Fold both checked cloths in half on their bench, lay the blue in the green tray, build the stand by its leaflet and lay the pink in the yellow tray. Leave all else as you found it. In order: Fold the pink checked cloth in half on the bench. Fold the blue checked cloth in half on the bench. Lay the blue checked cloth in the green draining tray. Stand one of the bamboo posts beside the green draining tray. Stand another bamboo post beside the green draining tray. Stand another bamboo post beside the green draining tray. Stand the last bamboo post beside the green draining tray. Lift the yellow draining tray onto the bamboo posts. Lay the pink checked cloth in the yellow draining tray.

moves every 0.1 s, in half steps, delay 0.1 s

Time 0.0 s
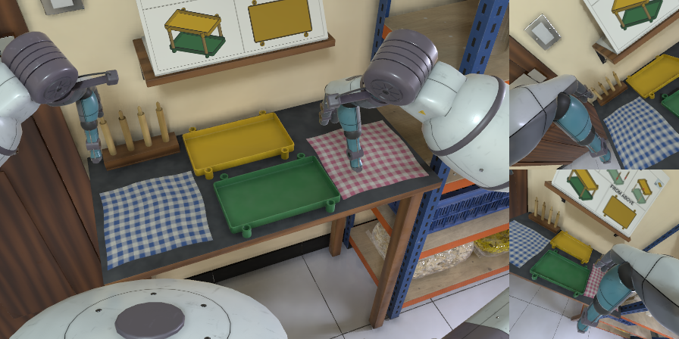C545 R535649419500600500475500597119t521486652i530630654m506630655e631655353 L413649430500600500525500403119t522514652i530370654m506370654e335640338

hold
B500499500
B499496501
B498491501
B497486502
B497481503
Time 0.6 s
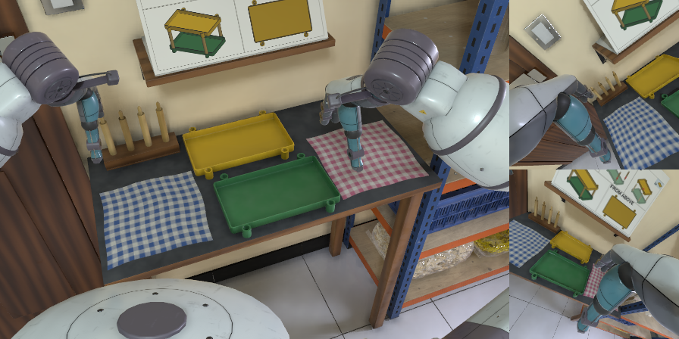C545 R537648419500600500475500597119t521486652i530630654m506630655e634655353 L414649430500600500525500403119t522514652i530370654m506370654e338640338

B496477504
B495473504
B494470505
B493467505
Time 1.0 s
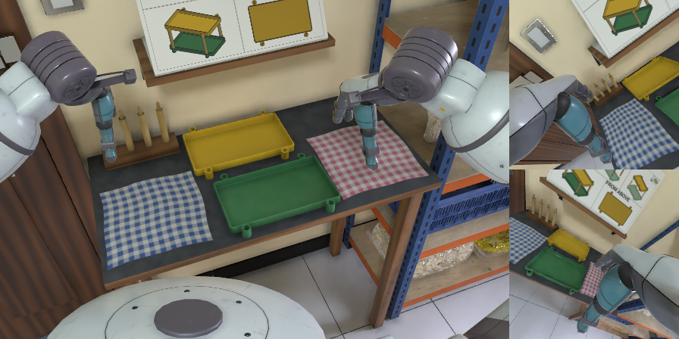C545 R545649420500600500474500596119t521486652i530630654m506630655e643655356 L422649430500600500526500403119t522514652i530370654m506370654e348640337

B493464506
B493462506
B493461506
B492460506
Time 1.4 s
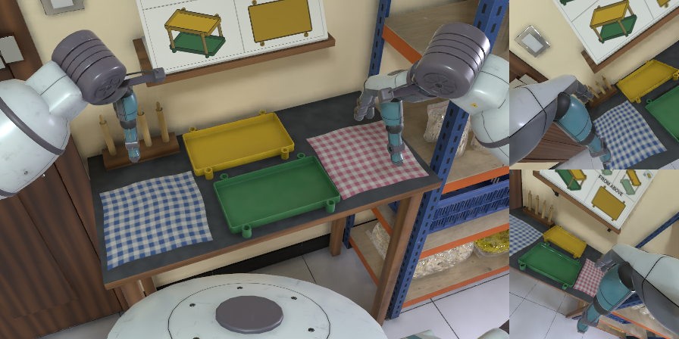C545 R557648422500600500472500596119t521486652i530630654m506630655e657655360 L435649429500600500528500404119t522514652i530370654m506370654e361640336

B492459506
B492459507
B493460506
B493461506
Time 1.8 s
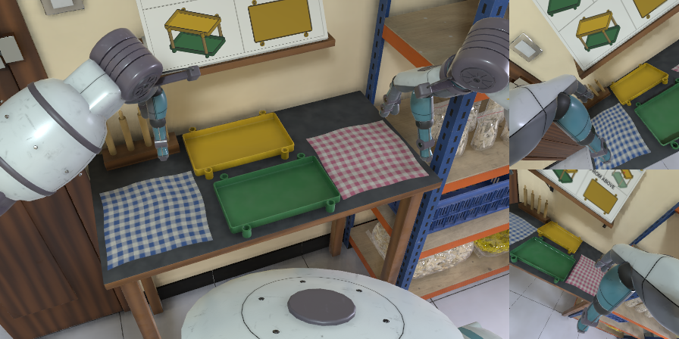C545 R571648424500600500470500595119t521486652i530630654m506630655e672655364 L448649430500600500529500404119t522514652i530370654m506370654e377640335

B493463506
B493465506
B494468505
B495472504
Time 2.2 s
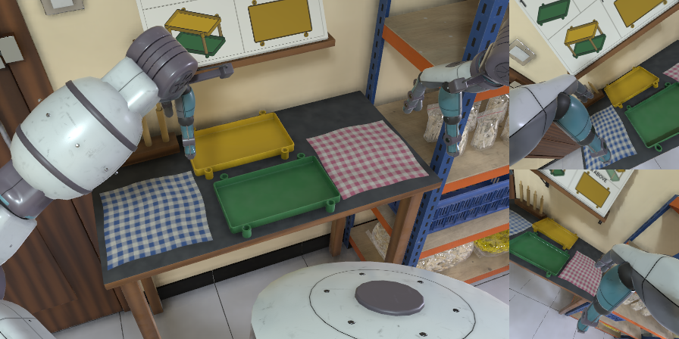C545 R583649427500600500469500595119t521486652i530630654m506630655e684655368 L460649430500600500531500405119t522514652i530370654m506370654e390640334

B495476504
B496479503
B497483503
B498488502
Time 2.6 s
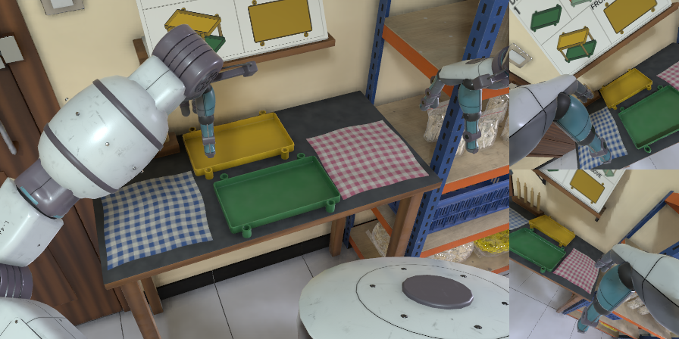C545 R591649429500600500468500595119t521486652i530630654m506630655e692655370 L468649431500600500532500405119t522514652i530370654m506370654e398640334

B498493501
hold
hold
hold
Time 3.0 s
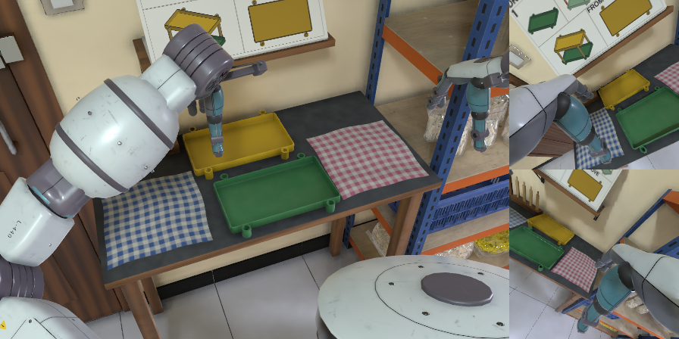C545 R593649429500600500468500595119t521486652i530630654m506630655e694655371 L471649431500600500532500405119t522514652i530370654m506370654e400640334

hold
hold
hold
hold
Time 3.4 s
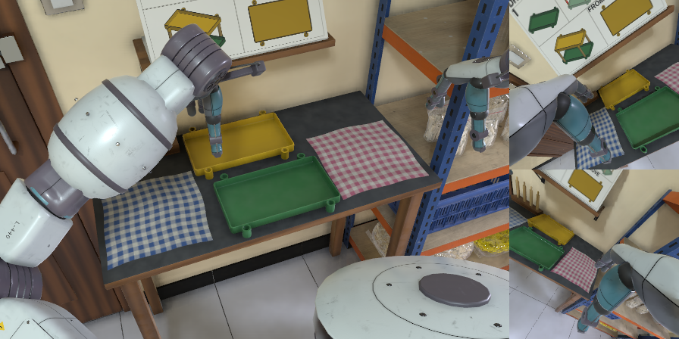C545 R593649429500600500468500595119t521486652i530630654m506630655e694655371 L470649431500600500532500405119t522514652i530370654m506370654e400640334

hold
R498512513500502500500t500502501i500498501m500498500 L516514512t500498501i500502501m500502500
R497526527500504500500t500505501i500494501m500494500 L535530524502502499500t500495501i500506501m500506500
R499548549500508500500t500508501i500492501m500491500 L559550542502504499500t500492501i500508501m500509500
R499562566501510502500t500510501i500491500m500490500 L572562553502506499500t500490501i500509500m500510500e537520552
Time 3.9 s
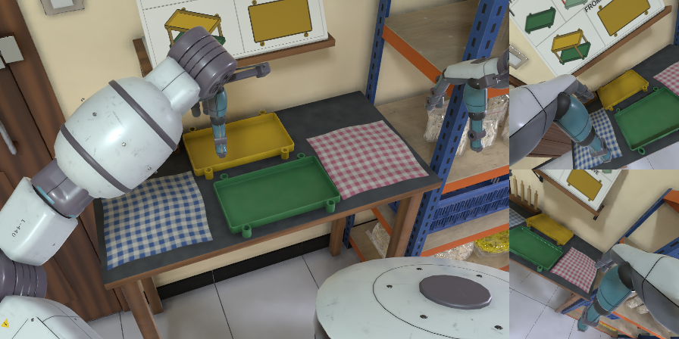C545 R593652432500600500469500595114t522490653i530624655m506626654e694656371 L475652433501600501531501405115t522510653i530376655m506374654e403643338

R497568574501512502500t500511500i500491500m500489500 L583570558502506499500t500489500i500509500m500511500
R495570575503512501500t500511500i500490500m500489500 L582568557502506499500t500489500i500510500m500511500
R494570573503512501500t499500500i500499500m500499500 L582570557502506496500t500499500i500501500m500501500
R494570573504512502500t500507500i500495500m500497500 L582570557503506498500t500491500i500507500m500504500e550528554
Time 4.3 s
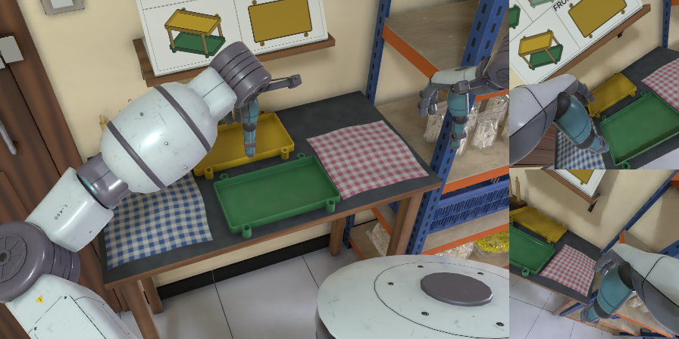C545 R592665447499600500477500597088t522504653i530612655m506612654e692660374 L491666445501600501528501404088t522496653i530388655m506388654e412648351

R495570575504512502500t500501500i500499500 L582570557503506498500t499497500i500501500
R497570574504514502500t500503500i500496500m500495500 L583566556503506498500t500496500i500504500m500505500
R495570575503514501500t500502500m500499500 L582568557503506498500t500496500i500503500
R493570576504512500500t500511500i500493500m500497500e481518523 L582570557503506498500t500487500i500509500m500504500e561534548
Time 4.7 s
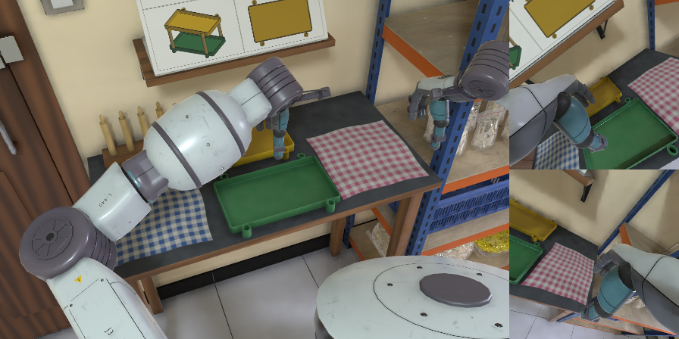C545 R591679462498600501486499599084t521506653i530610655m506610654e688665378 L508679456503600502524501403082t521492653i530390655m506391654e424655362

R495572575504512500500t500501500i500499500m500498500 L582570557503506498500t500501500i500501500m500501500e560530544
R495570575504512502500t500504500i500497500m500496500 L582570557505506497500i500498500e565532543
R495568575504512502500t500496500i500502500m500499500 L582568557505506497500e564536539
R495570575504512502500 L582568557503506498500e572540539
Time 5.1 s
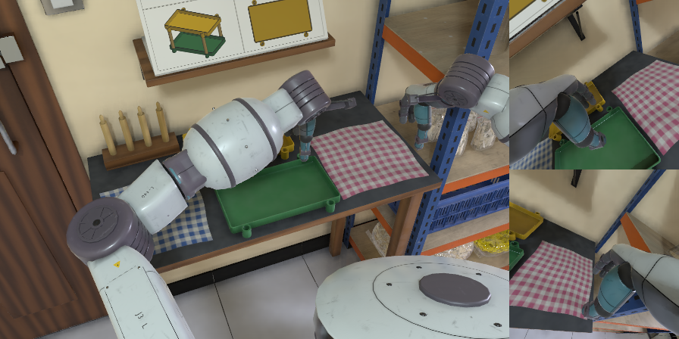C545 R590694477498600502494498600076t521511654i530606655m506607655e683669383 L524693468504600503520502402078t521491654i530393655m506392654e438661371

R495570575504514502500m500501500 L580570558503506498500e576534539
R495568570503512501500 L579568556503506498500
R496554556504510500500 L567556547505506497500
R497536539504506500500 L549540532
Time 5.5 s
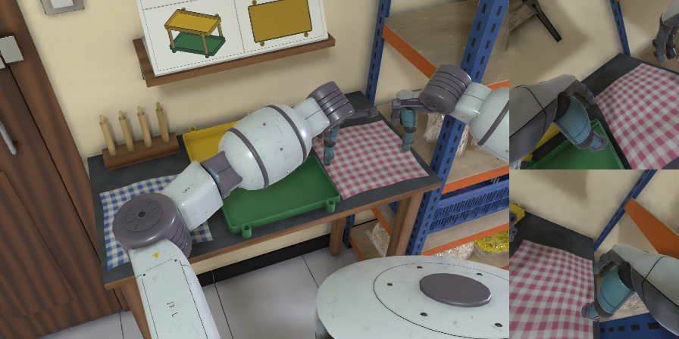C545 R590707491498600503503497600079t521508654i530608655m506608654e677674389 L540707479505600503515503401080t521492653i530392655m506392654e453667378

R498518520503504501500 L523520516
hold
L500498500
hold
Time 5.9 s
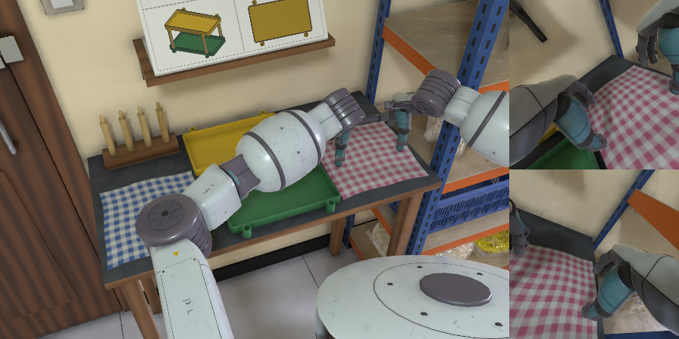C545 R589711495498600504505496600079t521508654i530608655m506608654e675675390 L545711482506600505514504401080t521492653i530392655m506392654e456669379

hold
R503514501 L501514502
R503528501 L504528502
R503540501 L504540502e502516499
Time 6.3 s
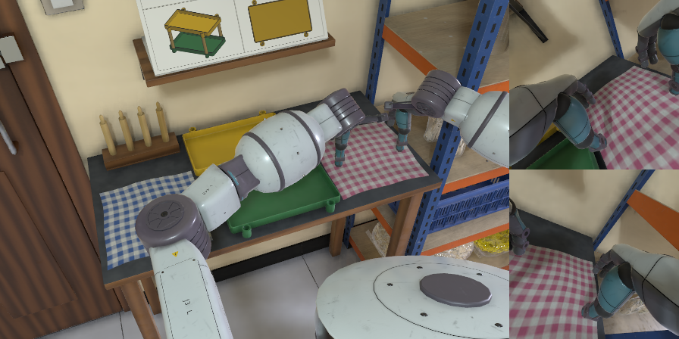C545 R590712495498600504505496600079t521508654i530608655m506608654e676676390 L545712482506600505514504401080t521492653i530392655m506392654e456671379

R503540501 L504540502e502514499
R503532501502500499500 L500530500
R500518500 L500518500
L500510500
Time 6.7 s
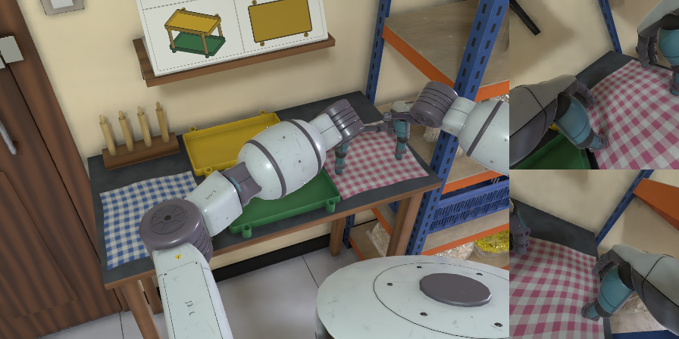C545 R590719495498600505505495600079t521508654i530608655m506608654e676678389 L546719482506600505514504401080t521492653i530392655m506392654e457673378

hold
hold
hold
R499504503t500502500i500498500m500496500 L498506501t500497500i500502500m500503500
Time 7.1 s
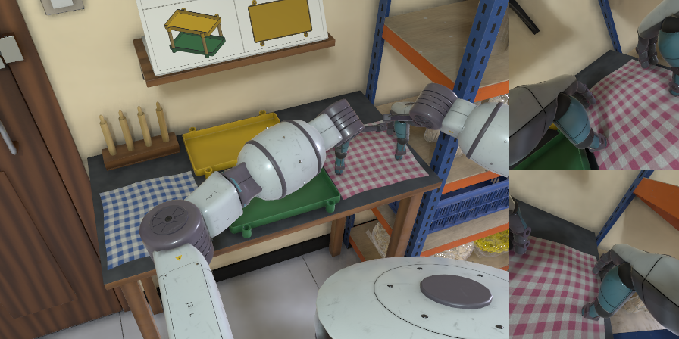C545 R590719495498600505505495600079t521509654i530608655m506608654e676678389 L546719482507600504514503401080t521492653i530392655m506392654e457673379

R498504504t500503500i500496500m500495500 L498500504t500496500i500504500m500505500
R497504506m500495500 L497496506t500496500m500505500
R495502507t501504500i500496500m500495500 L496498509t500495500i500504500m500505500
R495502507t501504500i500496500m500495500 L497498506503502501500t500496500i500504500m500505500
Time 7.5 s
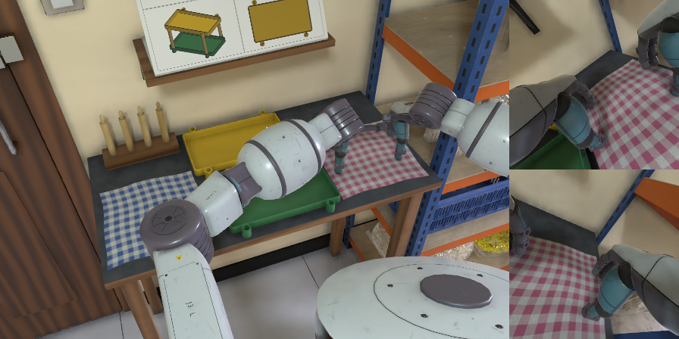C545 R590719496498600505505496600075t520508653i530604655m506603655e675678389 L545718483506600505514504401072t521489653i530396655m506397655e457673379

R495502507t501504500i500496500m500495500 L497500506t500496500i500504500m500505500
R495502507t501504500i500496500m500495500 L497500506t500496500i500504500m500505500
R495502507t501505500i500495500m500495500 L497500506t500496500i500505500m500505500
R495502507t501505500i500495500m500495500 L497502506t500496500i500505500m500505500
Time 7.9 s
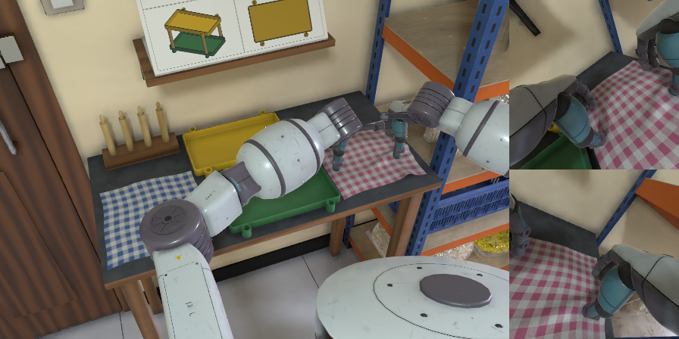C545 R589719497498600505505496600067t520511653i530599655m506596655e674678390 L545718484506600506514505401062t522484653i530401655m506403655e457673379

R495502507t501505500i500495500m500495500 L497500506t500496500i500506500m500505500
R495502507t501506500i500494500m500495500 L497502506t500496500i500506500m500505500
R495502507i500494500m500495500 L497500506t500496500i500506500m500505500
R495502507t501506500i500494500m500495500 L497502506t500496500i500506500m500505500
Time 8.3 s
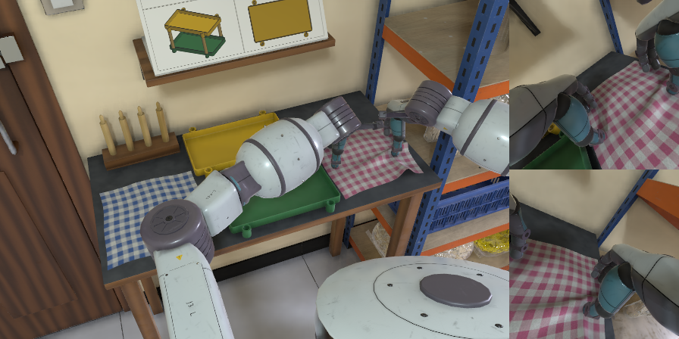C545 R588719498498600505505496600057t520514653i530592655m506590655e673679391 L544718485506600506514505401050t522479653i530408655m506410655e457673379

R495502507t501506500i500494500m500495500 L497500506t500495500i500506500m500505500
R497502506t501506500i500494500m500495500 L497502506t500495500i500506500m500505500
R497502506t501507500i500494500m500495500 L497500506t500495500i500506500m500505500
R496502509t501507500i500494500m500495500 L497500506t500495500i500506500m500505500
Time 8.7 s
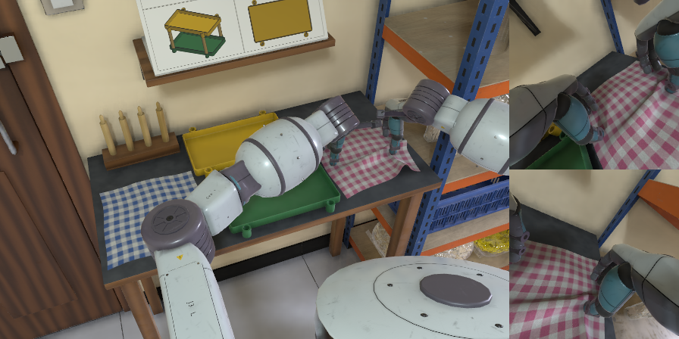C545 R587719499498600505505496600046t520517653i530585655m506583655e672679392 L544718487506600506514505401037t522474653i529416655m506416655e458673379

R496502509t501507500i500494500m500495500 L498500508t499495500i500506500m500505500
R495502507t501507500i500494500m500495500 L498502508t499495500i500507500m500505500
R495502507t501507500i500493500m500495500 L497502506t500494500i500507500m500505500
R495504507t501508500i500493500m500495500 L497500506t500494500i500507500m500505500
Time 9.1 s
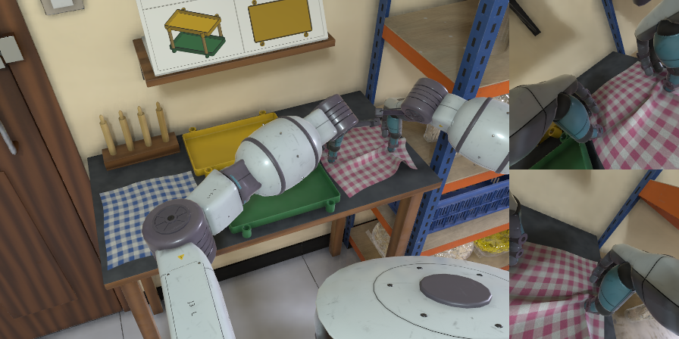C545 R586719501498600505505496600034t520522653i529577655m506577655e671679393 L543718488506600506514505401024t521468654i529424655m506422655e458673379

R495504507t501508500i500493500m500495500 L497500506t500494500i500507500m500505500
R495502507t501504500i500493500m500495500 L497502506t500494500i500507500m500505500
R496502509i500493500m500495500 L497502506t500494500i500507500m500505500
R495502507i500493499m500495499 L497500506t500494500i500504499m500505500
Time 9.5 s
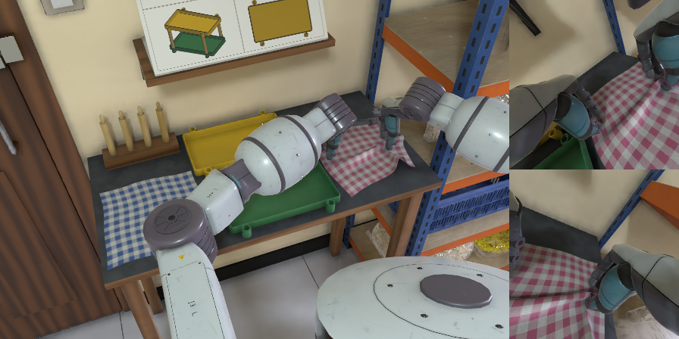C545 R585719502498600505505496600023t520526654i529568655m506571655e669679394 L542718489506600506514505401010t522461654i529432656m506429655e458673379

R497502506i500493499m500495500 L497500506t500494500m500505500
R497502506m500495500 L497502506t500494500m500505500
R495502507m500495500 L497504506t500494499
R494500506t501506500m500498500 L500504507t500495499m500501499
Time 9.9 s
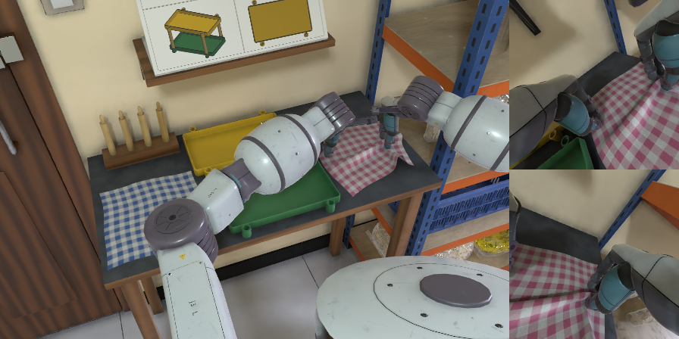C545 R585719503498600505505495600016t520526654i530561654m506565655e668679395 L542719490506600506514505401000t521455654i529439654m506435655e459673379

R494500506t502513498i500497499m500499499 L498504508t500492498i500504499m500502499
R497500506t501508499i500499500m500499500 Lt501486495i500509497m500504498
Rt500507500m500497500 L498504504t502479493i500513495m500506498
R501502502t500506500 Lt502480493m500504498
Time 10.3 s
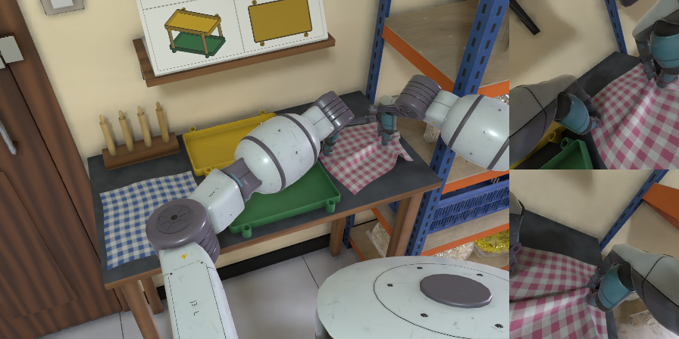C545 R583719504498600505505495600005t522535653i530559654m506562654e667679396 L541719491506600506514505401000t521452653i530439654m506438653e459674379

Rt500507500
Rt500508500 Lm500502499
Rt500507500 Li497512495
Rt500505499
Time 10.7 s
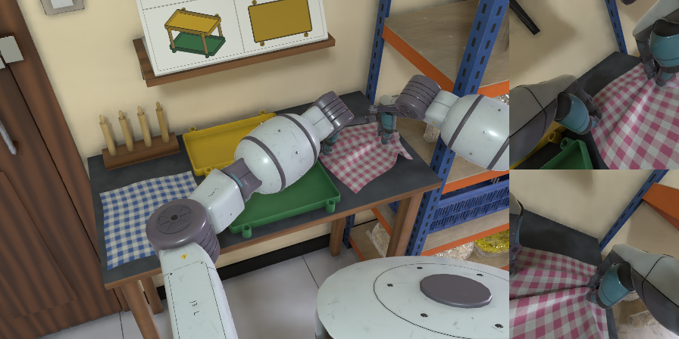C545 R584719504498600505505495600000t521540654i530560654m506561655e667679396 L541719492506600506514505401000t521451653i532440654m506440653e459674379

Rt501513496i500494498m500497498
R501500502t502519494i499490496m500494497 Lt503483494
R500492500t502520494i499489496 L500492500t503485494i499511495m500501499
R499478498t502518495i499491496 L499478498t503486495
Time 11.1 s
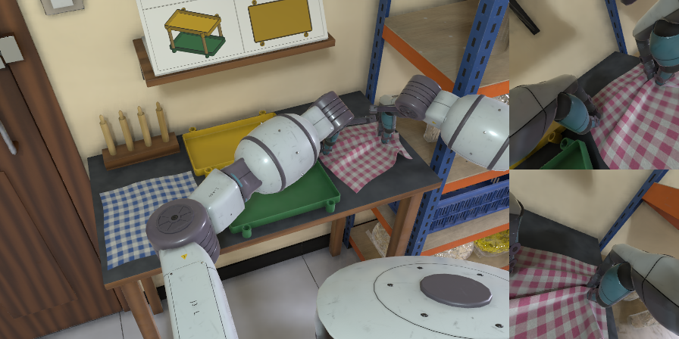C545 R584719504498600505505495600000t521541654i529560654m506559654e668679396 L541719492506600506514505401000t520451653i529439654m506440653e459674379

R498462497t502517495m500498499 L502460496i500510496
R500450496t502515495i500490496 L502448496t503486496i500508497
R499446494t502514496i500490496 L504442495m501500500
R501448495 L504446495t503488497i500503499m500499501e502468503
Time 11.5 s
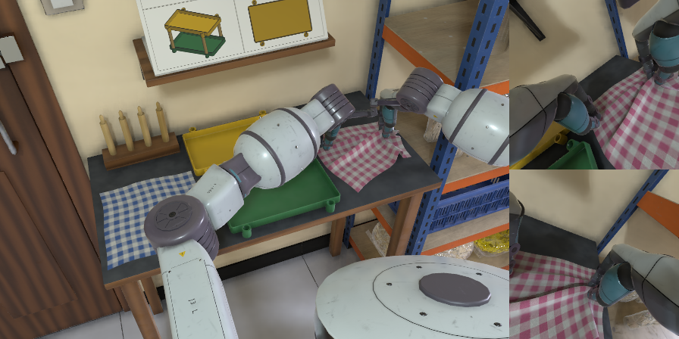C545 R584711504498600505505495600000t521543653i529562655m506558653e667676396 L542711491506600506514505401000t520452653i530441654m506440652e459669380

R500460496 L502458496t502490497i500502499e502472503
R501472497 L501470497t502491497i500502498m500499500e502478503
R499486498t501513496 L501486497t502495498i500500499m500498500
Lt501498499i500497500m500498501
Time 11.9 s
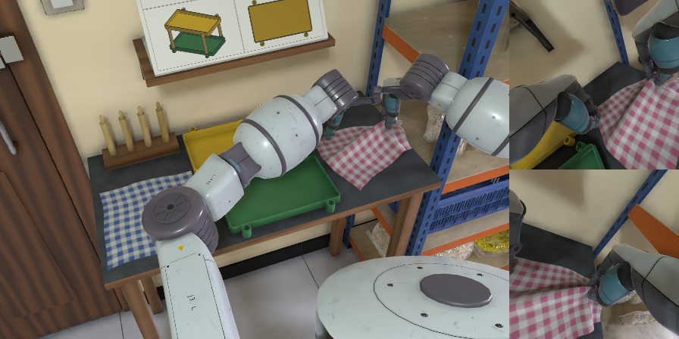C545 R584704503498600505505495600000t521543653i529562655m505558653e667674397 L542703490506600506514505401000t520452653i530440654m506439653e459665380

Li500498500
hold
Li501497500
Li501497500
Li500497500
Li500497500
Li500497500
Rm501499499 Li501497500
Li501497500
Li501497500
Ri500491496 Li500497500
Lt501497499i500497500
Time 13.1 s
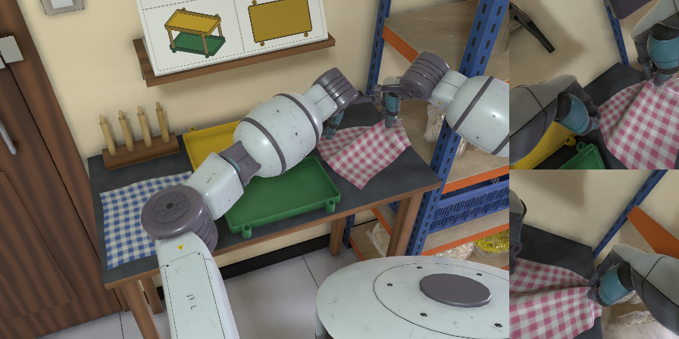C545 R584704503498600505505495600000t521543653i530562655m506559653e667674397 L542703490506600506514505401000t520453653i531440654m506437654e459665380

Li500496500
Ri499490497 Li500496500
Li501496500
Li501497500
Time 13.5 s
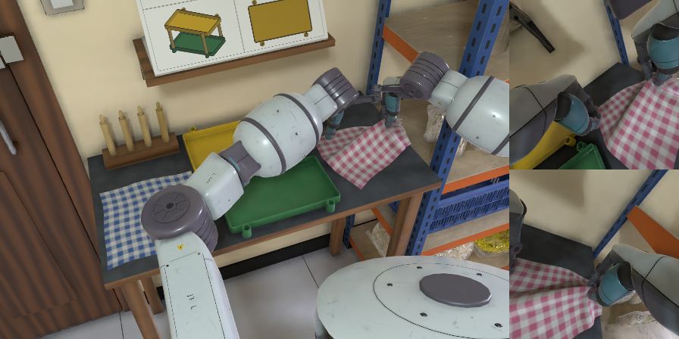C545 R584704503498600505505495600000t521544653i530562655m506559653e667674397 L542703490506600506514505401000t520453653i530439654m506437654e459665380

Li501497500
Li500496500
Li500496500
Li500496500
Li500497500
Li501497500
Li501496500
Li501496500
Li500496500
Li500496500
Li500496500
Li501496500
Li501496500
Li501496500
Li500496500
Li500496500
Li500496500
Li501496500
Li501496500
Li501496500
Li500496500
Li500496500
Li500496500
Li501496500
Li501496500
Li500496500
Li500496500
Li500496500
Li501496500
Lt501498499i501496500
Li501496500
Li500496500
Li500496500
Li500496500
Li501493501
Lt500508501i501487503m499490502
Lt500525502i502467504m499475502
Lt500537501i500460501m500461501
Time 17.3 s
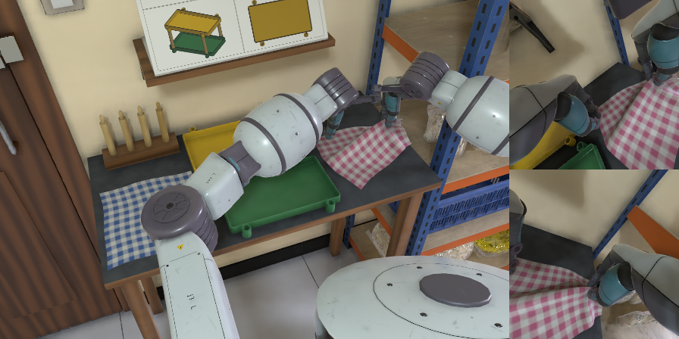C545 R584704503498600505505495600000t521544653i530562655m506559653e667674397 L542703490506600506514505401004t520457653i531434656m505431655e459665380

Lt500530499i499467499m501473499
Lt501517499i499482497
Lt501505499i500491497m500493499
Li500497498
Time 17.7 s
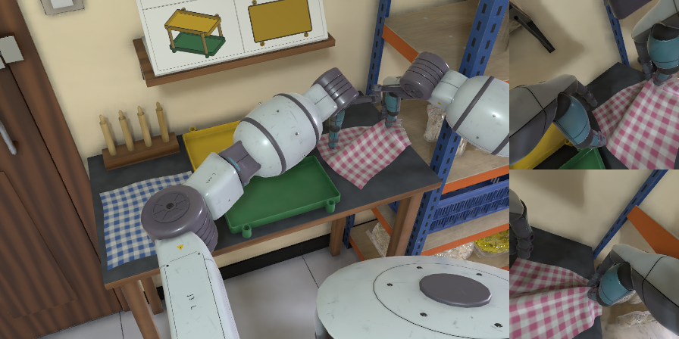C545 R584704503498600505505495600000t521544653i530562655m506559653e667674397 L542703490506600506514505401073t520491653i530396656m506399655e459665380

hold
hold
L500500500500498500500t500499500i499500500
L504506495500496500500
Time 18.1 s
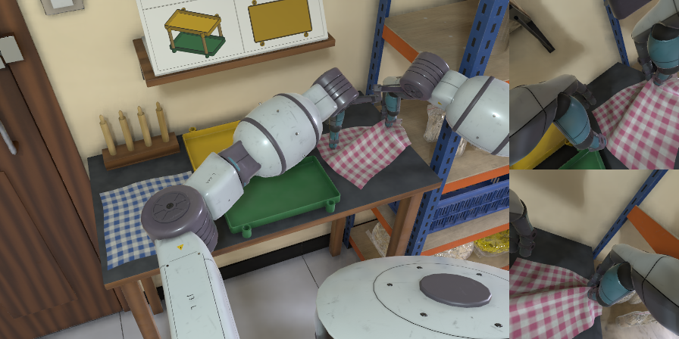C545 R584704503498600505505495600000t521544653i530562655m506559653e667674397 L542703490506600506514505401076t521491653i530394655m506394655e459665380

L508514490500490500500
L515526482500484500500
L521532476500480500500
L523536475498480501500
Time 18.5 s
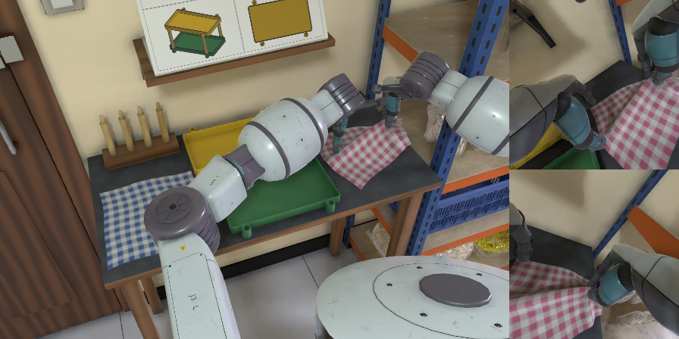C545 R584704503498600505505495600000t521544653i530562655m506559653e667674397 L545707487506600507524505403075t521490653i530394655m506394655e461667380

L519536477498482501500
L513532486498488501500
L507530492500494500500e505508501
L502526499
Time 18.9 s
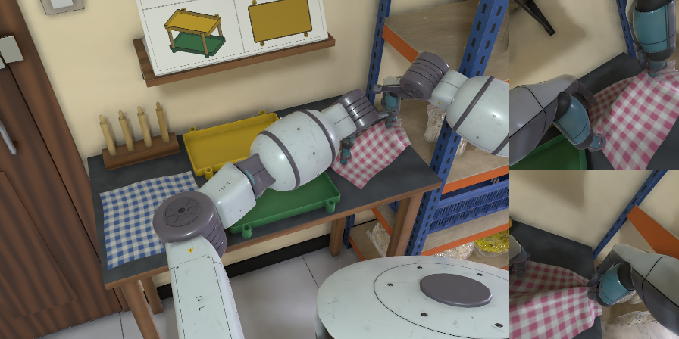C545 R584704503498600505505495600000t521544653i530562655m506559653e667674397 L548714484505600506532504406075t521490653i530394655m506394655e463670381

L500526500
L500520500
L502514499
L500506500
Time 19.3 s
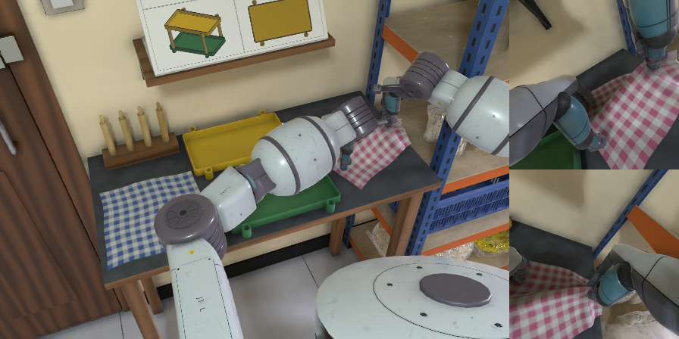C545 R584704503498600505505495600000t521544653i530562655m506559653e667674397 L548718484505600507533504406075t521490653i530394655m506394655e463672381

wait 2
L500500500
hold
L500500500498498501500t501496500i500503500m500504500
Lt501494500i500505500m500505500
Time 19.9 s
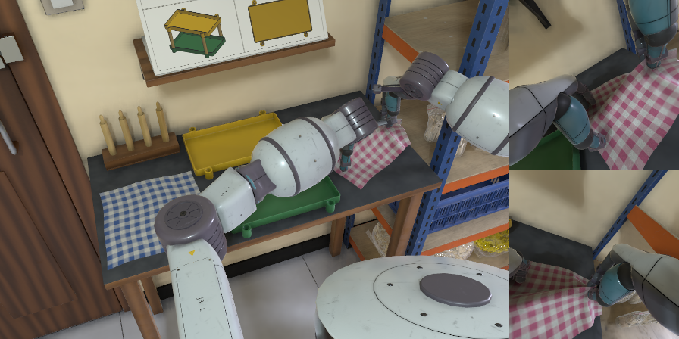C545 R584704503498600505505495600000t521544653i530562655m506559653e667674397 L547718484505600506533504406074t521489653i530394655m506395655e463673381

L500500500m500505500
Lt500495500i500505500m500505500
Lt500496500i500505500m500505500
L500502500t500496500i500505500m500506500
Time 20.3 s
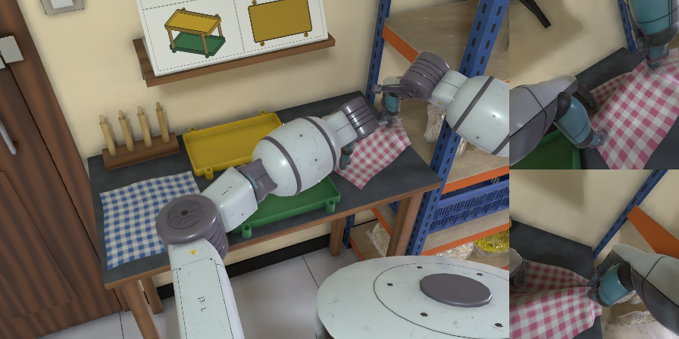C545 R584704503498600505505495600000t521544653i530562655m506559653e667674397 L547718484505600506533504406061t522482653i530401655m506402655e464672381

Lt500496500i500505500m500506500
Lt500496500i500505500m500506500
Li500505500m500506500
Lt500496500i500506500m500506500
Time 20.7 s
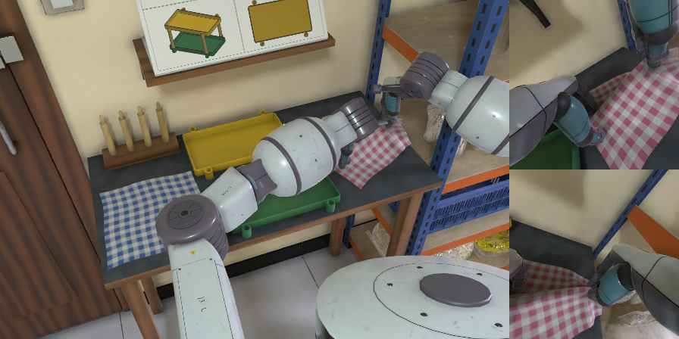C545 R584704503498600505505495600000t521544653i530562655m506559653e667674397 L547718484505600506533504406049t522478653i529407655m506410655e464673381

Li500506500m500506500
Lt500496500i500506500m500506500
Lt499496500i500506500m500506500
Lt499496500i500506500m500506500
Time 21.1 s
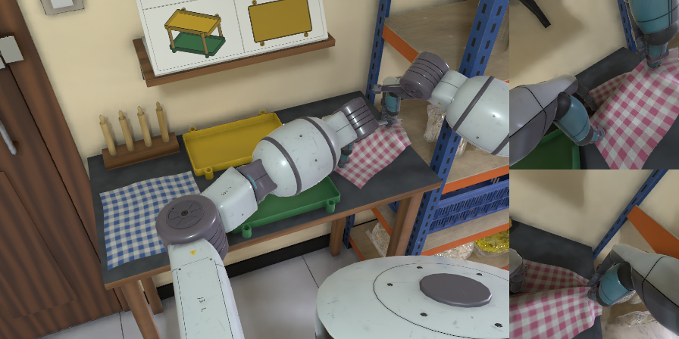C545 R584704503498600505505495600000t521544653i530562655m506559653e667674397 L547718484505600506533504406037t522474653i529415655m506417655e464673381

Lt500496500i500506500m500506500
Lt500496500i500506500m500506500
Lt500496500i500506500m500506500
Lt500495500i500506500m500506500
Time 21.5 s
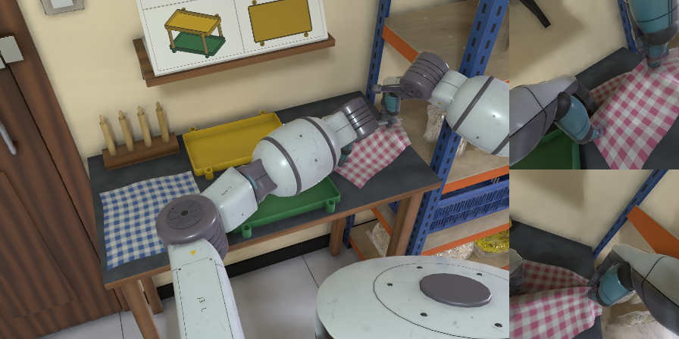C545 R584704503498600505505495600000t521544653i530562655m506559653e667674397 L547718484505600506533504406025t521469653i529423655m506425655e464673381

Lt500495500i500506500m500506500
L500502500t500495500i500506499m500506499
Lt500495500i500506499m500506499
Lt500495500i500505500m500506500
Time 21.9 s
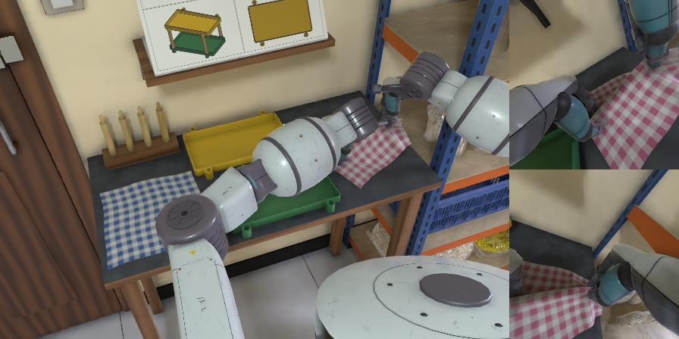C545 R584704503498600505505495600000t521544653i530562655m506559653e667674397 L547719484505600506533504406012t522464653i529430654m506433654e464673381

Lt500495500i500504500m500505500
Lt500495500i500504500m500505500
Lt500494500i500505500
Lt500494500i500505500
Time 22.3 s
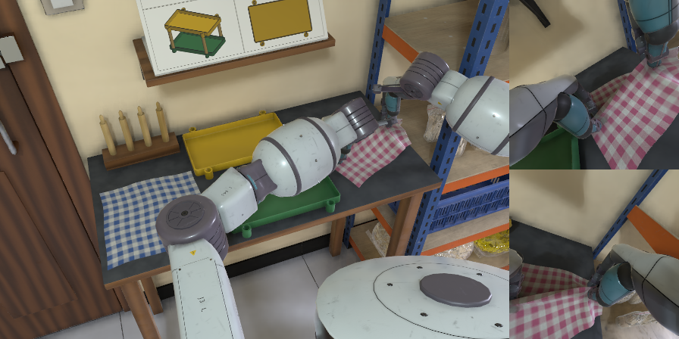C545 R584704503498600505505495600000t521544653i530562655m506559653e667674397 L547719484505600506533504406001t522458653i529435655m506438655e464673381

Lt500494500i500505499
Lt500493500
Lt500496499
Lt500489496i500508497m500504498
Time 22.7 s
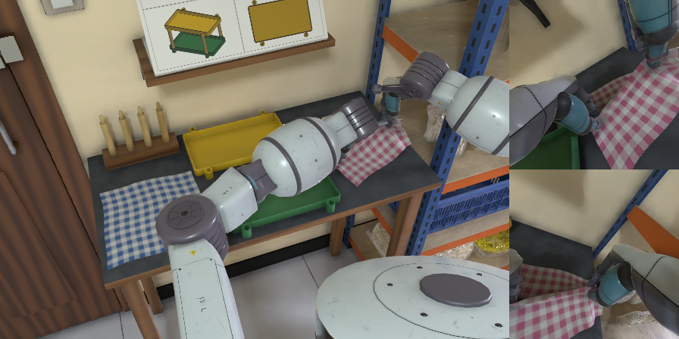C545 R584704503498600505505495600000t521544653i530562655m506559653e667674397 L548718484505600506533504406000t522456655i530436655m506438655e464673381

Lt501482494i500513495m501506497
Lt502477492i499516494m501507496
hold
hold
hold
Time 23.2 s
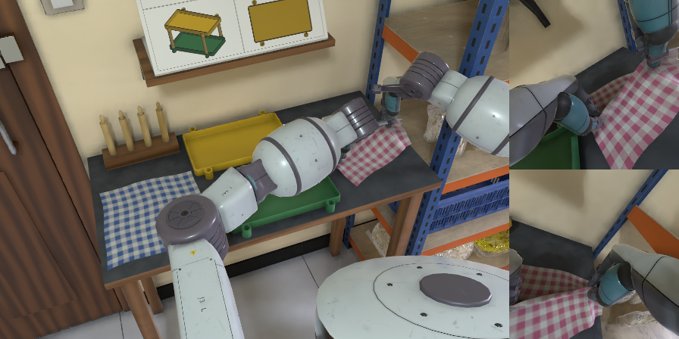C545 R584704503498600505505495600000t521544653i530562655m506559653e667674397 L548718484505600506533504406000t522456654i529437655m506441654e464673381

hold
L497494502500502500500t502478493m500505498
L494486506500506500500t501480493i500513495m500504498
L490474511500510500500t501481494
L487466514500514500500i499512495
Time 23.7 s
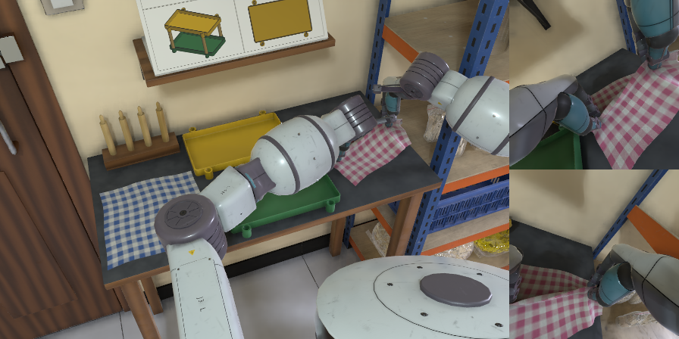C545 R584704503498600505505495600000t521544653i530562655m506559653e667674397 L547716485505600506530504405000t522456654i531438655m506441654e463672381

L487458517502514499500t500482494i498511496
L487458517502514499500m500503499e487476498
L485458518500514500500t501482495e490474499
L484460516500514500500t501483495i500510496m500502499e489476497
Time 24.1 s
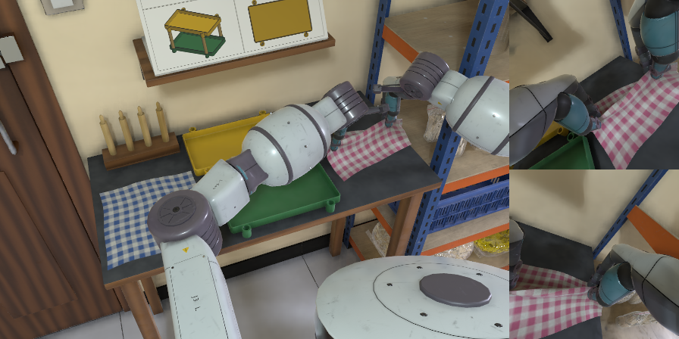C545 R584704503498600505505495600000t521544653i530562655m506559653e667674397 L544708488506600506520504402000t522456654i530438655m506442654e461667380

L488468512500512500500
L492478510502508499500
L496488505
hold
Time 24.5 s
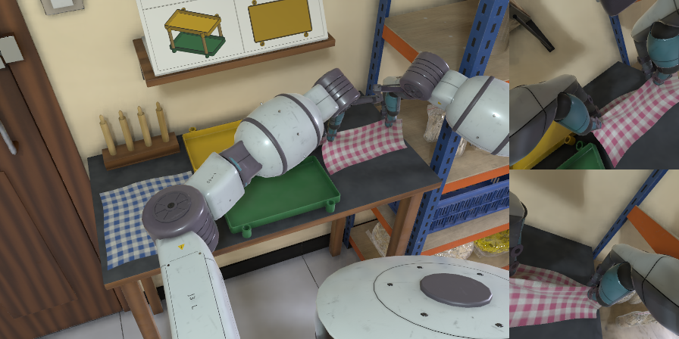C545 R583704503498600505505495600000t521544653i530562655m506559653e667674397 L542703490506600506514505401000t522457654i531439654m506442654e459665380

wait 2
R500498500 L500498500
R497486499500496500500 L499488498499500498500
R496472498500492500500 L498472497
R494450494500486500500 L495450496500498496500
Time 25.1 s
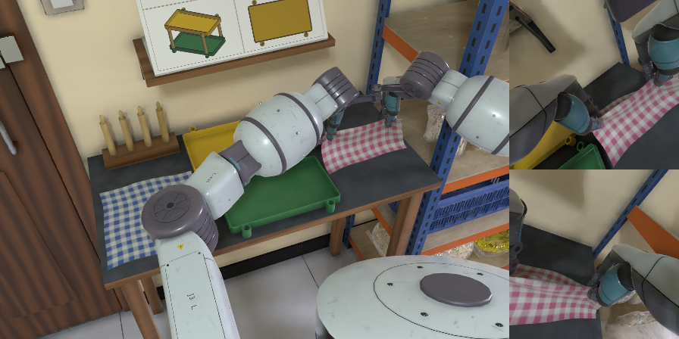C545 R583702503498600505503495600000t521544653i530562655m506559653e667673397 L542701490507600505514504401000t522457654i531439654m506442654e459664380

R495438491499482498500 L496438493501496495500
R497446490499480498500 L497448490503494494500e489476497
R497472488502480499500 L502472487503494494500
R503508482504482500500 L505508481505494497500
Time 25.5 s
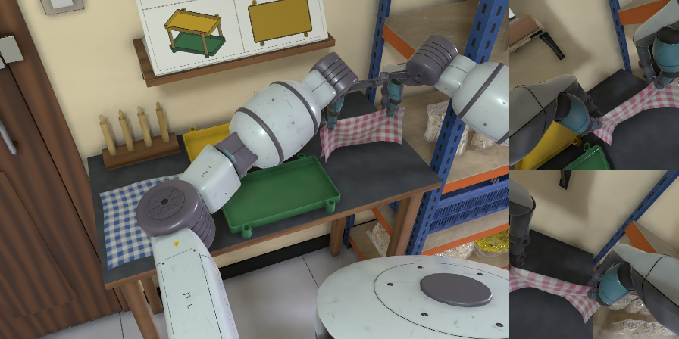C545 R582692501498600505491495599000t521544653i530562655m506559653e668670396 L541691488510599507518505402000t522457654i531439654m506442654e457660379

R509536472507486500500 L510536473508494498500
R516552460513488502500 L515552461512496500500
R519554449516492504500 L519552449516496500500
R522552443518494503500 L521550441518498503500e469532486
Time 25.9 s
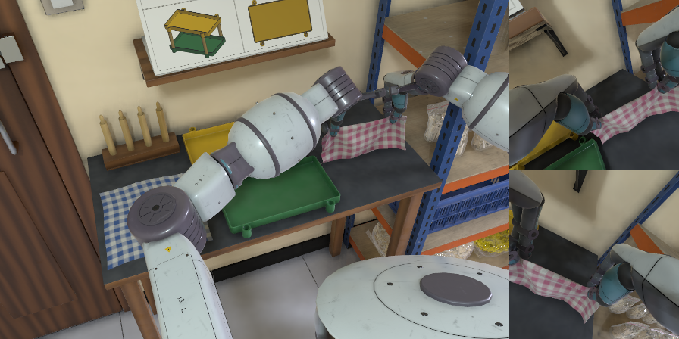C545 R584699495497599512481488598000t521544653i530562655m506559653e678673388 L544698483511598514521511403000t522457654i531439654m506442654e451667377

R523550440516494504500 L523552440518498503500e474530487
R521550441517494506500 L522550443518498503500e479532487
R522550446517494506500 L522550446517498502500e484536488
R517546450516496504500 L517546450515498503500
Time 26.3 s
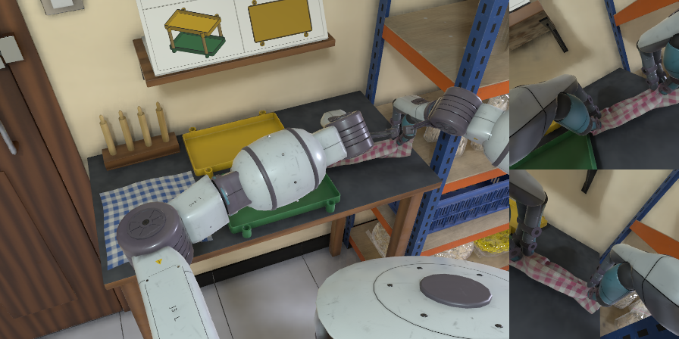C545 R588708484494597524478475594000t521544653i530562655m506559653e691674374 L548707471509596528523525406000t522457654i531439654m506442654e446674374

R517540458513496502500 L513538460512498505500
R512530470508498502500 L511530471508500502500
R509520481504500502500 L508520482505500501500
R504510491501500502500 L501512490
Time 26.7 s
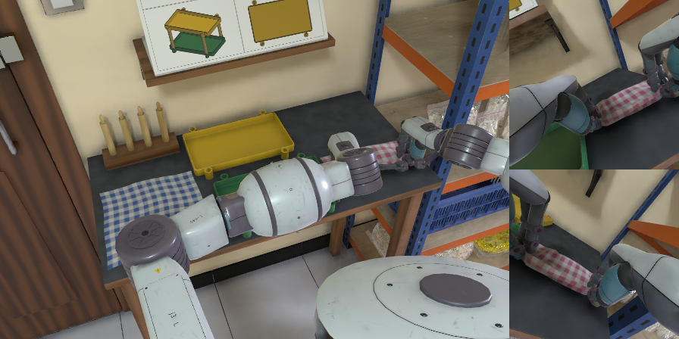C545 R591715476492594533477466591000t521544653i530562655m506559653e696673366 L550714464508593536523533409000t522457654i531439654m506442654e445679373

R501504497
hold
hold
hold
hold
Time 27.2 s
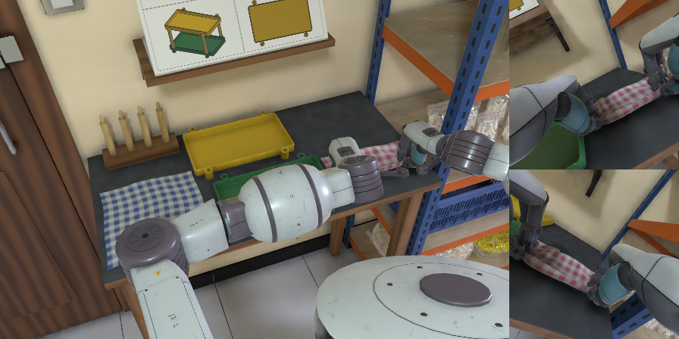C545 R591716476491594532477466591000t521544653i530562655m506559654e697673366 L550715463507593536523534409000t522457654i531439654m506442654e445679373

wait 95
R503500494 L501500495
R505500485 L505500488
R509500476 L508500479e498496501
R511500468 L511500471e498496501
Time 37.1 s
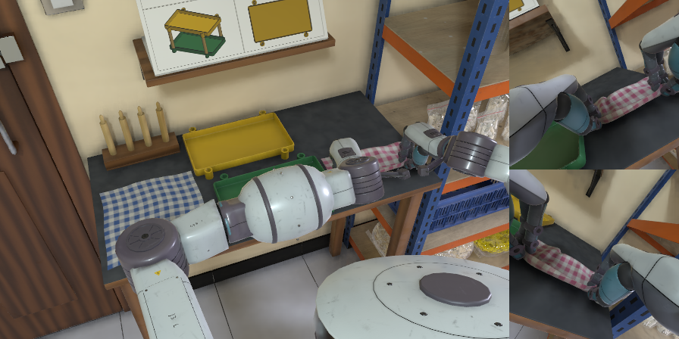C545 R592716473491594533477466591000t521544653i530562655m506559654e698672364 L551715461508593536523534409000t522457654i531439654m506442654e445679373

R511500471 L510500473
R507500477 L508498482
R503502489500500500500 L504500491
R502502496
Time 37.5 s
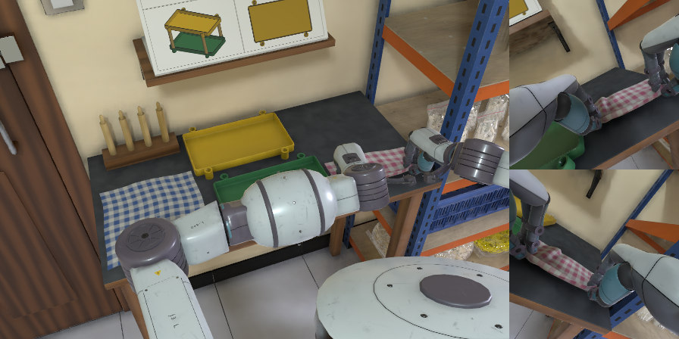C545 R594716468491594533477466591000t521544653i530562655m506559654e700670360 L553715457508593536523534409000t522457654i531439654m506442654e445679373

hold
hold
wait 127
R495488512 L497488511
R491474524497500499500 L493474523497500499500
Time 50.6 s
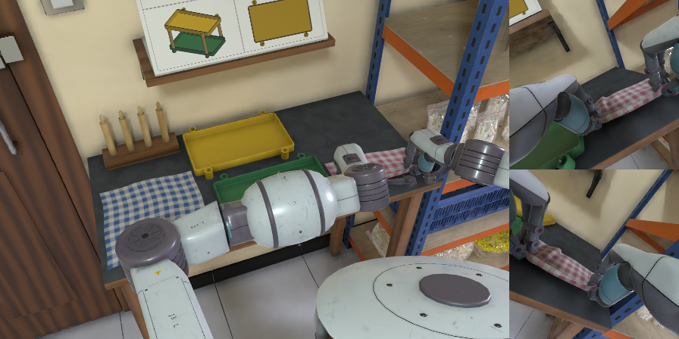C545 R594716469492594533477466591000t521544653i530562655m506559654e700670361 L553715457507593536523534409000t522457654i531439654m506442654e445679373

R484458540495500499500 L487456538495500499500e503468505
R481446551492500498500 L484446549492500498500e504458507
R479438556492500498500 L481436555490500499500
R479440556491502496500e456502560 L479438556490502499500
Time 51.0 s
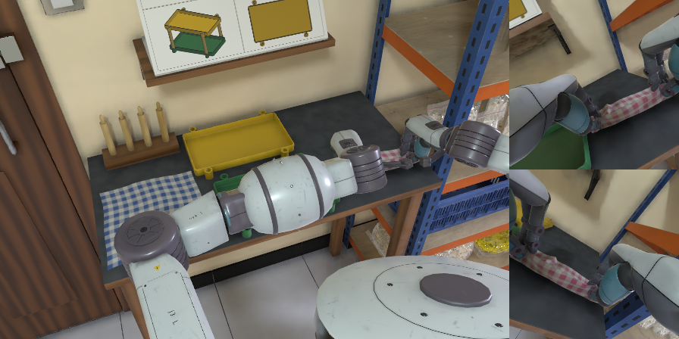C545 R591707477492595529477470593000t521544653i530562655m506559654e694672370 L550706465508594532523530407000t522457654i531439654m506442654e446672374

R477442555491504496500 L478440554490502499500
R477442555492508498500 L480444553490502499500
R477444555490510499500 L480444553491502501500e517460509
R481446555490510499500 L480448553491504501500e519460509
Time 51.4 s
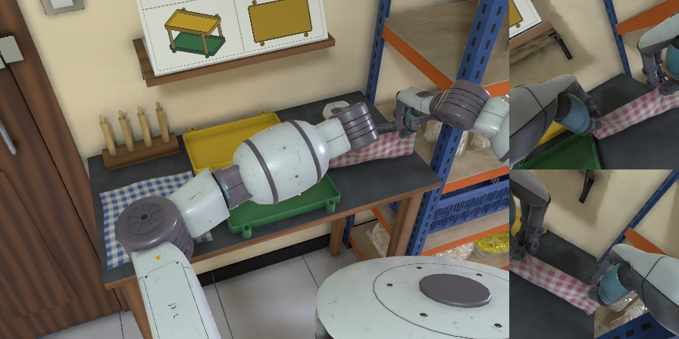C545 R587696488495597522480477595000t521544653i530562655m506559654e684672382 L546695476509597525522522405000t522457654i531439654m506442654e450664376

R480448553490510499500 L480446553491504501500e521460508
R479450552492512498500 L479450552491504501500e524466509
R481458543495510499500 L485458541493504500500e520472507
R488470530496508498500 L488472530496502500500
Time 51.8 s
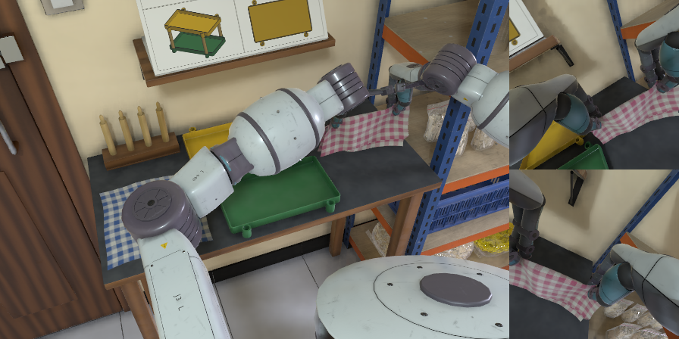C545 R583686498496599515487484598000t521544653i530562655m506559654e672670394 L543684486508598517519516403000t522457654i531439654m506442654e454657378

R496484516 L495484515
L500492504500500500500
R503500501500500500500 L500500500
hold
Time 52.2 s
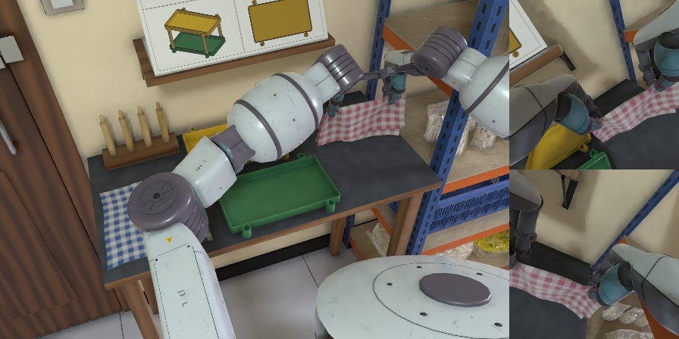C545 R582683501497599514489486598000t521544653i530562655m506559654e670669396 L542681489509598516519514403000t522457654i531439654m506442654e456656379

R500500500
hold
hold
hold
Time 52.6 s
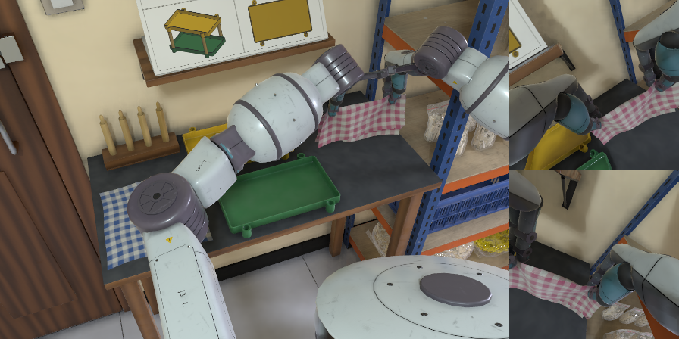C545 R582683501497599514489486598000t521544653i530562655m506559654e670669396 L541682489509598516519514403000t522457654i531439654m506442654e456656379

hold
hold
hold
hold
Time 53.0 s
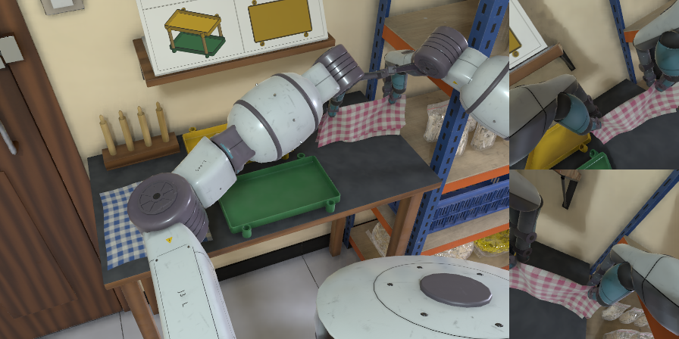C545 R582683501497599514489486598000t521544653i530562655m506559654e670669396 L542682489509598516519514403000t522457654i531439654m506442654e456656379

hold
hold
hold
hold
hold
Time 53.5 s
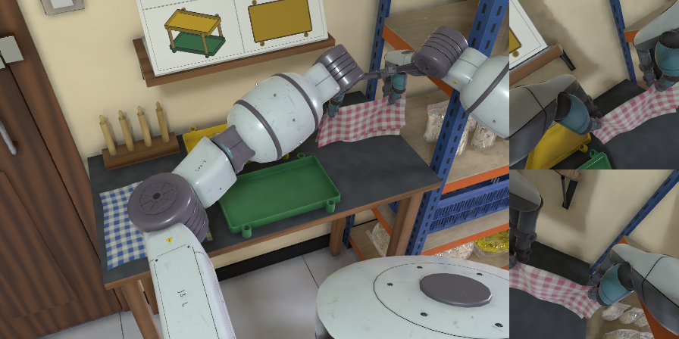C545 R582683501497599514489486598000t521544653i530563655m506559654e670669396 L542682489509598516519514403000t522457654i531439654m506442654e456656379

hold
hold
hold
hold
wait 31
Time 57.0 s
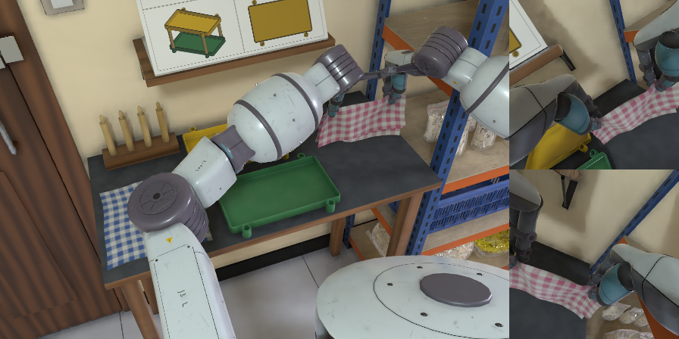C545 R582683501497599514489486598000t521544653i530563655m506559654e670669396 L542682489509598516519514403000t522457654i531439654m506442654e456656379

hold
hold
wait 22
R502510499 L499510498
R502522496500498500500 L500522496
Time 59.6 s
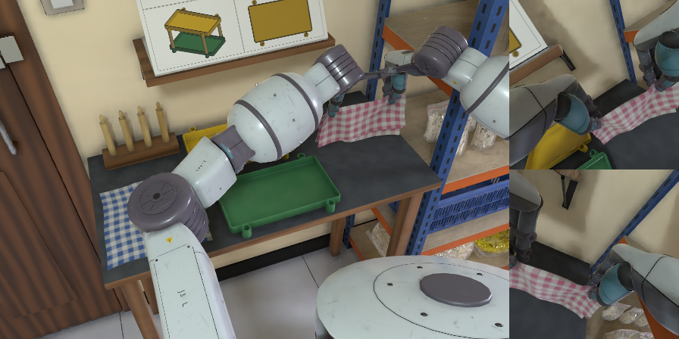C545 R582683501497599514489486598000t521544653i530563655m506559654e670669395 L541682489509598516519514403000t522457654i531439654m506442654e456656379

R505538488502496499500 L503538489502500499500
R508546479504494500500 L507546480503498498500
R513550467507492500500 L511552468506496499500e475534489
R515552459508490502500 L515552459508496498500e476528491
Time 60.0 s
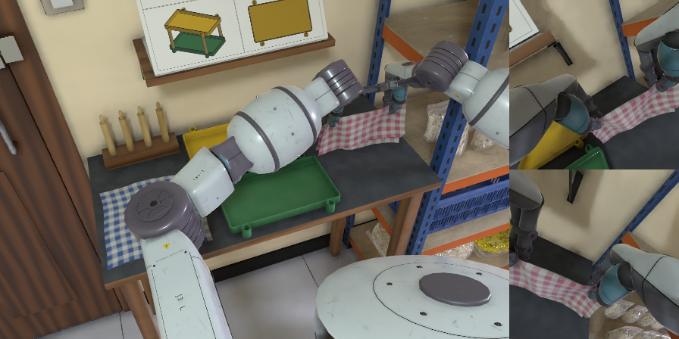C545 R583692497497599516485483597000t521544653i530563655m506559654e675672391 L543691485509598518520516403000t522457654i531439654m506442654e452662378

R518552452508488502500 L518550452511496498500
R521552448508488502500 L520552447509496499500
R522554446511490503500 L520554447510496501500
R520554447511494503500 L522554446510498501500
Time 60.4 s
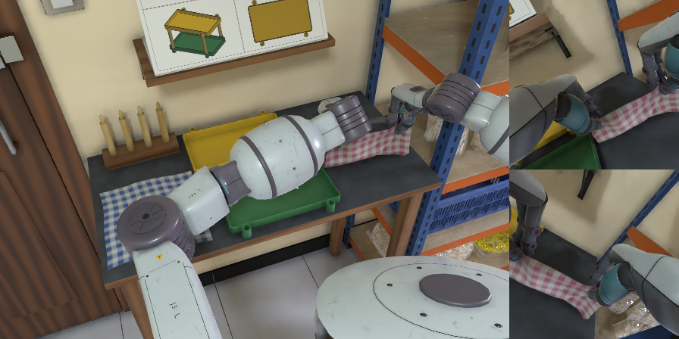C545 R587702487495597523478476595000t521544653i530563655m506559654e686674379 L546701475509596526523523405000t522457654i531439654m506442654e448669375

R518554448511496503500 L521554448513498502500e488536491
R517552450511498503500 L517552450511500503500e490530492
R518546455509498504500 L514546457509500504500e493526492
R516536463506500503500 L513538462506500503500e494524494
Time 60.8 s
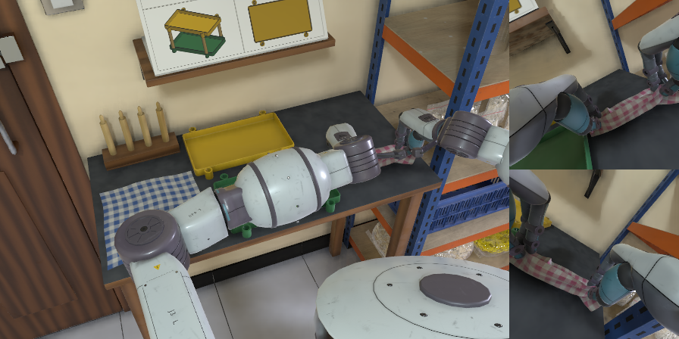C545 R591712478493595531477468592000t521544653i530563655m506559654e695673368 L550711465508594534523531408000t522457654i531439654m506442654e446676373

R512526472504500502500 L511528471505500501500e498518497
R508520482503500501500 L507520480
L502508492
R501504497 L501502497500500500500
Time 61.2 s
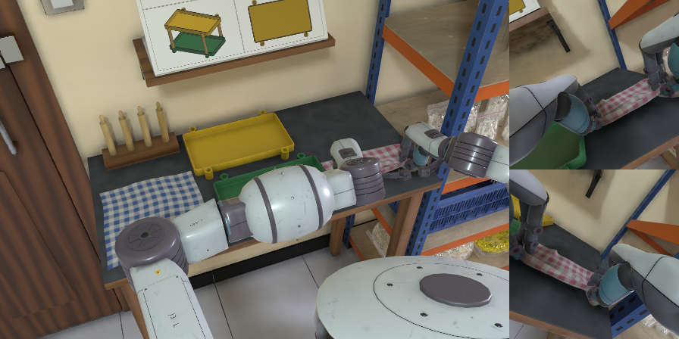C545 R592716474492594533477466591000t521544653i530563655m506559654e698672364 L551715461507593536523534409000t522457654i531439654m506442654e445679373

R500500500 L500500500
hold
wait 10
R501500495 L501500497
R503502489
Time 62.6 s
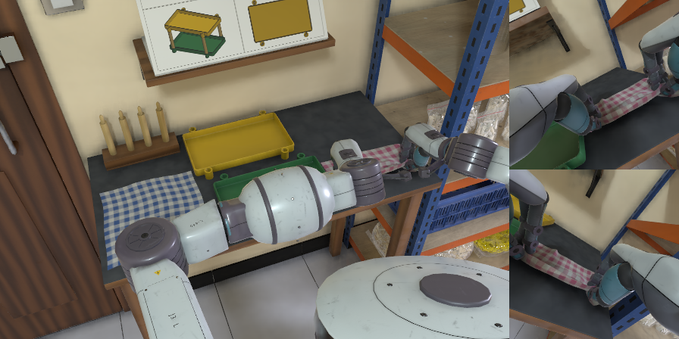C545 R592716473492594533477466591000t521544653i530563655m506559654e698672364 L551715461507593537523534409000t522457654i531439654m506442654e445679373

R507502480 L503500494
R508502474 L502500492
R507500477 L504500491
R504500484 L501500495
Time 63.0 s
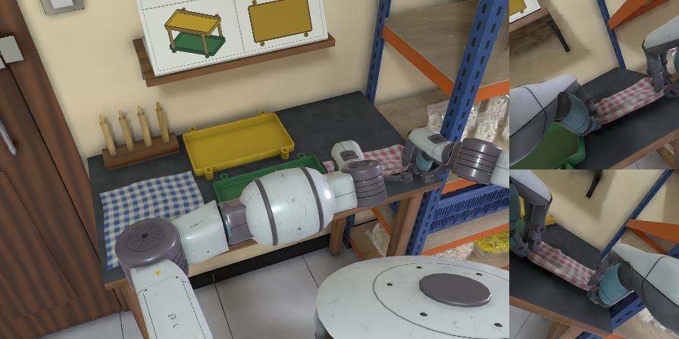C545 R594716469492594533477466591000t521544653i530563655m506559654e700670361 L552715459507593537523534409000t522456654i531439654m506441654e445679373

hold
hold
L500500500
hold
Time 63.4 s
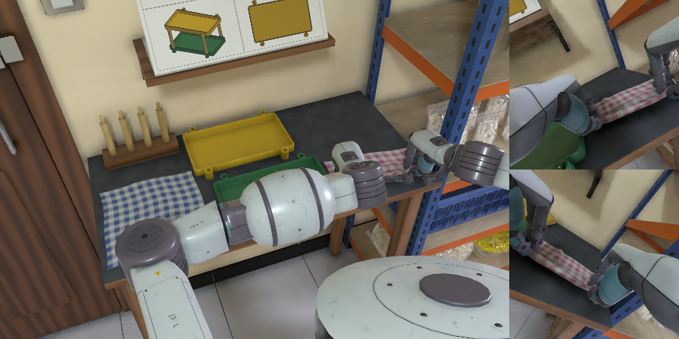C545 R594716468492594533477466591000t521544653i530563655m506559654e700670360 L552715459507593537523534409000t522456654i531439654m506441654e445679373

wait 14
Rt502510497i499491497m500498499 Lt501484495i498508497m501501499
Rt501505498i500499499m500505500 Lt500491497i499500500m500494501
Rt501497500i500510500m500512500 Lt500501498i499489500m500485501
Rt501494501i500514501m500518502 Lt500506499i500484500m500487500
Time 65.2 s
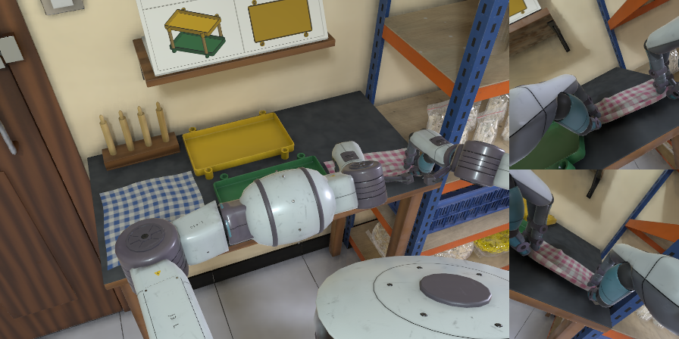C545 R594716468492594533477466591000t521544652i530564655m506564653e700670360 L552715459507593537523534409000t521455653i530436655m506435654e445679373

Rt501493501i500516500m500513501 Lt500509500i500484499m500487500
Ri500510499m500507500 Lt500506501i500491500
Rt500498500i500504500 Lt500502500
hold
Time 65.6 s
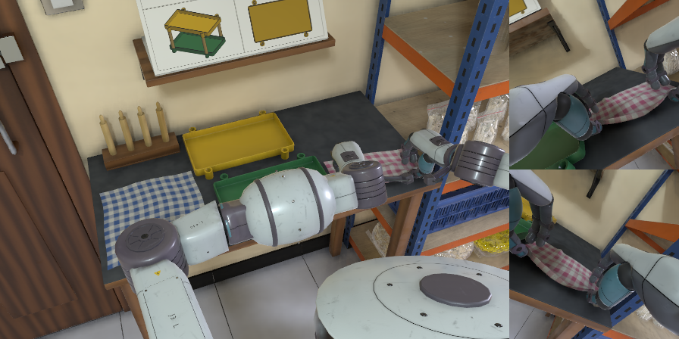C545 R594716468492594533477466591020t522537653i530579655m506578654e700670360 L552715459507593537523534409021t521463653i530421655m506422654e445679373

Li500501500
hold
Ri500499499
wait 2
R503498489i500501500m500502500 L503496489t500501500i500498500m500498500
R506492478t500496500i500505500m500505500 L506490478t500505500i500495500m500495500
R508478470t500492500i500508500m500508500 L508478470t500508500i500492500m500492500e498486501
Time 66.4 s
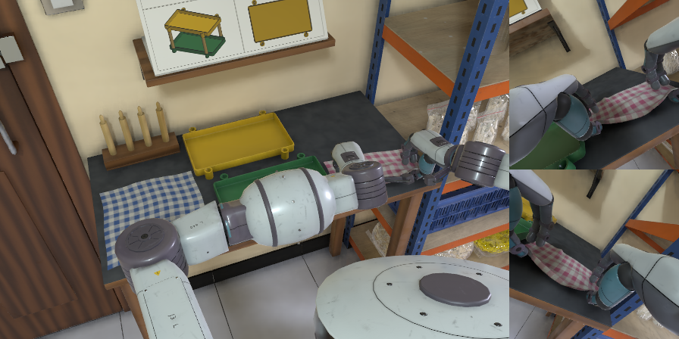C545 R595716466492594533477466591023t522536653i530579654m506580654e701669359 L552714457507593537523534409024t521464653i530420655m506420654e445679373

R505464469t500490500i500510500m500510500 L505464469t500510500i500490500m500490500e497476502
R497448479t500489500i500511501m500511501 L494448478t500511500i500489500m500489500e490470499
R478444490t500489500i500511501m500511501 L477444488498500501500t500511500i500489500m500489500e481466495
R443460494496500500500t500489500i500511500m500511500 L440460493496500500500t500511500i500489500m500489500e452476477
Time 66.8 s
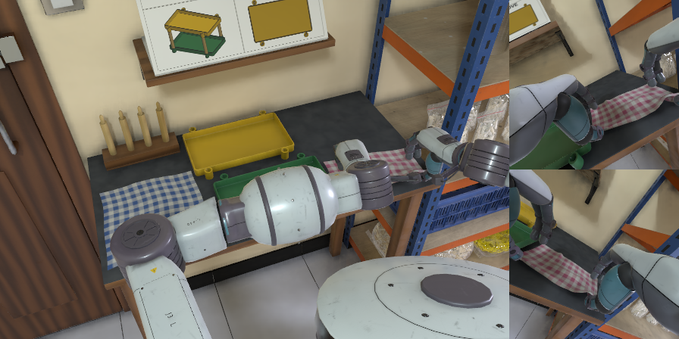C545 R594706462492594534477465591049t522524653i530593655m506593655e703666357 L551705452507593537523535409050t521477653i530407655m506407654e443674372

R410486492493498500500t500489500i500511500m500511500 L409486491493498500500t500511500i500489500m500489500e428488461
R388500491493498500500t500489500i500511500m500511500 L387502489493498500500t500512500i500489500m500489500e413496447
R383502490495498499500t500491500i500508500m500508500 L384506487493498500500e412498440
R385504489495500499500e417540595 L383506485493498500500e411498434
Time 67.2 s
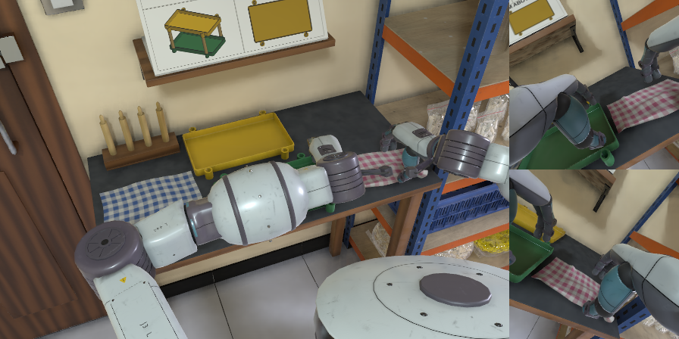C545 R574705460491595529476470592076t521510654i530606655m506607655e691675373 L531704450507594533524530408077t521490653i530393655m506393654e426672363

R385504489492500498500e411534594 L383504485493498500500e415498429
R383504490493498500500 L382506484491498501500e418496427
R382506488493498500500 L383506485491498501500e424496426
R385506489495498499500 L383508485491500501500e427494422
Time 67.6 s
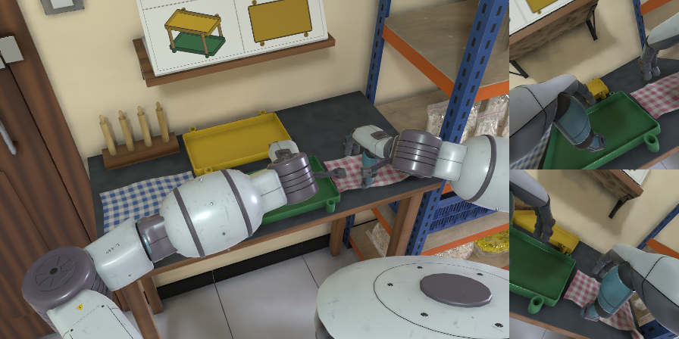C545 R550706457491597524475475594079t521508654i530608655m506608655e673682391 L507705447506596528525526407079t521492653i530392655m506392654e410672348

R385504489495498499500 L384504484493500500500e433492421
R385506489493498500500 L382506484493498500500e437494421
R382504488493498500500 L383504485493498500500e446496423
R383504490493498500500 L383506485493498500500e450492423
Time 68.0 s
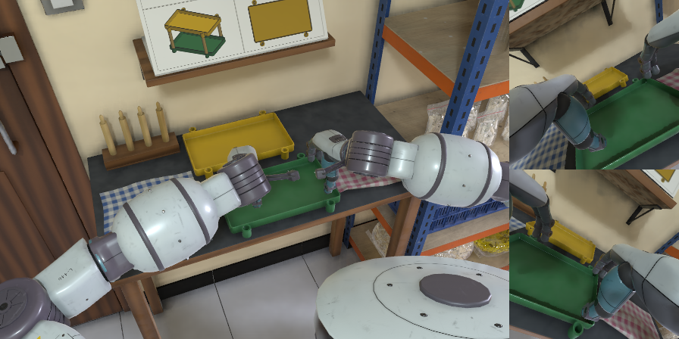C545 R527707455491598519474479594079t521508654i530608655m506608655e651686405 L484706444506597523525521406079t521492653i530392655m506392654e397671332

R385504489495498499500 L383506485493498500500e452488422
R385504489495500499500 L384508484493498500500e458490425
R385504489494500501500 L384506484493498500500e462492427
R383506490494498501500 L383504485493498500500e469494430
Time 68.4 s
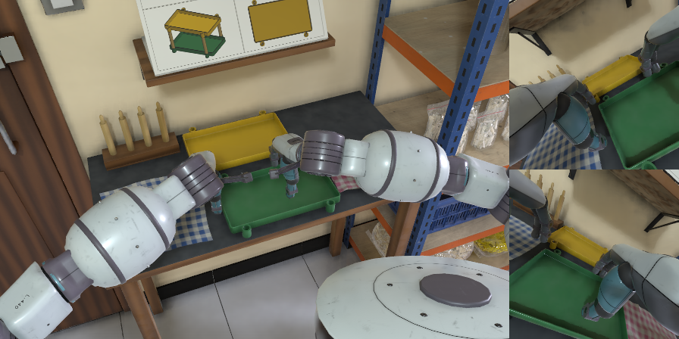C545 R503708453491599514474484595079t521508654i530608655m506608655e627688413 L460708441506598518527516405079t521492653i530392655m506392654e388669317

R385508489493498500500 L383506485493498500500e471494434
R385502489496498500500 L383504485493498500500e476490440
R384506487495498499500 L384508484493498500500e479492445
R385502489496498500500 L383504485493498500500e483492447
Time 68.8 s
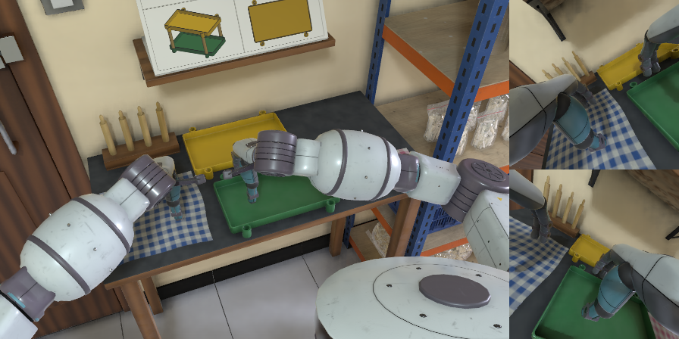C545 R480709450492599509472489595079t521508654i530608655m506608655e604688417 L437709438506599513528511405079t521492653i530392655m506392654e383667304

R385504489494498501500 L384508484493498500500e485496451
R386504490494498501500 L383506485493498500500e487496454
R387506489494498501500 L387506485494498501500e490496464
R407506492496500500500 L407504487494498501500e493496472
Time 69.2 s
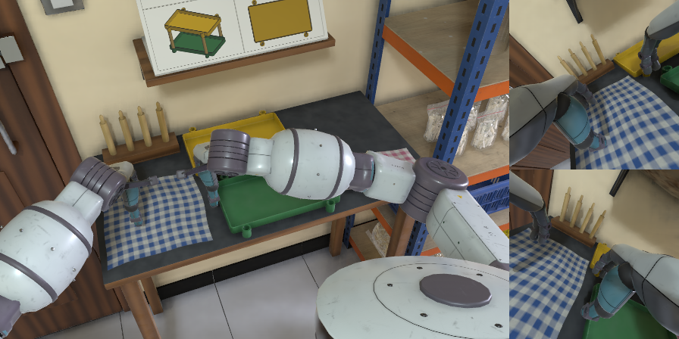C545 R456710448492600503471494595079t521508654i530608655m506608655e581686417 L413710435506600508529506404079t521492653i530392655m506392654e381666295

R433504493498500501500e441480495 L432504491e495498480
R467500499e474480499 L467500496
R491498501e496488500 L489498497
hold
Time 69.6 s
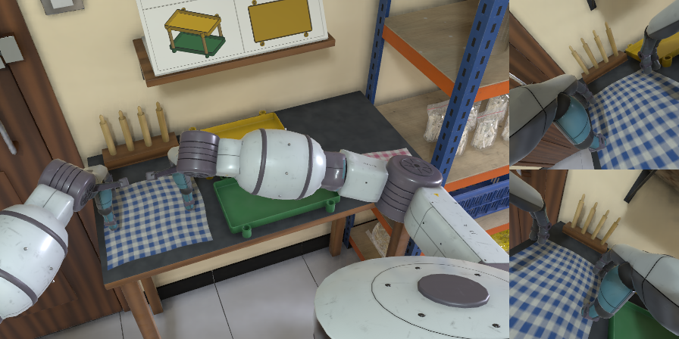C545 R447710447492600502471495596079t521508654i530608655m506608655e573683416 L404711434506600507529505404079t521492653i530392655m506392654e380666293

L500502500
hold
hold
R500508500 L500506500
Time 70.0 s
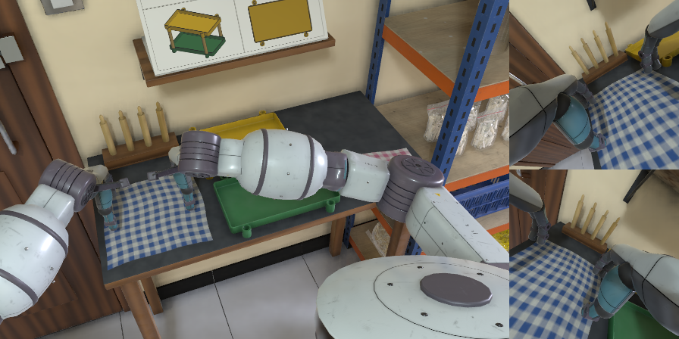C545 R447711447492600503471495595079t521508654i530608655m506608655e573683416 L404711434505600507529505405079t521492653i530392655m506392654e380666293

R500516500 L502514499
R500530500 L502528499
R498538501498498501500 L500534500
R498536501 L500532500
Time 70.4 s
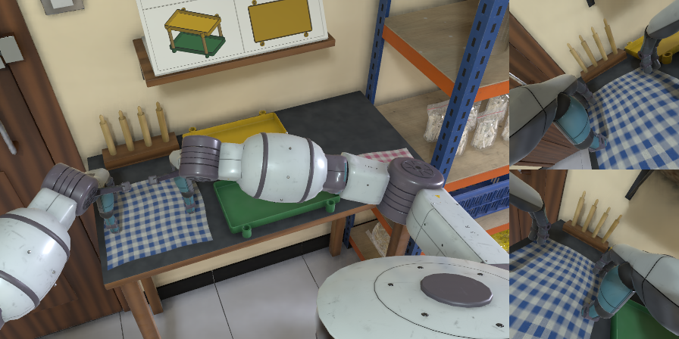C545 R447716447492600502470495595079t521508654i530608655m506608655e574686415 L404715434505600507529505405079t521492653i530392655m506392654e380667293

R501526502 L500524500
R500514500 L502514499
R500508500 L502508499
hold
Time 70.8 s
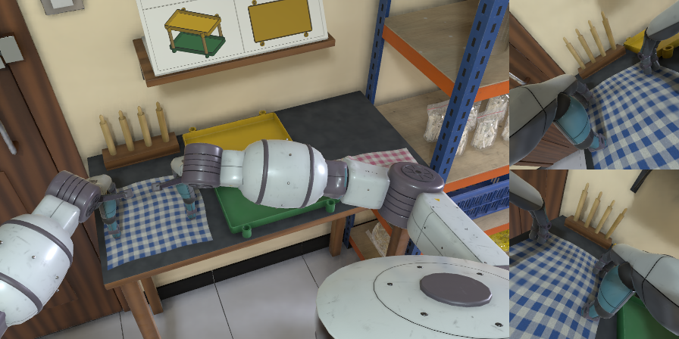C545 R447719447492600502470496595079t521508653i530608655m506608655e574688415 L404719433505600507529505405079t521492653i530392655m506392654e380669292

R500504500
Lt501501500
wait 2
Rt500503500i500498500m500496500 L499504503t501495500i500503500m500503500
R498504504t500505500i500497500m500495500 L498504504t501494500i500505500m500505500
R497504506i500496500m500495500 L497504506i500505500m500505500
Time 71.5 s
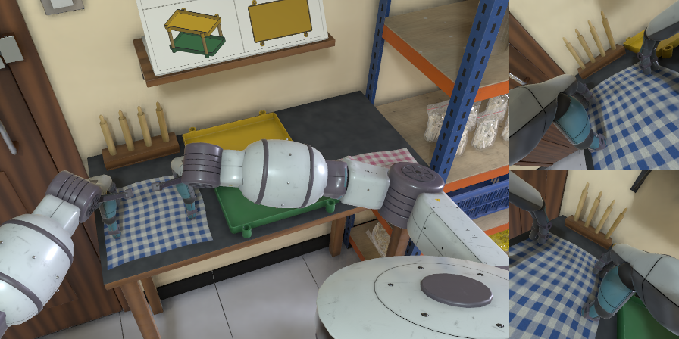C545 R447719447492600501470496595077t521509653i530607655m506606655e574688415 L404719434505600506529504404077t521491653i530394655m506394654e380669293

R498504508t501500500i500496500m500495500 L498504508500498500500t500494500i500505500m500505500
R498504508i500496500m500495500 L498504508t500494500i500505500m500505500
R499504510i500496500m500495500 L498504508500500500500i500505500m500505500
R496502509t500501500i500496500m500495500 L496504509t500499500i500505500m500505500
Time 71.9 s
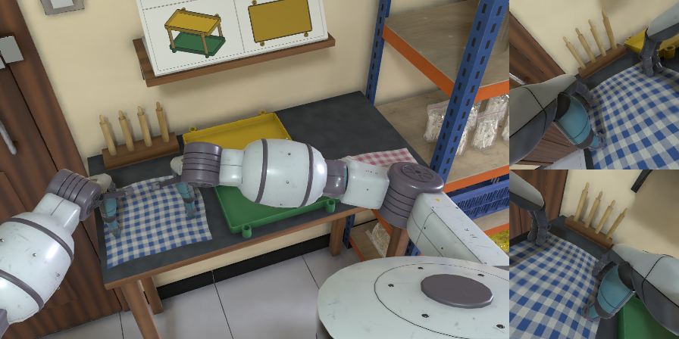C545 R447719448492600501470496595074t521507653i530602655m506600655e574687415 L404719435506600506530504405067t521488653i530401655m506400654e380669294

R496502509t500501500i500495500m500495500 L498504508i500505500m500505500
R498504508i500495500m500495500 L498504508i500505500m500505500
R498504508i500495500m500495500 L498504508i500505500m500505500
R498502508i500494500m500495500 L498504508i500505500m500505500
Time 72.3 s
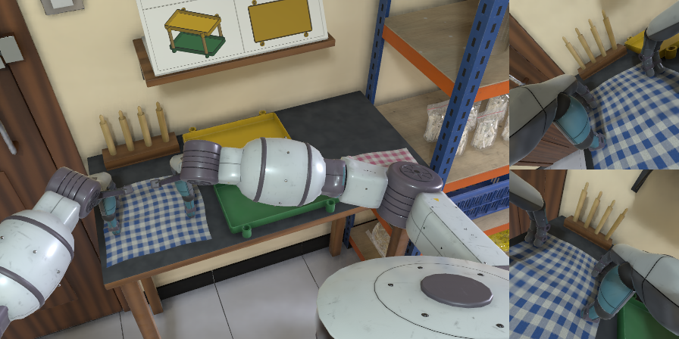C545 R446720449492600501470496595069t521505653i530596655m506593655e573687415 L404719436506600506530504405063t521490653i530407655m506407654e381669295

R496502509i500494500m500495500 L498504508i500505500m500505500
R498502508i500494500m500495500 L498504508i500505500m500505500
R498504508i500494500m500495500 L498504508i500505500m500505500
R498504508i500493500m500495500 L498504508i500505500m500505500
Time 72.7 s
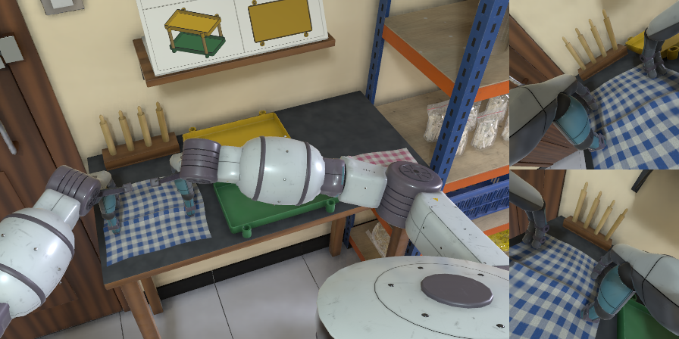C545 R446720451492600501470496595062t521505653i530588655m506587655e573687415 L403719437506600505530504405058t521491653i530413655m506413654e381669296

R496504509i500493500m500495500 L496504509i500505500m500505500
R496504509i500493500m500495500 L496506509i500505500m500505500
R498502508i500493500m500495500 L496506509i500505500m500505500
R498504508i500493500m500495500 L498504508i500505500m500505500
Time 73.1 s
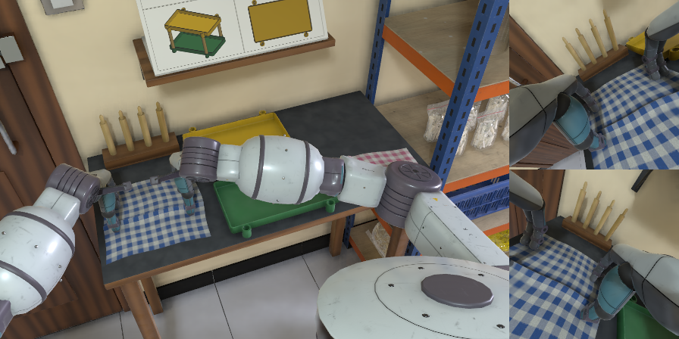C545 R446720452492600501470496595056t522504653i530580655m506581655e572686415 L403719438506600505530504405052t521492653i530419655m506419654e381669298

R496504509i500493499m500494499 L498504508i500505500m500505500
R495504507i500493499m500494499 L498506508i500506500m500505500
R497506506i500494500m500495500 L498506508i500506500m500505500
R498504508i500496500m500496500 L498506508i500506500m500505500
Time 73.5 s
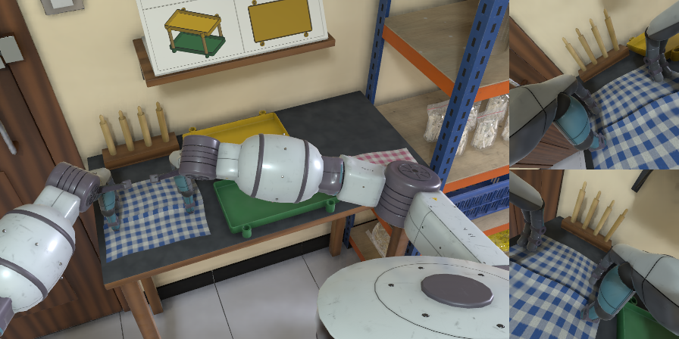C545 R445720453492600501470496595048t521504653i530571654m506573654e572686415 L402719440506600506530504405046t521492653i530426655m506425655e382670299

R496504509i500495500m499496500 L498504508i500506500m500505500
R496504509i500494500m499495500 L498504508i500506500m500505500
R497504506m500496500 L498504508i500506500m500505500
R498504508i500494499m500495500 L498504508i500507499m500505500
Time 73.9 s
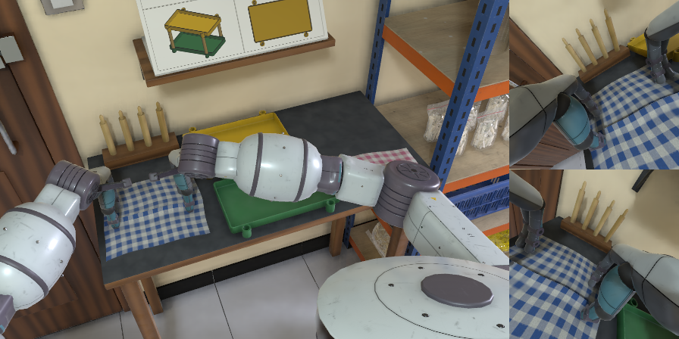C545 R445720455492600501470496595043t521503653i530565655m505568654e571686415 L402719441505600506530504405036t521489653i530433655m506431655e382670300

R498504508m500495500 L498504508m500505500
R498504508m500495500 L498504508m500505500
R498504508t500510500i500498499m500499499 L497506506t500492500m500502500
R497504506t501519500i500494498m501497499 L499506505t501483500i500504499m500501499
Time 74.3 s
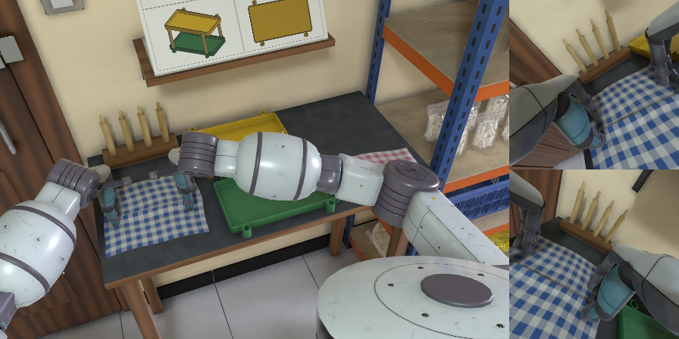C545 R445720456492600501470496595037t521504653i530560654m506562654e571686415 L401719443505600506530504405030t521488653i530439654m506437654e382670301

Rt501526499i499490496m501495498 Lt501476498i500509496m500503498
Rt501527498i499490496m501492498 Lt502472496i499512495m501507497
R499502503500500500500t500507500i501506502m499501501 L499502503500500500500t501478496m501508498
Rt499503501m499503502
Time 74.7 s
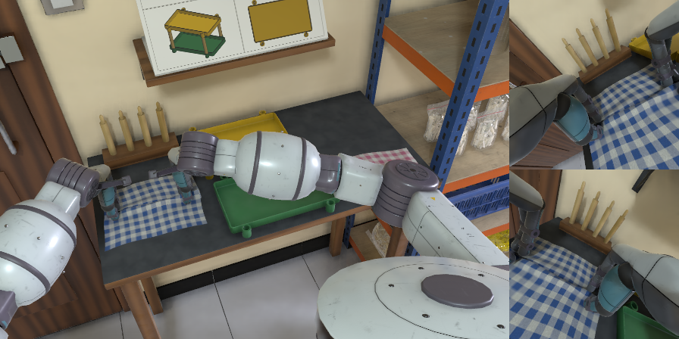C545 R444720456492600502470496595004t522529652i529550650m507556652e571686415 L401719443506600506530504405000t523465651i529449650m506442652e382670301

Rt499504500i501507503m499503501 Lt500489498
R499502498t500513498i500499500m500498499 Lt501489498
Rt501520496i499494497m501495498 Lt501489498
Rt501519496i499492497m501495498 Lt501489497
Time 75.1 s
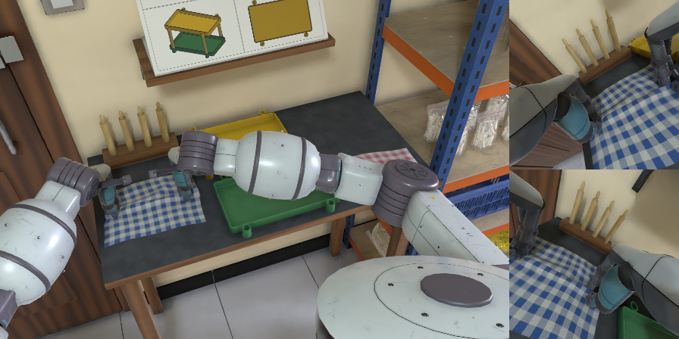C545 R444720456492600501470496595001t522536652i530555652m506558653e571686415 L402719443506600506530504405000t522462651i529447651m507444652e382670301

Rt501515496 Lt501489497
Rt501515496i500491496
hold
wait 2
R500492500t501514496i499492496 L499494498t501490498i500505498m500501499
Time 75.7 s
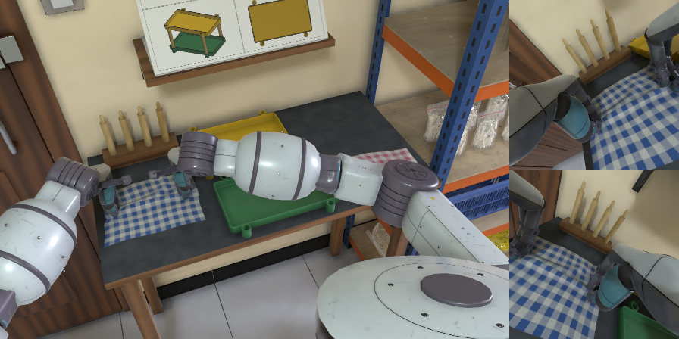C545 R444720456492600501470496595000t522539652i530557653m506557653e571686415 L402719443506600506530504405000t522461651i529447651m507444652e382670301

R501480497t501512497i499493497m500498499 L501484497t501492498i500503498
R501464495t501511497i499494497 L501468495t501493499
R502456492t501510498m500499499 L505456493t501494499i501503499m500499501
R502450492t501509498i499494498 L505448493t501494499i501501500
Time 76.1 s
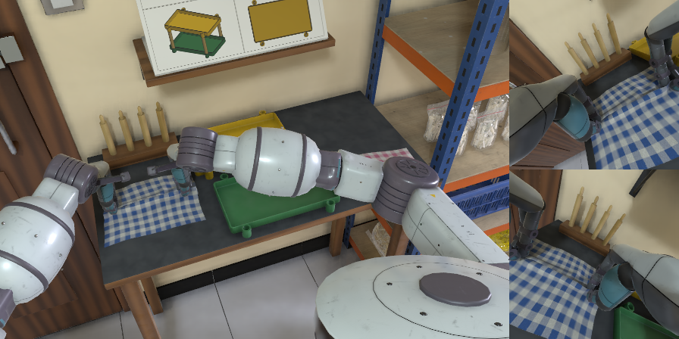C545 R444714455492600501470496595000t522539652i529558653m506557653e571682416 L402713442505600506530504405000t521462652i529448651m507445652e382668301

R502452492 L505452493t501494498
R500466493t501508498i500494498 L501466495
Li500498500m499496500
Lt501496499i500497500
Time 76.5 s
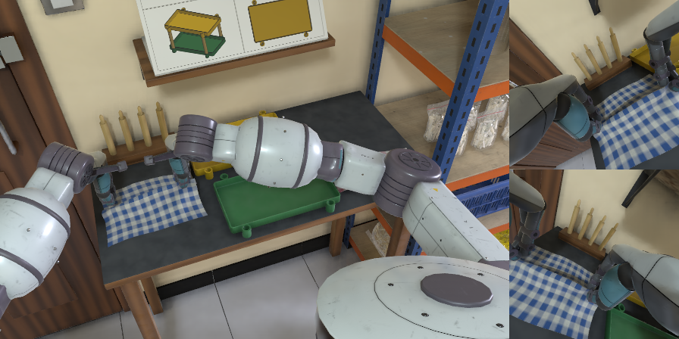C545 R445707454491600502470496595000t522539652i530558653m506558653e571679416 L402706441505600506530504405000t522461652i530446652m506443652e382666300

Rt501508498 Lt500505502i500490503m499492502
R500500500 L500500500t500498502
Lt500495501
Lt500492500
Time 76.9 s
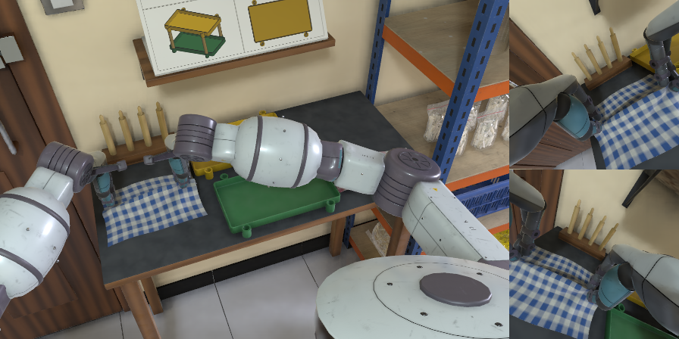C545 R445707454492600501470496595000t522539652i530557653m506558653e570679416 L402706441505600506530504405001t522460653i529442653m505436654e382666300

Lt500493500
Lt500493500
Lt500493500
Lt500492499
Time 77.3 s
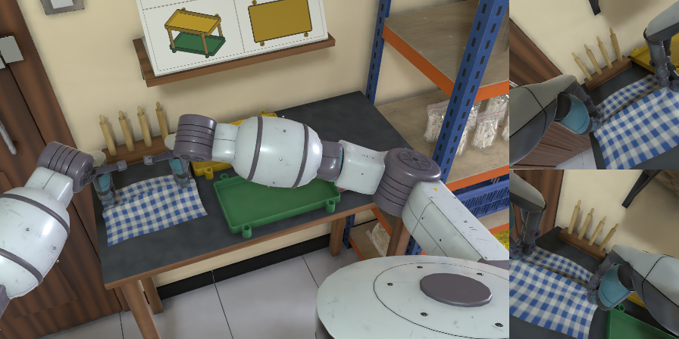C545 R445707454492600501470496595000t521539652i530557653m506558653e570679416 L402706441505600506530504405000t521455654i530440654m505436654e382666300

Lt500494498i500498500m500501500
Lt500496499i500498500
Li500498500
Lt501495499i500498500
Lt501496499
Li501497500
Li501497500
hold
Li500497500
Lt500497498i500497500
Li500497500
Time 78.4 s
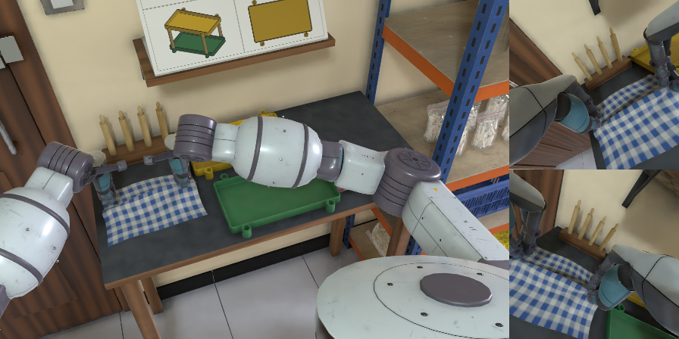C545 R445707454492600501470496595000t521539652i530557653m506557653e570679416 L402706441505600506530504405000t521454654i530439654m505436654e382666300

Lt500496499i500497500
Lt500495499i500498500
Lt500496499i500496500m500499500
Lt500506500i501486502m500489501
Lt500518501i501471503m500476502
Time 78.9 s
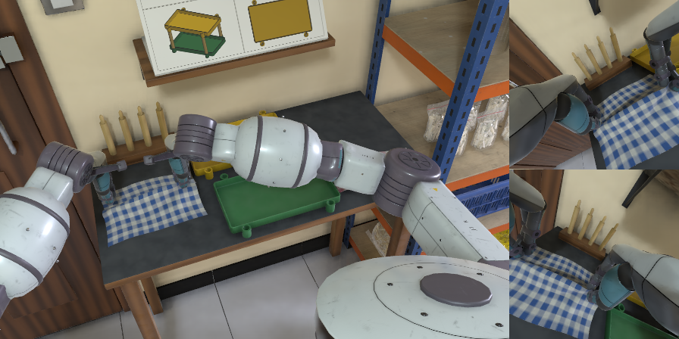C545 R445707454492600501470496595000t521539652i530557653m506557653e570679416 L402706441505600506530504405000t521454653i530436655m505434654e382666300

Lt500524500i500476500m500474500
Li500481498
Li500490498m500492499
Li500494499
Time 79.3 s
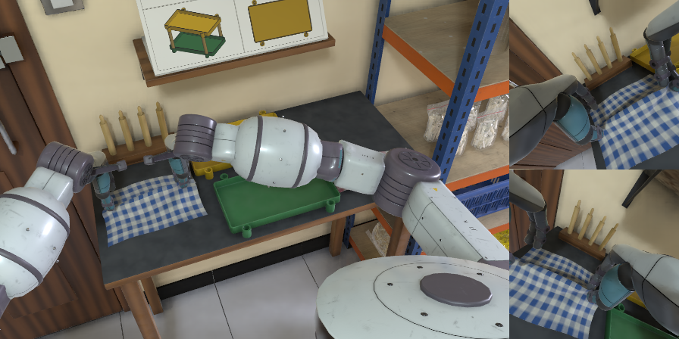C545 R445707454492600501470496595000t521539652i530557653m506557653e570679416 L402706441505600506530504405048t521477653i530409655m505408655e382666300

Lt501500500i500498500
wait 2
L502504499
L502514496
L504526495500498500500
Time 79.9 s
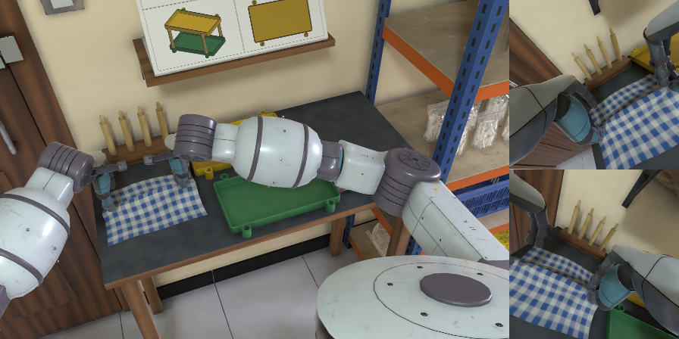C545 R445707454492600501470496595000t521539652i530557653m506557653e570679416 L403707441505600506530504405050t521477653i530406655m505407655e382667300

L505536493
L506542494500498500500
L502540496
L502532499
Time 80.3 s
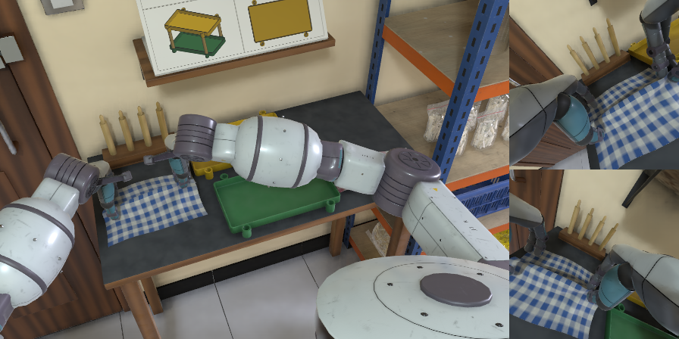C545 R445707454492600501470496595000t521539652i530557653m506557653e570679416 L403715440505600506531504405050t521477653i530406655m505407655e382670299

L500526500
L500518500
hold
hold
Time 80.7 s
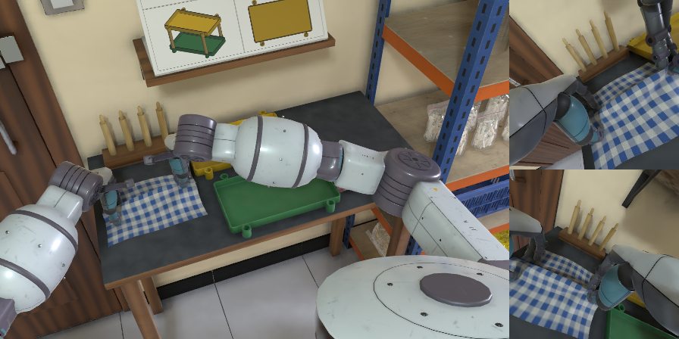C545 R445707454492600501470496595000t521539652i530557653m506557653e570679416 L403719440505600506531504405050t521477653i530406655m505407655e382671298

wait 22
Lt500498500i500501500m500501500
Lt500495500i500505500m500505500
L499500498501500502500t500494500
Lt500495500i500505500m500505500
Lt500496500i500505500m500505500
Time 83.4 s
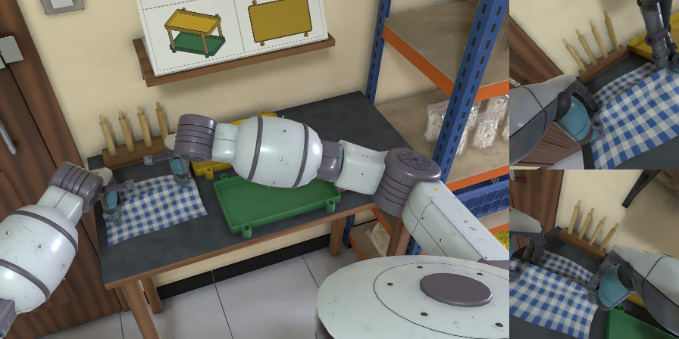C545 R445707454492600501470496595000t521539652i530557653m506557653e570679416 L403719439505600506531505405039t522472653i530412655m505412655e382671298

Lt500496500i500505500m500505500
Lt500496500i500505500m500505500
Lt500495500i500505500m500505500
Lt500495500i500505500m500505500
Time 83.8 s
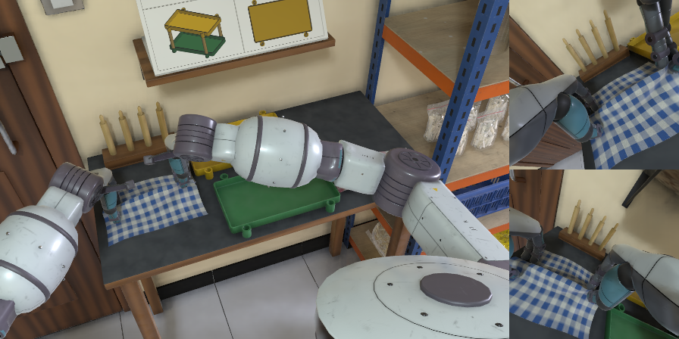C545 R445707454492600501470496595000t521540652i530557653m506557653e570679416 L403719439505600506531505405029t522467654i530418655m505419655e382671298

Lt500495500i500506500m500505500
L500502500t500495500i500506500m500506500
Lt499495500i500506500m500506500
Lt499495500i500506500m500506500
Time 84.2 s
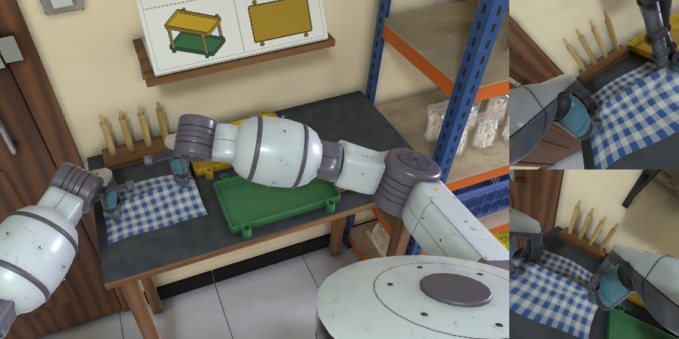C545 R445707454492600501470496595000t521540652i530557653m506557653e570679416 L403719439505600506531505405016t522462654i530425655m505426655e382671298

Lt500494500i500506500m500506500
Lt500494500i500506500m500506500
L501502502t500493500i500506500m500506500
Lt500493499i500507499m500506499
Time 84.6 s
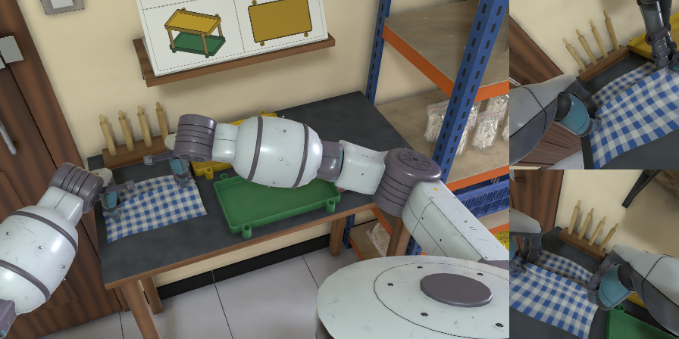C545 R445707454492600501470496595000t521540652i530557653m506557653e570679416 L403719439505600506531505405003t521456654i530432655m505433655e382671298

Lt500493499i500507499m500506499
Lm500505499
Lt500490497i499506498m501502499
L500504500t501482495i499511496m501504498
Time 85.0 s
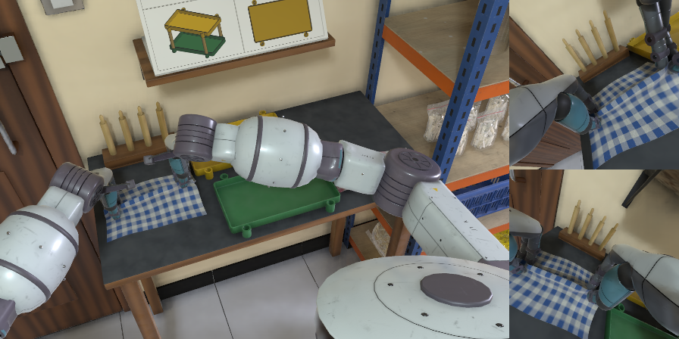C545 R445707454492600501470496595000t521540652i530557653m506557653e570679416 L404719439505600506531505405000t522454654i530435656m506437654e382671298

Lt502477492i499514494m501506497
hold
hold
Lt501479493i498514495
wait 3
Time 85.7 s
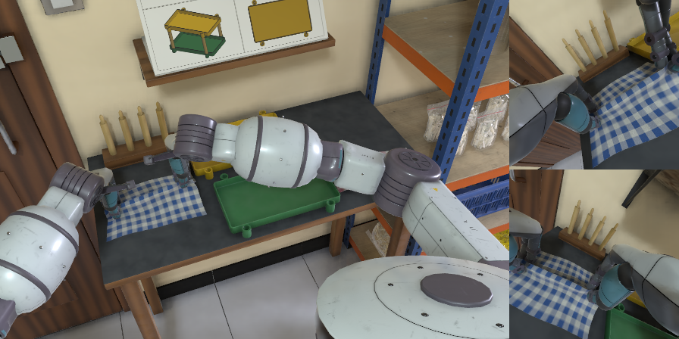C545 R445707454492600501470496595000t521540652i530557653m506557653e570679416 L404719439505600506531505405000t522454654i529435656m506439654e382671298

hold
Rt502506498i500498499m500502500
Rt501497500i500511502m499513502
Rt501488501i500529503m499523503
Rt501484501i500534502m500527502
Rm501517500
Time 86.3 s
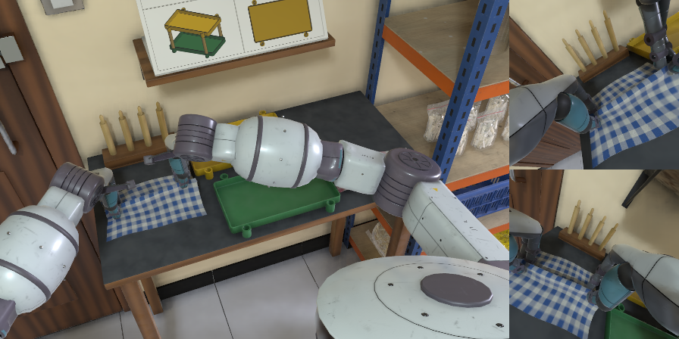C545 R445707454492600501470496595021t521533653i530574657m505575655e570679416 L404719439505600506531505405000t522454654i529435656m506439654e382671298

Ri500513498m500514499
hold
hold
Ri500501500
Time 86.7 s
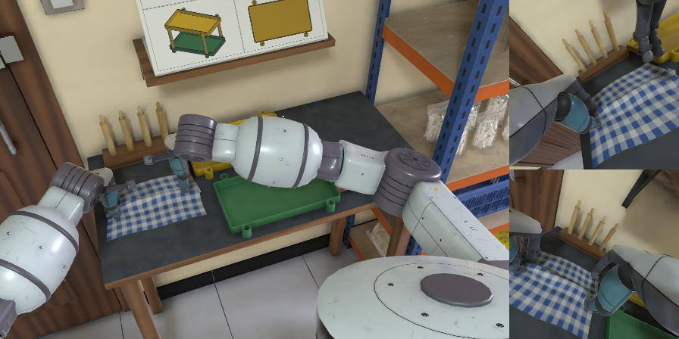C545 R445707454492600501470496595049t521523653i530593654m506593654e570679416 L404719439505600506531505405000t522454654i529435656m506439654e382671298

hold
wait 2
L499494498
L499482498t501480493
L502464499i500513495m500504498e498484497
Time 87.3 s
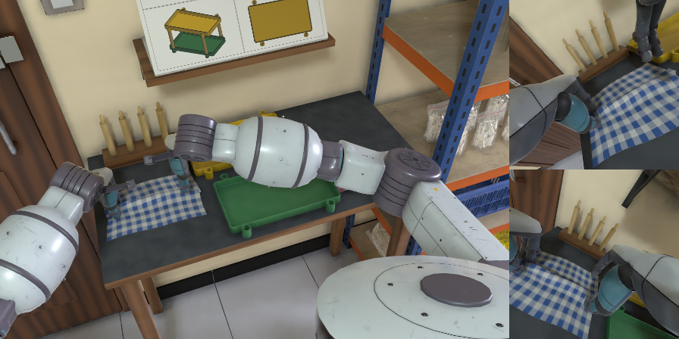C545 R445707454492600501470496595050t521523653i530593654m505593654e570679416 L403717439505600506531505405000t522454654i529435656m506439654e382671298

L503454498t501481494e498476501
L503456498
L503468498t501482494i499512495
L502482499
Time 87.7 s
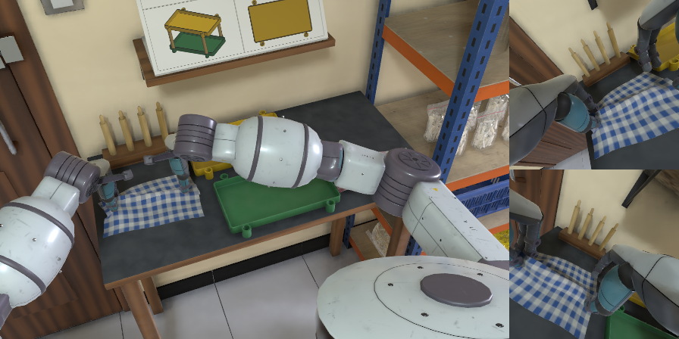C545 R445707454492600501470496595050t521523653i530593654m505593654e570679416 L404709439505600507531505405000t522453654i531435656m506439654e381667298

hold
hold
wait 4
R497510502
R491522505
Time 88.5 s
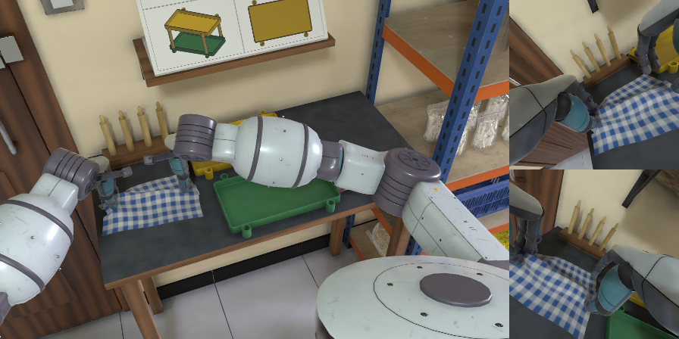C545 R445707454492600501470496595050t521523653i530593654m505593654e570679416 L404709439505600506531505405000t522453654i531434656m506439654e381667298

R490534506499498498500
R490540506
R494540506
R497536502
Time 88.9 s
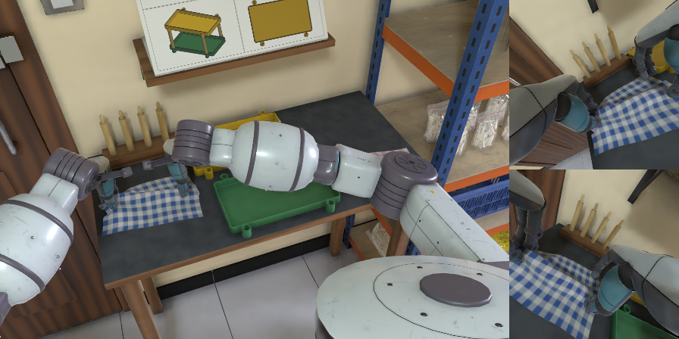C545 R443714455493600501469497595050t521523653i530593654m505593654e569682415 L404709439505600506531505405000t522453654i531434656m506439654e381667298

R500528500
R500520500
R500510500
hold
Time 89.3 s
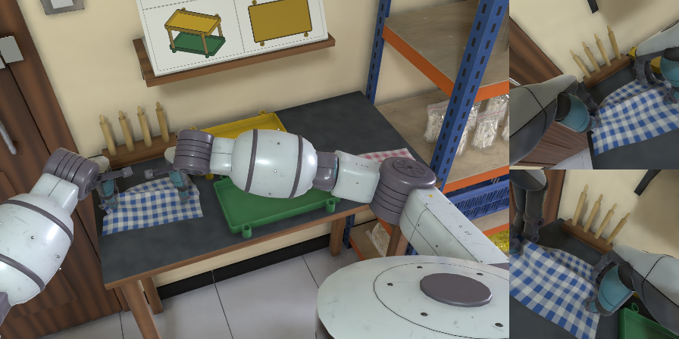C545 R443719455492600501469497595050t521523653i530593654m505593654e569684415 L404709439505600506531505405000t522453654i531434656m506439654e381667298

hold
hold
Rt500504500i500497500m500497500
Rt500505500i500496500m500495500
R500500500497500499500t500505500i500496500m500495500
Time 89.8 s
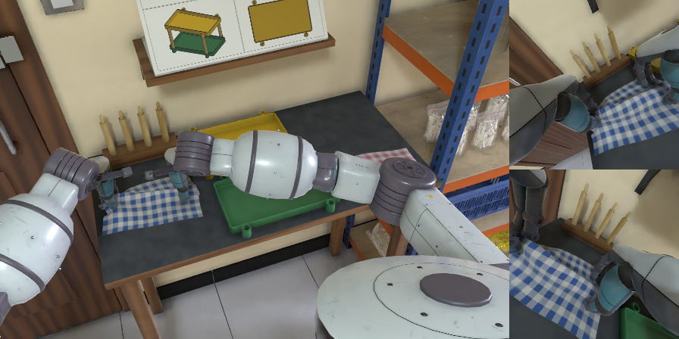C545 R443719455492600501469497595045t522526653i530591654m505591654e569684415 L404709439505600506531505405000t522453654i531434656m506439654e381667298

Rt500504500i500496500m500495500
R500500500500500500500t500503500i500496500m500495500
Rt500503500i500496500m500495500
Rt500504500i500496500m500495500
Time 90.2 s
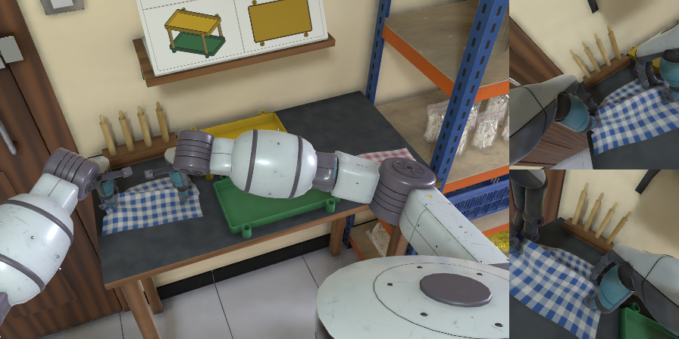C545 R443719455492600500469497595035t522530653i530586654m506584654e569684415 L404709439505600506531505405000t522453654i531434656m506439654e381667298

Ri500496500m500495500
Rt500504500i500496500m500495500
Rt499504500i500496500m500495500
Rt499504500i500496500m500495500
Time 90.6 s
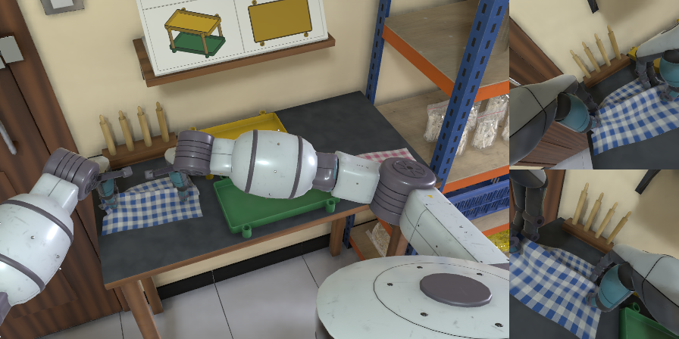C545 R443719455492600500469497595025t522534653i530581654m506578655e569684415 L404709439505600506531505405000t522453654i531434656m506439654e381667298

R500502500t500504500i500496500m500495500
Rt500504500i500495500m500495500
Rt500505500i500495500m500495500
Rt500505500i500495500m500495500
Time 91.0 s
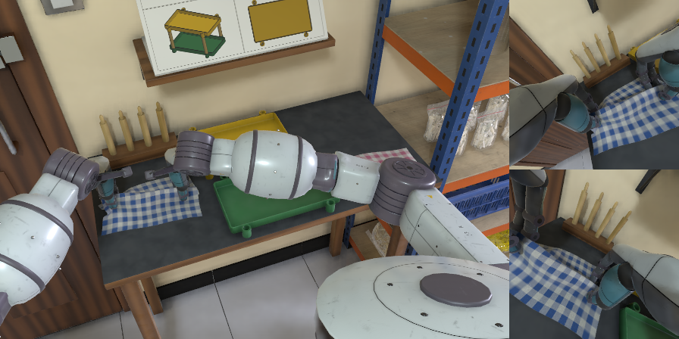C545 R443719455492600500469497595014t521539653i530575655m506572655e569684415 L404709439505600506531505405000t522453654i531434656m506439654e381667298

Rt500505500i500495500m500495500
Rt500505500i500495500m500495500
Rt500505500i500495500m500494500
R500502500t500506500i500495500m500494500
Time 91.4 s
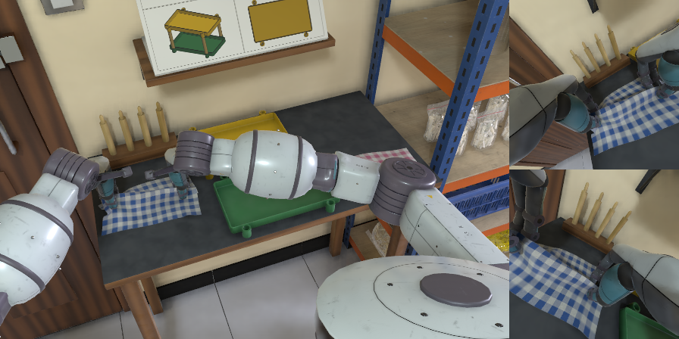C545 R443719455492600500469497595003t522544654i530569655m505565655e569684415 L404709439505600506531505405000t522453654i531434656m506439654e381667298

Rt500506500i500494500m500495500
Rt500507499i500494499
Rt500508499i500494499
Rt500510497i500494498m501496498
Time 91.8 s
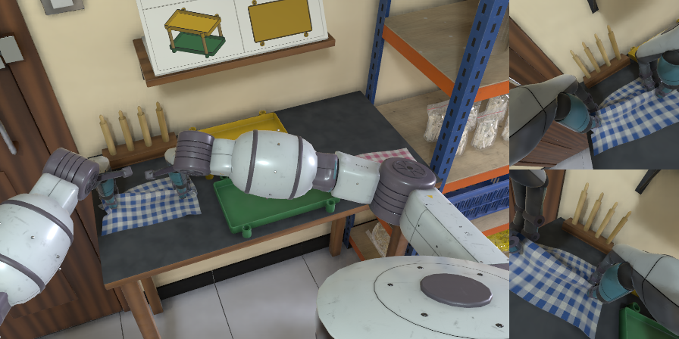C545 R443719455492600501469497595000t522546655i530565655m505563656e569684415 L404708439505600506531505405000t522453654i531434656m506439654e381667298

Rt501516495i499490497m501494497
Rt502522492i499486495m501492496
hold
hold
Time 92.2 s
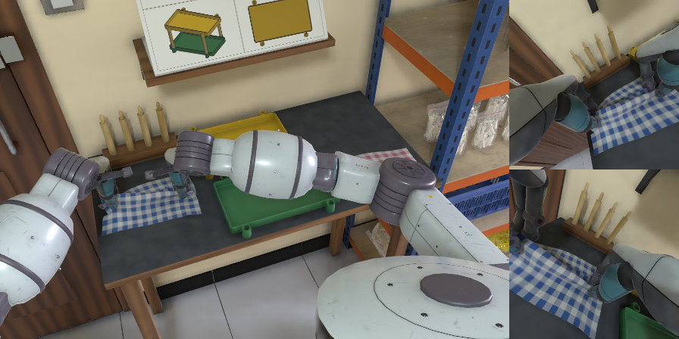C545 R443719455492600500469497595000t522546654i530564655m506560655e569684415 L404709439505600506531505405000t522453654i531434656m506439654e381667298

hold
Rt501515495i500494498m500500499
Rt500493499i500516502m499516501
Rt500473500i500532501m500538501
Rt500464500i499536500m500540500
Rt500471499i499529498m501530498
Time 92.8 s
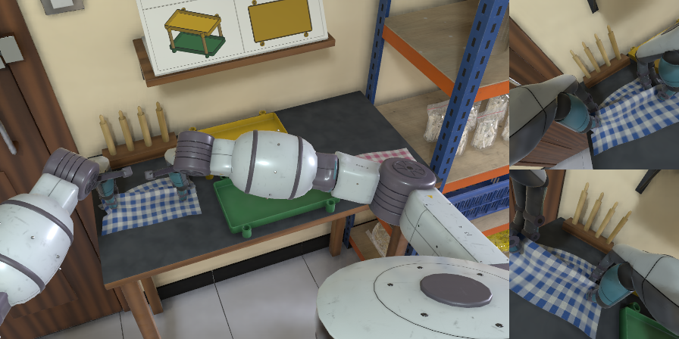C545 R443719455492600501469497595047t522525655i530591657m505593656e569684415 L404708439505600506531505405000t522453654i531434656m506439654e381667298

Rt500481498i500516497m501518497
Rt499488498i500506498m500505499
Rt499492499i500502500m500500501 L500500500
hold
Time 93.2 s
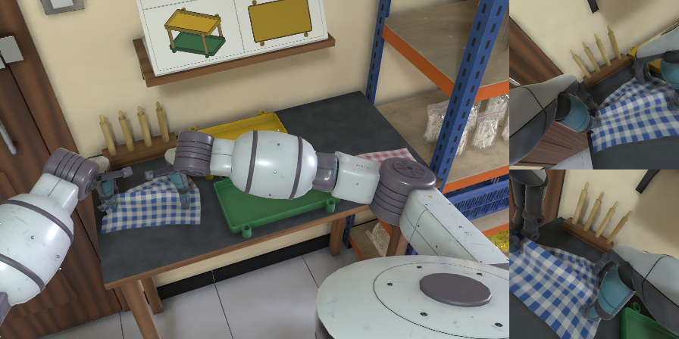C545 R443720455493600500469497595080t521506652i530606654m506608654e569684415 L404709439505600506531505405000t522453654i531434656m506439654e381667298

Rt500502501m500498501
R500498500t501506501i500497500m500499500
R500494500t501510501i500495500m500498500
R500490500t500501500i501500500m500499500
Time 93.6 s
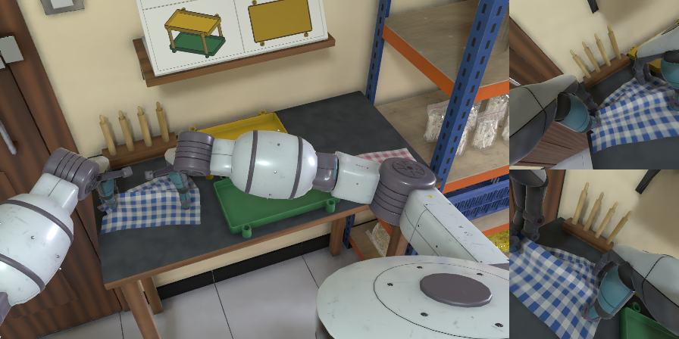C545 R443719455493600501469497595074t522511653i529603655m506606655e569684415 L404709439505600506531505405000t522453654i531434656m506439654e381667298

R500484500t500499500i500502500
R499478498t500498500i500503500
R499472498503500501500
R497476495511498503500
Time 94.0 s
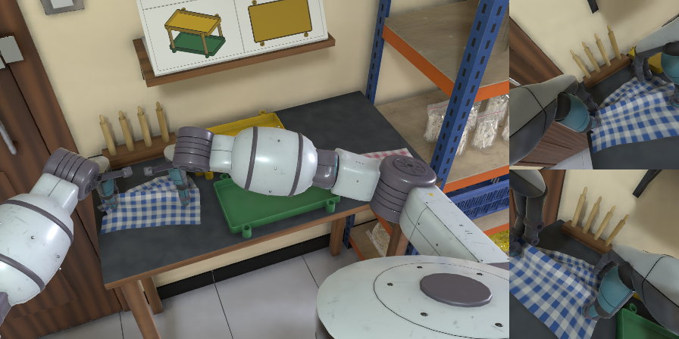C545 R442715455492600501469497595075t521510653i530605655m506606655e569682415 L404709439505600506531505405000t522453654i531434656m506439654e381667298

R497488490518496508500
R497508490517498506500e522490506
R500522496511498503500e515486505
R498524501
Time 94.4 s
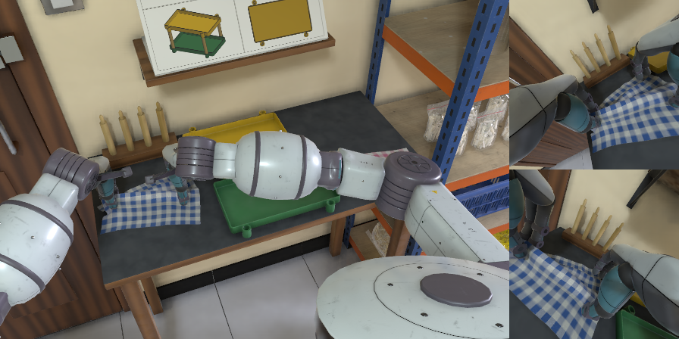C545 R442715454489599512468485594075t521510653i530605655m506606655e572680416 L404708439505600506531505405000t522453654i531434656m506439654e381667298

R500524500501500502500
R501514497
R502506487
R501504478
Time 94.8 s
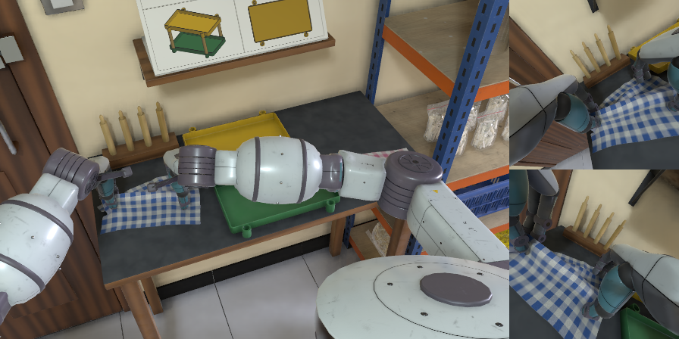C545 R442718453488599512468484593074t521512653i530605655m506606655e573681416 L404709439505600506531505405000t522453654i531434656m506439654e381667298

R502504468
R503504461
R504504459t500496500
R503504457
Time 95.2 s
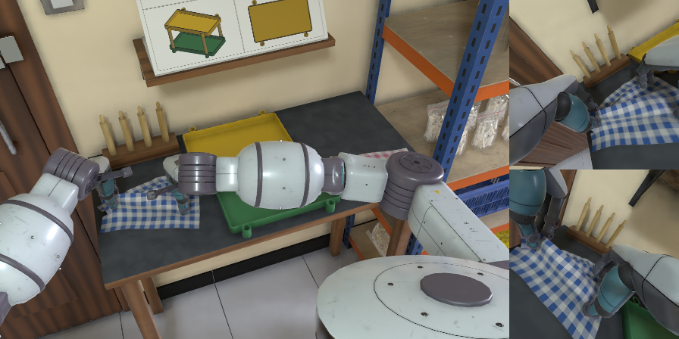C545 R442718447488598512468484593072t521513653i530605655m506606655e574681416 L404709439505600506531505405000t522453654i531434656m506439654e381667298

R502504460t500494500
R502504464
R503504473t500493500
R502500483
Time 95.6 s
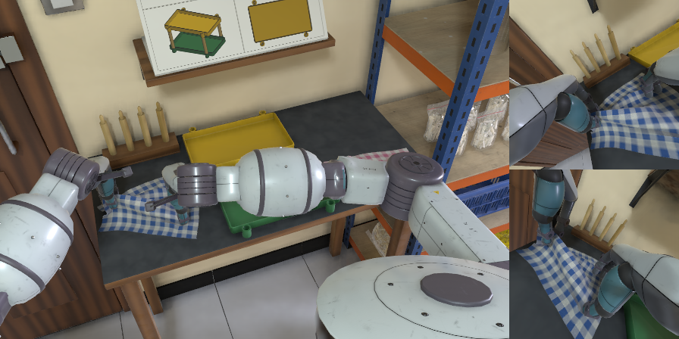C545 R443718440488598512468484593072t521513653i530605655m506606655e574682416 L404709439505600506531505405000t522453654i531434656m506439654e381667298

R500492493t501492500
R499484503497500499500
R500476516494498497500
R499476531491496496500t500502500
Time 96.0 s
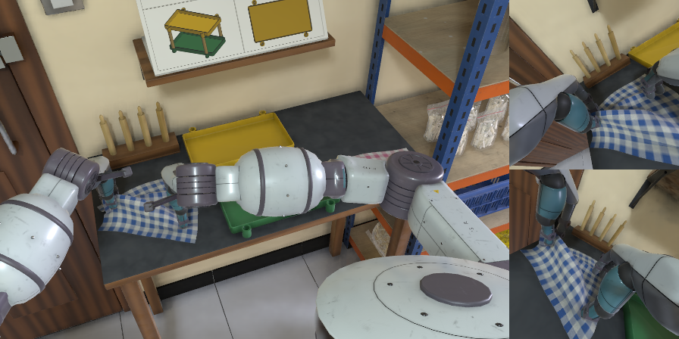C545 R443715440489599510467487594079t522506653i530605655m506606655e573680416 L404709439505600506531505405000t522453654i531434656m506439654e381667298

R499480542488496495500t500504500
R501488541486496496500
R500492532488496495500
R499496519t499501500
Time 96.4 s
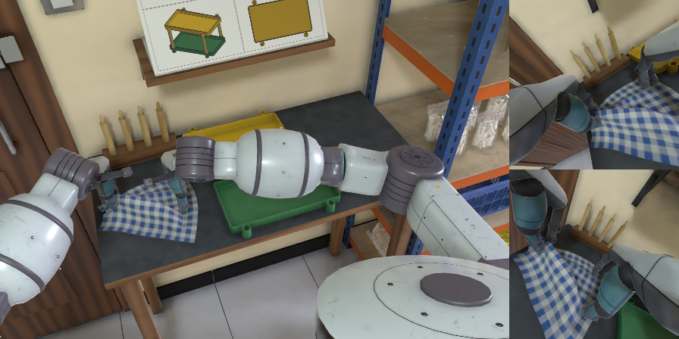C545 R443713447492600501464496593076t522509653i530605655m506606655e572677417 L404709439505600506531505405000t522453654i531434656m506439654e381667298

hold
hold
hold
hold
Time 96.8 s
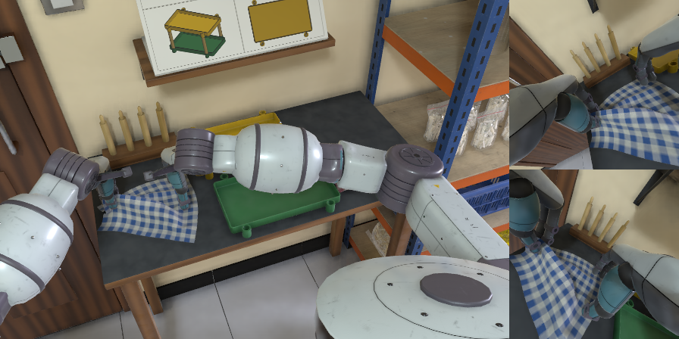C545 R443712448492600501464497593076t521510653i530605655m506606655e572676417 L404709439505600506531505405000t522453654i531434656m506439654e381667298

hold
R501506497499504498500t500498500i500503500m500503500
R503512494497508499500t500496500i500505500m500505500
R504522491496512498500t500496500
R506528490496512498500
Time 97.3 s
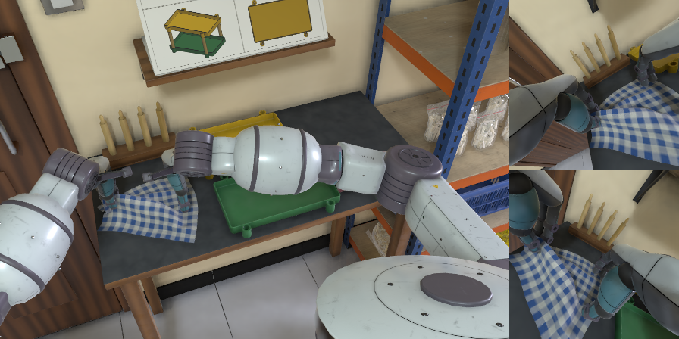C545 R444714447493600499468498595083t521507653i530610655m506610655e571677416 L404709439505600506531505405000t522453654i531434656m506439654e381667298

R504530491499510498500
R502526496e498520497
R500518500
R500510500
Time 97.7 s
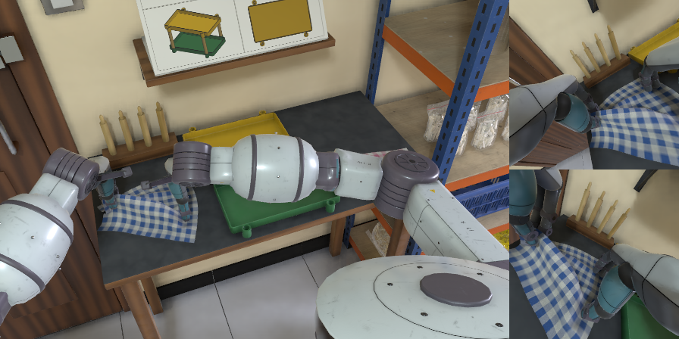C545 R444720446494600499473499596084t521506653i530610655m506611655e570681416 L404709439505600506531505405000t522453654i531434656m506439654e381667298

R500504500
hold
R500504500
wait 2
Rt500503500i500497500m500496500
Rt500505500i500495500m500495500
Ri500495500
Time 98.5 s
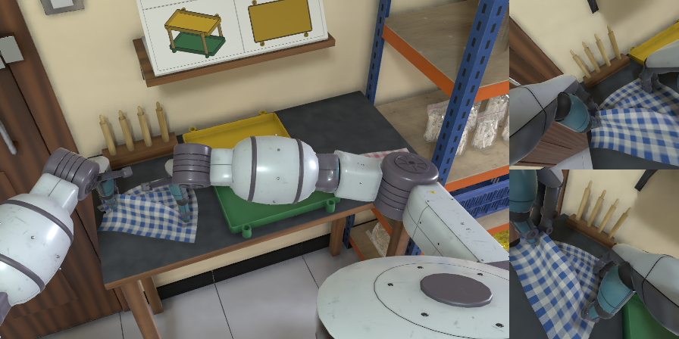C545 R444720446494600500473499596083t521506653i530609655m506610654e570681416 L404709439505600506531505405000t522453654i531434656m506439654e381667298

Rt500505500i500495500m500495500
Rt500505500i500495500m500495500
R500506500i500495500m500495500
Rt500505500i500495500m500495500
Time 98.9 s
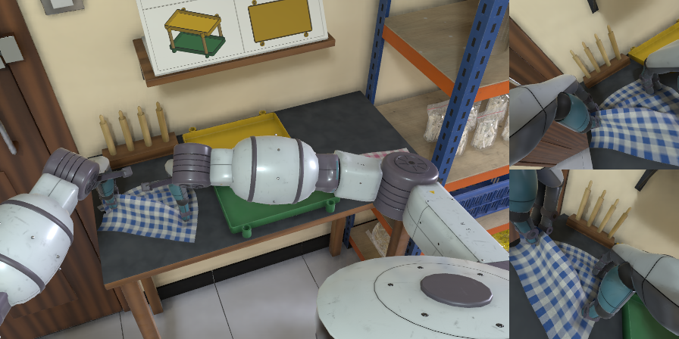C545 R444720446494600499473499596075t521509653i530602655m506606654e570681416 L404709439505600506531505405000t522453654i531434656m506439654e381667298

Rt500505500i500495500m500495500
R501504502i500495500m500495500
Rt500505500i500495500m500495500
Rt500505500i500495500m500495500
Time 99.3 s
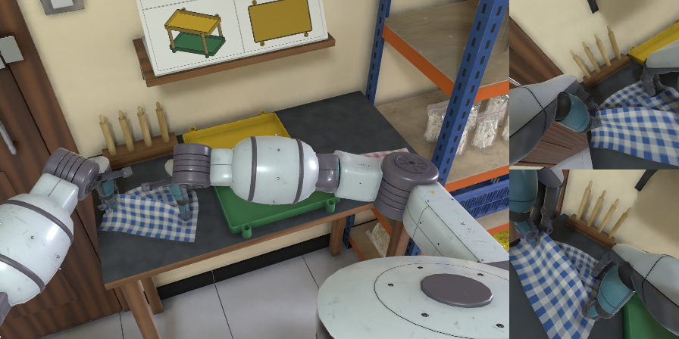C545 R444720446494600499472499596068t521512653i530596655m506603654e570681416 L404709439505600506531505405000t522453654i531434656m506439654e381667298

R500506500t500505500i500495500m500495500
Rt500505500i500495500m500495500
R500504500t500505500i500495500m500495500
Rt500506500i500495500m500495500
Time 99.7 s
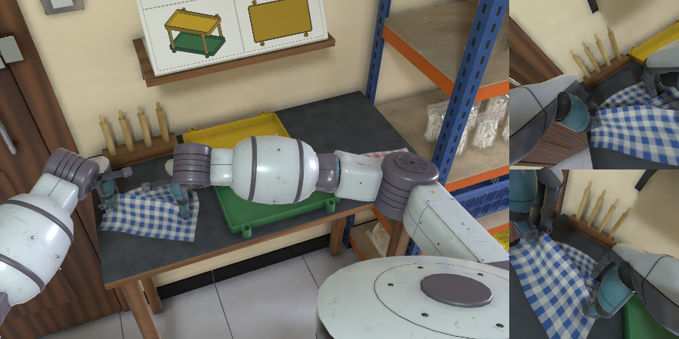C545 R444720446494600500473499596060t521514653i529591655m506599655e570681416 L404708439505600506531505405000t522453654i531434656m506439654e381667298

Ri500494500m500495500
Rt500506500i500494500m500495500
R500506500i500494500m500495500
Rt500506500i500494500m500495500
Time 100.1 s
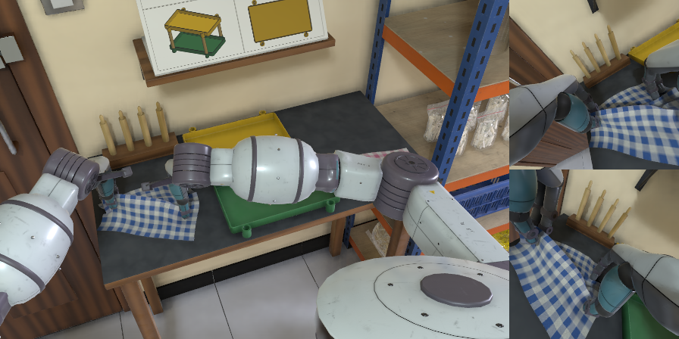C545 R444720446494600499473499596051t521517653i529584655m506594655e570681416 L404709439505600506531505405000t522453654i531434656m506439654e381667298

Rt500506500i500494500m500495500
R499504503t501506500i500494500m500495500
Rt501507500i500494500m500495500
Rt500502500i500493500m500495500
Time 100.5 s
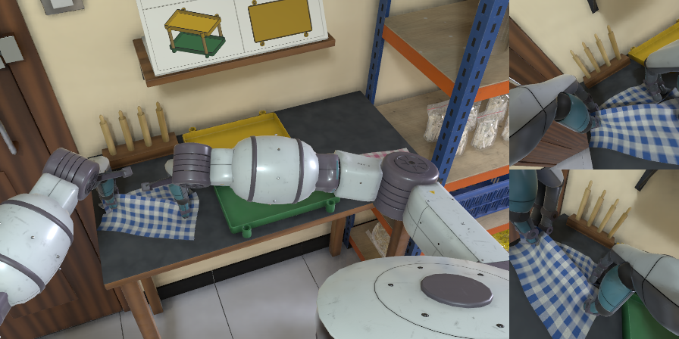C545 R444720446494600499473499596042t521520654i529577655m506589655e570681416 L404708439505600506531505405000t522453654i531434656m506439654e381667298

R500506500i500493500m500494500
Ri500493500m500494500
R500504500i500493499m499494499
Ri500493499m499494499
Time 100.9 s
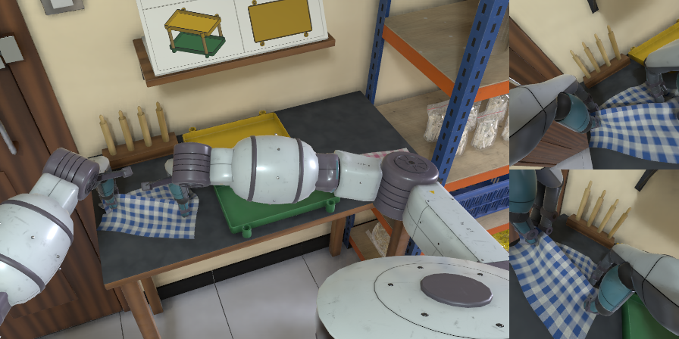C545 R444720446494600500473499596036t521521654i529568655m506586655e570681416 L404709439505600506531505405000t522453654i531434656m506439654e381667298

Ri500493499m500494499
Rm500495500
R500504500m500496500
Rm500495501
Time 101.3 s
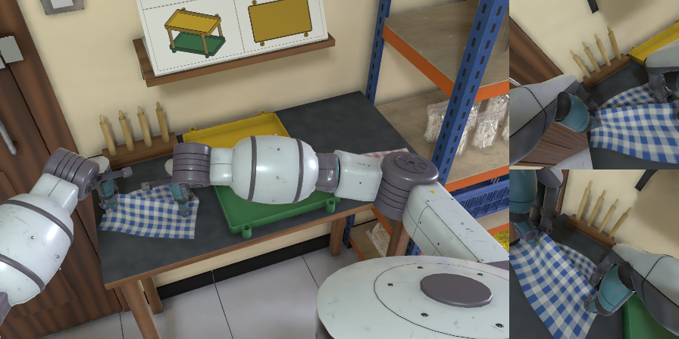C545 R444720446494600499473499596028t521522654i529561654m506578654e570681416 L404709439505600506531505405000t522453654i531434656m506439654e381667298

R500506500m500495500
Rm500498500
R502506499t501513499i500496499m500497499
R502504499497500499500t501520497i500492497m500495498
Rt502524495i500489495m501493497
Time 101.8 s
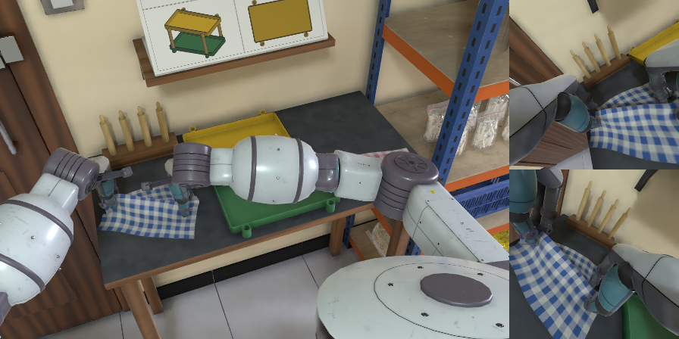C545 R444720446494600500472499596020t521527653i529558653m506576655e570681416 L404709439505600506531505405000t522453654i531434656m506439654e381667298

R500504500t501518496m501493498
Ri499494497m500495499
R500502500
R500504500t501513497m500497500
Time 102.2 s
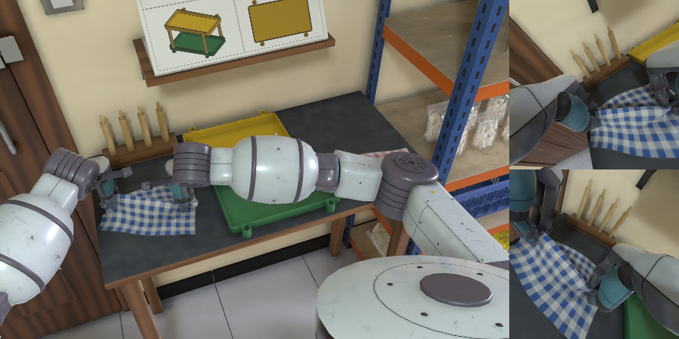C545 R444720446494600498472500596004t522538652i530557653m506568652e570681416 L404709439505600506531505405000t522453654i531434656m506439654e381667298

Rt501513497
Rm500497499
Rt501514496
R500506500m500497499
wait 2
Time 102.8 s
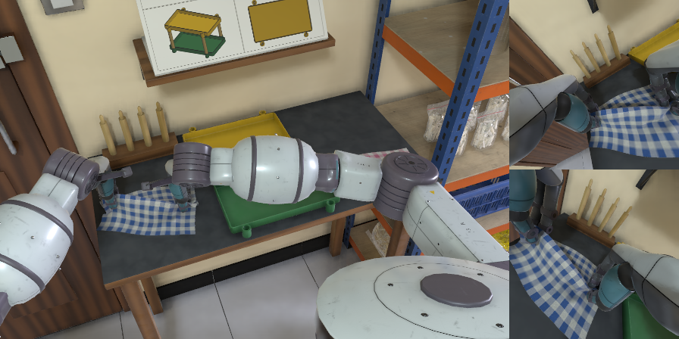C545 R444720446494600498472500596002t521539652i529558653m506564652e570681416 L404709439505600506531505405000t522453654i531434656m506439654e381667298

hold
hold
hold
hold
hold
hold
hold
hold
hold
hold
hold
R501504502
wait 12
R498502501t501513497
R500500500t501512497i500492497
R501496502t501511497i500493497
R501494502m500500501
R499490503t502510498
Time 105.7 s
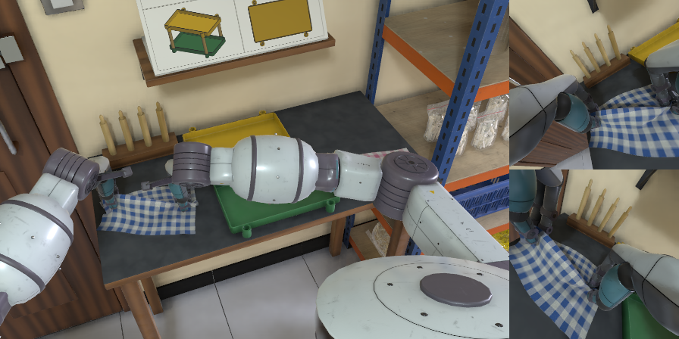C545 R444719446494600498473500596001t521539652i530557653m506564652e570680416 L404709439505600506531505405000t522453654i531434656m506439654e381667298

R498488504
R497480506
R496474509
R498468513503498501500
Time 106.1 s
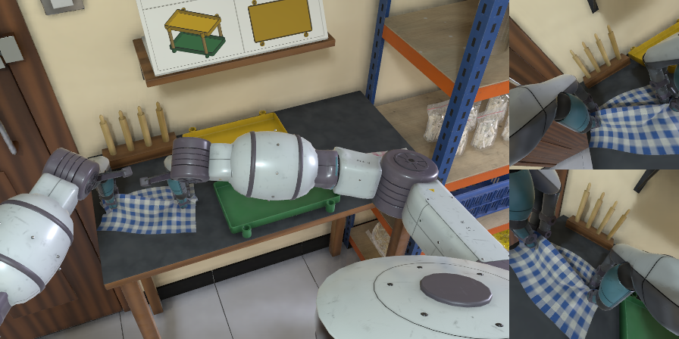C545 R444716447494600498473500596001t521539652i530557653m506564653e569678416 L404709439505600506531505405000t522453654i531434656m506439654e381667298

R498468517503496501500
R500470521504492502500i500495498
R500472523504492502500
R502478520504492502500
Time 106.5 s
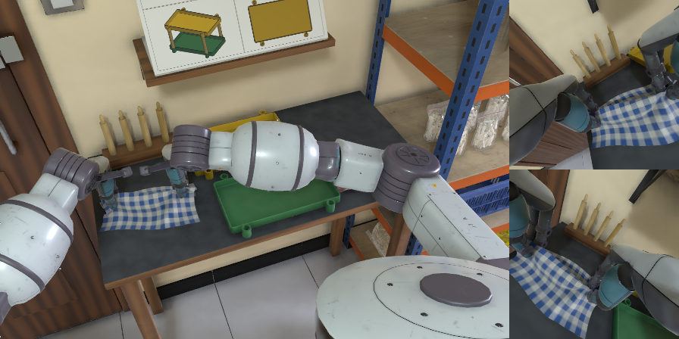C545 R444710451493600501468497595001t521539652i530557653m506564653e571675417 L404709439505600506531505405000t522453654i531434656m506439654e381667298

R501484513502494503500
R501492506
hold
hold
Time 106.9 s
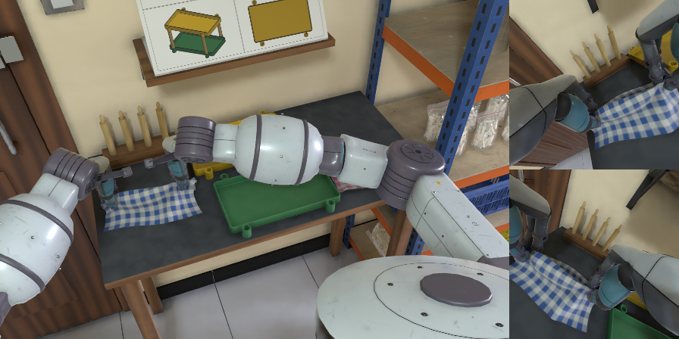C545 R444707453492600501466496594001t521539652i530557653m506564653e572674417 L404709439505600506531505405000t522453654i531434656m506439654e381667298

hold
R499490503502500499500 L499490503502500499500
R499478505 L499478503
R500458507503500501500 L496458505503500501500
R498446508504500502500 L497446506503502501500
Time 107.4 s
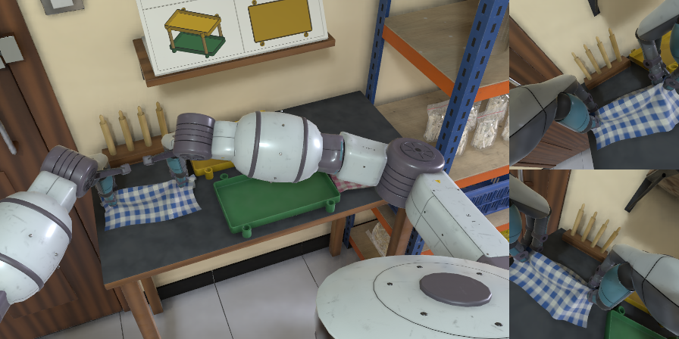C545 R443704454492600502466495594001t521539652i530557653m506564653e571672417 L404705439505600507531505405000t522453654i531434656m506439654e381666298

R499436510505500501500 L496438509504502500500
R499440510 L498440508504502500500
R498452508503500501500e493480500 L496454505503500501500e500480504
R499468505503500501500 L496466505
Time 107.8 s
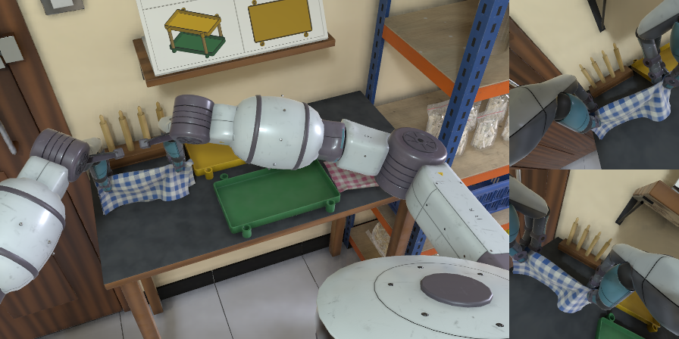C545 R443692456491599505466492594001t521539652i530557653m506564653e570665417 L403693441505599510530508405000t522453654i531434656m506439654e382663300

R500484504 L498482504
hold
hold
hold
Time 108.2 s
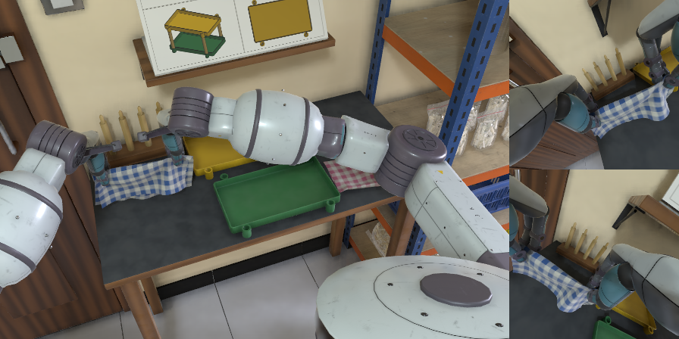C545 R443690456491599506466491594001t521539652i530557653m506564653e570665417 L403691441505599510530508405000t522453654i531434656m506439654e382662300

hold
hold
hold
hold
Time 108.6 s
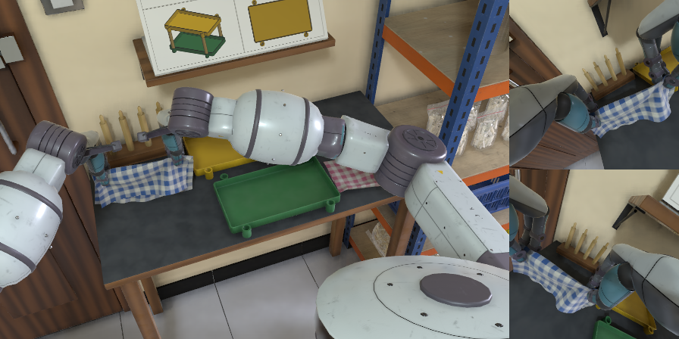C545 R443690456491599506466491594001t521539652i530557653m506564653e570665417 L403691441505599510530508405000t522453654i531434656m506439654e382662300

hold
hold
hold
hold
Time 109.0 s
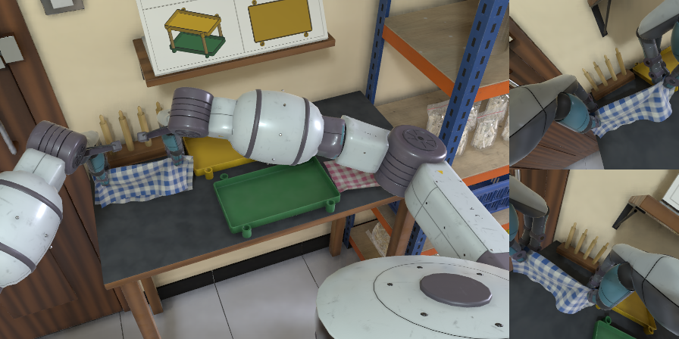C545 R443690456491599506466491594001t521539652i530557653m506564653e570665417 L403691441505599510530508405000t522453654i531434656m506439654e382662300

hold
hold
hold
hold
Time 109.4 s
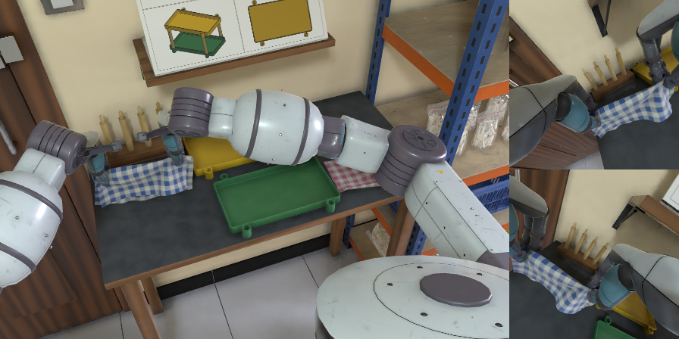C545 R443690456491599506466491594001t521539652i530557653m506564653e570665417 L403691441505599510530508405000t522453654i531434656m506439654e382662300

hold
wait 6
R501508497 L501508497503500501500
R502518492503500501500 L503518494
R506532483504500502500 L506532483506500503500
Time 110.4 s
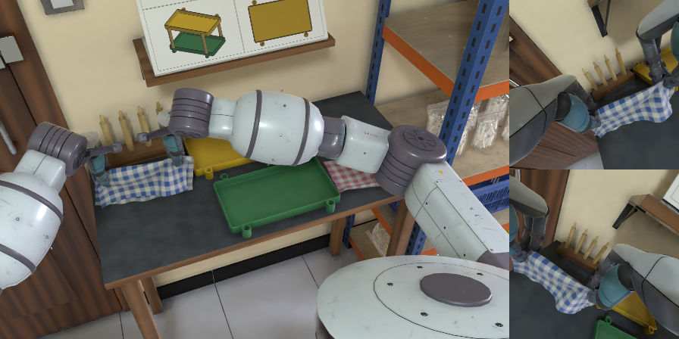C545 R443691456491599507466491594001t521540652i530558653m506564653e571665418 L403692441504599511530509405000t522453654i531434656m506439654e381663299

R510540473506498503500 L508538474507500505500
R514546464509498504500 L513546462509500504500
R516546456512500505500 L514544457511500503500
R517548450512500505500 L517546450514502504500
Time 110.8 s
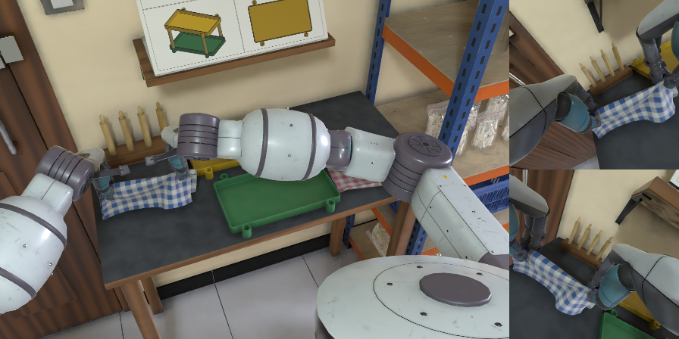C545 R446700449488598513466484593001t521540652i530558653m506564653e576671418 L405701435501598518530516406000t522453654i531434656m506439654e379666290

R518550448512500505500 L517546450514502504500
R519550449512500505500 L518546448514500504500e492510431
R517548450512500505500e520538498 L519546449514500504500e495506436
R517544453512500505500e517536497 L517540450512500505500
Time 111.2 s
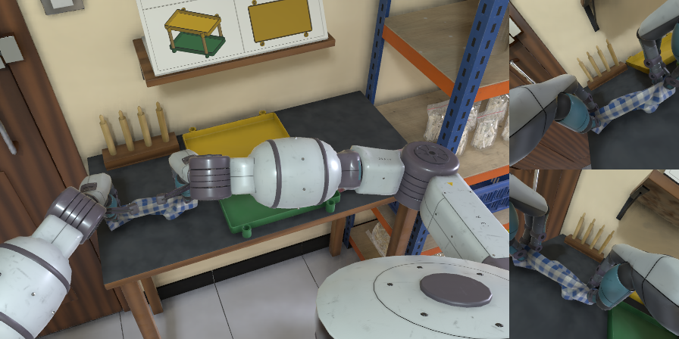C545 R449709439484596522467474591001t521540652i530558653m506564653e581678418 L409710425498596528529527408000t522453654i531434656m506439654e377669276

R517540453511500503500e512532497 L517536453511500503500
R514530457508500502500 L514526457508500502500
R513520462505500501500 L515518461507500500500
R511512471504500500500e504500500 L511510471
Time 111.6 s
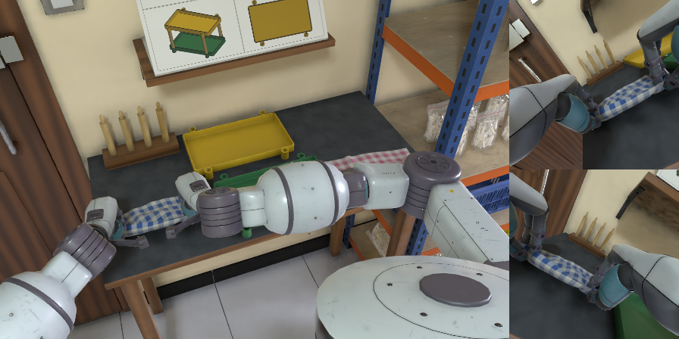C545 R452715431482594528467467589001t521540652i530558653m506564653e584683418 L412715416497594534528533410000t522453654i531434656m506439654e377670266

R508508479503500501500e501486502 L507508480503500501500
L501502490
hold
hold
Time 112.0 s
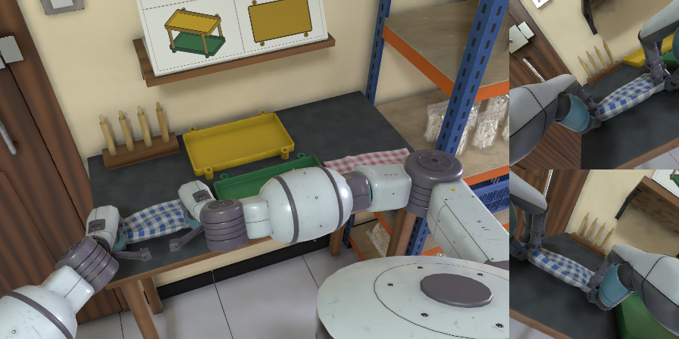C545 R453716428481594529467466588001t521540652i530558653m506564653e584682418 L413716413496594535528535411000t522453654i531434656m506439654e377670263

hold
R500500500
hold
R499496503 L499498503
R497490506 L500492507
R495478515 L496482514
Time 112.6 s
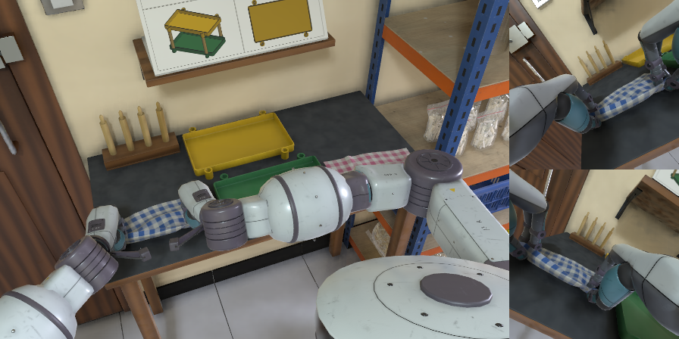C545 R453716429481594529467466588001t521540652i530558653m506564653e584681418 L412716414496594535528535411000t522453654i531434656m506439654e377670264

R493468520502502499500 L494472522
R492460526 L490466527
R490460527 L491466528
R491466524 L491470524
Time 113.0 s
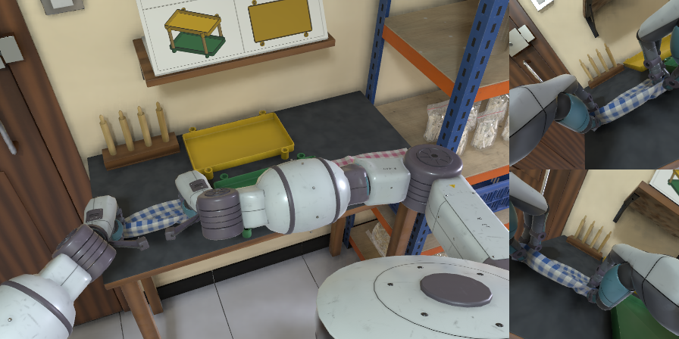C545 R451710433482594530468466588001t521540652i530558653m506564653e583677419 L411710418496594535528535411000t522453654i531434656m506439654e377669268

R493472516 L494478517
R496484509 L496488509
L499496503
hold
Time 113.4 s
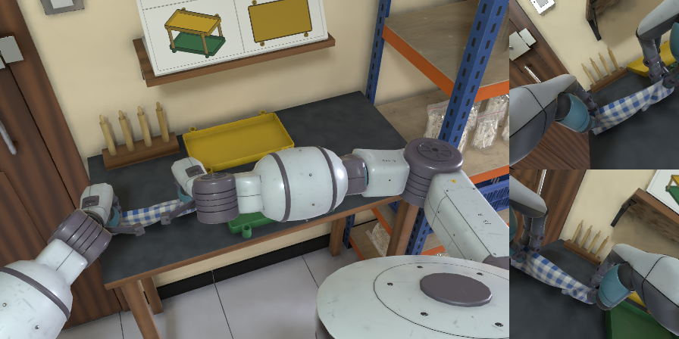C545 R450705436482594530468466588001t521540652i530558653m506564653e582674419 L410706421496594535528534411000t522453654i531434656m506439654e377669270

hold
hold
hold
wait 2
R497490511 L497490511
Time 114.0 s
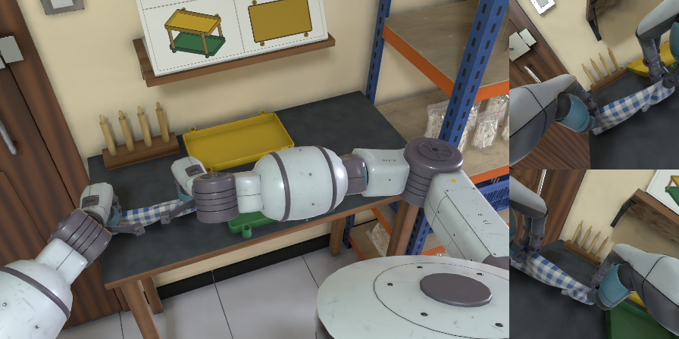C545 R450705436482594530468466588001t521540652i530558653m506564653e582674419 L410706421496594535528535411000t522453654i531434656m506439654e377669270

R493476523 L493476523497500499500
R487460540498500501500 L487460540
R482450552 L482450552e502486547
R480446560497500499500 L479446559497500499500e503484554
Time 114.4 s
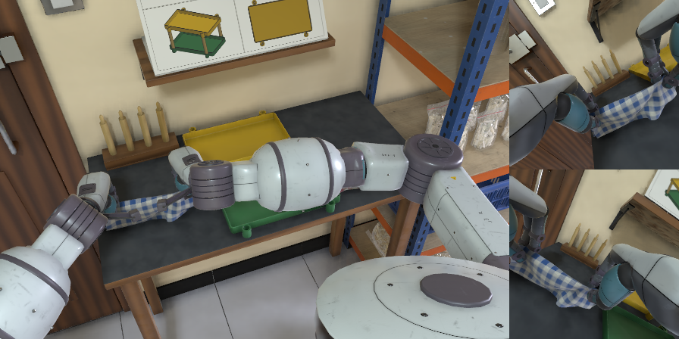C545 R448698443482594529468466589001t521540652i530558653m506564653e581670419 L408700428497594534528533410000t522453654i531434656m506439654e377668277

R479450563 L478448561e507484563
R477460567498500501500 L477460567497500499500e509492562
R476472570498498501500 L474472571e512494567
R475480572 L473480573e513494566
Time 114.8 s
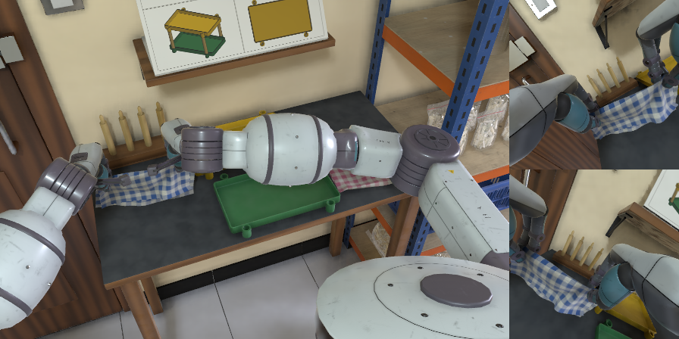C545 R443690456483595527467468589001t521540652i530558653m506564653e576665419 L403691441498595532528531409000t522453654i531434656m506439654e379665290

R477486571500500500500 L474488571500500500500
R477490564 L479490563500500500500
R482494552 L483496550
R487500538501500502500 L486500536
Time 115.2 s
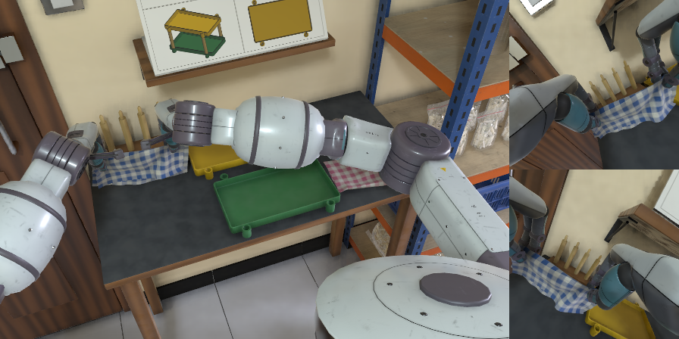C545 R439688469483595526467469589001t521540652i530558653m506564653e571663418 L399689454498595531528530409000t522453654i531434656m506439654e382665302

R492500526 L489500525
R495500512 L495500512
hold
L500500500
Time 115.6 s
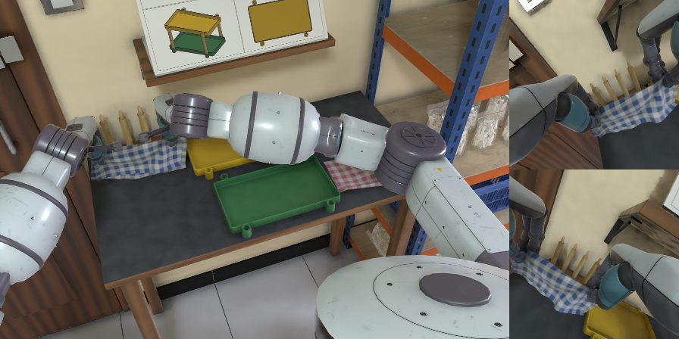C545 R438688473483595527467469589001t521540652i530558653m506564653e570663417 L398689458498595531528530409000t522453654i531434656m506439654e383665305

hold
hold
hold
hold
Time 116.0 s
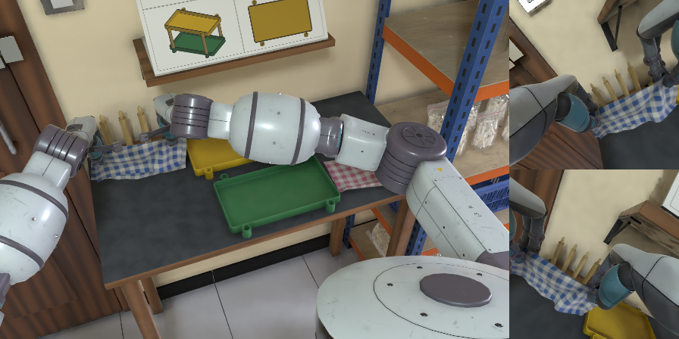C545 R438688473483595527467469589001t521540652i530558653m506564653e570663417 L397689458498595531528531409000t522453654i531434656m506439654e383666305

hold
hold
hold
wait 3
R501508497 L502508496
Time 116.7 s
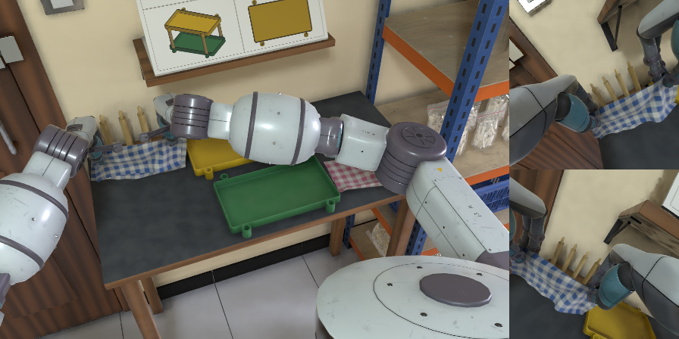C545 R438688472483595527468469589001t521540652i530558653m506564653e570663418 L397689458498595531528531409000t522453654i531434656m506439654e383666305

R502520492 L504518491
R506532478 L508530479
R510540466 L510536466e491508468
R516540451 L515538454e487506454
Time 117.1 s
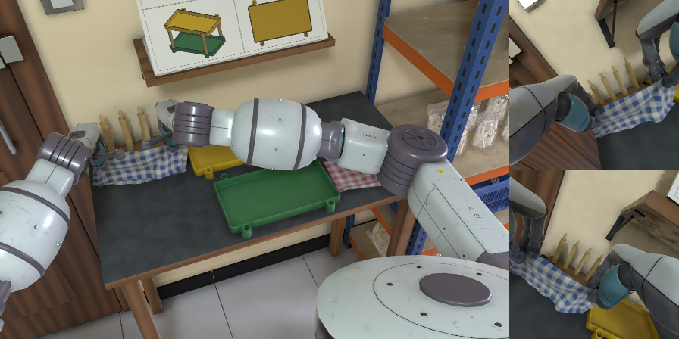C545 R439693469483595527468469589001t521540652i530558653m506564653e572666418 L399694454497595531528531409000t522453654i531434656m506439654e382667301

R521538444 L519538445
R524538438 L522536439500500500500
R523538436 L523534436501500502500
R522536434502500499500e519526501 L523534433503500501500
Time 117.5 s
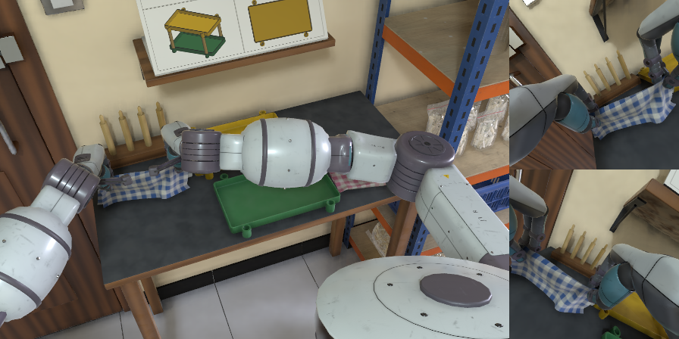C545 R443701457482594527468468589001t521540652i530558653m506564653e578671419 L403701442497595532528532410000t522453654i531434656m506439654e379669289

R522538434e518530499 L523536433
R521542437502500499500 L521538437
R521542441 L521540441500500500500
R521544444500500500500 L521540444
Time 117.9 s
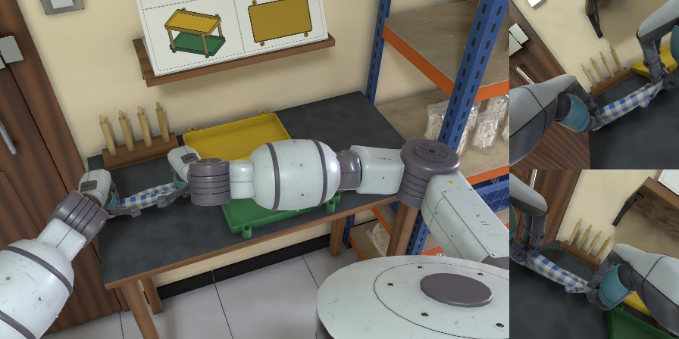C545 R448709444482594529468466588001t521540652i530558653m506564653e581676418 L407709429496594534529533410000t522453654i531434656m506439654e378671277

R518538448500500500500 L520536447502500499500
R517530450 L516526451
R515522454 L514520457500500500500
R512516465 L513512467
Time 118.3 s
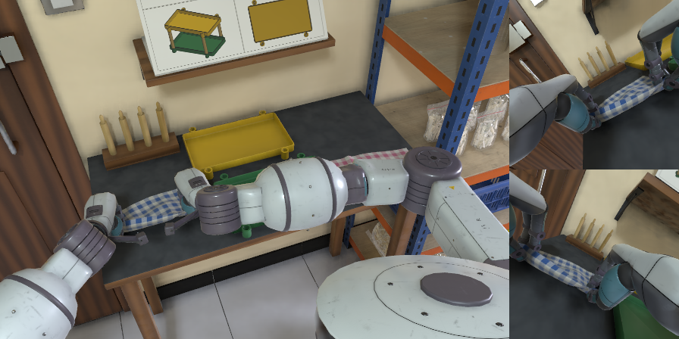C545 R451715434481594530468466588001t521540652i530558653m506564653e584680418 L411715419496594535529535411000t522453654i531434656m506439654e377672268

R507510477 L509508476
L505504488
R501502497
hold
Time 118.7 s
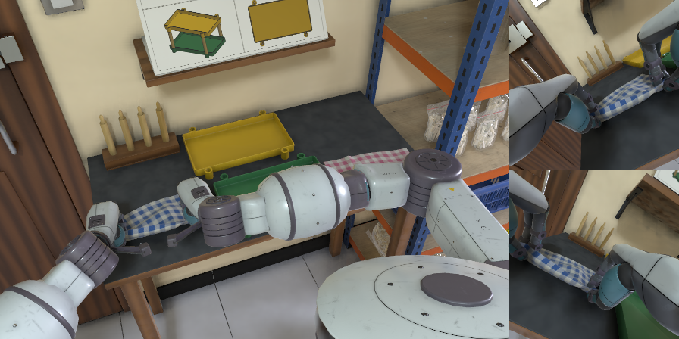C545 R452716431482594529468466588001t521540652i530558653m506564653e584681418 L412716416496594535529534411000t522453654i531434656m506439654e377672266

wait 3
Rt501508498i499497499m500501500 Lt500486495i498510496m500501499
Rt501504499i499507501m500507501 Lt500496497i499500498m500493500
Rt500499500i500516502m500512501 Lt499507499i499490500m500485501
Rt500497501i500518502m500512502 Lt500510500i500490499m500485501
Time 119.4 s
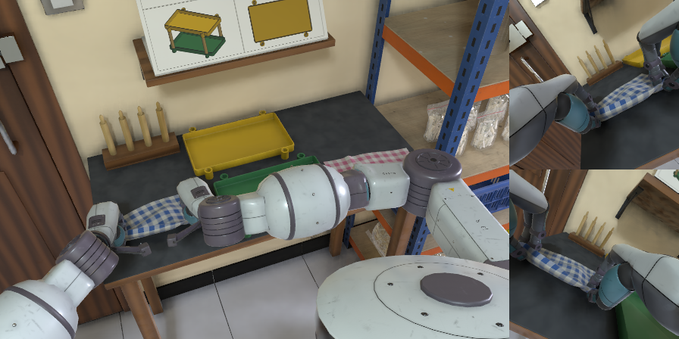C545 R452716431482594529468466588003t521541652i529560654m506568653e584681418 L412716416496594534529534410000t522452653i530433655m505435654e377672266

Rt500496501i500516500m500508501 Lt500511501i500489500m500489501
Ri500508499 Lt500505500i500495500m500496500
Rm500501500
hold
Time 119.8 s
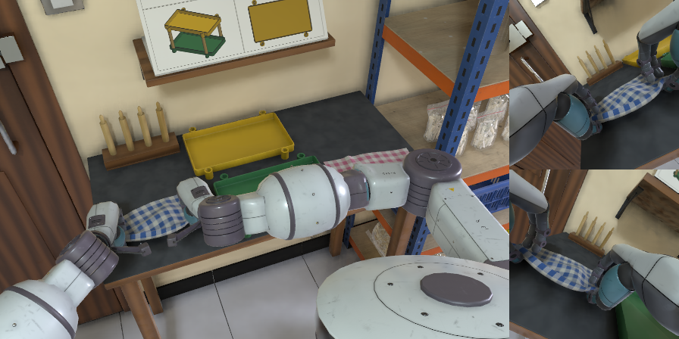C545 R452716431482594529468466588020t521538653i530578655m506578655e584681418 L412716416496594535529534410020t521462653i530422655m505422655e377672266

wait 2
R504500491t500498500i500502500m500502500 L503500489t500502500i500498500m500498500
R506498483t500494500i500506500m500506500 L506498475t500506500i500495500m500494500e500488479
R511492471t500491500i500509500m500509500 L512496461t500509500i500491500m500491500e500484468
R513482467t500491500i500509500m500509500e503474505 L517490453t500510500i500491500m500491500
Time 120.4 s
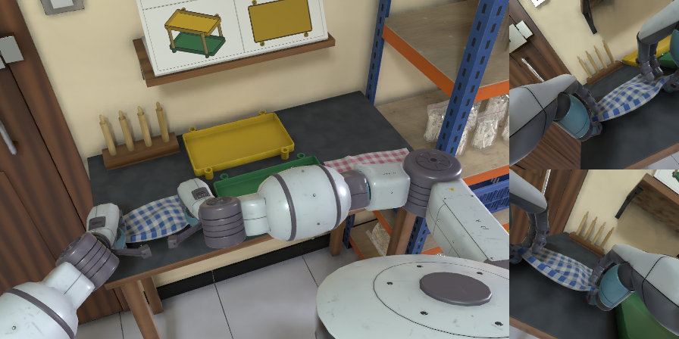C545 R453716429482594529468466588028t521534653i530582654m506582655e584681418 L413716413496594534529534410027t521466653i530418655m505418654e377670262

R511466475e500450507 L514478457
R505454488496498498500e500442507 L510462469
R499462503490494494500 L503460489492496498500
R498478513482492492500 L497468506484490493500
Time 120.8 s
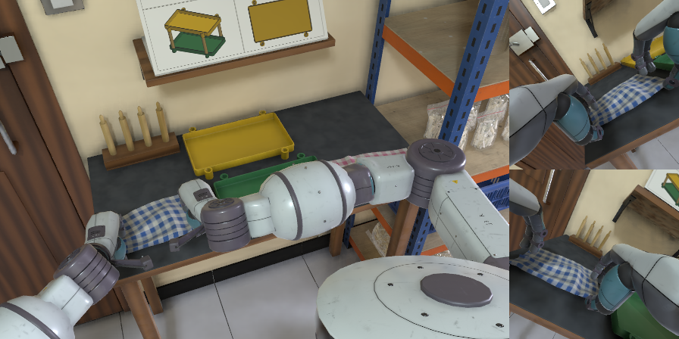C545 R454709424482594528467467588042t521527653i530589654m506590655e584672419 L415710405496594535529534411043t521474653i530411655m505411655e377667257

R499496522475490489500 L493486520475486489500
R498506524472488488500 L490502522470484488500
R498508520476490491500 L494510517472486488500
R498506513483494494500 L495508512480488493500
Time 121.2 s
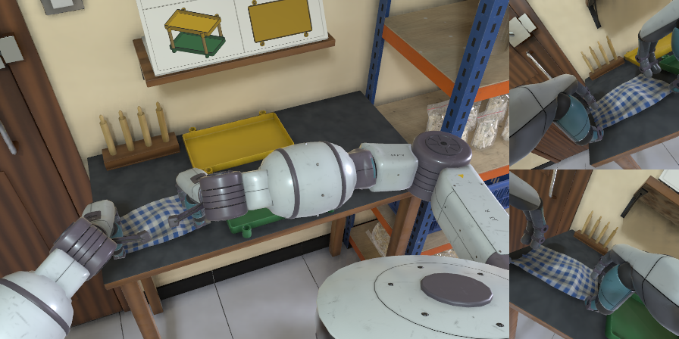C545 R454709428488599511459485590043t521527653i530590654m506590655e586670420 L414709408501598518539516409043t521474653i530411655m505411655e377667268

R499502503491496496500 L497504506489492497500
hold
R500498500
hold
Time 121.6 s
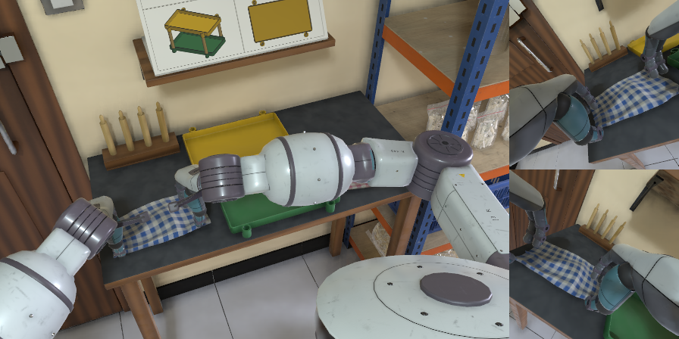C545 R454709428490599505456491589043t521527653i530590654m506590655e586670420 L413709408503599511544509411043t521474653i530411655m505411655e377667272

hold
hold
R492502514
R483502531503502501500
R471504554
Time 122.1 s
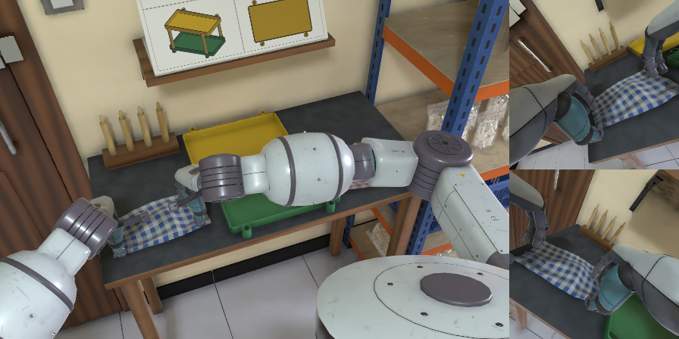C545 R453709430490599505456491589043t521527653i530590654m506590655e585670419 L414709408502599511544509411043t521474653i530411655m505411655e377667272

R462504571504504502500
R460506582504504502500
R457506581504504502500
R457504581504504502500
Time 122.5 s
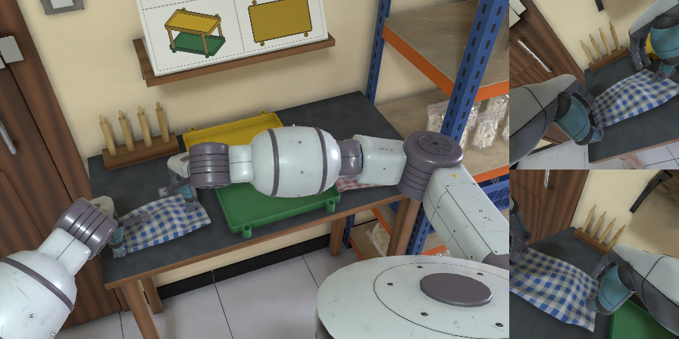C545 R446710444490599507458489590043t521527653i530590654m506590655e578670419 L414709408502599511544509411043t521474653i530411655m505411655e377667272

R459506577505504504500
R467514566
R474524550504502502500
R485534530504502502500
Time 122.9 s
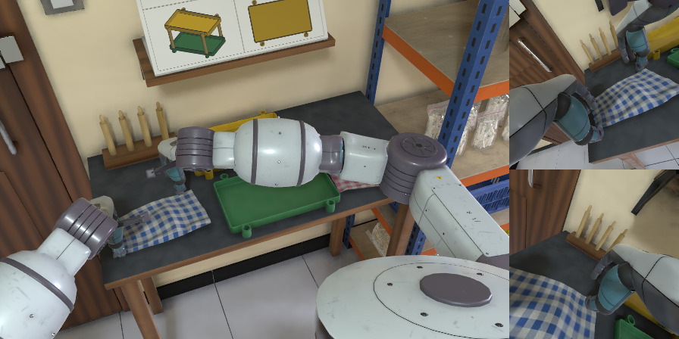C545 R439713458489599509460488591043t521527653i530590654m506590655e570670417 L413709408502599511544509411043t521474653i530411655m505411655e377667272

R494538513
R499532503
R503518501
R502508496
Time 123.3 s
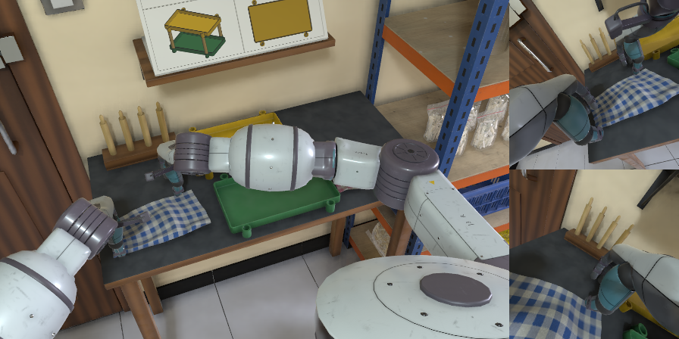C545 R437719461488599510461486591043t521527653i530590654m506590655e570673417 L414709408502599511544509411043t521474653i530411655m505411655e377667272

R505508493 L500500500
R505506485
R508506479t500496501
R511506475t500494501
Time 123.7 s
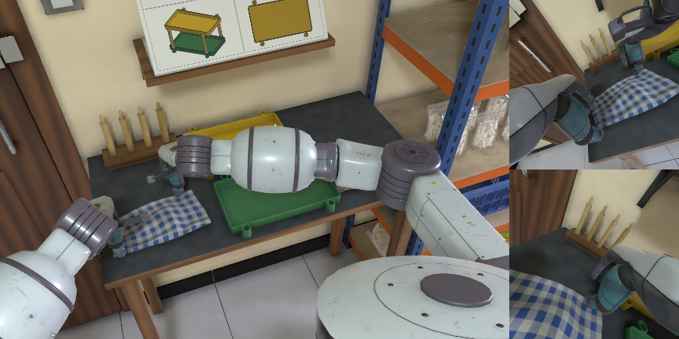C545 R438719459488599510461486591038t522531652i530590654m506590655e571674417 L414709408502599511544509411043t521474653i530411655m505411655e377667272

R511506475t500492502
R508506479t499491502
R504504484t499490502
R502496492t499489501
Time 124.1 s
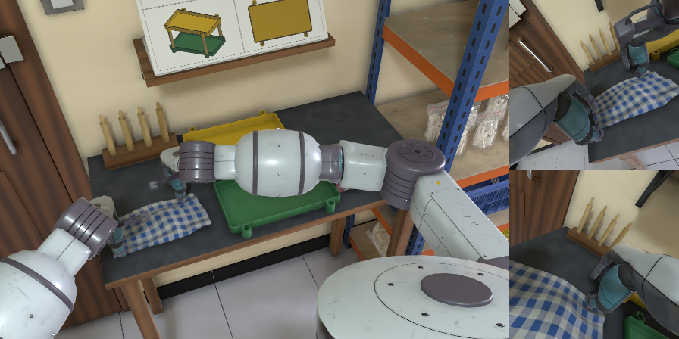C545 R440719455487599511461485591038t522531653i530590654m506590655e573674417 L414709408502599511544509411043t521474653i530411655m505411655e377667272

R501486495t499488501e500498500
R503468494e501490502
R506456487t501500500
R517462469499498498500t501505499
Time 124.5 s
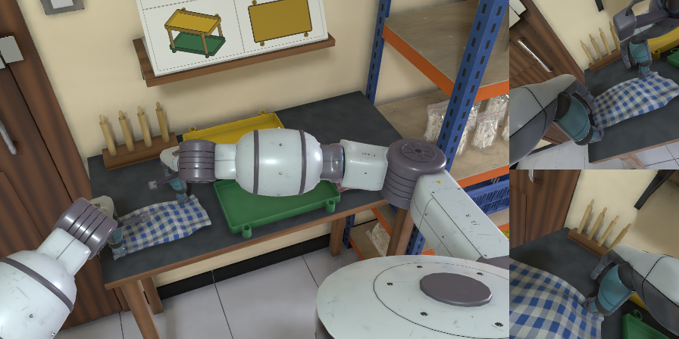C545 R440715454488599510461486591049t521520654i530590654m506590655e574672418 L414709408502599511544509411043t521474653i530411655m505411655e377668272

R530478448496496498500t501506499
R537490432496496498500
R541494427495496499500t500502500
R540496426494496497500
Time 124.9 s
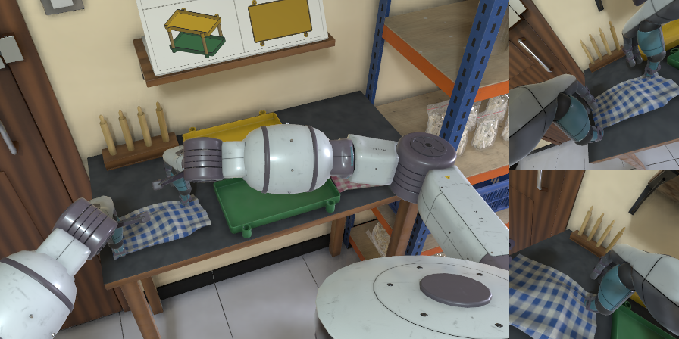C545 R446710443488599509459487590044t522525653i530590654m506590655e581670419 L414709408502599511544509411043t521474653i530411655m505411655e377668272

R539498428495496496500
R530498441496496498500
R522500459496496498500
R513500479
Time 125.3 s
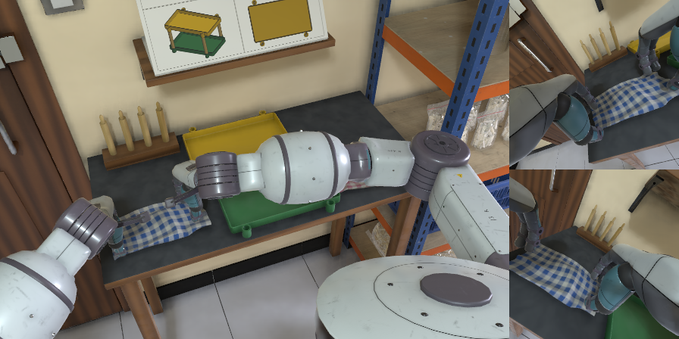C545 R453709430489599506457489590043t522526653i530590654m506590655e586670420 L414709408502599511544509411043t521474653i530411655m505411655e377668272

hold
hold
hold
R500508500500504500500 L499508503500504500500
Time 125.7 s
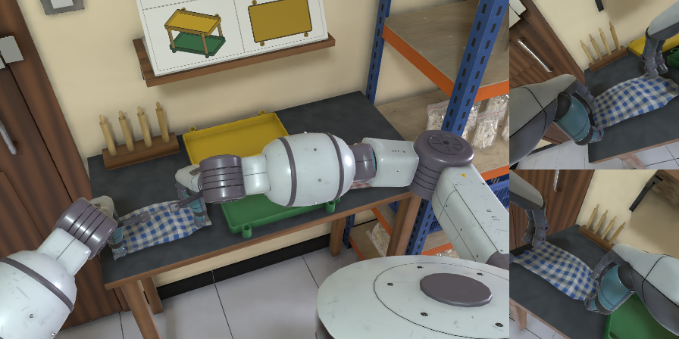C545 R454710428490599505456491589043t522526653i530590654m506590655e586670420 L414709408502599511544509411043t521474653i530411655m505411655e377668272

R502518499500506500500 L500518504500506500500
R502534496499510498500 L499532505498510501500
R502542496499512498500 L498540508500512500500
R501538497499510498500 L497538506499510498500
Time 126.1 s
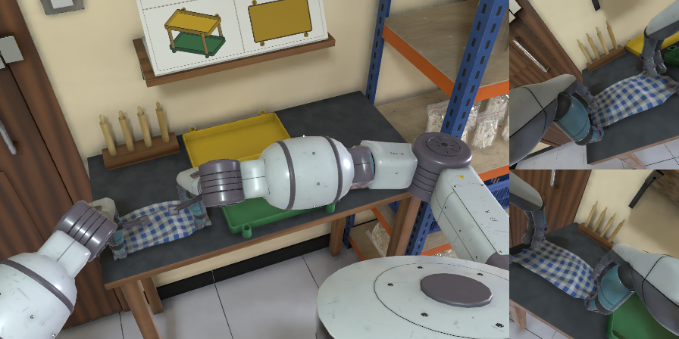C545 R455714428490599505461491592043t522526653i530590654m506590655e585673419 L414714409502599510539509408043t521474653i530411655m505411655e377669272

R500526500 L499528503
R502514499 L502516499
R502510499 L502510499
hold
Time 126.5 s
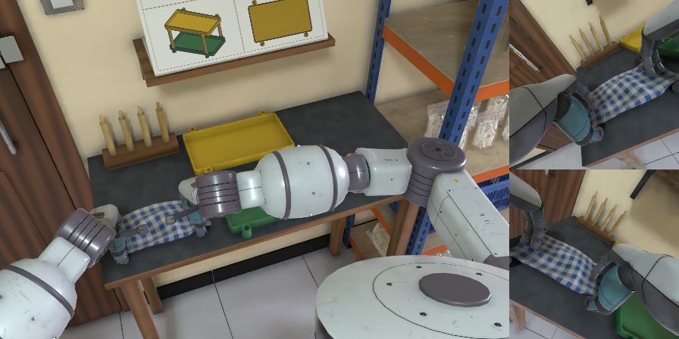C545 R455719428491599505464492593043t522526653i530590654m506590655e584675419 L413719410504599510536508407043t521474653i530411655m505411655e377670272

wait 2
Lt500500501
R501504502t500503500i500497500m500496500 Lt500497501i500504500m500504500
R501504502501500502500t500505500i500496500m500495500 L498502501t500495500i500506500m500505500
Ri500496500m500495500 L499502503t500494500i500506500m500505500
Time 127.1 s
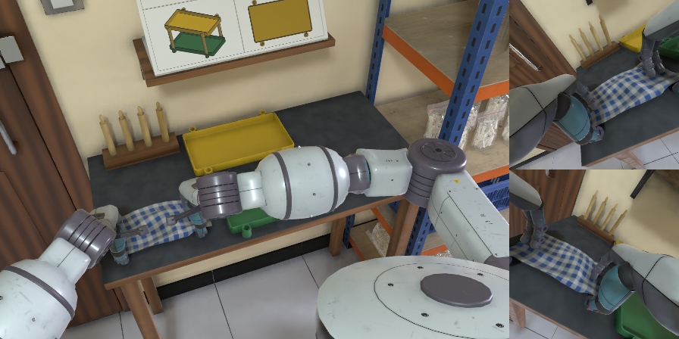C545 R455719428491599505464492593041t522527653i530588654m506588655e585675419 L414719410504599510536508407040t521473654i530413655m505413655e377670272

Rt500505500i500496500m500495500 Lt500494500i500506500m500505500
R499506505t499505500i500496500m500495500 L499502503t500495500i500506500m500505500
Rt499506500i500496500m500495500 Lt500495500i500506500m500505500
Rt499507499i500496500m500495500 Lt500495500i500506500m500505500
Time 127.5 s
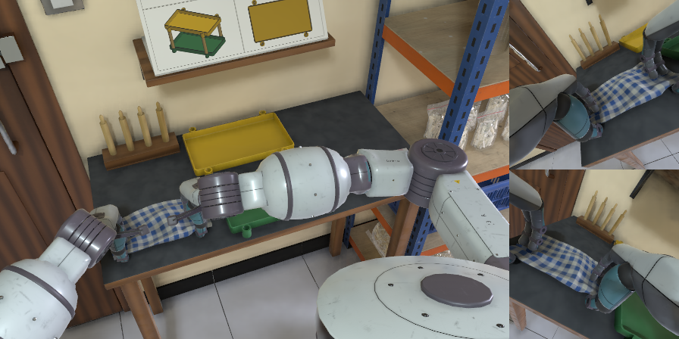C545 R455719428490599505463492593033t522528654i530583654m506581655e585675419 L413719410504599510536508407026t521466654i530420655m505419654e377670272

Rt500508499i500496500m500495500 L498502504t500495500i500506500m500505500
R499506505t500508499i500496500m500495500 Lt500495500i500507500m500505500
Ri500495500m500495500 Lt500494500i500507500m500505500
Rt500506500i500495500m500495500 Lt500494499i500507499m500505500
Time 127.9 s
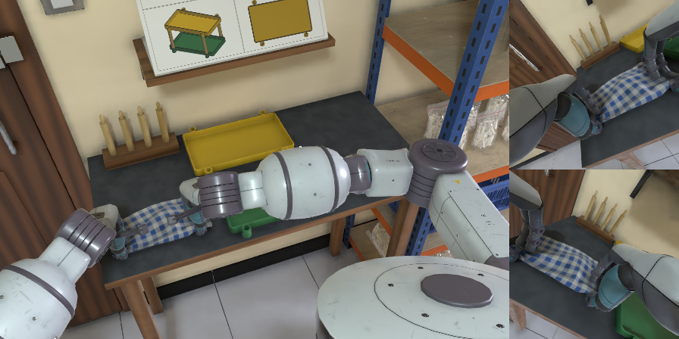C545 R455719428490599505464492593022t522534653i530578655m506575655e585675419 L413719410504599510536508407013t522460654i530428655m505425654e377670272

Rt500506500i500495500m500495500 Lt500494500i500507500m500505500
Rt500506500i500495500m500494500 L499502503t500495500i500507500m500505500
R498506504t500508499i500495500m500494500 Lt500495500i500507499m500505500e500492504
R499504505t500508499i500495500m500494499 Lt500494499i500506498m500505500
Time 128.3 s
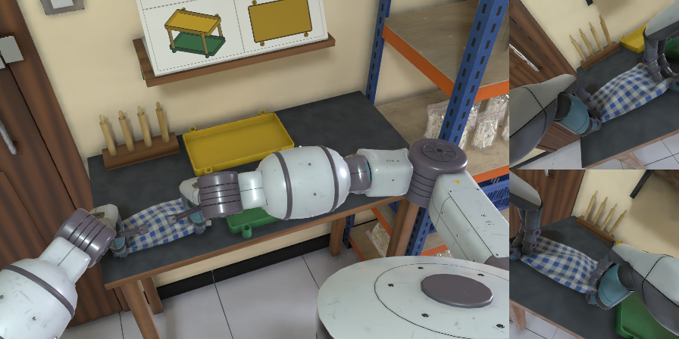C545 R455719428490599505464492593012t522538654i530571655m506568655e585675419 L413718411504599510536508407002t521455654i530434656m505431655e377670272

Rt500508499i500495500m500494499 L497502502t500493499m500506500
Ri500494500m500495500 Lt500497499m500506499
Rt499505500i500494500 Lt501492498i500503499m501502499
Rt499505500i500493499 Lt502485496i499506498m501503498
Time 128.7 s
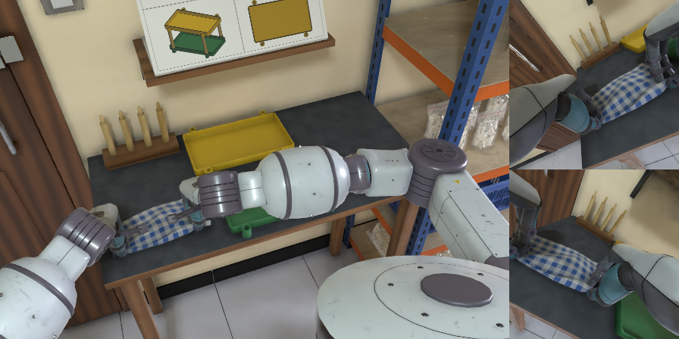C545 R455719429490599506464491593000t522544654i530567656m506562655e585675419 L413718411504599510536508407000t521456654i530441654m505437655e377669272

Rt500507499 Lt502479493i499509496m501504497
Ri500493498m500497499 Lt502478493i499510496m500505497
Rt501513496i499489497m500495498
Rt502519494i499486495m500493497 L501504502t503480493
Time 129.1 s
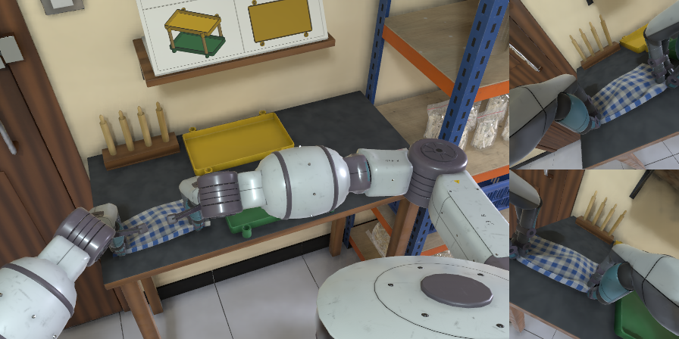C545 R455719429490599506464491593000t521545654i530564655m506561655e585675419 L413718411504599510536508407000t520453654i530443653m506437654e377669272

Rt502521493i499486495m501494497
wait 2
Ri498487495
R498502501t502520493 Lt503481494
R498496501t502519494i499488495 L499498503t503482494i499508497m501504498
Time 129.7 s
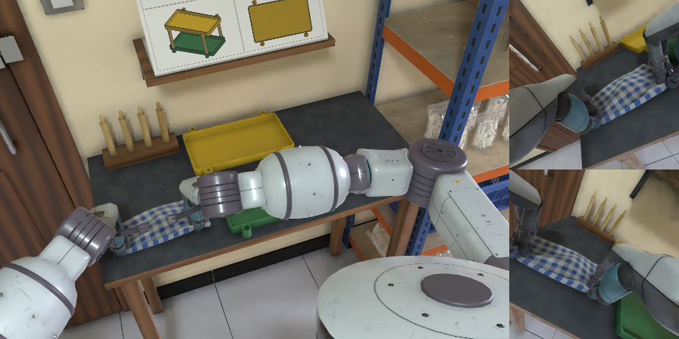C545 R455719429490599506464491593000t521545654i530562655m506560655e585675419 L413718411504599510536508407000t520453654i530442653m505437654e377669273

R498488504t502518494m500495497 L499488505t503483494
R497474506i499489496 L498474508i500507497
R496462509t502518495i498492497 L497462511t503484495
R496454509t503517495m500496498e494482501 L497456511
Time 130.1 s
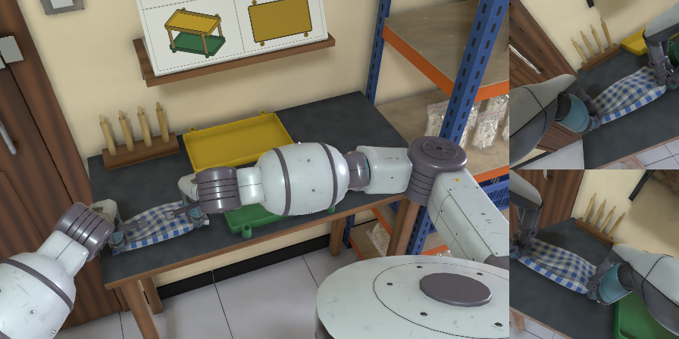C545 R454715430490599506464491593000t520545654i530560654m506560654e584673419 L413714412504599510536508407000t520453654i530442653m506437654e377669274

R495456507 L499458510t503485495i499506498m500503498
R495468507 L500466507
R497476506 L500476507
R499488503 L499490503
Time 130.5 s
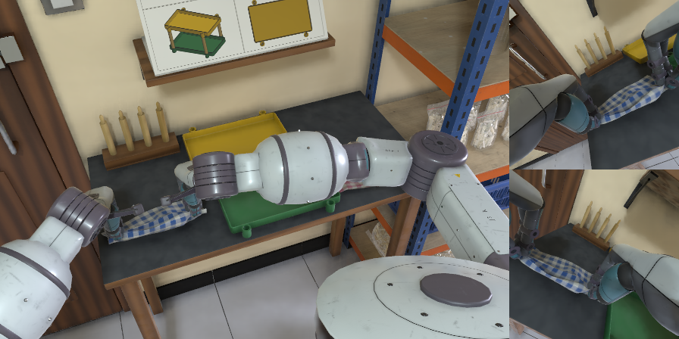C545 R453708431490599505464491593000t519545654i529561654m505560655e583670419 L413707414504599510536508407000t520452653i530441654m506436654e377667276

Rt503516495
L500500500
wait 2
R498498501 L500498500
R497484506 L498484508
R493466516 L494466517
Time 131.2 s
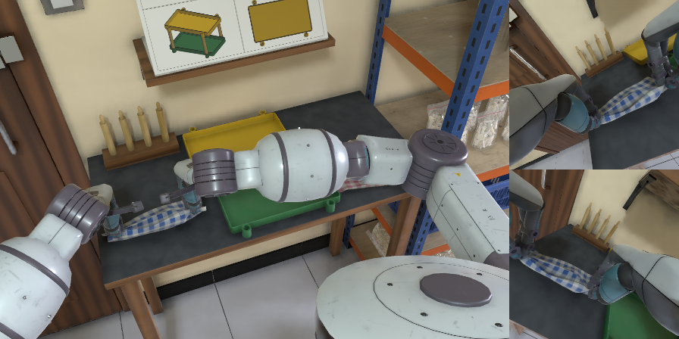C545 R453707432490599506464491593000t519545654i529561654m505560655e583669419 L413706414504599510536508407000t520452653i530441654m506436654e377667277

R491442528 L491442528e502482527
R489426537 L488424535e503476537
R490414538 L489416541e505476544
R495420540 L496422541e507480552
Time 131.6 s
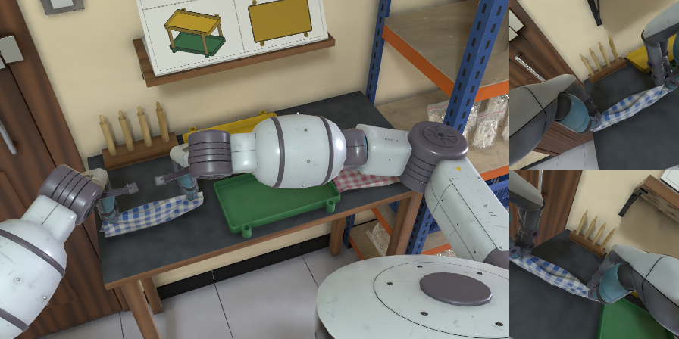C545 R451694437490599505464491593000t519545654i529561654m505560655e580661419 L411694420504599510536508407000t520452653i530441654m506436654e378663284

R513434541 L514436543501500502500
R533454541501500502500 L533456541501502502500
R558474540 L559476542501504502500
R576488539501498502500 L576488543501504502500
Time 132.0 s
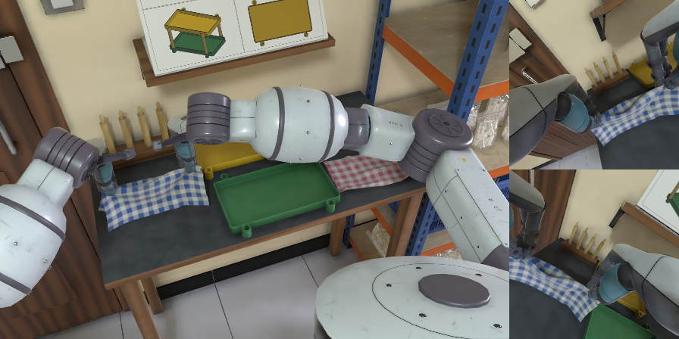C545 R455682445490599506464491593000t519545654i529561654m505560655e586656420 L414682428504599510535509407000t520452653i530441654m506436654e380661295

R588498539 L586496545501504502500e520496570
R589500541500498500500 L586498545501504502500e523492570
R588500539 L585498543501504502500e524494569
R587498537502498499500 L584500541500504500500e527496570
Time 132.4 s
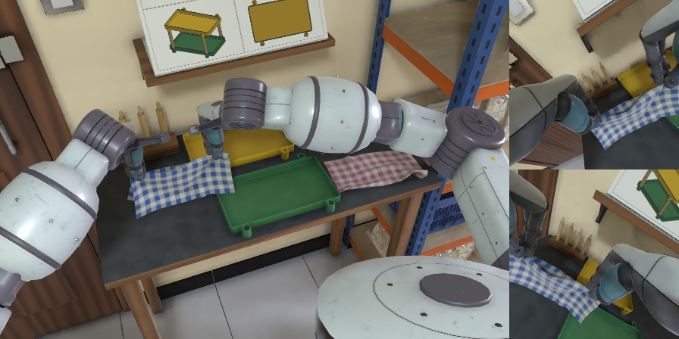C545 R472682453489599506462490592000t519545654i529561654m505560655e603658420 L431681437503599511532509406000t520452653i530441654m506436654e385660309

R587500537 L584498541500504500500e530492568
R587498537 L585498543501504502500e533492569
R588496539499498498500 L588498544501506502500e537492571
R589504538 L587502542e535500568
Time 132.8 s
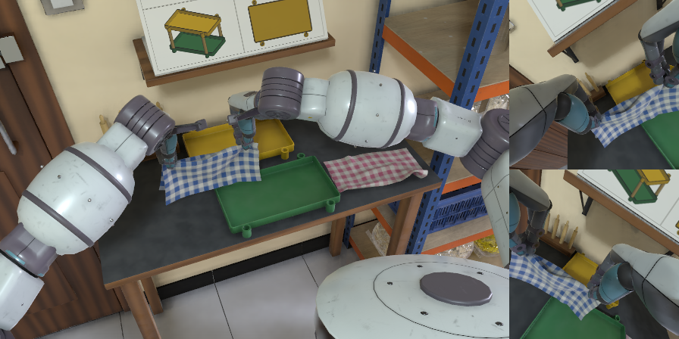C545 R490681461490599507462489592000t519545654i529561654m505560655e619658418 L448681445502599511530510405000t520452653i530441654m506436654e391658323

R588500539 L585498543503504501500e539496567
R588500539 L585498543503504501500e545494569
R588496539500498500500 L587494542503506501500e545494564
R586498536 L583498539e546496563
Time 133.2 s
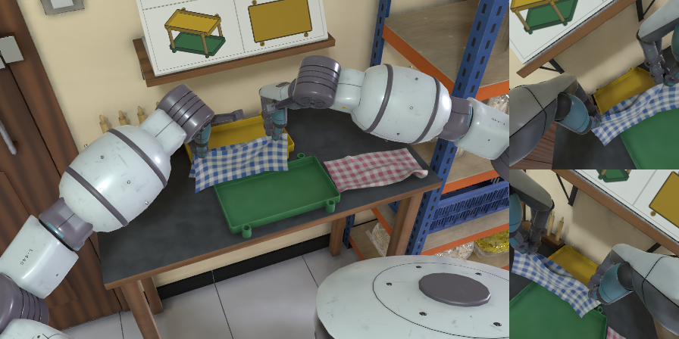C545 R507681469491599507461490591000t519545654i529561654m505560655e634660414 L466680454502599512527511404000t520452653i530441654m506436654e400657337

R571500530 L569502534500504500500e543494554
R551498524502500499500 L549498525
R526500513502500499500 L523498512
hold
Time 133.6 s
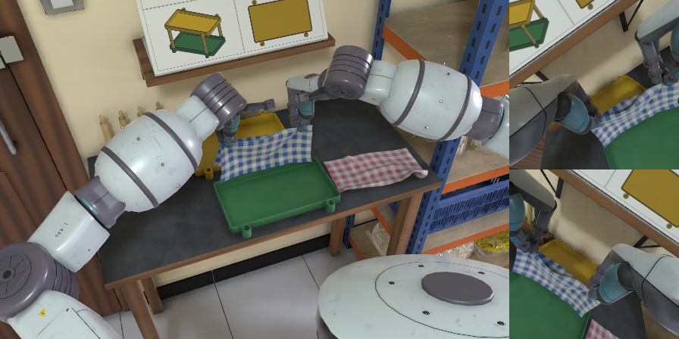C545 R521681474491599507460490591000t519545654i529561654m505560655e643660411 L479680460502599511524510404000t520452653i530441654m506436654e407656345

hold
hold
hold
hold
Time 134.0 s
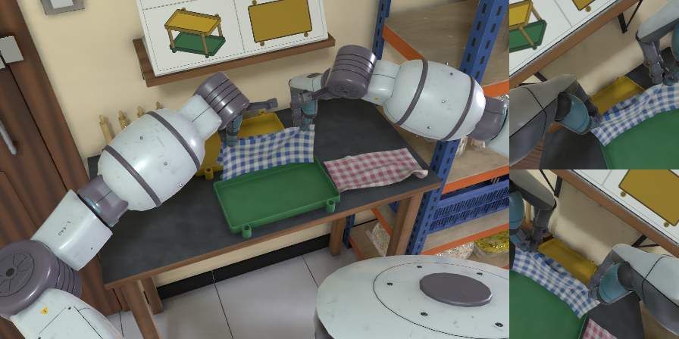C545 R521681474491599507460489591000t519545654i529561654m505560655e643660411 L479680460502599512524511404000t520452653i530441654m506436654e407657345

hold
L500500500
hold
hold
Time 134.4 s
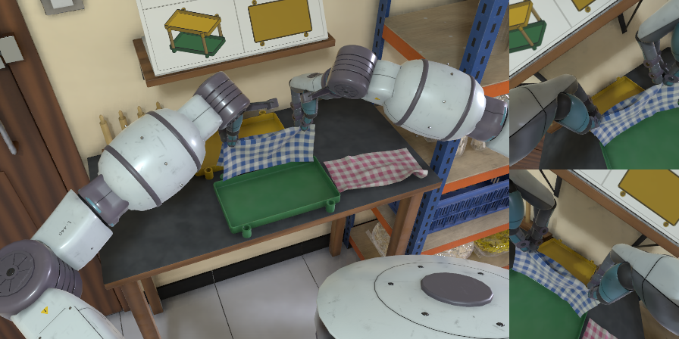C545 R521681474491599507460489591000t519545654i529561654m505560655e643660411 L479680460502599512524511404000t520452653i530441654m506436654e407657345

hold
hold
hold
hold
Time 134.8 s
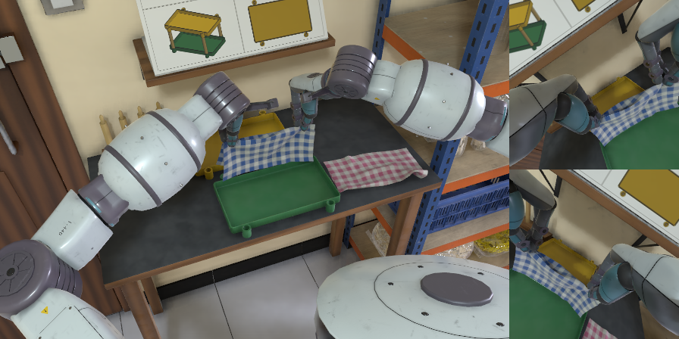C545 R521681474491599507460489591000t519545654i529561654m505560655e643660411 L479680460502599512524511404000t520452653i530441654m506436654e407657345

hold
hold
hold
hold
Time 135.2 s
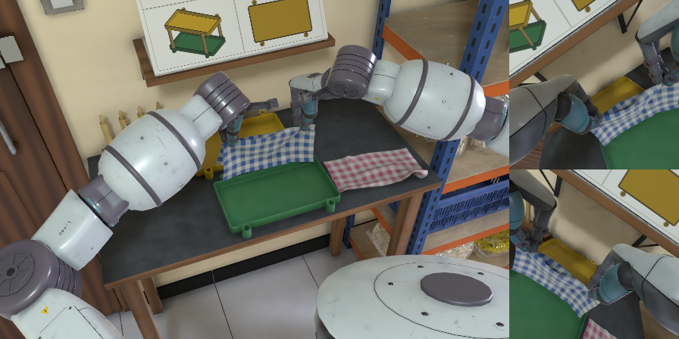C545 R521681474491599507460489591000t519545654i529561654m505560655e643660411 L479680460502599512524511404000t520452653i530441654m506436654e407657345

hold
hold
hold
hold
R500510500 L500510500
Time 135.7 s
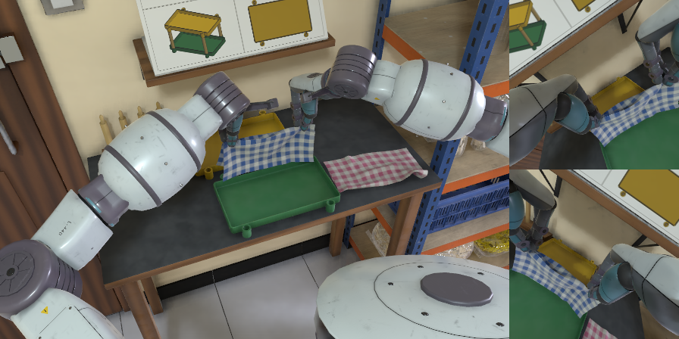C545 R521681474491599507460489591000t519545654i529561654m505560655e643660411 L479680460502599512524511404000t520452653i530441654m506436654e407657345

R500522500 L500524500
R501540502 L500542500
R501552502 L501552502
R501556497 L502558499
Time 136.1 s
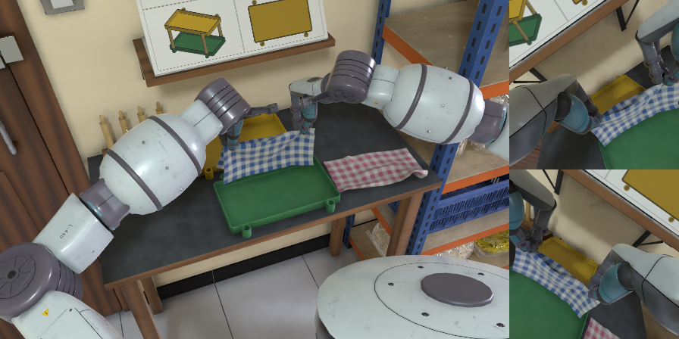C545 R521687475491599507460489591000t519545654i529561654m505560655e644663411 L479686460502599512524511404000t520452653i530441654m506436654e406661345

R502554492 L503556494e493524492
R507550480 L507552480
R513548467503498501500 L511546468503502501500
R517544453505498501500 L516544456505502501500
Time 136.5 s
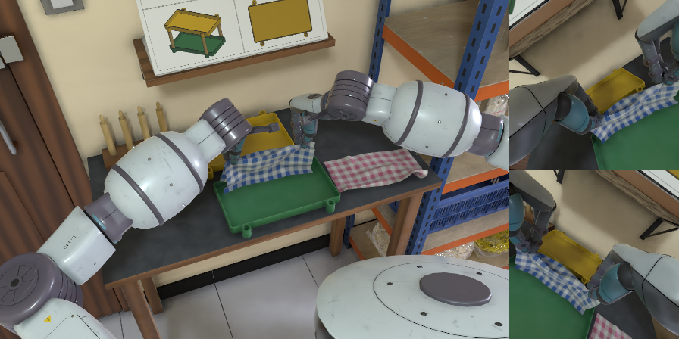C545 R522697472491599508460489591000t519545654i529561654m505560655e647669409 L480697458502599512524511404000t520452653i530441654m506436654e404666342

R520542447506500503500 L518544448508500502500
R518544443506500503500 L521544444508500502500e481522472
R519544445506500503500 L518546443505500501500
R518544448504500502500 L519544445505500501500
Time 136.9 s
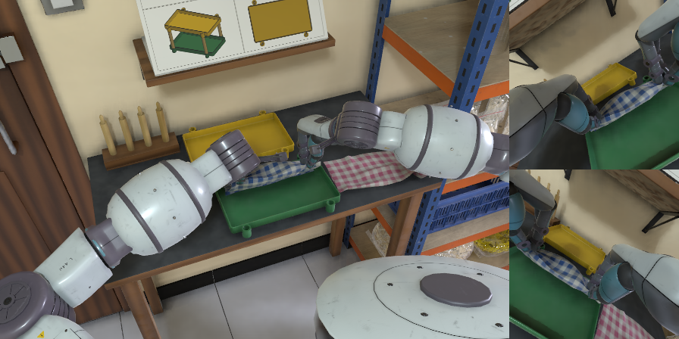C545 R525706462489599513460484590000t519545654i529561654m505560655e656673404 L483706448501598517524517404000t520452653i530440654m506436654e400671337

R517542450504500502500 L516544449
R515536459504500502500 L515536459503500501500
R512530465 L513530467503500501500
R509520476501500502500 L509522476e495508491
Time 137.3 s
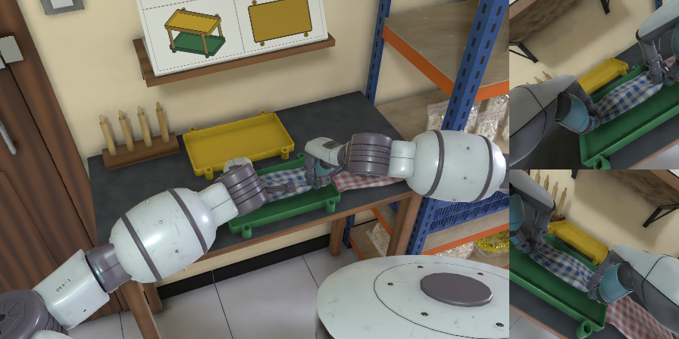C545 R528714452487598516460480589000t519545654i529561654m505560655e661677400 L487713438501598521524520405000t520452653i530440654m506436654e398676333

R506514483 L504516484501500502500
R502508492 L502506492
hold
L500500500
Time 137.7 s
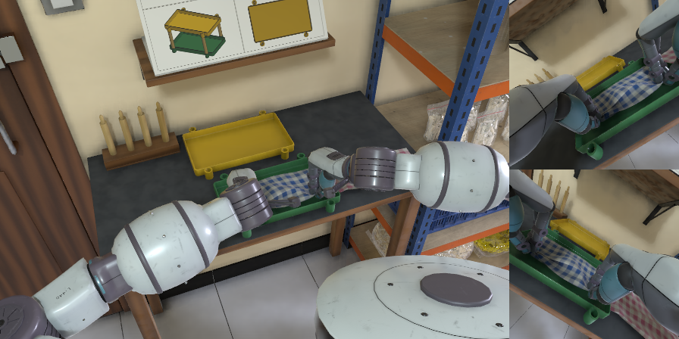C545 R530716450486598516460479589000t519545654i529561654m505560655e663678399 L487716435500598522524521405000t520452653i530440654m506436654e398677332

hold
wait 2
R499500503502500499500t503513496i500495498m501499499 L499500503t503489496i500504498m500502499
R498500504t503505497i500504500m500507499 L499500505t502498499i500493502m500495500
R498500504t502496499i500514501m500515500 Lt502508500i500486501m500488500
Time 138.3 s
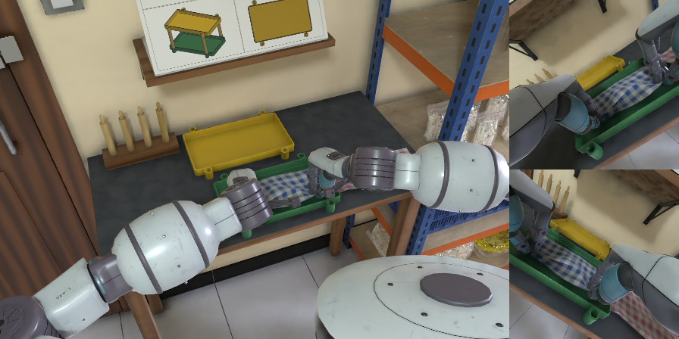C545 R530716450487598517460479589000t519544654i530560654m506561655e662678400 L487716435500598521524521405000t520451653i530439654m506436654e398677332

Rt502494500i500517502m500516501 Lt501512501i500489500m500487501
Rt501492501i500516500m500511501 Li500490499
Rt500495500i500508499 Lt500505500i500492500m500496500
Rt500498500
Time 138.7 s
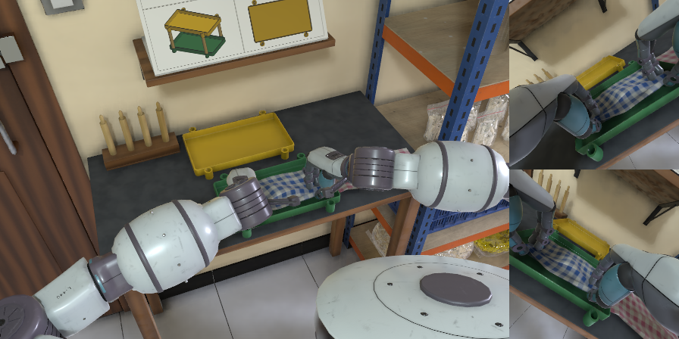C545 R529716450487598517460479589019t521539654i529578655m506578655e662678400 L487716436500598521524521405017t521462654i530426654m506422655e398677332

hold
hold
hold
R500492500t500499500i500501500m500501500 L500490500t500502500i500499500m500499500
R502482499t500496500i500504500m500505500 L500482500t500505500i500495500m500495500
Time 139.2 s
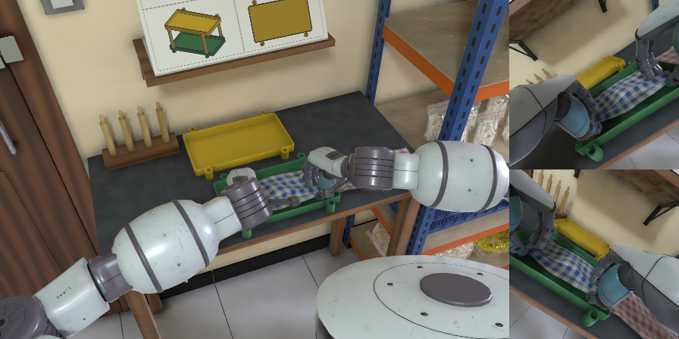C545 R529716450487598517460479589021t521537654i529579654m506578655e662678400 L487716436500598521524521405020t521462653i530422655m506422654e398677332

R501472495495500499500t500492500i500508500m500508500 L501472495495500499500t500508500i500492500m500492500
R505472488490502494500t500490500i500510500m500510500 L505472488489498497500t500510500i500490500m500490500
R507480477480504489500t500492500i500508500m500508500 L507478477479496496500t500508500i500492500m500492500e506470515
R511492468473504486500 L509492467471496494500
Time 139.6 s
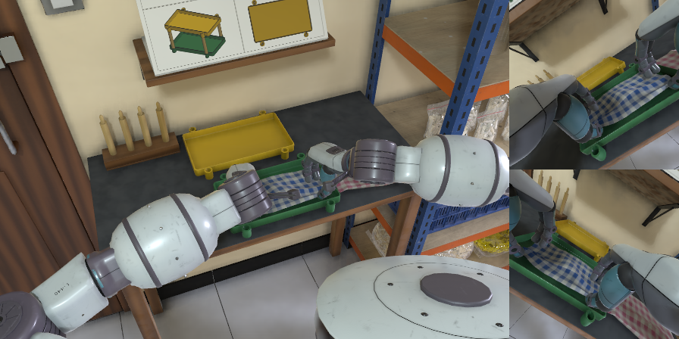C545 R530711448489599513460484590039t521529654i529588654m506588655e661675401 L488711434501599517525516404039t521471653i530412655m506412654e398673334

R510498469473504486500 L507496468469496495500
R509500476480504489500 L506500475476496495500
R504500486487502494500 L505500485486498496500
hold
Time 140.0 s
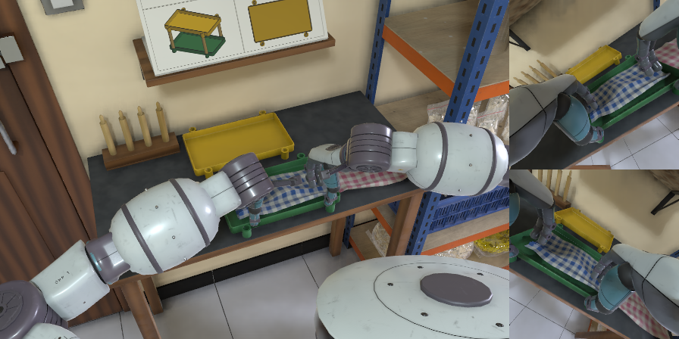C545 R532711442497600497463502593044t521526654i529591654m505591655e658672403 L489710427504600499528498404045t521474653i530409655m506409654e400671336

L500498500498500501500
hold
hold
R502506499t500497500i500502500m500502500 L501506497t500503500i500497500m500497500
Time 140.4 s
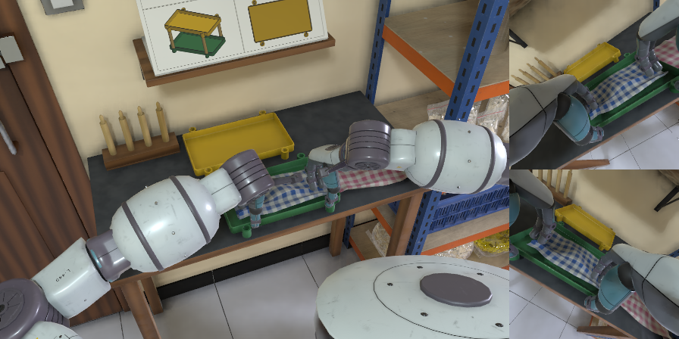C545 R532711442498600495462504593044t521526654i529591654m505591655e658672403 L490710427504600498528497404045t521474653i530409655m506409654e400670336

R502512499t500494500i500505500m500506500 L501514497t500506500i500495500m500495500
R502520496i500505500e505500497 L501522495
R502526496502500499500 L501526495
R502524496 L501526495i500499500
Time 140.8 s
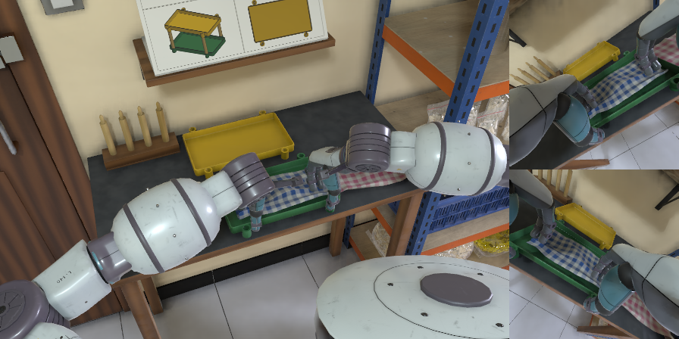C545 R533714441498600495462504593055t521521654i530595655m505596655e658673403 L490713426504600498528497404055t521480653i530405655m506404654e400672336

R501520497 L502520499
R500512500 L500512500
R500510500 L500512500m500499501
Lm500498501
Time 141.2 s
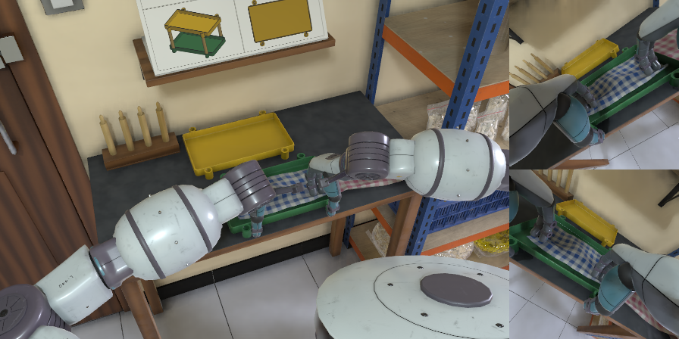C545 R533717441498600496463503593056t521520654i530596655m505597655e659674402 L490716426504600498528497404055t521480653i530404655m506405653e400674335

hold
hold
hold
hold
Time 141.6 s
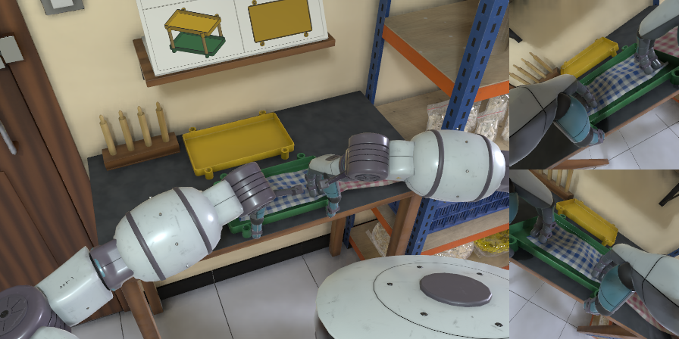C545 R533718441498600496463503593056t521520654i530596655m505596655e659674402 L490717426504600498528497404056t521480653i530404655m506404654e400674335

hold
R499500498 L502500499
R500502496498500501500 L502500496
R501502490 L504500491e500492500
R505500485 L505500488
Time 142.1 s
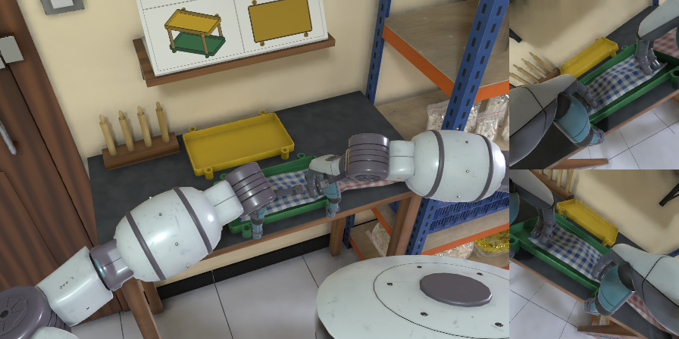C545 R533718440498600495463504593056t521520654i530596655m505597655e659674402 L490717425504600498528497404056t521480653i530404655m506403654e399674335

R506500483 L505500485
R505502485 L505500485
R505502488 L503500489
R505500493 L503498494
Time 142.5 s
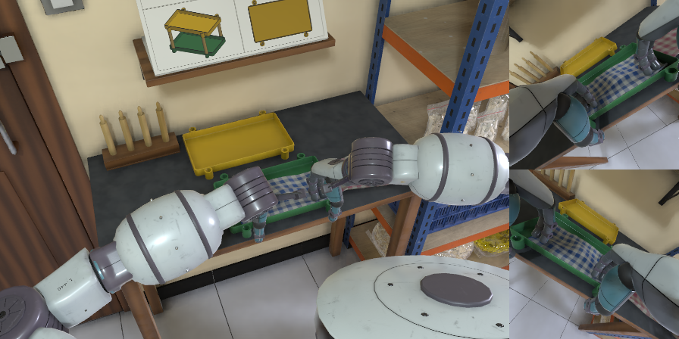C545 R534718437498600495462503593056t521520654i530596655m505597655e660674401 L491717423504600498528497404056t521480653i530404655m506403654e399674334

R502492496 L501492497
R502482499 L502482499
R500466500 L500468500
R500458500 L500458500
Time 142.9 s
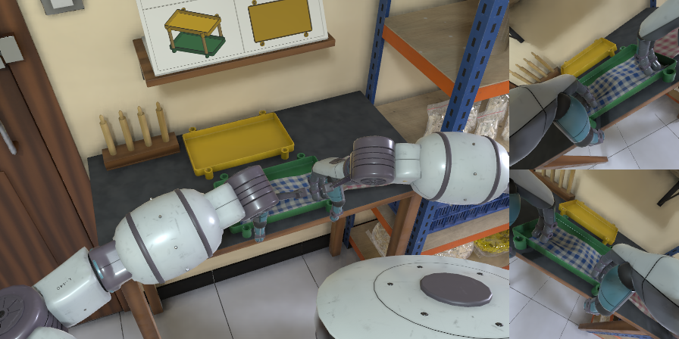C545 R534715436498600495463504593056t521520654i530596655m505597655e661673401 L491714422504600498528497404056t521480653i530404655m506403654e399672335

R500460500 L500460500
R500472500 L500474500
L500488500e502486503
R498496501
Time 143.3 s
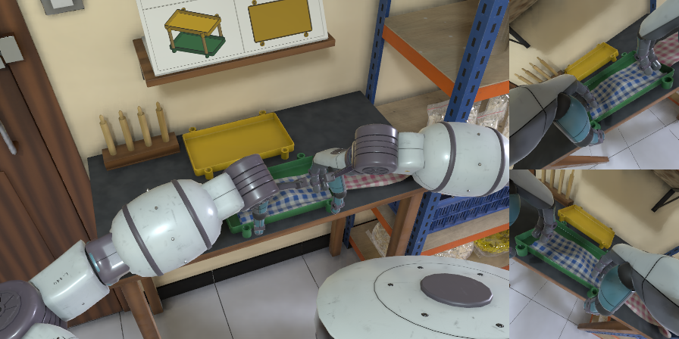C545 R534708436498600495462503593056t521520654i530596655m505597655e660671402 L491708422504600498528497404056t521480653i530404655m506403654e399669335

L500498500
L500500500499500498500
hold
hold
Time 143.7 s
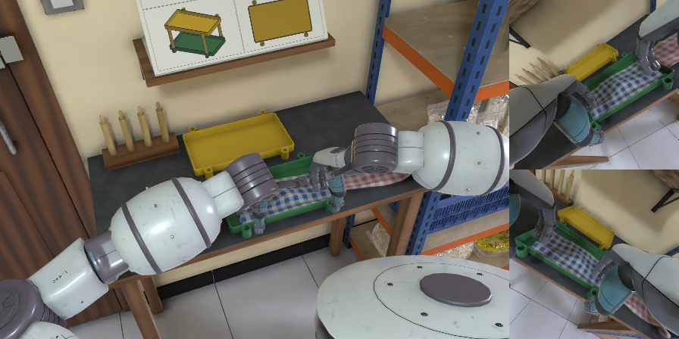C545 R534708436498600495462504593056t521520654i530596655m505597655e660671402 L491708422505600497528496404056t521480653i530404655m506403654e399669335

R500494500 L498488501t500496500i500503500m500504500
R503488501 L490478503500498500500t501497500m500501500
R508482507504498502500 L459478517503490498500t501493499i500505499m500502499
R517482513507494505500 L426490532508482493500t500499500i500501500m500502500
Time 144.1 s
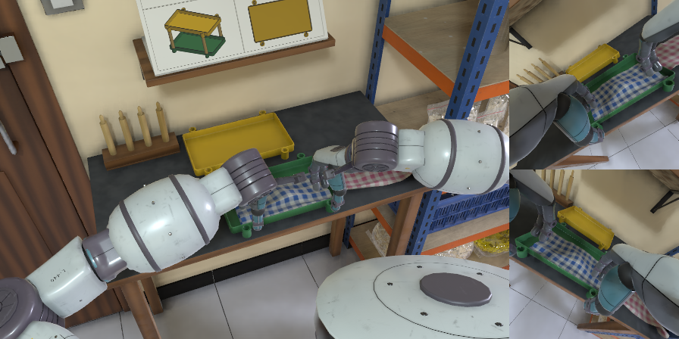C545 R535706437497600496462503592056t521520654i530596655m505597655e660670402 L489705423505600498530497405050t522477653i530408655m506405654e398668334

R526486524514490508500 L401498541509476492500t500498500i500502500m500502500e469508451
R534494531518488510500 L395502545511474491500t500502500i500499500m500500501e472506452
R542500536519488512500 L393502546511472491500t500501500m500501500e473506453
R545500537520488514500 L395504545511474491500
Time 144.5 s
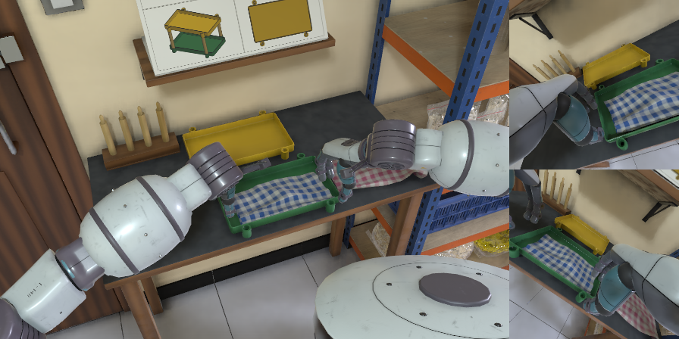C545 R541704443491599507455490589056t521520654i530596655m505597655e671670394 L468705433511599506546500411049t522476653i530408654m506407655e392669325

R543500538520488514500 L396502544511474491500m500501500
R541500539520488514500 L394502544511474491500
R541502539518488515500 L395504545512474493500e488510472
R543502538519486517500 L395504545512472493500e489504477
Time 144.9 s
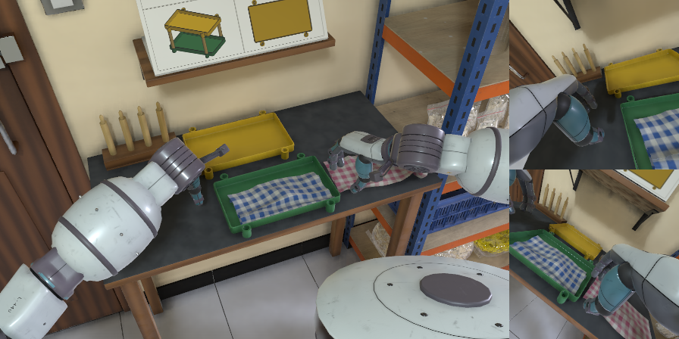C545 R549704451481596518450474582056t521520654i530596655m505597655e682671384 L447705442516598515561502421049t522477653i530407654m506408655e389672318

R543502538521486516500 L396504544512472493500e492506482
R543504538520488514500 L396504544511474491500e495510487
R541500539520488514500 L395502545511474491500e497508490
R543502538520488514500 L395504545512474493500e500508496
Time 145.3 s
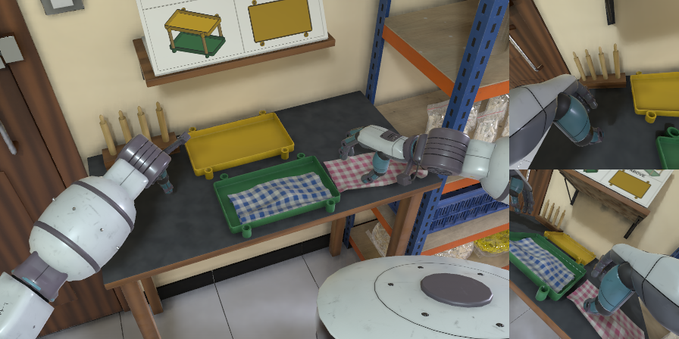C545 R557704459470591529446458573056t521520654i530596655m505597655e691671374 L426705452519595525575503434049t522477653i530407654m506408655e388673316

R543502538521488516500 L396504544512474493500e502508503
R544502539521488516500 L399504545512472493500e504508507
R544504539520486514500 L397504546512472493500e507510512
R542502540520486514500 L397504546512474493500e509508516
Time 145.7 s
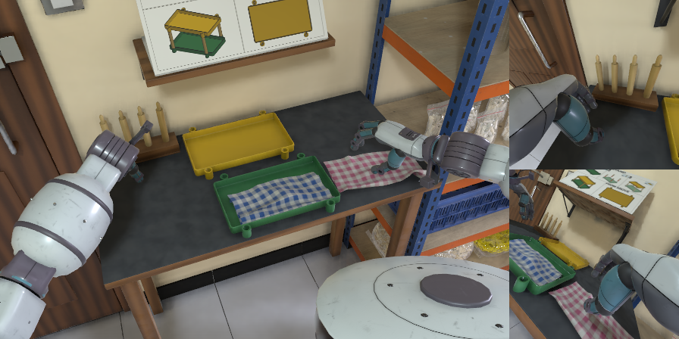C545 R565704467459582539444444561056t521520654i530596655m505597655e697670366 L405706462518592536586503449049t522477653i530407654m506408655e389675317

R538502538520488514500 L397504546511474491500e512508521
R536504534517490513500 L402504543512474493500e513506527
R530504527512492509500 L420502537510478494500
R521502520508494507500 L442502527508484498500
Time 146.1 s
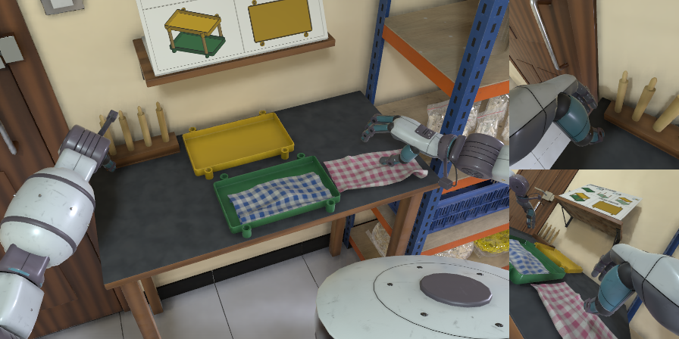C545 R572704474449574545445432549056t521520654i530596655m505597655e699668363 L386707471517588544593500464049t522477653i530407654m506408655e392676322

L471500514504490500500
R504500502 L491500505503496501500
hold
hold
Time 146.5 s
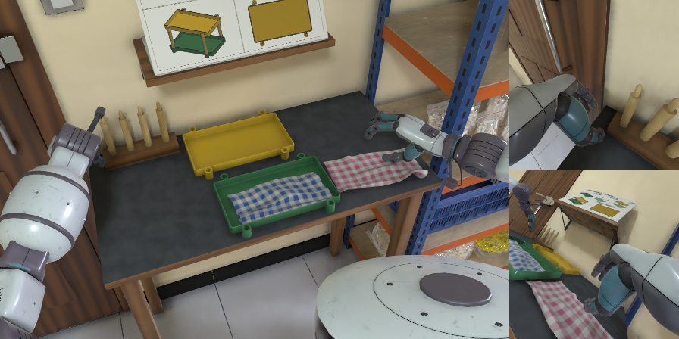C545 R573704475448572545445431547056t521520654i530596655m505597655e699667363 L382707473516587547595500468049t522477653i530407654m506408655e392676323

hold
Rt500499500i500502501
Rt500492501i501510502m501505501
Rt500481501i502522501m502516501
Rt501474499i503524499m503526500
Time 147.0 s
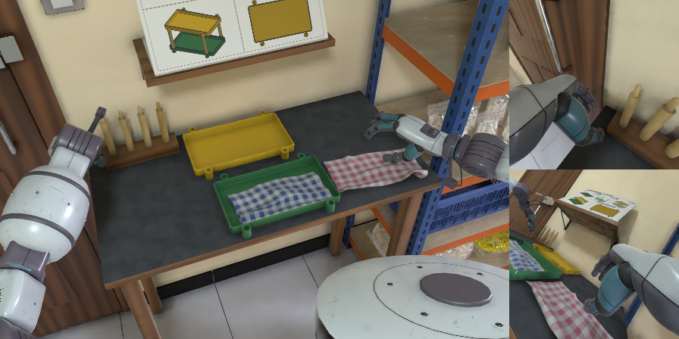C545 R573704475448572545445431547066t521515654i530603656m506600655e699667363 L382707473516587547595500468049t522477653i530407654m506408655e392676323

Rt501479499i503521498m503527499
Rt501484498i502512498
Ri501506499
Rt500496499
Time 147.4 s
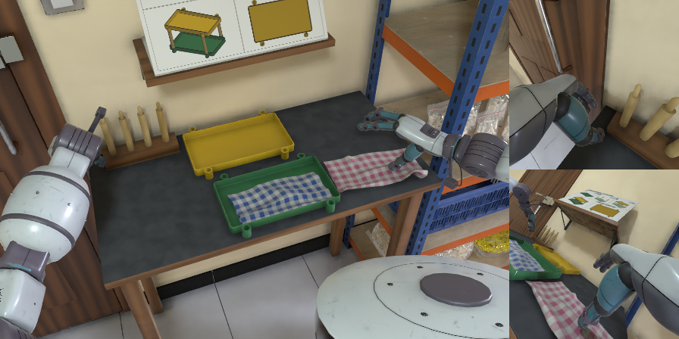C545 R573704475448572545445431547119t522489653i533629654m509629655e699667363 L382707473516587547595500468049t522477653i530407654m506408655e392676323

hold
R498496501t500507502i500497501m500497500 L504500507
R497492499t500511502i500494501m500493500 L512498516
R492482498t500511501i500492500m500491500 L524498533
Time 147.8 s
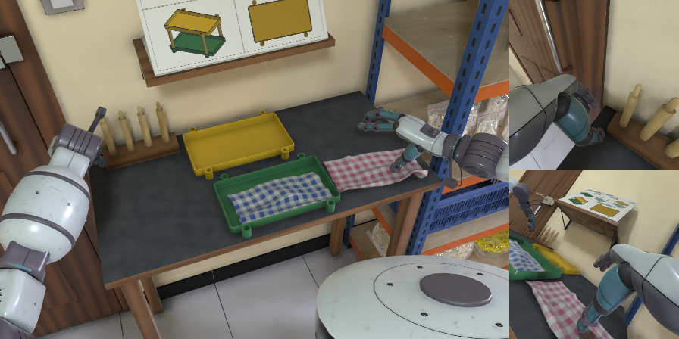C545 R573704475448572545445431547117t522490653i533627655m509628655e699666363 L383707474516587547595500468049t522477653i530407654m506408655e393676325

R488474495t499509500i500491500m500490500 L533498548
R484466496t499509499i500495498m500490499 L535498556
R483466494t500510500i501494499m500489500 L530498555e534494550
R485470495t500510500i501493500m500489500 L521500543e528492539
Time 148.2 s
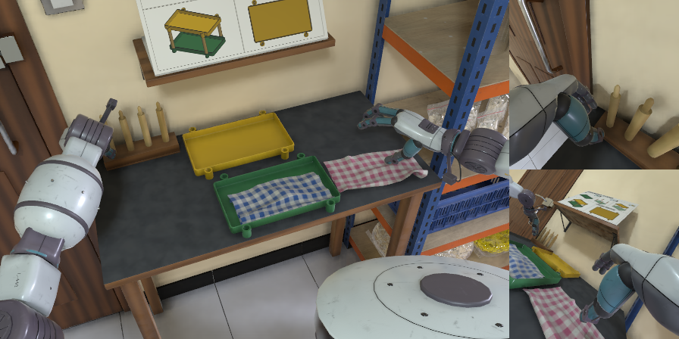C545 R570698475448572545445431547091t521504653i533616655m509615654e698665364 L389706483516587547595500467049t522477653i530407654m506408655e400676335

R490476494t500510500i500491500m500489500 L511500531e521496527
R494486497t500510500i500490500m500489500 L506500518e512498516
Rt500509500i500489500m500489500 L503500510
Rt500509500i500489500m500489500
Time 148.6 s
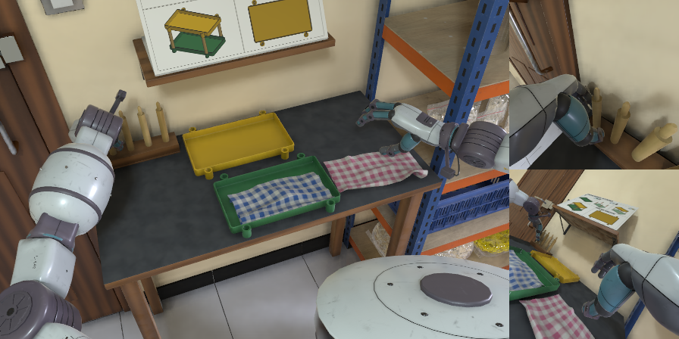C545 R568694474448572545445431547066t521516654i534604655m509601654e698665364 L391706489516587547595500468049t522477653i530407654m506408655e403675339

Rt500508500i500489500m500489500
Rt500509500i500489500m500489500
Rt500509500i500489500m500489500
Rt500510500i500489500m500495500 Lt500496500i500507500m500507500
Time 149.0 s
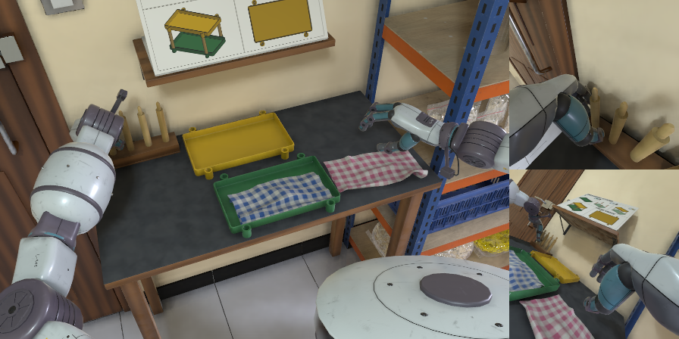C545 R568694474448572545445431547041t521527654i534590655m509586655e698665364 L391706489516587547595500468049t522477653i530407654m506408655e403675339

Rt500504500i500494500m500496500 Lt501489501i501506501m499506502
R500498500t500504500i500496500 Lt501489501i501506501m499506502
Rt500503499i500498499m500497499 Lt501488500i500506500m500506501
Rt500501500i500499500m500499500 Lt501489500i500506501m501508500
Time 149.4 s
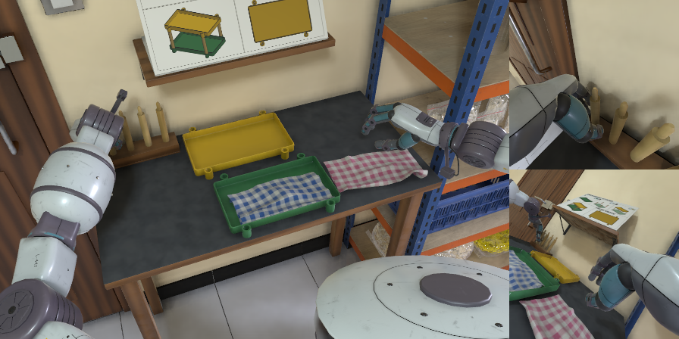C545 R568694474448572545445431547027t521533654i534581655m509581654e698665364 L391706489516587547595500468032t523467654i531414655m505414657e403675339

Rt500501500 Li500506500m501509499
Li500506500m500509498
Rt500501500 Li499507499m500507498
Lt500497499i499507499
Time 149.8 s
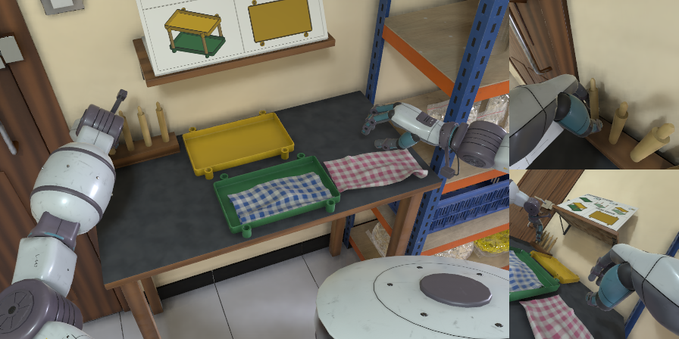C545 R568694474448572545445431547025t521535653i534581655m509580654e698665364 L391706489516587547595500468015t523458654i531422656m506425655e403675339

Lt499496499i499506500
Lt498497498i500506500
Lt498496498i500507499
Li500511497
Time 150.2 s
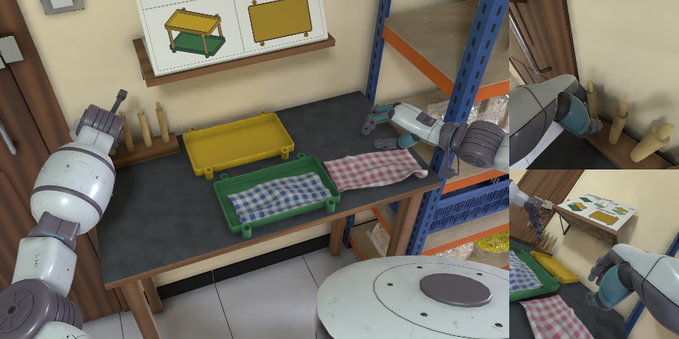C545 R568694474448572545445431547025t522535653i534581655m509580654e698665364 L391706489516587547595500468012t522459653i530426656m506428654e403675339

Lt500493498m500501500
Lt500495499i500504499
Lt501499500i500498500m500499500
Lt501500500
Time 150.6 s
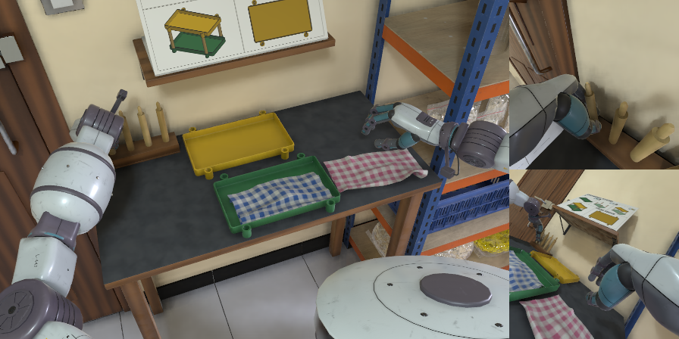C545 R568694474448572545445431547025t522535653i534581655m509580654e698665364 L391706489516587547595500468011t520460653i530428656m506428654e403675339

Lt501500500i500498500m500498500
Lt500501500i500498500
Lt500501500m500498500
Lt500505500i500495500m500495500
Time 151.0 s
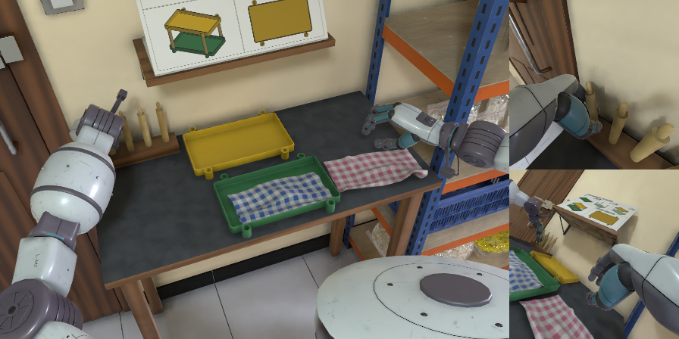C545 R568694474448572545445431547025t522535653i534581655m509580654e698665364 L391706489516587547595500468015t521461653i530425656m506426654e403675339

Lt500508500i500491499m500492500
Lt500506500i500493499m500493500
Lt500502500
Lt500499500
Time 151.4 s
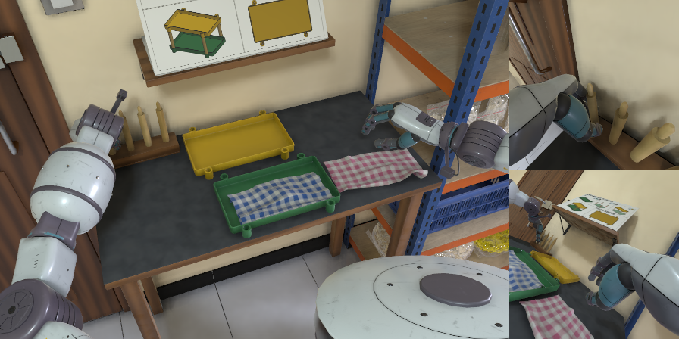C545 R568694474448572545445431547025t522535653i534581655m509580654e698665364 L391706489516587547595500468030t521468653i530417655m506418654e403675339

Li500501500
hold
L500500504503500501500
L501500506
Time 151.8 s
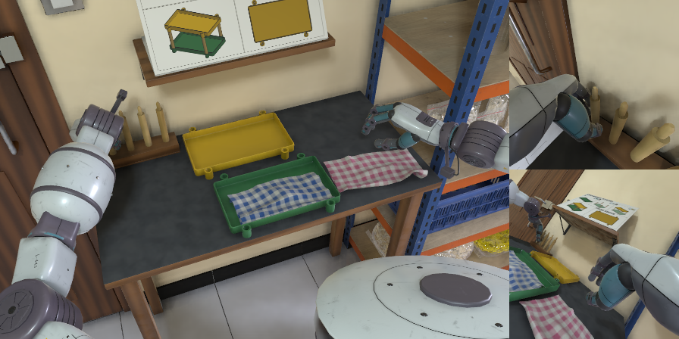C545 R568694474448572545445431547025t522535653i534581655m509580654e698665364 L391706489516587547595500468029t521467653i530418655m506418654e403675339

L500500504
hold
hold
hold
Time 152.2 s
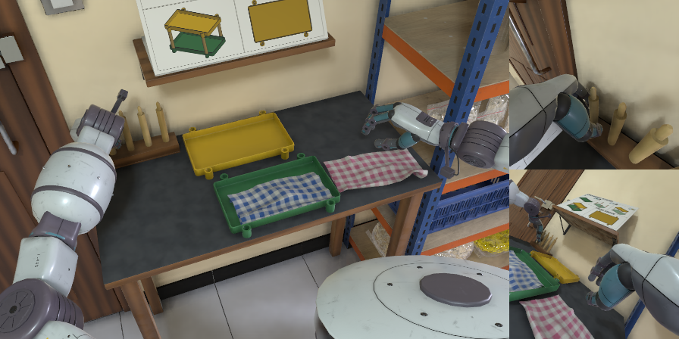C545 R568694474448572545445431547025t522535653i534581655m509580654e698665364 L391706490516586548595501468029t521467653i530418655m506418654e403675339

Lt501490500i500506500m500506501
hold
Li500506500m500507500
Li500506500m500507499
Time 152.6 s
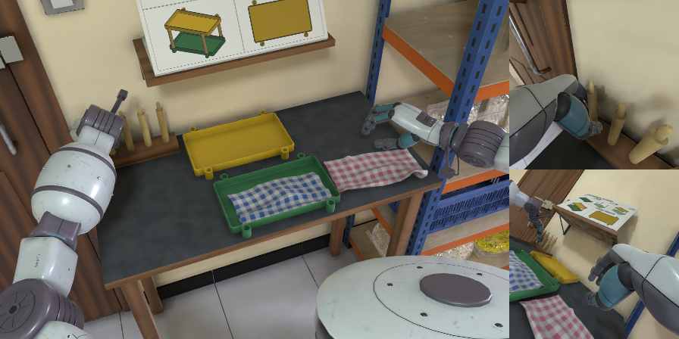C545 R568694474448572545445431547025t522535653i534581655m509580654e698665364 L391706490516586548595501468016t522459654i530423655m506423655e403675339

Lt500496499i499506499m500505499
Lt500494498i499506499
Lt500493498i499507499m500502500
Lt500492497m501503499
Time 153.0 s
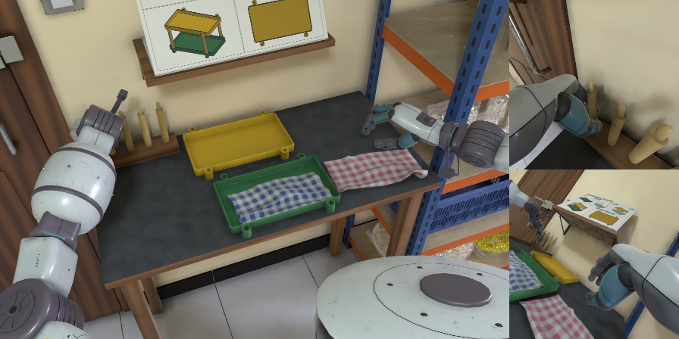C545 R568694474448572545445431547025t522535653i534581655m509580654e698665364 L391706490516586548595501468011t522459654i530426655m506428655e403675339

Lt500491497i500508498m501504499
Lt500489497i500509497m501504499
Lt500487497i500508497m500505498
hold
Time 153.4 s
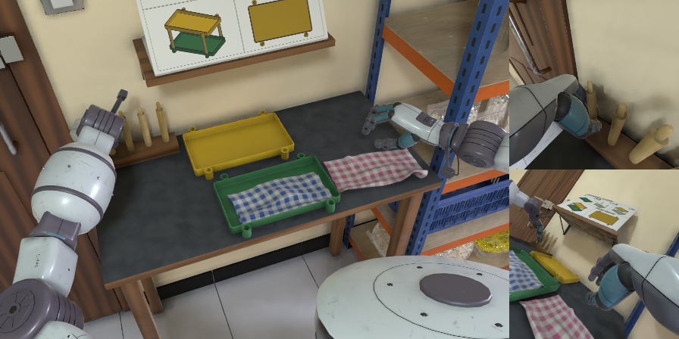C545 R568694474448572545445431547025t522535653i534581655m509580654e698665364 L391706490516586548595501468010t521459653i530428655m506429655e403675339

hold
Lt499499500i500501500m500499500
Lt500501500i500501500m501500500
L499500498i500499500m500499500
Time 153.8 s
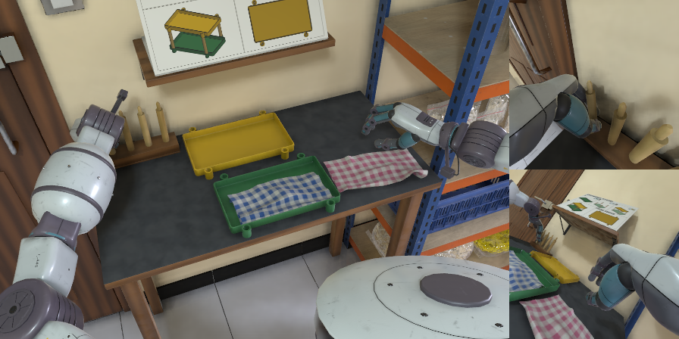C545 R568694474448572545445431547025t522535653i534581655m509580654e698665364 L391706490516586548595501468011t521460654i530428655m506428655e403675339

L500502496497500499500
Lt500500499i500499500m500499500
L500500500t500501500i500499500m500499500
Lt500505500i500495500m500495500
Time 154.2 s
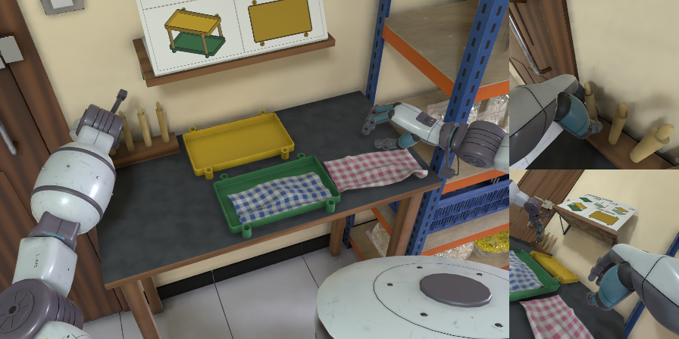C545 R568694474448572545445431547025t522535653i534581655m509580654e698665364 L391706489516587547595500468014t521461654i530427655m506427655e403675339

Lt500508500i500491500m500491500
Lt500506500m500492500
Lt500502500i500495500
Lt501489500i500506500m500507500
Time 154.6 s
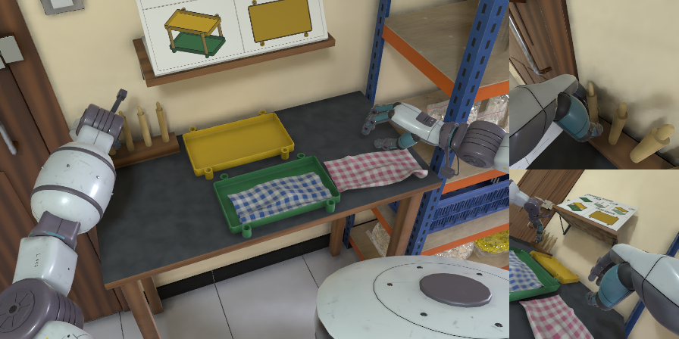C545 R568694474448572545445431547025t522535653i534581655m509580654e698665364 L391706489516587547595500468029t521468654i530418655m506419655e403675339

Li500506500m500507500
Li500507500m500507500
Li500506499m500505499
Lt500497499i500509499
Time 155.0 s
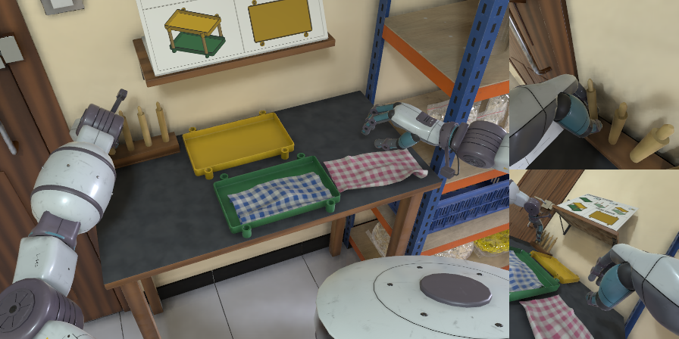C545 R568694474448572545445431547025t522535653i534581655m509580654e698665364 L391706489516587547595500468013t522459654i530424656m506426655e403675339

Lt500495498i499510498m500502500
Lt500495498i499511496
Lt500494498i499508497m499502500
Lt500491497i500504498
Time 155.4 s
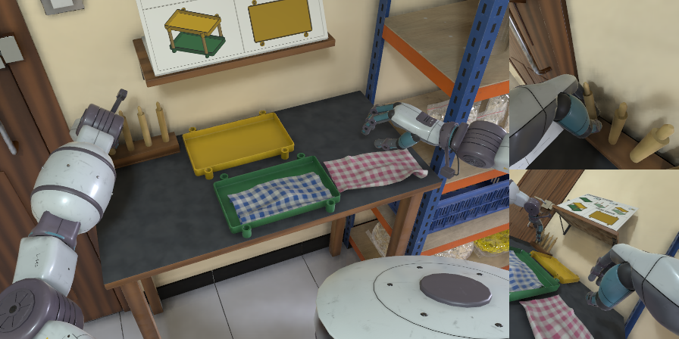C545 R568694474448572545445431547025t522535653i534581655m509580654e698665364 L391706489516587547595500468010t521460654i530431654m506428655e403675339

Lt501488497i500501499m500503499
hold
hold
Lt500499500i500499500m500501500
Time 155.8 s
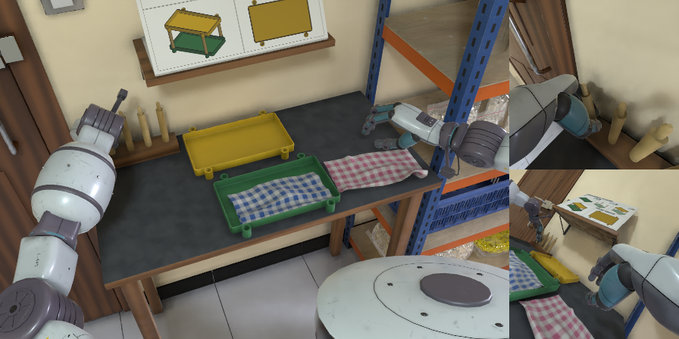C545 R568694474448572545445431547025t522535653i534581655m509580654e698665364 L391706489516587547595500468009t522458653i530430654m505428655e403675339

L499500498t500501500i500501500
L497500495t500501500i500501500m499500500
L497500490502500499500t500501500i500500499m500499500
Li500499500
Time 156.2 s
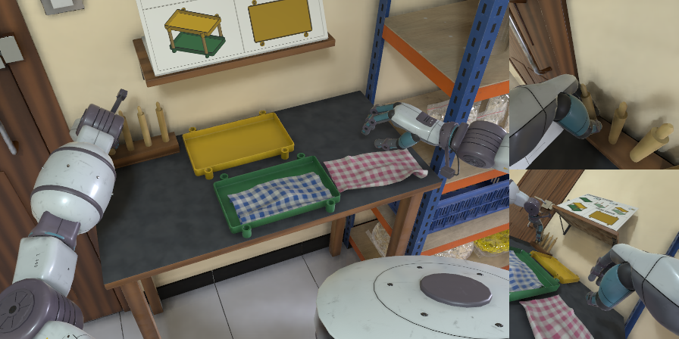C545 R568694474448572545445431547025t522535653i534581655m509580654e698665364 L391706489516587547595500468012t522461654i530430654m505428655e402675338

R500500500 Lt500501500i500498500m500498500
Lt499504499i500494500m500495499
L500502500t499508499i500489500m500491499
hold
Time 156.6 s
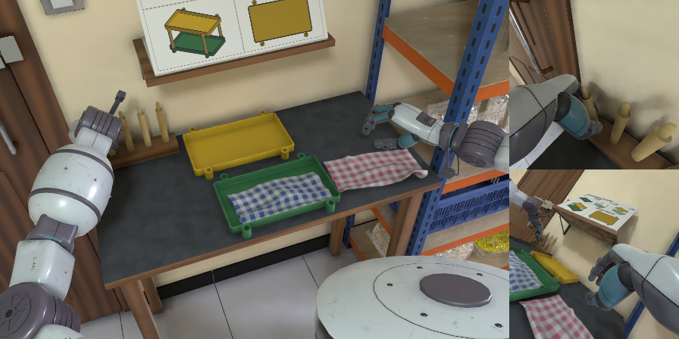C545 R568694474448572545445431547025t522535653i534581655m509580654e698665364 L391706488516586548595500468019t521464653i530425654m505424655e402676338

Lt500502500i500495501m501495500
Lt501498500m501499500
Lt501491501i500506500m500506501
Lt501490500i500506500
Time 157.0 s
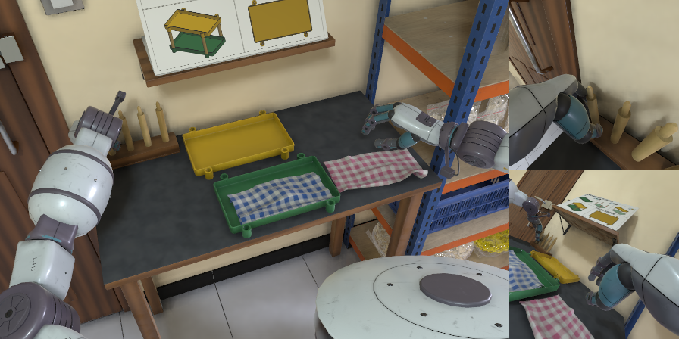C545 R568694474448572545445431547025t522535653i534581655m509580654e698665364 L391706488516586548595500468029t521467653i530418655m506418654e402676338

Lt501491500i500506500m500507500
Li500506500m500507499
Lt500495500i500506500
Lt500493499i500506500
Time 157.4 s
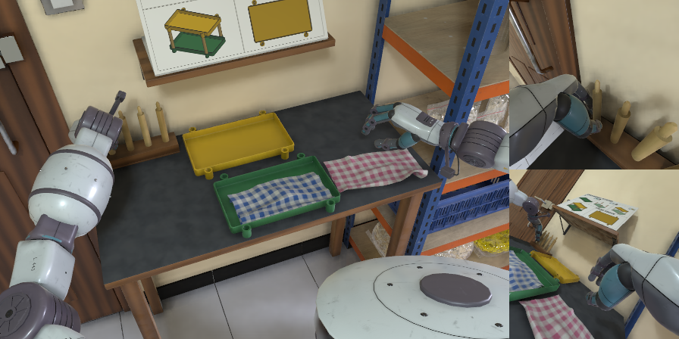C545 R568694474448572545445431547025t522535653i534581655m509580654e698665364 L391706488516586548595500468014t522460654i530424655m505427655e402676338

Lt500491498i500507499
Lt500490497i500510497
Lt500491497
hold
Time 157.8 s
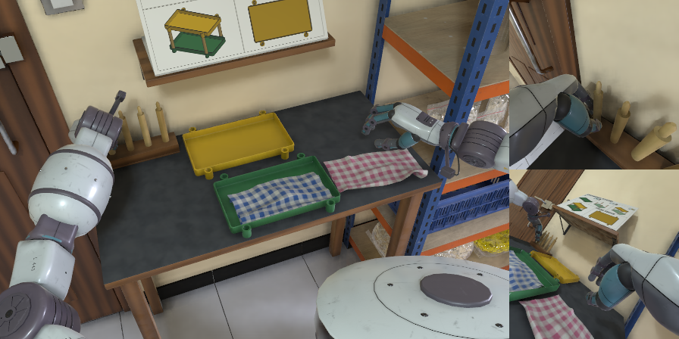C545 R569694474448572545445431547025t522535653i534581655m509580654e698665364 L391706488517586548595500468011t521459654i531425656m505429654e402676338

hold
L498498501
L498488501
L498476501
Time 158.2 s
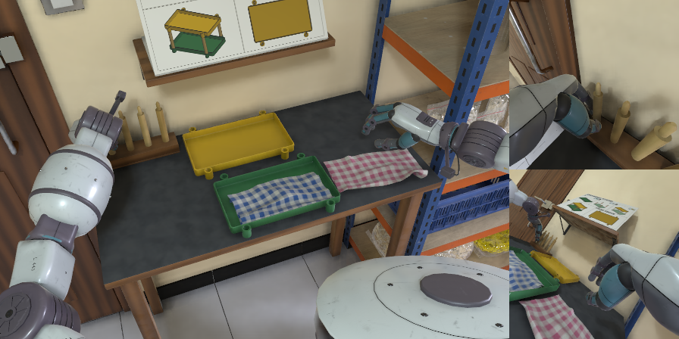C545 R568694474448572545445431547025t522535653i534581655m509580654e698665364 L391706488517586547595500468011t520459654i531426656m505429654e402675338

L500466500
L500462500
L500468500
L499478498
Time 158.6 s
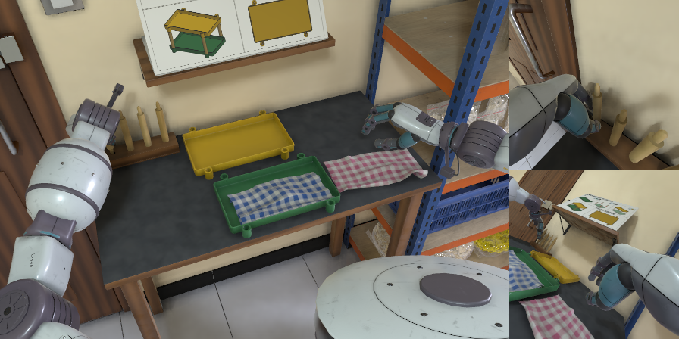C545 R568694474448572545445431547025t522535653i534581655m509580654e698665364 L391699488517586548595500468011t519459653i531426656m505429654e402673339

L500490496e495488496
L496494489
L490496476
L487496459
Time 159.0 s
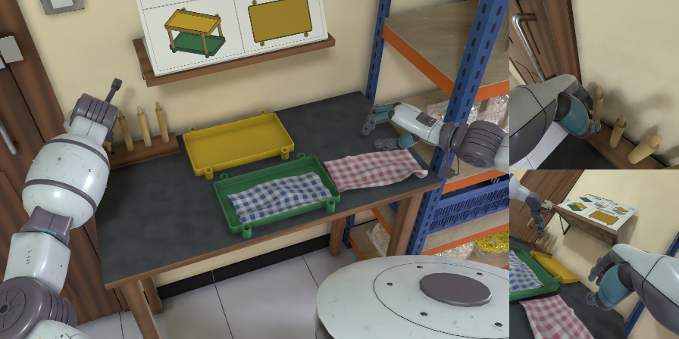C545 R568694474448572545445431547025t522535653i534581655m509580654e698665364 L390697486516586548595500468011t519459653i531426656m505429654e400672336

L486496441500502500500
L495494431
L523496445
L558498468499504498500e487500478
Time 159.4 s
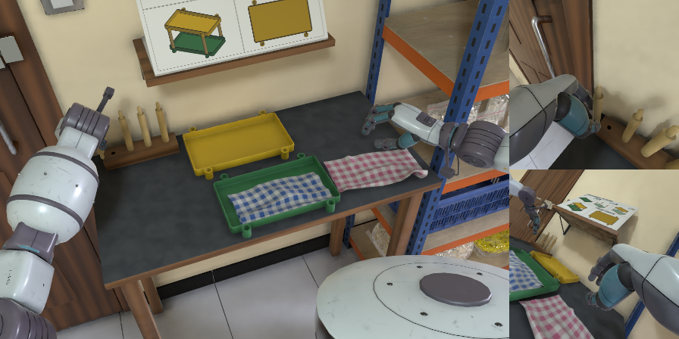C545 R568694474447572545445431547025t522535653i534581655m509580654e698665365 L388696475516586548595500467011t519459653i531426656m505429654e393673325

L591502493e502498503
L608502506498504501500e512500521
L618502512498506501500e519504533
L616500513e523504535
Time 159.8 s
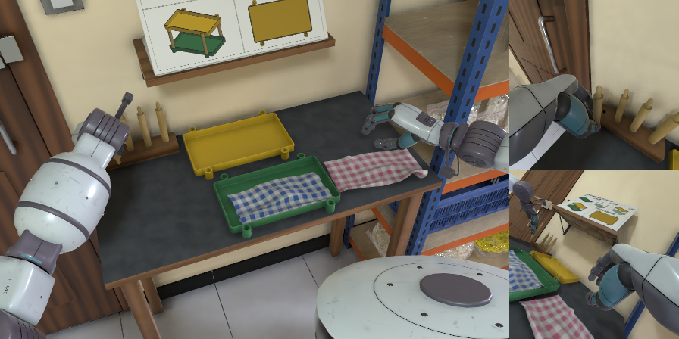C545 R569694474448572545445431547025t522535653i534581655m509580654e698665364 L406696473517586548594501465011t519459653i531426656m505429654e395673328

L614500510499504498500e524504537
L614500510499504498500e528504539
L614502510499506498500e530504543
L615500511500506500500e533502545
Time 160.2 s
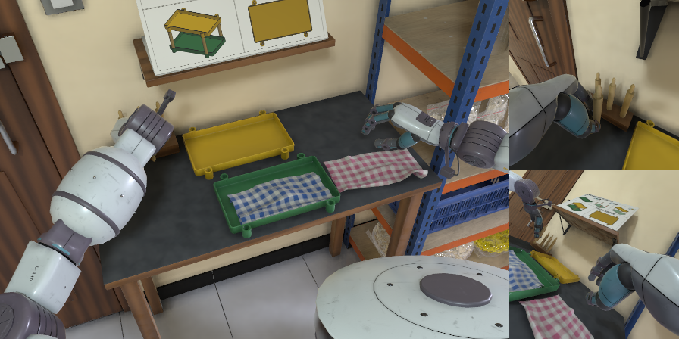C545 R568694474448572545445431547025t522535653i534581655m509580654e698665364 L430697475519586547593500462011t519459653i531426656m505429654e400674335

L614502510e534500547
L614500510500504500500e541504550
L613502511498506501500e544504551
L614502510e545502550
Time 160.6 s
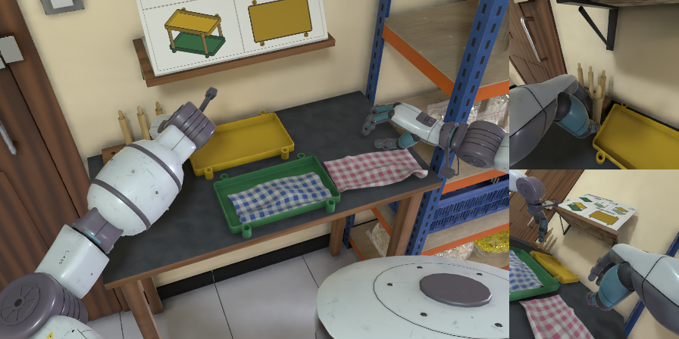C545 R568694474448572545445431547025t522535653i534581655m509580654e698665364 L453697476520586546591500460011t519459653i531426656m505429654e408675345

L614502510499504498500e548500551
L615502511499504498500e550498550
L613502511500506500500e555500551
L614502510e557500550
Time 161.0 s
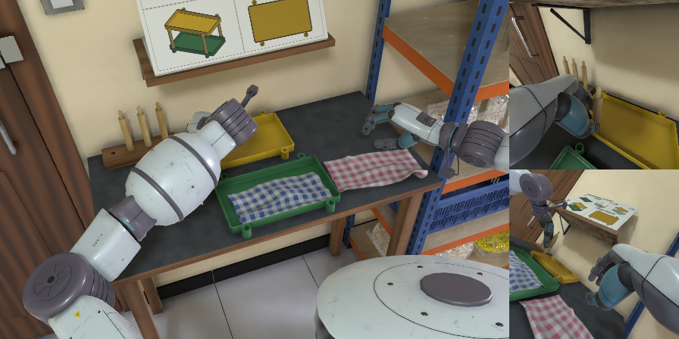C545 R568694474448572545445431547025t522535653i534581655m509580654e698665364 L476697478522587545590500457011t519459653i531426656m505429654e418675355

L614500510500504500500e563500551
L614500510500504500500e567500551
L613500511500506500500e568500548
L614500510e571498546
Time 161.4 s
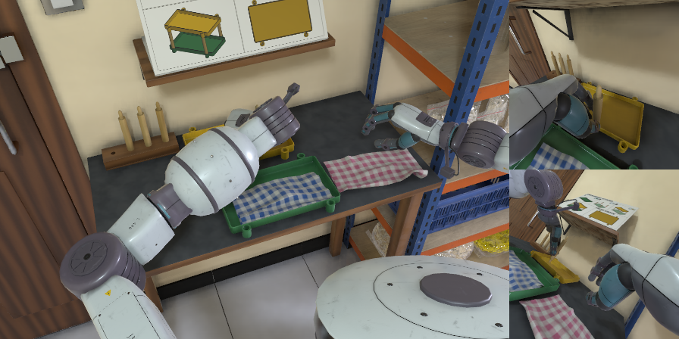C545 R568694474448572545445431547025t522535653i534581655m509580654e698665364 L499697480523587545589500454011t519459653i531426656m505429654e431675365

L609504508500504500500e572498544
L597504508500504500500e566498538
L563512505
L529514502
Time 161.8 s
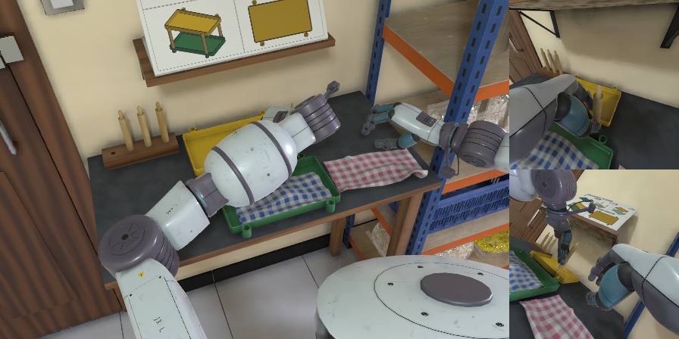C545 R569694474448572545445431547025t522535653i534581655m509580654e698665364 L520698481524587544587500451011t519459653i531426656m505429654e444675373

L503512501
hold
hold
hold
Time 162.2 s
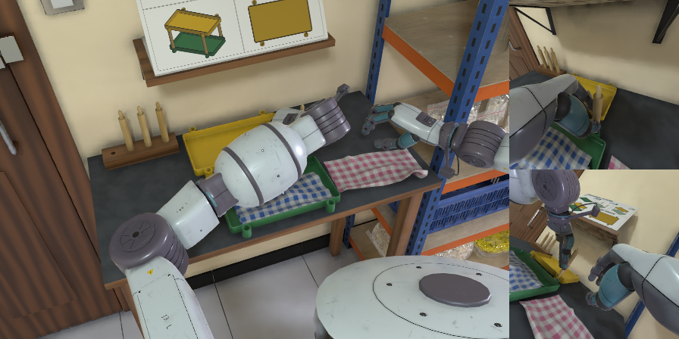C545 R568694474448572545445431547025t522535653i534581655m509580654e698665364 L521700482524587544587500451011t519459653i531426656m505429654e444676373

hold
L502502499502500499500
L504504495502500496500
L507506492504500495500
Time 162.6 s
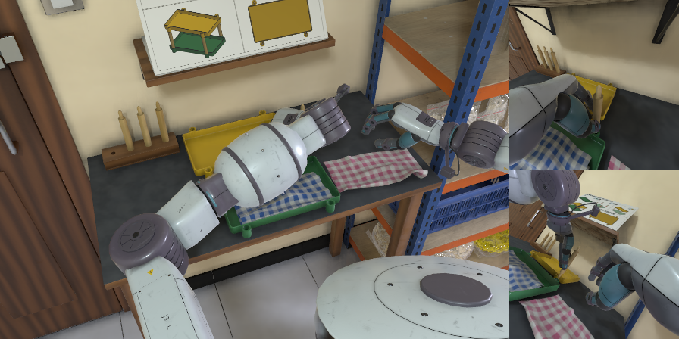C545 R568694474448572545445431547025t522535653i534581655m509580654e698665364 L522700481525586544587500451011t519459653i531426656m505429654e444677373

L503508494
L501512497503500498500
L500514500
L500514500500500500500
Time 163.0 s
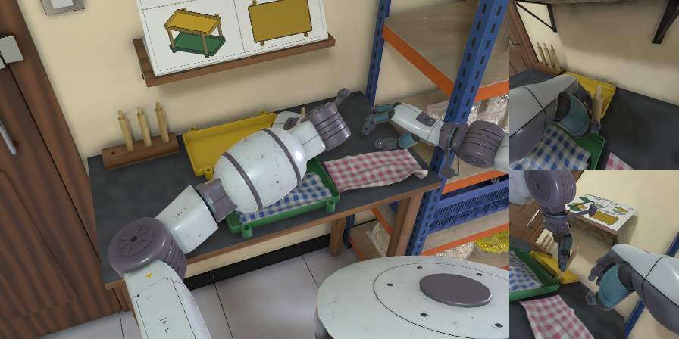C545 R568694474448572545445431547025t522535653i534581655m509580654e698665364 L522702480527585546587499451011t519459653i531426656m505429654e443679372

L500512500
L500512500
L500512500
L500512500
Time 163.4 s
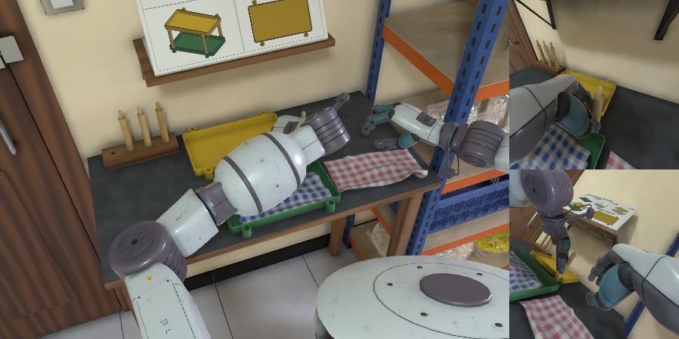C545 R568694474448572545445431547025t522535653i534581655m509580654e698665364 L522705480526585546587499451011t519459653i531426656m505429654e443680372

L500512500e499500498
L500514500e499500498
L500512500
L499514498
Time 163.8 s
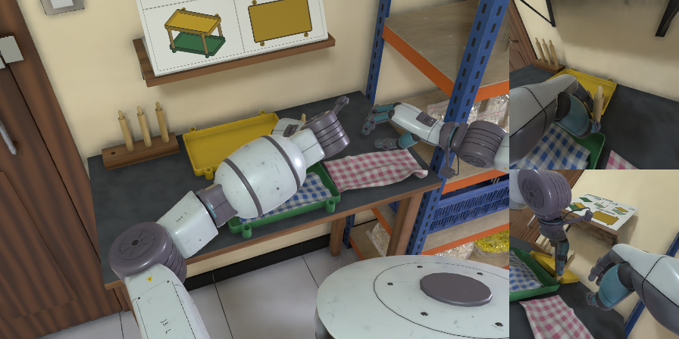C545 R568694474448572545445431547025t522535653i534581655m509580654e698665364 L522707481526585546587499451011t519459653i531426656m505429654e443681371

L500512500
L500510500
L500500500
L501498502
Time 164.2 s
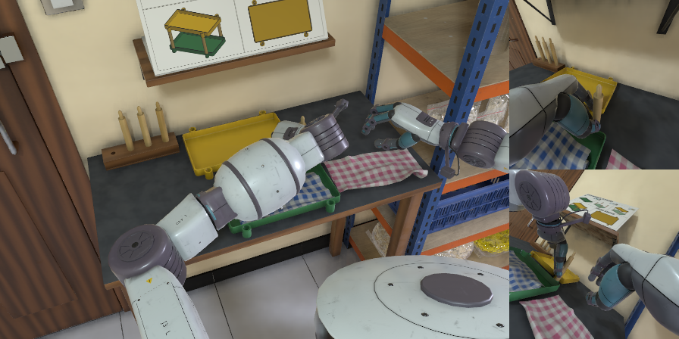C545 R568694474448572545445431547025t522535653i534581655m509580654e698665364 L522708480526585546587499451010t519458653i531426656m505429654e443682371

hold
hold
hold
hold
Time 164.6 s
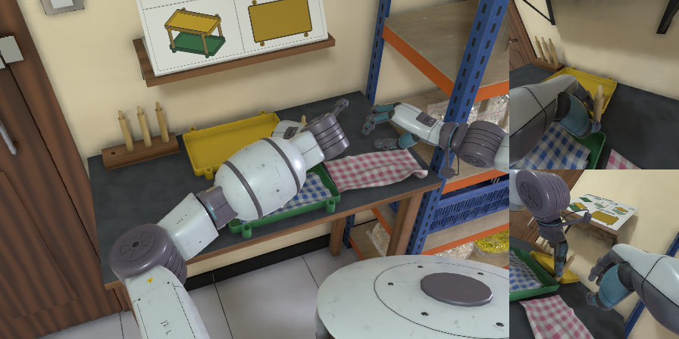C545 R568694474448572545445431547025t522535653i534581655m509580654e698665364 L522708480526585546587499451010t519458653i531426656m505429654e443682371

Lt499511500i500494500m501494499
Lt500511500
Lt501512500i499494500m501494499
Lt499514499i499494499m500492500
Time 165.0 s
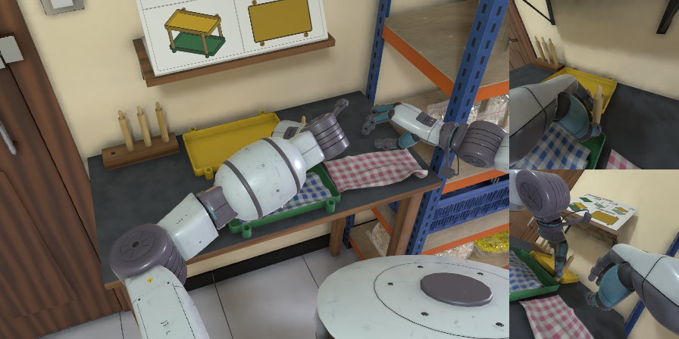C545 R568694474448572545445431547025t522535653i534581655m509580654e698665364 L522708481526585546587499451026t519469653i531421656m506423653e443682371

Lt499507500i499494500m500492501
Lt499502500i500494500m499491501
Lt500498500i500493500m500492501
hold
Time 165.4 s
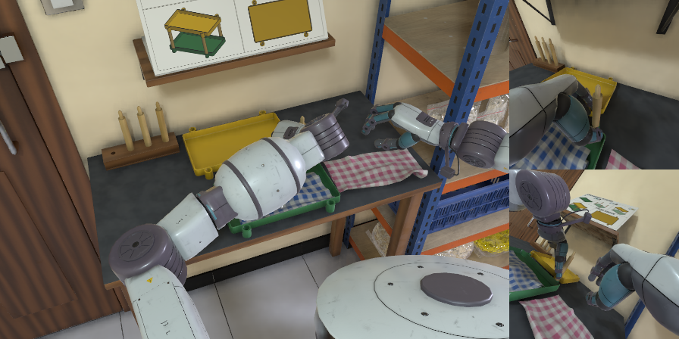C545 R568694474448572545445431547025t522535653i534581655m509580654e698665364 L522708480526585546587499451042t518475653i530413655m506412654e443682371

Lt500499500
hold
hold
L491498484
L481496467
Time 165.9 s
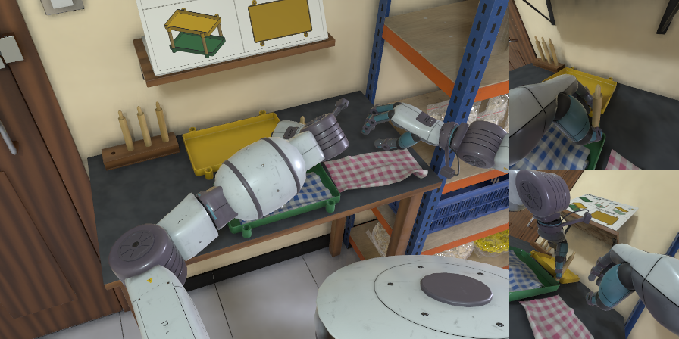C545 R569694474448572545445431547025t522535653i534581655m509580654e698665364 L522708480526585546587499451044t518474653i530410655m506410655e442682371

L464494449
L447494445e439500464
L421496463500498500500e430496455
L398496488e431494453
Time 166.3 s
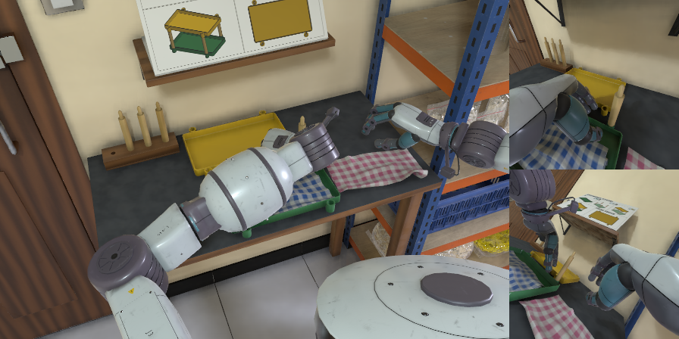C545 R568694474447572545445431547025t522535653i534581655m509580654e698665364 L512707470526584547588500452044t518474653i530410655m506410655e431682364

L386500504497498499500e431496450
L384500508e437494451
L384500508498498501500e441494451
L383498506e446496451
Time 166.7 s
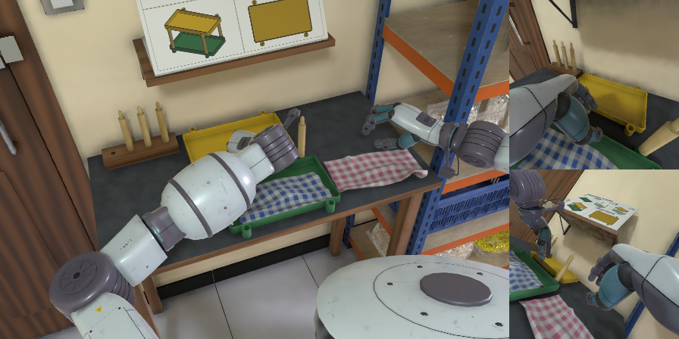C545 R568694474448572545445431547025t522535653i534581655m509580654e698665364 L489707472525585546588499453044t518474653i530410655m506410655e418681354

L385498505498498501500e447494450
L383500506e450494450
L384500508500498500500e457494454
L384500508500496500500e459494454
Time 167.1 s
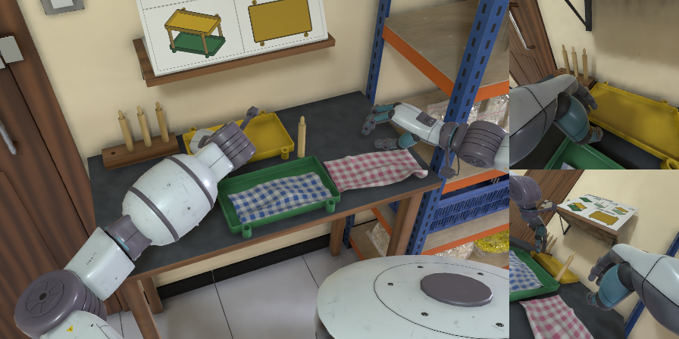C545 R568694474448572545445431547025t522535653i534581655m509580654e698665364 L465707473525586545589499454044t518474653i530410655m506410655e408680344

L386498507e463492457
L385500505e466496457
L385500505501498502500e470496460
L383498506e472492463
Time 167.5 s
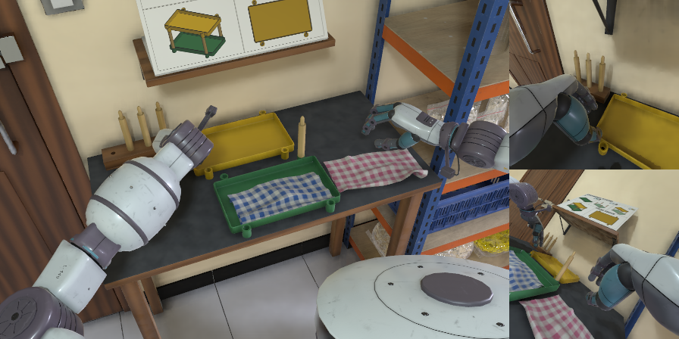C545 R568694474448572545445431547025t522535653i534581655m509580654e698665364 L442707475524586546589499455044t518474653i530410655m506410655e401679335

L386498507498498501500e476490467
L386500507498498501500e479490473
L386498507e482494473
L383500506501496502500e484496477
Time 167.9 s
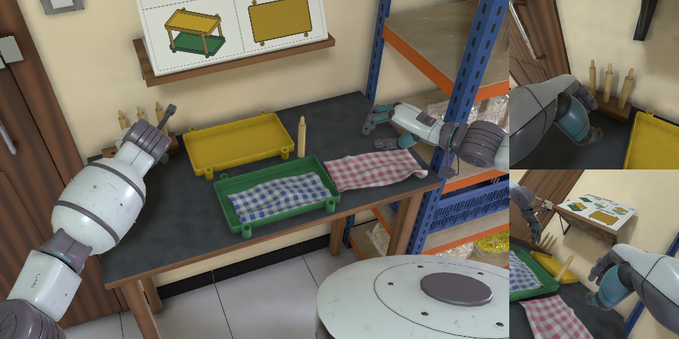C545 R569694474448572545445431547025t522535653i534581655m509580654e698665364 L419707476523586545590499456044t518474653i530410655m506410655e396677330

L383498506e487494482
L389500505e489494485
L410498504501498502500e494494494
L435498503e497496495
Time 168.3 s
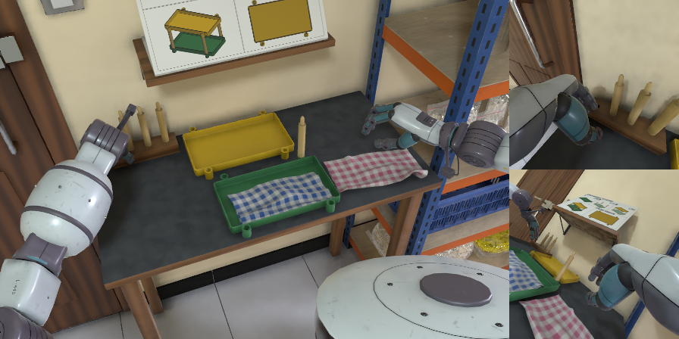C545 R568694474448572545445431547025t522535653i534581655m509580654e698665364 L397706477522587545590500457044t518474653i530410655m506410655e394676327

L466498501
L488500500
hold
hold
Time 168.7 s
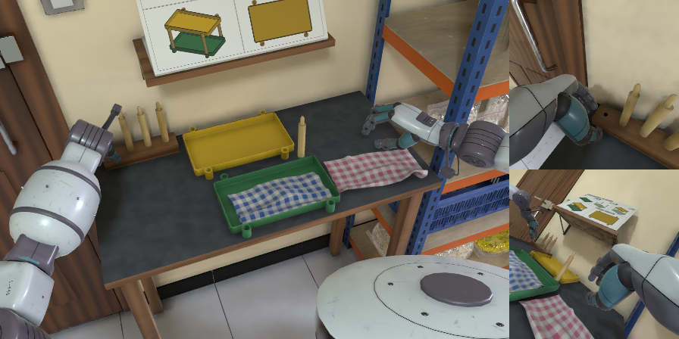C545 R568694474448572545445431547025t522535653i534581655m509580654e698665364 L393706478521586546591500458044t518474653i530410655m506410655e394676326

hold
L507500512
L517500525
L530500540
L538500549
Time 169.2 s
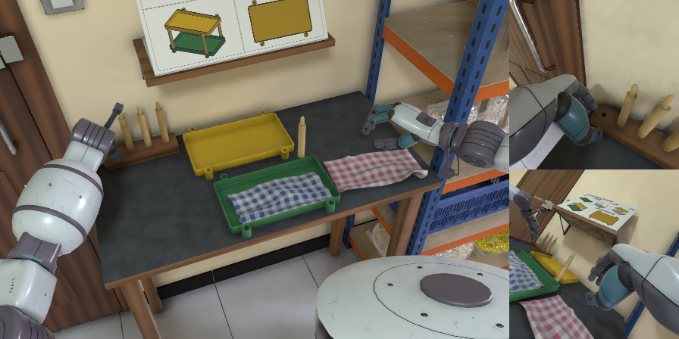C545 R568694474448572545445431547025t522535653i534581655m509580654e698665364 L395706481521586546591500458044t518474653i530410655m506410655e397676331

L535500552500498500500
L527500547e532490546
L517500534
L511500523500500500500
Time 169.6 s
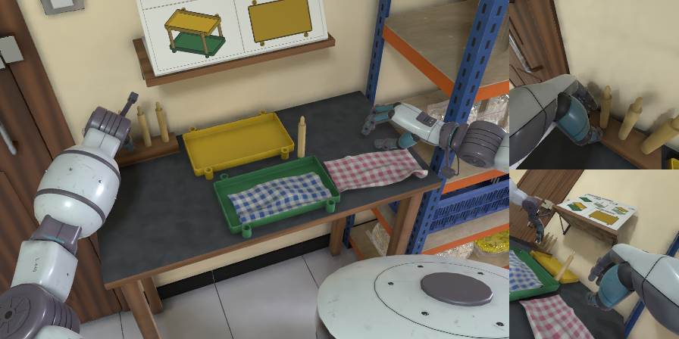C545 R569694474448572545445431547025t522535653i534581655m509580654e698665364 L401706490521587545591500458044t518474653i530410655m506410655e403675340

L504500511
hold
hold
hold
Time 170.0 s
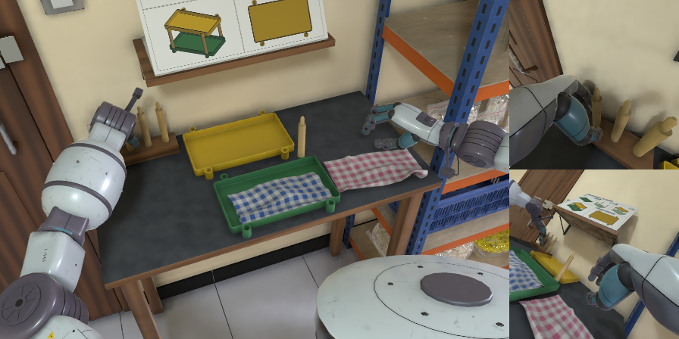C545 R568694474448572545445431547025t522535653i534581655m509580654e698665364 L402706493521587545591500458044t518474653i530410655m506410655e405675341

Lt501489501i501506501m499506502
hold
Lt501488500i500506500m499506501
Lt501490499i500506500m500508499
Li500506500m500509499
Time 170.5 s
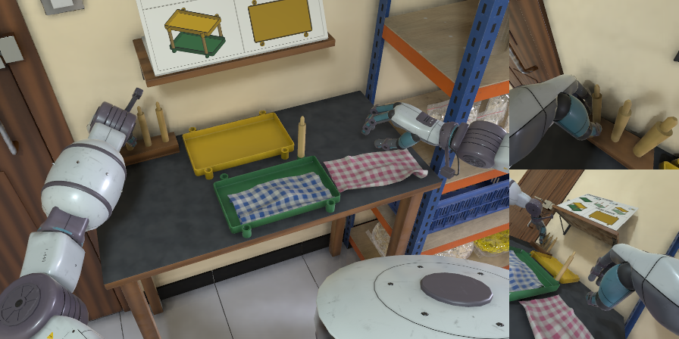C545 R568694474448572545445431547025t522535653i534581655m509580654e698665364 L402706493521587545591500458025t519462654i530416656m505416656e404675341

Li500507500m500508499
Lt501496500i499508499m500507499
Lt502494499i499509498
Lt502491498i499510498
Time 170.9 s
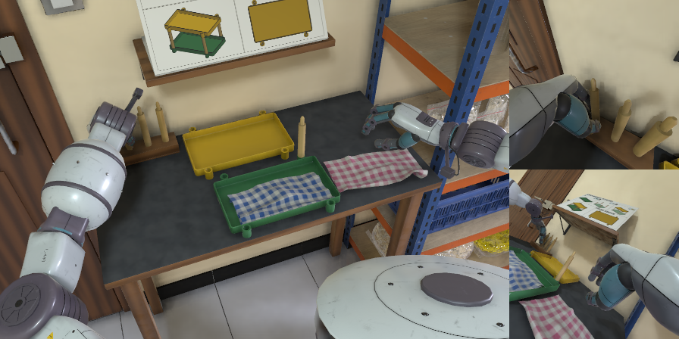C545 R568694474448572545445431547025t522535653i534581655m509580654e698665364 L402706493521587545591500458013t520459654i530423656m505427655e404675341

Lt502492498i499511497
hold
Lt503492498
hold
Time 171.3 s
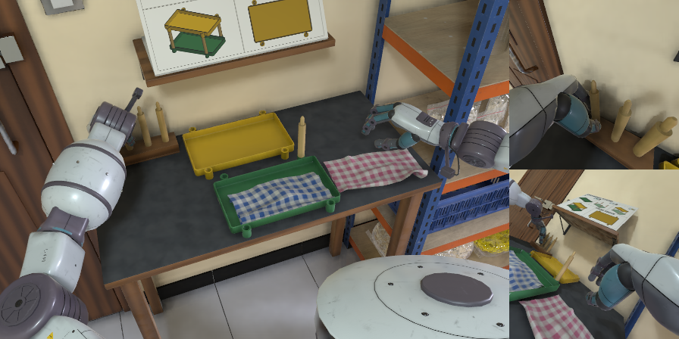C545 R568694474448572545445431547025t522535653i534581655m509580654e698665364 L402706493521587545591500458012t519459654i529426656m505428655e404675341

L500494500
L499484498501500502500
L501472497504500502500
L501466495508500502500
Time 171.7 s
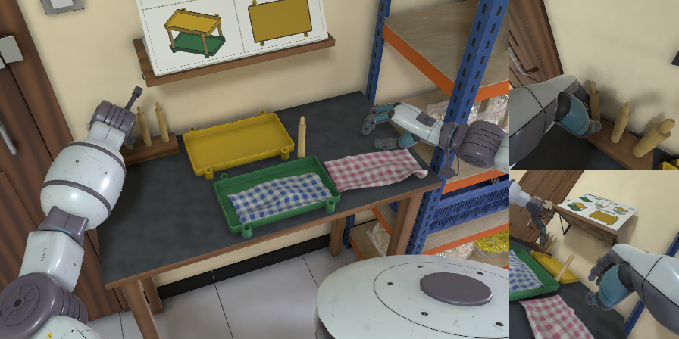C545 R568694474448572545445431547025t522535653i534581655m509580654e698665364 L402703492520586546591501458012t519459654i529426656m505428655e404674341

L503468494508500502500
L503478494508500502500
L501486495
L498494492503500501500
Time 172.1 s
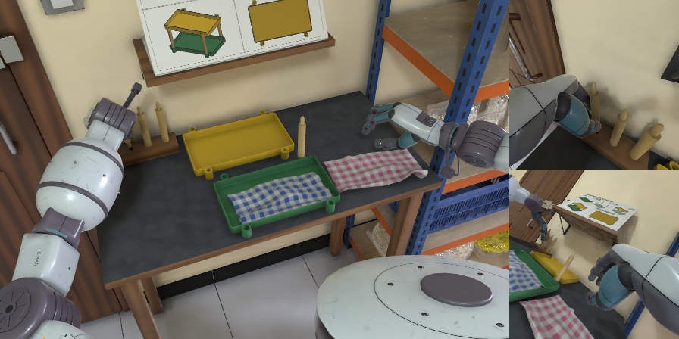C545 R568694474448572545445431547025t522535653i534581655m509580654e698665364 L402698491519584551591504459012t519459654i529426656m505428655e402674338

L492494482
L485498467
L480496447e465500448
L484496428e456496433
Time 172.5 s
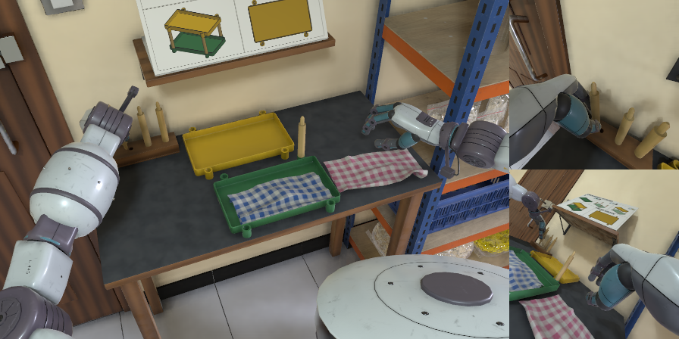C545 R569694474447572545445431547025t522535653i534581655m509580654e698665364 L400698485519584551591505459012t519459654i529426656m505428655e398674332

L508494426
L545496439497502499500
L583498456
L608502467497504499500e499502498
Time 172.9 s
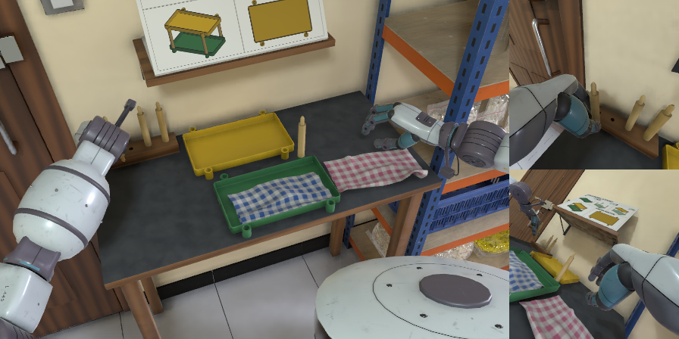C545 R568694474448572545445431547025t522535653i534581655m509580654e698665364 L407697472519584551591505458012t519459654i529426656m505428655e392675322

L617504471e505500509
L620502472496504498500e510502517
L620500472e514502524
L620500472e516504528
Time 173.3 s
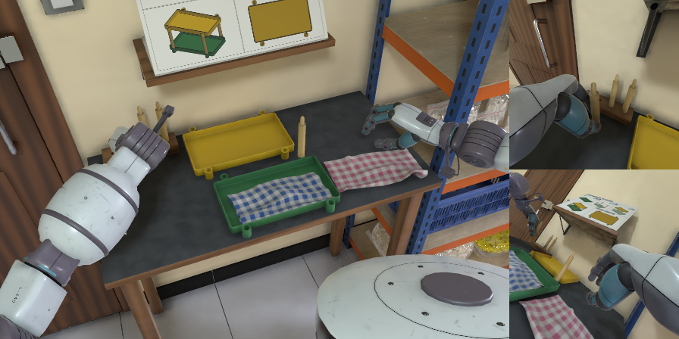C545 R568694474448572545445431547025t522535653i534581655m509580654e698665364 L430697466520584550590504457012t519459654i529426656m505428655e393675324

L622500471497502499500e519502533
L622502471e522502538
L620500472496504500500e527502542
L621502473e533504548
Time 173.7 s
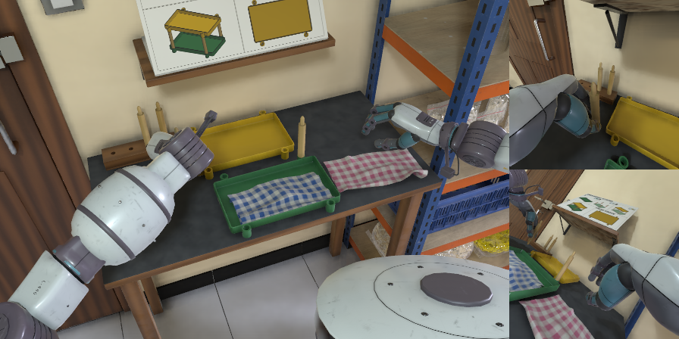C545 R568694474448572545445431547025t522535653i534581655m509580654e698665364 L453697459521585549590504456012t519459654i529426656m505428655e397676331

L623502472496502498500e536504551
L622502471496502498500e541506555
L622500471e545504557
L620500472497504499500e548502558
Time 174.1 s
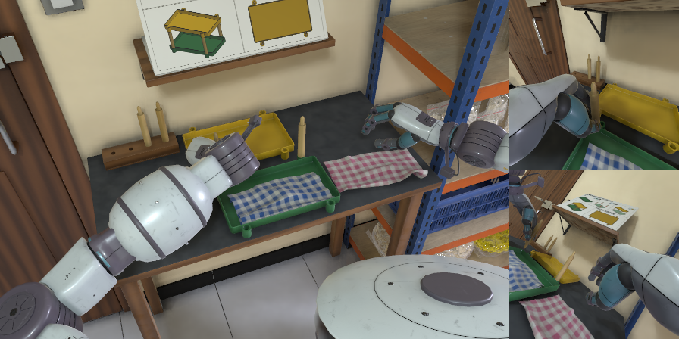C545 R568694474448572545445431547025t522535653i534581655m509580654e698665364 L477697453522585548589502455012t519459654i529426656m505428655e405677341

L620500472e554502561
L620502472496502500500e561502564
L622502471496502500500e566504566
L620500472e570502564
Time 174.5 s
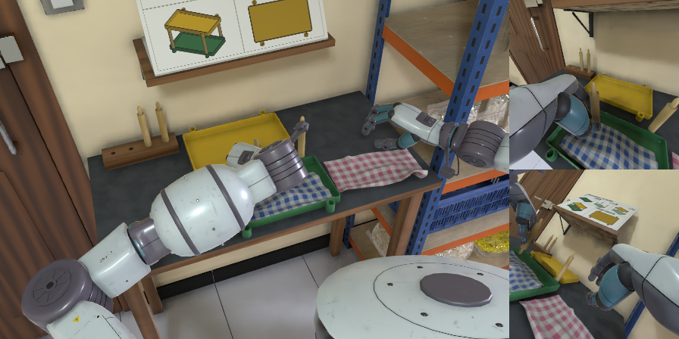C545 R568694474448572545445431547025t522535653i534581655m509580654e698665364 L501698447523586546588501453012t519459654i529426656m505428655e416678353

L619500470497502499500e573496562
L617500471e570460561
L617500471497502499500e569430559
L613502471e572434555
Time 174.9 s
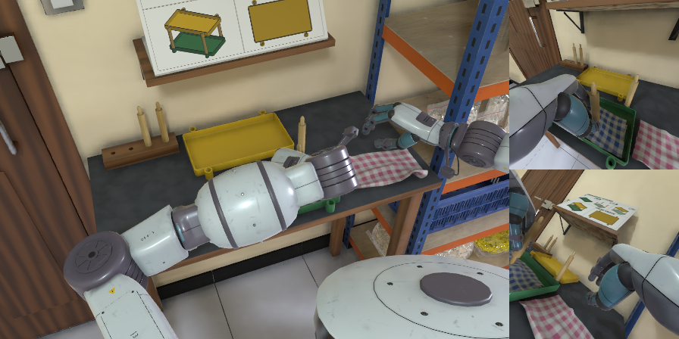C545 R568694474448572545445431547025t522535653i534581655m509580654e698665364 L525698441523586545588501453012t519459654i529426656m505428655e430671365

L588506476497504499500e558452540
L550514487e533468520
L514514496e510480506
hold
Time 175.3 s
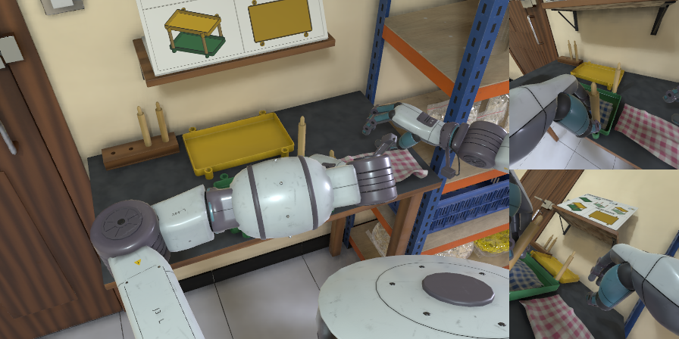C545 R569694474447572545445431547025t522535653i534581655m509580654e698665364 L537700437524587544587501451012t519459654i529426656m505428655e439663371

hold
hold
hold
L502500499501500502500
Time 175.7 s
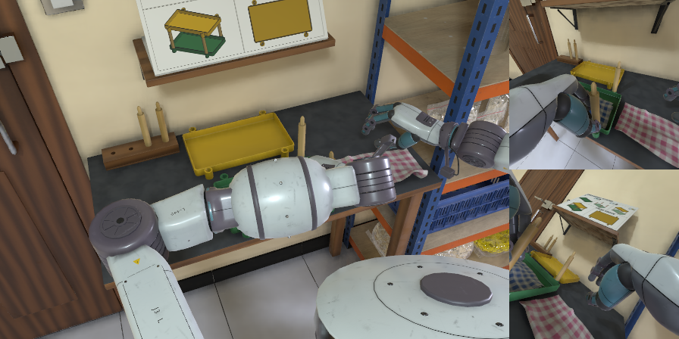C545 R569694474448572545445431547025t522535653i534581655m509580654e698665364 L537700437524587543587500451012t519459654i529426656m505428655e438664371

L503502498503498510500
L507502496505498516500
L507506496504500514500
L503510498
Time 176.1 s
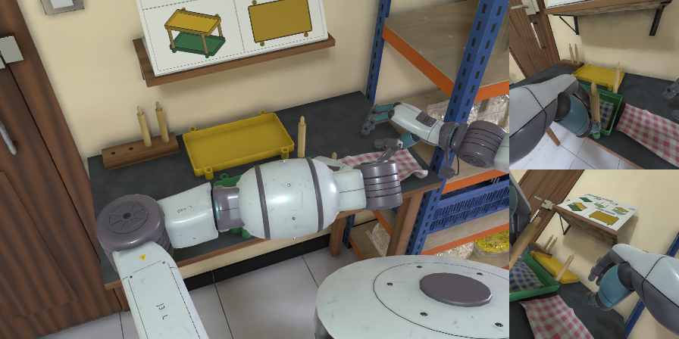C545 R569694474448572545445431547025t522535653i534581655m509580654e698665364 L538701437517587546587508452012t519459654i529426656m505428655e442662373

L500512500
L498514501
L500512500
L502512499e500500500
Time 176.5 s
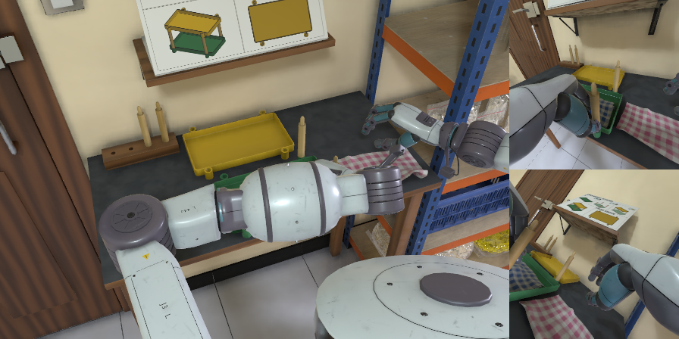C545 R568694474448572545445431547025t522535653i534581655m509580654e698665364 L538704437517587546587509452012t519459654i529426656m505428655e442663373

L502512499
L500512500
L498514501
L498512501
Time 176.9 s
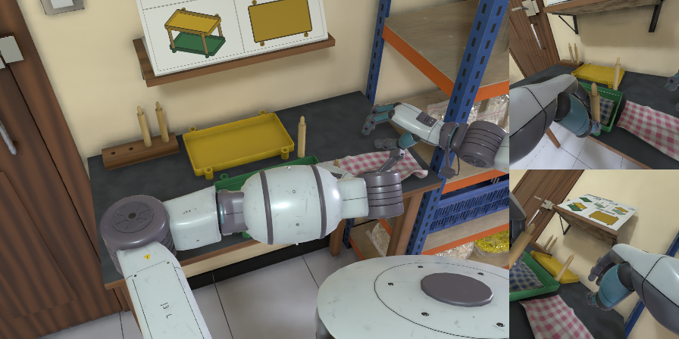C545 R568694474448572545445431547025t522535653i534581655m509580654e698665364 L538706437517587546587509452012t519459654i529426656m505428655e442664373

L500512500
L500512500
L500512500
L500508500
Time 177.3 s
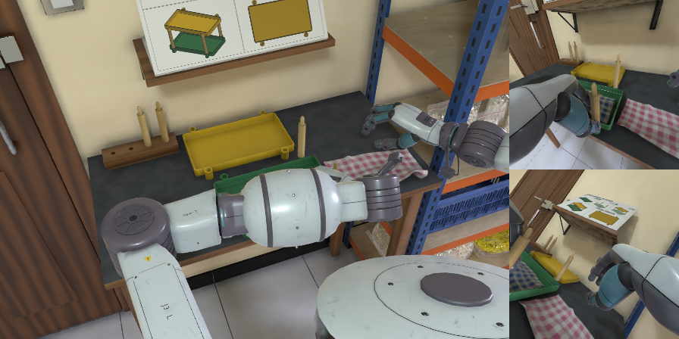C545 R568694474448572545445431547025t522535653i534581655m509580654e698665364 L538708437517587546587509452012t520459654i529426656m505428655e442666373

L500500500
hold
hold
hold
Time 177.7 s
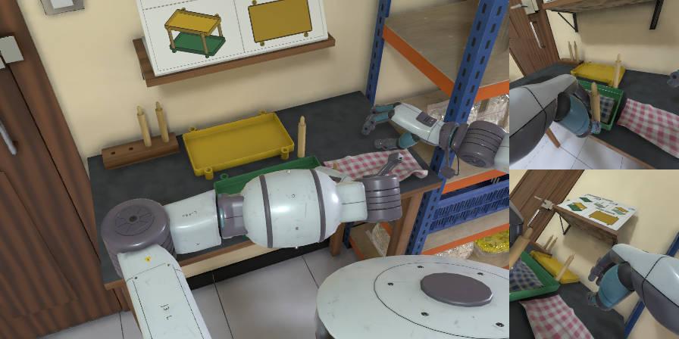C545 R568694474448572545445431547025t522535653i534581655m509580654e698665364 L538708437517587546587509452012t520459654i529426656m505428655e442666373

hold
hold
L500500500t500511500i500494500m501494499
Li499494500
Lt501512500m501494499
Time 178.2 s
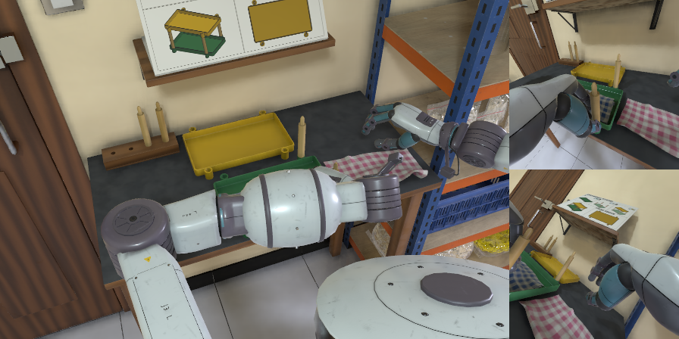C545 R568694474448572545445431547025t522535653i534581655m509580654e698665364 L538708437517587546587509452018t520463654i529424655m506425654e442666373

Lt499513499i500494499m500492500
Lt499507499i501494499m500492500
Lt499502500i501494500m499491501
Lt500498500i501493500m500493501
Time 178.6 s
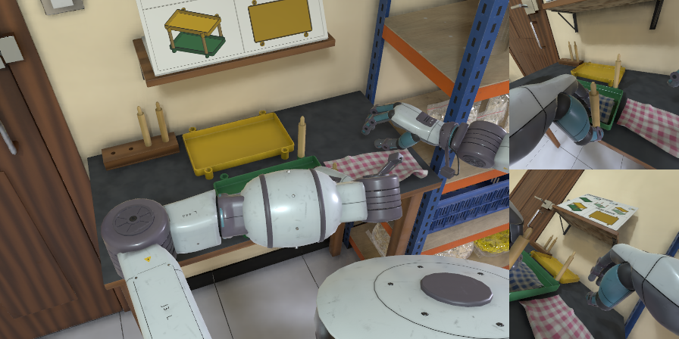C545 R568694474448572545445431547025t522535653i534581655m509580654e698665364 L538708437517587546587509452040t519476653i529416655m506416654e442666373

hold
Lt500498500m500498500
hold
hold
L491498484
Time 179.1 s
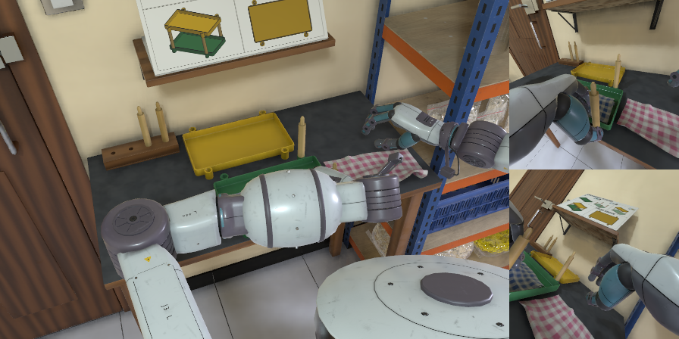C545 R568694474448572545445431547025t522535653i534581655m509580654e698665364 L538708437517587546587509452043t520474653i530410655m506410654e442666373

L480496465
L461494453
L444494456e444494468
L420496486e427490455
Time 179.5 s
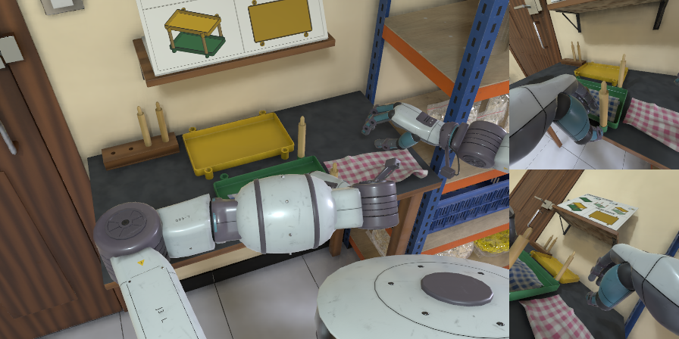C545 R569694474447572545445431547025t522535653i534581655m509580654e698665364 L532707430517587546587509452043t520474653i530410655m506410654e434666368

L401496521499500498500e418488443
L389498544e413492435
L388500547e420494435
L389500548499500498500e428496436
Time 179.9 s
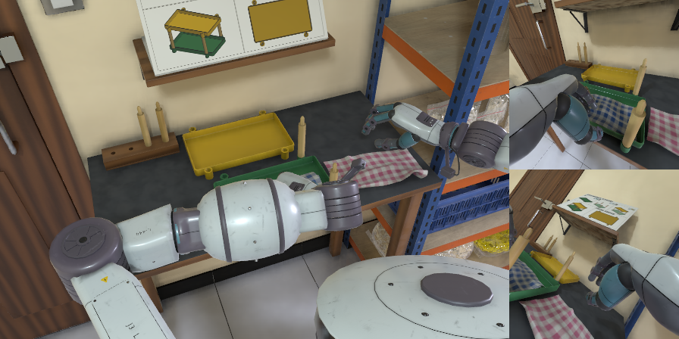C545 R568694474448572545445431547025t522535653i534581655m509580654e698665364 L513707434517587546587508452043t520474653i530410655m506410654e418664356

L391500547e432498435
L389498548501502497500e436498433
L388498547501502497500e446498439
L387498548e450498441
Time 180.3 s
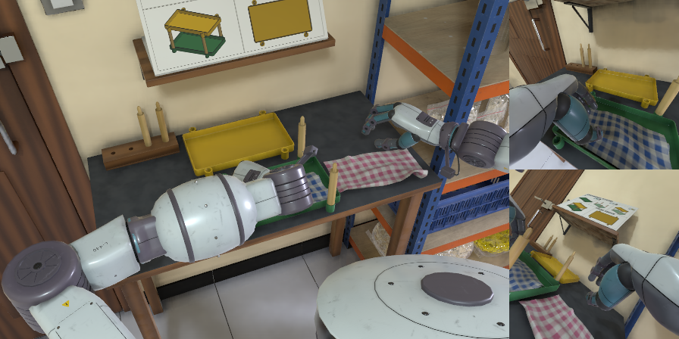C545 R569694474448572545445431547025t522535653i534581655m509580654e698665364 L491707444519587545587506451043t520474653i530410655m506410654e406663344

L388498547501500497500e457500446
L389500548e461500449
L389498548501500497500e470500457
L389498548501500497500e476500463
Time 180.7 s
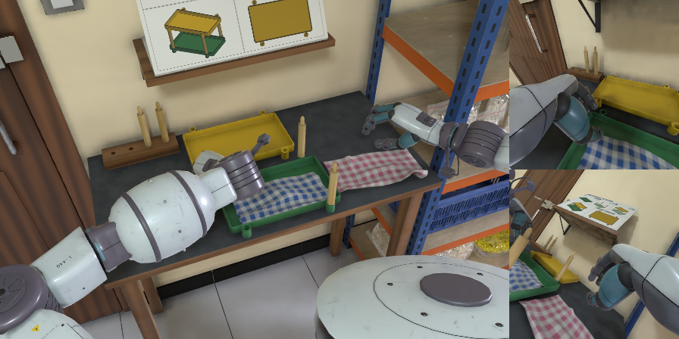C545 R568694474448572545445431547025t522535653i534581655m509580654e698665364 L469707454520587544587505450043t520474653i530410655m506410654e398663334

L389498548e478502466
L388500547501502497500e480502470
L388500547e486502476
L389500548501500497500e490500483
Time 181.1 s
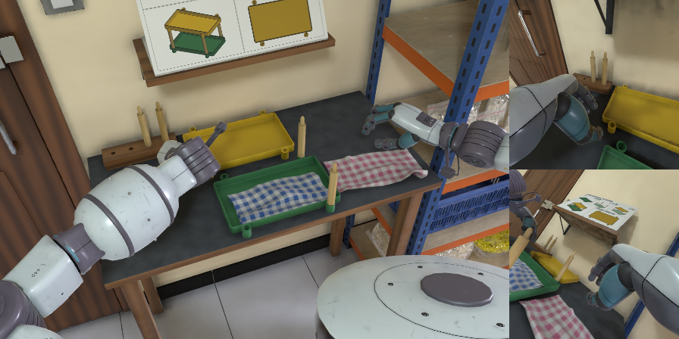C545 R569694474448572545445431547025t522535653i534581655m509580654e698665364 L447706463523587543586503449043t520474653i530410655m506410654e394663328

L389498548e495500491
L389502548501500497500e497504495
L389498548e501502502
L389500548e505502509
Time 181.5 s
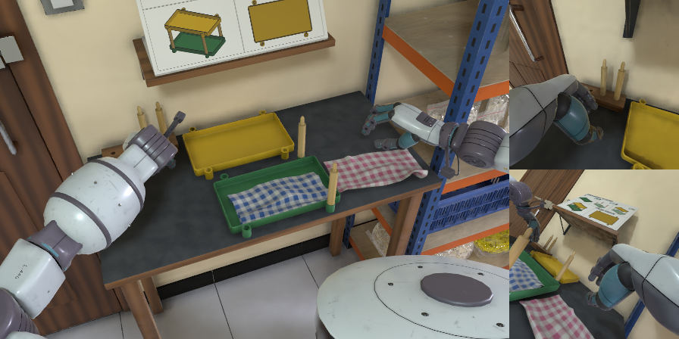C545 R569694474448572545445431547025t522535653i534581655m509580654e698665364 L425706473524587543586501449043t520474653i530410655m506410654e394663327

L393500546500500500500e508502514
L412498540e510502513
L436498528502500499500e508502514
L468498516
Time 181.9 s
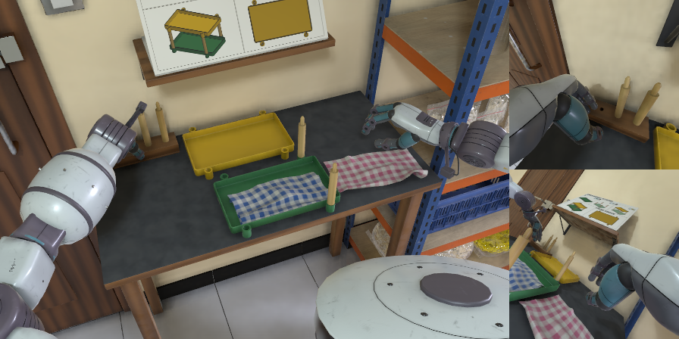C545 R568694474448572545445431547025t522535653i534581655m509580654e698665364 L405706482525587542586500449043t520474653i530410655m506410654e395663330

hold
hold
hold
L500502500
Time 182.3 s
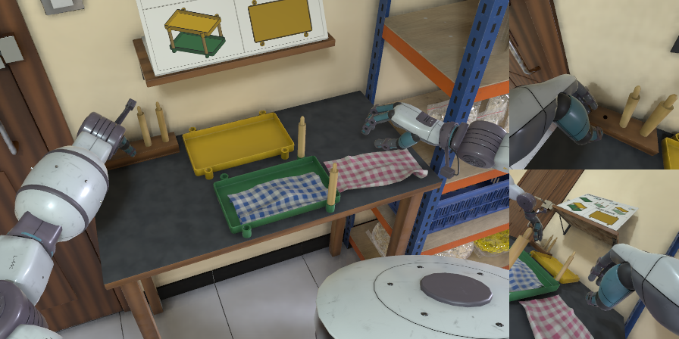C545 R568694474448572545445431547025t522535653i534581655m509580654e698665364 L402706483526587543586500449043t520474653i530410655m506410654e396663331

hold
hold
L500502500
hold
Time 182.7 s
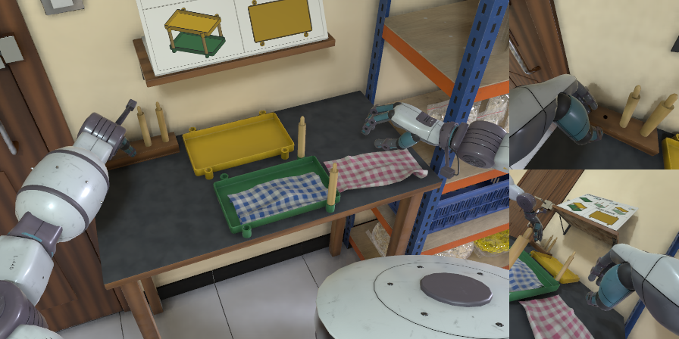C545 R568694474448572545445431547025t522535653i534581655m509580654e698665364 L402706483525587543586500449043t520474653i530410655m506410654e396663331

hold
hold
L511500510
L521500520
L536500534
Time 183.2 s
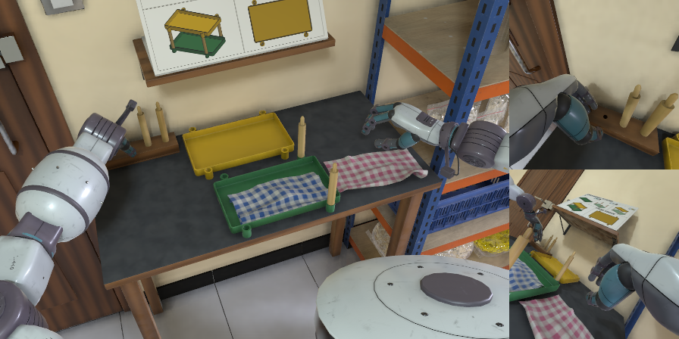C545 R568694474448572545445431547025t522535653i534581655m509580654e698665364 L403706484526587543586500449043t520474653i530410655m506410654e397664332

L544500544
L543500546e534494547
L532500544
L521498532500500500500
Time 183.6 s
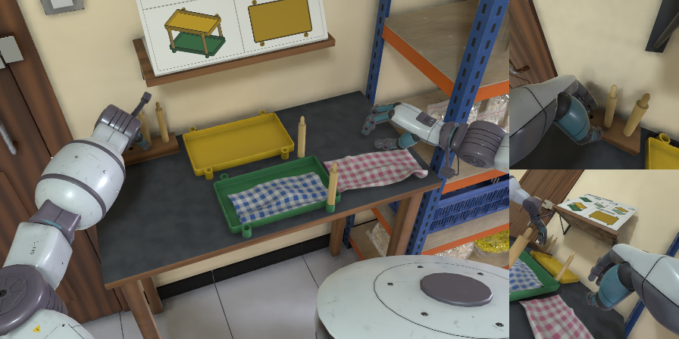C545 R569694474448572545445431547025t522535653i534581655m509580654e698665364 L411706493526587543586500449043t520474653i530410655m506410654e403663341

L513502522
hold
L502500503
hold
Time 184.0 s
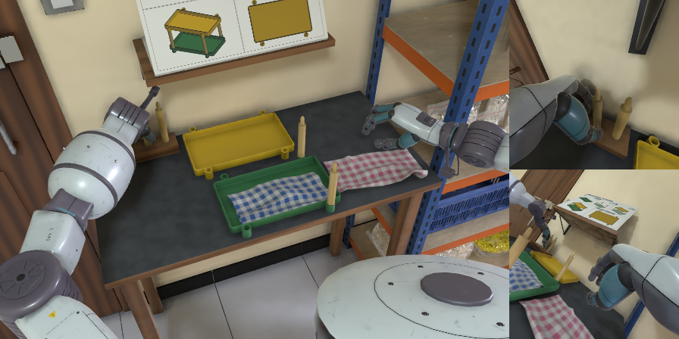C545 R568694474448572545445431547025t522535653i534581655m509580654e698665364 L414706497526587543586500448043t520474653i530410655m506410654e406663344

hold
hold
Lt501488501i501506501m499506502
hold
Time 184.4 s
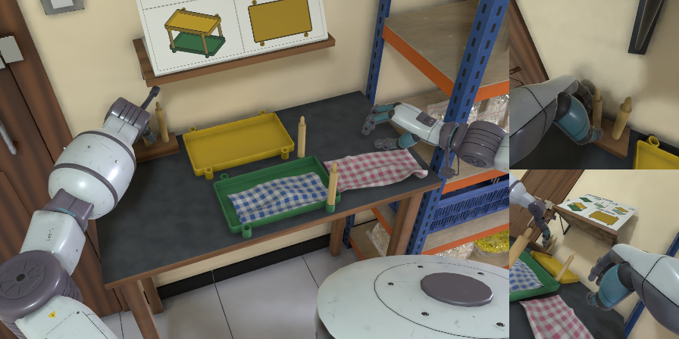C545 R568694474448572545445431547025t522535653i534581655m509580654e698665364 L414706497526587543586500449040t520471654i530411655m506411655e406663344

Lt501487500i500506501m500506502
Lt501492499i499506500m500508500
Li499506500m501509499
Lt501496499i500507500m501509498
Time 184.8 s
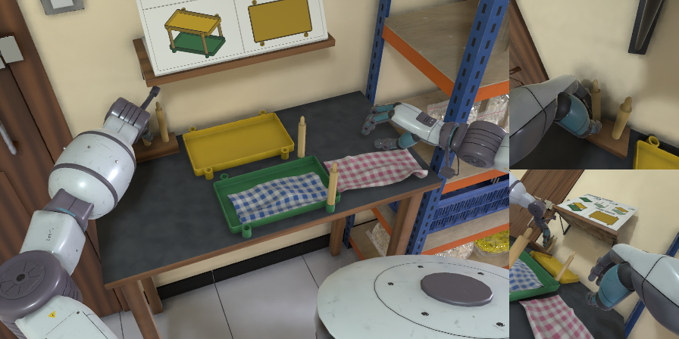C545 R568694474448572545445431547025t522535653i534581655m509580654e698665364 L414706497526587543586500449018t521459654i530420656m505422656e406663344

Lt501494498i500507499m500507498
Lt501493498i500509499m500504499
Lt501492498i500510498
Lt502491497
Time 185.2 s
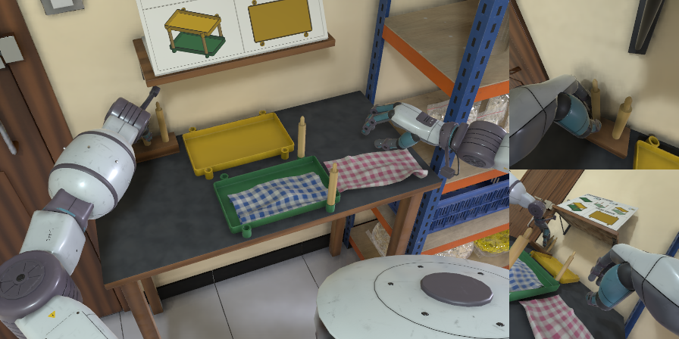C545 R568694474448572545445431547025t522535653i534581655m509580654e698665364 L414706497526587543586500449012t521458653i530424656m506428654e406663344

Lt502489497
Lt503488497
Lt503488497
L500494500
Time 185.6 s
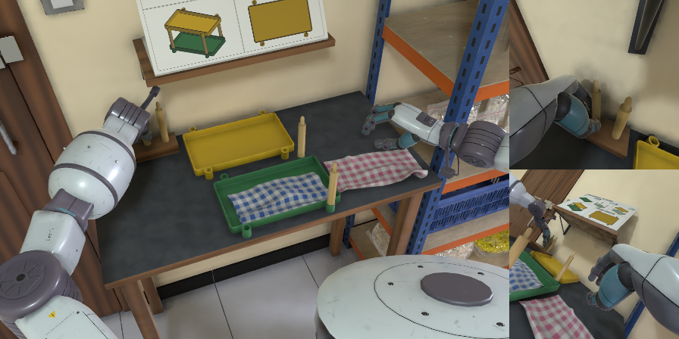C545 R568694474448572545445431547025t522535653i534581655m509580654e698665364 L414706497526587543586500449011t520457653i531424656m506428654e406663344

L501484497505500501500
L503474494511500503500
L505470488517500506500
L504472486517500506500
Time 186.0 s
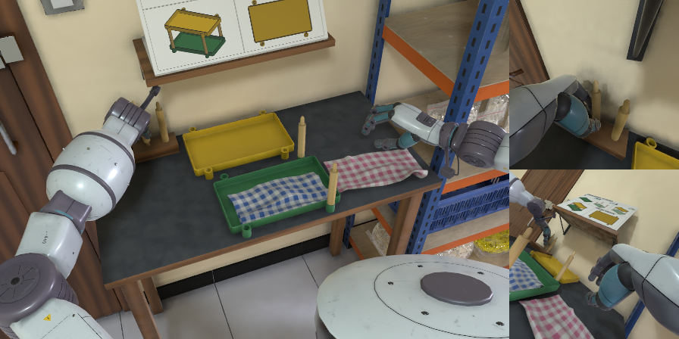C545 R568694474448572545445431547025t522535653i534581655m509580654e698665364 L414702496524584548586505449010t520456653i531423656m506428654e403663341

L504480486515500505500
L500488488511500503500
L499494491e488496484
L493496483503500501500
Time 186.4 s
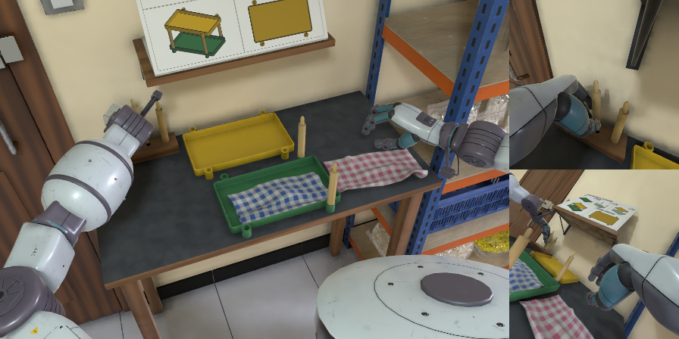C545 R568694474448572545445431547025t522535653i534581655m509580654e698665364 L414699493521581555586512450010t520456653i531423656m506428654e400664337

L484494472
L477498453
L473496437499500498500
L491496433e466494446
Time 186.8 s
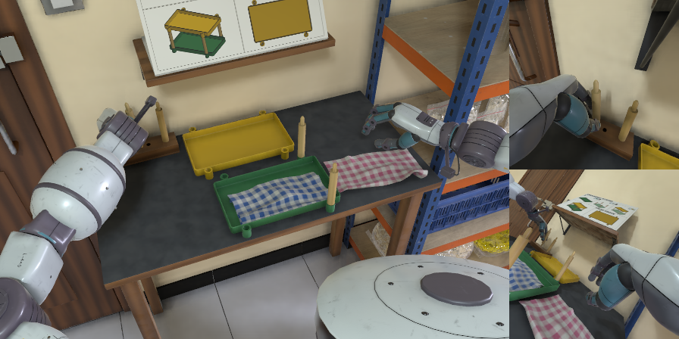C545 R568694474447572545445431547025t522535653i534581655m509580654e698665364 L410698485521581555586512450010t520456653i531423656m506428654e394664328

L525496444496500498500e478490462
L566496459494500497500e493490488
L594500471492500498500e505492509
L609502476492498498500e512492521
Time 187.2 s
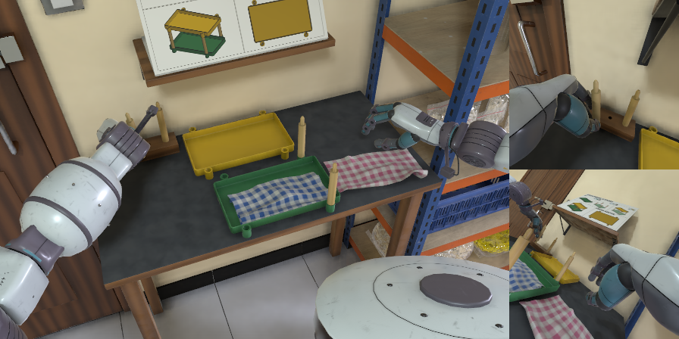C545 R568694474448572545445431547025t522535653i534581655m509580654e698665364 L420697475522582553586510450010t520456653i531423656m506428654e392662324

L611502477491498496500e516492528
L611500477491498496500e520492535
L612500478489500497500e523492540
L614500477489500497500e524492541
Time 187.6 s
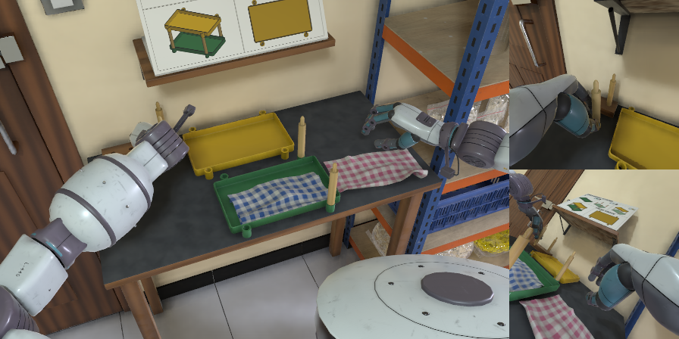C545 R568694474448572545445431547025t522535653i534581655m509580654e698665364 L442697470523584550587505451010t520456653i531423656m506428654e395661329

L614500477491500496500e527492542
L610500478492498498500e531492545
L605502478492498498500e534492547
L582510482e529498538
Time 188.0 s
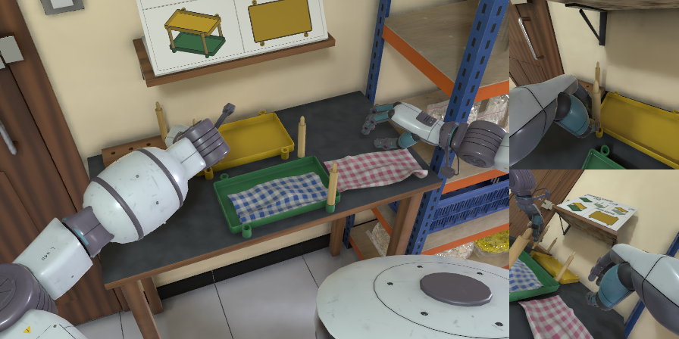C545 R568694474448572545445431547025t522535653i534581655m509580654e698665364 L464698465524586545588501452010t520456653i531423656m506428654e401660338

L546514492
L515514498497502499500
L500510500
hold
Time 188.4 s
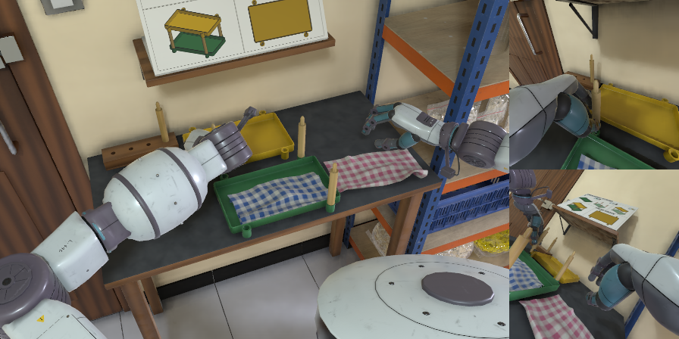C545 R568694474448572545445431547025t522535653i534581655m509580654e698665364 L469700464524587544588500452010t520456653i531423656m506428654e403660341

hold
hold
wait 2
L500498500
hold
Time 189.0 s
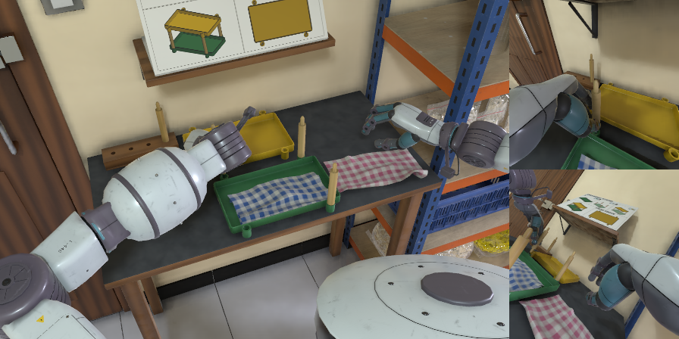C545 R568694474448572545445431547025t522535653i534581655m509580654e698665364 L470700464524587544587500451010t520456653i531423656m506428654e403660341

L500498500
hold
hold
L501502497502500503500
L506504494507498508500
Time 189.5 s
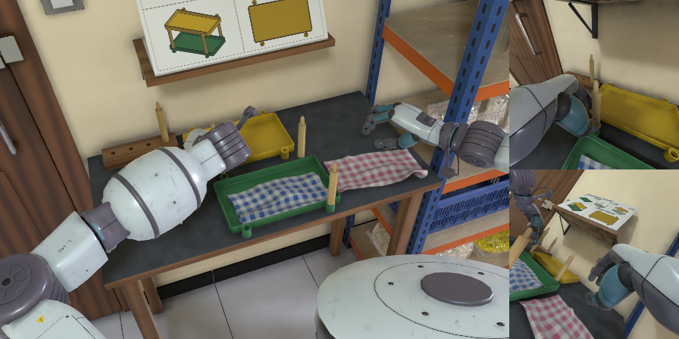C545 R568694474448572545445431547025t522535653i534581655m509580654e698665364 L469700463524587544587501451010t520456653i531423656m506428654e403660341

L508508490510498513500
L511508491511500515500
L508510493510500513500
L505510497
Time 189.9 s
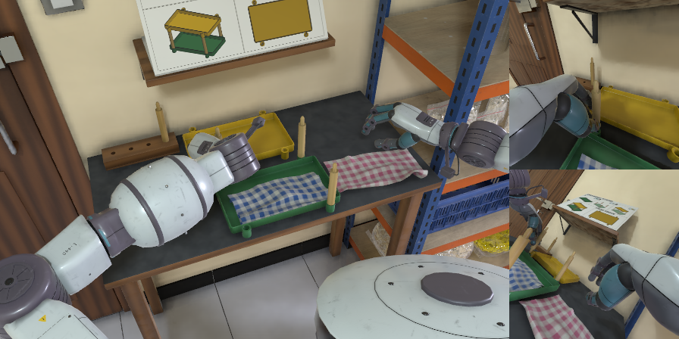C545 R568694474448572545445431547025t522535653i534581655m509580654e698665364 L471701462516585550587512452010t520456653i531423656m506428654e403661341

L502512499
L500512500
L500514500e500500500
L500512500
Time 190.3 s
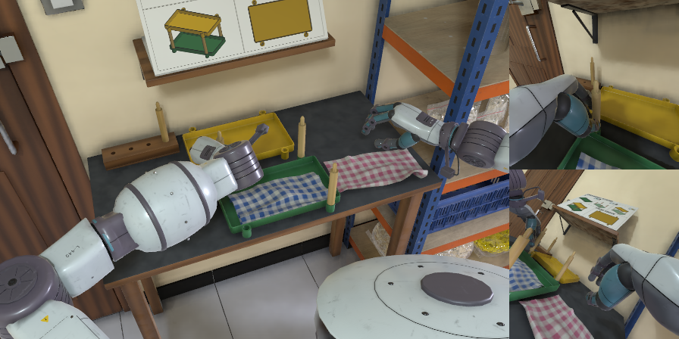C545 R568694474448572545445431547025t522535653i534581655m509580654e698665364 L471704462515585551587513453010t520456653i531423656m506428654e403663341

L500512500
L500512500
L500512500
L500512500
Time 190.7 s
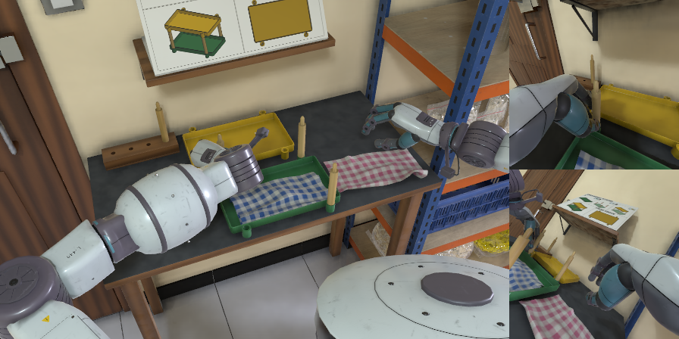C545 R568694474448572545445431547025t522535653i534581655m509580654e698665364 L471706462515585551587513453010t520456653i531423656m506428654e403663341

L500514500
L500512500
L500512500
L500510500
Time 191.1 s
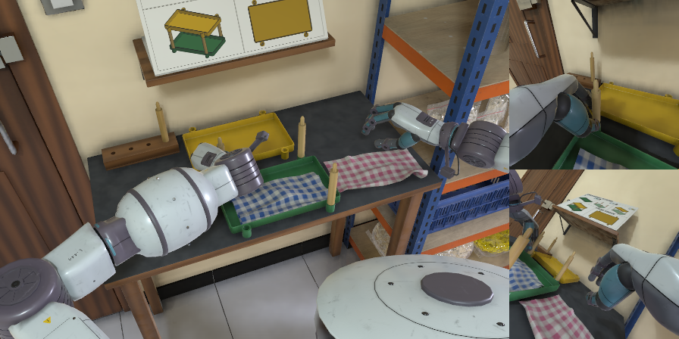C545 R568694474448572545445431547025t522535653i534581655m509580654e698665364 L471708462515585551587513453010t520456653i531423656m506428654e403665341

L500500500
hold
hold
hold
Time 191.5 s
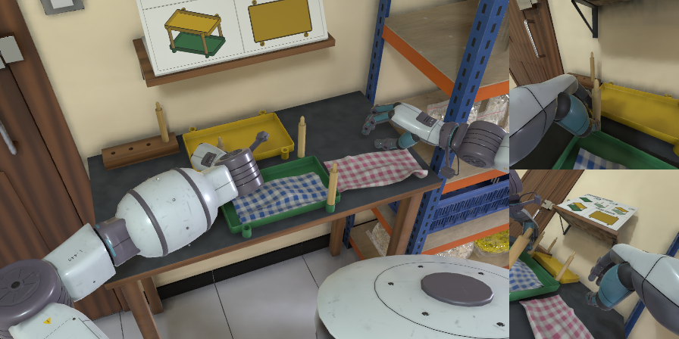C545 R568694474448572545445431547025t522535653i534581655m509580654e698665364 L471708462515585551587513453010t521456653i531423657m506428654e403665341

hold
hold
Lt500506500i500496500m500494500
Lt500511500i500494500m500494499
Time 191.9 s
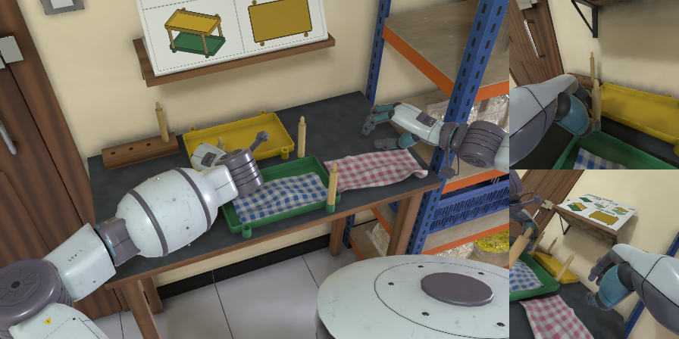C545 R568694474448572545445431547025t522535653i534581655m509580654e698665364 L471708462515585551587513453011t521456653i531422657m506427654e403665341

Lt500512500m500494499
Lt499514500i500494500m500493500
Lt498511500i499494499m500492500
Lt499506500i499494499m500491500
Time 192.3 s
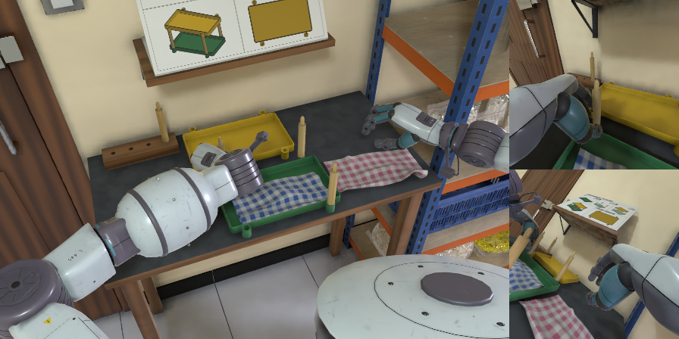C545 R568694474448572545445431547025t522535653i534581655m509580654e698665364 L471708462515585551587513453036t520472653i531414656m506418654e403665341

Lt499501500i499495499m500492501
Li500498499m500495501
Lt500499500
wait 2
L492498486
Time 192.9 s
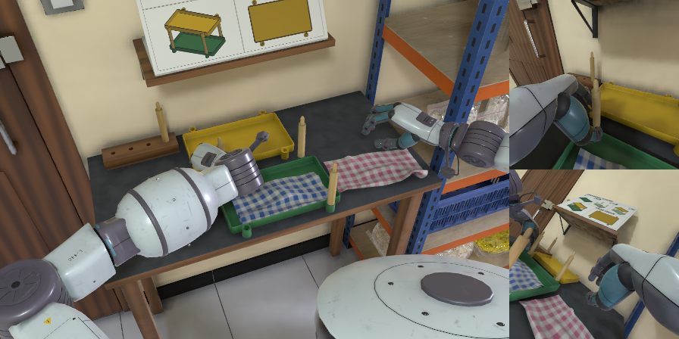C545 R568694474448572545445431547025t522535653i534581655m509580654e698665364 L471708462515585551587513453043t519473653i530411655m506410655e403665341

L483496471
L468494454
L457494454e463494448
L438496485500500496500e467492452
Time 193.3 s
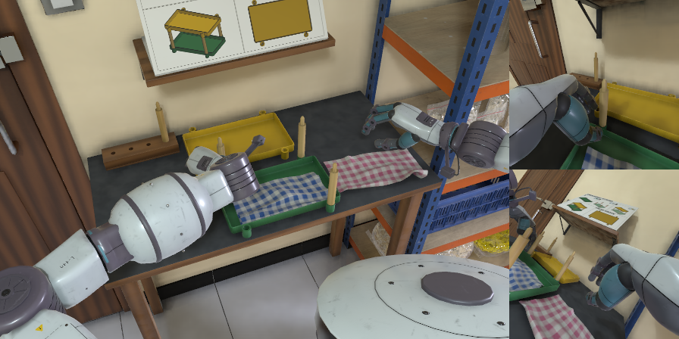C545 R568694474447572545445431547025t522535653i534581655m509580654e698665364 L467707456515585551587513453043t519473653i530411655m506410655e398665334

L422496525499498494500e478496466
L413500553499498491500e490502483
L409500562500496493500e494500490
L410498564500496493500e498500497
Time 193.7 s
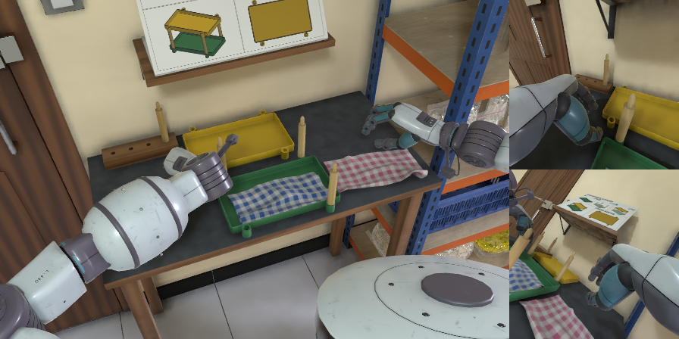C545 R569694474448572545445431547025t522535653i534581655m509580654e698665364 L452707461518584551588509454043t519473653i530411655m506410655e395664329

L410496564500498493500e501500502
L410498564502498492500e503502505
L410498564503496494500e506502510
L412498563503496494500e510504517
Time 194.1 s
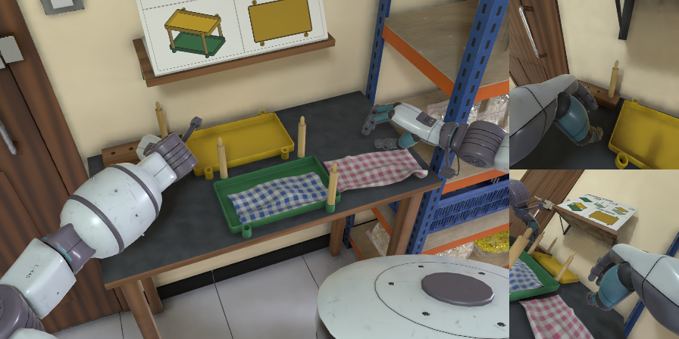C545 R568694474448572545445431547025t522535653i534581655m509580654e698665364 L434707474522583551589504455043t519473653i530411655m506410655e395664330

L415498561501496495500e514504520
L429498549501496495500e513504518
L449498536e511502515
L474500520502498499500
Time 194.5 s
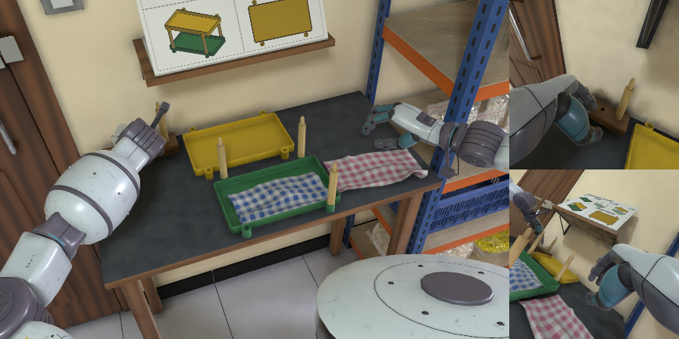C545 R568694474448572545445431547025t522535653i534581655m509580654e698665364 L418706485524582551590500457043t519473653i530410655m506410655e398665334

hold
hold
hold
hold
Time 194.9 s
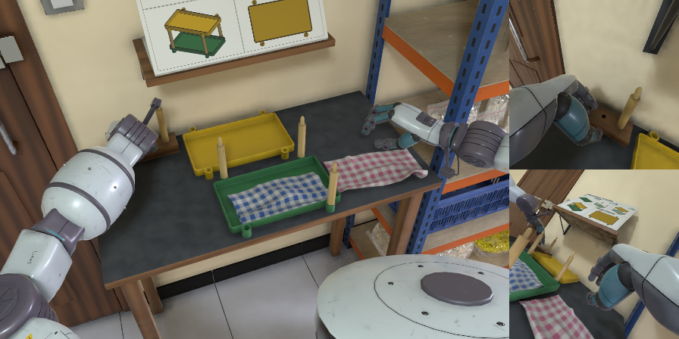C545 R568694474448572545445431547025t522535653i534581655m509580654e698665364 L416706487524582552591500458043t519473653i530410655m506410655e398665334

L508502509
L518502519
L532502535
L538502545
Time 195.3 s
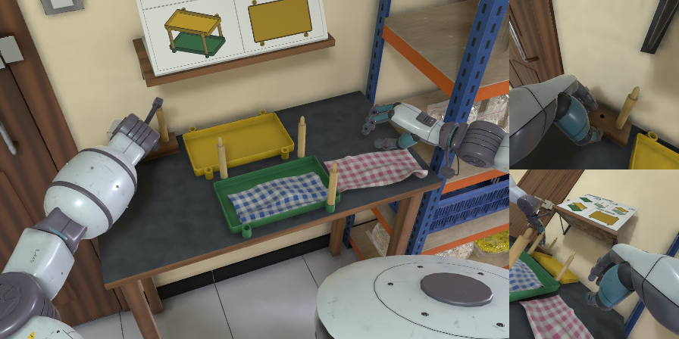C545 R568694474448572545445431547025t522535653i534581655m509580654e698665364 L418706489524582552591500458043t519473653i530410655m506410655e401666338

L535502549e537496548
L528500544
L516498532
L510498522
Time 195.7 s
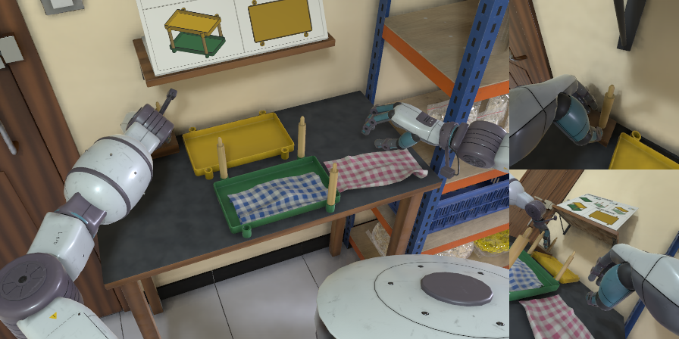C545 R569694474448572545445431547025t522535653i534581655m509580654e698665364 L425707498524582552591500458043t519473653i530410655m506410655e408665346

hold
hold
L500500500
hold
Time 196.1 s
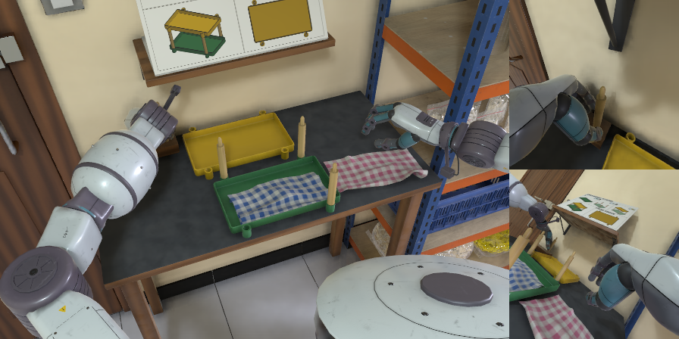C545 R568694474448572545445431547025t522535653i534581655m509580654e698665364 L426707500524582552591500458043t519473653i530410655m506410655e409665347

hold
Lt501490501i500506501m499506502
hold
Lt501489500i500506500m500506501
Lt501490500i500506501m501508500
Li500506500m501509499
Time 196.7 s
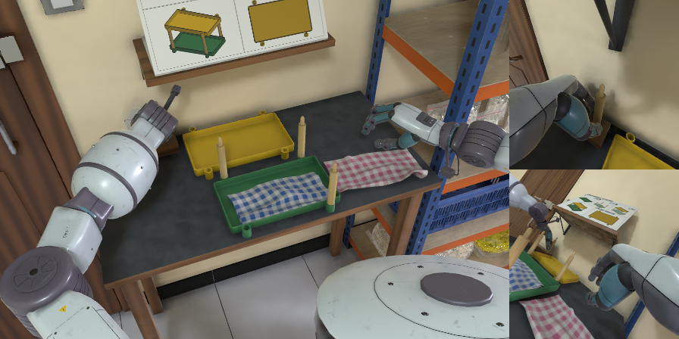C545 R568694474448572545445431547025t522535653i534581655m509580654e698665364 L426707500524582552591500458025t520462653i530417655m505416656e409665347

Li500507500m500509499
Lt501497499i500509498m500507498
Lt501496498i500509498
Lt501496498i499510497
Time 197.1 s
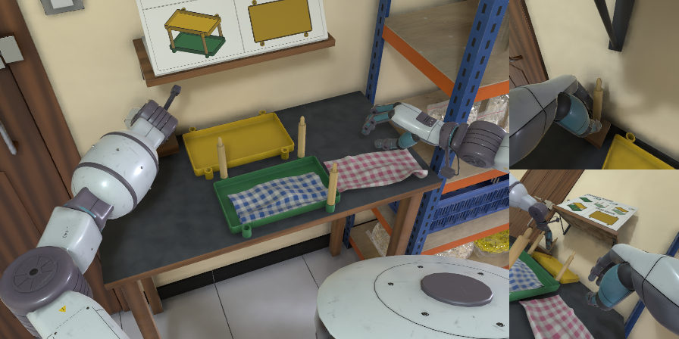C545 R568694474448572545445431547025t522535653i534581655m509580654e698665364 L426707500524582552591500458013t520459654i530424656m506427655e409665347

Lt501493498i499508498
Lt502490497
Lt504486497
Lt505484496
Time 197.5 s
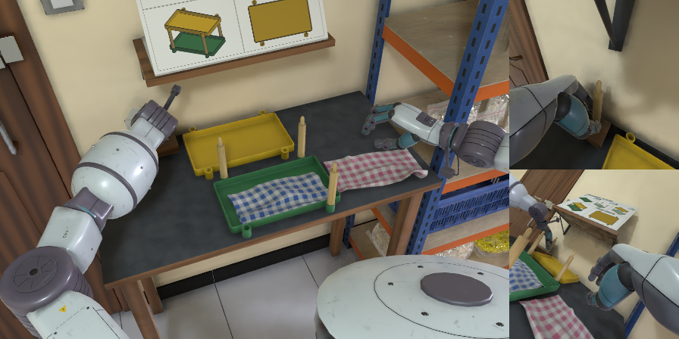C545 R568694474448572545445431547025t522535653i534581655m509580654e698665364 L426707500524582552591500458012t520459653i530425656m506428654e409665347

L500494500503500501500
L501484497505500501500
L503474494511500503500
L505468488515500505500
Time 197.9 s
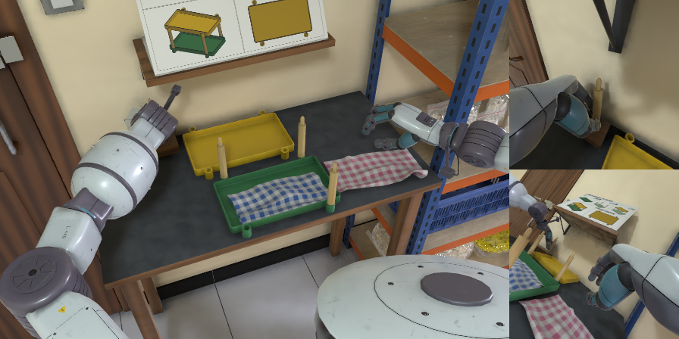C545 R568694474448572545445431547025t522535653i534581655m509580654e698665364 L426705500524581554591502458010t520456653i530423656m506428654e408665346

L504474486517500506500
L502480487517500506500e480502474
L501490490512500505500e486498485
L498494489
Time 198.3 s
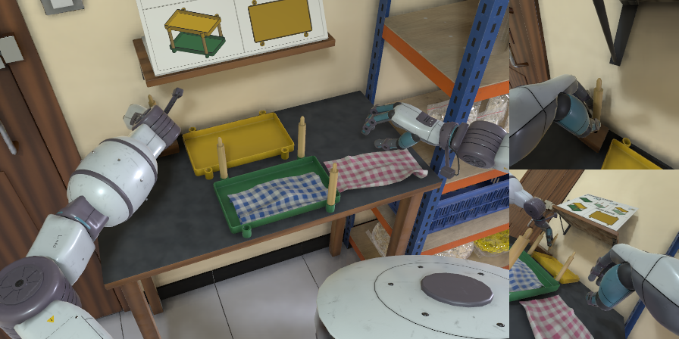C545 R568694474448572545445431547025t522535653i534581655m509580654e698664364 L426699498520575563590510459010t520456653i530423656m506428654e404665342

L494500482
L487496470
L480496449
L476494428
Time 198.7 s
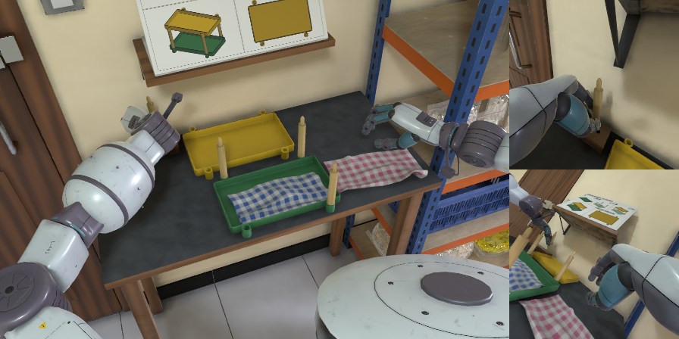C545 R569694474448572545445431547025t522535653i534581655m509580654e698665364 L425699493520574564590511459010t520456653i530423656m506428654e400666336

L490496416499502498500e454494429
L520498414496502498500e462490439
L552498419495502499500e474492455
L573500423492504498500e481496467
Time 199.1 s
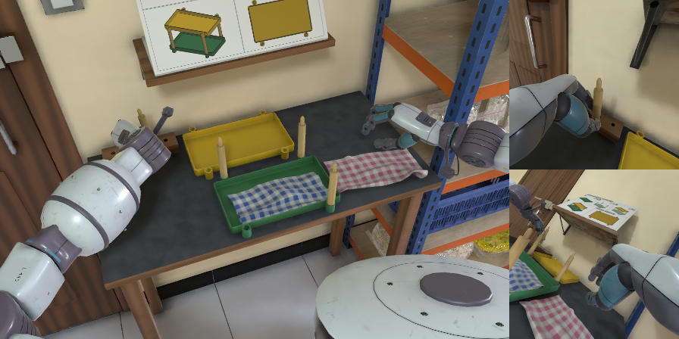C545 R568694474448572545445431547025t522535653i534581655m509580654e698665364 L425698477521575563590510459010t520456653i530423656m506428654e392665324

L581500425e488494475
L586502424494504497500e492494482
L586500424494504497500e496492489
L585502423492504498500e495496491
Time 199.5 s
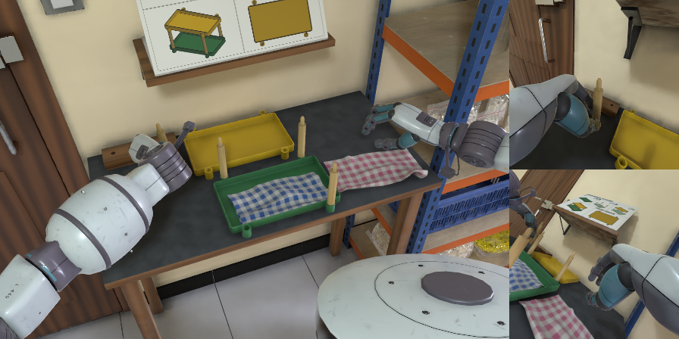C545 R568694474448572545445431547025t522535653i534581655m509580654e698664364 L441698461523576561590508457010t520456653i530423656m506428654e389664319

L586500424492504498500e498494497
L587500423492504498500e501494502
L586498424492504498500e503492505
L585500423492504498500e506494510
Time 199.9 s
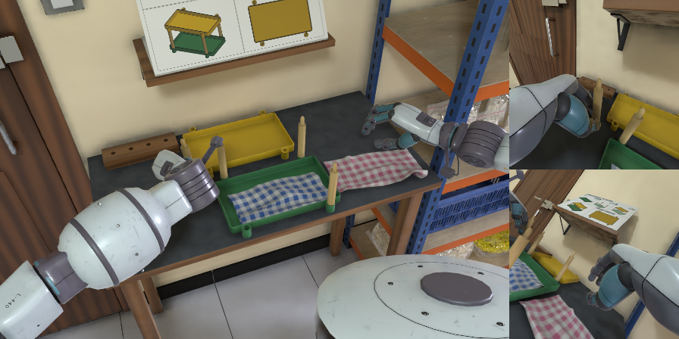C545 R568694474448572545445431547025t522535653i534581655m509580654e698665364 L458698445525578557589505454010t520456653i530423656m506428654e389663318

L586500424492502498500e507494517
L587502423492502498500e511496523
L585502427492504498500e513496527
L581504429e515496530
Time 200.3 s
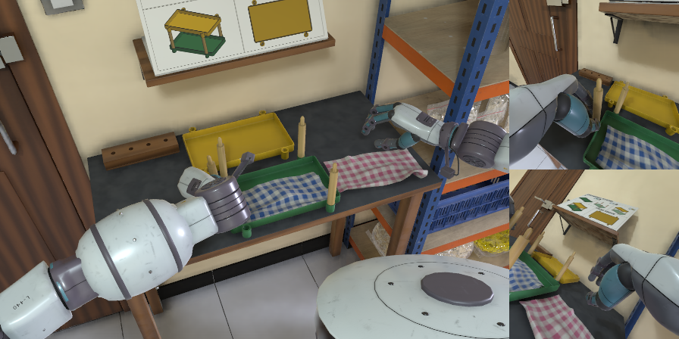C545 R568694474448572545445431547025t522535653i534581655m509580654e698665364 L474698429527580553588502453010t520456653i530423656m506428654e391662322

L563508445495504499500
L536514470
L511516491
L502510499
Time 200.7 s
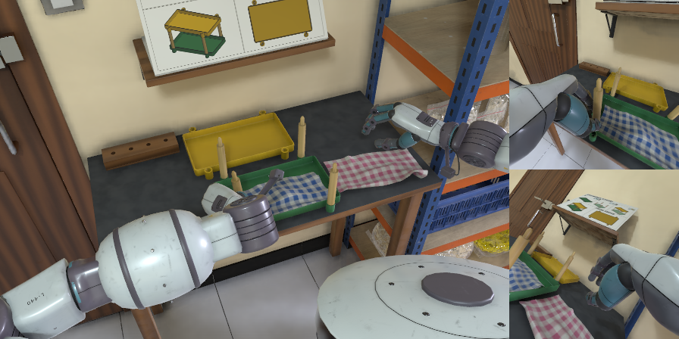C545 R569694474448572545445431547025t522535653i534581655m509580654e698665364 L485700420528581551587500452010t520456653i530423656m506428654e392663325

hold
hold
L502500499
L504502495502500508500
L509504492506498515500
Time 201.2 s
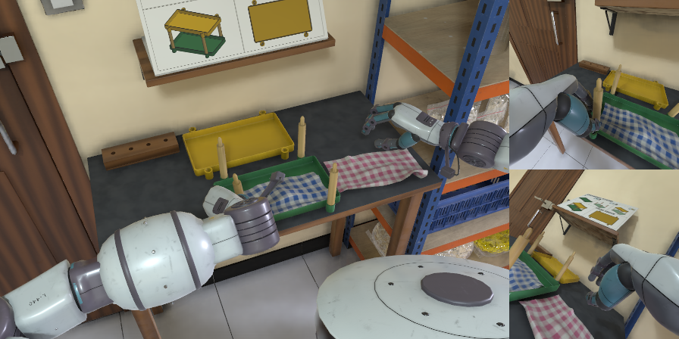C545 R568694474448572545445431547025t522535653i534581655m509580654e698665364 L485701420528581551587500451010t520456653i530423656m506428654e393664326

L513504490508498518500
L511506491509498516500
L506508494506500510500
L502512496e506498506
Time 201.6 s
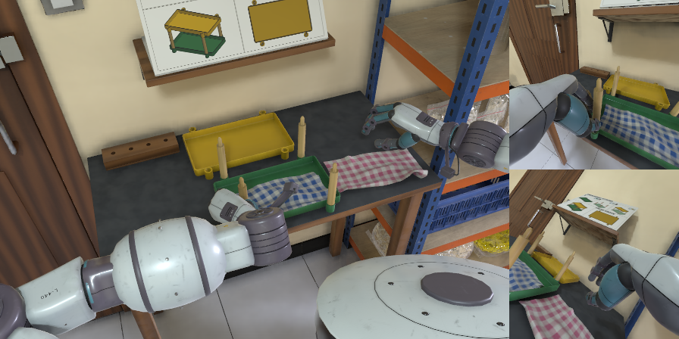C545 R569694474448572545445431547025t522535653i534581655m509580654e698665364 L486702418518581556587513453010t520456653i530423656m506428654e395664330

L500512500
L500512500
L500512500
L500512500
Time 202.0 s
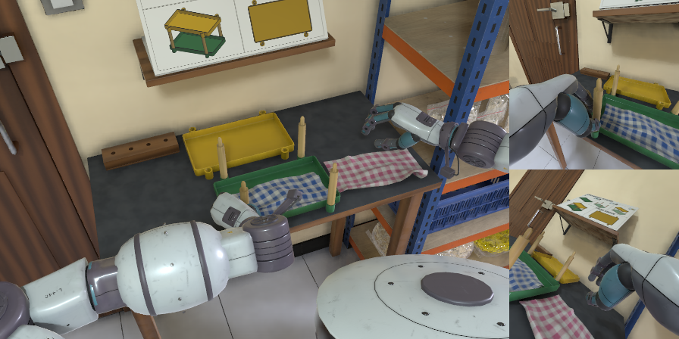C545 R568694474448572545445431547025t522535653i534581655m509580654e698665364 L486704418518581556587514452010t520456653i530423656m506428654e395664330

L500512500
L500514500
L500514500
L500514500
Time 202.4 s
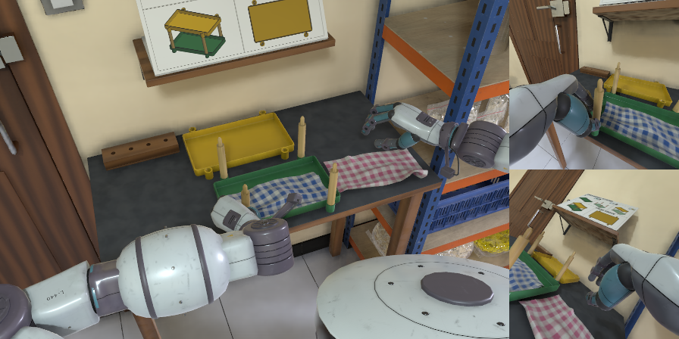C545 R568694474448572545445431547025t522535653i534581655m509580654e698665364 L486706418518581556587514452010t521455653i530423656m506428654e395666330

L500512500
L500512500
L500510500
L499508498
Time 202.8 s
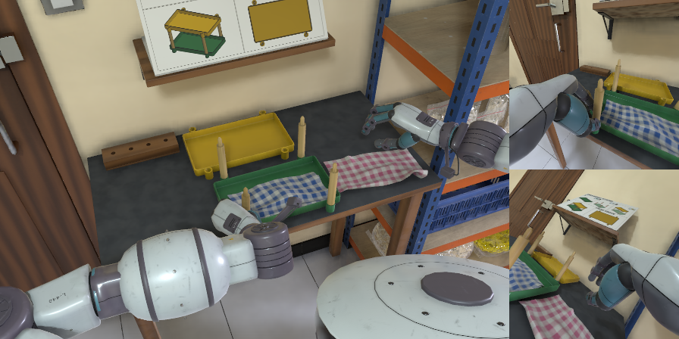C545 R568694474448572545445431547025t522535653i534581655m509580654e698664364 L486709418518581556587514452009t521455653i530422656m506428654e396668330

L500500500
Lt500503501
Lt500505502
Lt500506502
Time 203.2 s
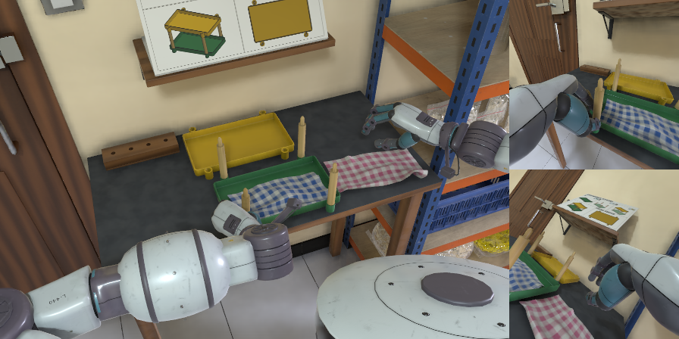C545 R568694474448572545445431547025t522535653i534581655m509580654e698665364 L486709418518581556587514452011t521457653i530423656m506428654e395668330

hold
Lt500499499
Lt501494498
Lt499510499i500494500m500494499
Lt500513500i499494500
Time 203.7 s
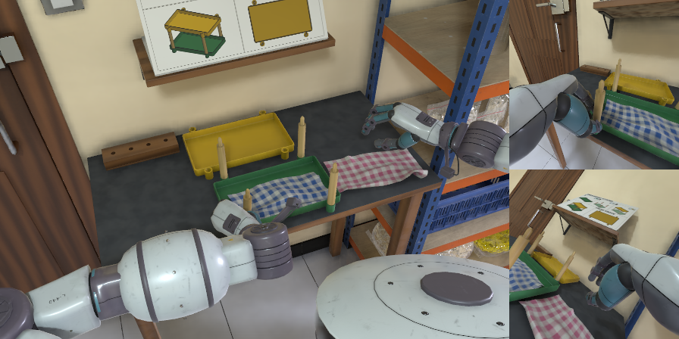C545 R568694474448572545445431547025t522535653i534581655m509580654e698665364 L486709418518581556587514453013t521460654i530426656m506428654e395668330

Lt499516501i499494500m500494499
Lt498515500i500494500m500492501
Lt499505499i501494499m500491501
Lt500499499i501494499m500491501
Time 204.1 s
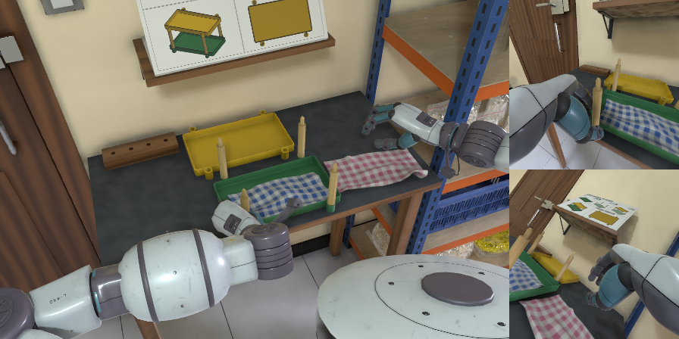C545 R569694474448572545445431547025t522535653i534581655m509580654e698665364 L487709418518581556587514452041t520479654i529417655m506419654e396668330

Lt500495500i500494500m500493501
Lt500496500i500496500m500496500
hold
hold
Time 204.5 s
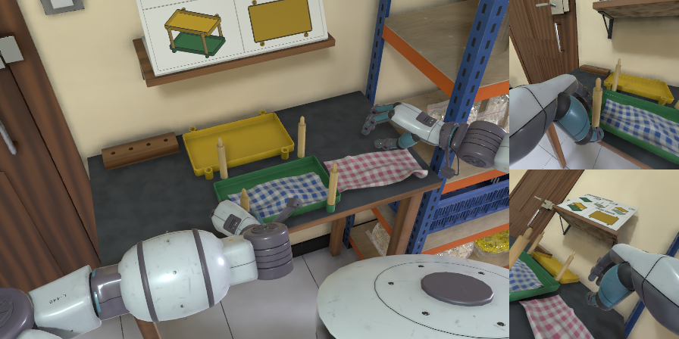C545 R568694474448572545445431547025t522535653i534581655m509580654e698665364 L486709418518581556587514452044t520475653i530411655m506410654e396668330

hold
R489500497495504496500 L492498482
R480500493489510493500 L481496463
R466496490484518488500 L468494445499502503500
R458494488479524484500 L459492438499506503500e462484427
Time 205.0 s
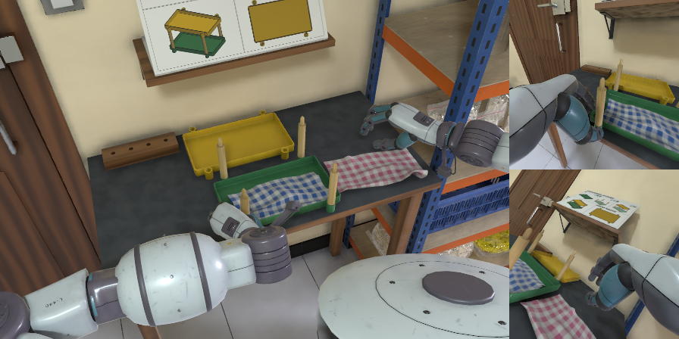C545 R566695473452576543445435553025t522535653i534581655m509580654e697666367 L484708413518581556587514452044t520474653i530411655m506410654e392668324

R452496486477528484500e462518550 L462490451498516508500
R452496486476528482500 L464488470497524511500
R453498488476528482500 L468490489495532515500
R452498489476526482500 L470490497495536515500
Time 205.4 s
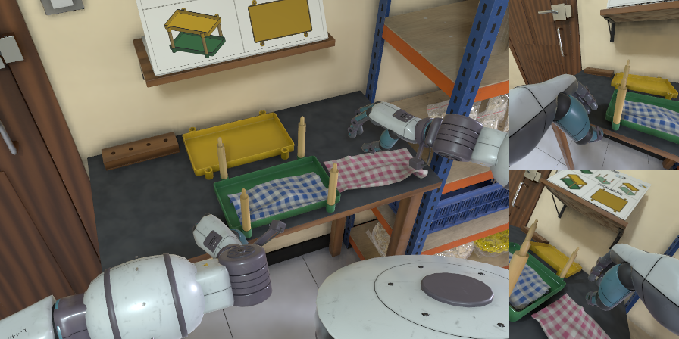C545 R558694470468587537451451572025t522535653i534581655m509580654e688669378 L477707404519583553579519442044t520474653i530411655m506410654e384663307

R448498486477526481500 L471488498496538516500
R445498486478524483500 L470486497496538516500
R440496484479522484500 L470486497496538516500
R435498485482522485500 L471486498496538516500e482478422
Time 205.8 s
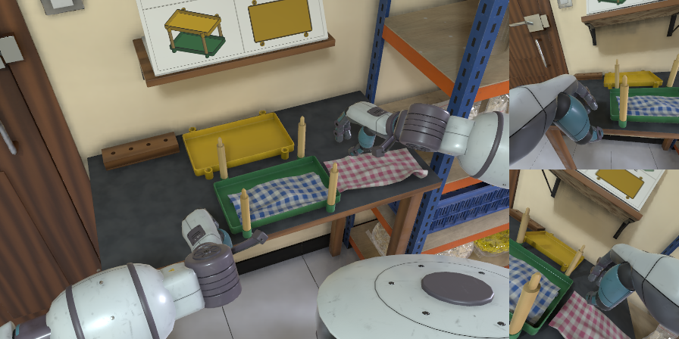C545 R548694467483595527460469586025t521535653i534581655m509580654e674669392 L471705404521587544559525423044t520474653i530411655m506410654e380660291

R425498483486518487500e405486572 L472488500495538515500e488478428
R414500480489512490500 L470488501495538515500e491480438
R402500479493506492500 L469488499495538515500
R390500474 L471486498496538516500
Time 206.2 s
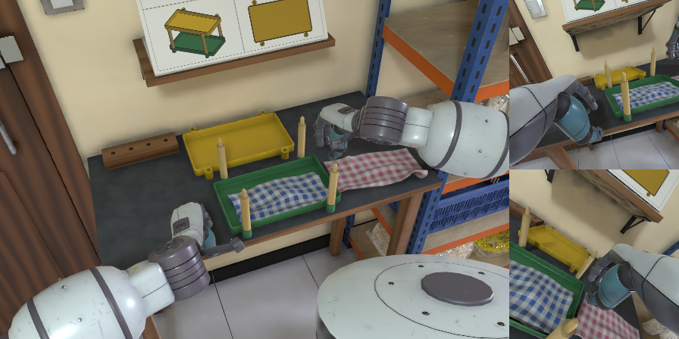C545 R533694463493598519468480593025t521535653i534581655m509580654e655667405 L466703403521591535534527410044t520474653i530411655m506410654e378656279

R386502472 L472486500496538516500
R387502473 L472488500496538516500
R391502485 L472488500496538516500
R398502500 L474488499495538515500
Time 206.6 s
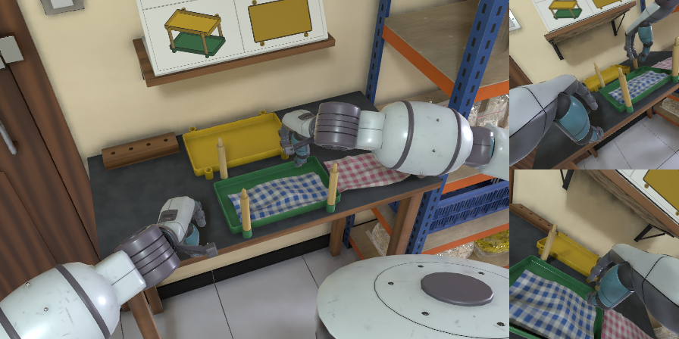C545 R510695458494598518468481593025t521535653i534581655m509580654e634668414 L460700402517595527506527404044t520474653i530411655m506410654e377654272

R411502526e444500519 L474488499495538515500e500482484
R424502552e427496517 L474488499496538516500
R438502580 L474486499496538516500
R448506593 L476490498495536515500
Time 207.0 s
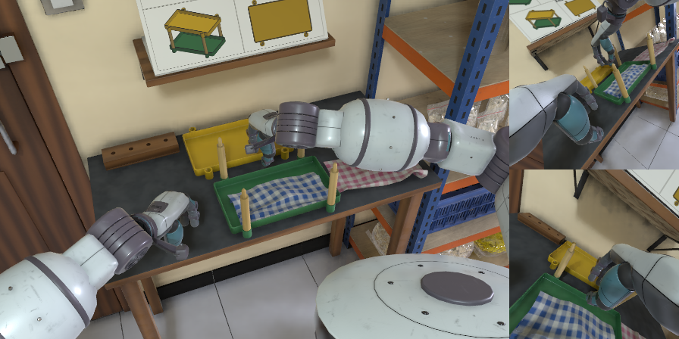C545 R493695465494598518468482593025t522535653i534581655m509580654e617667418 L455698402512597520477523405044t520474653i530411655m506410654e377651270

R463504587 L479490500495530512500
R475502564 L486494499497522511500
R488498535 L493496500499512505500
hold
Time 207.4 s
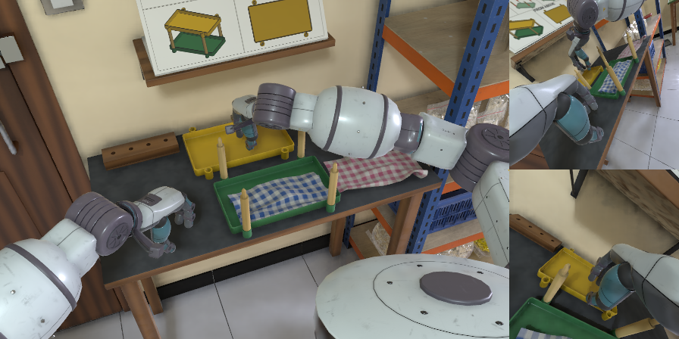C545 R485696480495598517468482593025t522535653i534581655m509580654e609667420 L450696401507598516458518411044t520474653i530411655m506410654e377651271

L500498500
hold
hold
Re503488501
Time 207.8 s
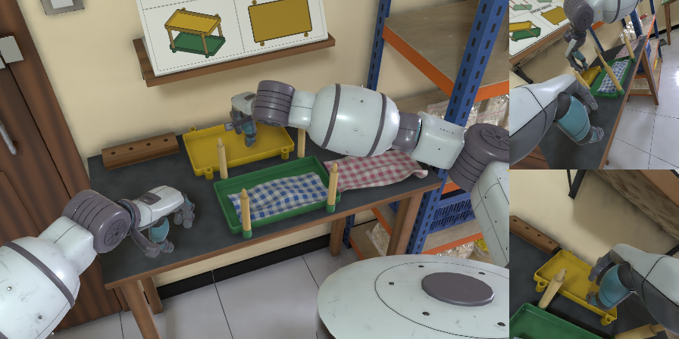C545 R486696481494598518468481593025t521535653i534581655m509580654e609667420 L450696401508598516457518411044t520474653i530411655m506410654e377651271

Re505464501 Le500492500
R500500500e507442500
Re511434498
Re508436498
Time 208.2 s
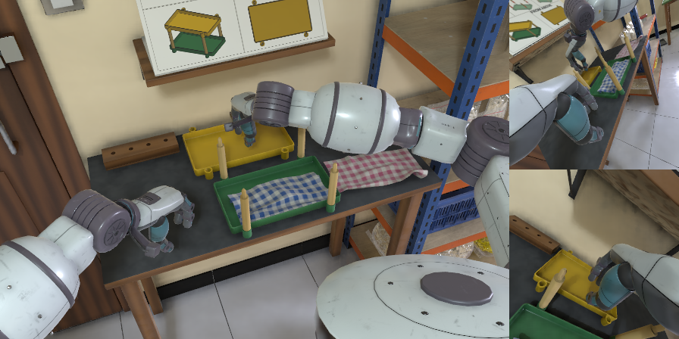C545 R485696481494598518468481593025t522535653i534581655m509580654e610657420 L450696401508598516457518411044t520474653i530411655m506410654e377649271

Re507436496
Re501434495
Re496432493
Re495434491 Le502498499
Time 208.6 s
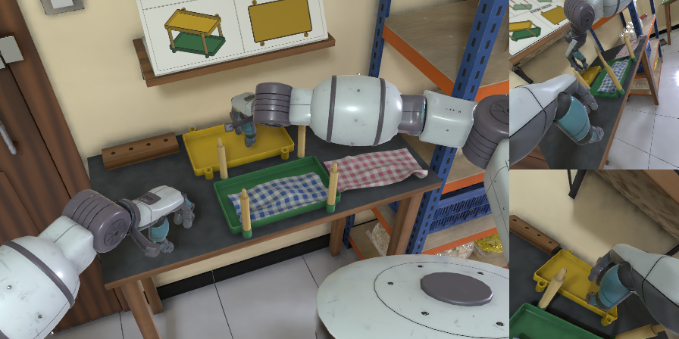C545 R485696481494598518468481593025t522535653i534581655m509580654e611644419 L450696401508598516457518411044t520474653i530411655m506410654e377649271

Re496450493
hold
R500502500
hold
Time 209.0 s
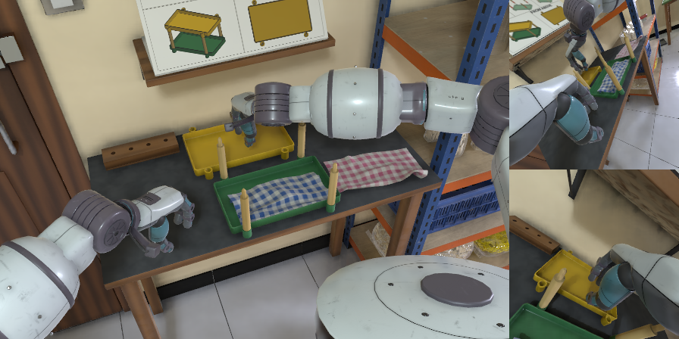C545 R485696480494598518468481593025t522535653i534581655m509580654e610638418 L450696401508598516457518411044t520474653i530411655m506410654e377650271

hold
hold
R499512503
R499526505
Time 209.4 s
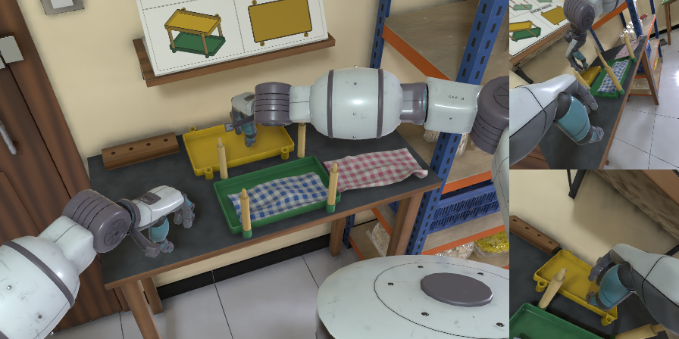C545 R485696481494598518468481593025t522535653i534581655m509580654e610638418 L450696401508598516457518411044t520474653i530411655m506410654e377650271

R497548511
R495560515501502502500
R494556513
R496538509
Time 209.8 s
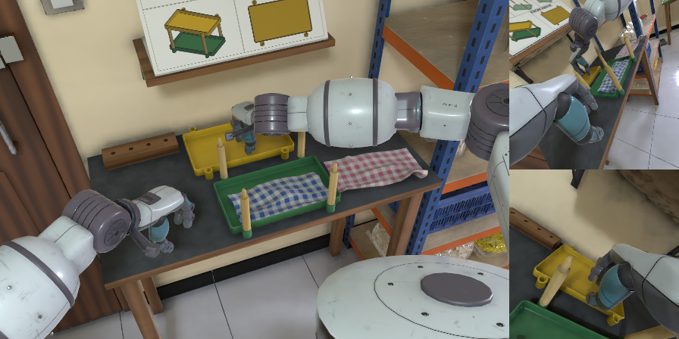C545 R485707483494598518469481593025t522535653i534581655m509580654e608644419 L450696401508598516457517411044t520474653i530411655m506410654e377650271

R498518504
hold
hold
hold
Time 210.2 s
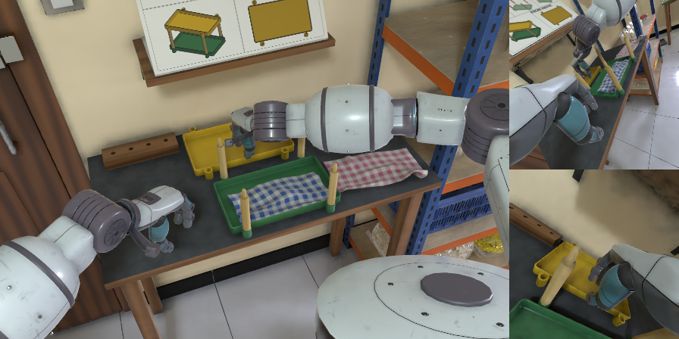C545 R484709484493598519469480593025t521535653i534581655m509580654e608646419 L450696401508598516457518411044t520474653i530411655m506410654e377650271

hold
R500512500
R502522499497498499500
R502536499
R501538502
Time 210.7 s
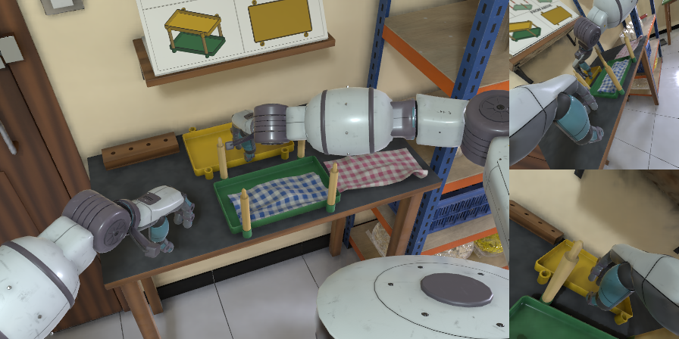C545 R485713483494598518468481593025t521535653i534581655m509580654e608648419 L450696401508598516457518411044t520474653i530411655m506410654e377650271

R500536500
R500524500
R500512500
R500504500
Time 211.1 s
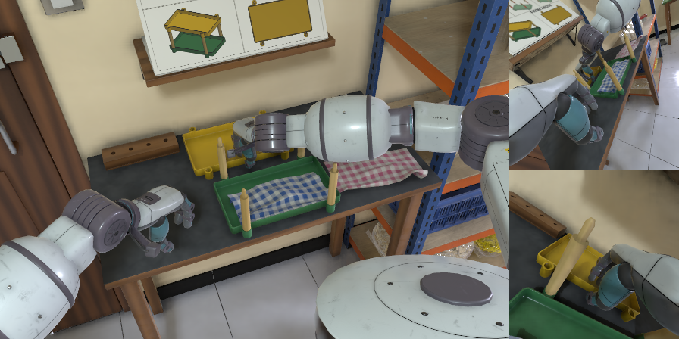C545 R484718483493598517468481593024t521536653i534581655m509580654e608650420 L450696401508598516457518411044t520474653i530411655m506410654e377650271

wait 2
Rt500504500i500496500m500496500
Rt500505500i500494500m500495500
Rt500506500i500494500m500495500
Rt500505500i500494500m500495500
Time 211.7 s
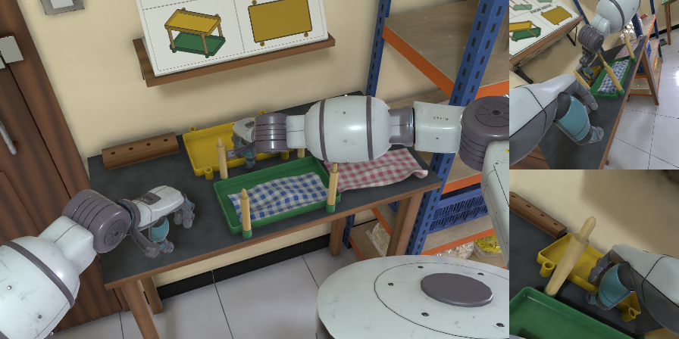C545 R485718483494598517468481593017t521539653i534576655m509576655e608650420 L450696401508598516457518411044t520474653i530411655m506410654e377650271

Rt500505500i500494500m500495500
Rt500505500i500494500m500495500
Rt500505500i500493500m500495500
Rt500500499i500494500m500495500
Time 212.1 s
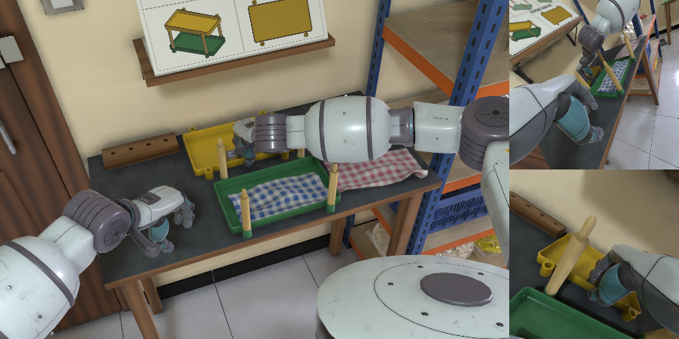C545 R485719483494598517468481593005t521544654i534569655m509570655e608651420 L450696401508598516457518411044t520474653i530411655m506410654e377650271

Rt500502499i500498499m500498500
Rt500508497i499497498m500498498
Rt501517495i498494497m499496497
Rt502523492i497491496m499492495
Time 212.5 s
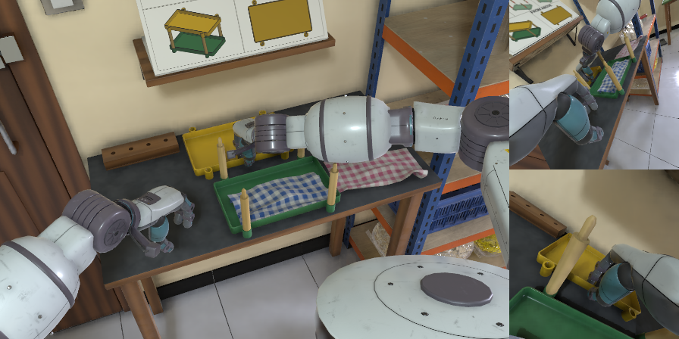C545 R485719484494598517468481593000t521546653i534566654m509567654e608651420 L450696401508598516457518411044t520474653i530411655m506410654e377650271

Ri497490496
Rt503519493
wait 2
R500488500503500501500
R501478497505500501500
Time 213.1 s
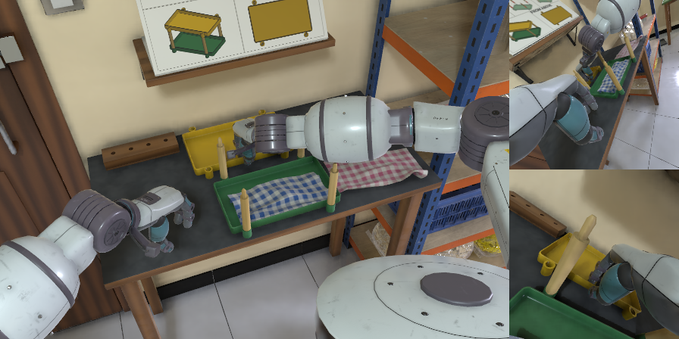C545 R485718484493598518468481593000t521548653i533566654m509566653e608650420 L450696401508598516457518411044t520474653i530411655m506410654e377650271

R501460497511500503500
R501448495515500503500e511472496
R501436495520502507500
R502430492526500508500
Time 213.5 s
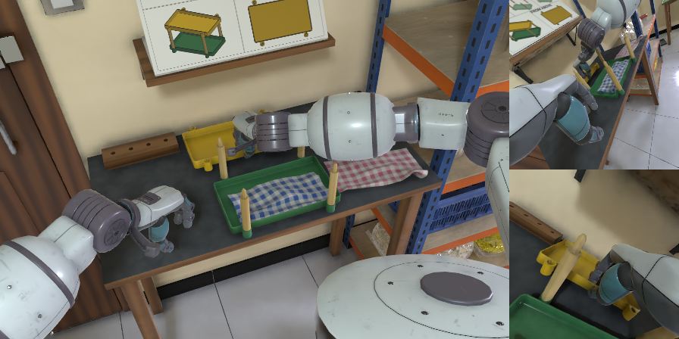C545 R485708483491596527469471591000t521548652i533567655m509568654e610646419 L450696401508598516457518411044t520474653i530411655m506410654e377649271

R502428492528500509500
R502422492531500510500
R502420492529500511500
R502420492526500508500t502518494i498488495m499489494
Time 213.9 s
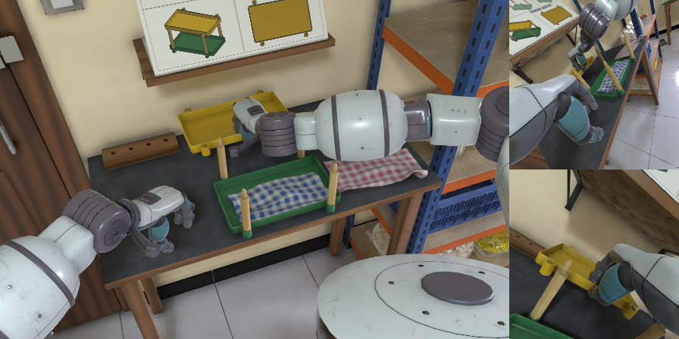C545 R485693482485588546472452583000t521548652i533567655m509568654e615643418 L450696401508598516457518411044t520474653i530411655m506410654e377649271

R501434495517500506500
R500452496512500505500
R501476497
R500490500
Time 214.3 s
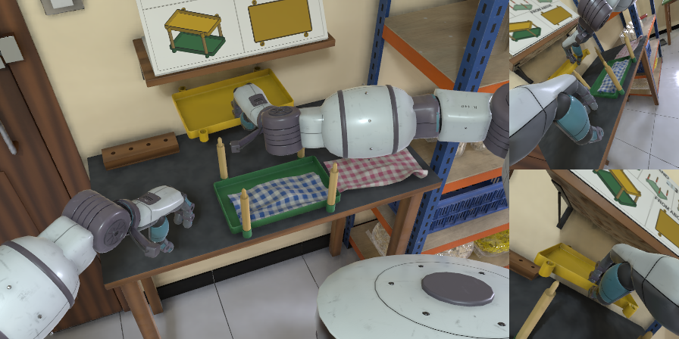C545 R485683482482583553473444579000t521548653i533566655m510568654e617640417 L450696401508598516457518411044t520474653i530411655m506410654e377649271

R500498500503500501500
hold
hold
hold
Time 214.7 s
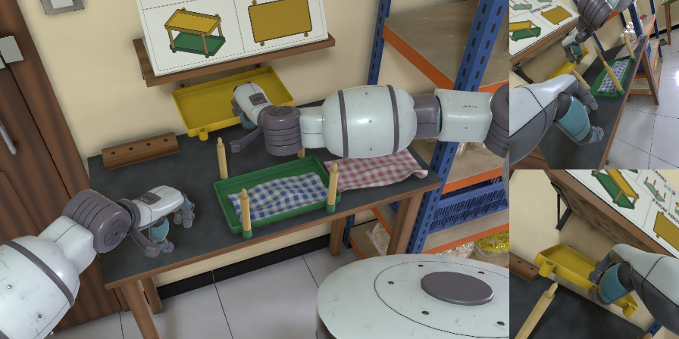C545 R485683482482583554473444578000t521548653i533566655m510568654e617640417 L450696401508598516457518411044t520474653i530411655m506410654e377649271

R501486495504502502500e499488498
R506474490505502504500
R510458478506504506500
R518454467504504507500
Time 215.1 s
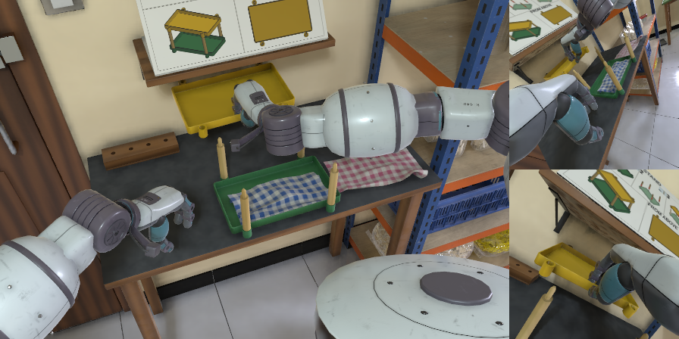C545 R486678480481581555476441577000t521548653i533566655m510568654e618638416 L450696401508598516457518411044t520474653i530411655m506410654e377650271

R527466447502504503500
R539488431
R543502424
R545504423
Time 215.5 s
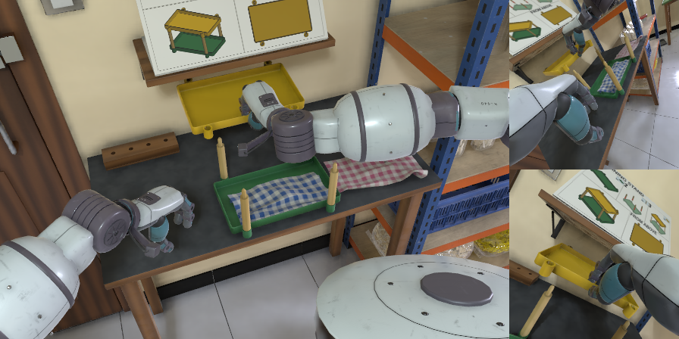C545 R492674468481580556478440577000t521548653i533566655m510568654e625636415 L450696401508598516457518411044t520474653i530411655m506410654e377650271

R545504423499500498500e541492487
R546504420497500499500e540488486
R546502420t503517494i498489496m498488493
R544502421497500499500
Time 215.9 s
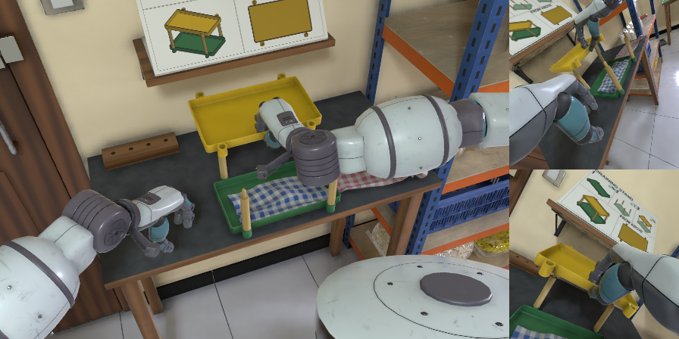C545 R501675452480581556478441578000t521548653i534567655m509568654e634635412 L450696401508598516457518411044t520474653i530411655m506410654e377650271

R543504426
R539506431498500497500
R530508441
R520508451e507492496
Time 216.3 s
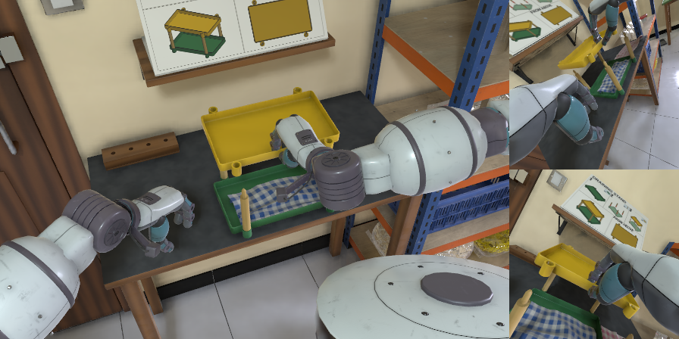C545 R509676438481582554477442579000t521548653i534567655m509568654e639635410 L450696401508598516457518411044t520474653i530411655m506410654e377650271

R512506465
R506504475500502500500
R504502486
hold
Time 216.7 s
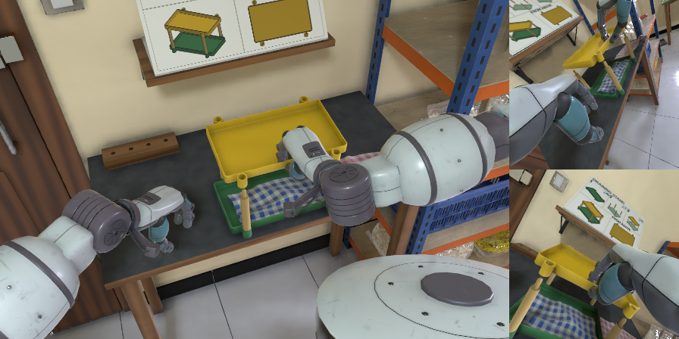C545 R511677432481582554478443579000t521548653i534567655m509568654e639635410 L450696401508598516457518411044t520474653i530411655m506410654e377649271

hold
hold
R500500500499498498500
R500500500494498497500
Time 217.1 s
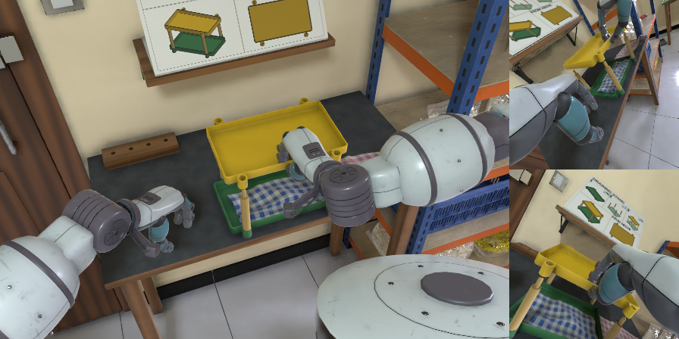C545 R511677432482582554477444579000t521548653i534567655m509568654e639634410 L450696401508598516457518411044t520474653i530411655m506410654e377649271

R502502499492498498500
R502506499
R502512499
R500512500
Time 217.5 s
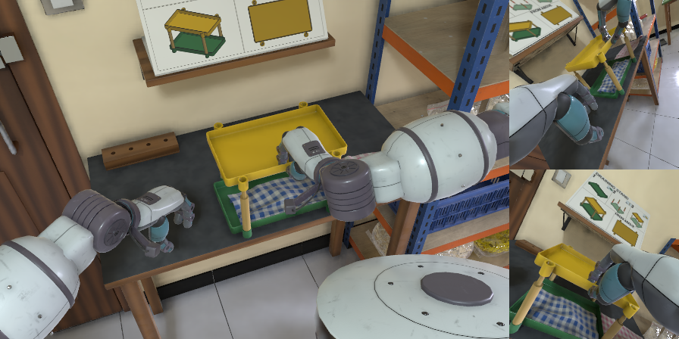C545 R511679432482585550476447581000t521548653i534567655m509568654e640635409 L450696401508598516457518411044t520474653i530411655m506410654e377649271

R500510500
R500510500500500500500
R500510500497500499500
R500512500496500498500
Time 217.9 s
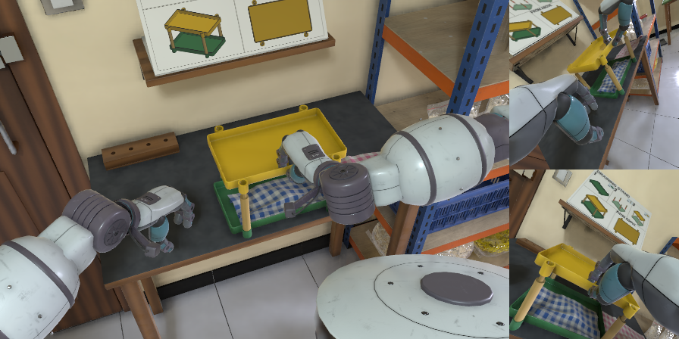C545 R511681432483585549476448582000t521548653i534567655m509568654e640636410 L450696401508598516457518411044t520474653i530411655m506410654e377649271

R500510500496500498500
R500510500496500498500
R500510500497500499500
R500510500
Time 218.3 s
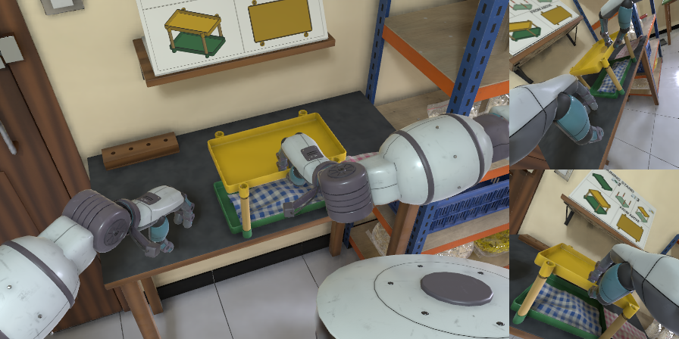C545 R511684432484587546475451584000t521548653i534567655m509568654e640637410 L450696401508598516457518411044t520474653i530411655m506410654e377649271

R500510500
R500508500
R500506500
R500506500
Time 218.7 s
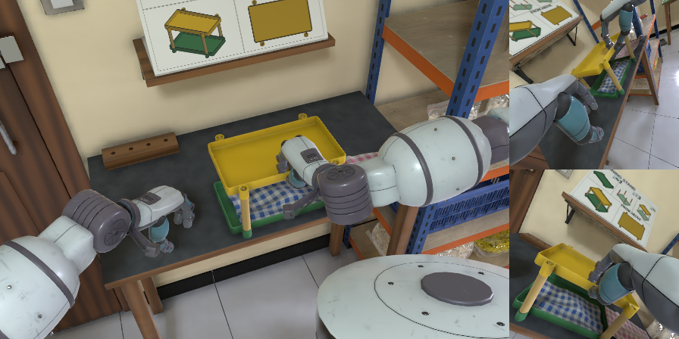C545 R511685432484587546475451584000t521548653i534567655m509568654e639638410 L450696401508598516457518411044t520474653i530411655m506410654e377649271

hold
R500500500t503516495m499487493
hold
hold
hold
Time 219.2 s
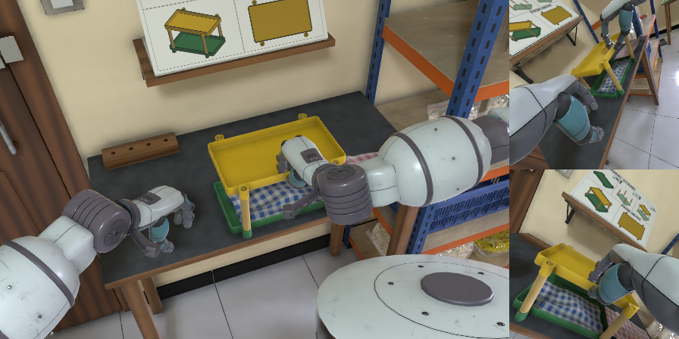C545 R511685432484587546475452584000t521548653i534567655m510568654e639637410 L450696401508598516457518411044t520474653i530411655m506410654e377649271

R500500500
hold
R500502500500500500500t502512496i498492497m498491495
Rt501503499i499498499m499497499
Rt500499500i500501500m501500500
Rm501500500
Rt500499500m500500499
Rt500499500i500500499m500501499
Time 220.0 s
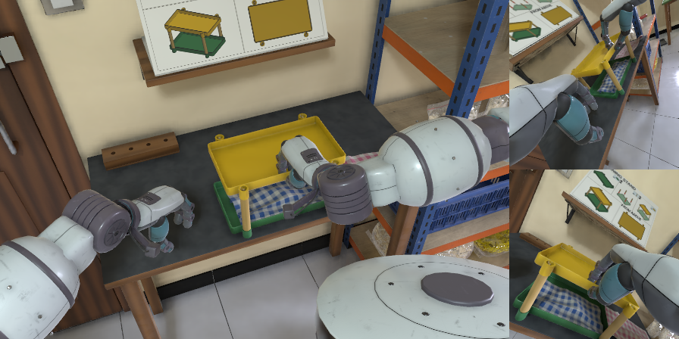C545 R511685432484588546475452584002t521547653i534569655m510570655e639638410 L450696401508598516457518411044t520474653i530411655m506410654e377649271

Rt500496500i500503499m500503499
Rt500492500i500510500m500507499
Rt500489500i499511500m499508500
Rt500494500i499506500m499505501
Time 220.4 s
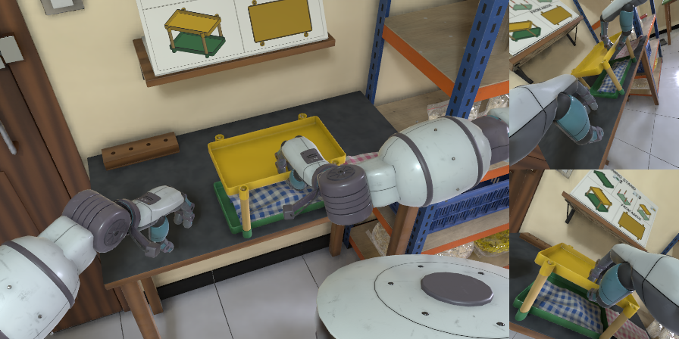C545 R511685432484587546475452584017t521539653i534577655m510577653e639638410 L450696401508598516457518411044t520474653i530411655m506410654e377649271

Rt500499500
hold
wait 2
R500492500t500497500i500502500m500502500 L521500497500496500500t502496500i500502500m500502500
R501482497t500494500i500506500m500506500 L545498494500490500500i500501500m500501500
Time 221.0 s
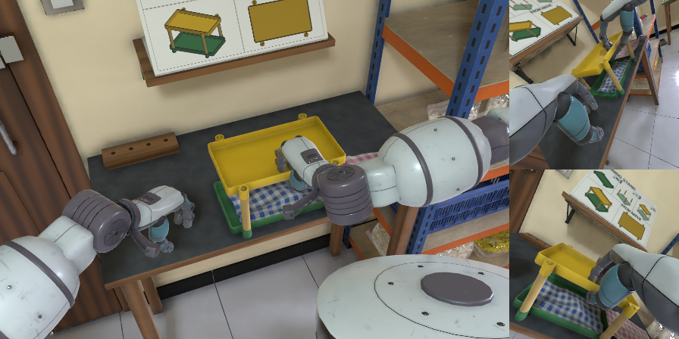C545 R511685432484587546475452584020t521538653i533579655m509578654e639637410 L450696401508598516458518411044t520474653i530411655m506410654e377649271

R504466495t500492500i500508500m500508500 L579496489497484499500t502493499i500504500m500502500
R509456495 L600496485497480499500t500499500i500502500m500502500e507478556
R526460501497500499500 L612496486497480499500t500497500i500502500m500501500e514468575
R544470509495500499500 L614496489497480499500t500502500i500499500m500501500e519468591
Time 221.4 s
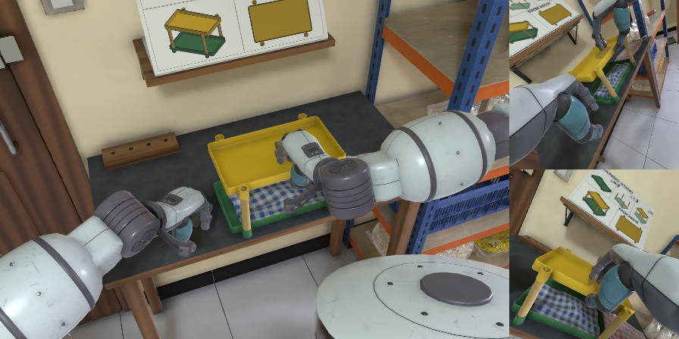C545 R512678431484587546475452584036t521530653i533586655m509586654e642634408 L467696399506599515468516407036t522469653i530414655m506413654e379645281

R568484518492498498500 L615498498496480500500e525468610
R581490524490498499500 L614498505497480499500
R590498526488498500500e601514443 L612504513498482501500
R588494527490498499500 L611504523498482501500
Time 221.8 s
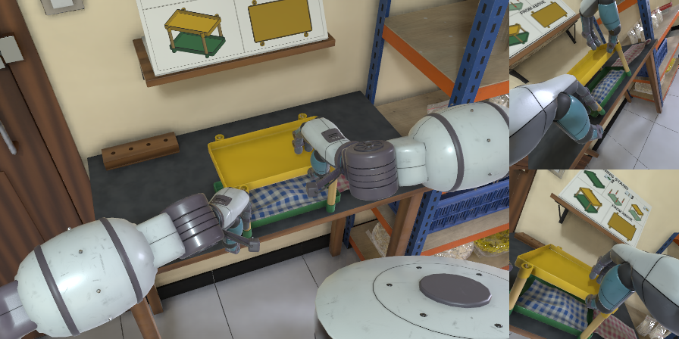C545 R526675435485590541474457586037t521530653i533587655m509587655e660636400 L489695398505599514482514403037t521471653i530413655m506413654e385639305

R587496526490498499500 L609506529497484499500e570474644
R587498526489500497500 L608508534497486499500e578474637
R588498527489500497500 L607508540498486501500e587474632
R585498527489498497500 L607508540498486501500e595482627
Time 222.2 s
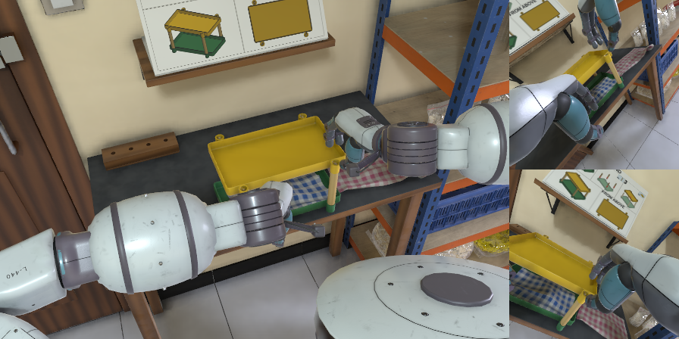C545 R544674440486593534472463589037t521530653i533587655m509587655e677639387 L511697404503599512493512401037t521471653i530413655m506413654e401634333

R584506529488498500500 L608508539498486501500e603488621
R581510531488498500500 L608508539500486500500e608488610
R578520535489500497500 L608508539500486500500e612490601
R575526537489500497500 L607508540499486498500e615492590
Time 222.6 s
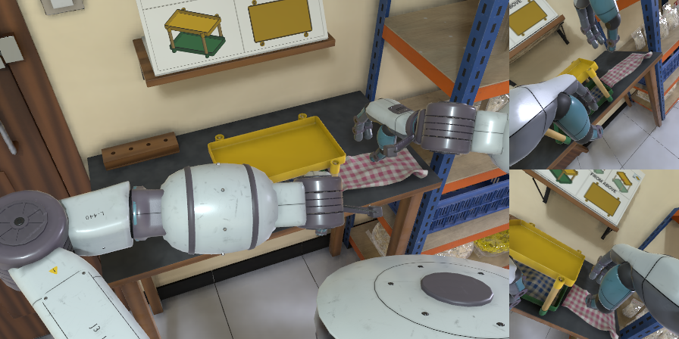C545 R561676445487596526470471591037t521530653i533587655m509587655e689645376 L532699412502599511503511401037t521471653i530413655m506413654e422632356

R570536540489498497500 L606508538497486499500e617496582
R566540542488498500500 L602508540500486500500e614500572
R565546543488498500500 L593510545500488500500e605508561
R563546544489500497500 L577510552500488500500e590506547
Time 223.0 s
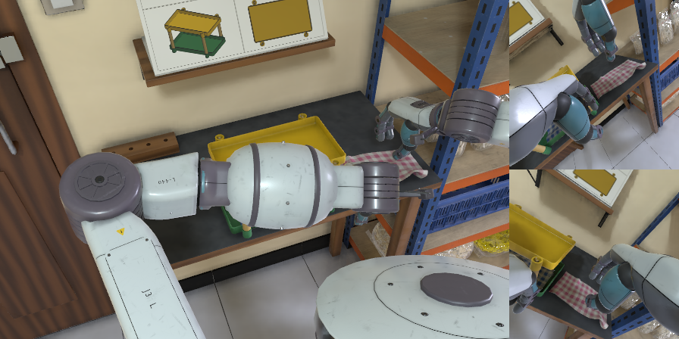C545 R575683453488598518469479593037t521530653i533587655m509587655e695649369 L554700420501600510513509401037t521471653i530413655m506413654e445632370

R563550544489500497500 L552516562500490500500e567516535
R562550543489500497500 L529520573500494500500e545520525
R560548544490498499500 L504522586502496499500e521518513
R554552538492498498500 L485524592e507524508
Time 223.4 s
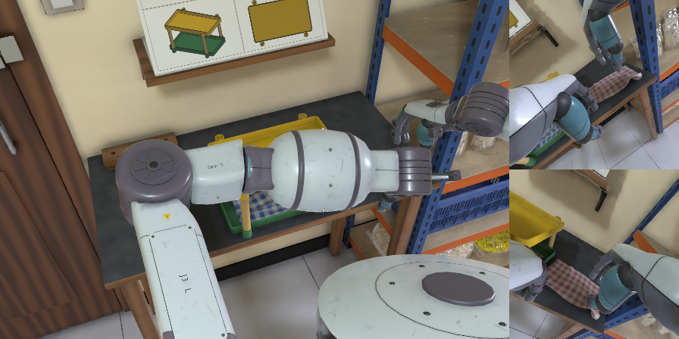C545 R588693462490599510468487594037t521530653i533587655m509587655e697652365 L564703433500600508519508402037t522471653i530413655m506413654e456635376

R541562527495500499500 L467526598e496530505
R523568516496500498500 L461526599e489528502
R510562508497500499500 L465522583e491522501
R502542503 L475514561e496512500
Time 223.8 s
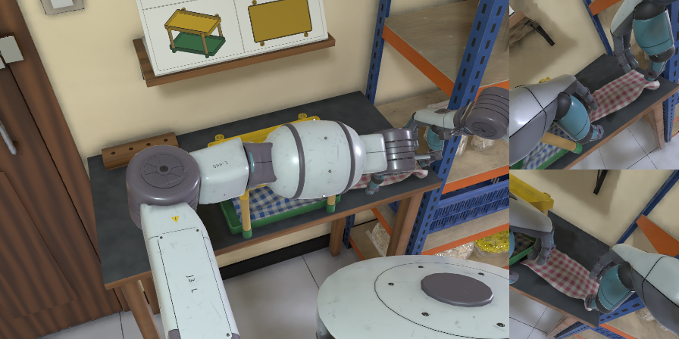C545 R595706466491599506467492594037t521530653i533587655m509587655e698655365 L558708452501600508519508402037t522471653i530413655m506413654e456640377

R499520498 L485508530e498508501
L492502510
hold
R500500500
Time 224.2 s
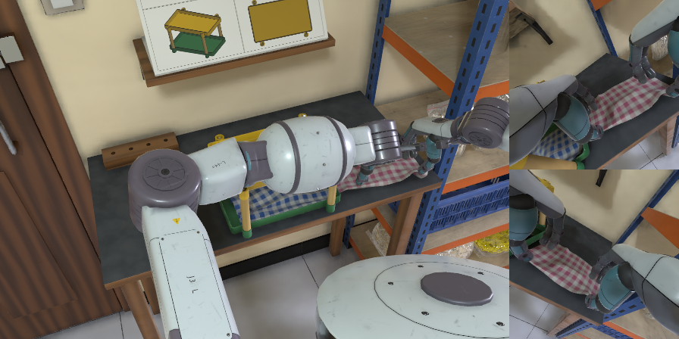C545 R595710467491599506468492594037t521530653i533587655m509587655e698655365 L556710458501600509519509402037t522471653i530413655m506413654e456641377

L500502500500500500500
hold
hold
hold
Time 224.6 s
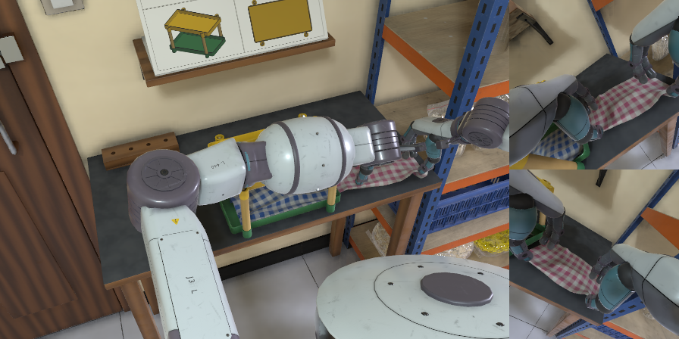C545 R595710467491599506468492594037t521530653i533587655m509587655e698655365 L556710458501600509519509402037t522471653i530413655m506413654e456641377

L500500500
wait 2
R499508498 L502508499
R497518499500498500500 L502518499
R495532499 L502530499
R495538499500496500500 L500538500
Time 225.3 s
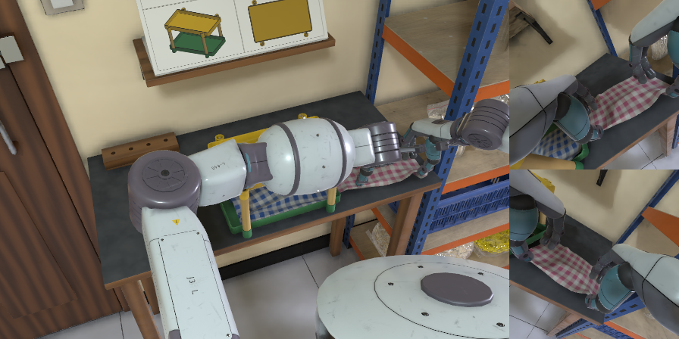C545 R595712466491599506467491594037t521530653i533587655m509587655e698656365 L556712458501600509519509402037t522471653i530413655m506413654e456643378

R495536499 L500536500
R498526501 L500526500
R500514500 L500514500
R502508499 L499508498
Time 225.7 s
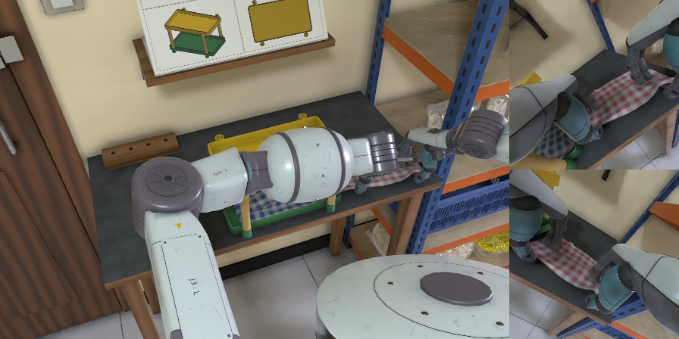C545 R594719466491599505466492593037t521530653i533587655m509587655e698657365 L556718458501600509519509402037t522471653i530413655m506413654e456647378

L499504498e503496501
R500504500 L500504500
hold
Rt501498501
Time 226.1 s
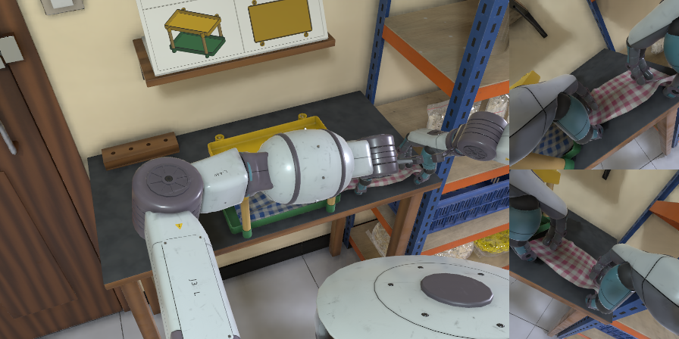C545 R594719466491599505466492594036t521530653i533587655m509587655e698657365 L556719458501600509519509402037t522470653i530413655m506413654e457646378

hold
Rt500502501i500497500m500496500 Lt500498500i500504500m500503500
R499502503t500504500i500495500m500495500 L499502503t500496500i500505500m500504500
Rt500505500i500495500m500495500 Li500505500m500504500
R499502505t500506500i500495500m500495500 Lt500496500i500505500m500504500
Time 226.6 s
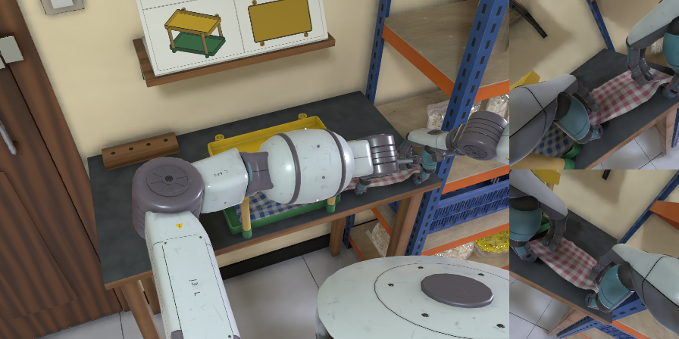C545 R594719466491599505466492593029t521533653i533583655m509582655e698657366 L556719458501600509519509402030t522468653i530418655m506417654e457646378

Rt500505500i500495500m500495500 L499502503t500497500i500505500m500504500
R498502504t500505500i500495500m500495500 Lt500496500i500505500m500504500
R498502504t500506500i500495500m500495500 L499502505t500496500i500505500m500504500
R499502505t500506500i500495500m500495500 Lt500495500i500505500m500504500
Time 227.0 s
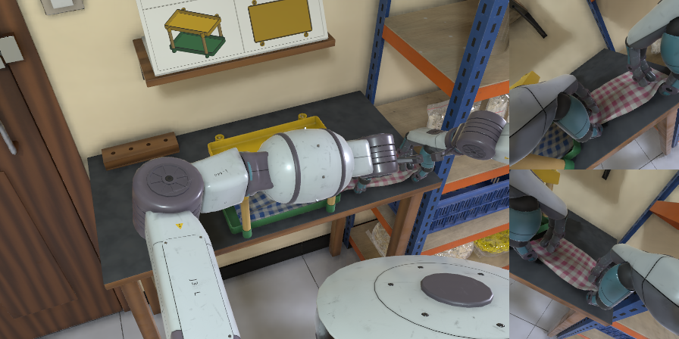C545 R594719467491599505466492593018t521538654i533576655m509576655e697657366 L556719458501600509519509402022t522465653i530424655m506422654e457646378

Rt500506500i500495500m500494500 Lt500495500i500506500m500505500
R500502504t500506500i500495500m500494500 L499502503t500495500i500506500m500505500
Rt500506500i500494500m500494500 Lt500494500i500506500m500505500
R498502504t500507500i500494500m500494500 L499502503t500494500i500506500m500505500
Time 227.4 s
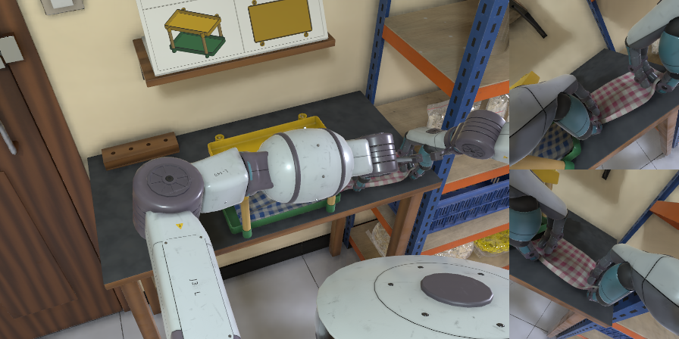C545 R594719468491599505466492593005t521545654i534570655m509569655e697657367 L556719458501600509519509402011t522461654i530431655m506428654e457646378

R498502504t500507499i500494499m500494499 L499502503t500494500i500506500m500505500
Rt500507499i500493499m500493499 Lt500494499i500507499m500505500
R499502503t500504499m500494499 L499500503t500493499m500505500
Ri500494499m500498499 Lt500494500m500505500
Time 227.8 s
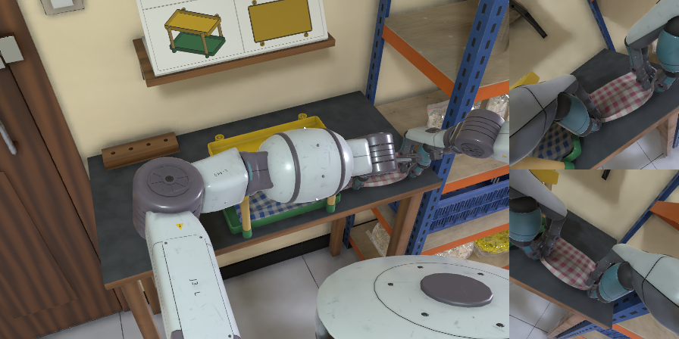C545 R593719468490599506466491594000t522546655i534565655m510565656e697657367 L556719459501600509519509402000t522456654i530437655m506434655e457646378

Rt500512497i499496499m499495498 Lm500505500
Rt501519494i498494497m499493496 Lt500493499m500504500
R500502500t502523492i497492496m498490495 Lt500494498i500504499m500501499
Rt502523492 Lt501487496i500509497m500503498
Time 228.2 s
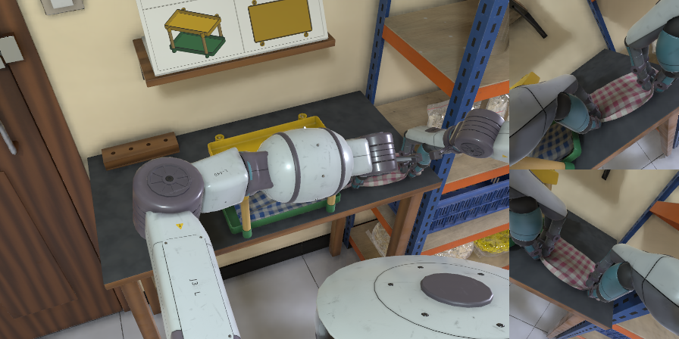C545 R593719468490599506466491594000t521548654i534564655m509565655e697657367 L556719459501600509519509402000t522454654i530436655m506438655e457646378

Lt501481494i499513495m501505497
Lt502479493i499514495m501506497
hold
Lt502480493
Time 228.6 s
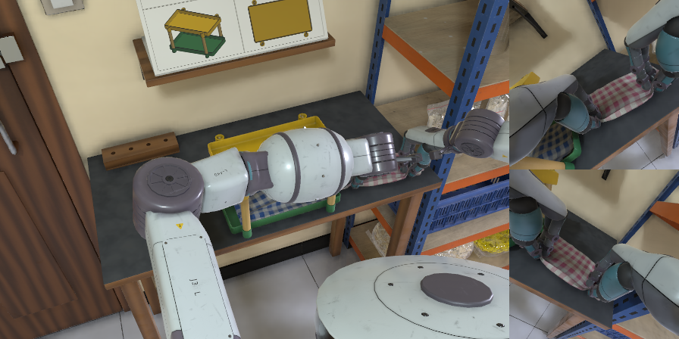C545 R593719468490599506466491594000t521548654i534564655m508565655e697657367 L556719459501600509519509402000t521453654i531441654m506438654e457646378

hold
R501500502t502521493i497492497 L499500503i498509496
R500490504t502520493m500491495 L500488504t502482494i498508497m500505498
R500474507t502519494m500491496 L500474507
R497454511t502518494i498492497 L500454512t502483494i500507497m500504498e502470496
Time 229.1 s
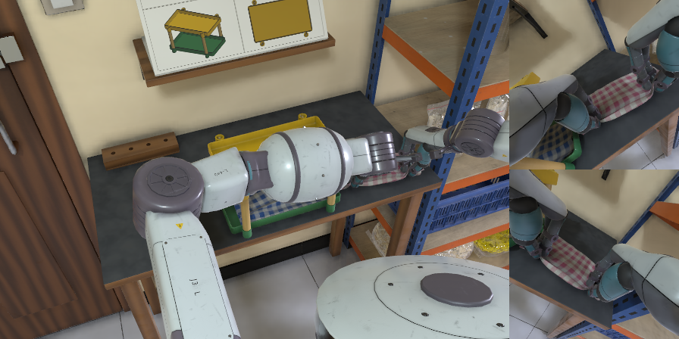C545 R593718469490599505466492594000t521548654i534565655m509565655e696657367 L556717459501600509519509402000t520453654i529441654m506438654e457645378

R497442511m499491496 L498442513
R496444509 L500442512
R498460508m498492496 L501460509t502484495
R500478507t501517495i498493498 L500480507i499505498
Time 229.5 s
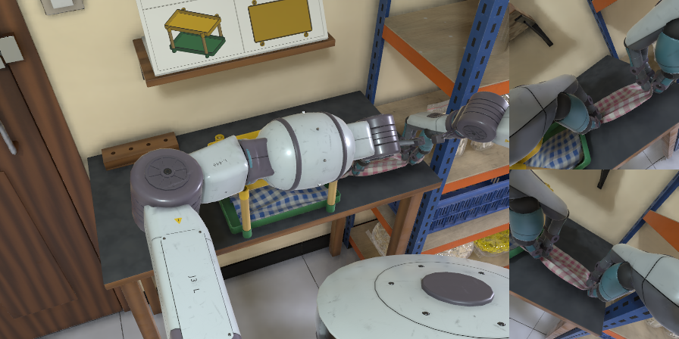C545 R593707470490599506466491594000t522548654i534565655m510565656e695654368 L556707462501600509519509402000t520453654i531443653m506439654e457640378

hold
R500500500 L500500500
hold
hold
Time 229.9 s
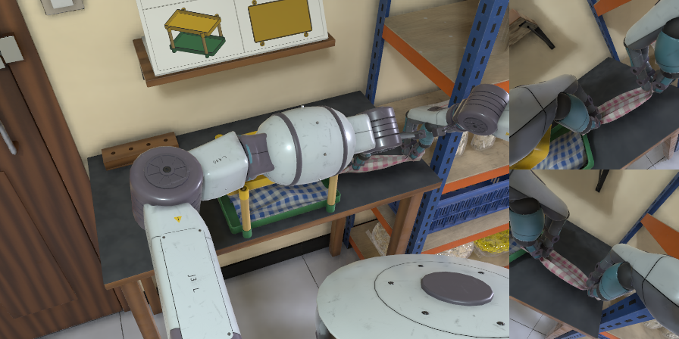C545 R593705471490599505466492594000t521548655i533565655m508565656e695654369 L556705462501600509519509402000t520453654i530442653m506439654e458640378

hold
hold
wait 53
R501482502503500501500 L500480500
R500462504503498501500 L500460500502498499500e500476496
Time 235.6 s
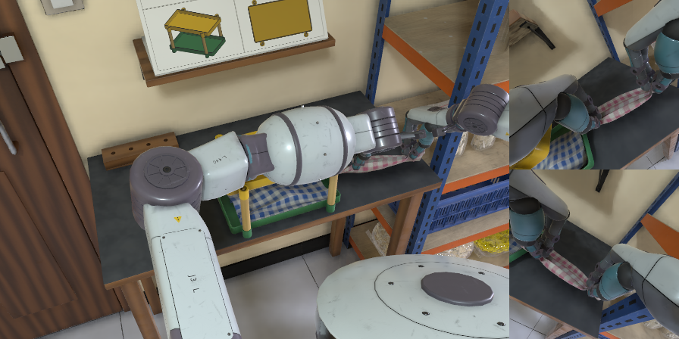C545 R593705471490599506466491593000t521549655i533565655m508565656e695654369 L556704462501600509519509402000t520453654i530442653m506438654e458639377

R500434507504496500500e497482499 L500432500503496498500e499462494
R499416510504494500500e497476502 L501416497504496500500e500454488
R499402510507492500500e495474503 L500402500506496499500e502446487
R501404509504494500500 L499404498504496500500
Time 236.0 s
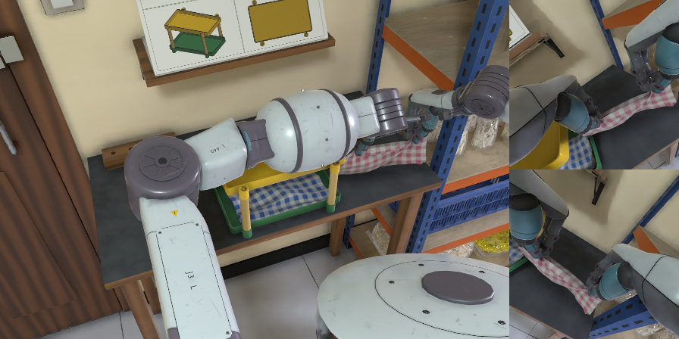C545 R593689473490599509462488592000t521549655i533565655m508565656e695650369 L556689462502599512522512403000t520453654i530442653m506438654e458631376

R499400510505496501500 L499400503504496500500
R498402508505496501500 L500400500504498500500e506452487
R499400505 L498400501505498501500e507448484
R498396504505498501500 L496394500505498501500e509446483
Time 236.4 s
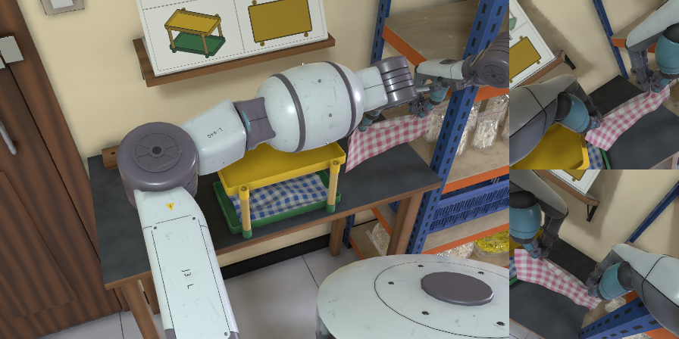C545 R592669475489599512460484590000t521549655i533565655m508565656e693647370 L556668463502599516524515404000t520453654i530442653m506438654e458621373

R494398501505500501500 L494400501505500501500e503452482
R488406503505500501500e482482520 L488406503505500501500e499458482
R467426503505500501500e476484526 L465428504506500503500e481468479
R446452506506500503500e472482531 L443450506508500502500e460480475
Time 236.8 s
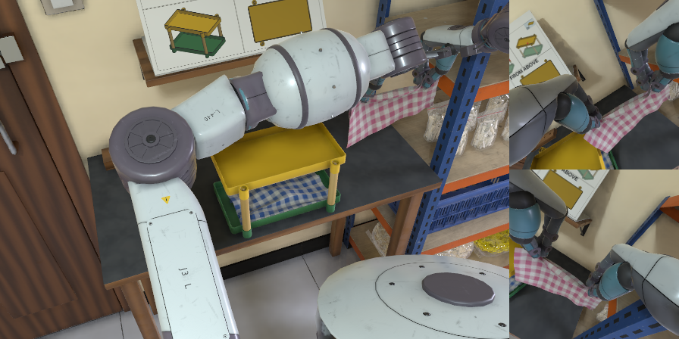C545 R590650475487598516460480589000t521549655i533565655m508565656e690642374 L553650463500598520524519405000t520453654i530442653m506438654e458612369

R419476508509500504500e466480536 L417478509508500502500e436496470
R401490509511500503500e460480539 L401492509510500501500e424508468
R394500509511500503500 L394502509511500503500e417516465
R396502508510500506500 L393502507511500503500e417516461
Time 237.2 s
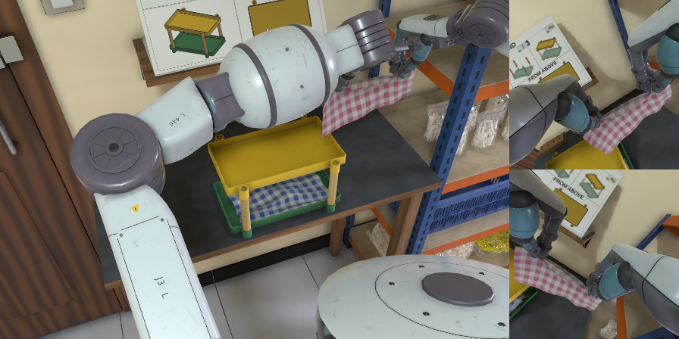C545 R571647478485596522460474588000t521549655i533565655m508565656e682638382 L535647465499596527524526406000t520453654i530442653m506438654e444613363

R397502507510500506500 L396502508511500503500e423514459
R397502507510500506500 L397502507511500503500e426514457
R396502508512500505500 L396502508511500503500e428518456
R397502509512500505500 L396500508510500501500e430522455
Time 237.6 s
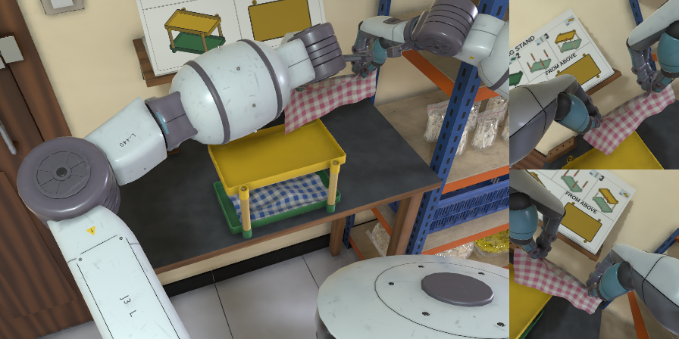C545 R550647479482594529461466586000t521549655i533565655m508565656e671635391 L514647467497594534523534409000t520453654i530442653m506438654e428616354

R396500508512500505500 L394502509510500501500e434522455
R398500508510500506500 L397502507511500503500
R407500503510500506500 L405502504509500504500
R419502501507500505500 L418502502506500503500
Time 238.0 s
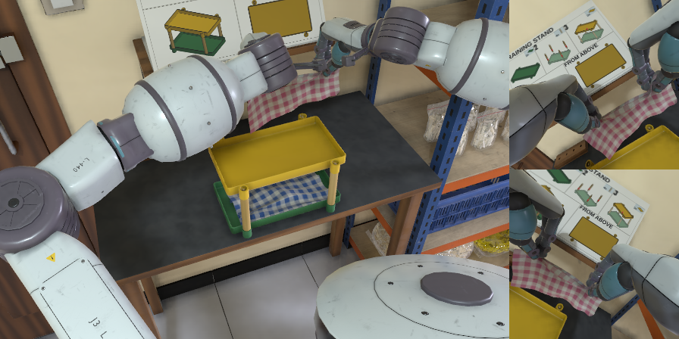C545 R530647481479591535463460583000t521549655i533565655m508565656e658632400 L493647469495591541522541411000t520453654i530442653m506438654e415621345

R432500498506500503500 L432500498505500501500e460514463
R444500496 L443500494e466510466
R458500495503500501500 L457498493503500501500e474504471
R471500494503500501500 L469500495
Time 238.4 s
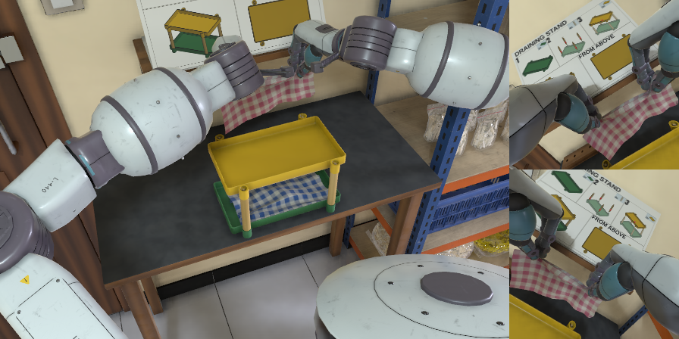C545 R517647481478590537463457582000t521549655i533565655m508565656e649631405 L481647468495590543522543412000t520453654i530442653m506438654e409623339

R485500497 L485498497
hold
hold
hold
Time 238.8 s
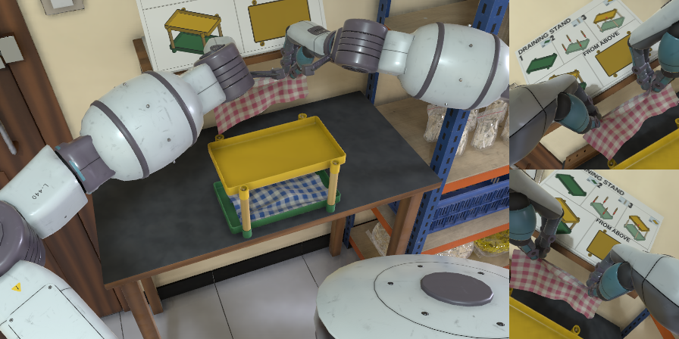C545 R515647480477590538463456582000t521549655i533565655m508565656e647631405 L479647468495590543522543412000t520453654i530442653m506438654e407624337

hold
hold
hold
hold
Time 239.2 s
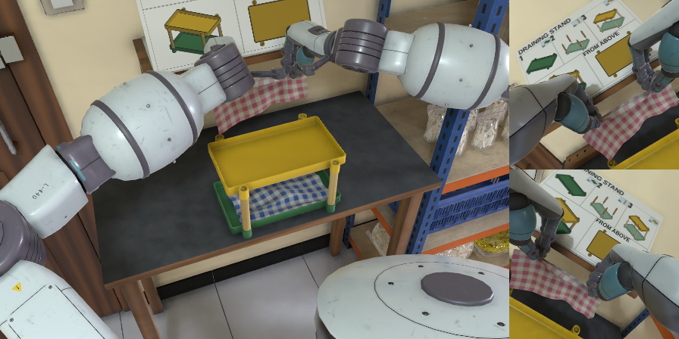C545 R515647480477590538463456582000t521549655i533565655m508565656e647631405 L479647468495590543522543413000t520453654i530442653m506438654e407624337

hold
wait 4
R499514498 L501506497
R500532496 L501514495500498500500
R499556494497498499500 L504524491
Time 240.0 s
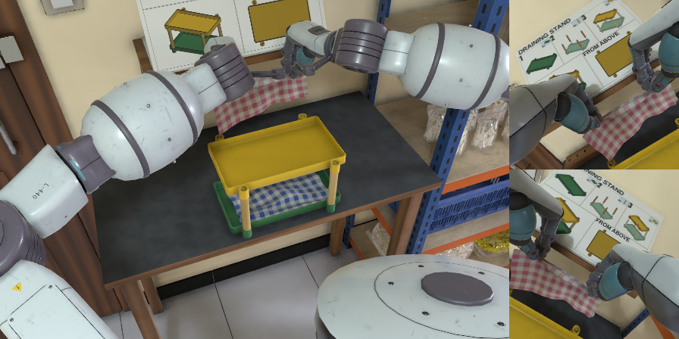C545 R515649480477590538463456582000t521549655i533565655m508565656e648632406 L479647468495590543522543413000t520453654i530442653m506438654e407624337

R500568493e510524501 L505530485497498499500
R503568485495500499500e507518500 L509534476495500499500
R505554474494500497500 L512536465492500498500
R511542463493500495500 L517536450489500497500e491502489
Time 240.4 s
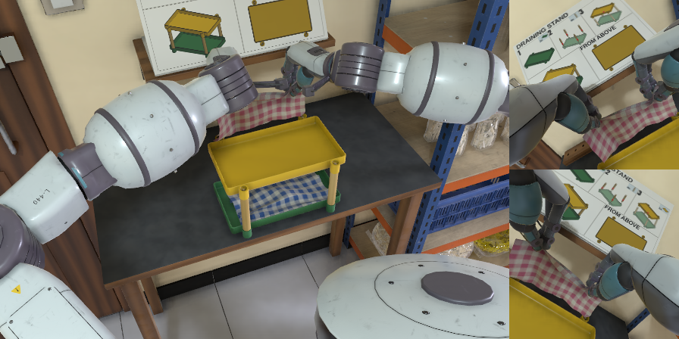C545 R516661478478591536463458583000t521549655i533565655m508565656e650636406 L481654464495591541523541412000t520453654i530442653m506438654e406626336

R514536457491500496500 L521536444489500497500e489500485
R517534458488500495500 L522538443486500496500e491502489
R515536461488500495500 L520548447484500496500e494506494
R512540465487500494500 L517552453482500497500e495506496
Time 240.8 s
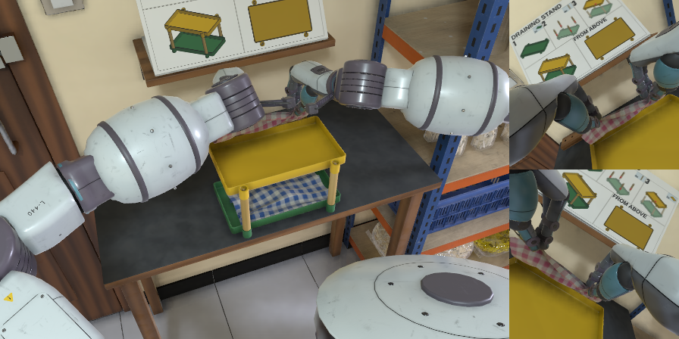C545 R519669469480593530461465585000t521549655i533565655m508565656e653638404 L485661453497594534524534409000t520453654i530442653m506438654e403627334

R510542466487500494500 L516558456482500497500e497508499
R511538468487498494500 L515552459484500496500
R511532468490500494500 L516544460484500496500
R514526469493500495500 L515532461485500495500
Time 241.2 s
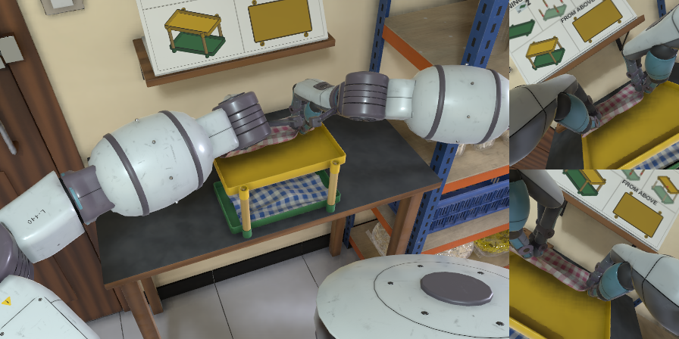C545 R521677462484596522460473588000t521549655i533565655m508565656e655639403 L488672443499597524525523406000t520453654i530442653m506438654e402629333

R511520468494500497500 L515524466486500496500
R512516470494500497500 L511516468489500497500
R510512469 L511512471490500499500e501492497
R508508474 L509508476492500498500
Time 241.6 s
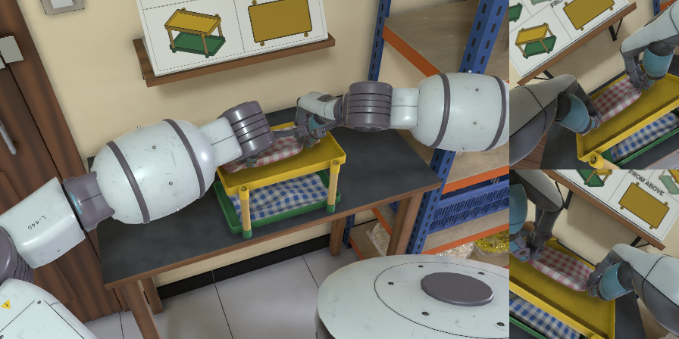C545 R523681455486597518460478589000t521549655i533565655m508565656e657640402 L491677436502599515525514404000t520453654i530442653m506438654e402630333

R506506483497500499500 L507506484495500499500
R504504491 L502504492
L499502498497500499500
hold
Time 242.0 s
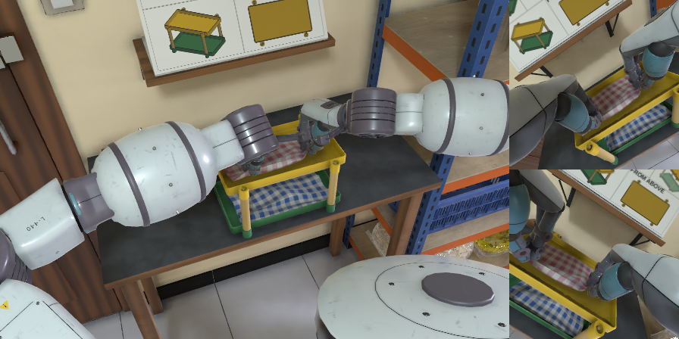C545 R525682452486598517460479589000t521549655i533565655m508565656e658641402 L492678433502599512525511404000t520453654i530442653m506438654e402630333

hold
hold
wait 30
R501500497i499493497m500492496 L499502503i499505498
R502500496t501509496i500498498m500497497 L499504503t502490496i500496501m500499499
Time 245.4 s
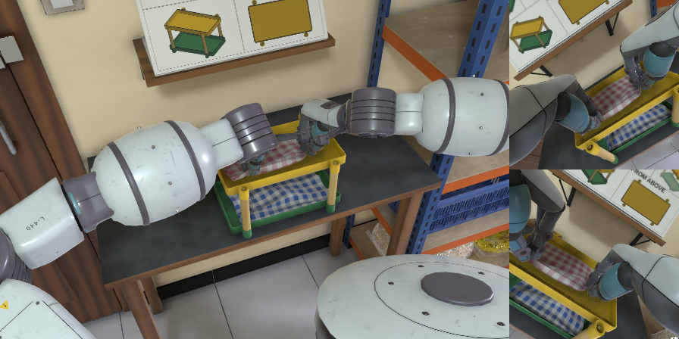C545 R524682452486598517460479589000t521549655i534565655m509565656e658641402 L491678433503599512525510404000t520453654i530442653m506438654e402630333

Rt500497498i500508499m500507498 L499504503t502501499i500489502m500490501
Rt500488499i500513501m500514500 Lt501509500i500484502m500485501
R499500498t500486500i499514500m500514500 Lt502510500i501484501m500487500
Ri500509500 Li500487500m500492500
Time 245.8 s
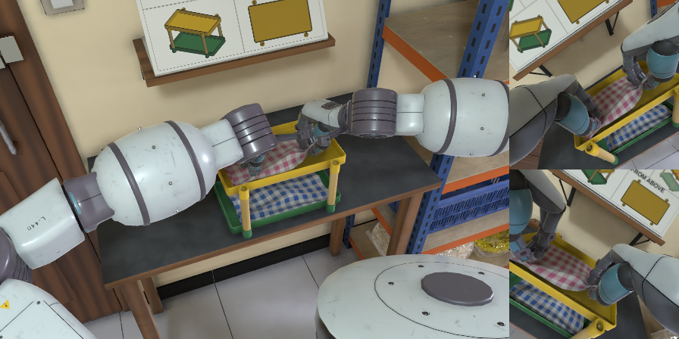C545 R525682452486598517460479589017t521540653i534577655m509578655e658641402 L491679433503599511525510404012t521459653i530429656m506425654e402630333

Rt500496500i500503499m500503500 Li500493499m500497500
Lt500501500
hold
hold
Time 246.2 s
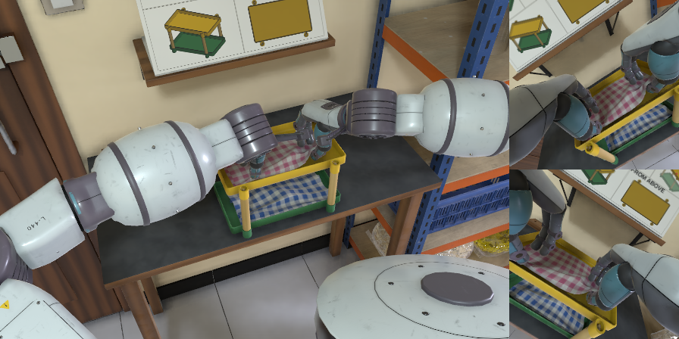C545 R525682452486598517460479589024t521536653i534580654m509581655e658641402 L491679433503599511525510404020t521463653i530422655m506422654e402630333

R501498495 L500496500
R505496488 L500490500
R507486480 L501480497
R508476474e513484490 L503474494
R509464472e510480489 L504470491
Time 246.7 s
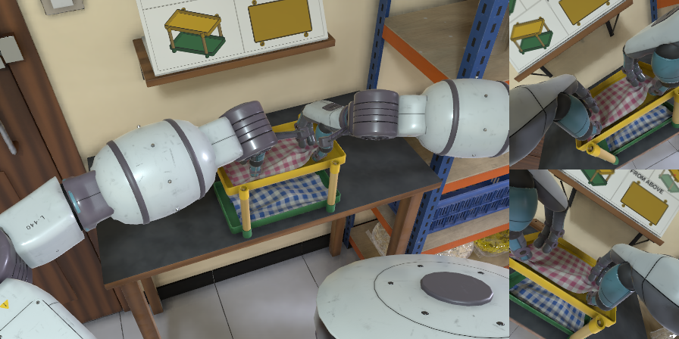C545 R526681449486598517460479589024t521536653i534580654m509581655e660639401 L492676433503599511525510404020t521463653i530422655m506422654e402629333

R511460471e512480488 L503468489
R510464478e508482490 L502474492
R506470487 L501482495
R502482492
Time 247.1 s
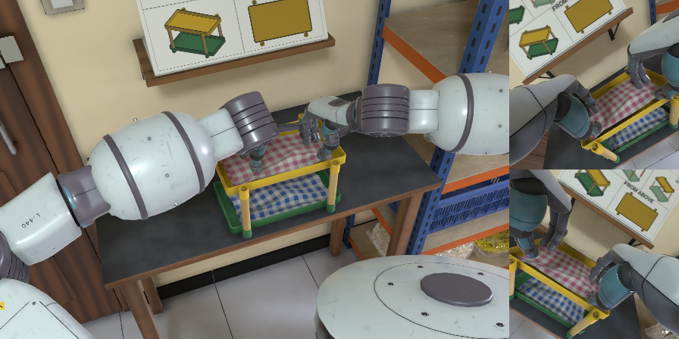C545 R528673444486598517460479589024t521536653i534580654m509581655e661636399 L492671431503599512525511404020t521463653i530422655m506422654e402626332

L500500500
L500500500
hold
hold
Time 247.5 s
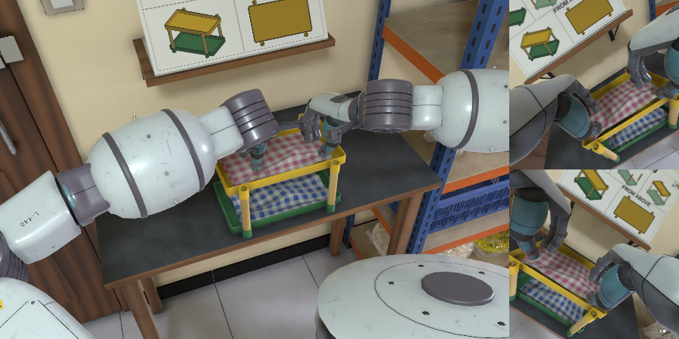C545 R528672443486598517460479589024t521536653i534580654m509581655e661635399 L492670431503599511525510404020t521463653i530422655m506422654e402626332

hold
R509494492t500498500i500502500m500501500 L497494488t500501500i500498500m500498500
R521488481t500495500i500505500m500505500 L495488471t500505500i500495500m500495500
R540478465t500492500i500508500m500508500 L492478447t500508500i500492500m500492500e482488464
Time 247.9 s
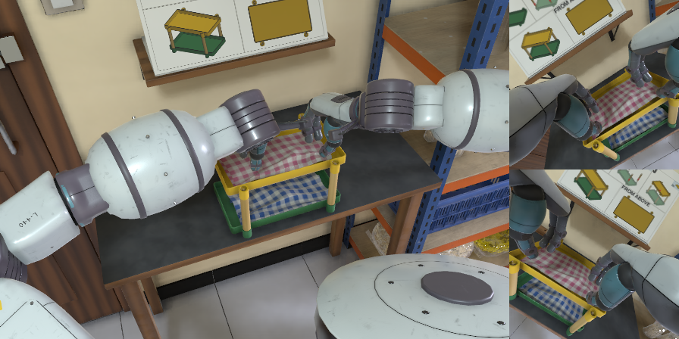C545 R529671442486598517460479589028t521534653i534582654m509582655e663635397 L492669429503599511525510404024t521464653i530420655m506420654e401626330

R552472451t500491500i500509500m500508500 L491470429t500511500i500490500m500490500e477484453
R560468444 L490466420m500492500e476482447
R560466444 L488466419e477482444
R559468447 L487468422
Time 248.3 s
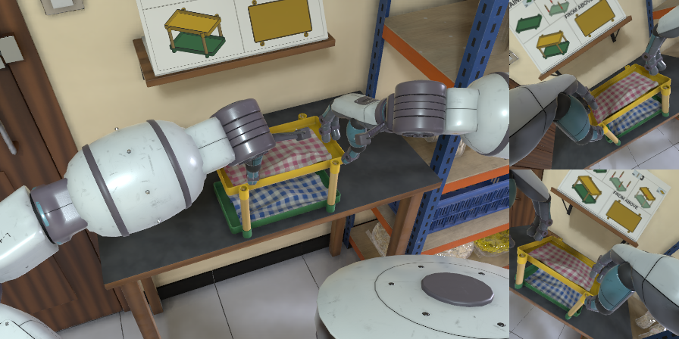C545 R541665431486597517460478589044t521526653i534591654m509590655e674635389 L489663414503599512525511404044t521474653i530410655m506409654e396622319

R557470451 L486470425e475506454
R546476459e536516470 L491476438e479520473
R532482472e522516482 L494484457e486520485
R515492486 L496492481e495504491
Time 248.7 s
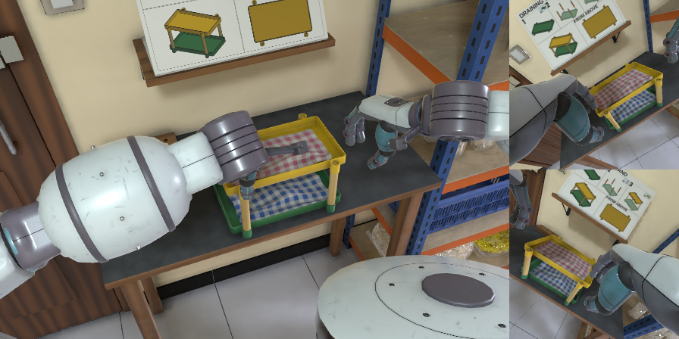C545 R550659422486597517460478589045t521525653i534591654m509590655e682638382 L487658401503599513525511404045t521475653i530410655m506409654e392625312

L499500494e499500498
hold
hold
hold
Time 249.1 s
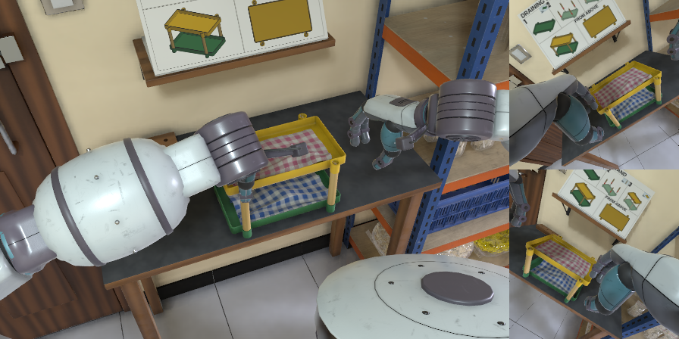C545 R551659422486598517460479589045t521525653i534591654m509590655e682638382 L487658400503599512525511404045t521475653i530410655m506409654e392625312

hold
hold
hold
hold
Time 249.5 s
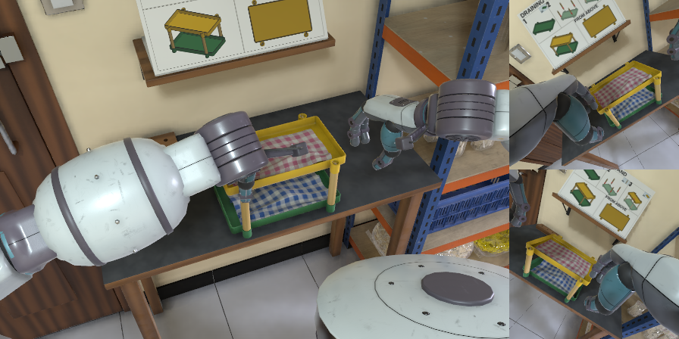C545 R551659422486598517460479589045t521525653i534591654m509590655e682638382 L487658400503599511525510404045t521475653i530410655m506409654e392625312

hold
hold
hold
hold
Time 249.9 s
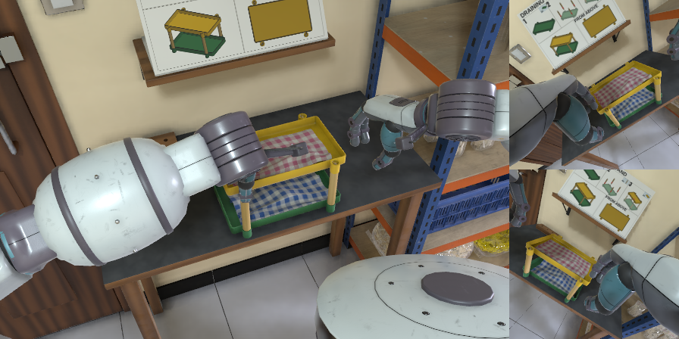C545 R551659422486598517460479589045t521525653i534591654m509590655e682638382 L487658400503599511525510404045t521475653i530410655m506409654e392625312

done
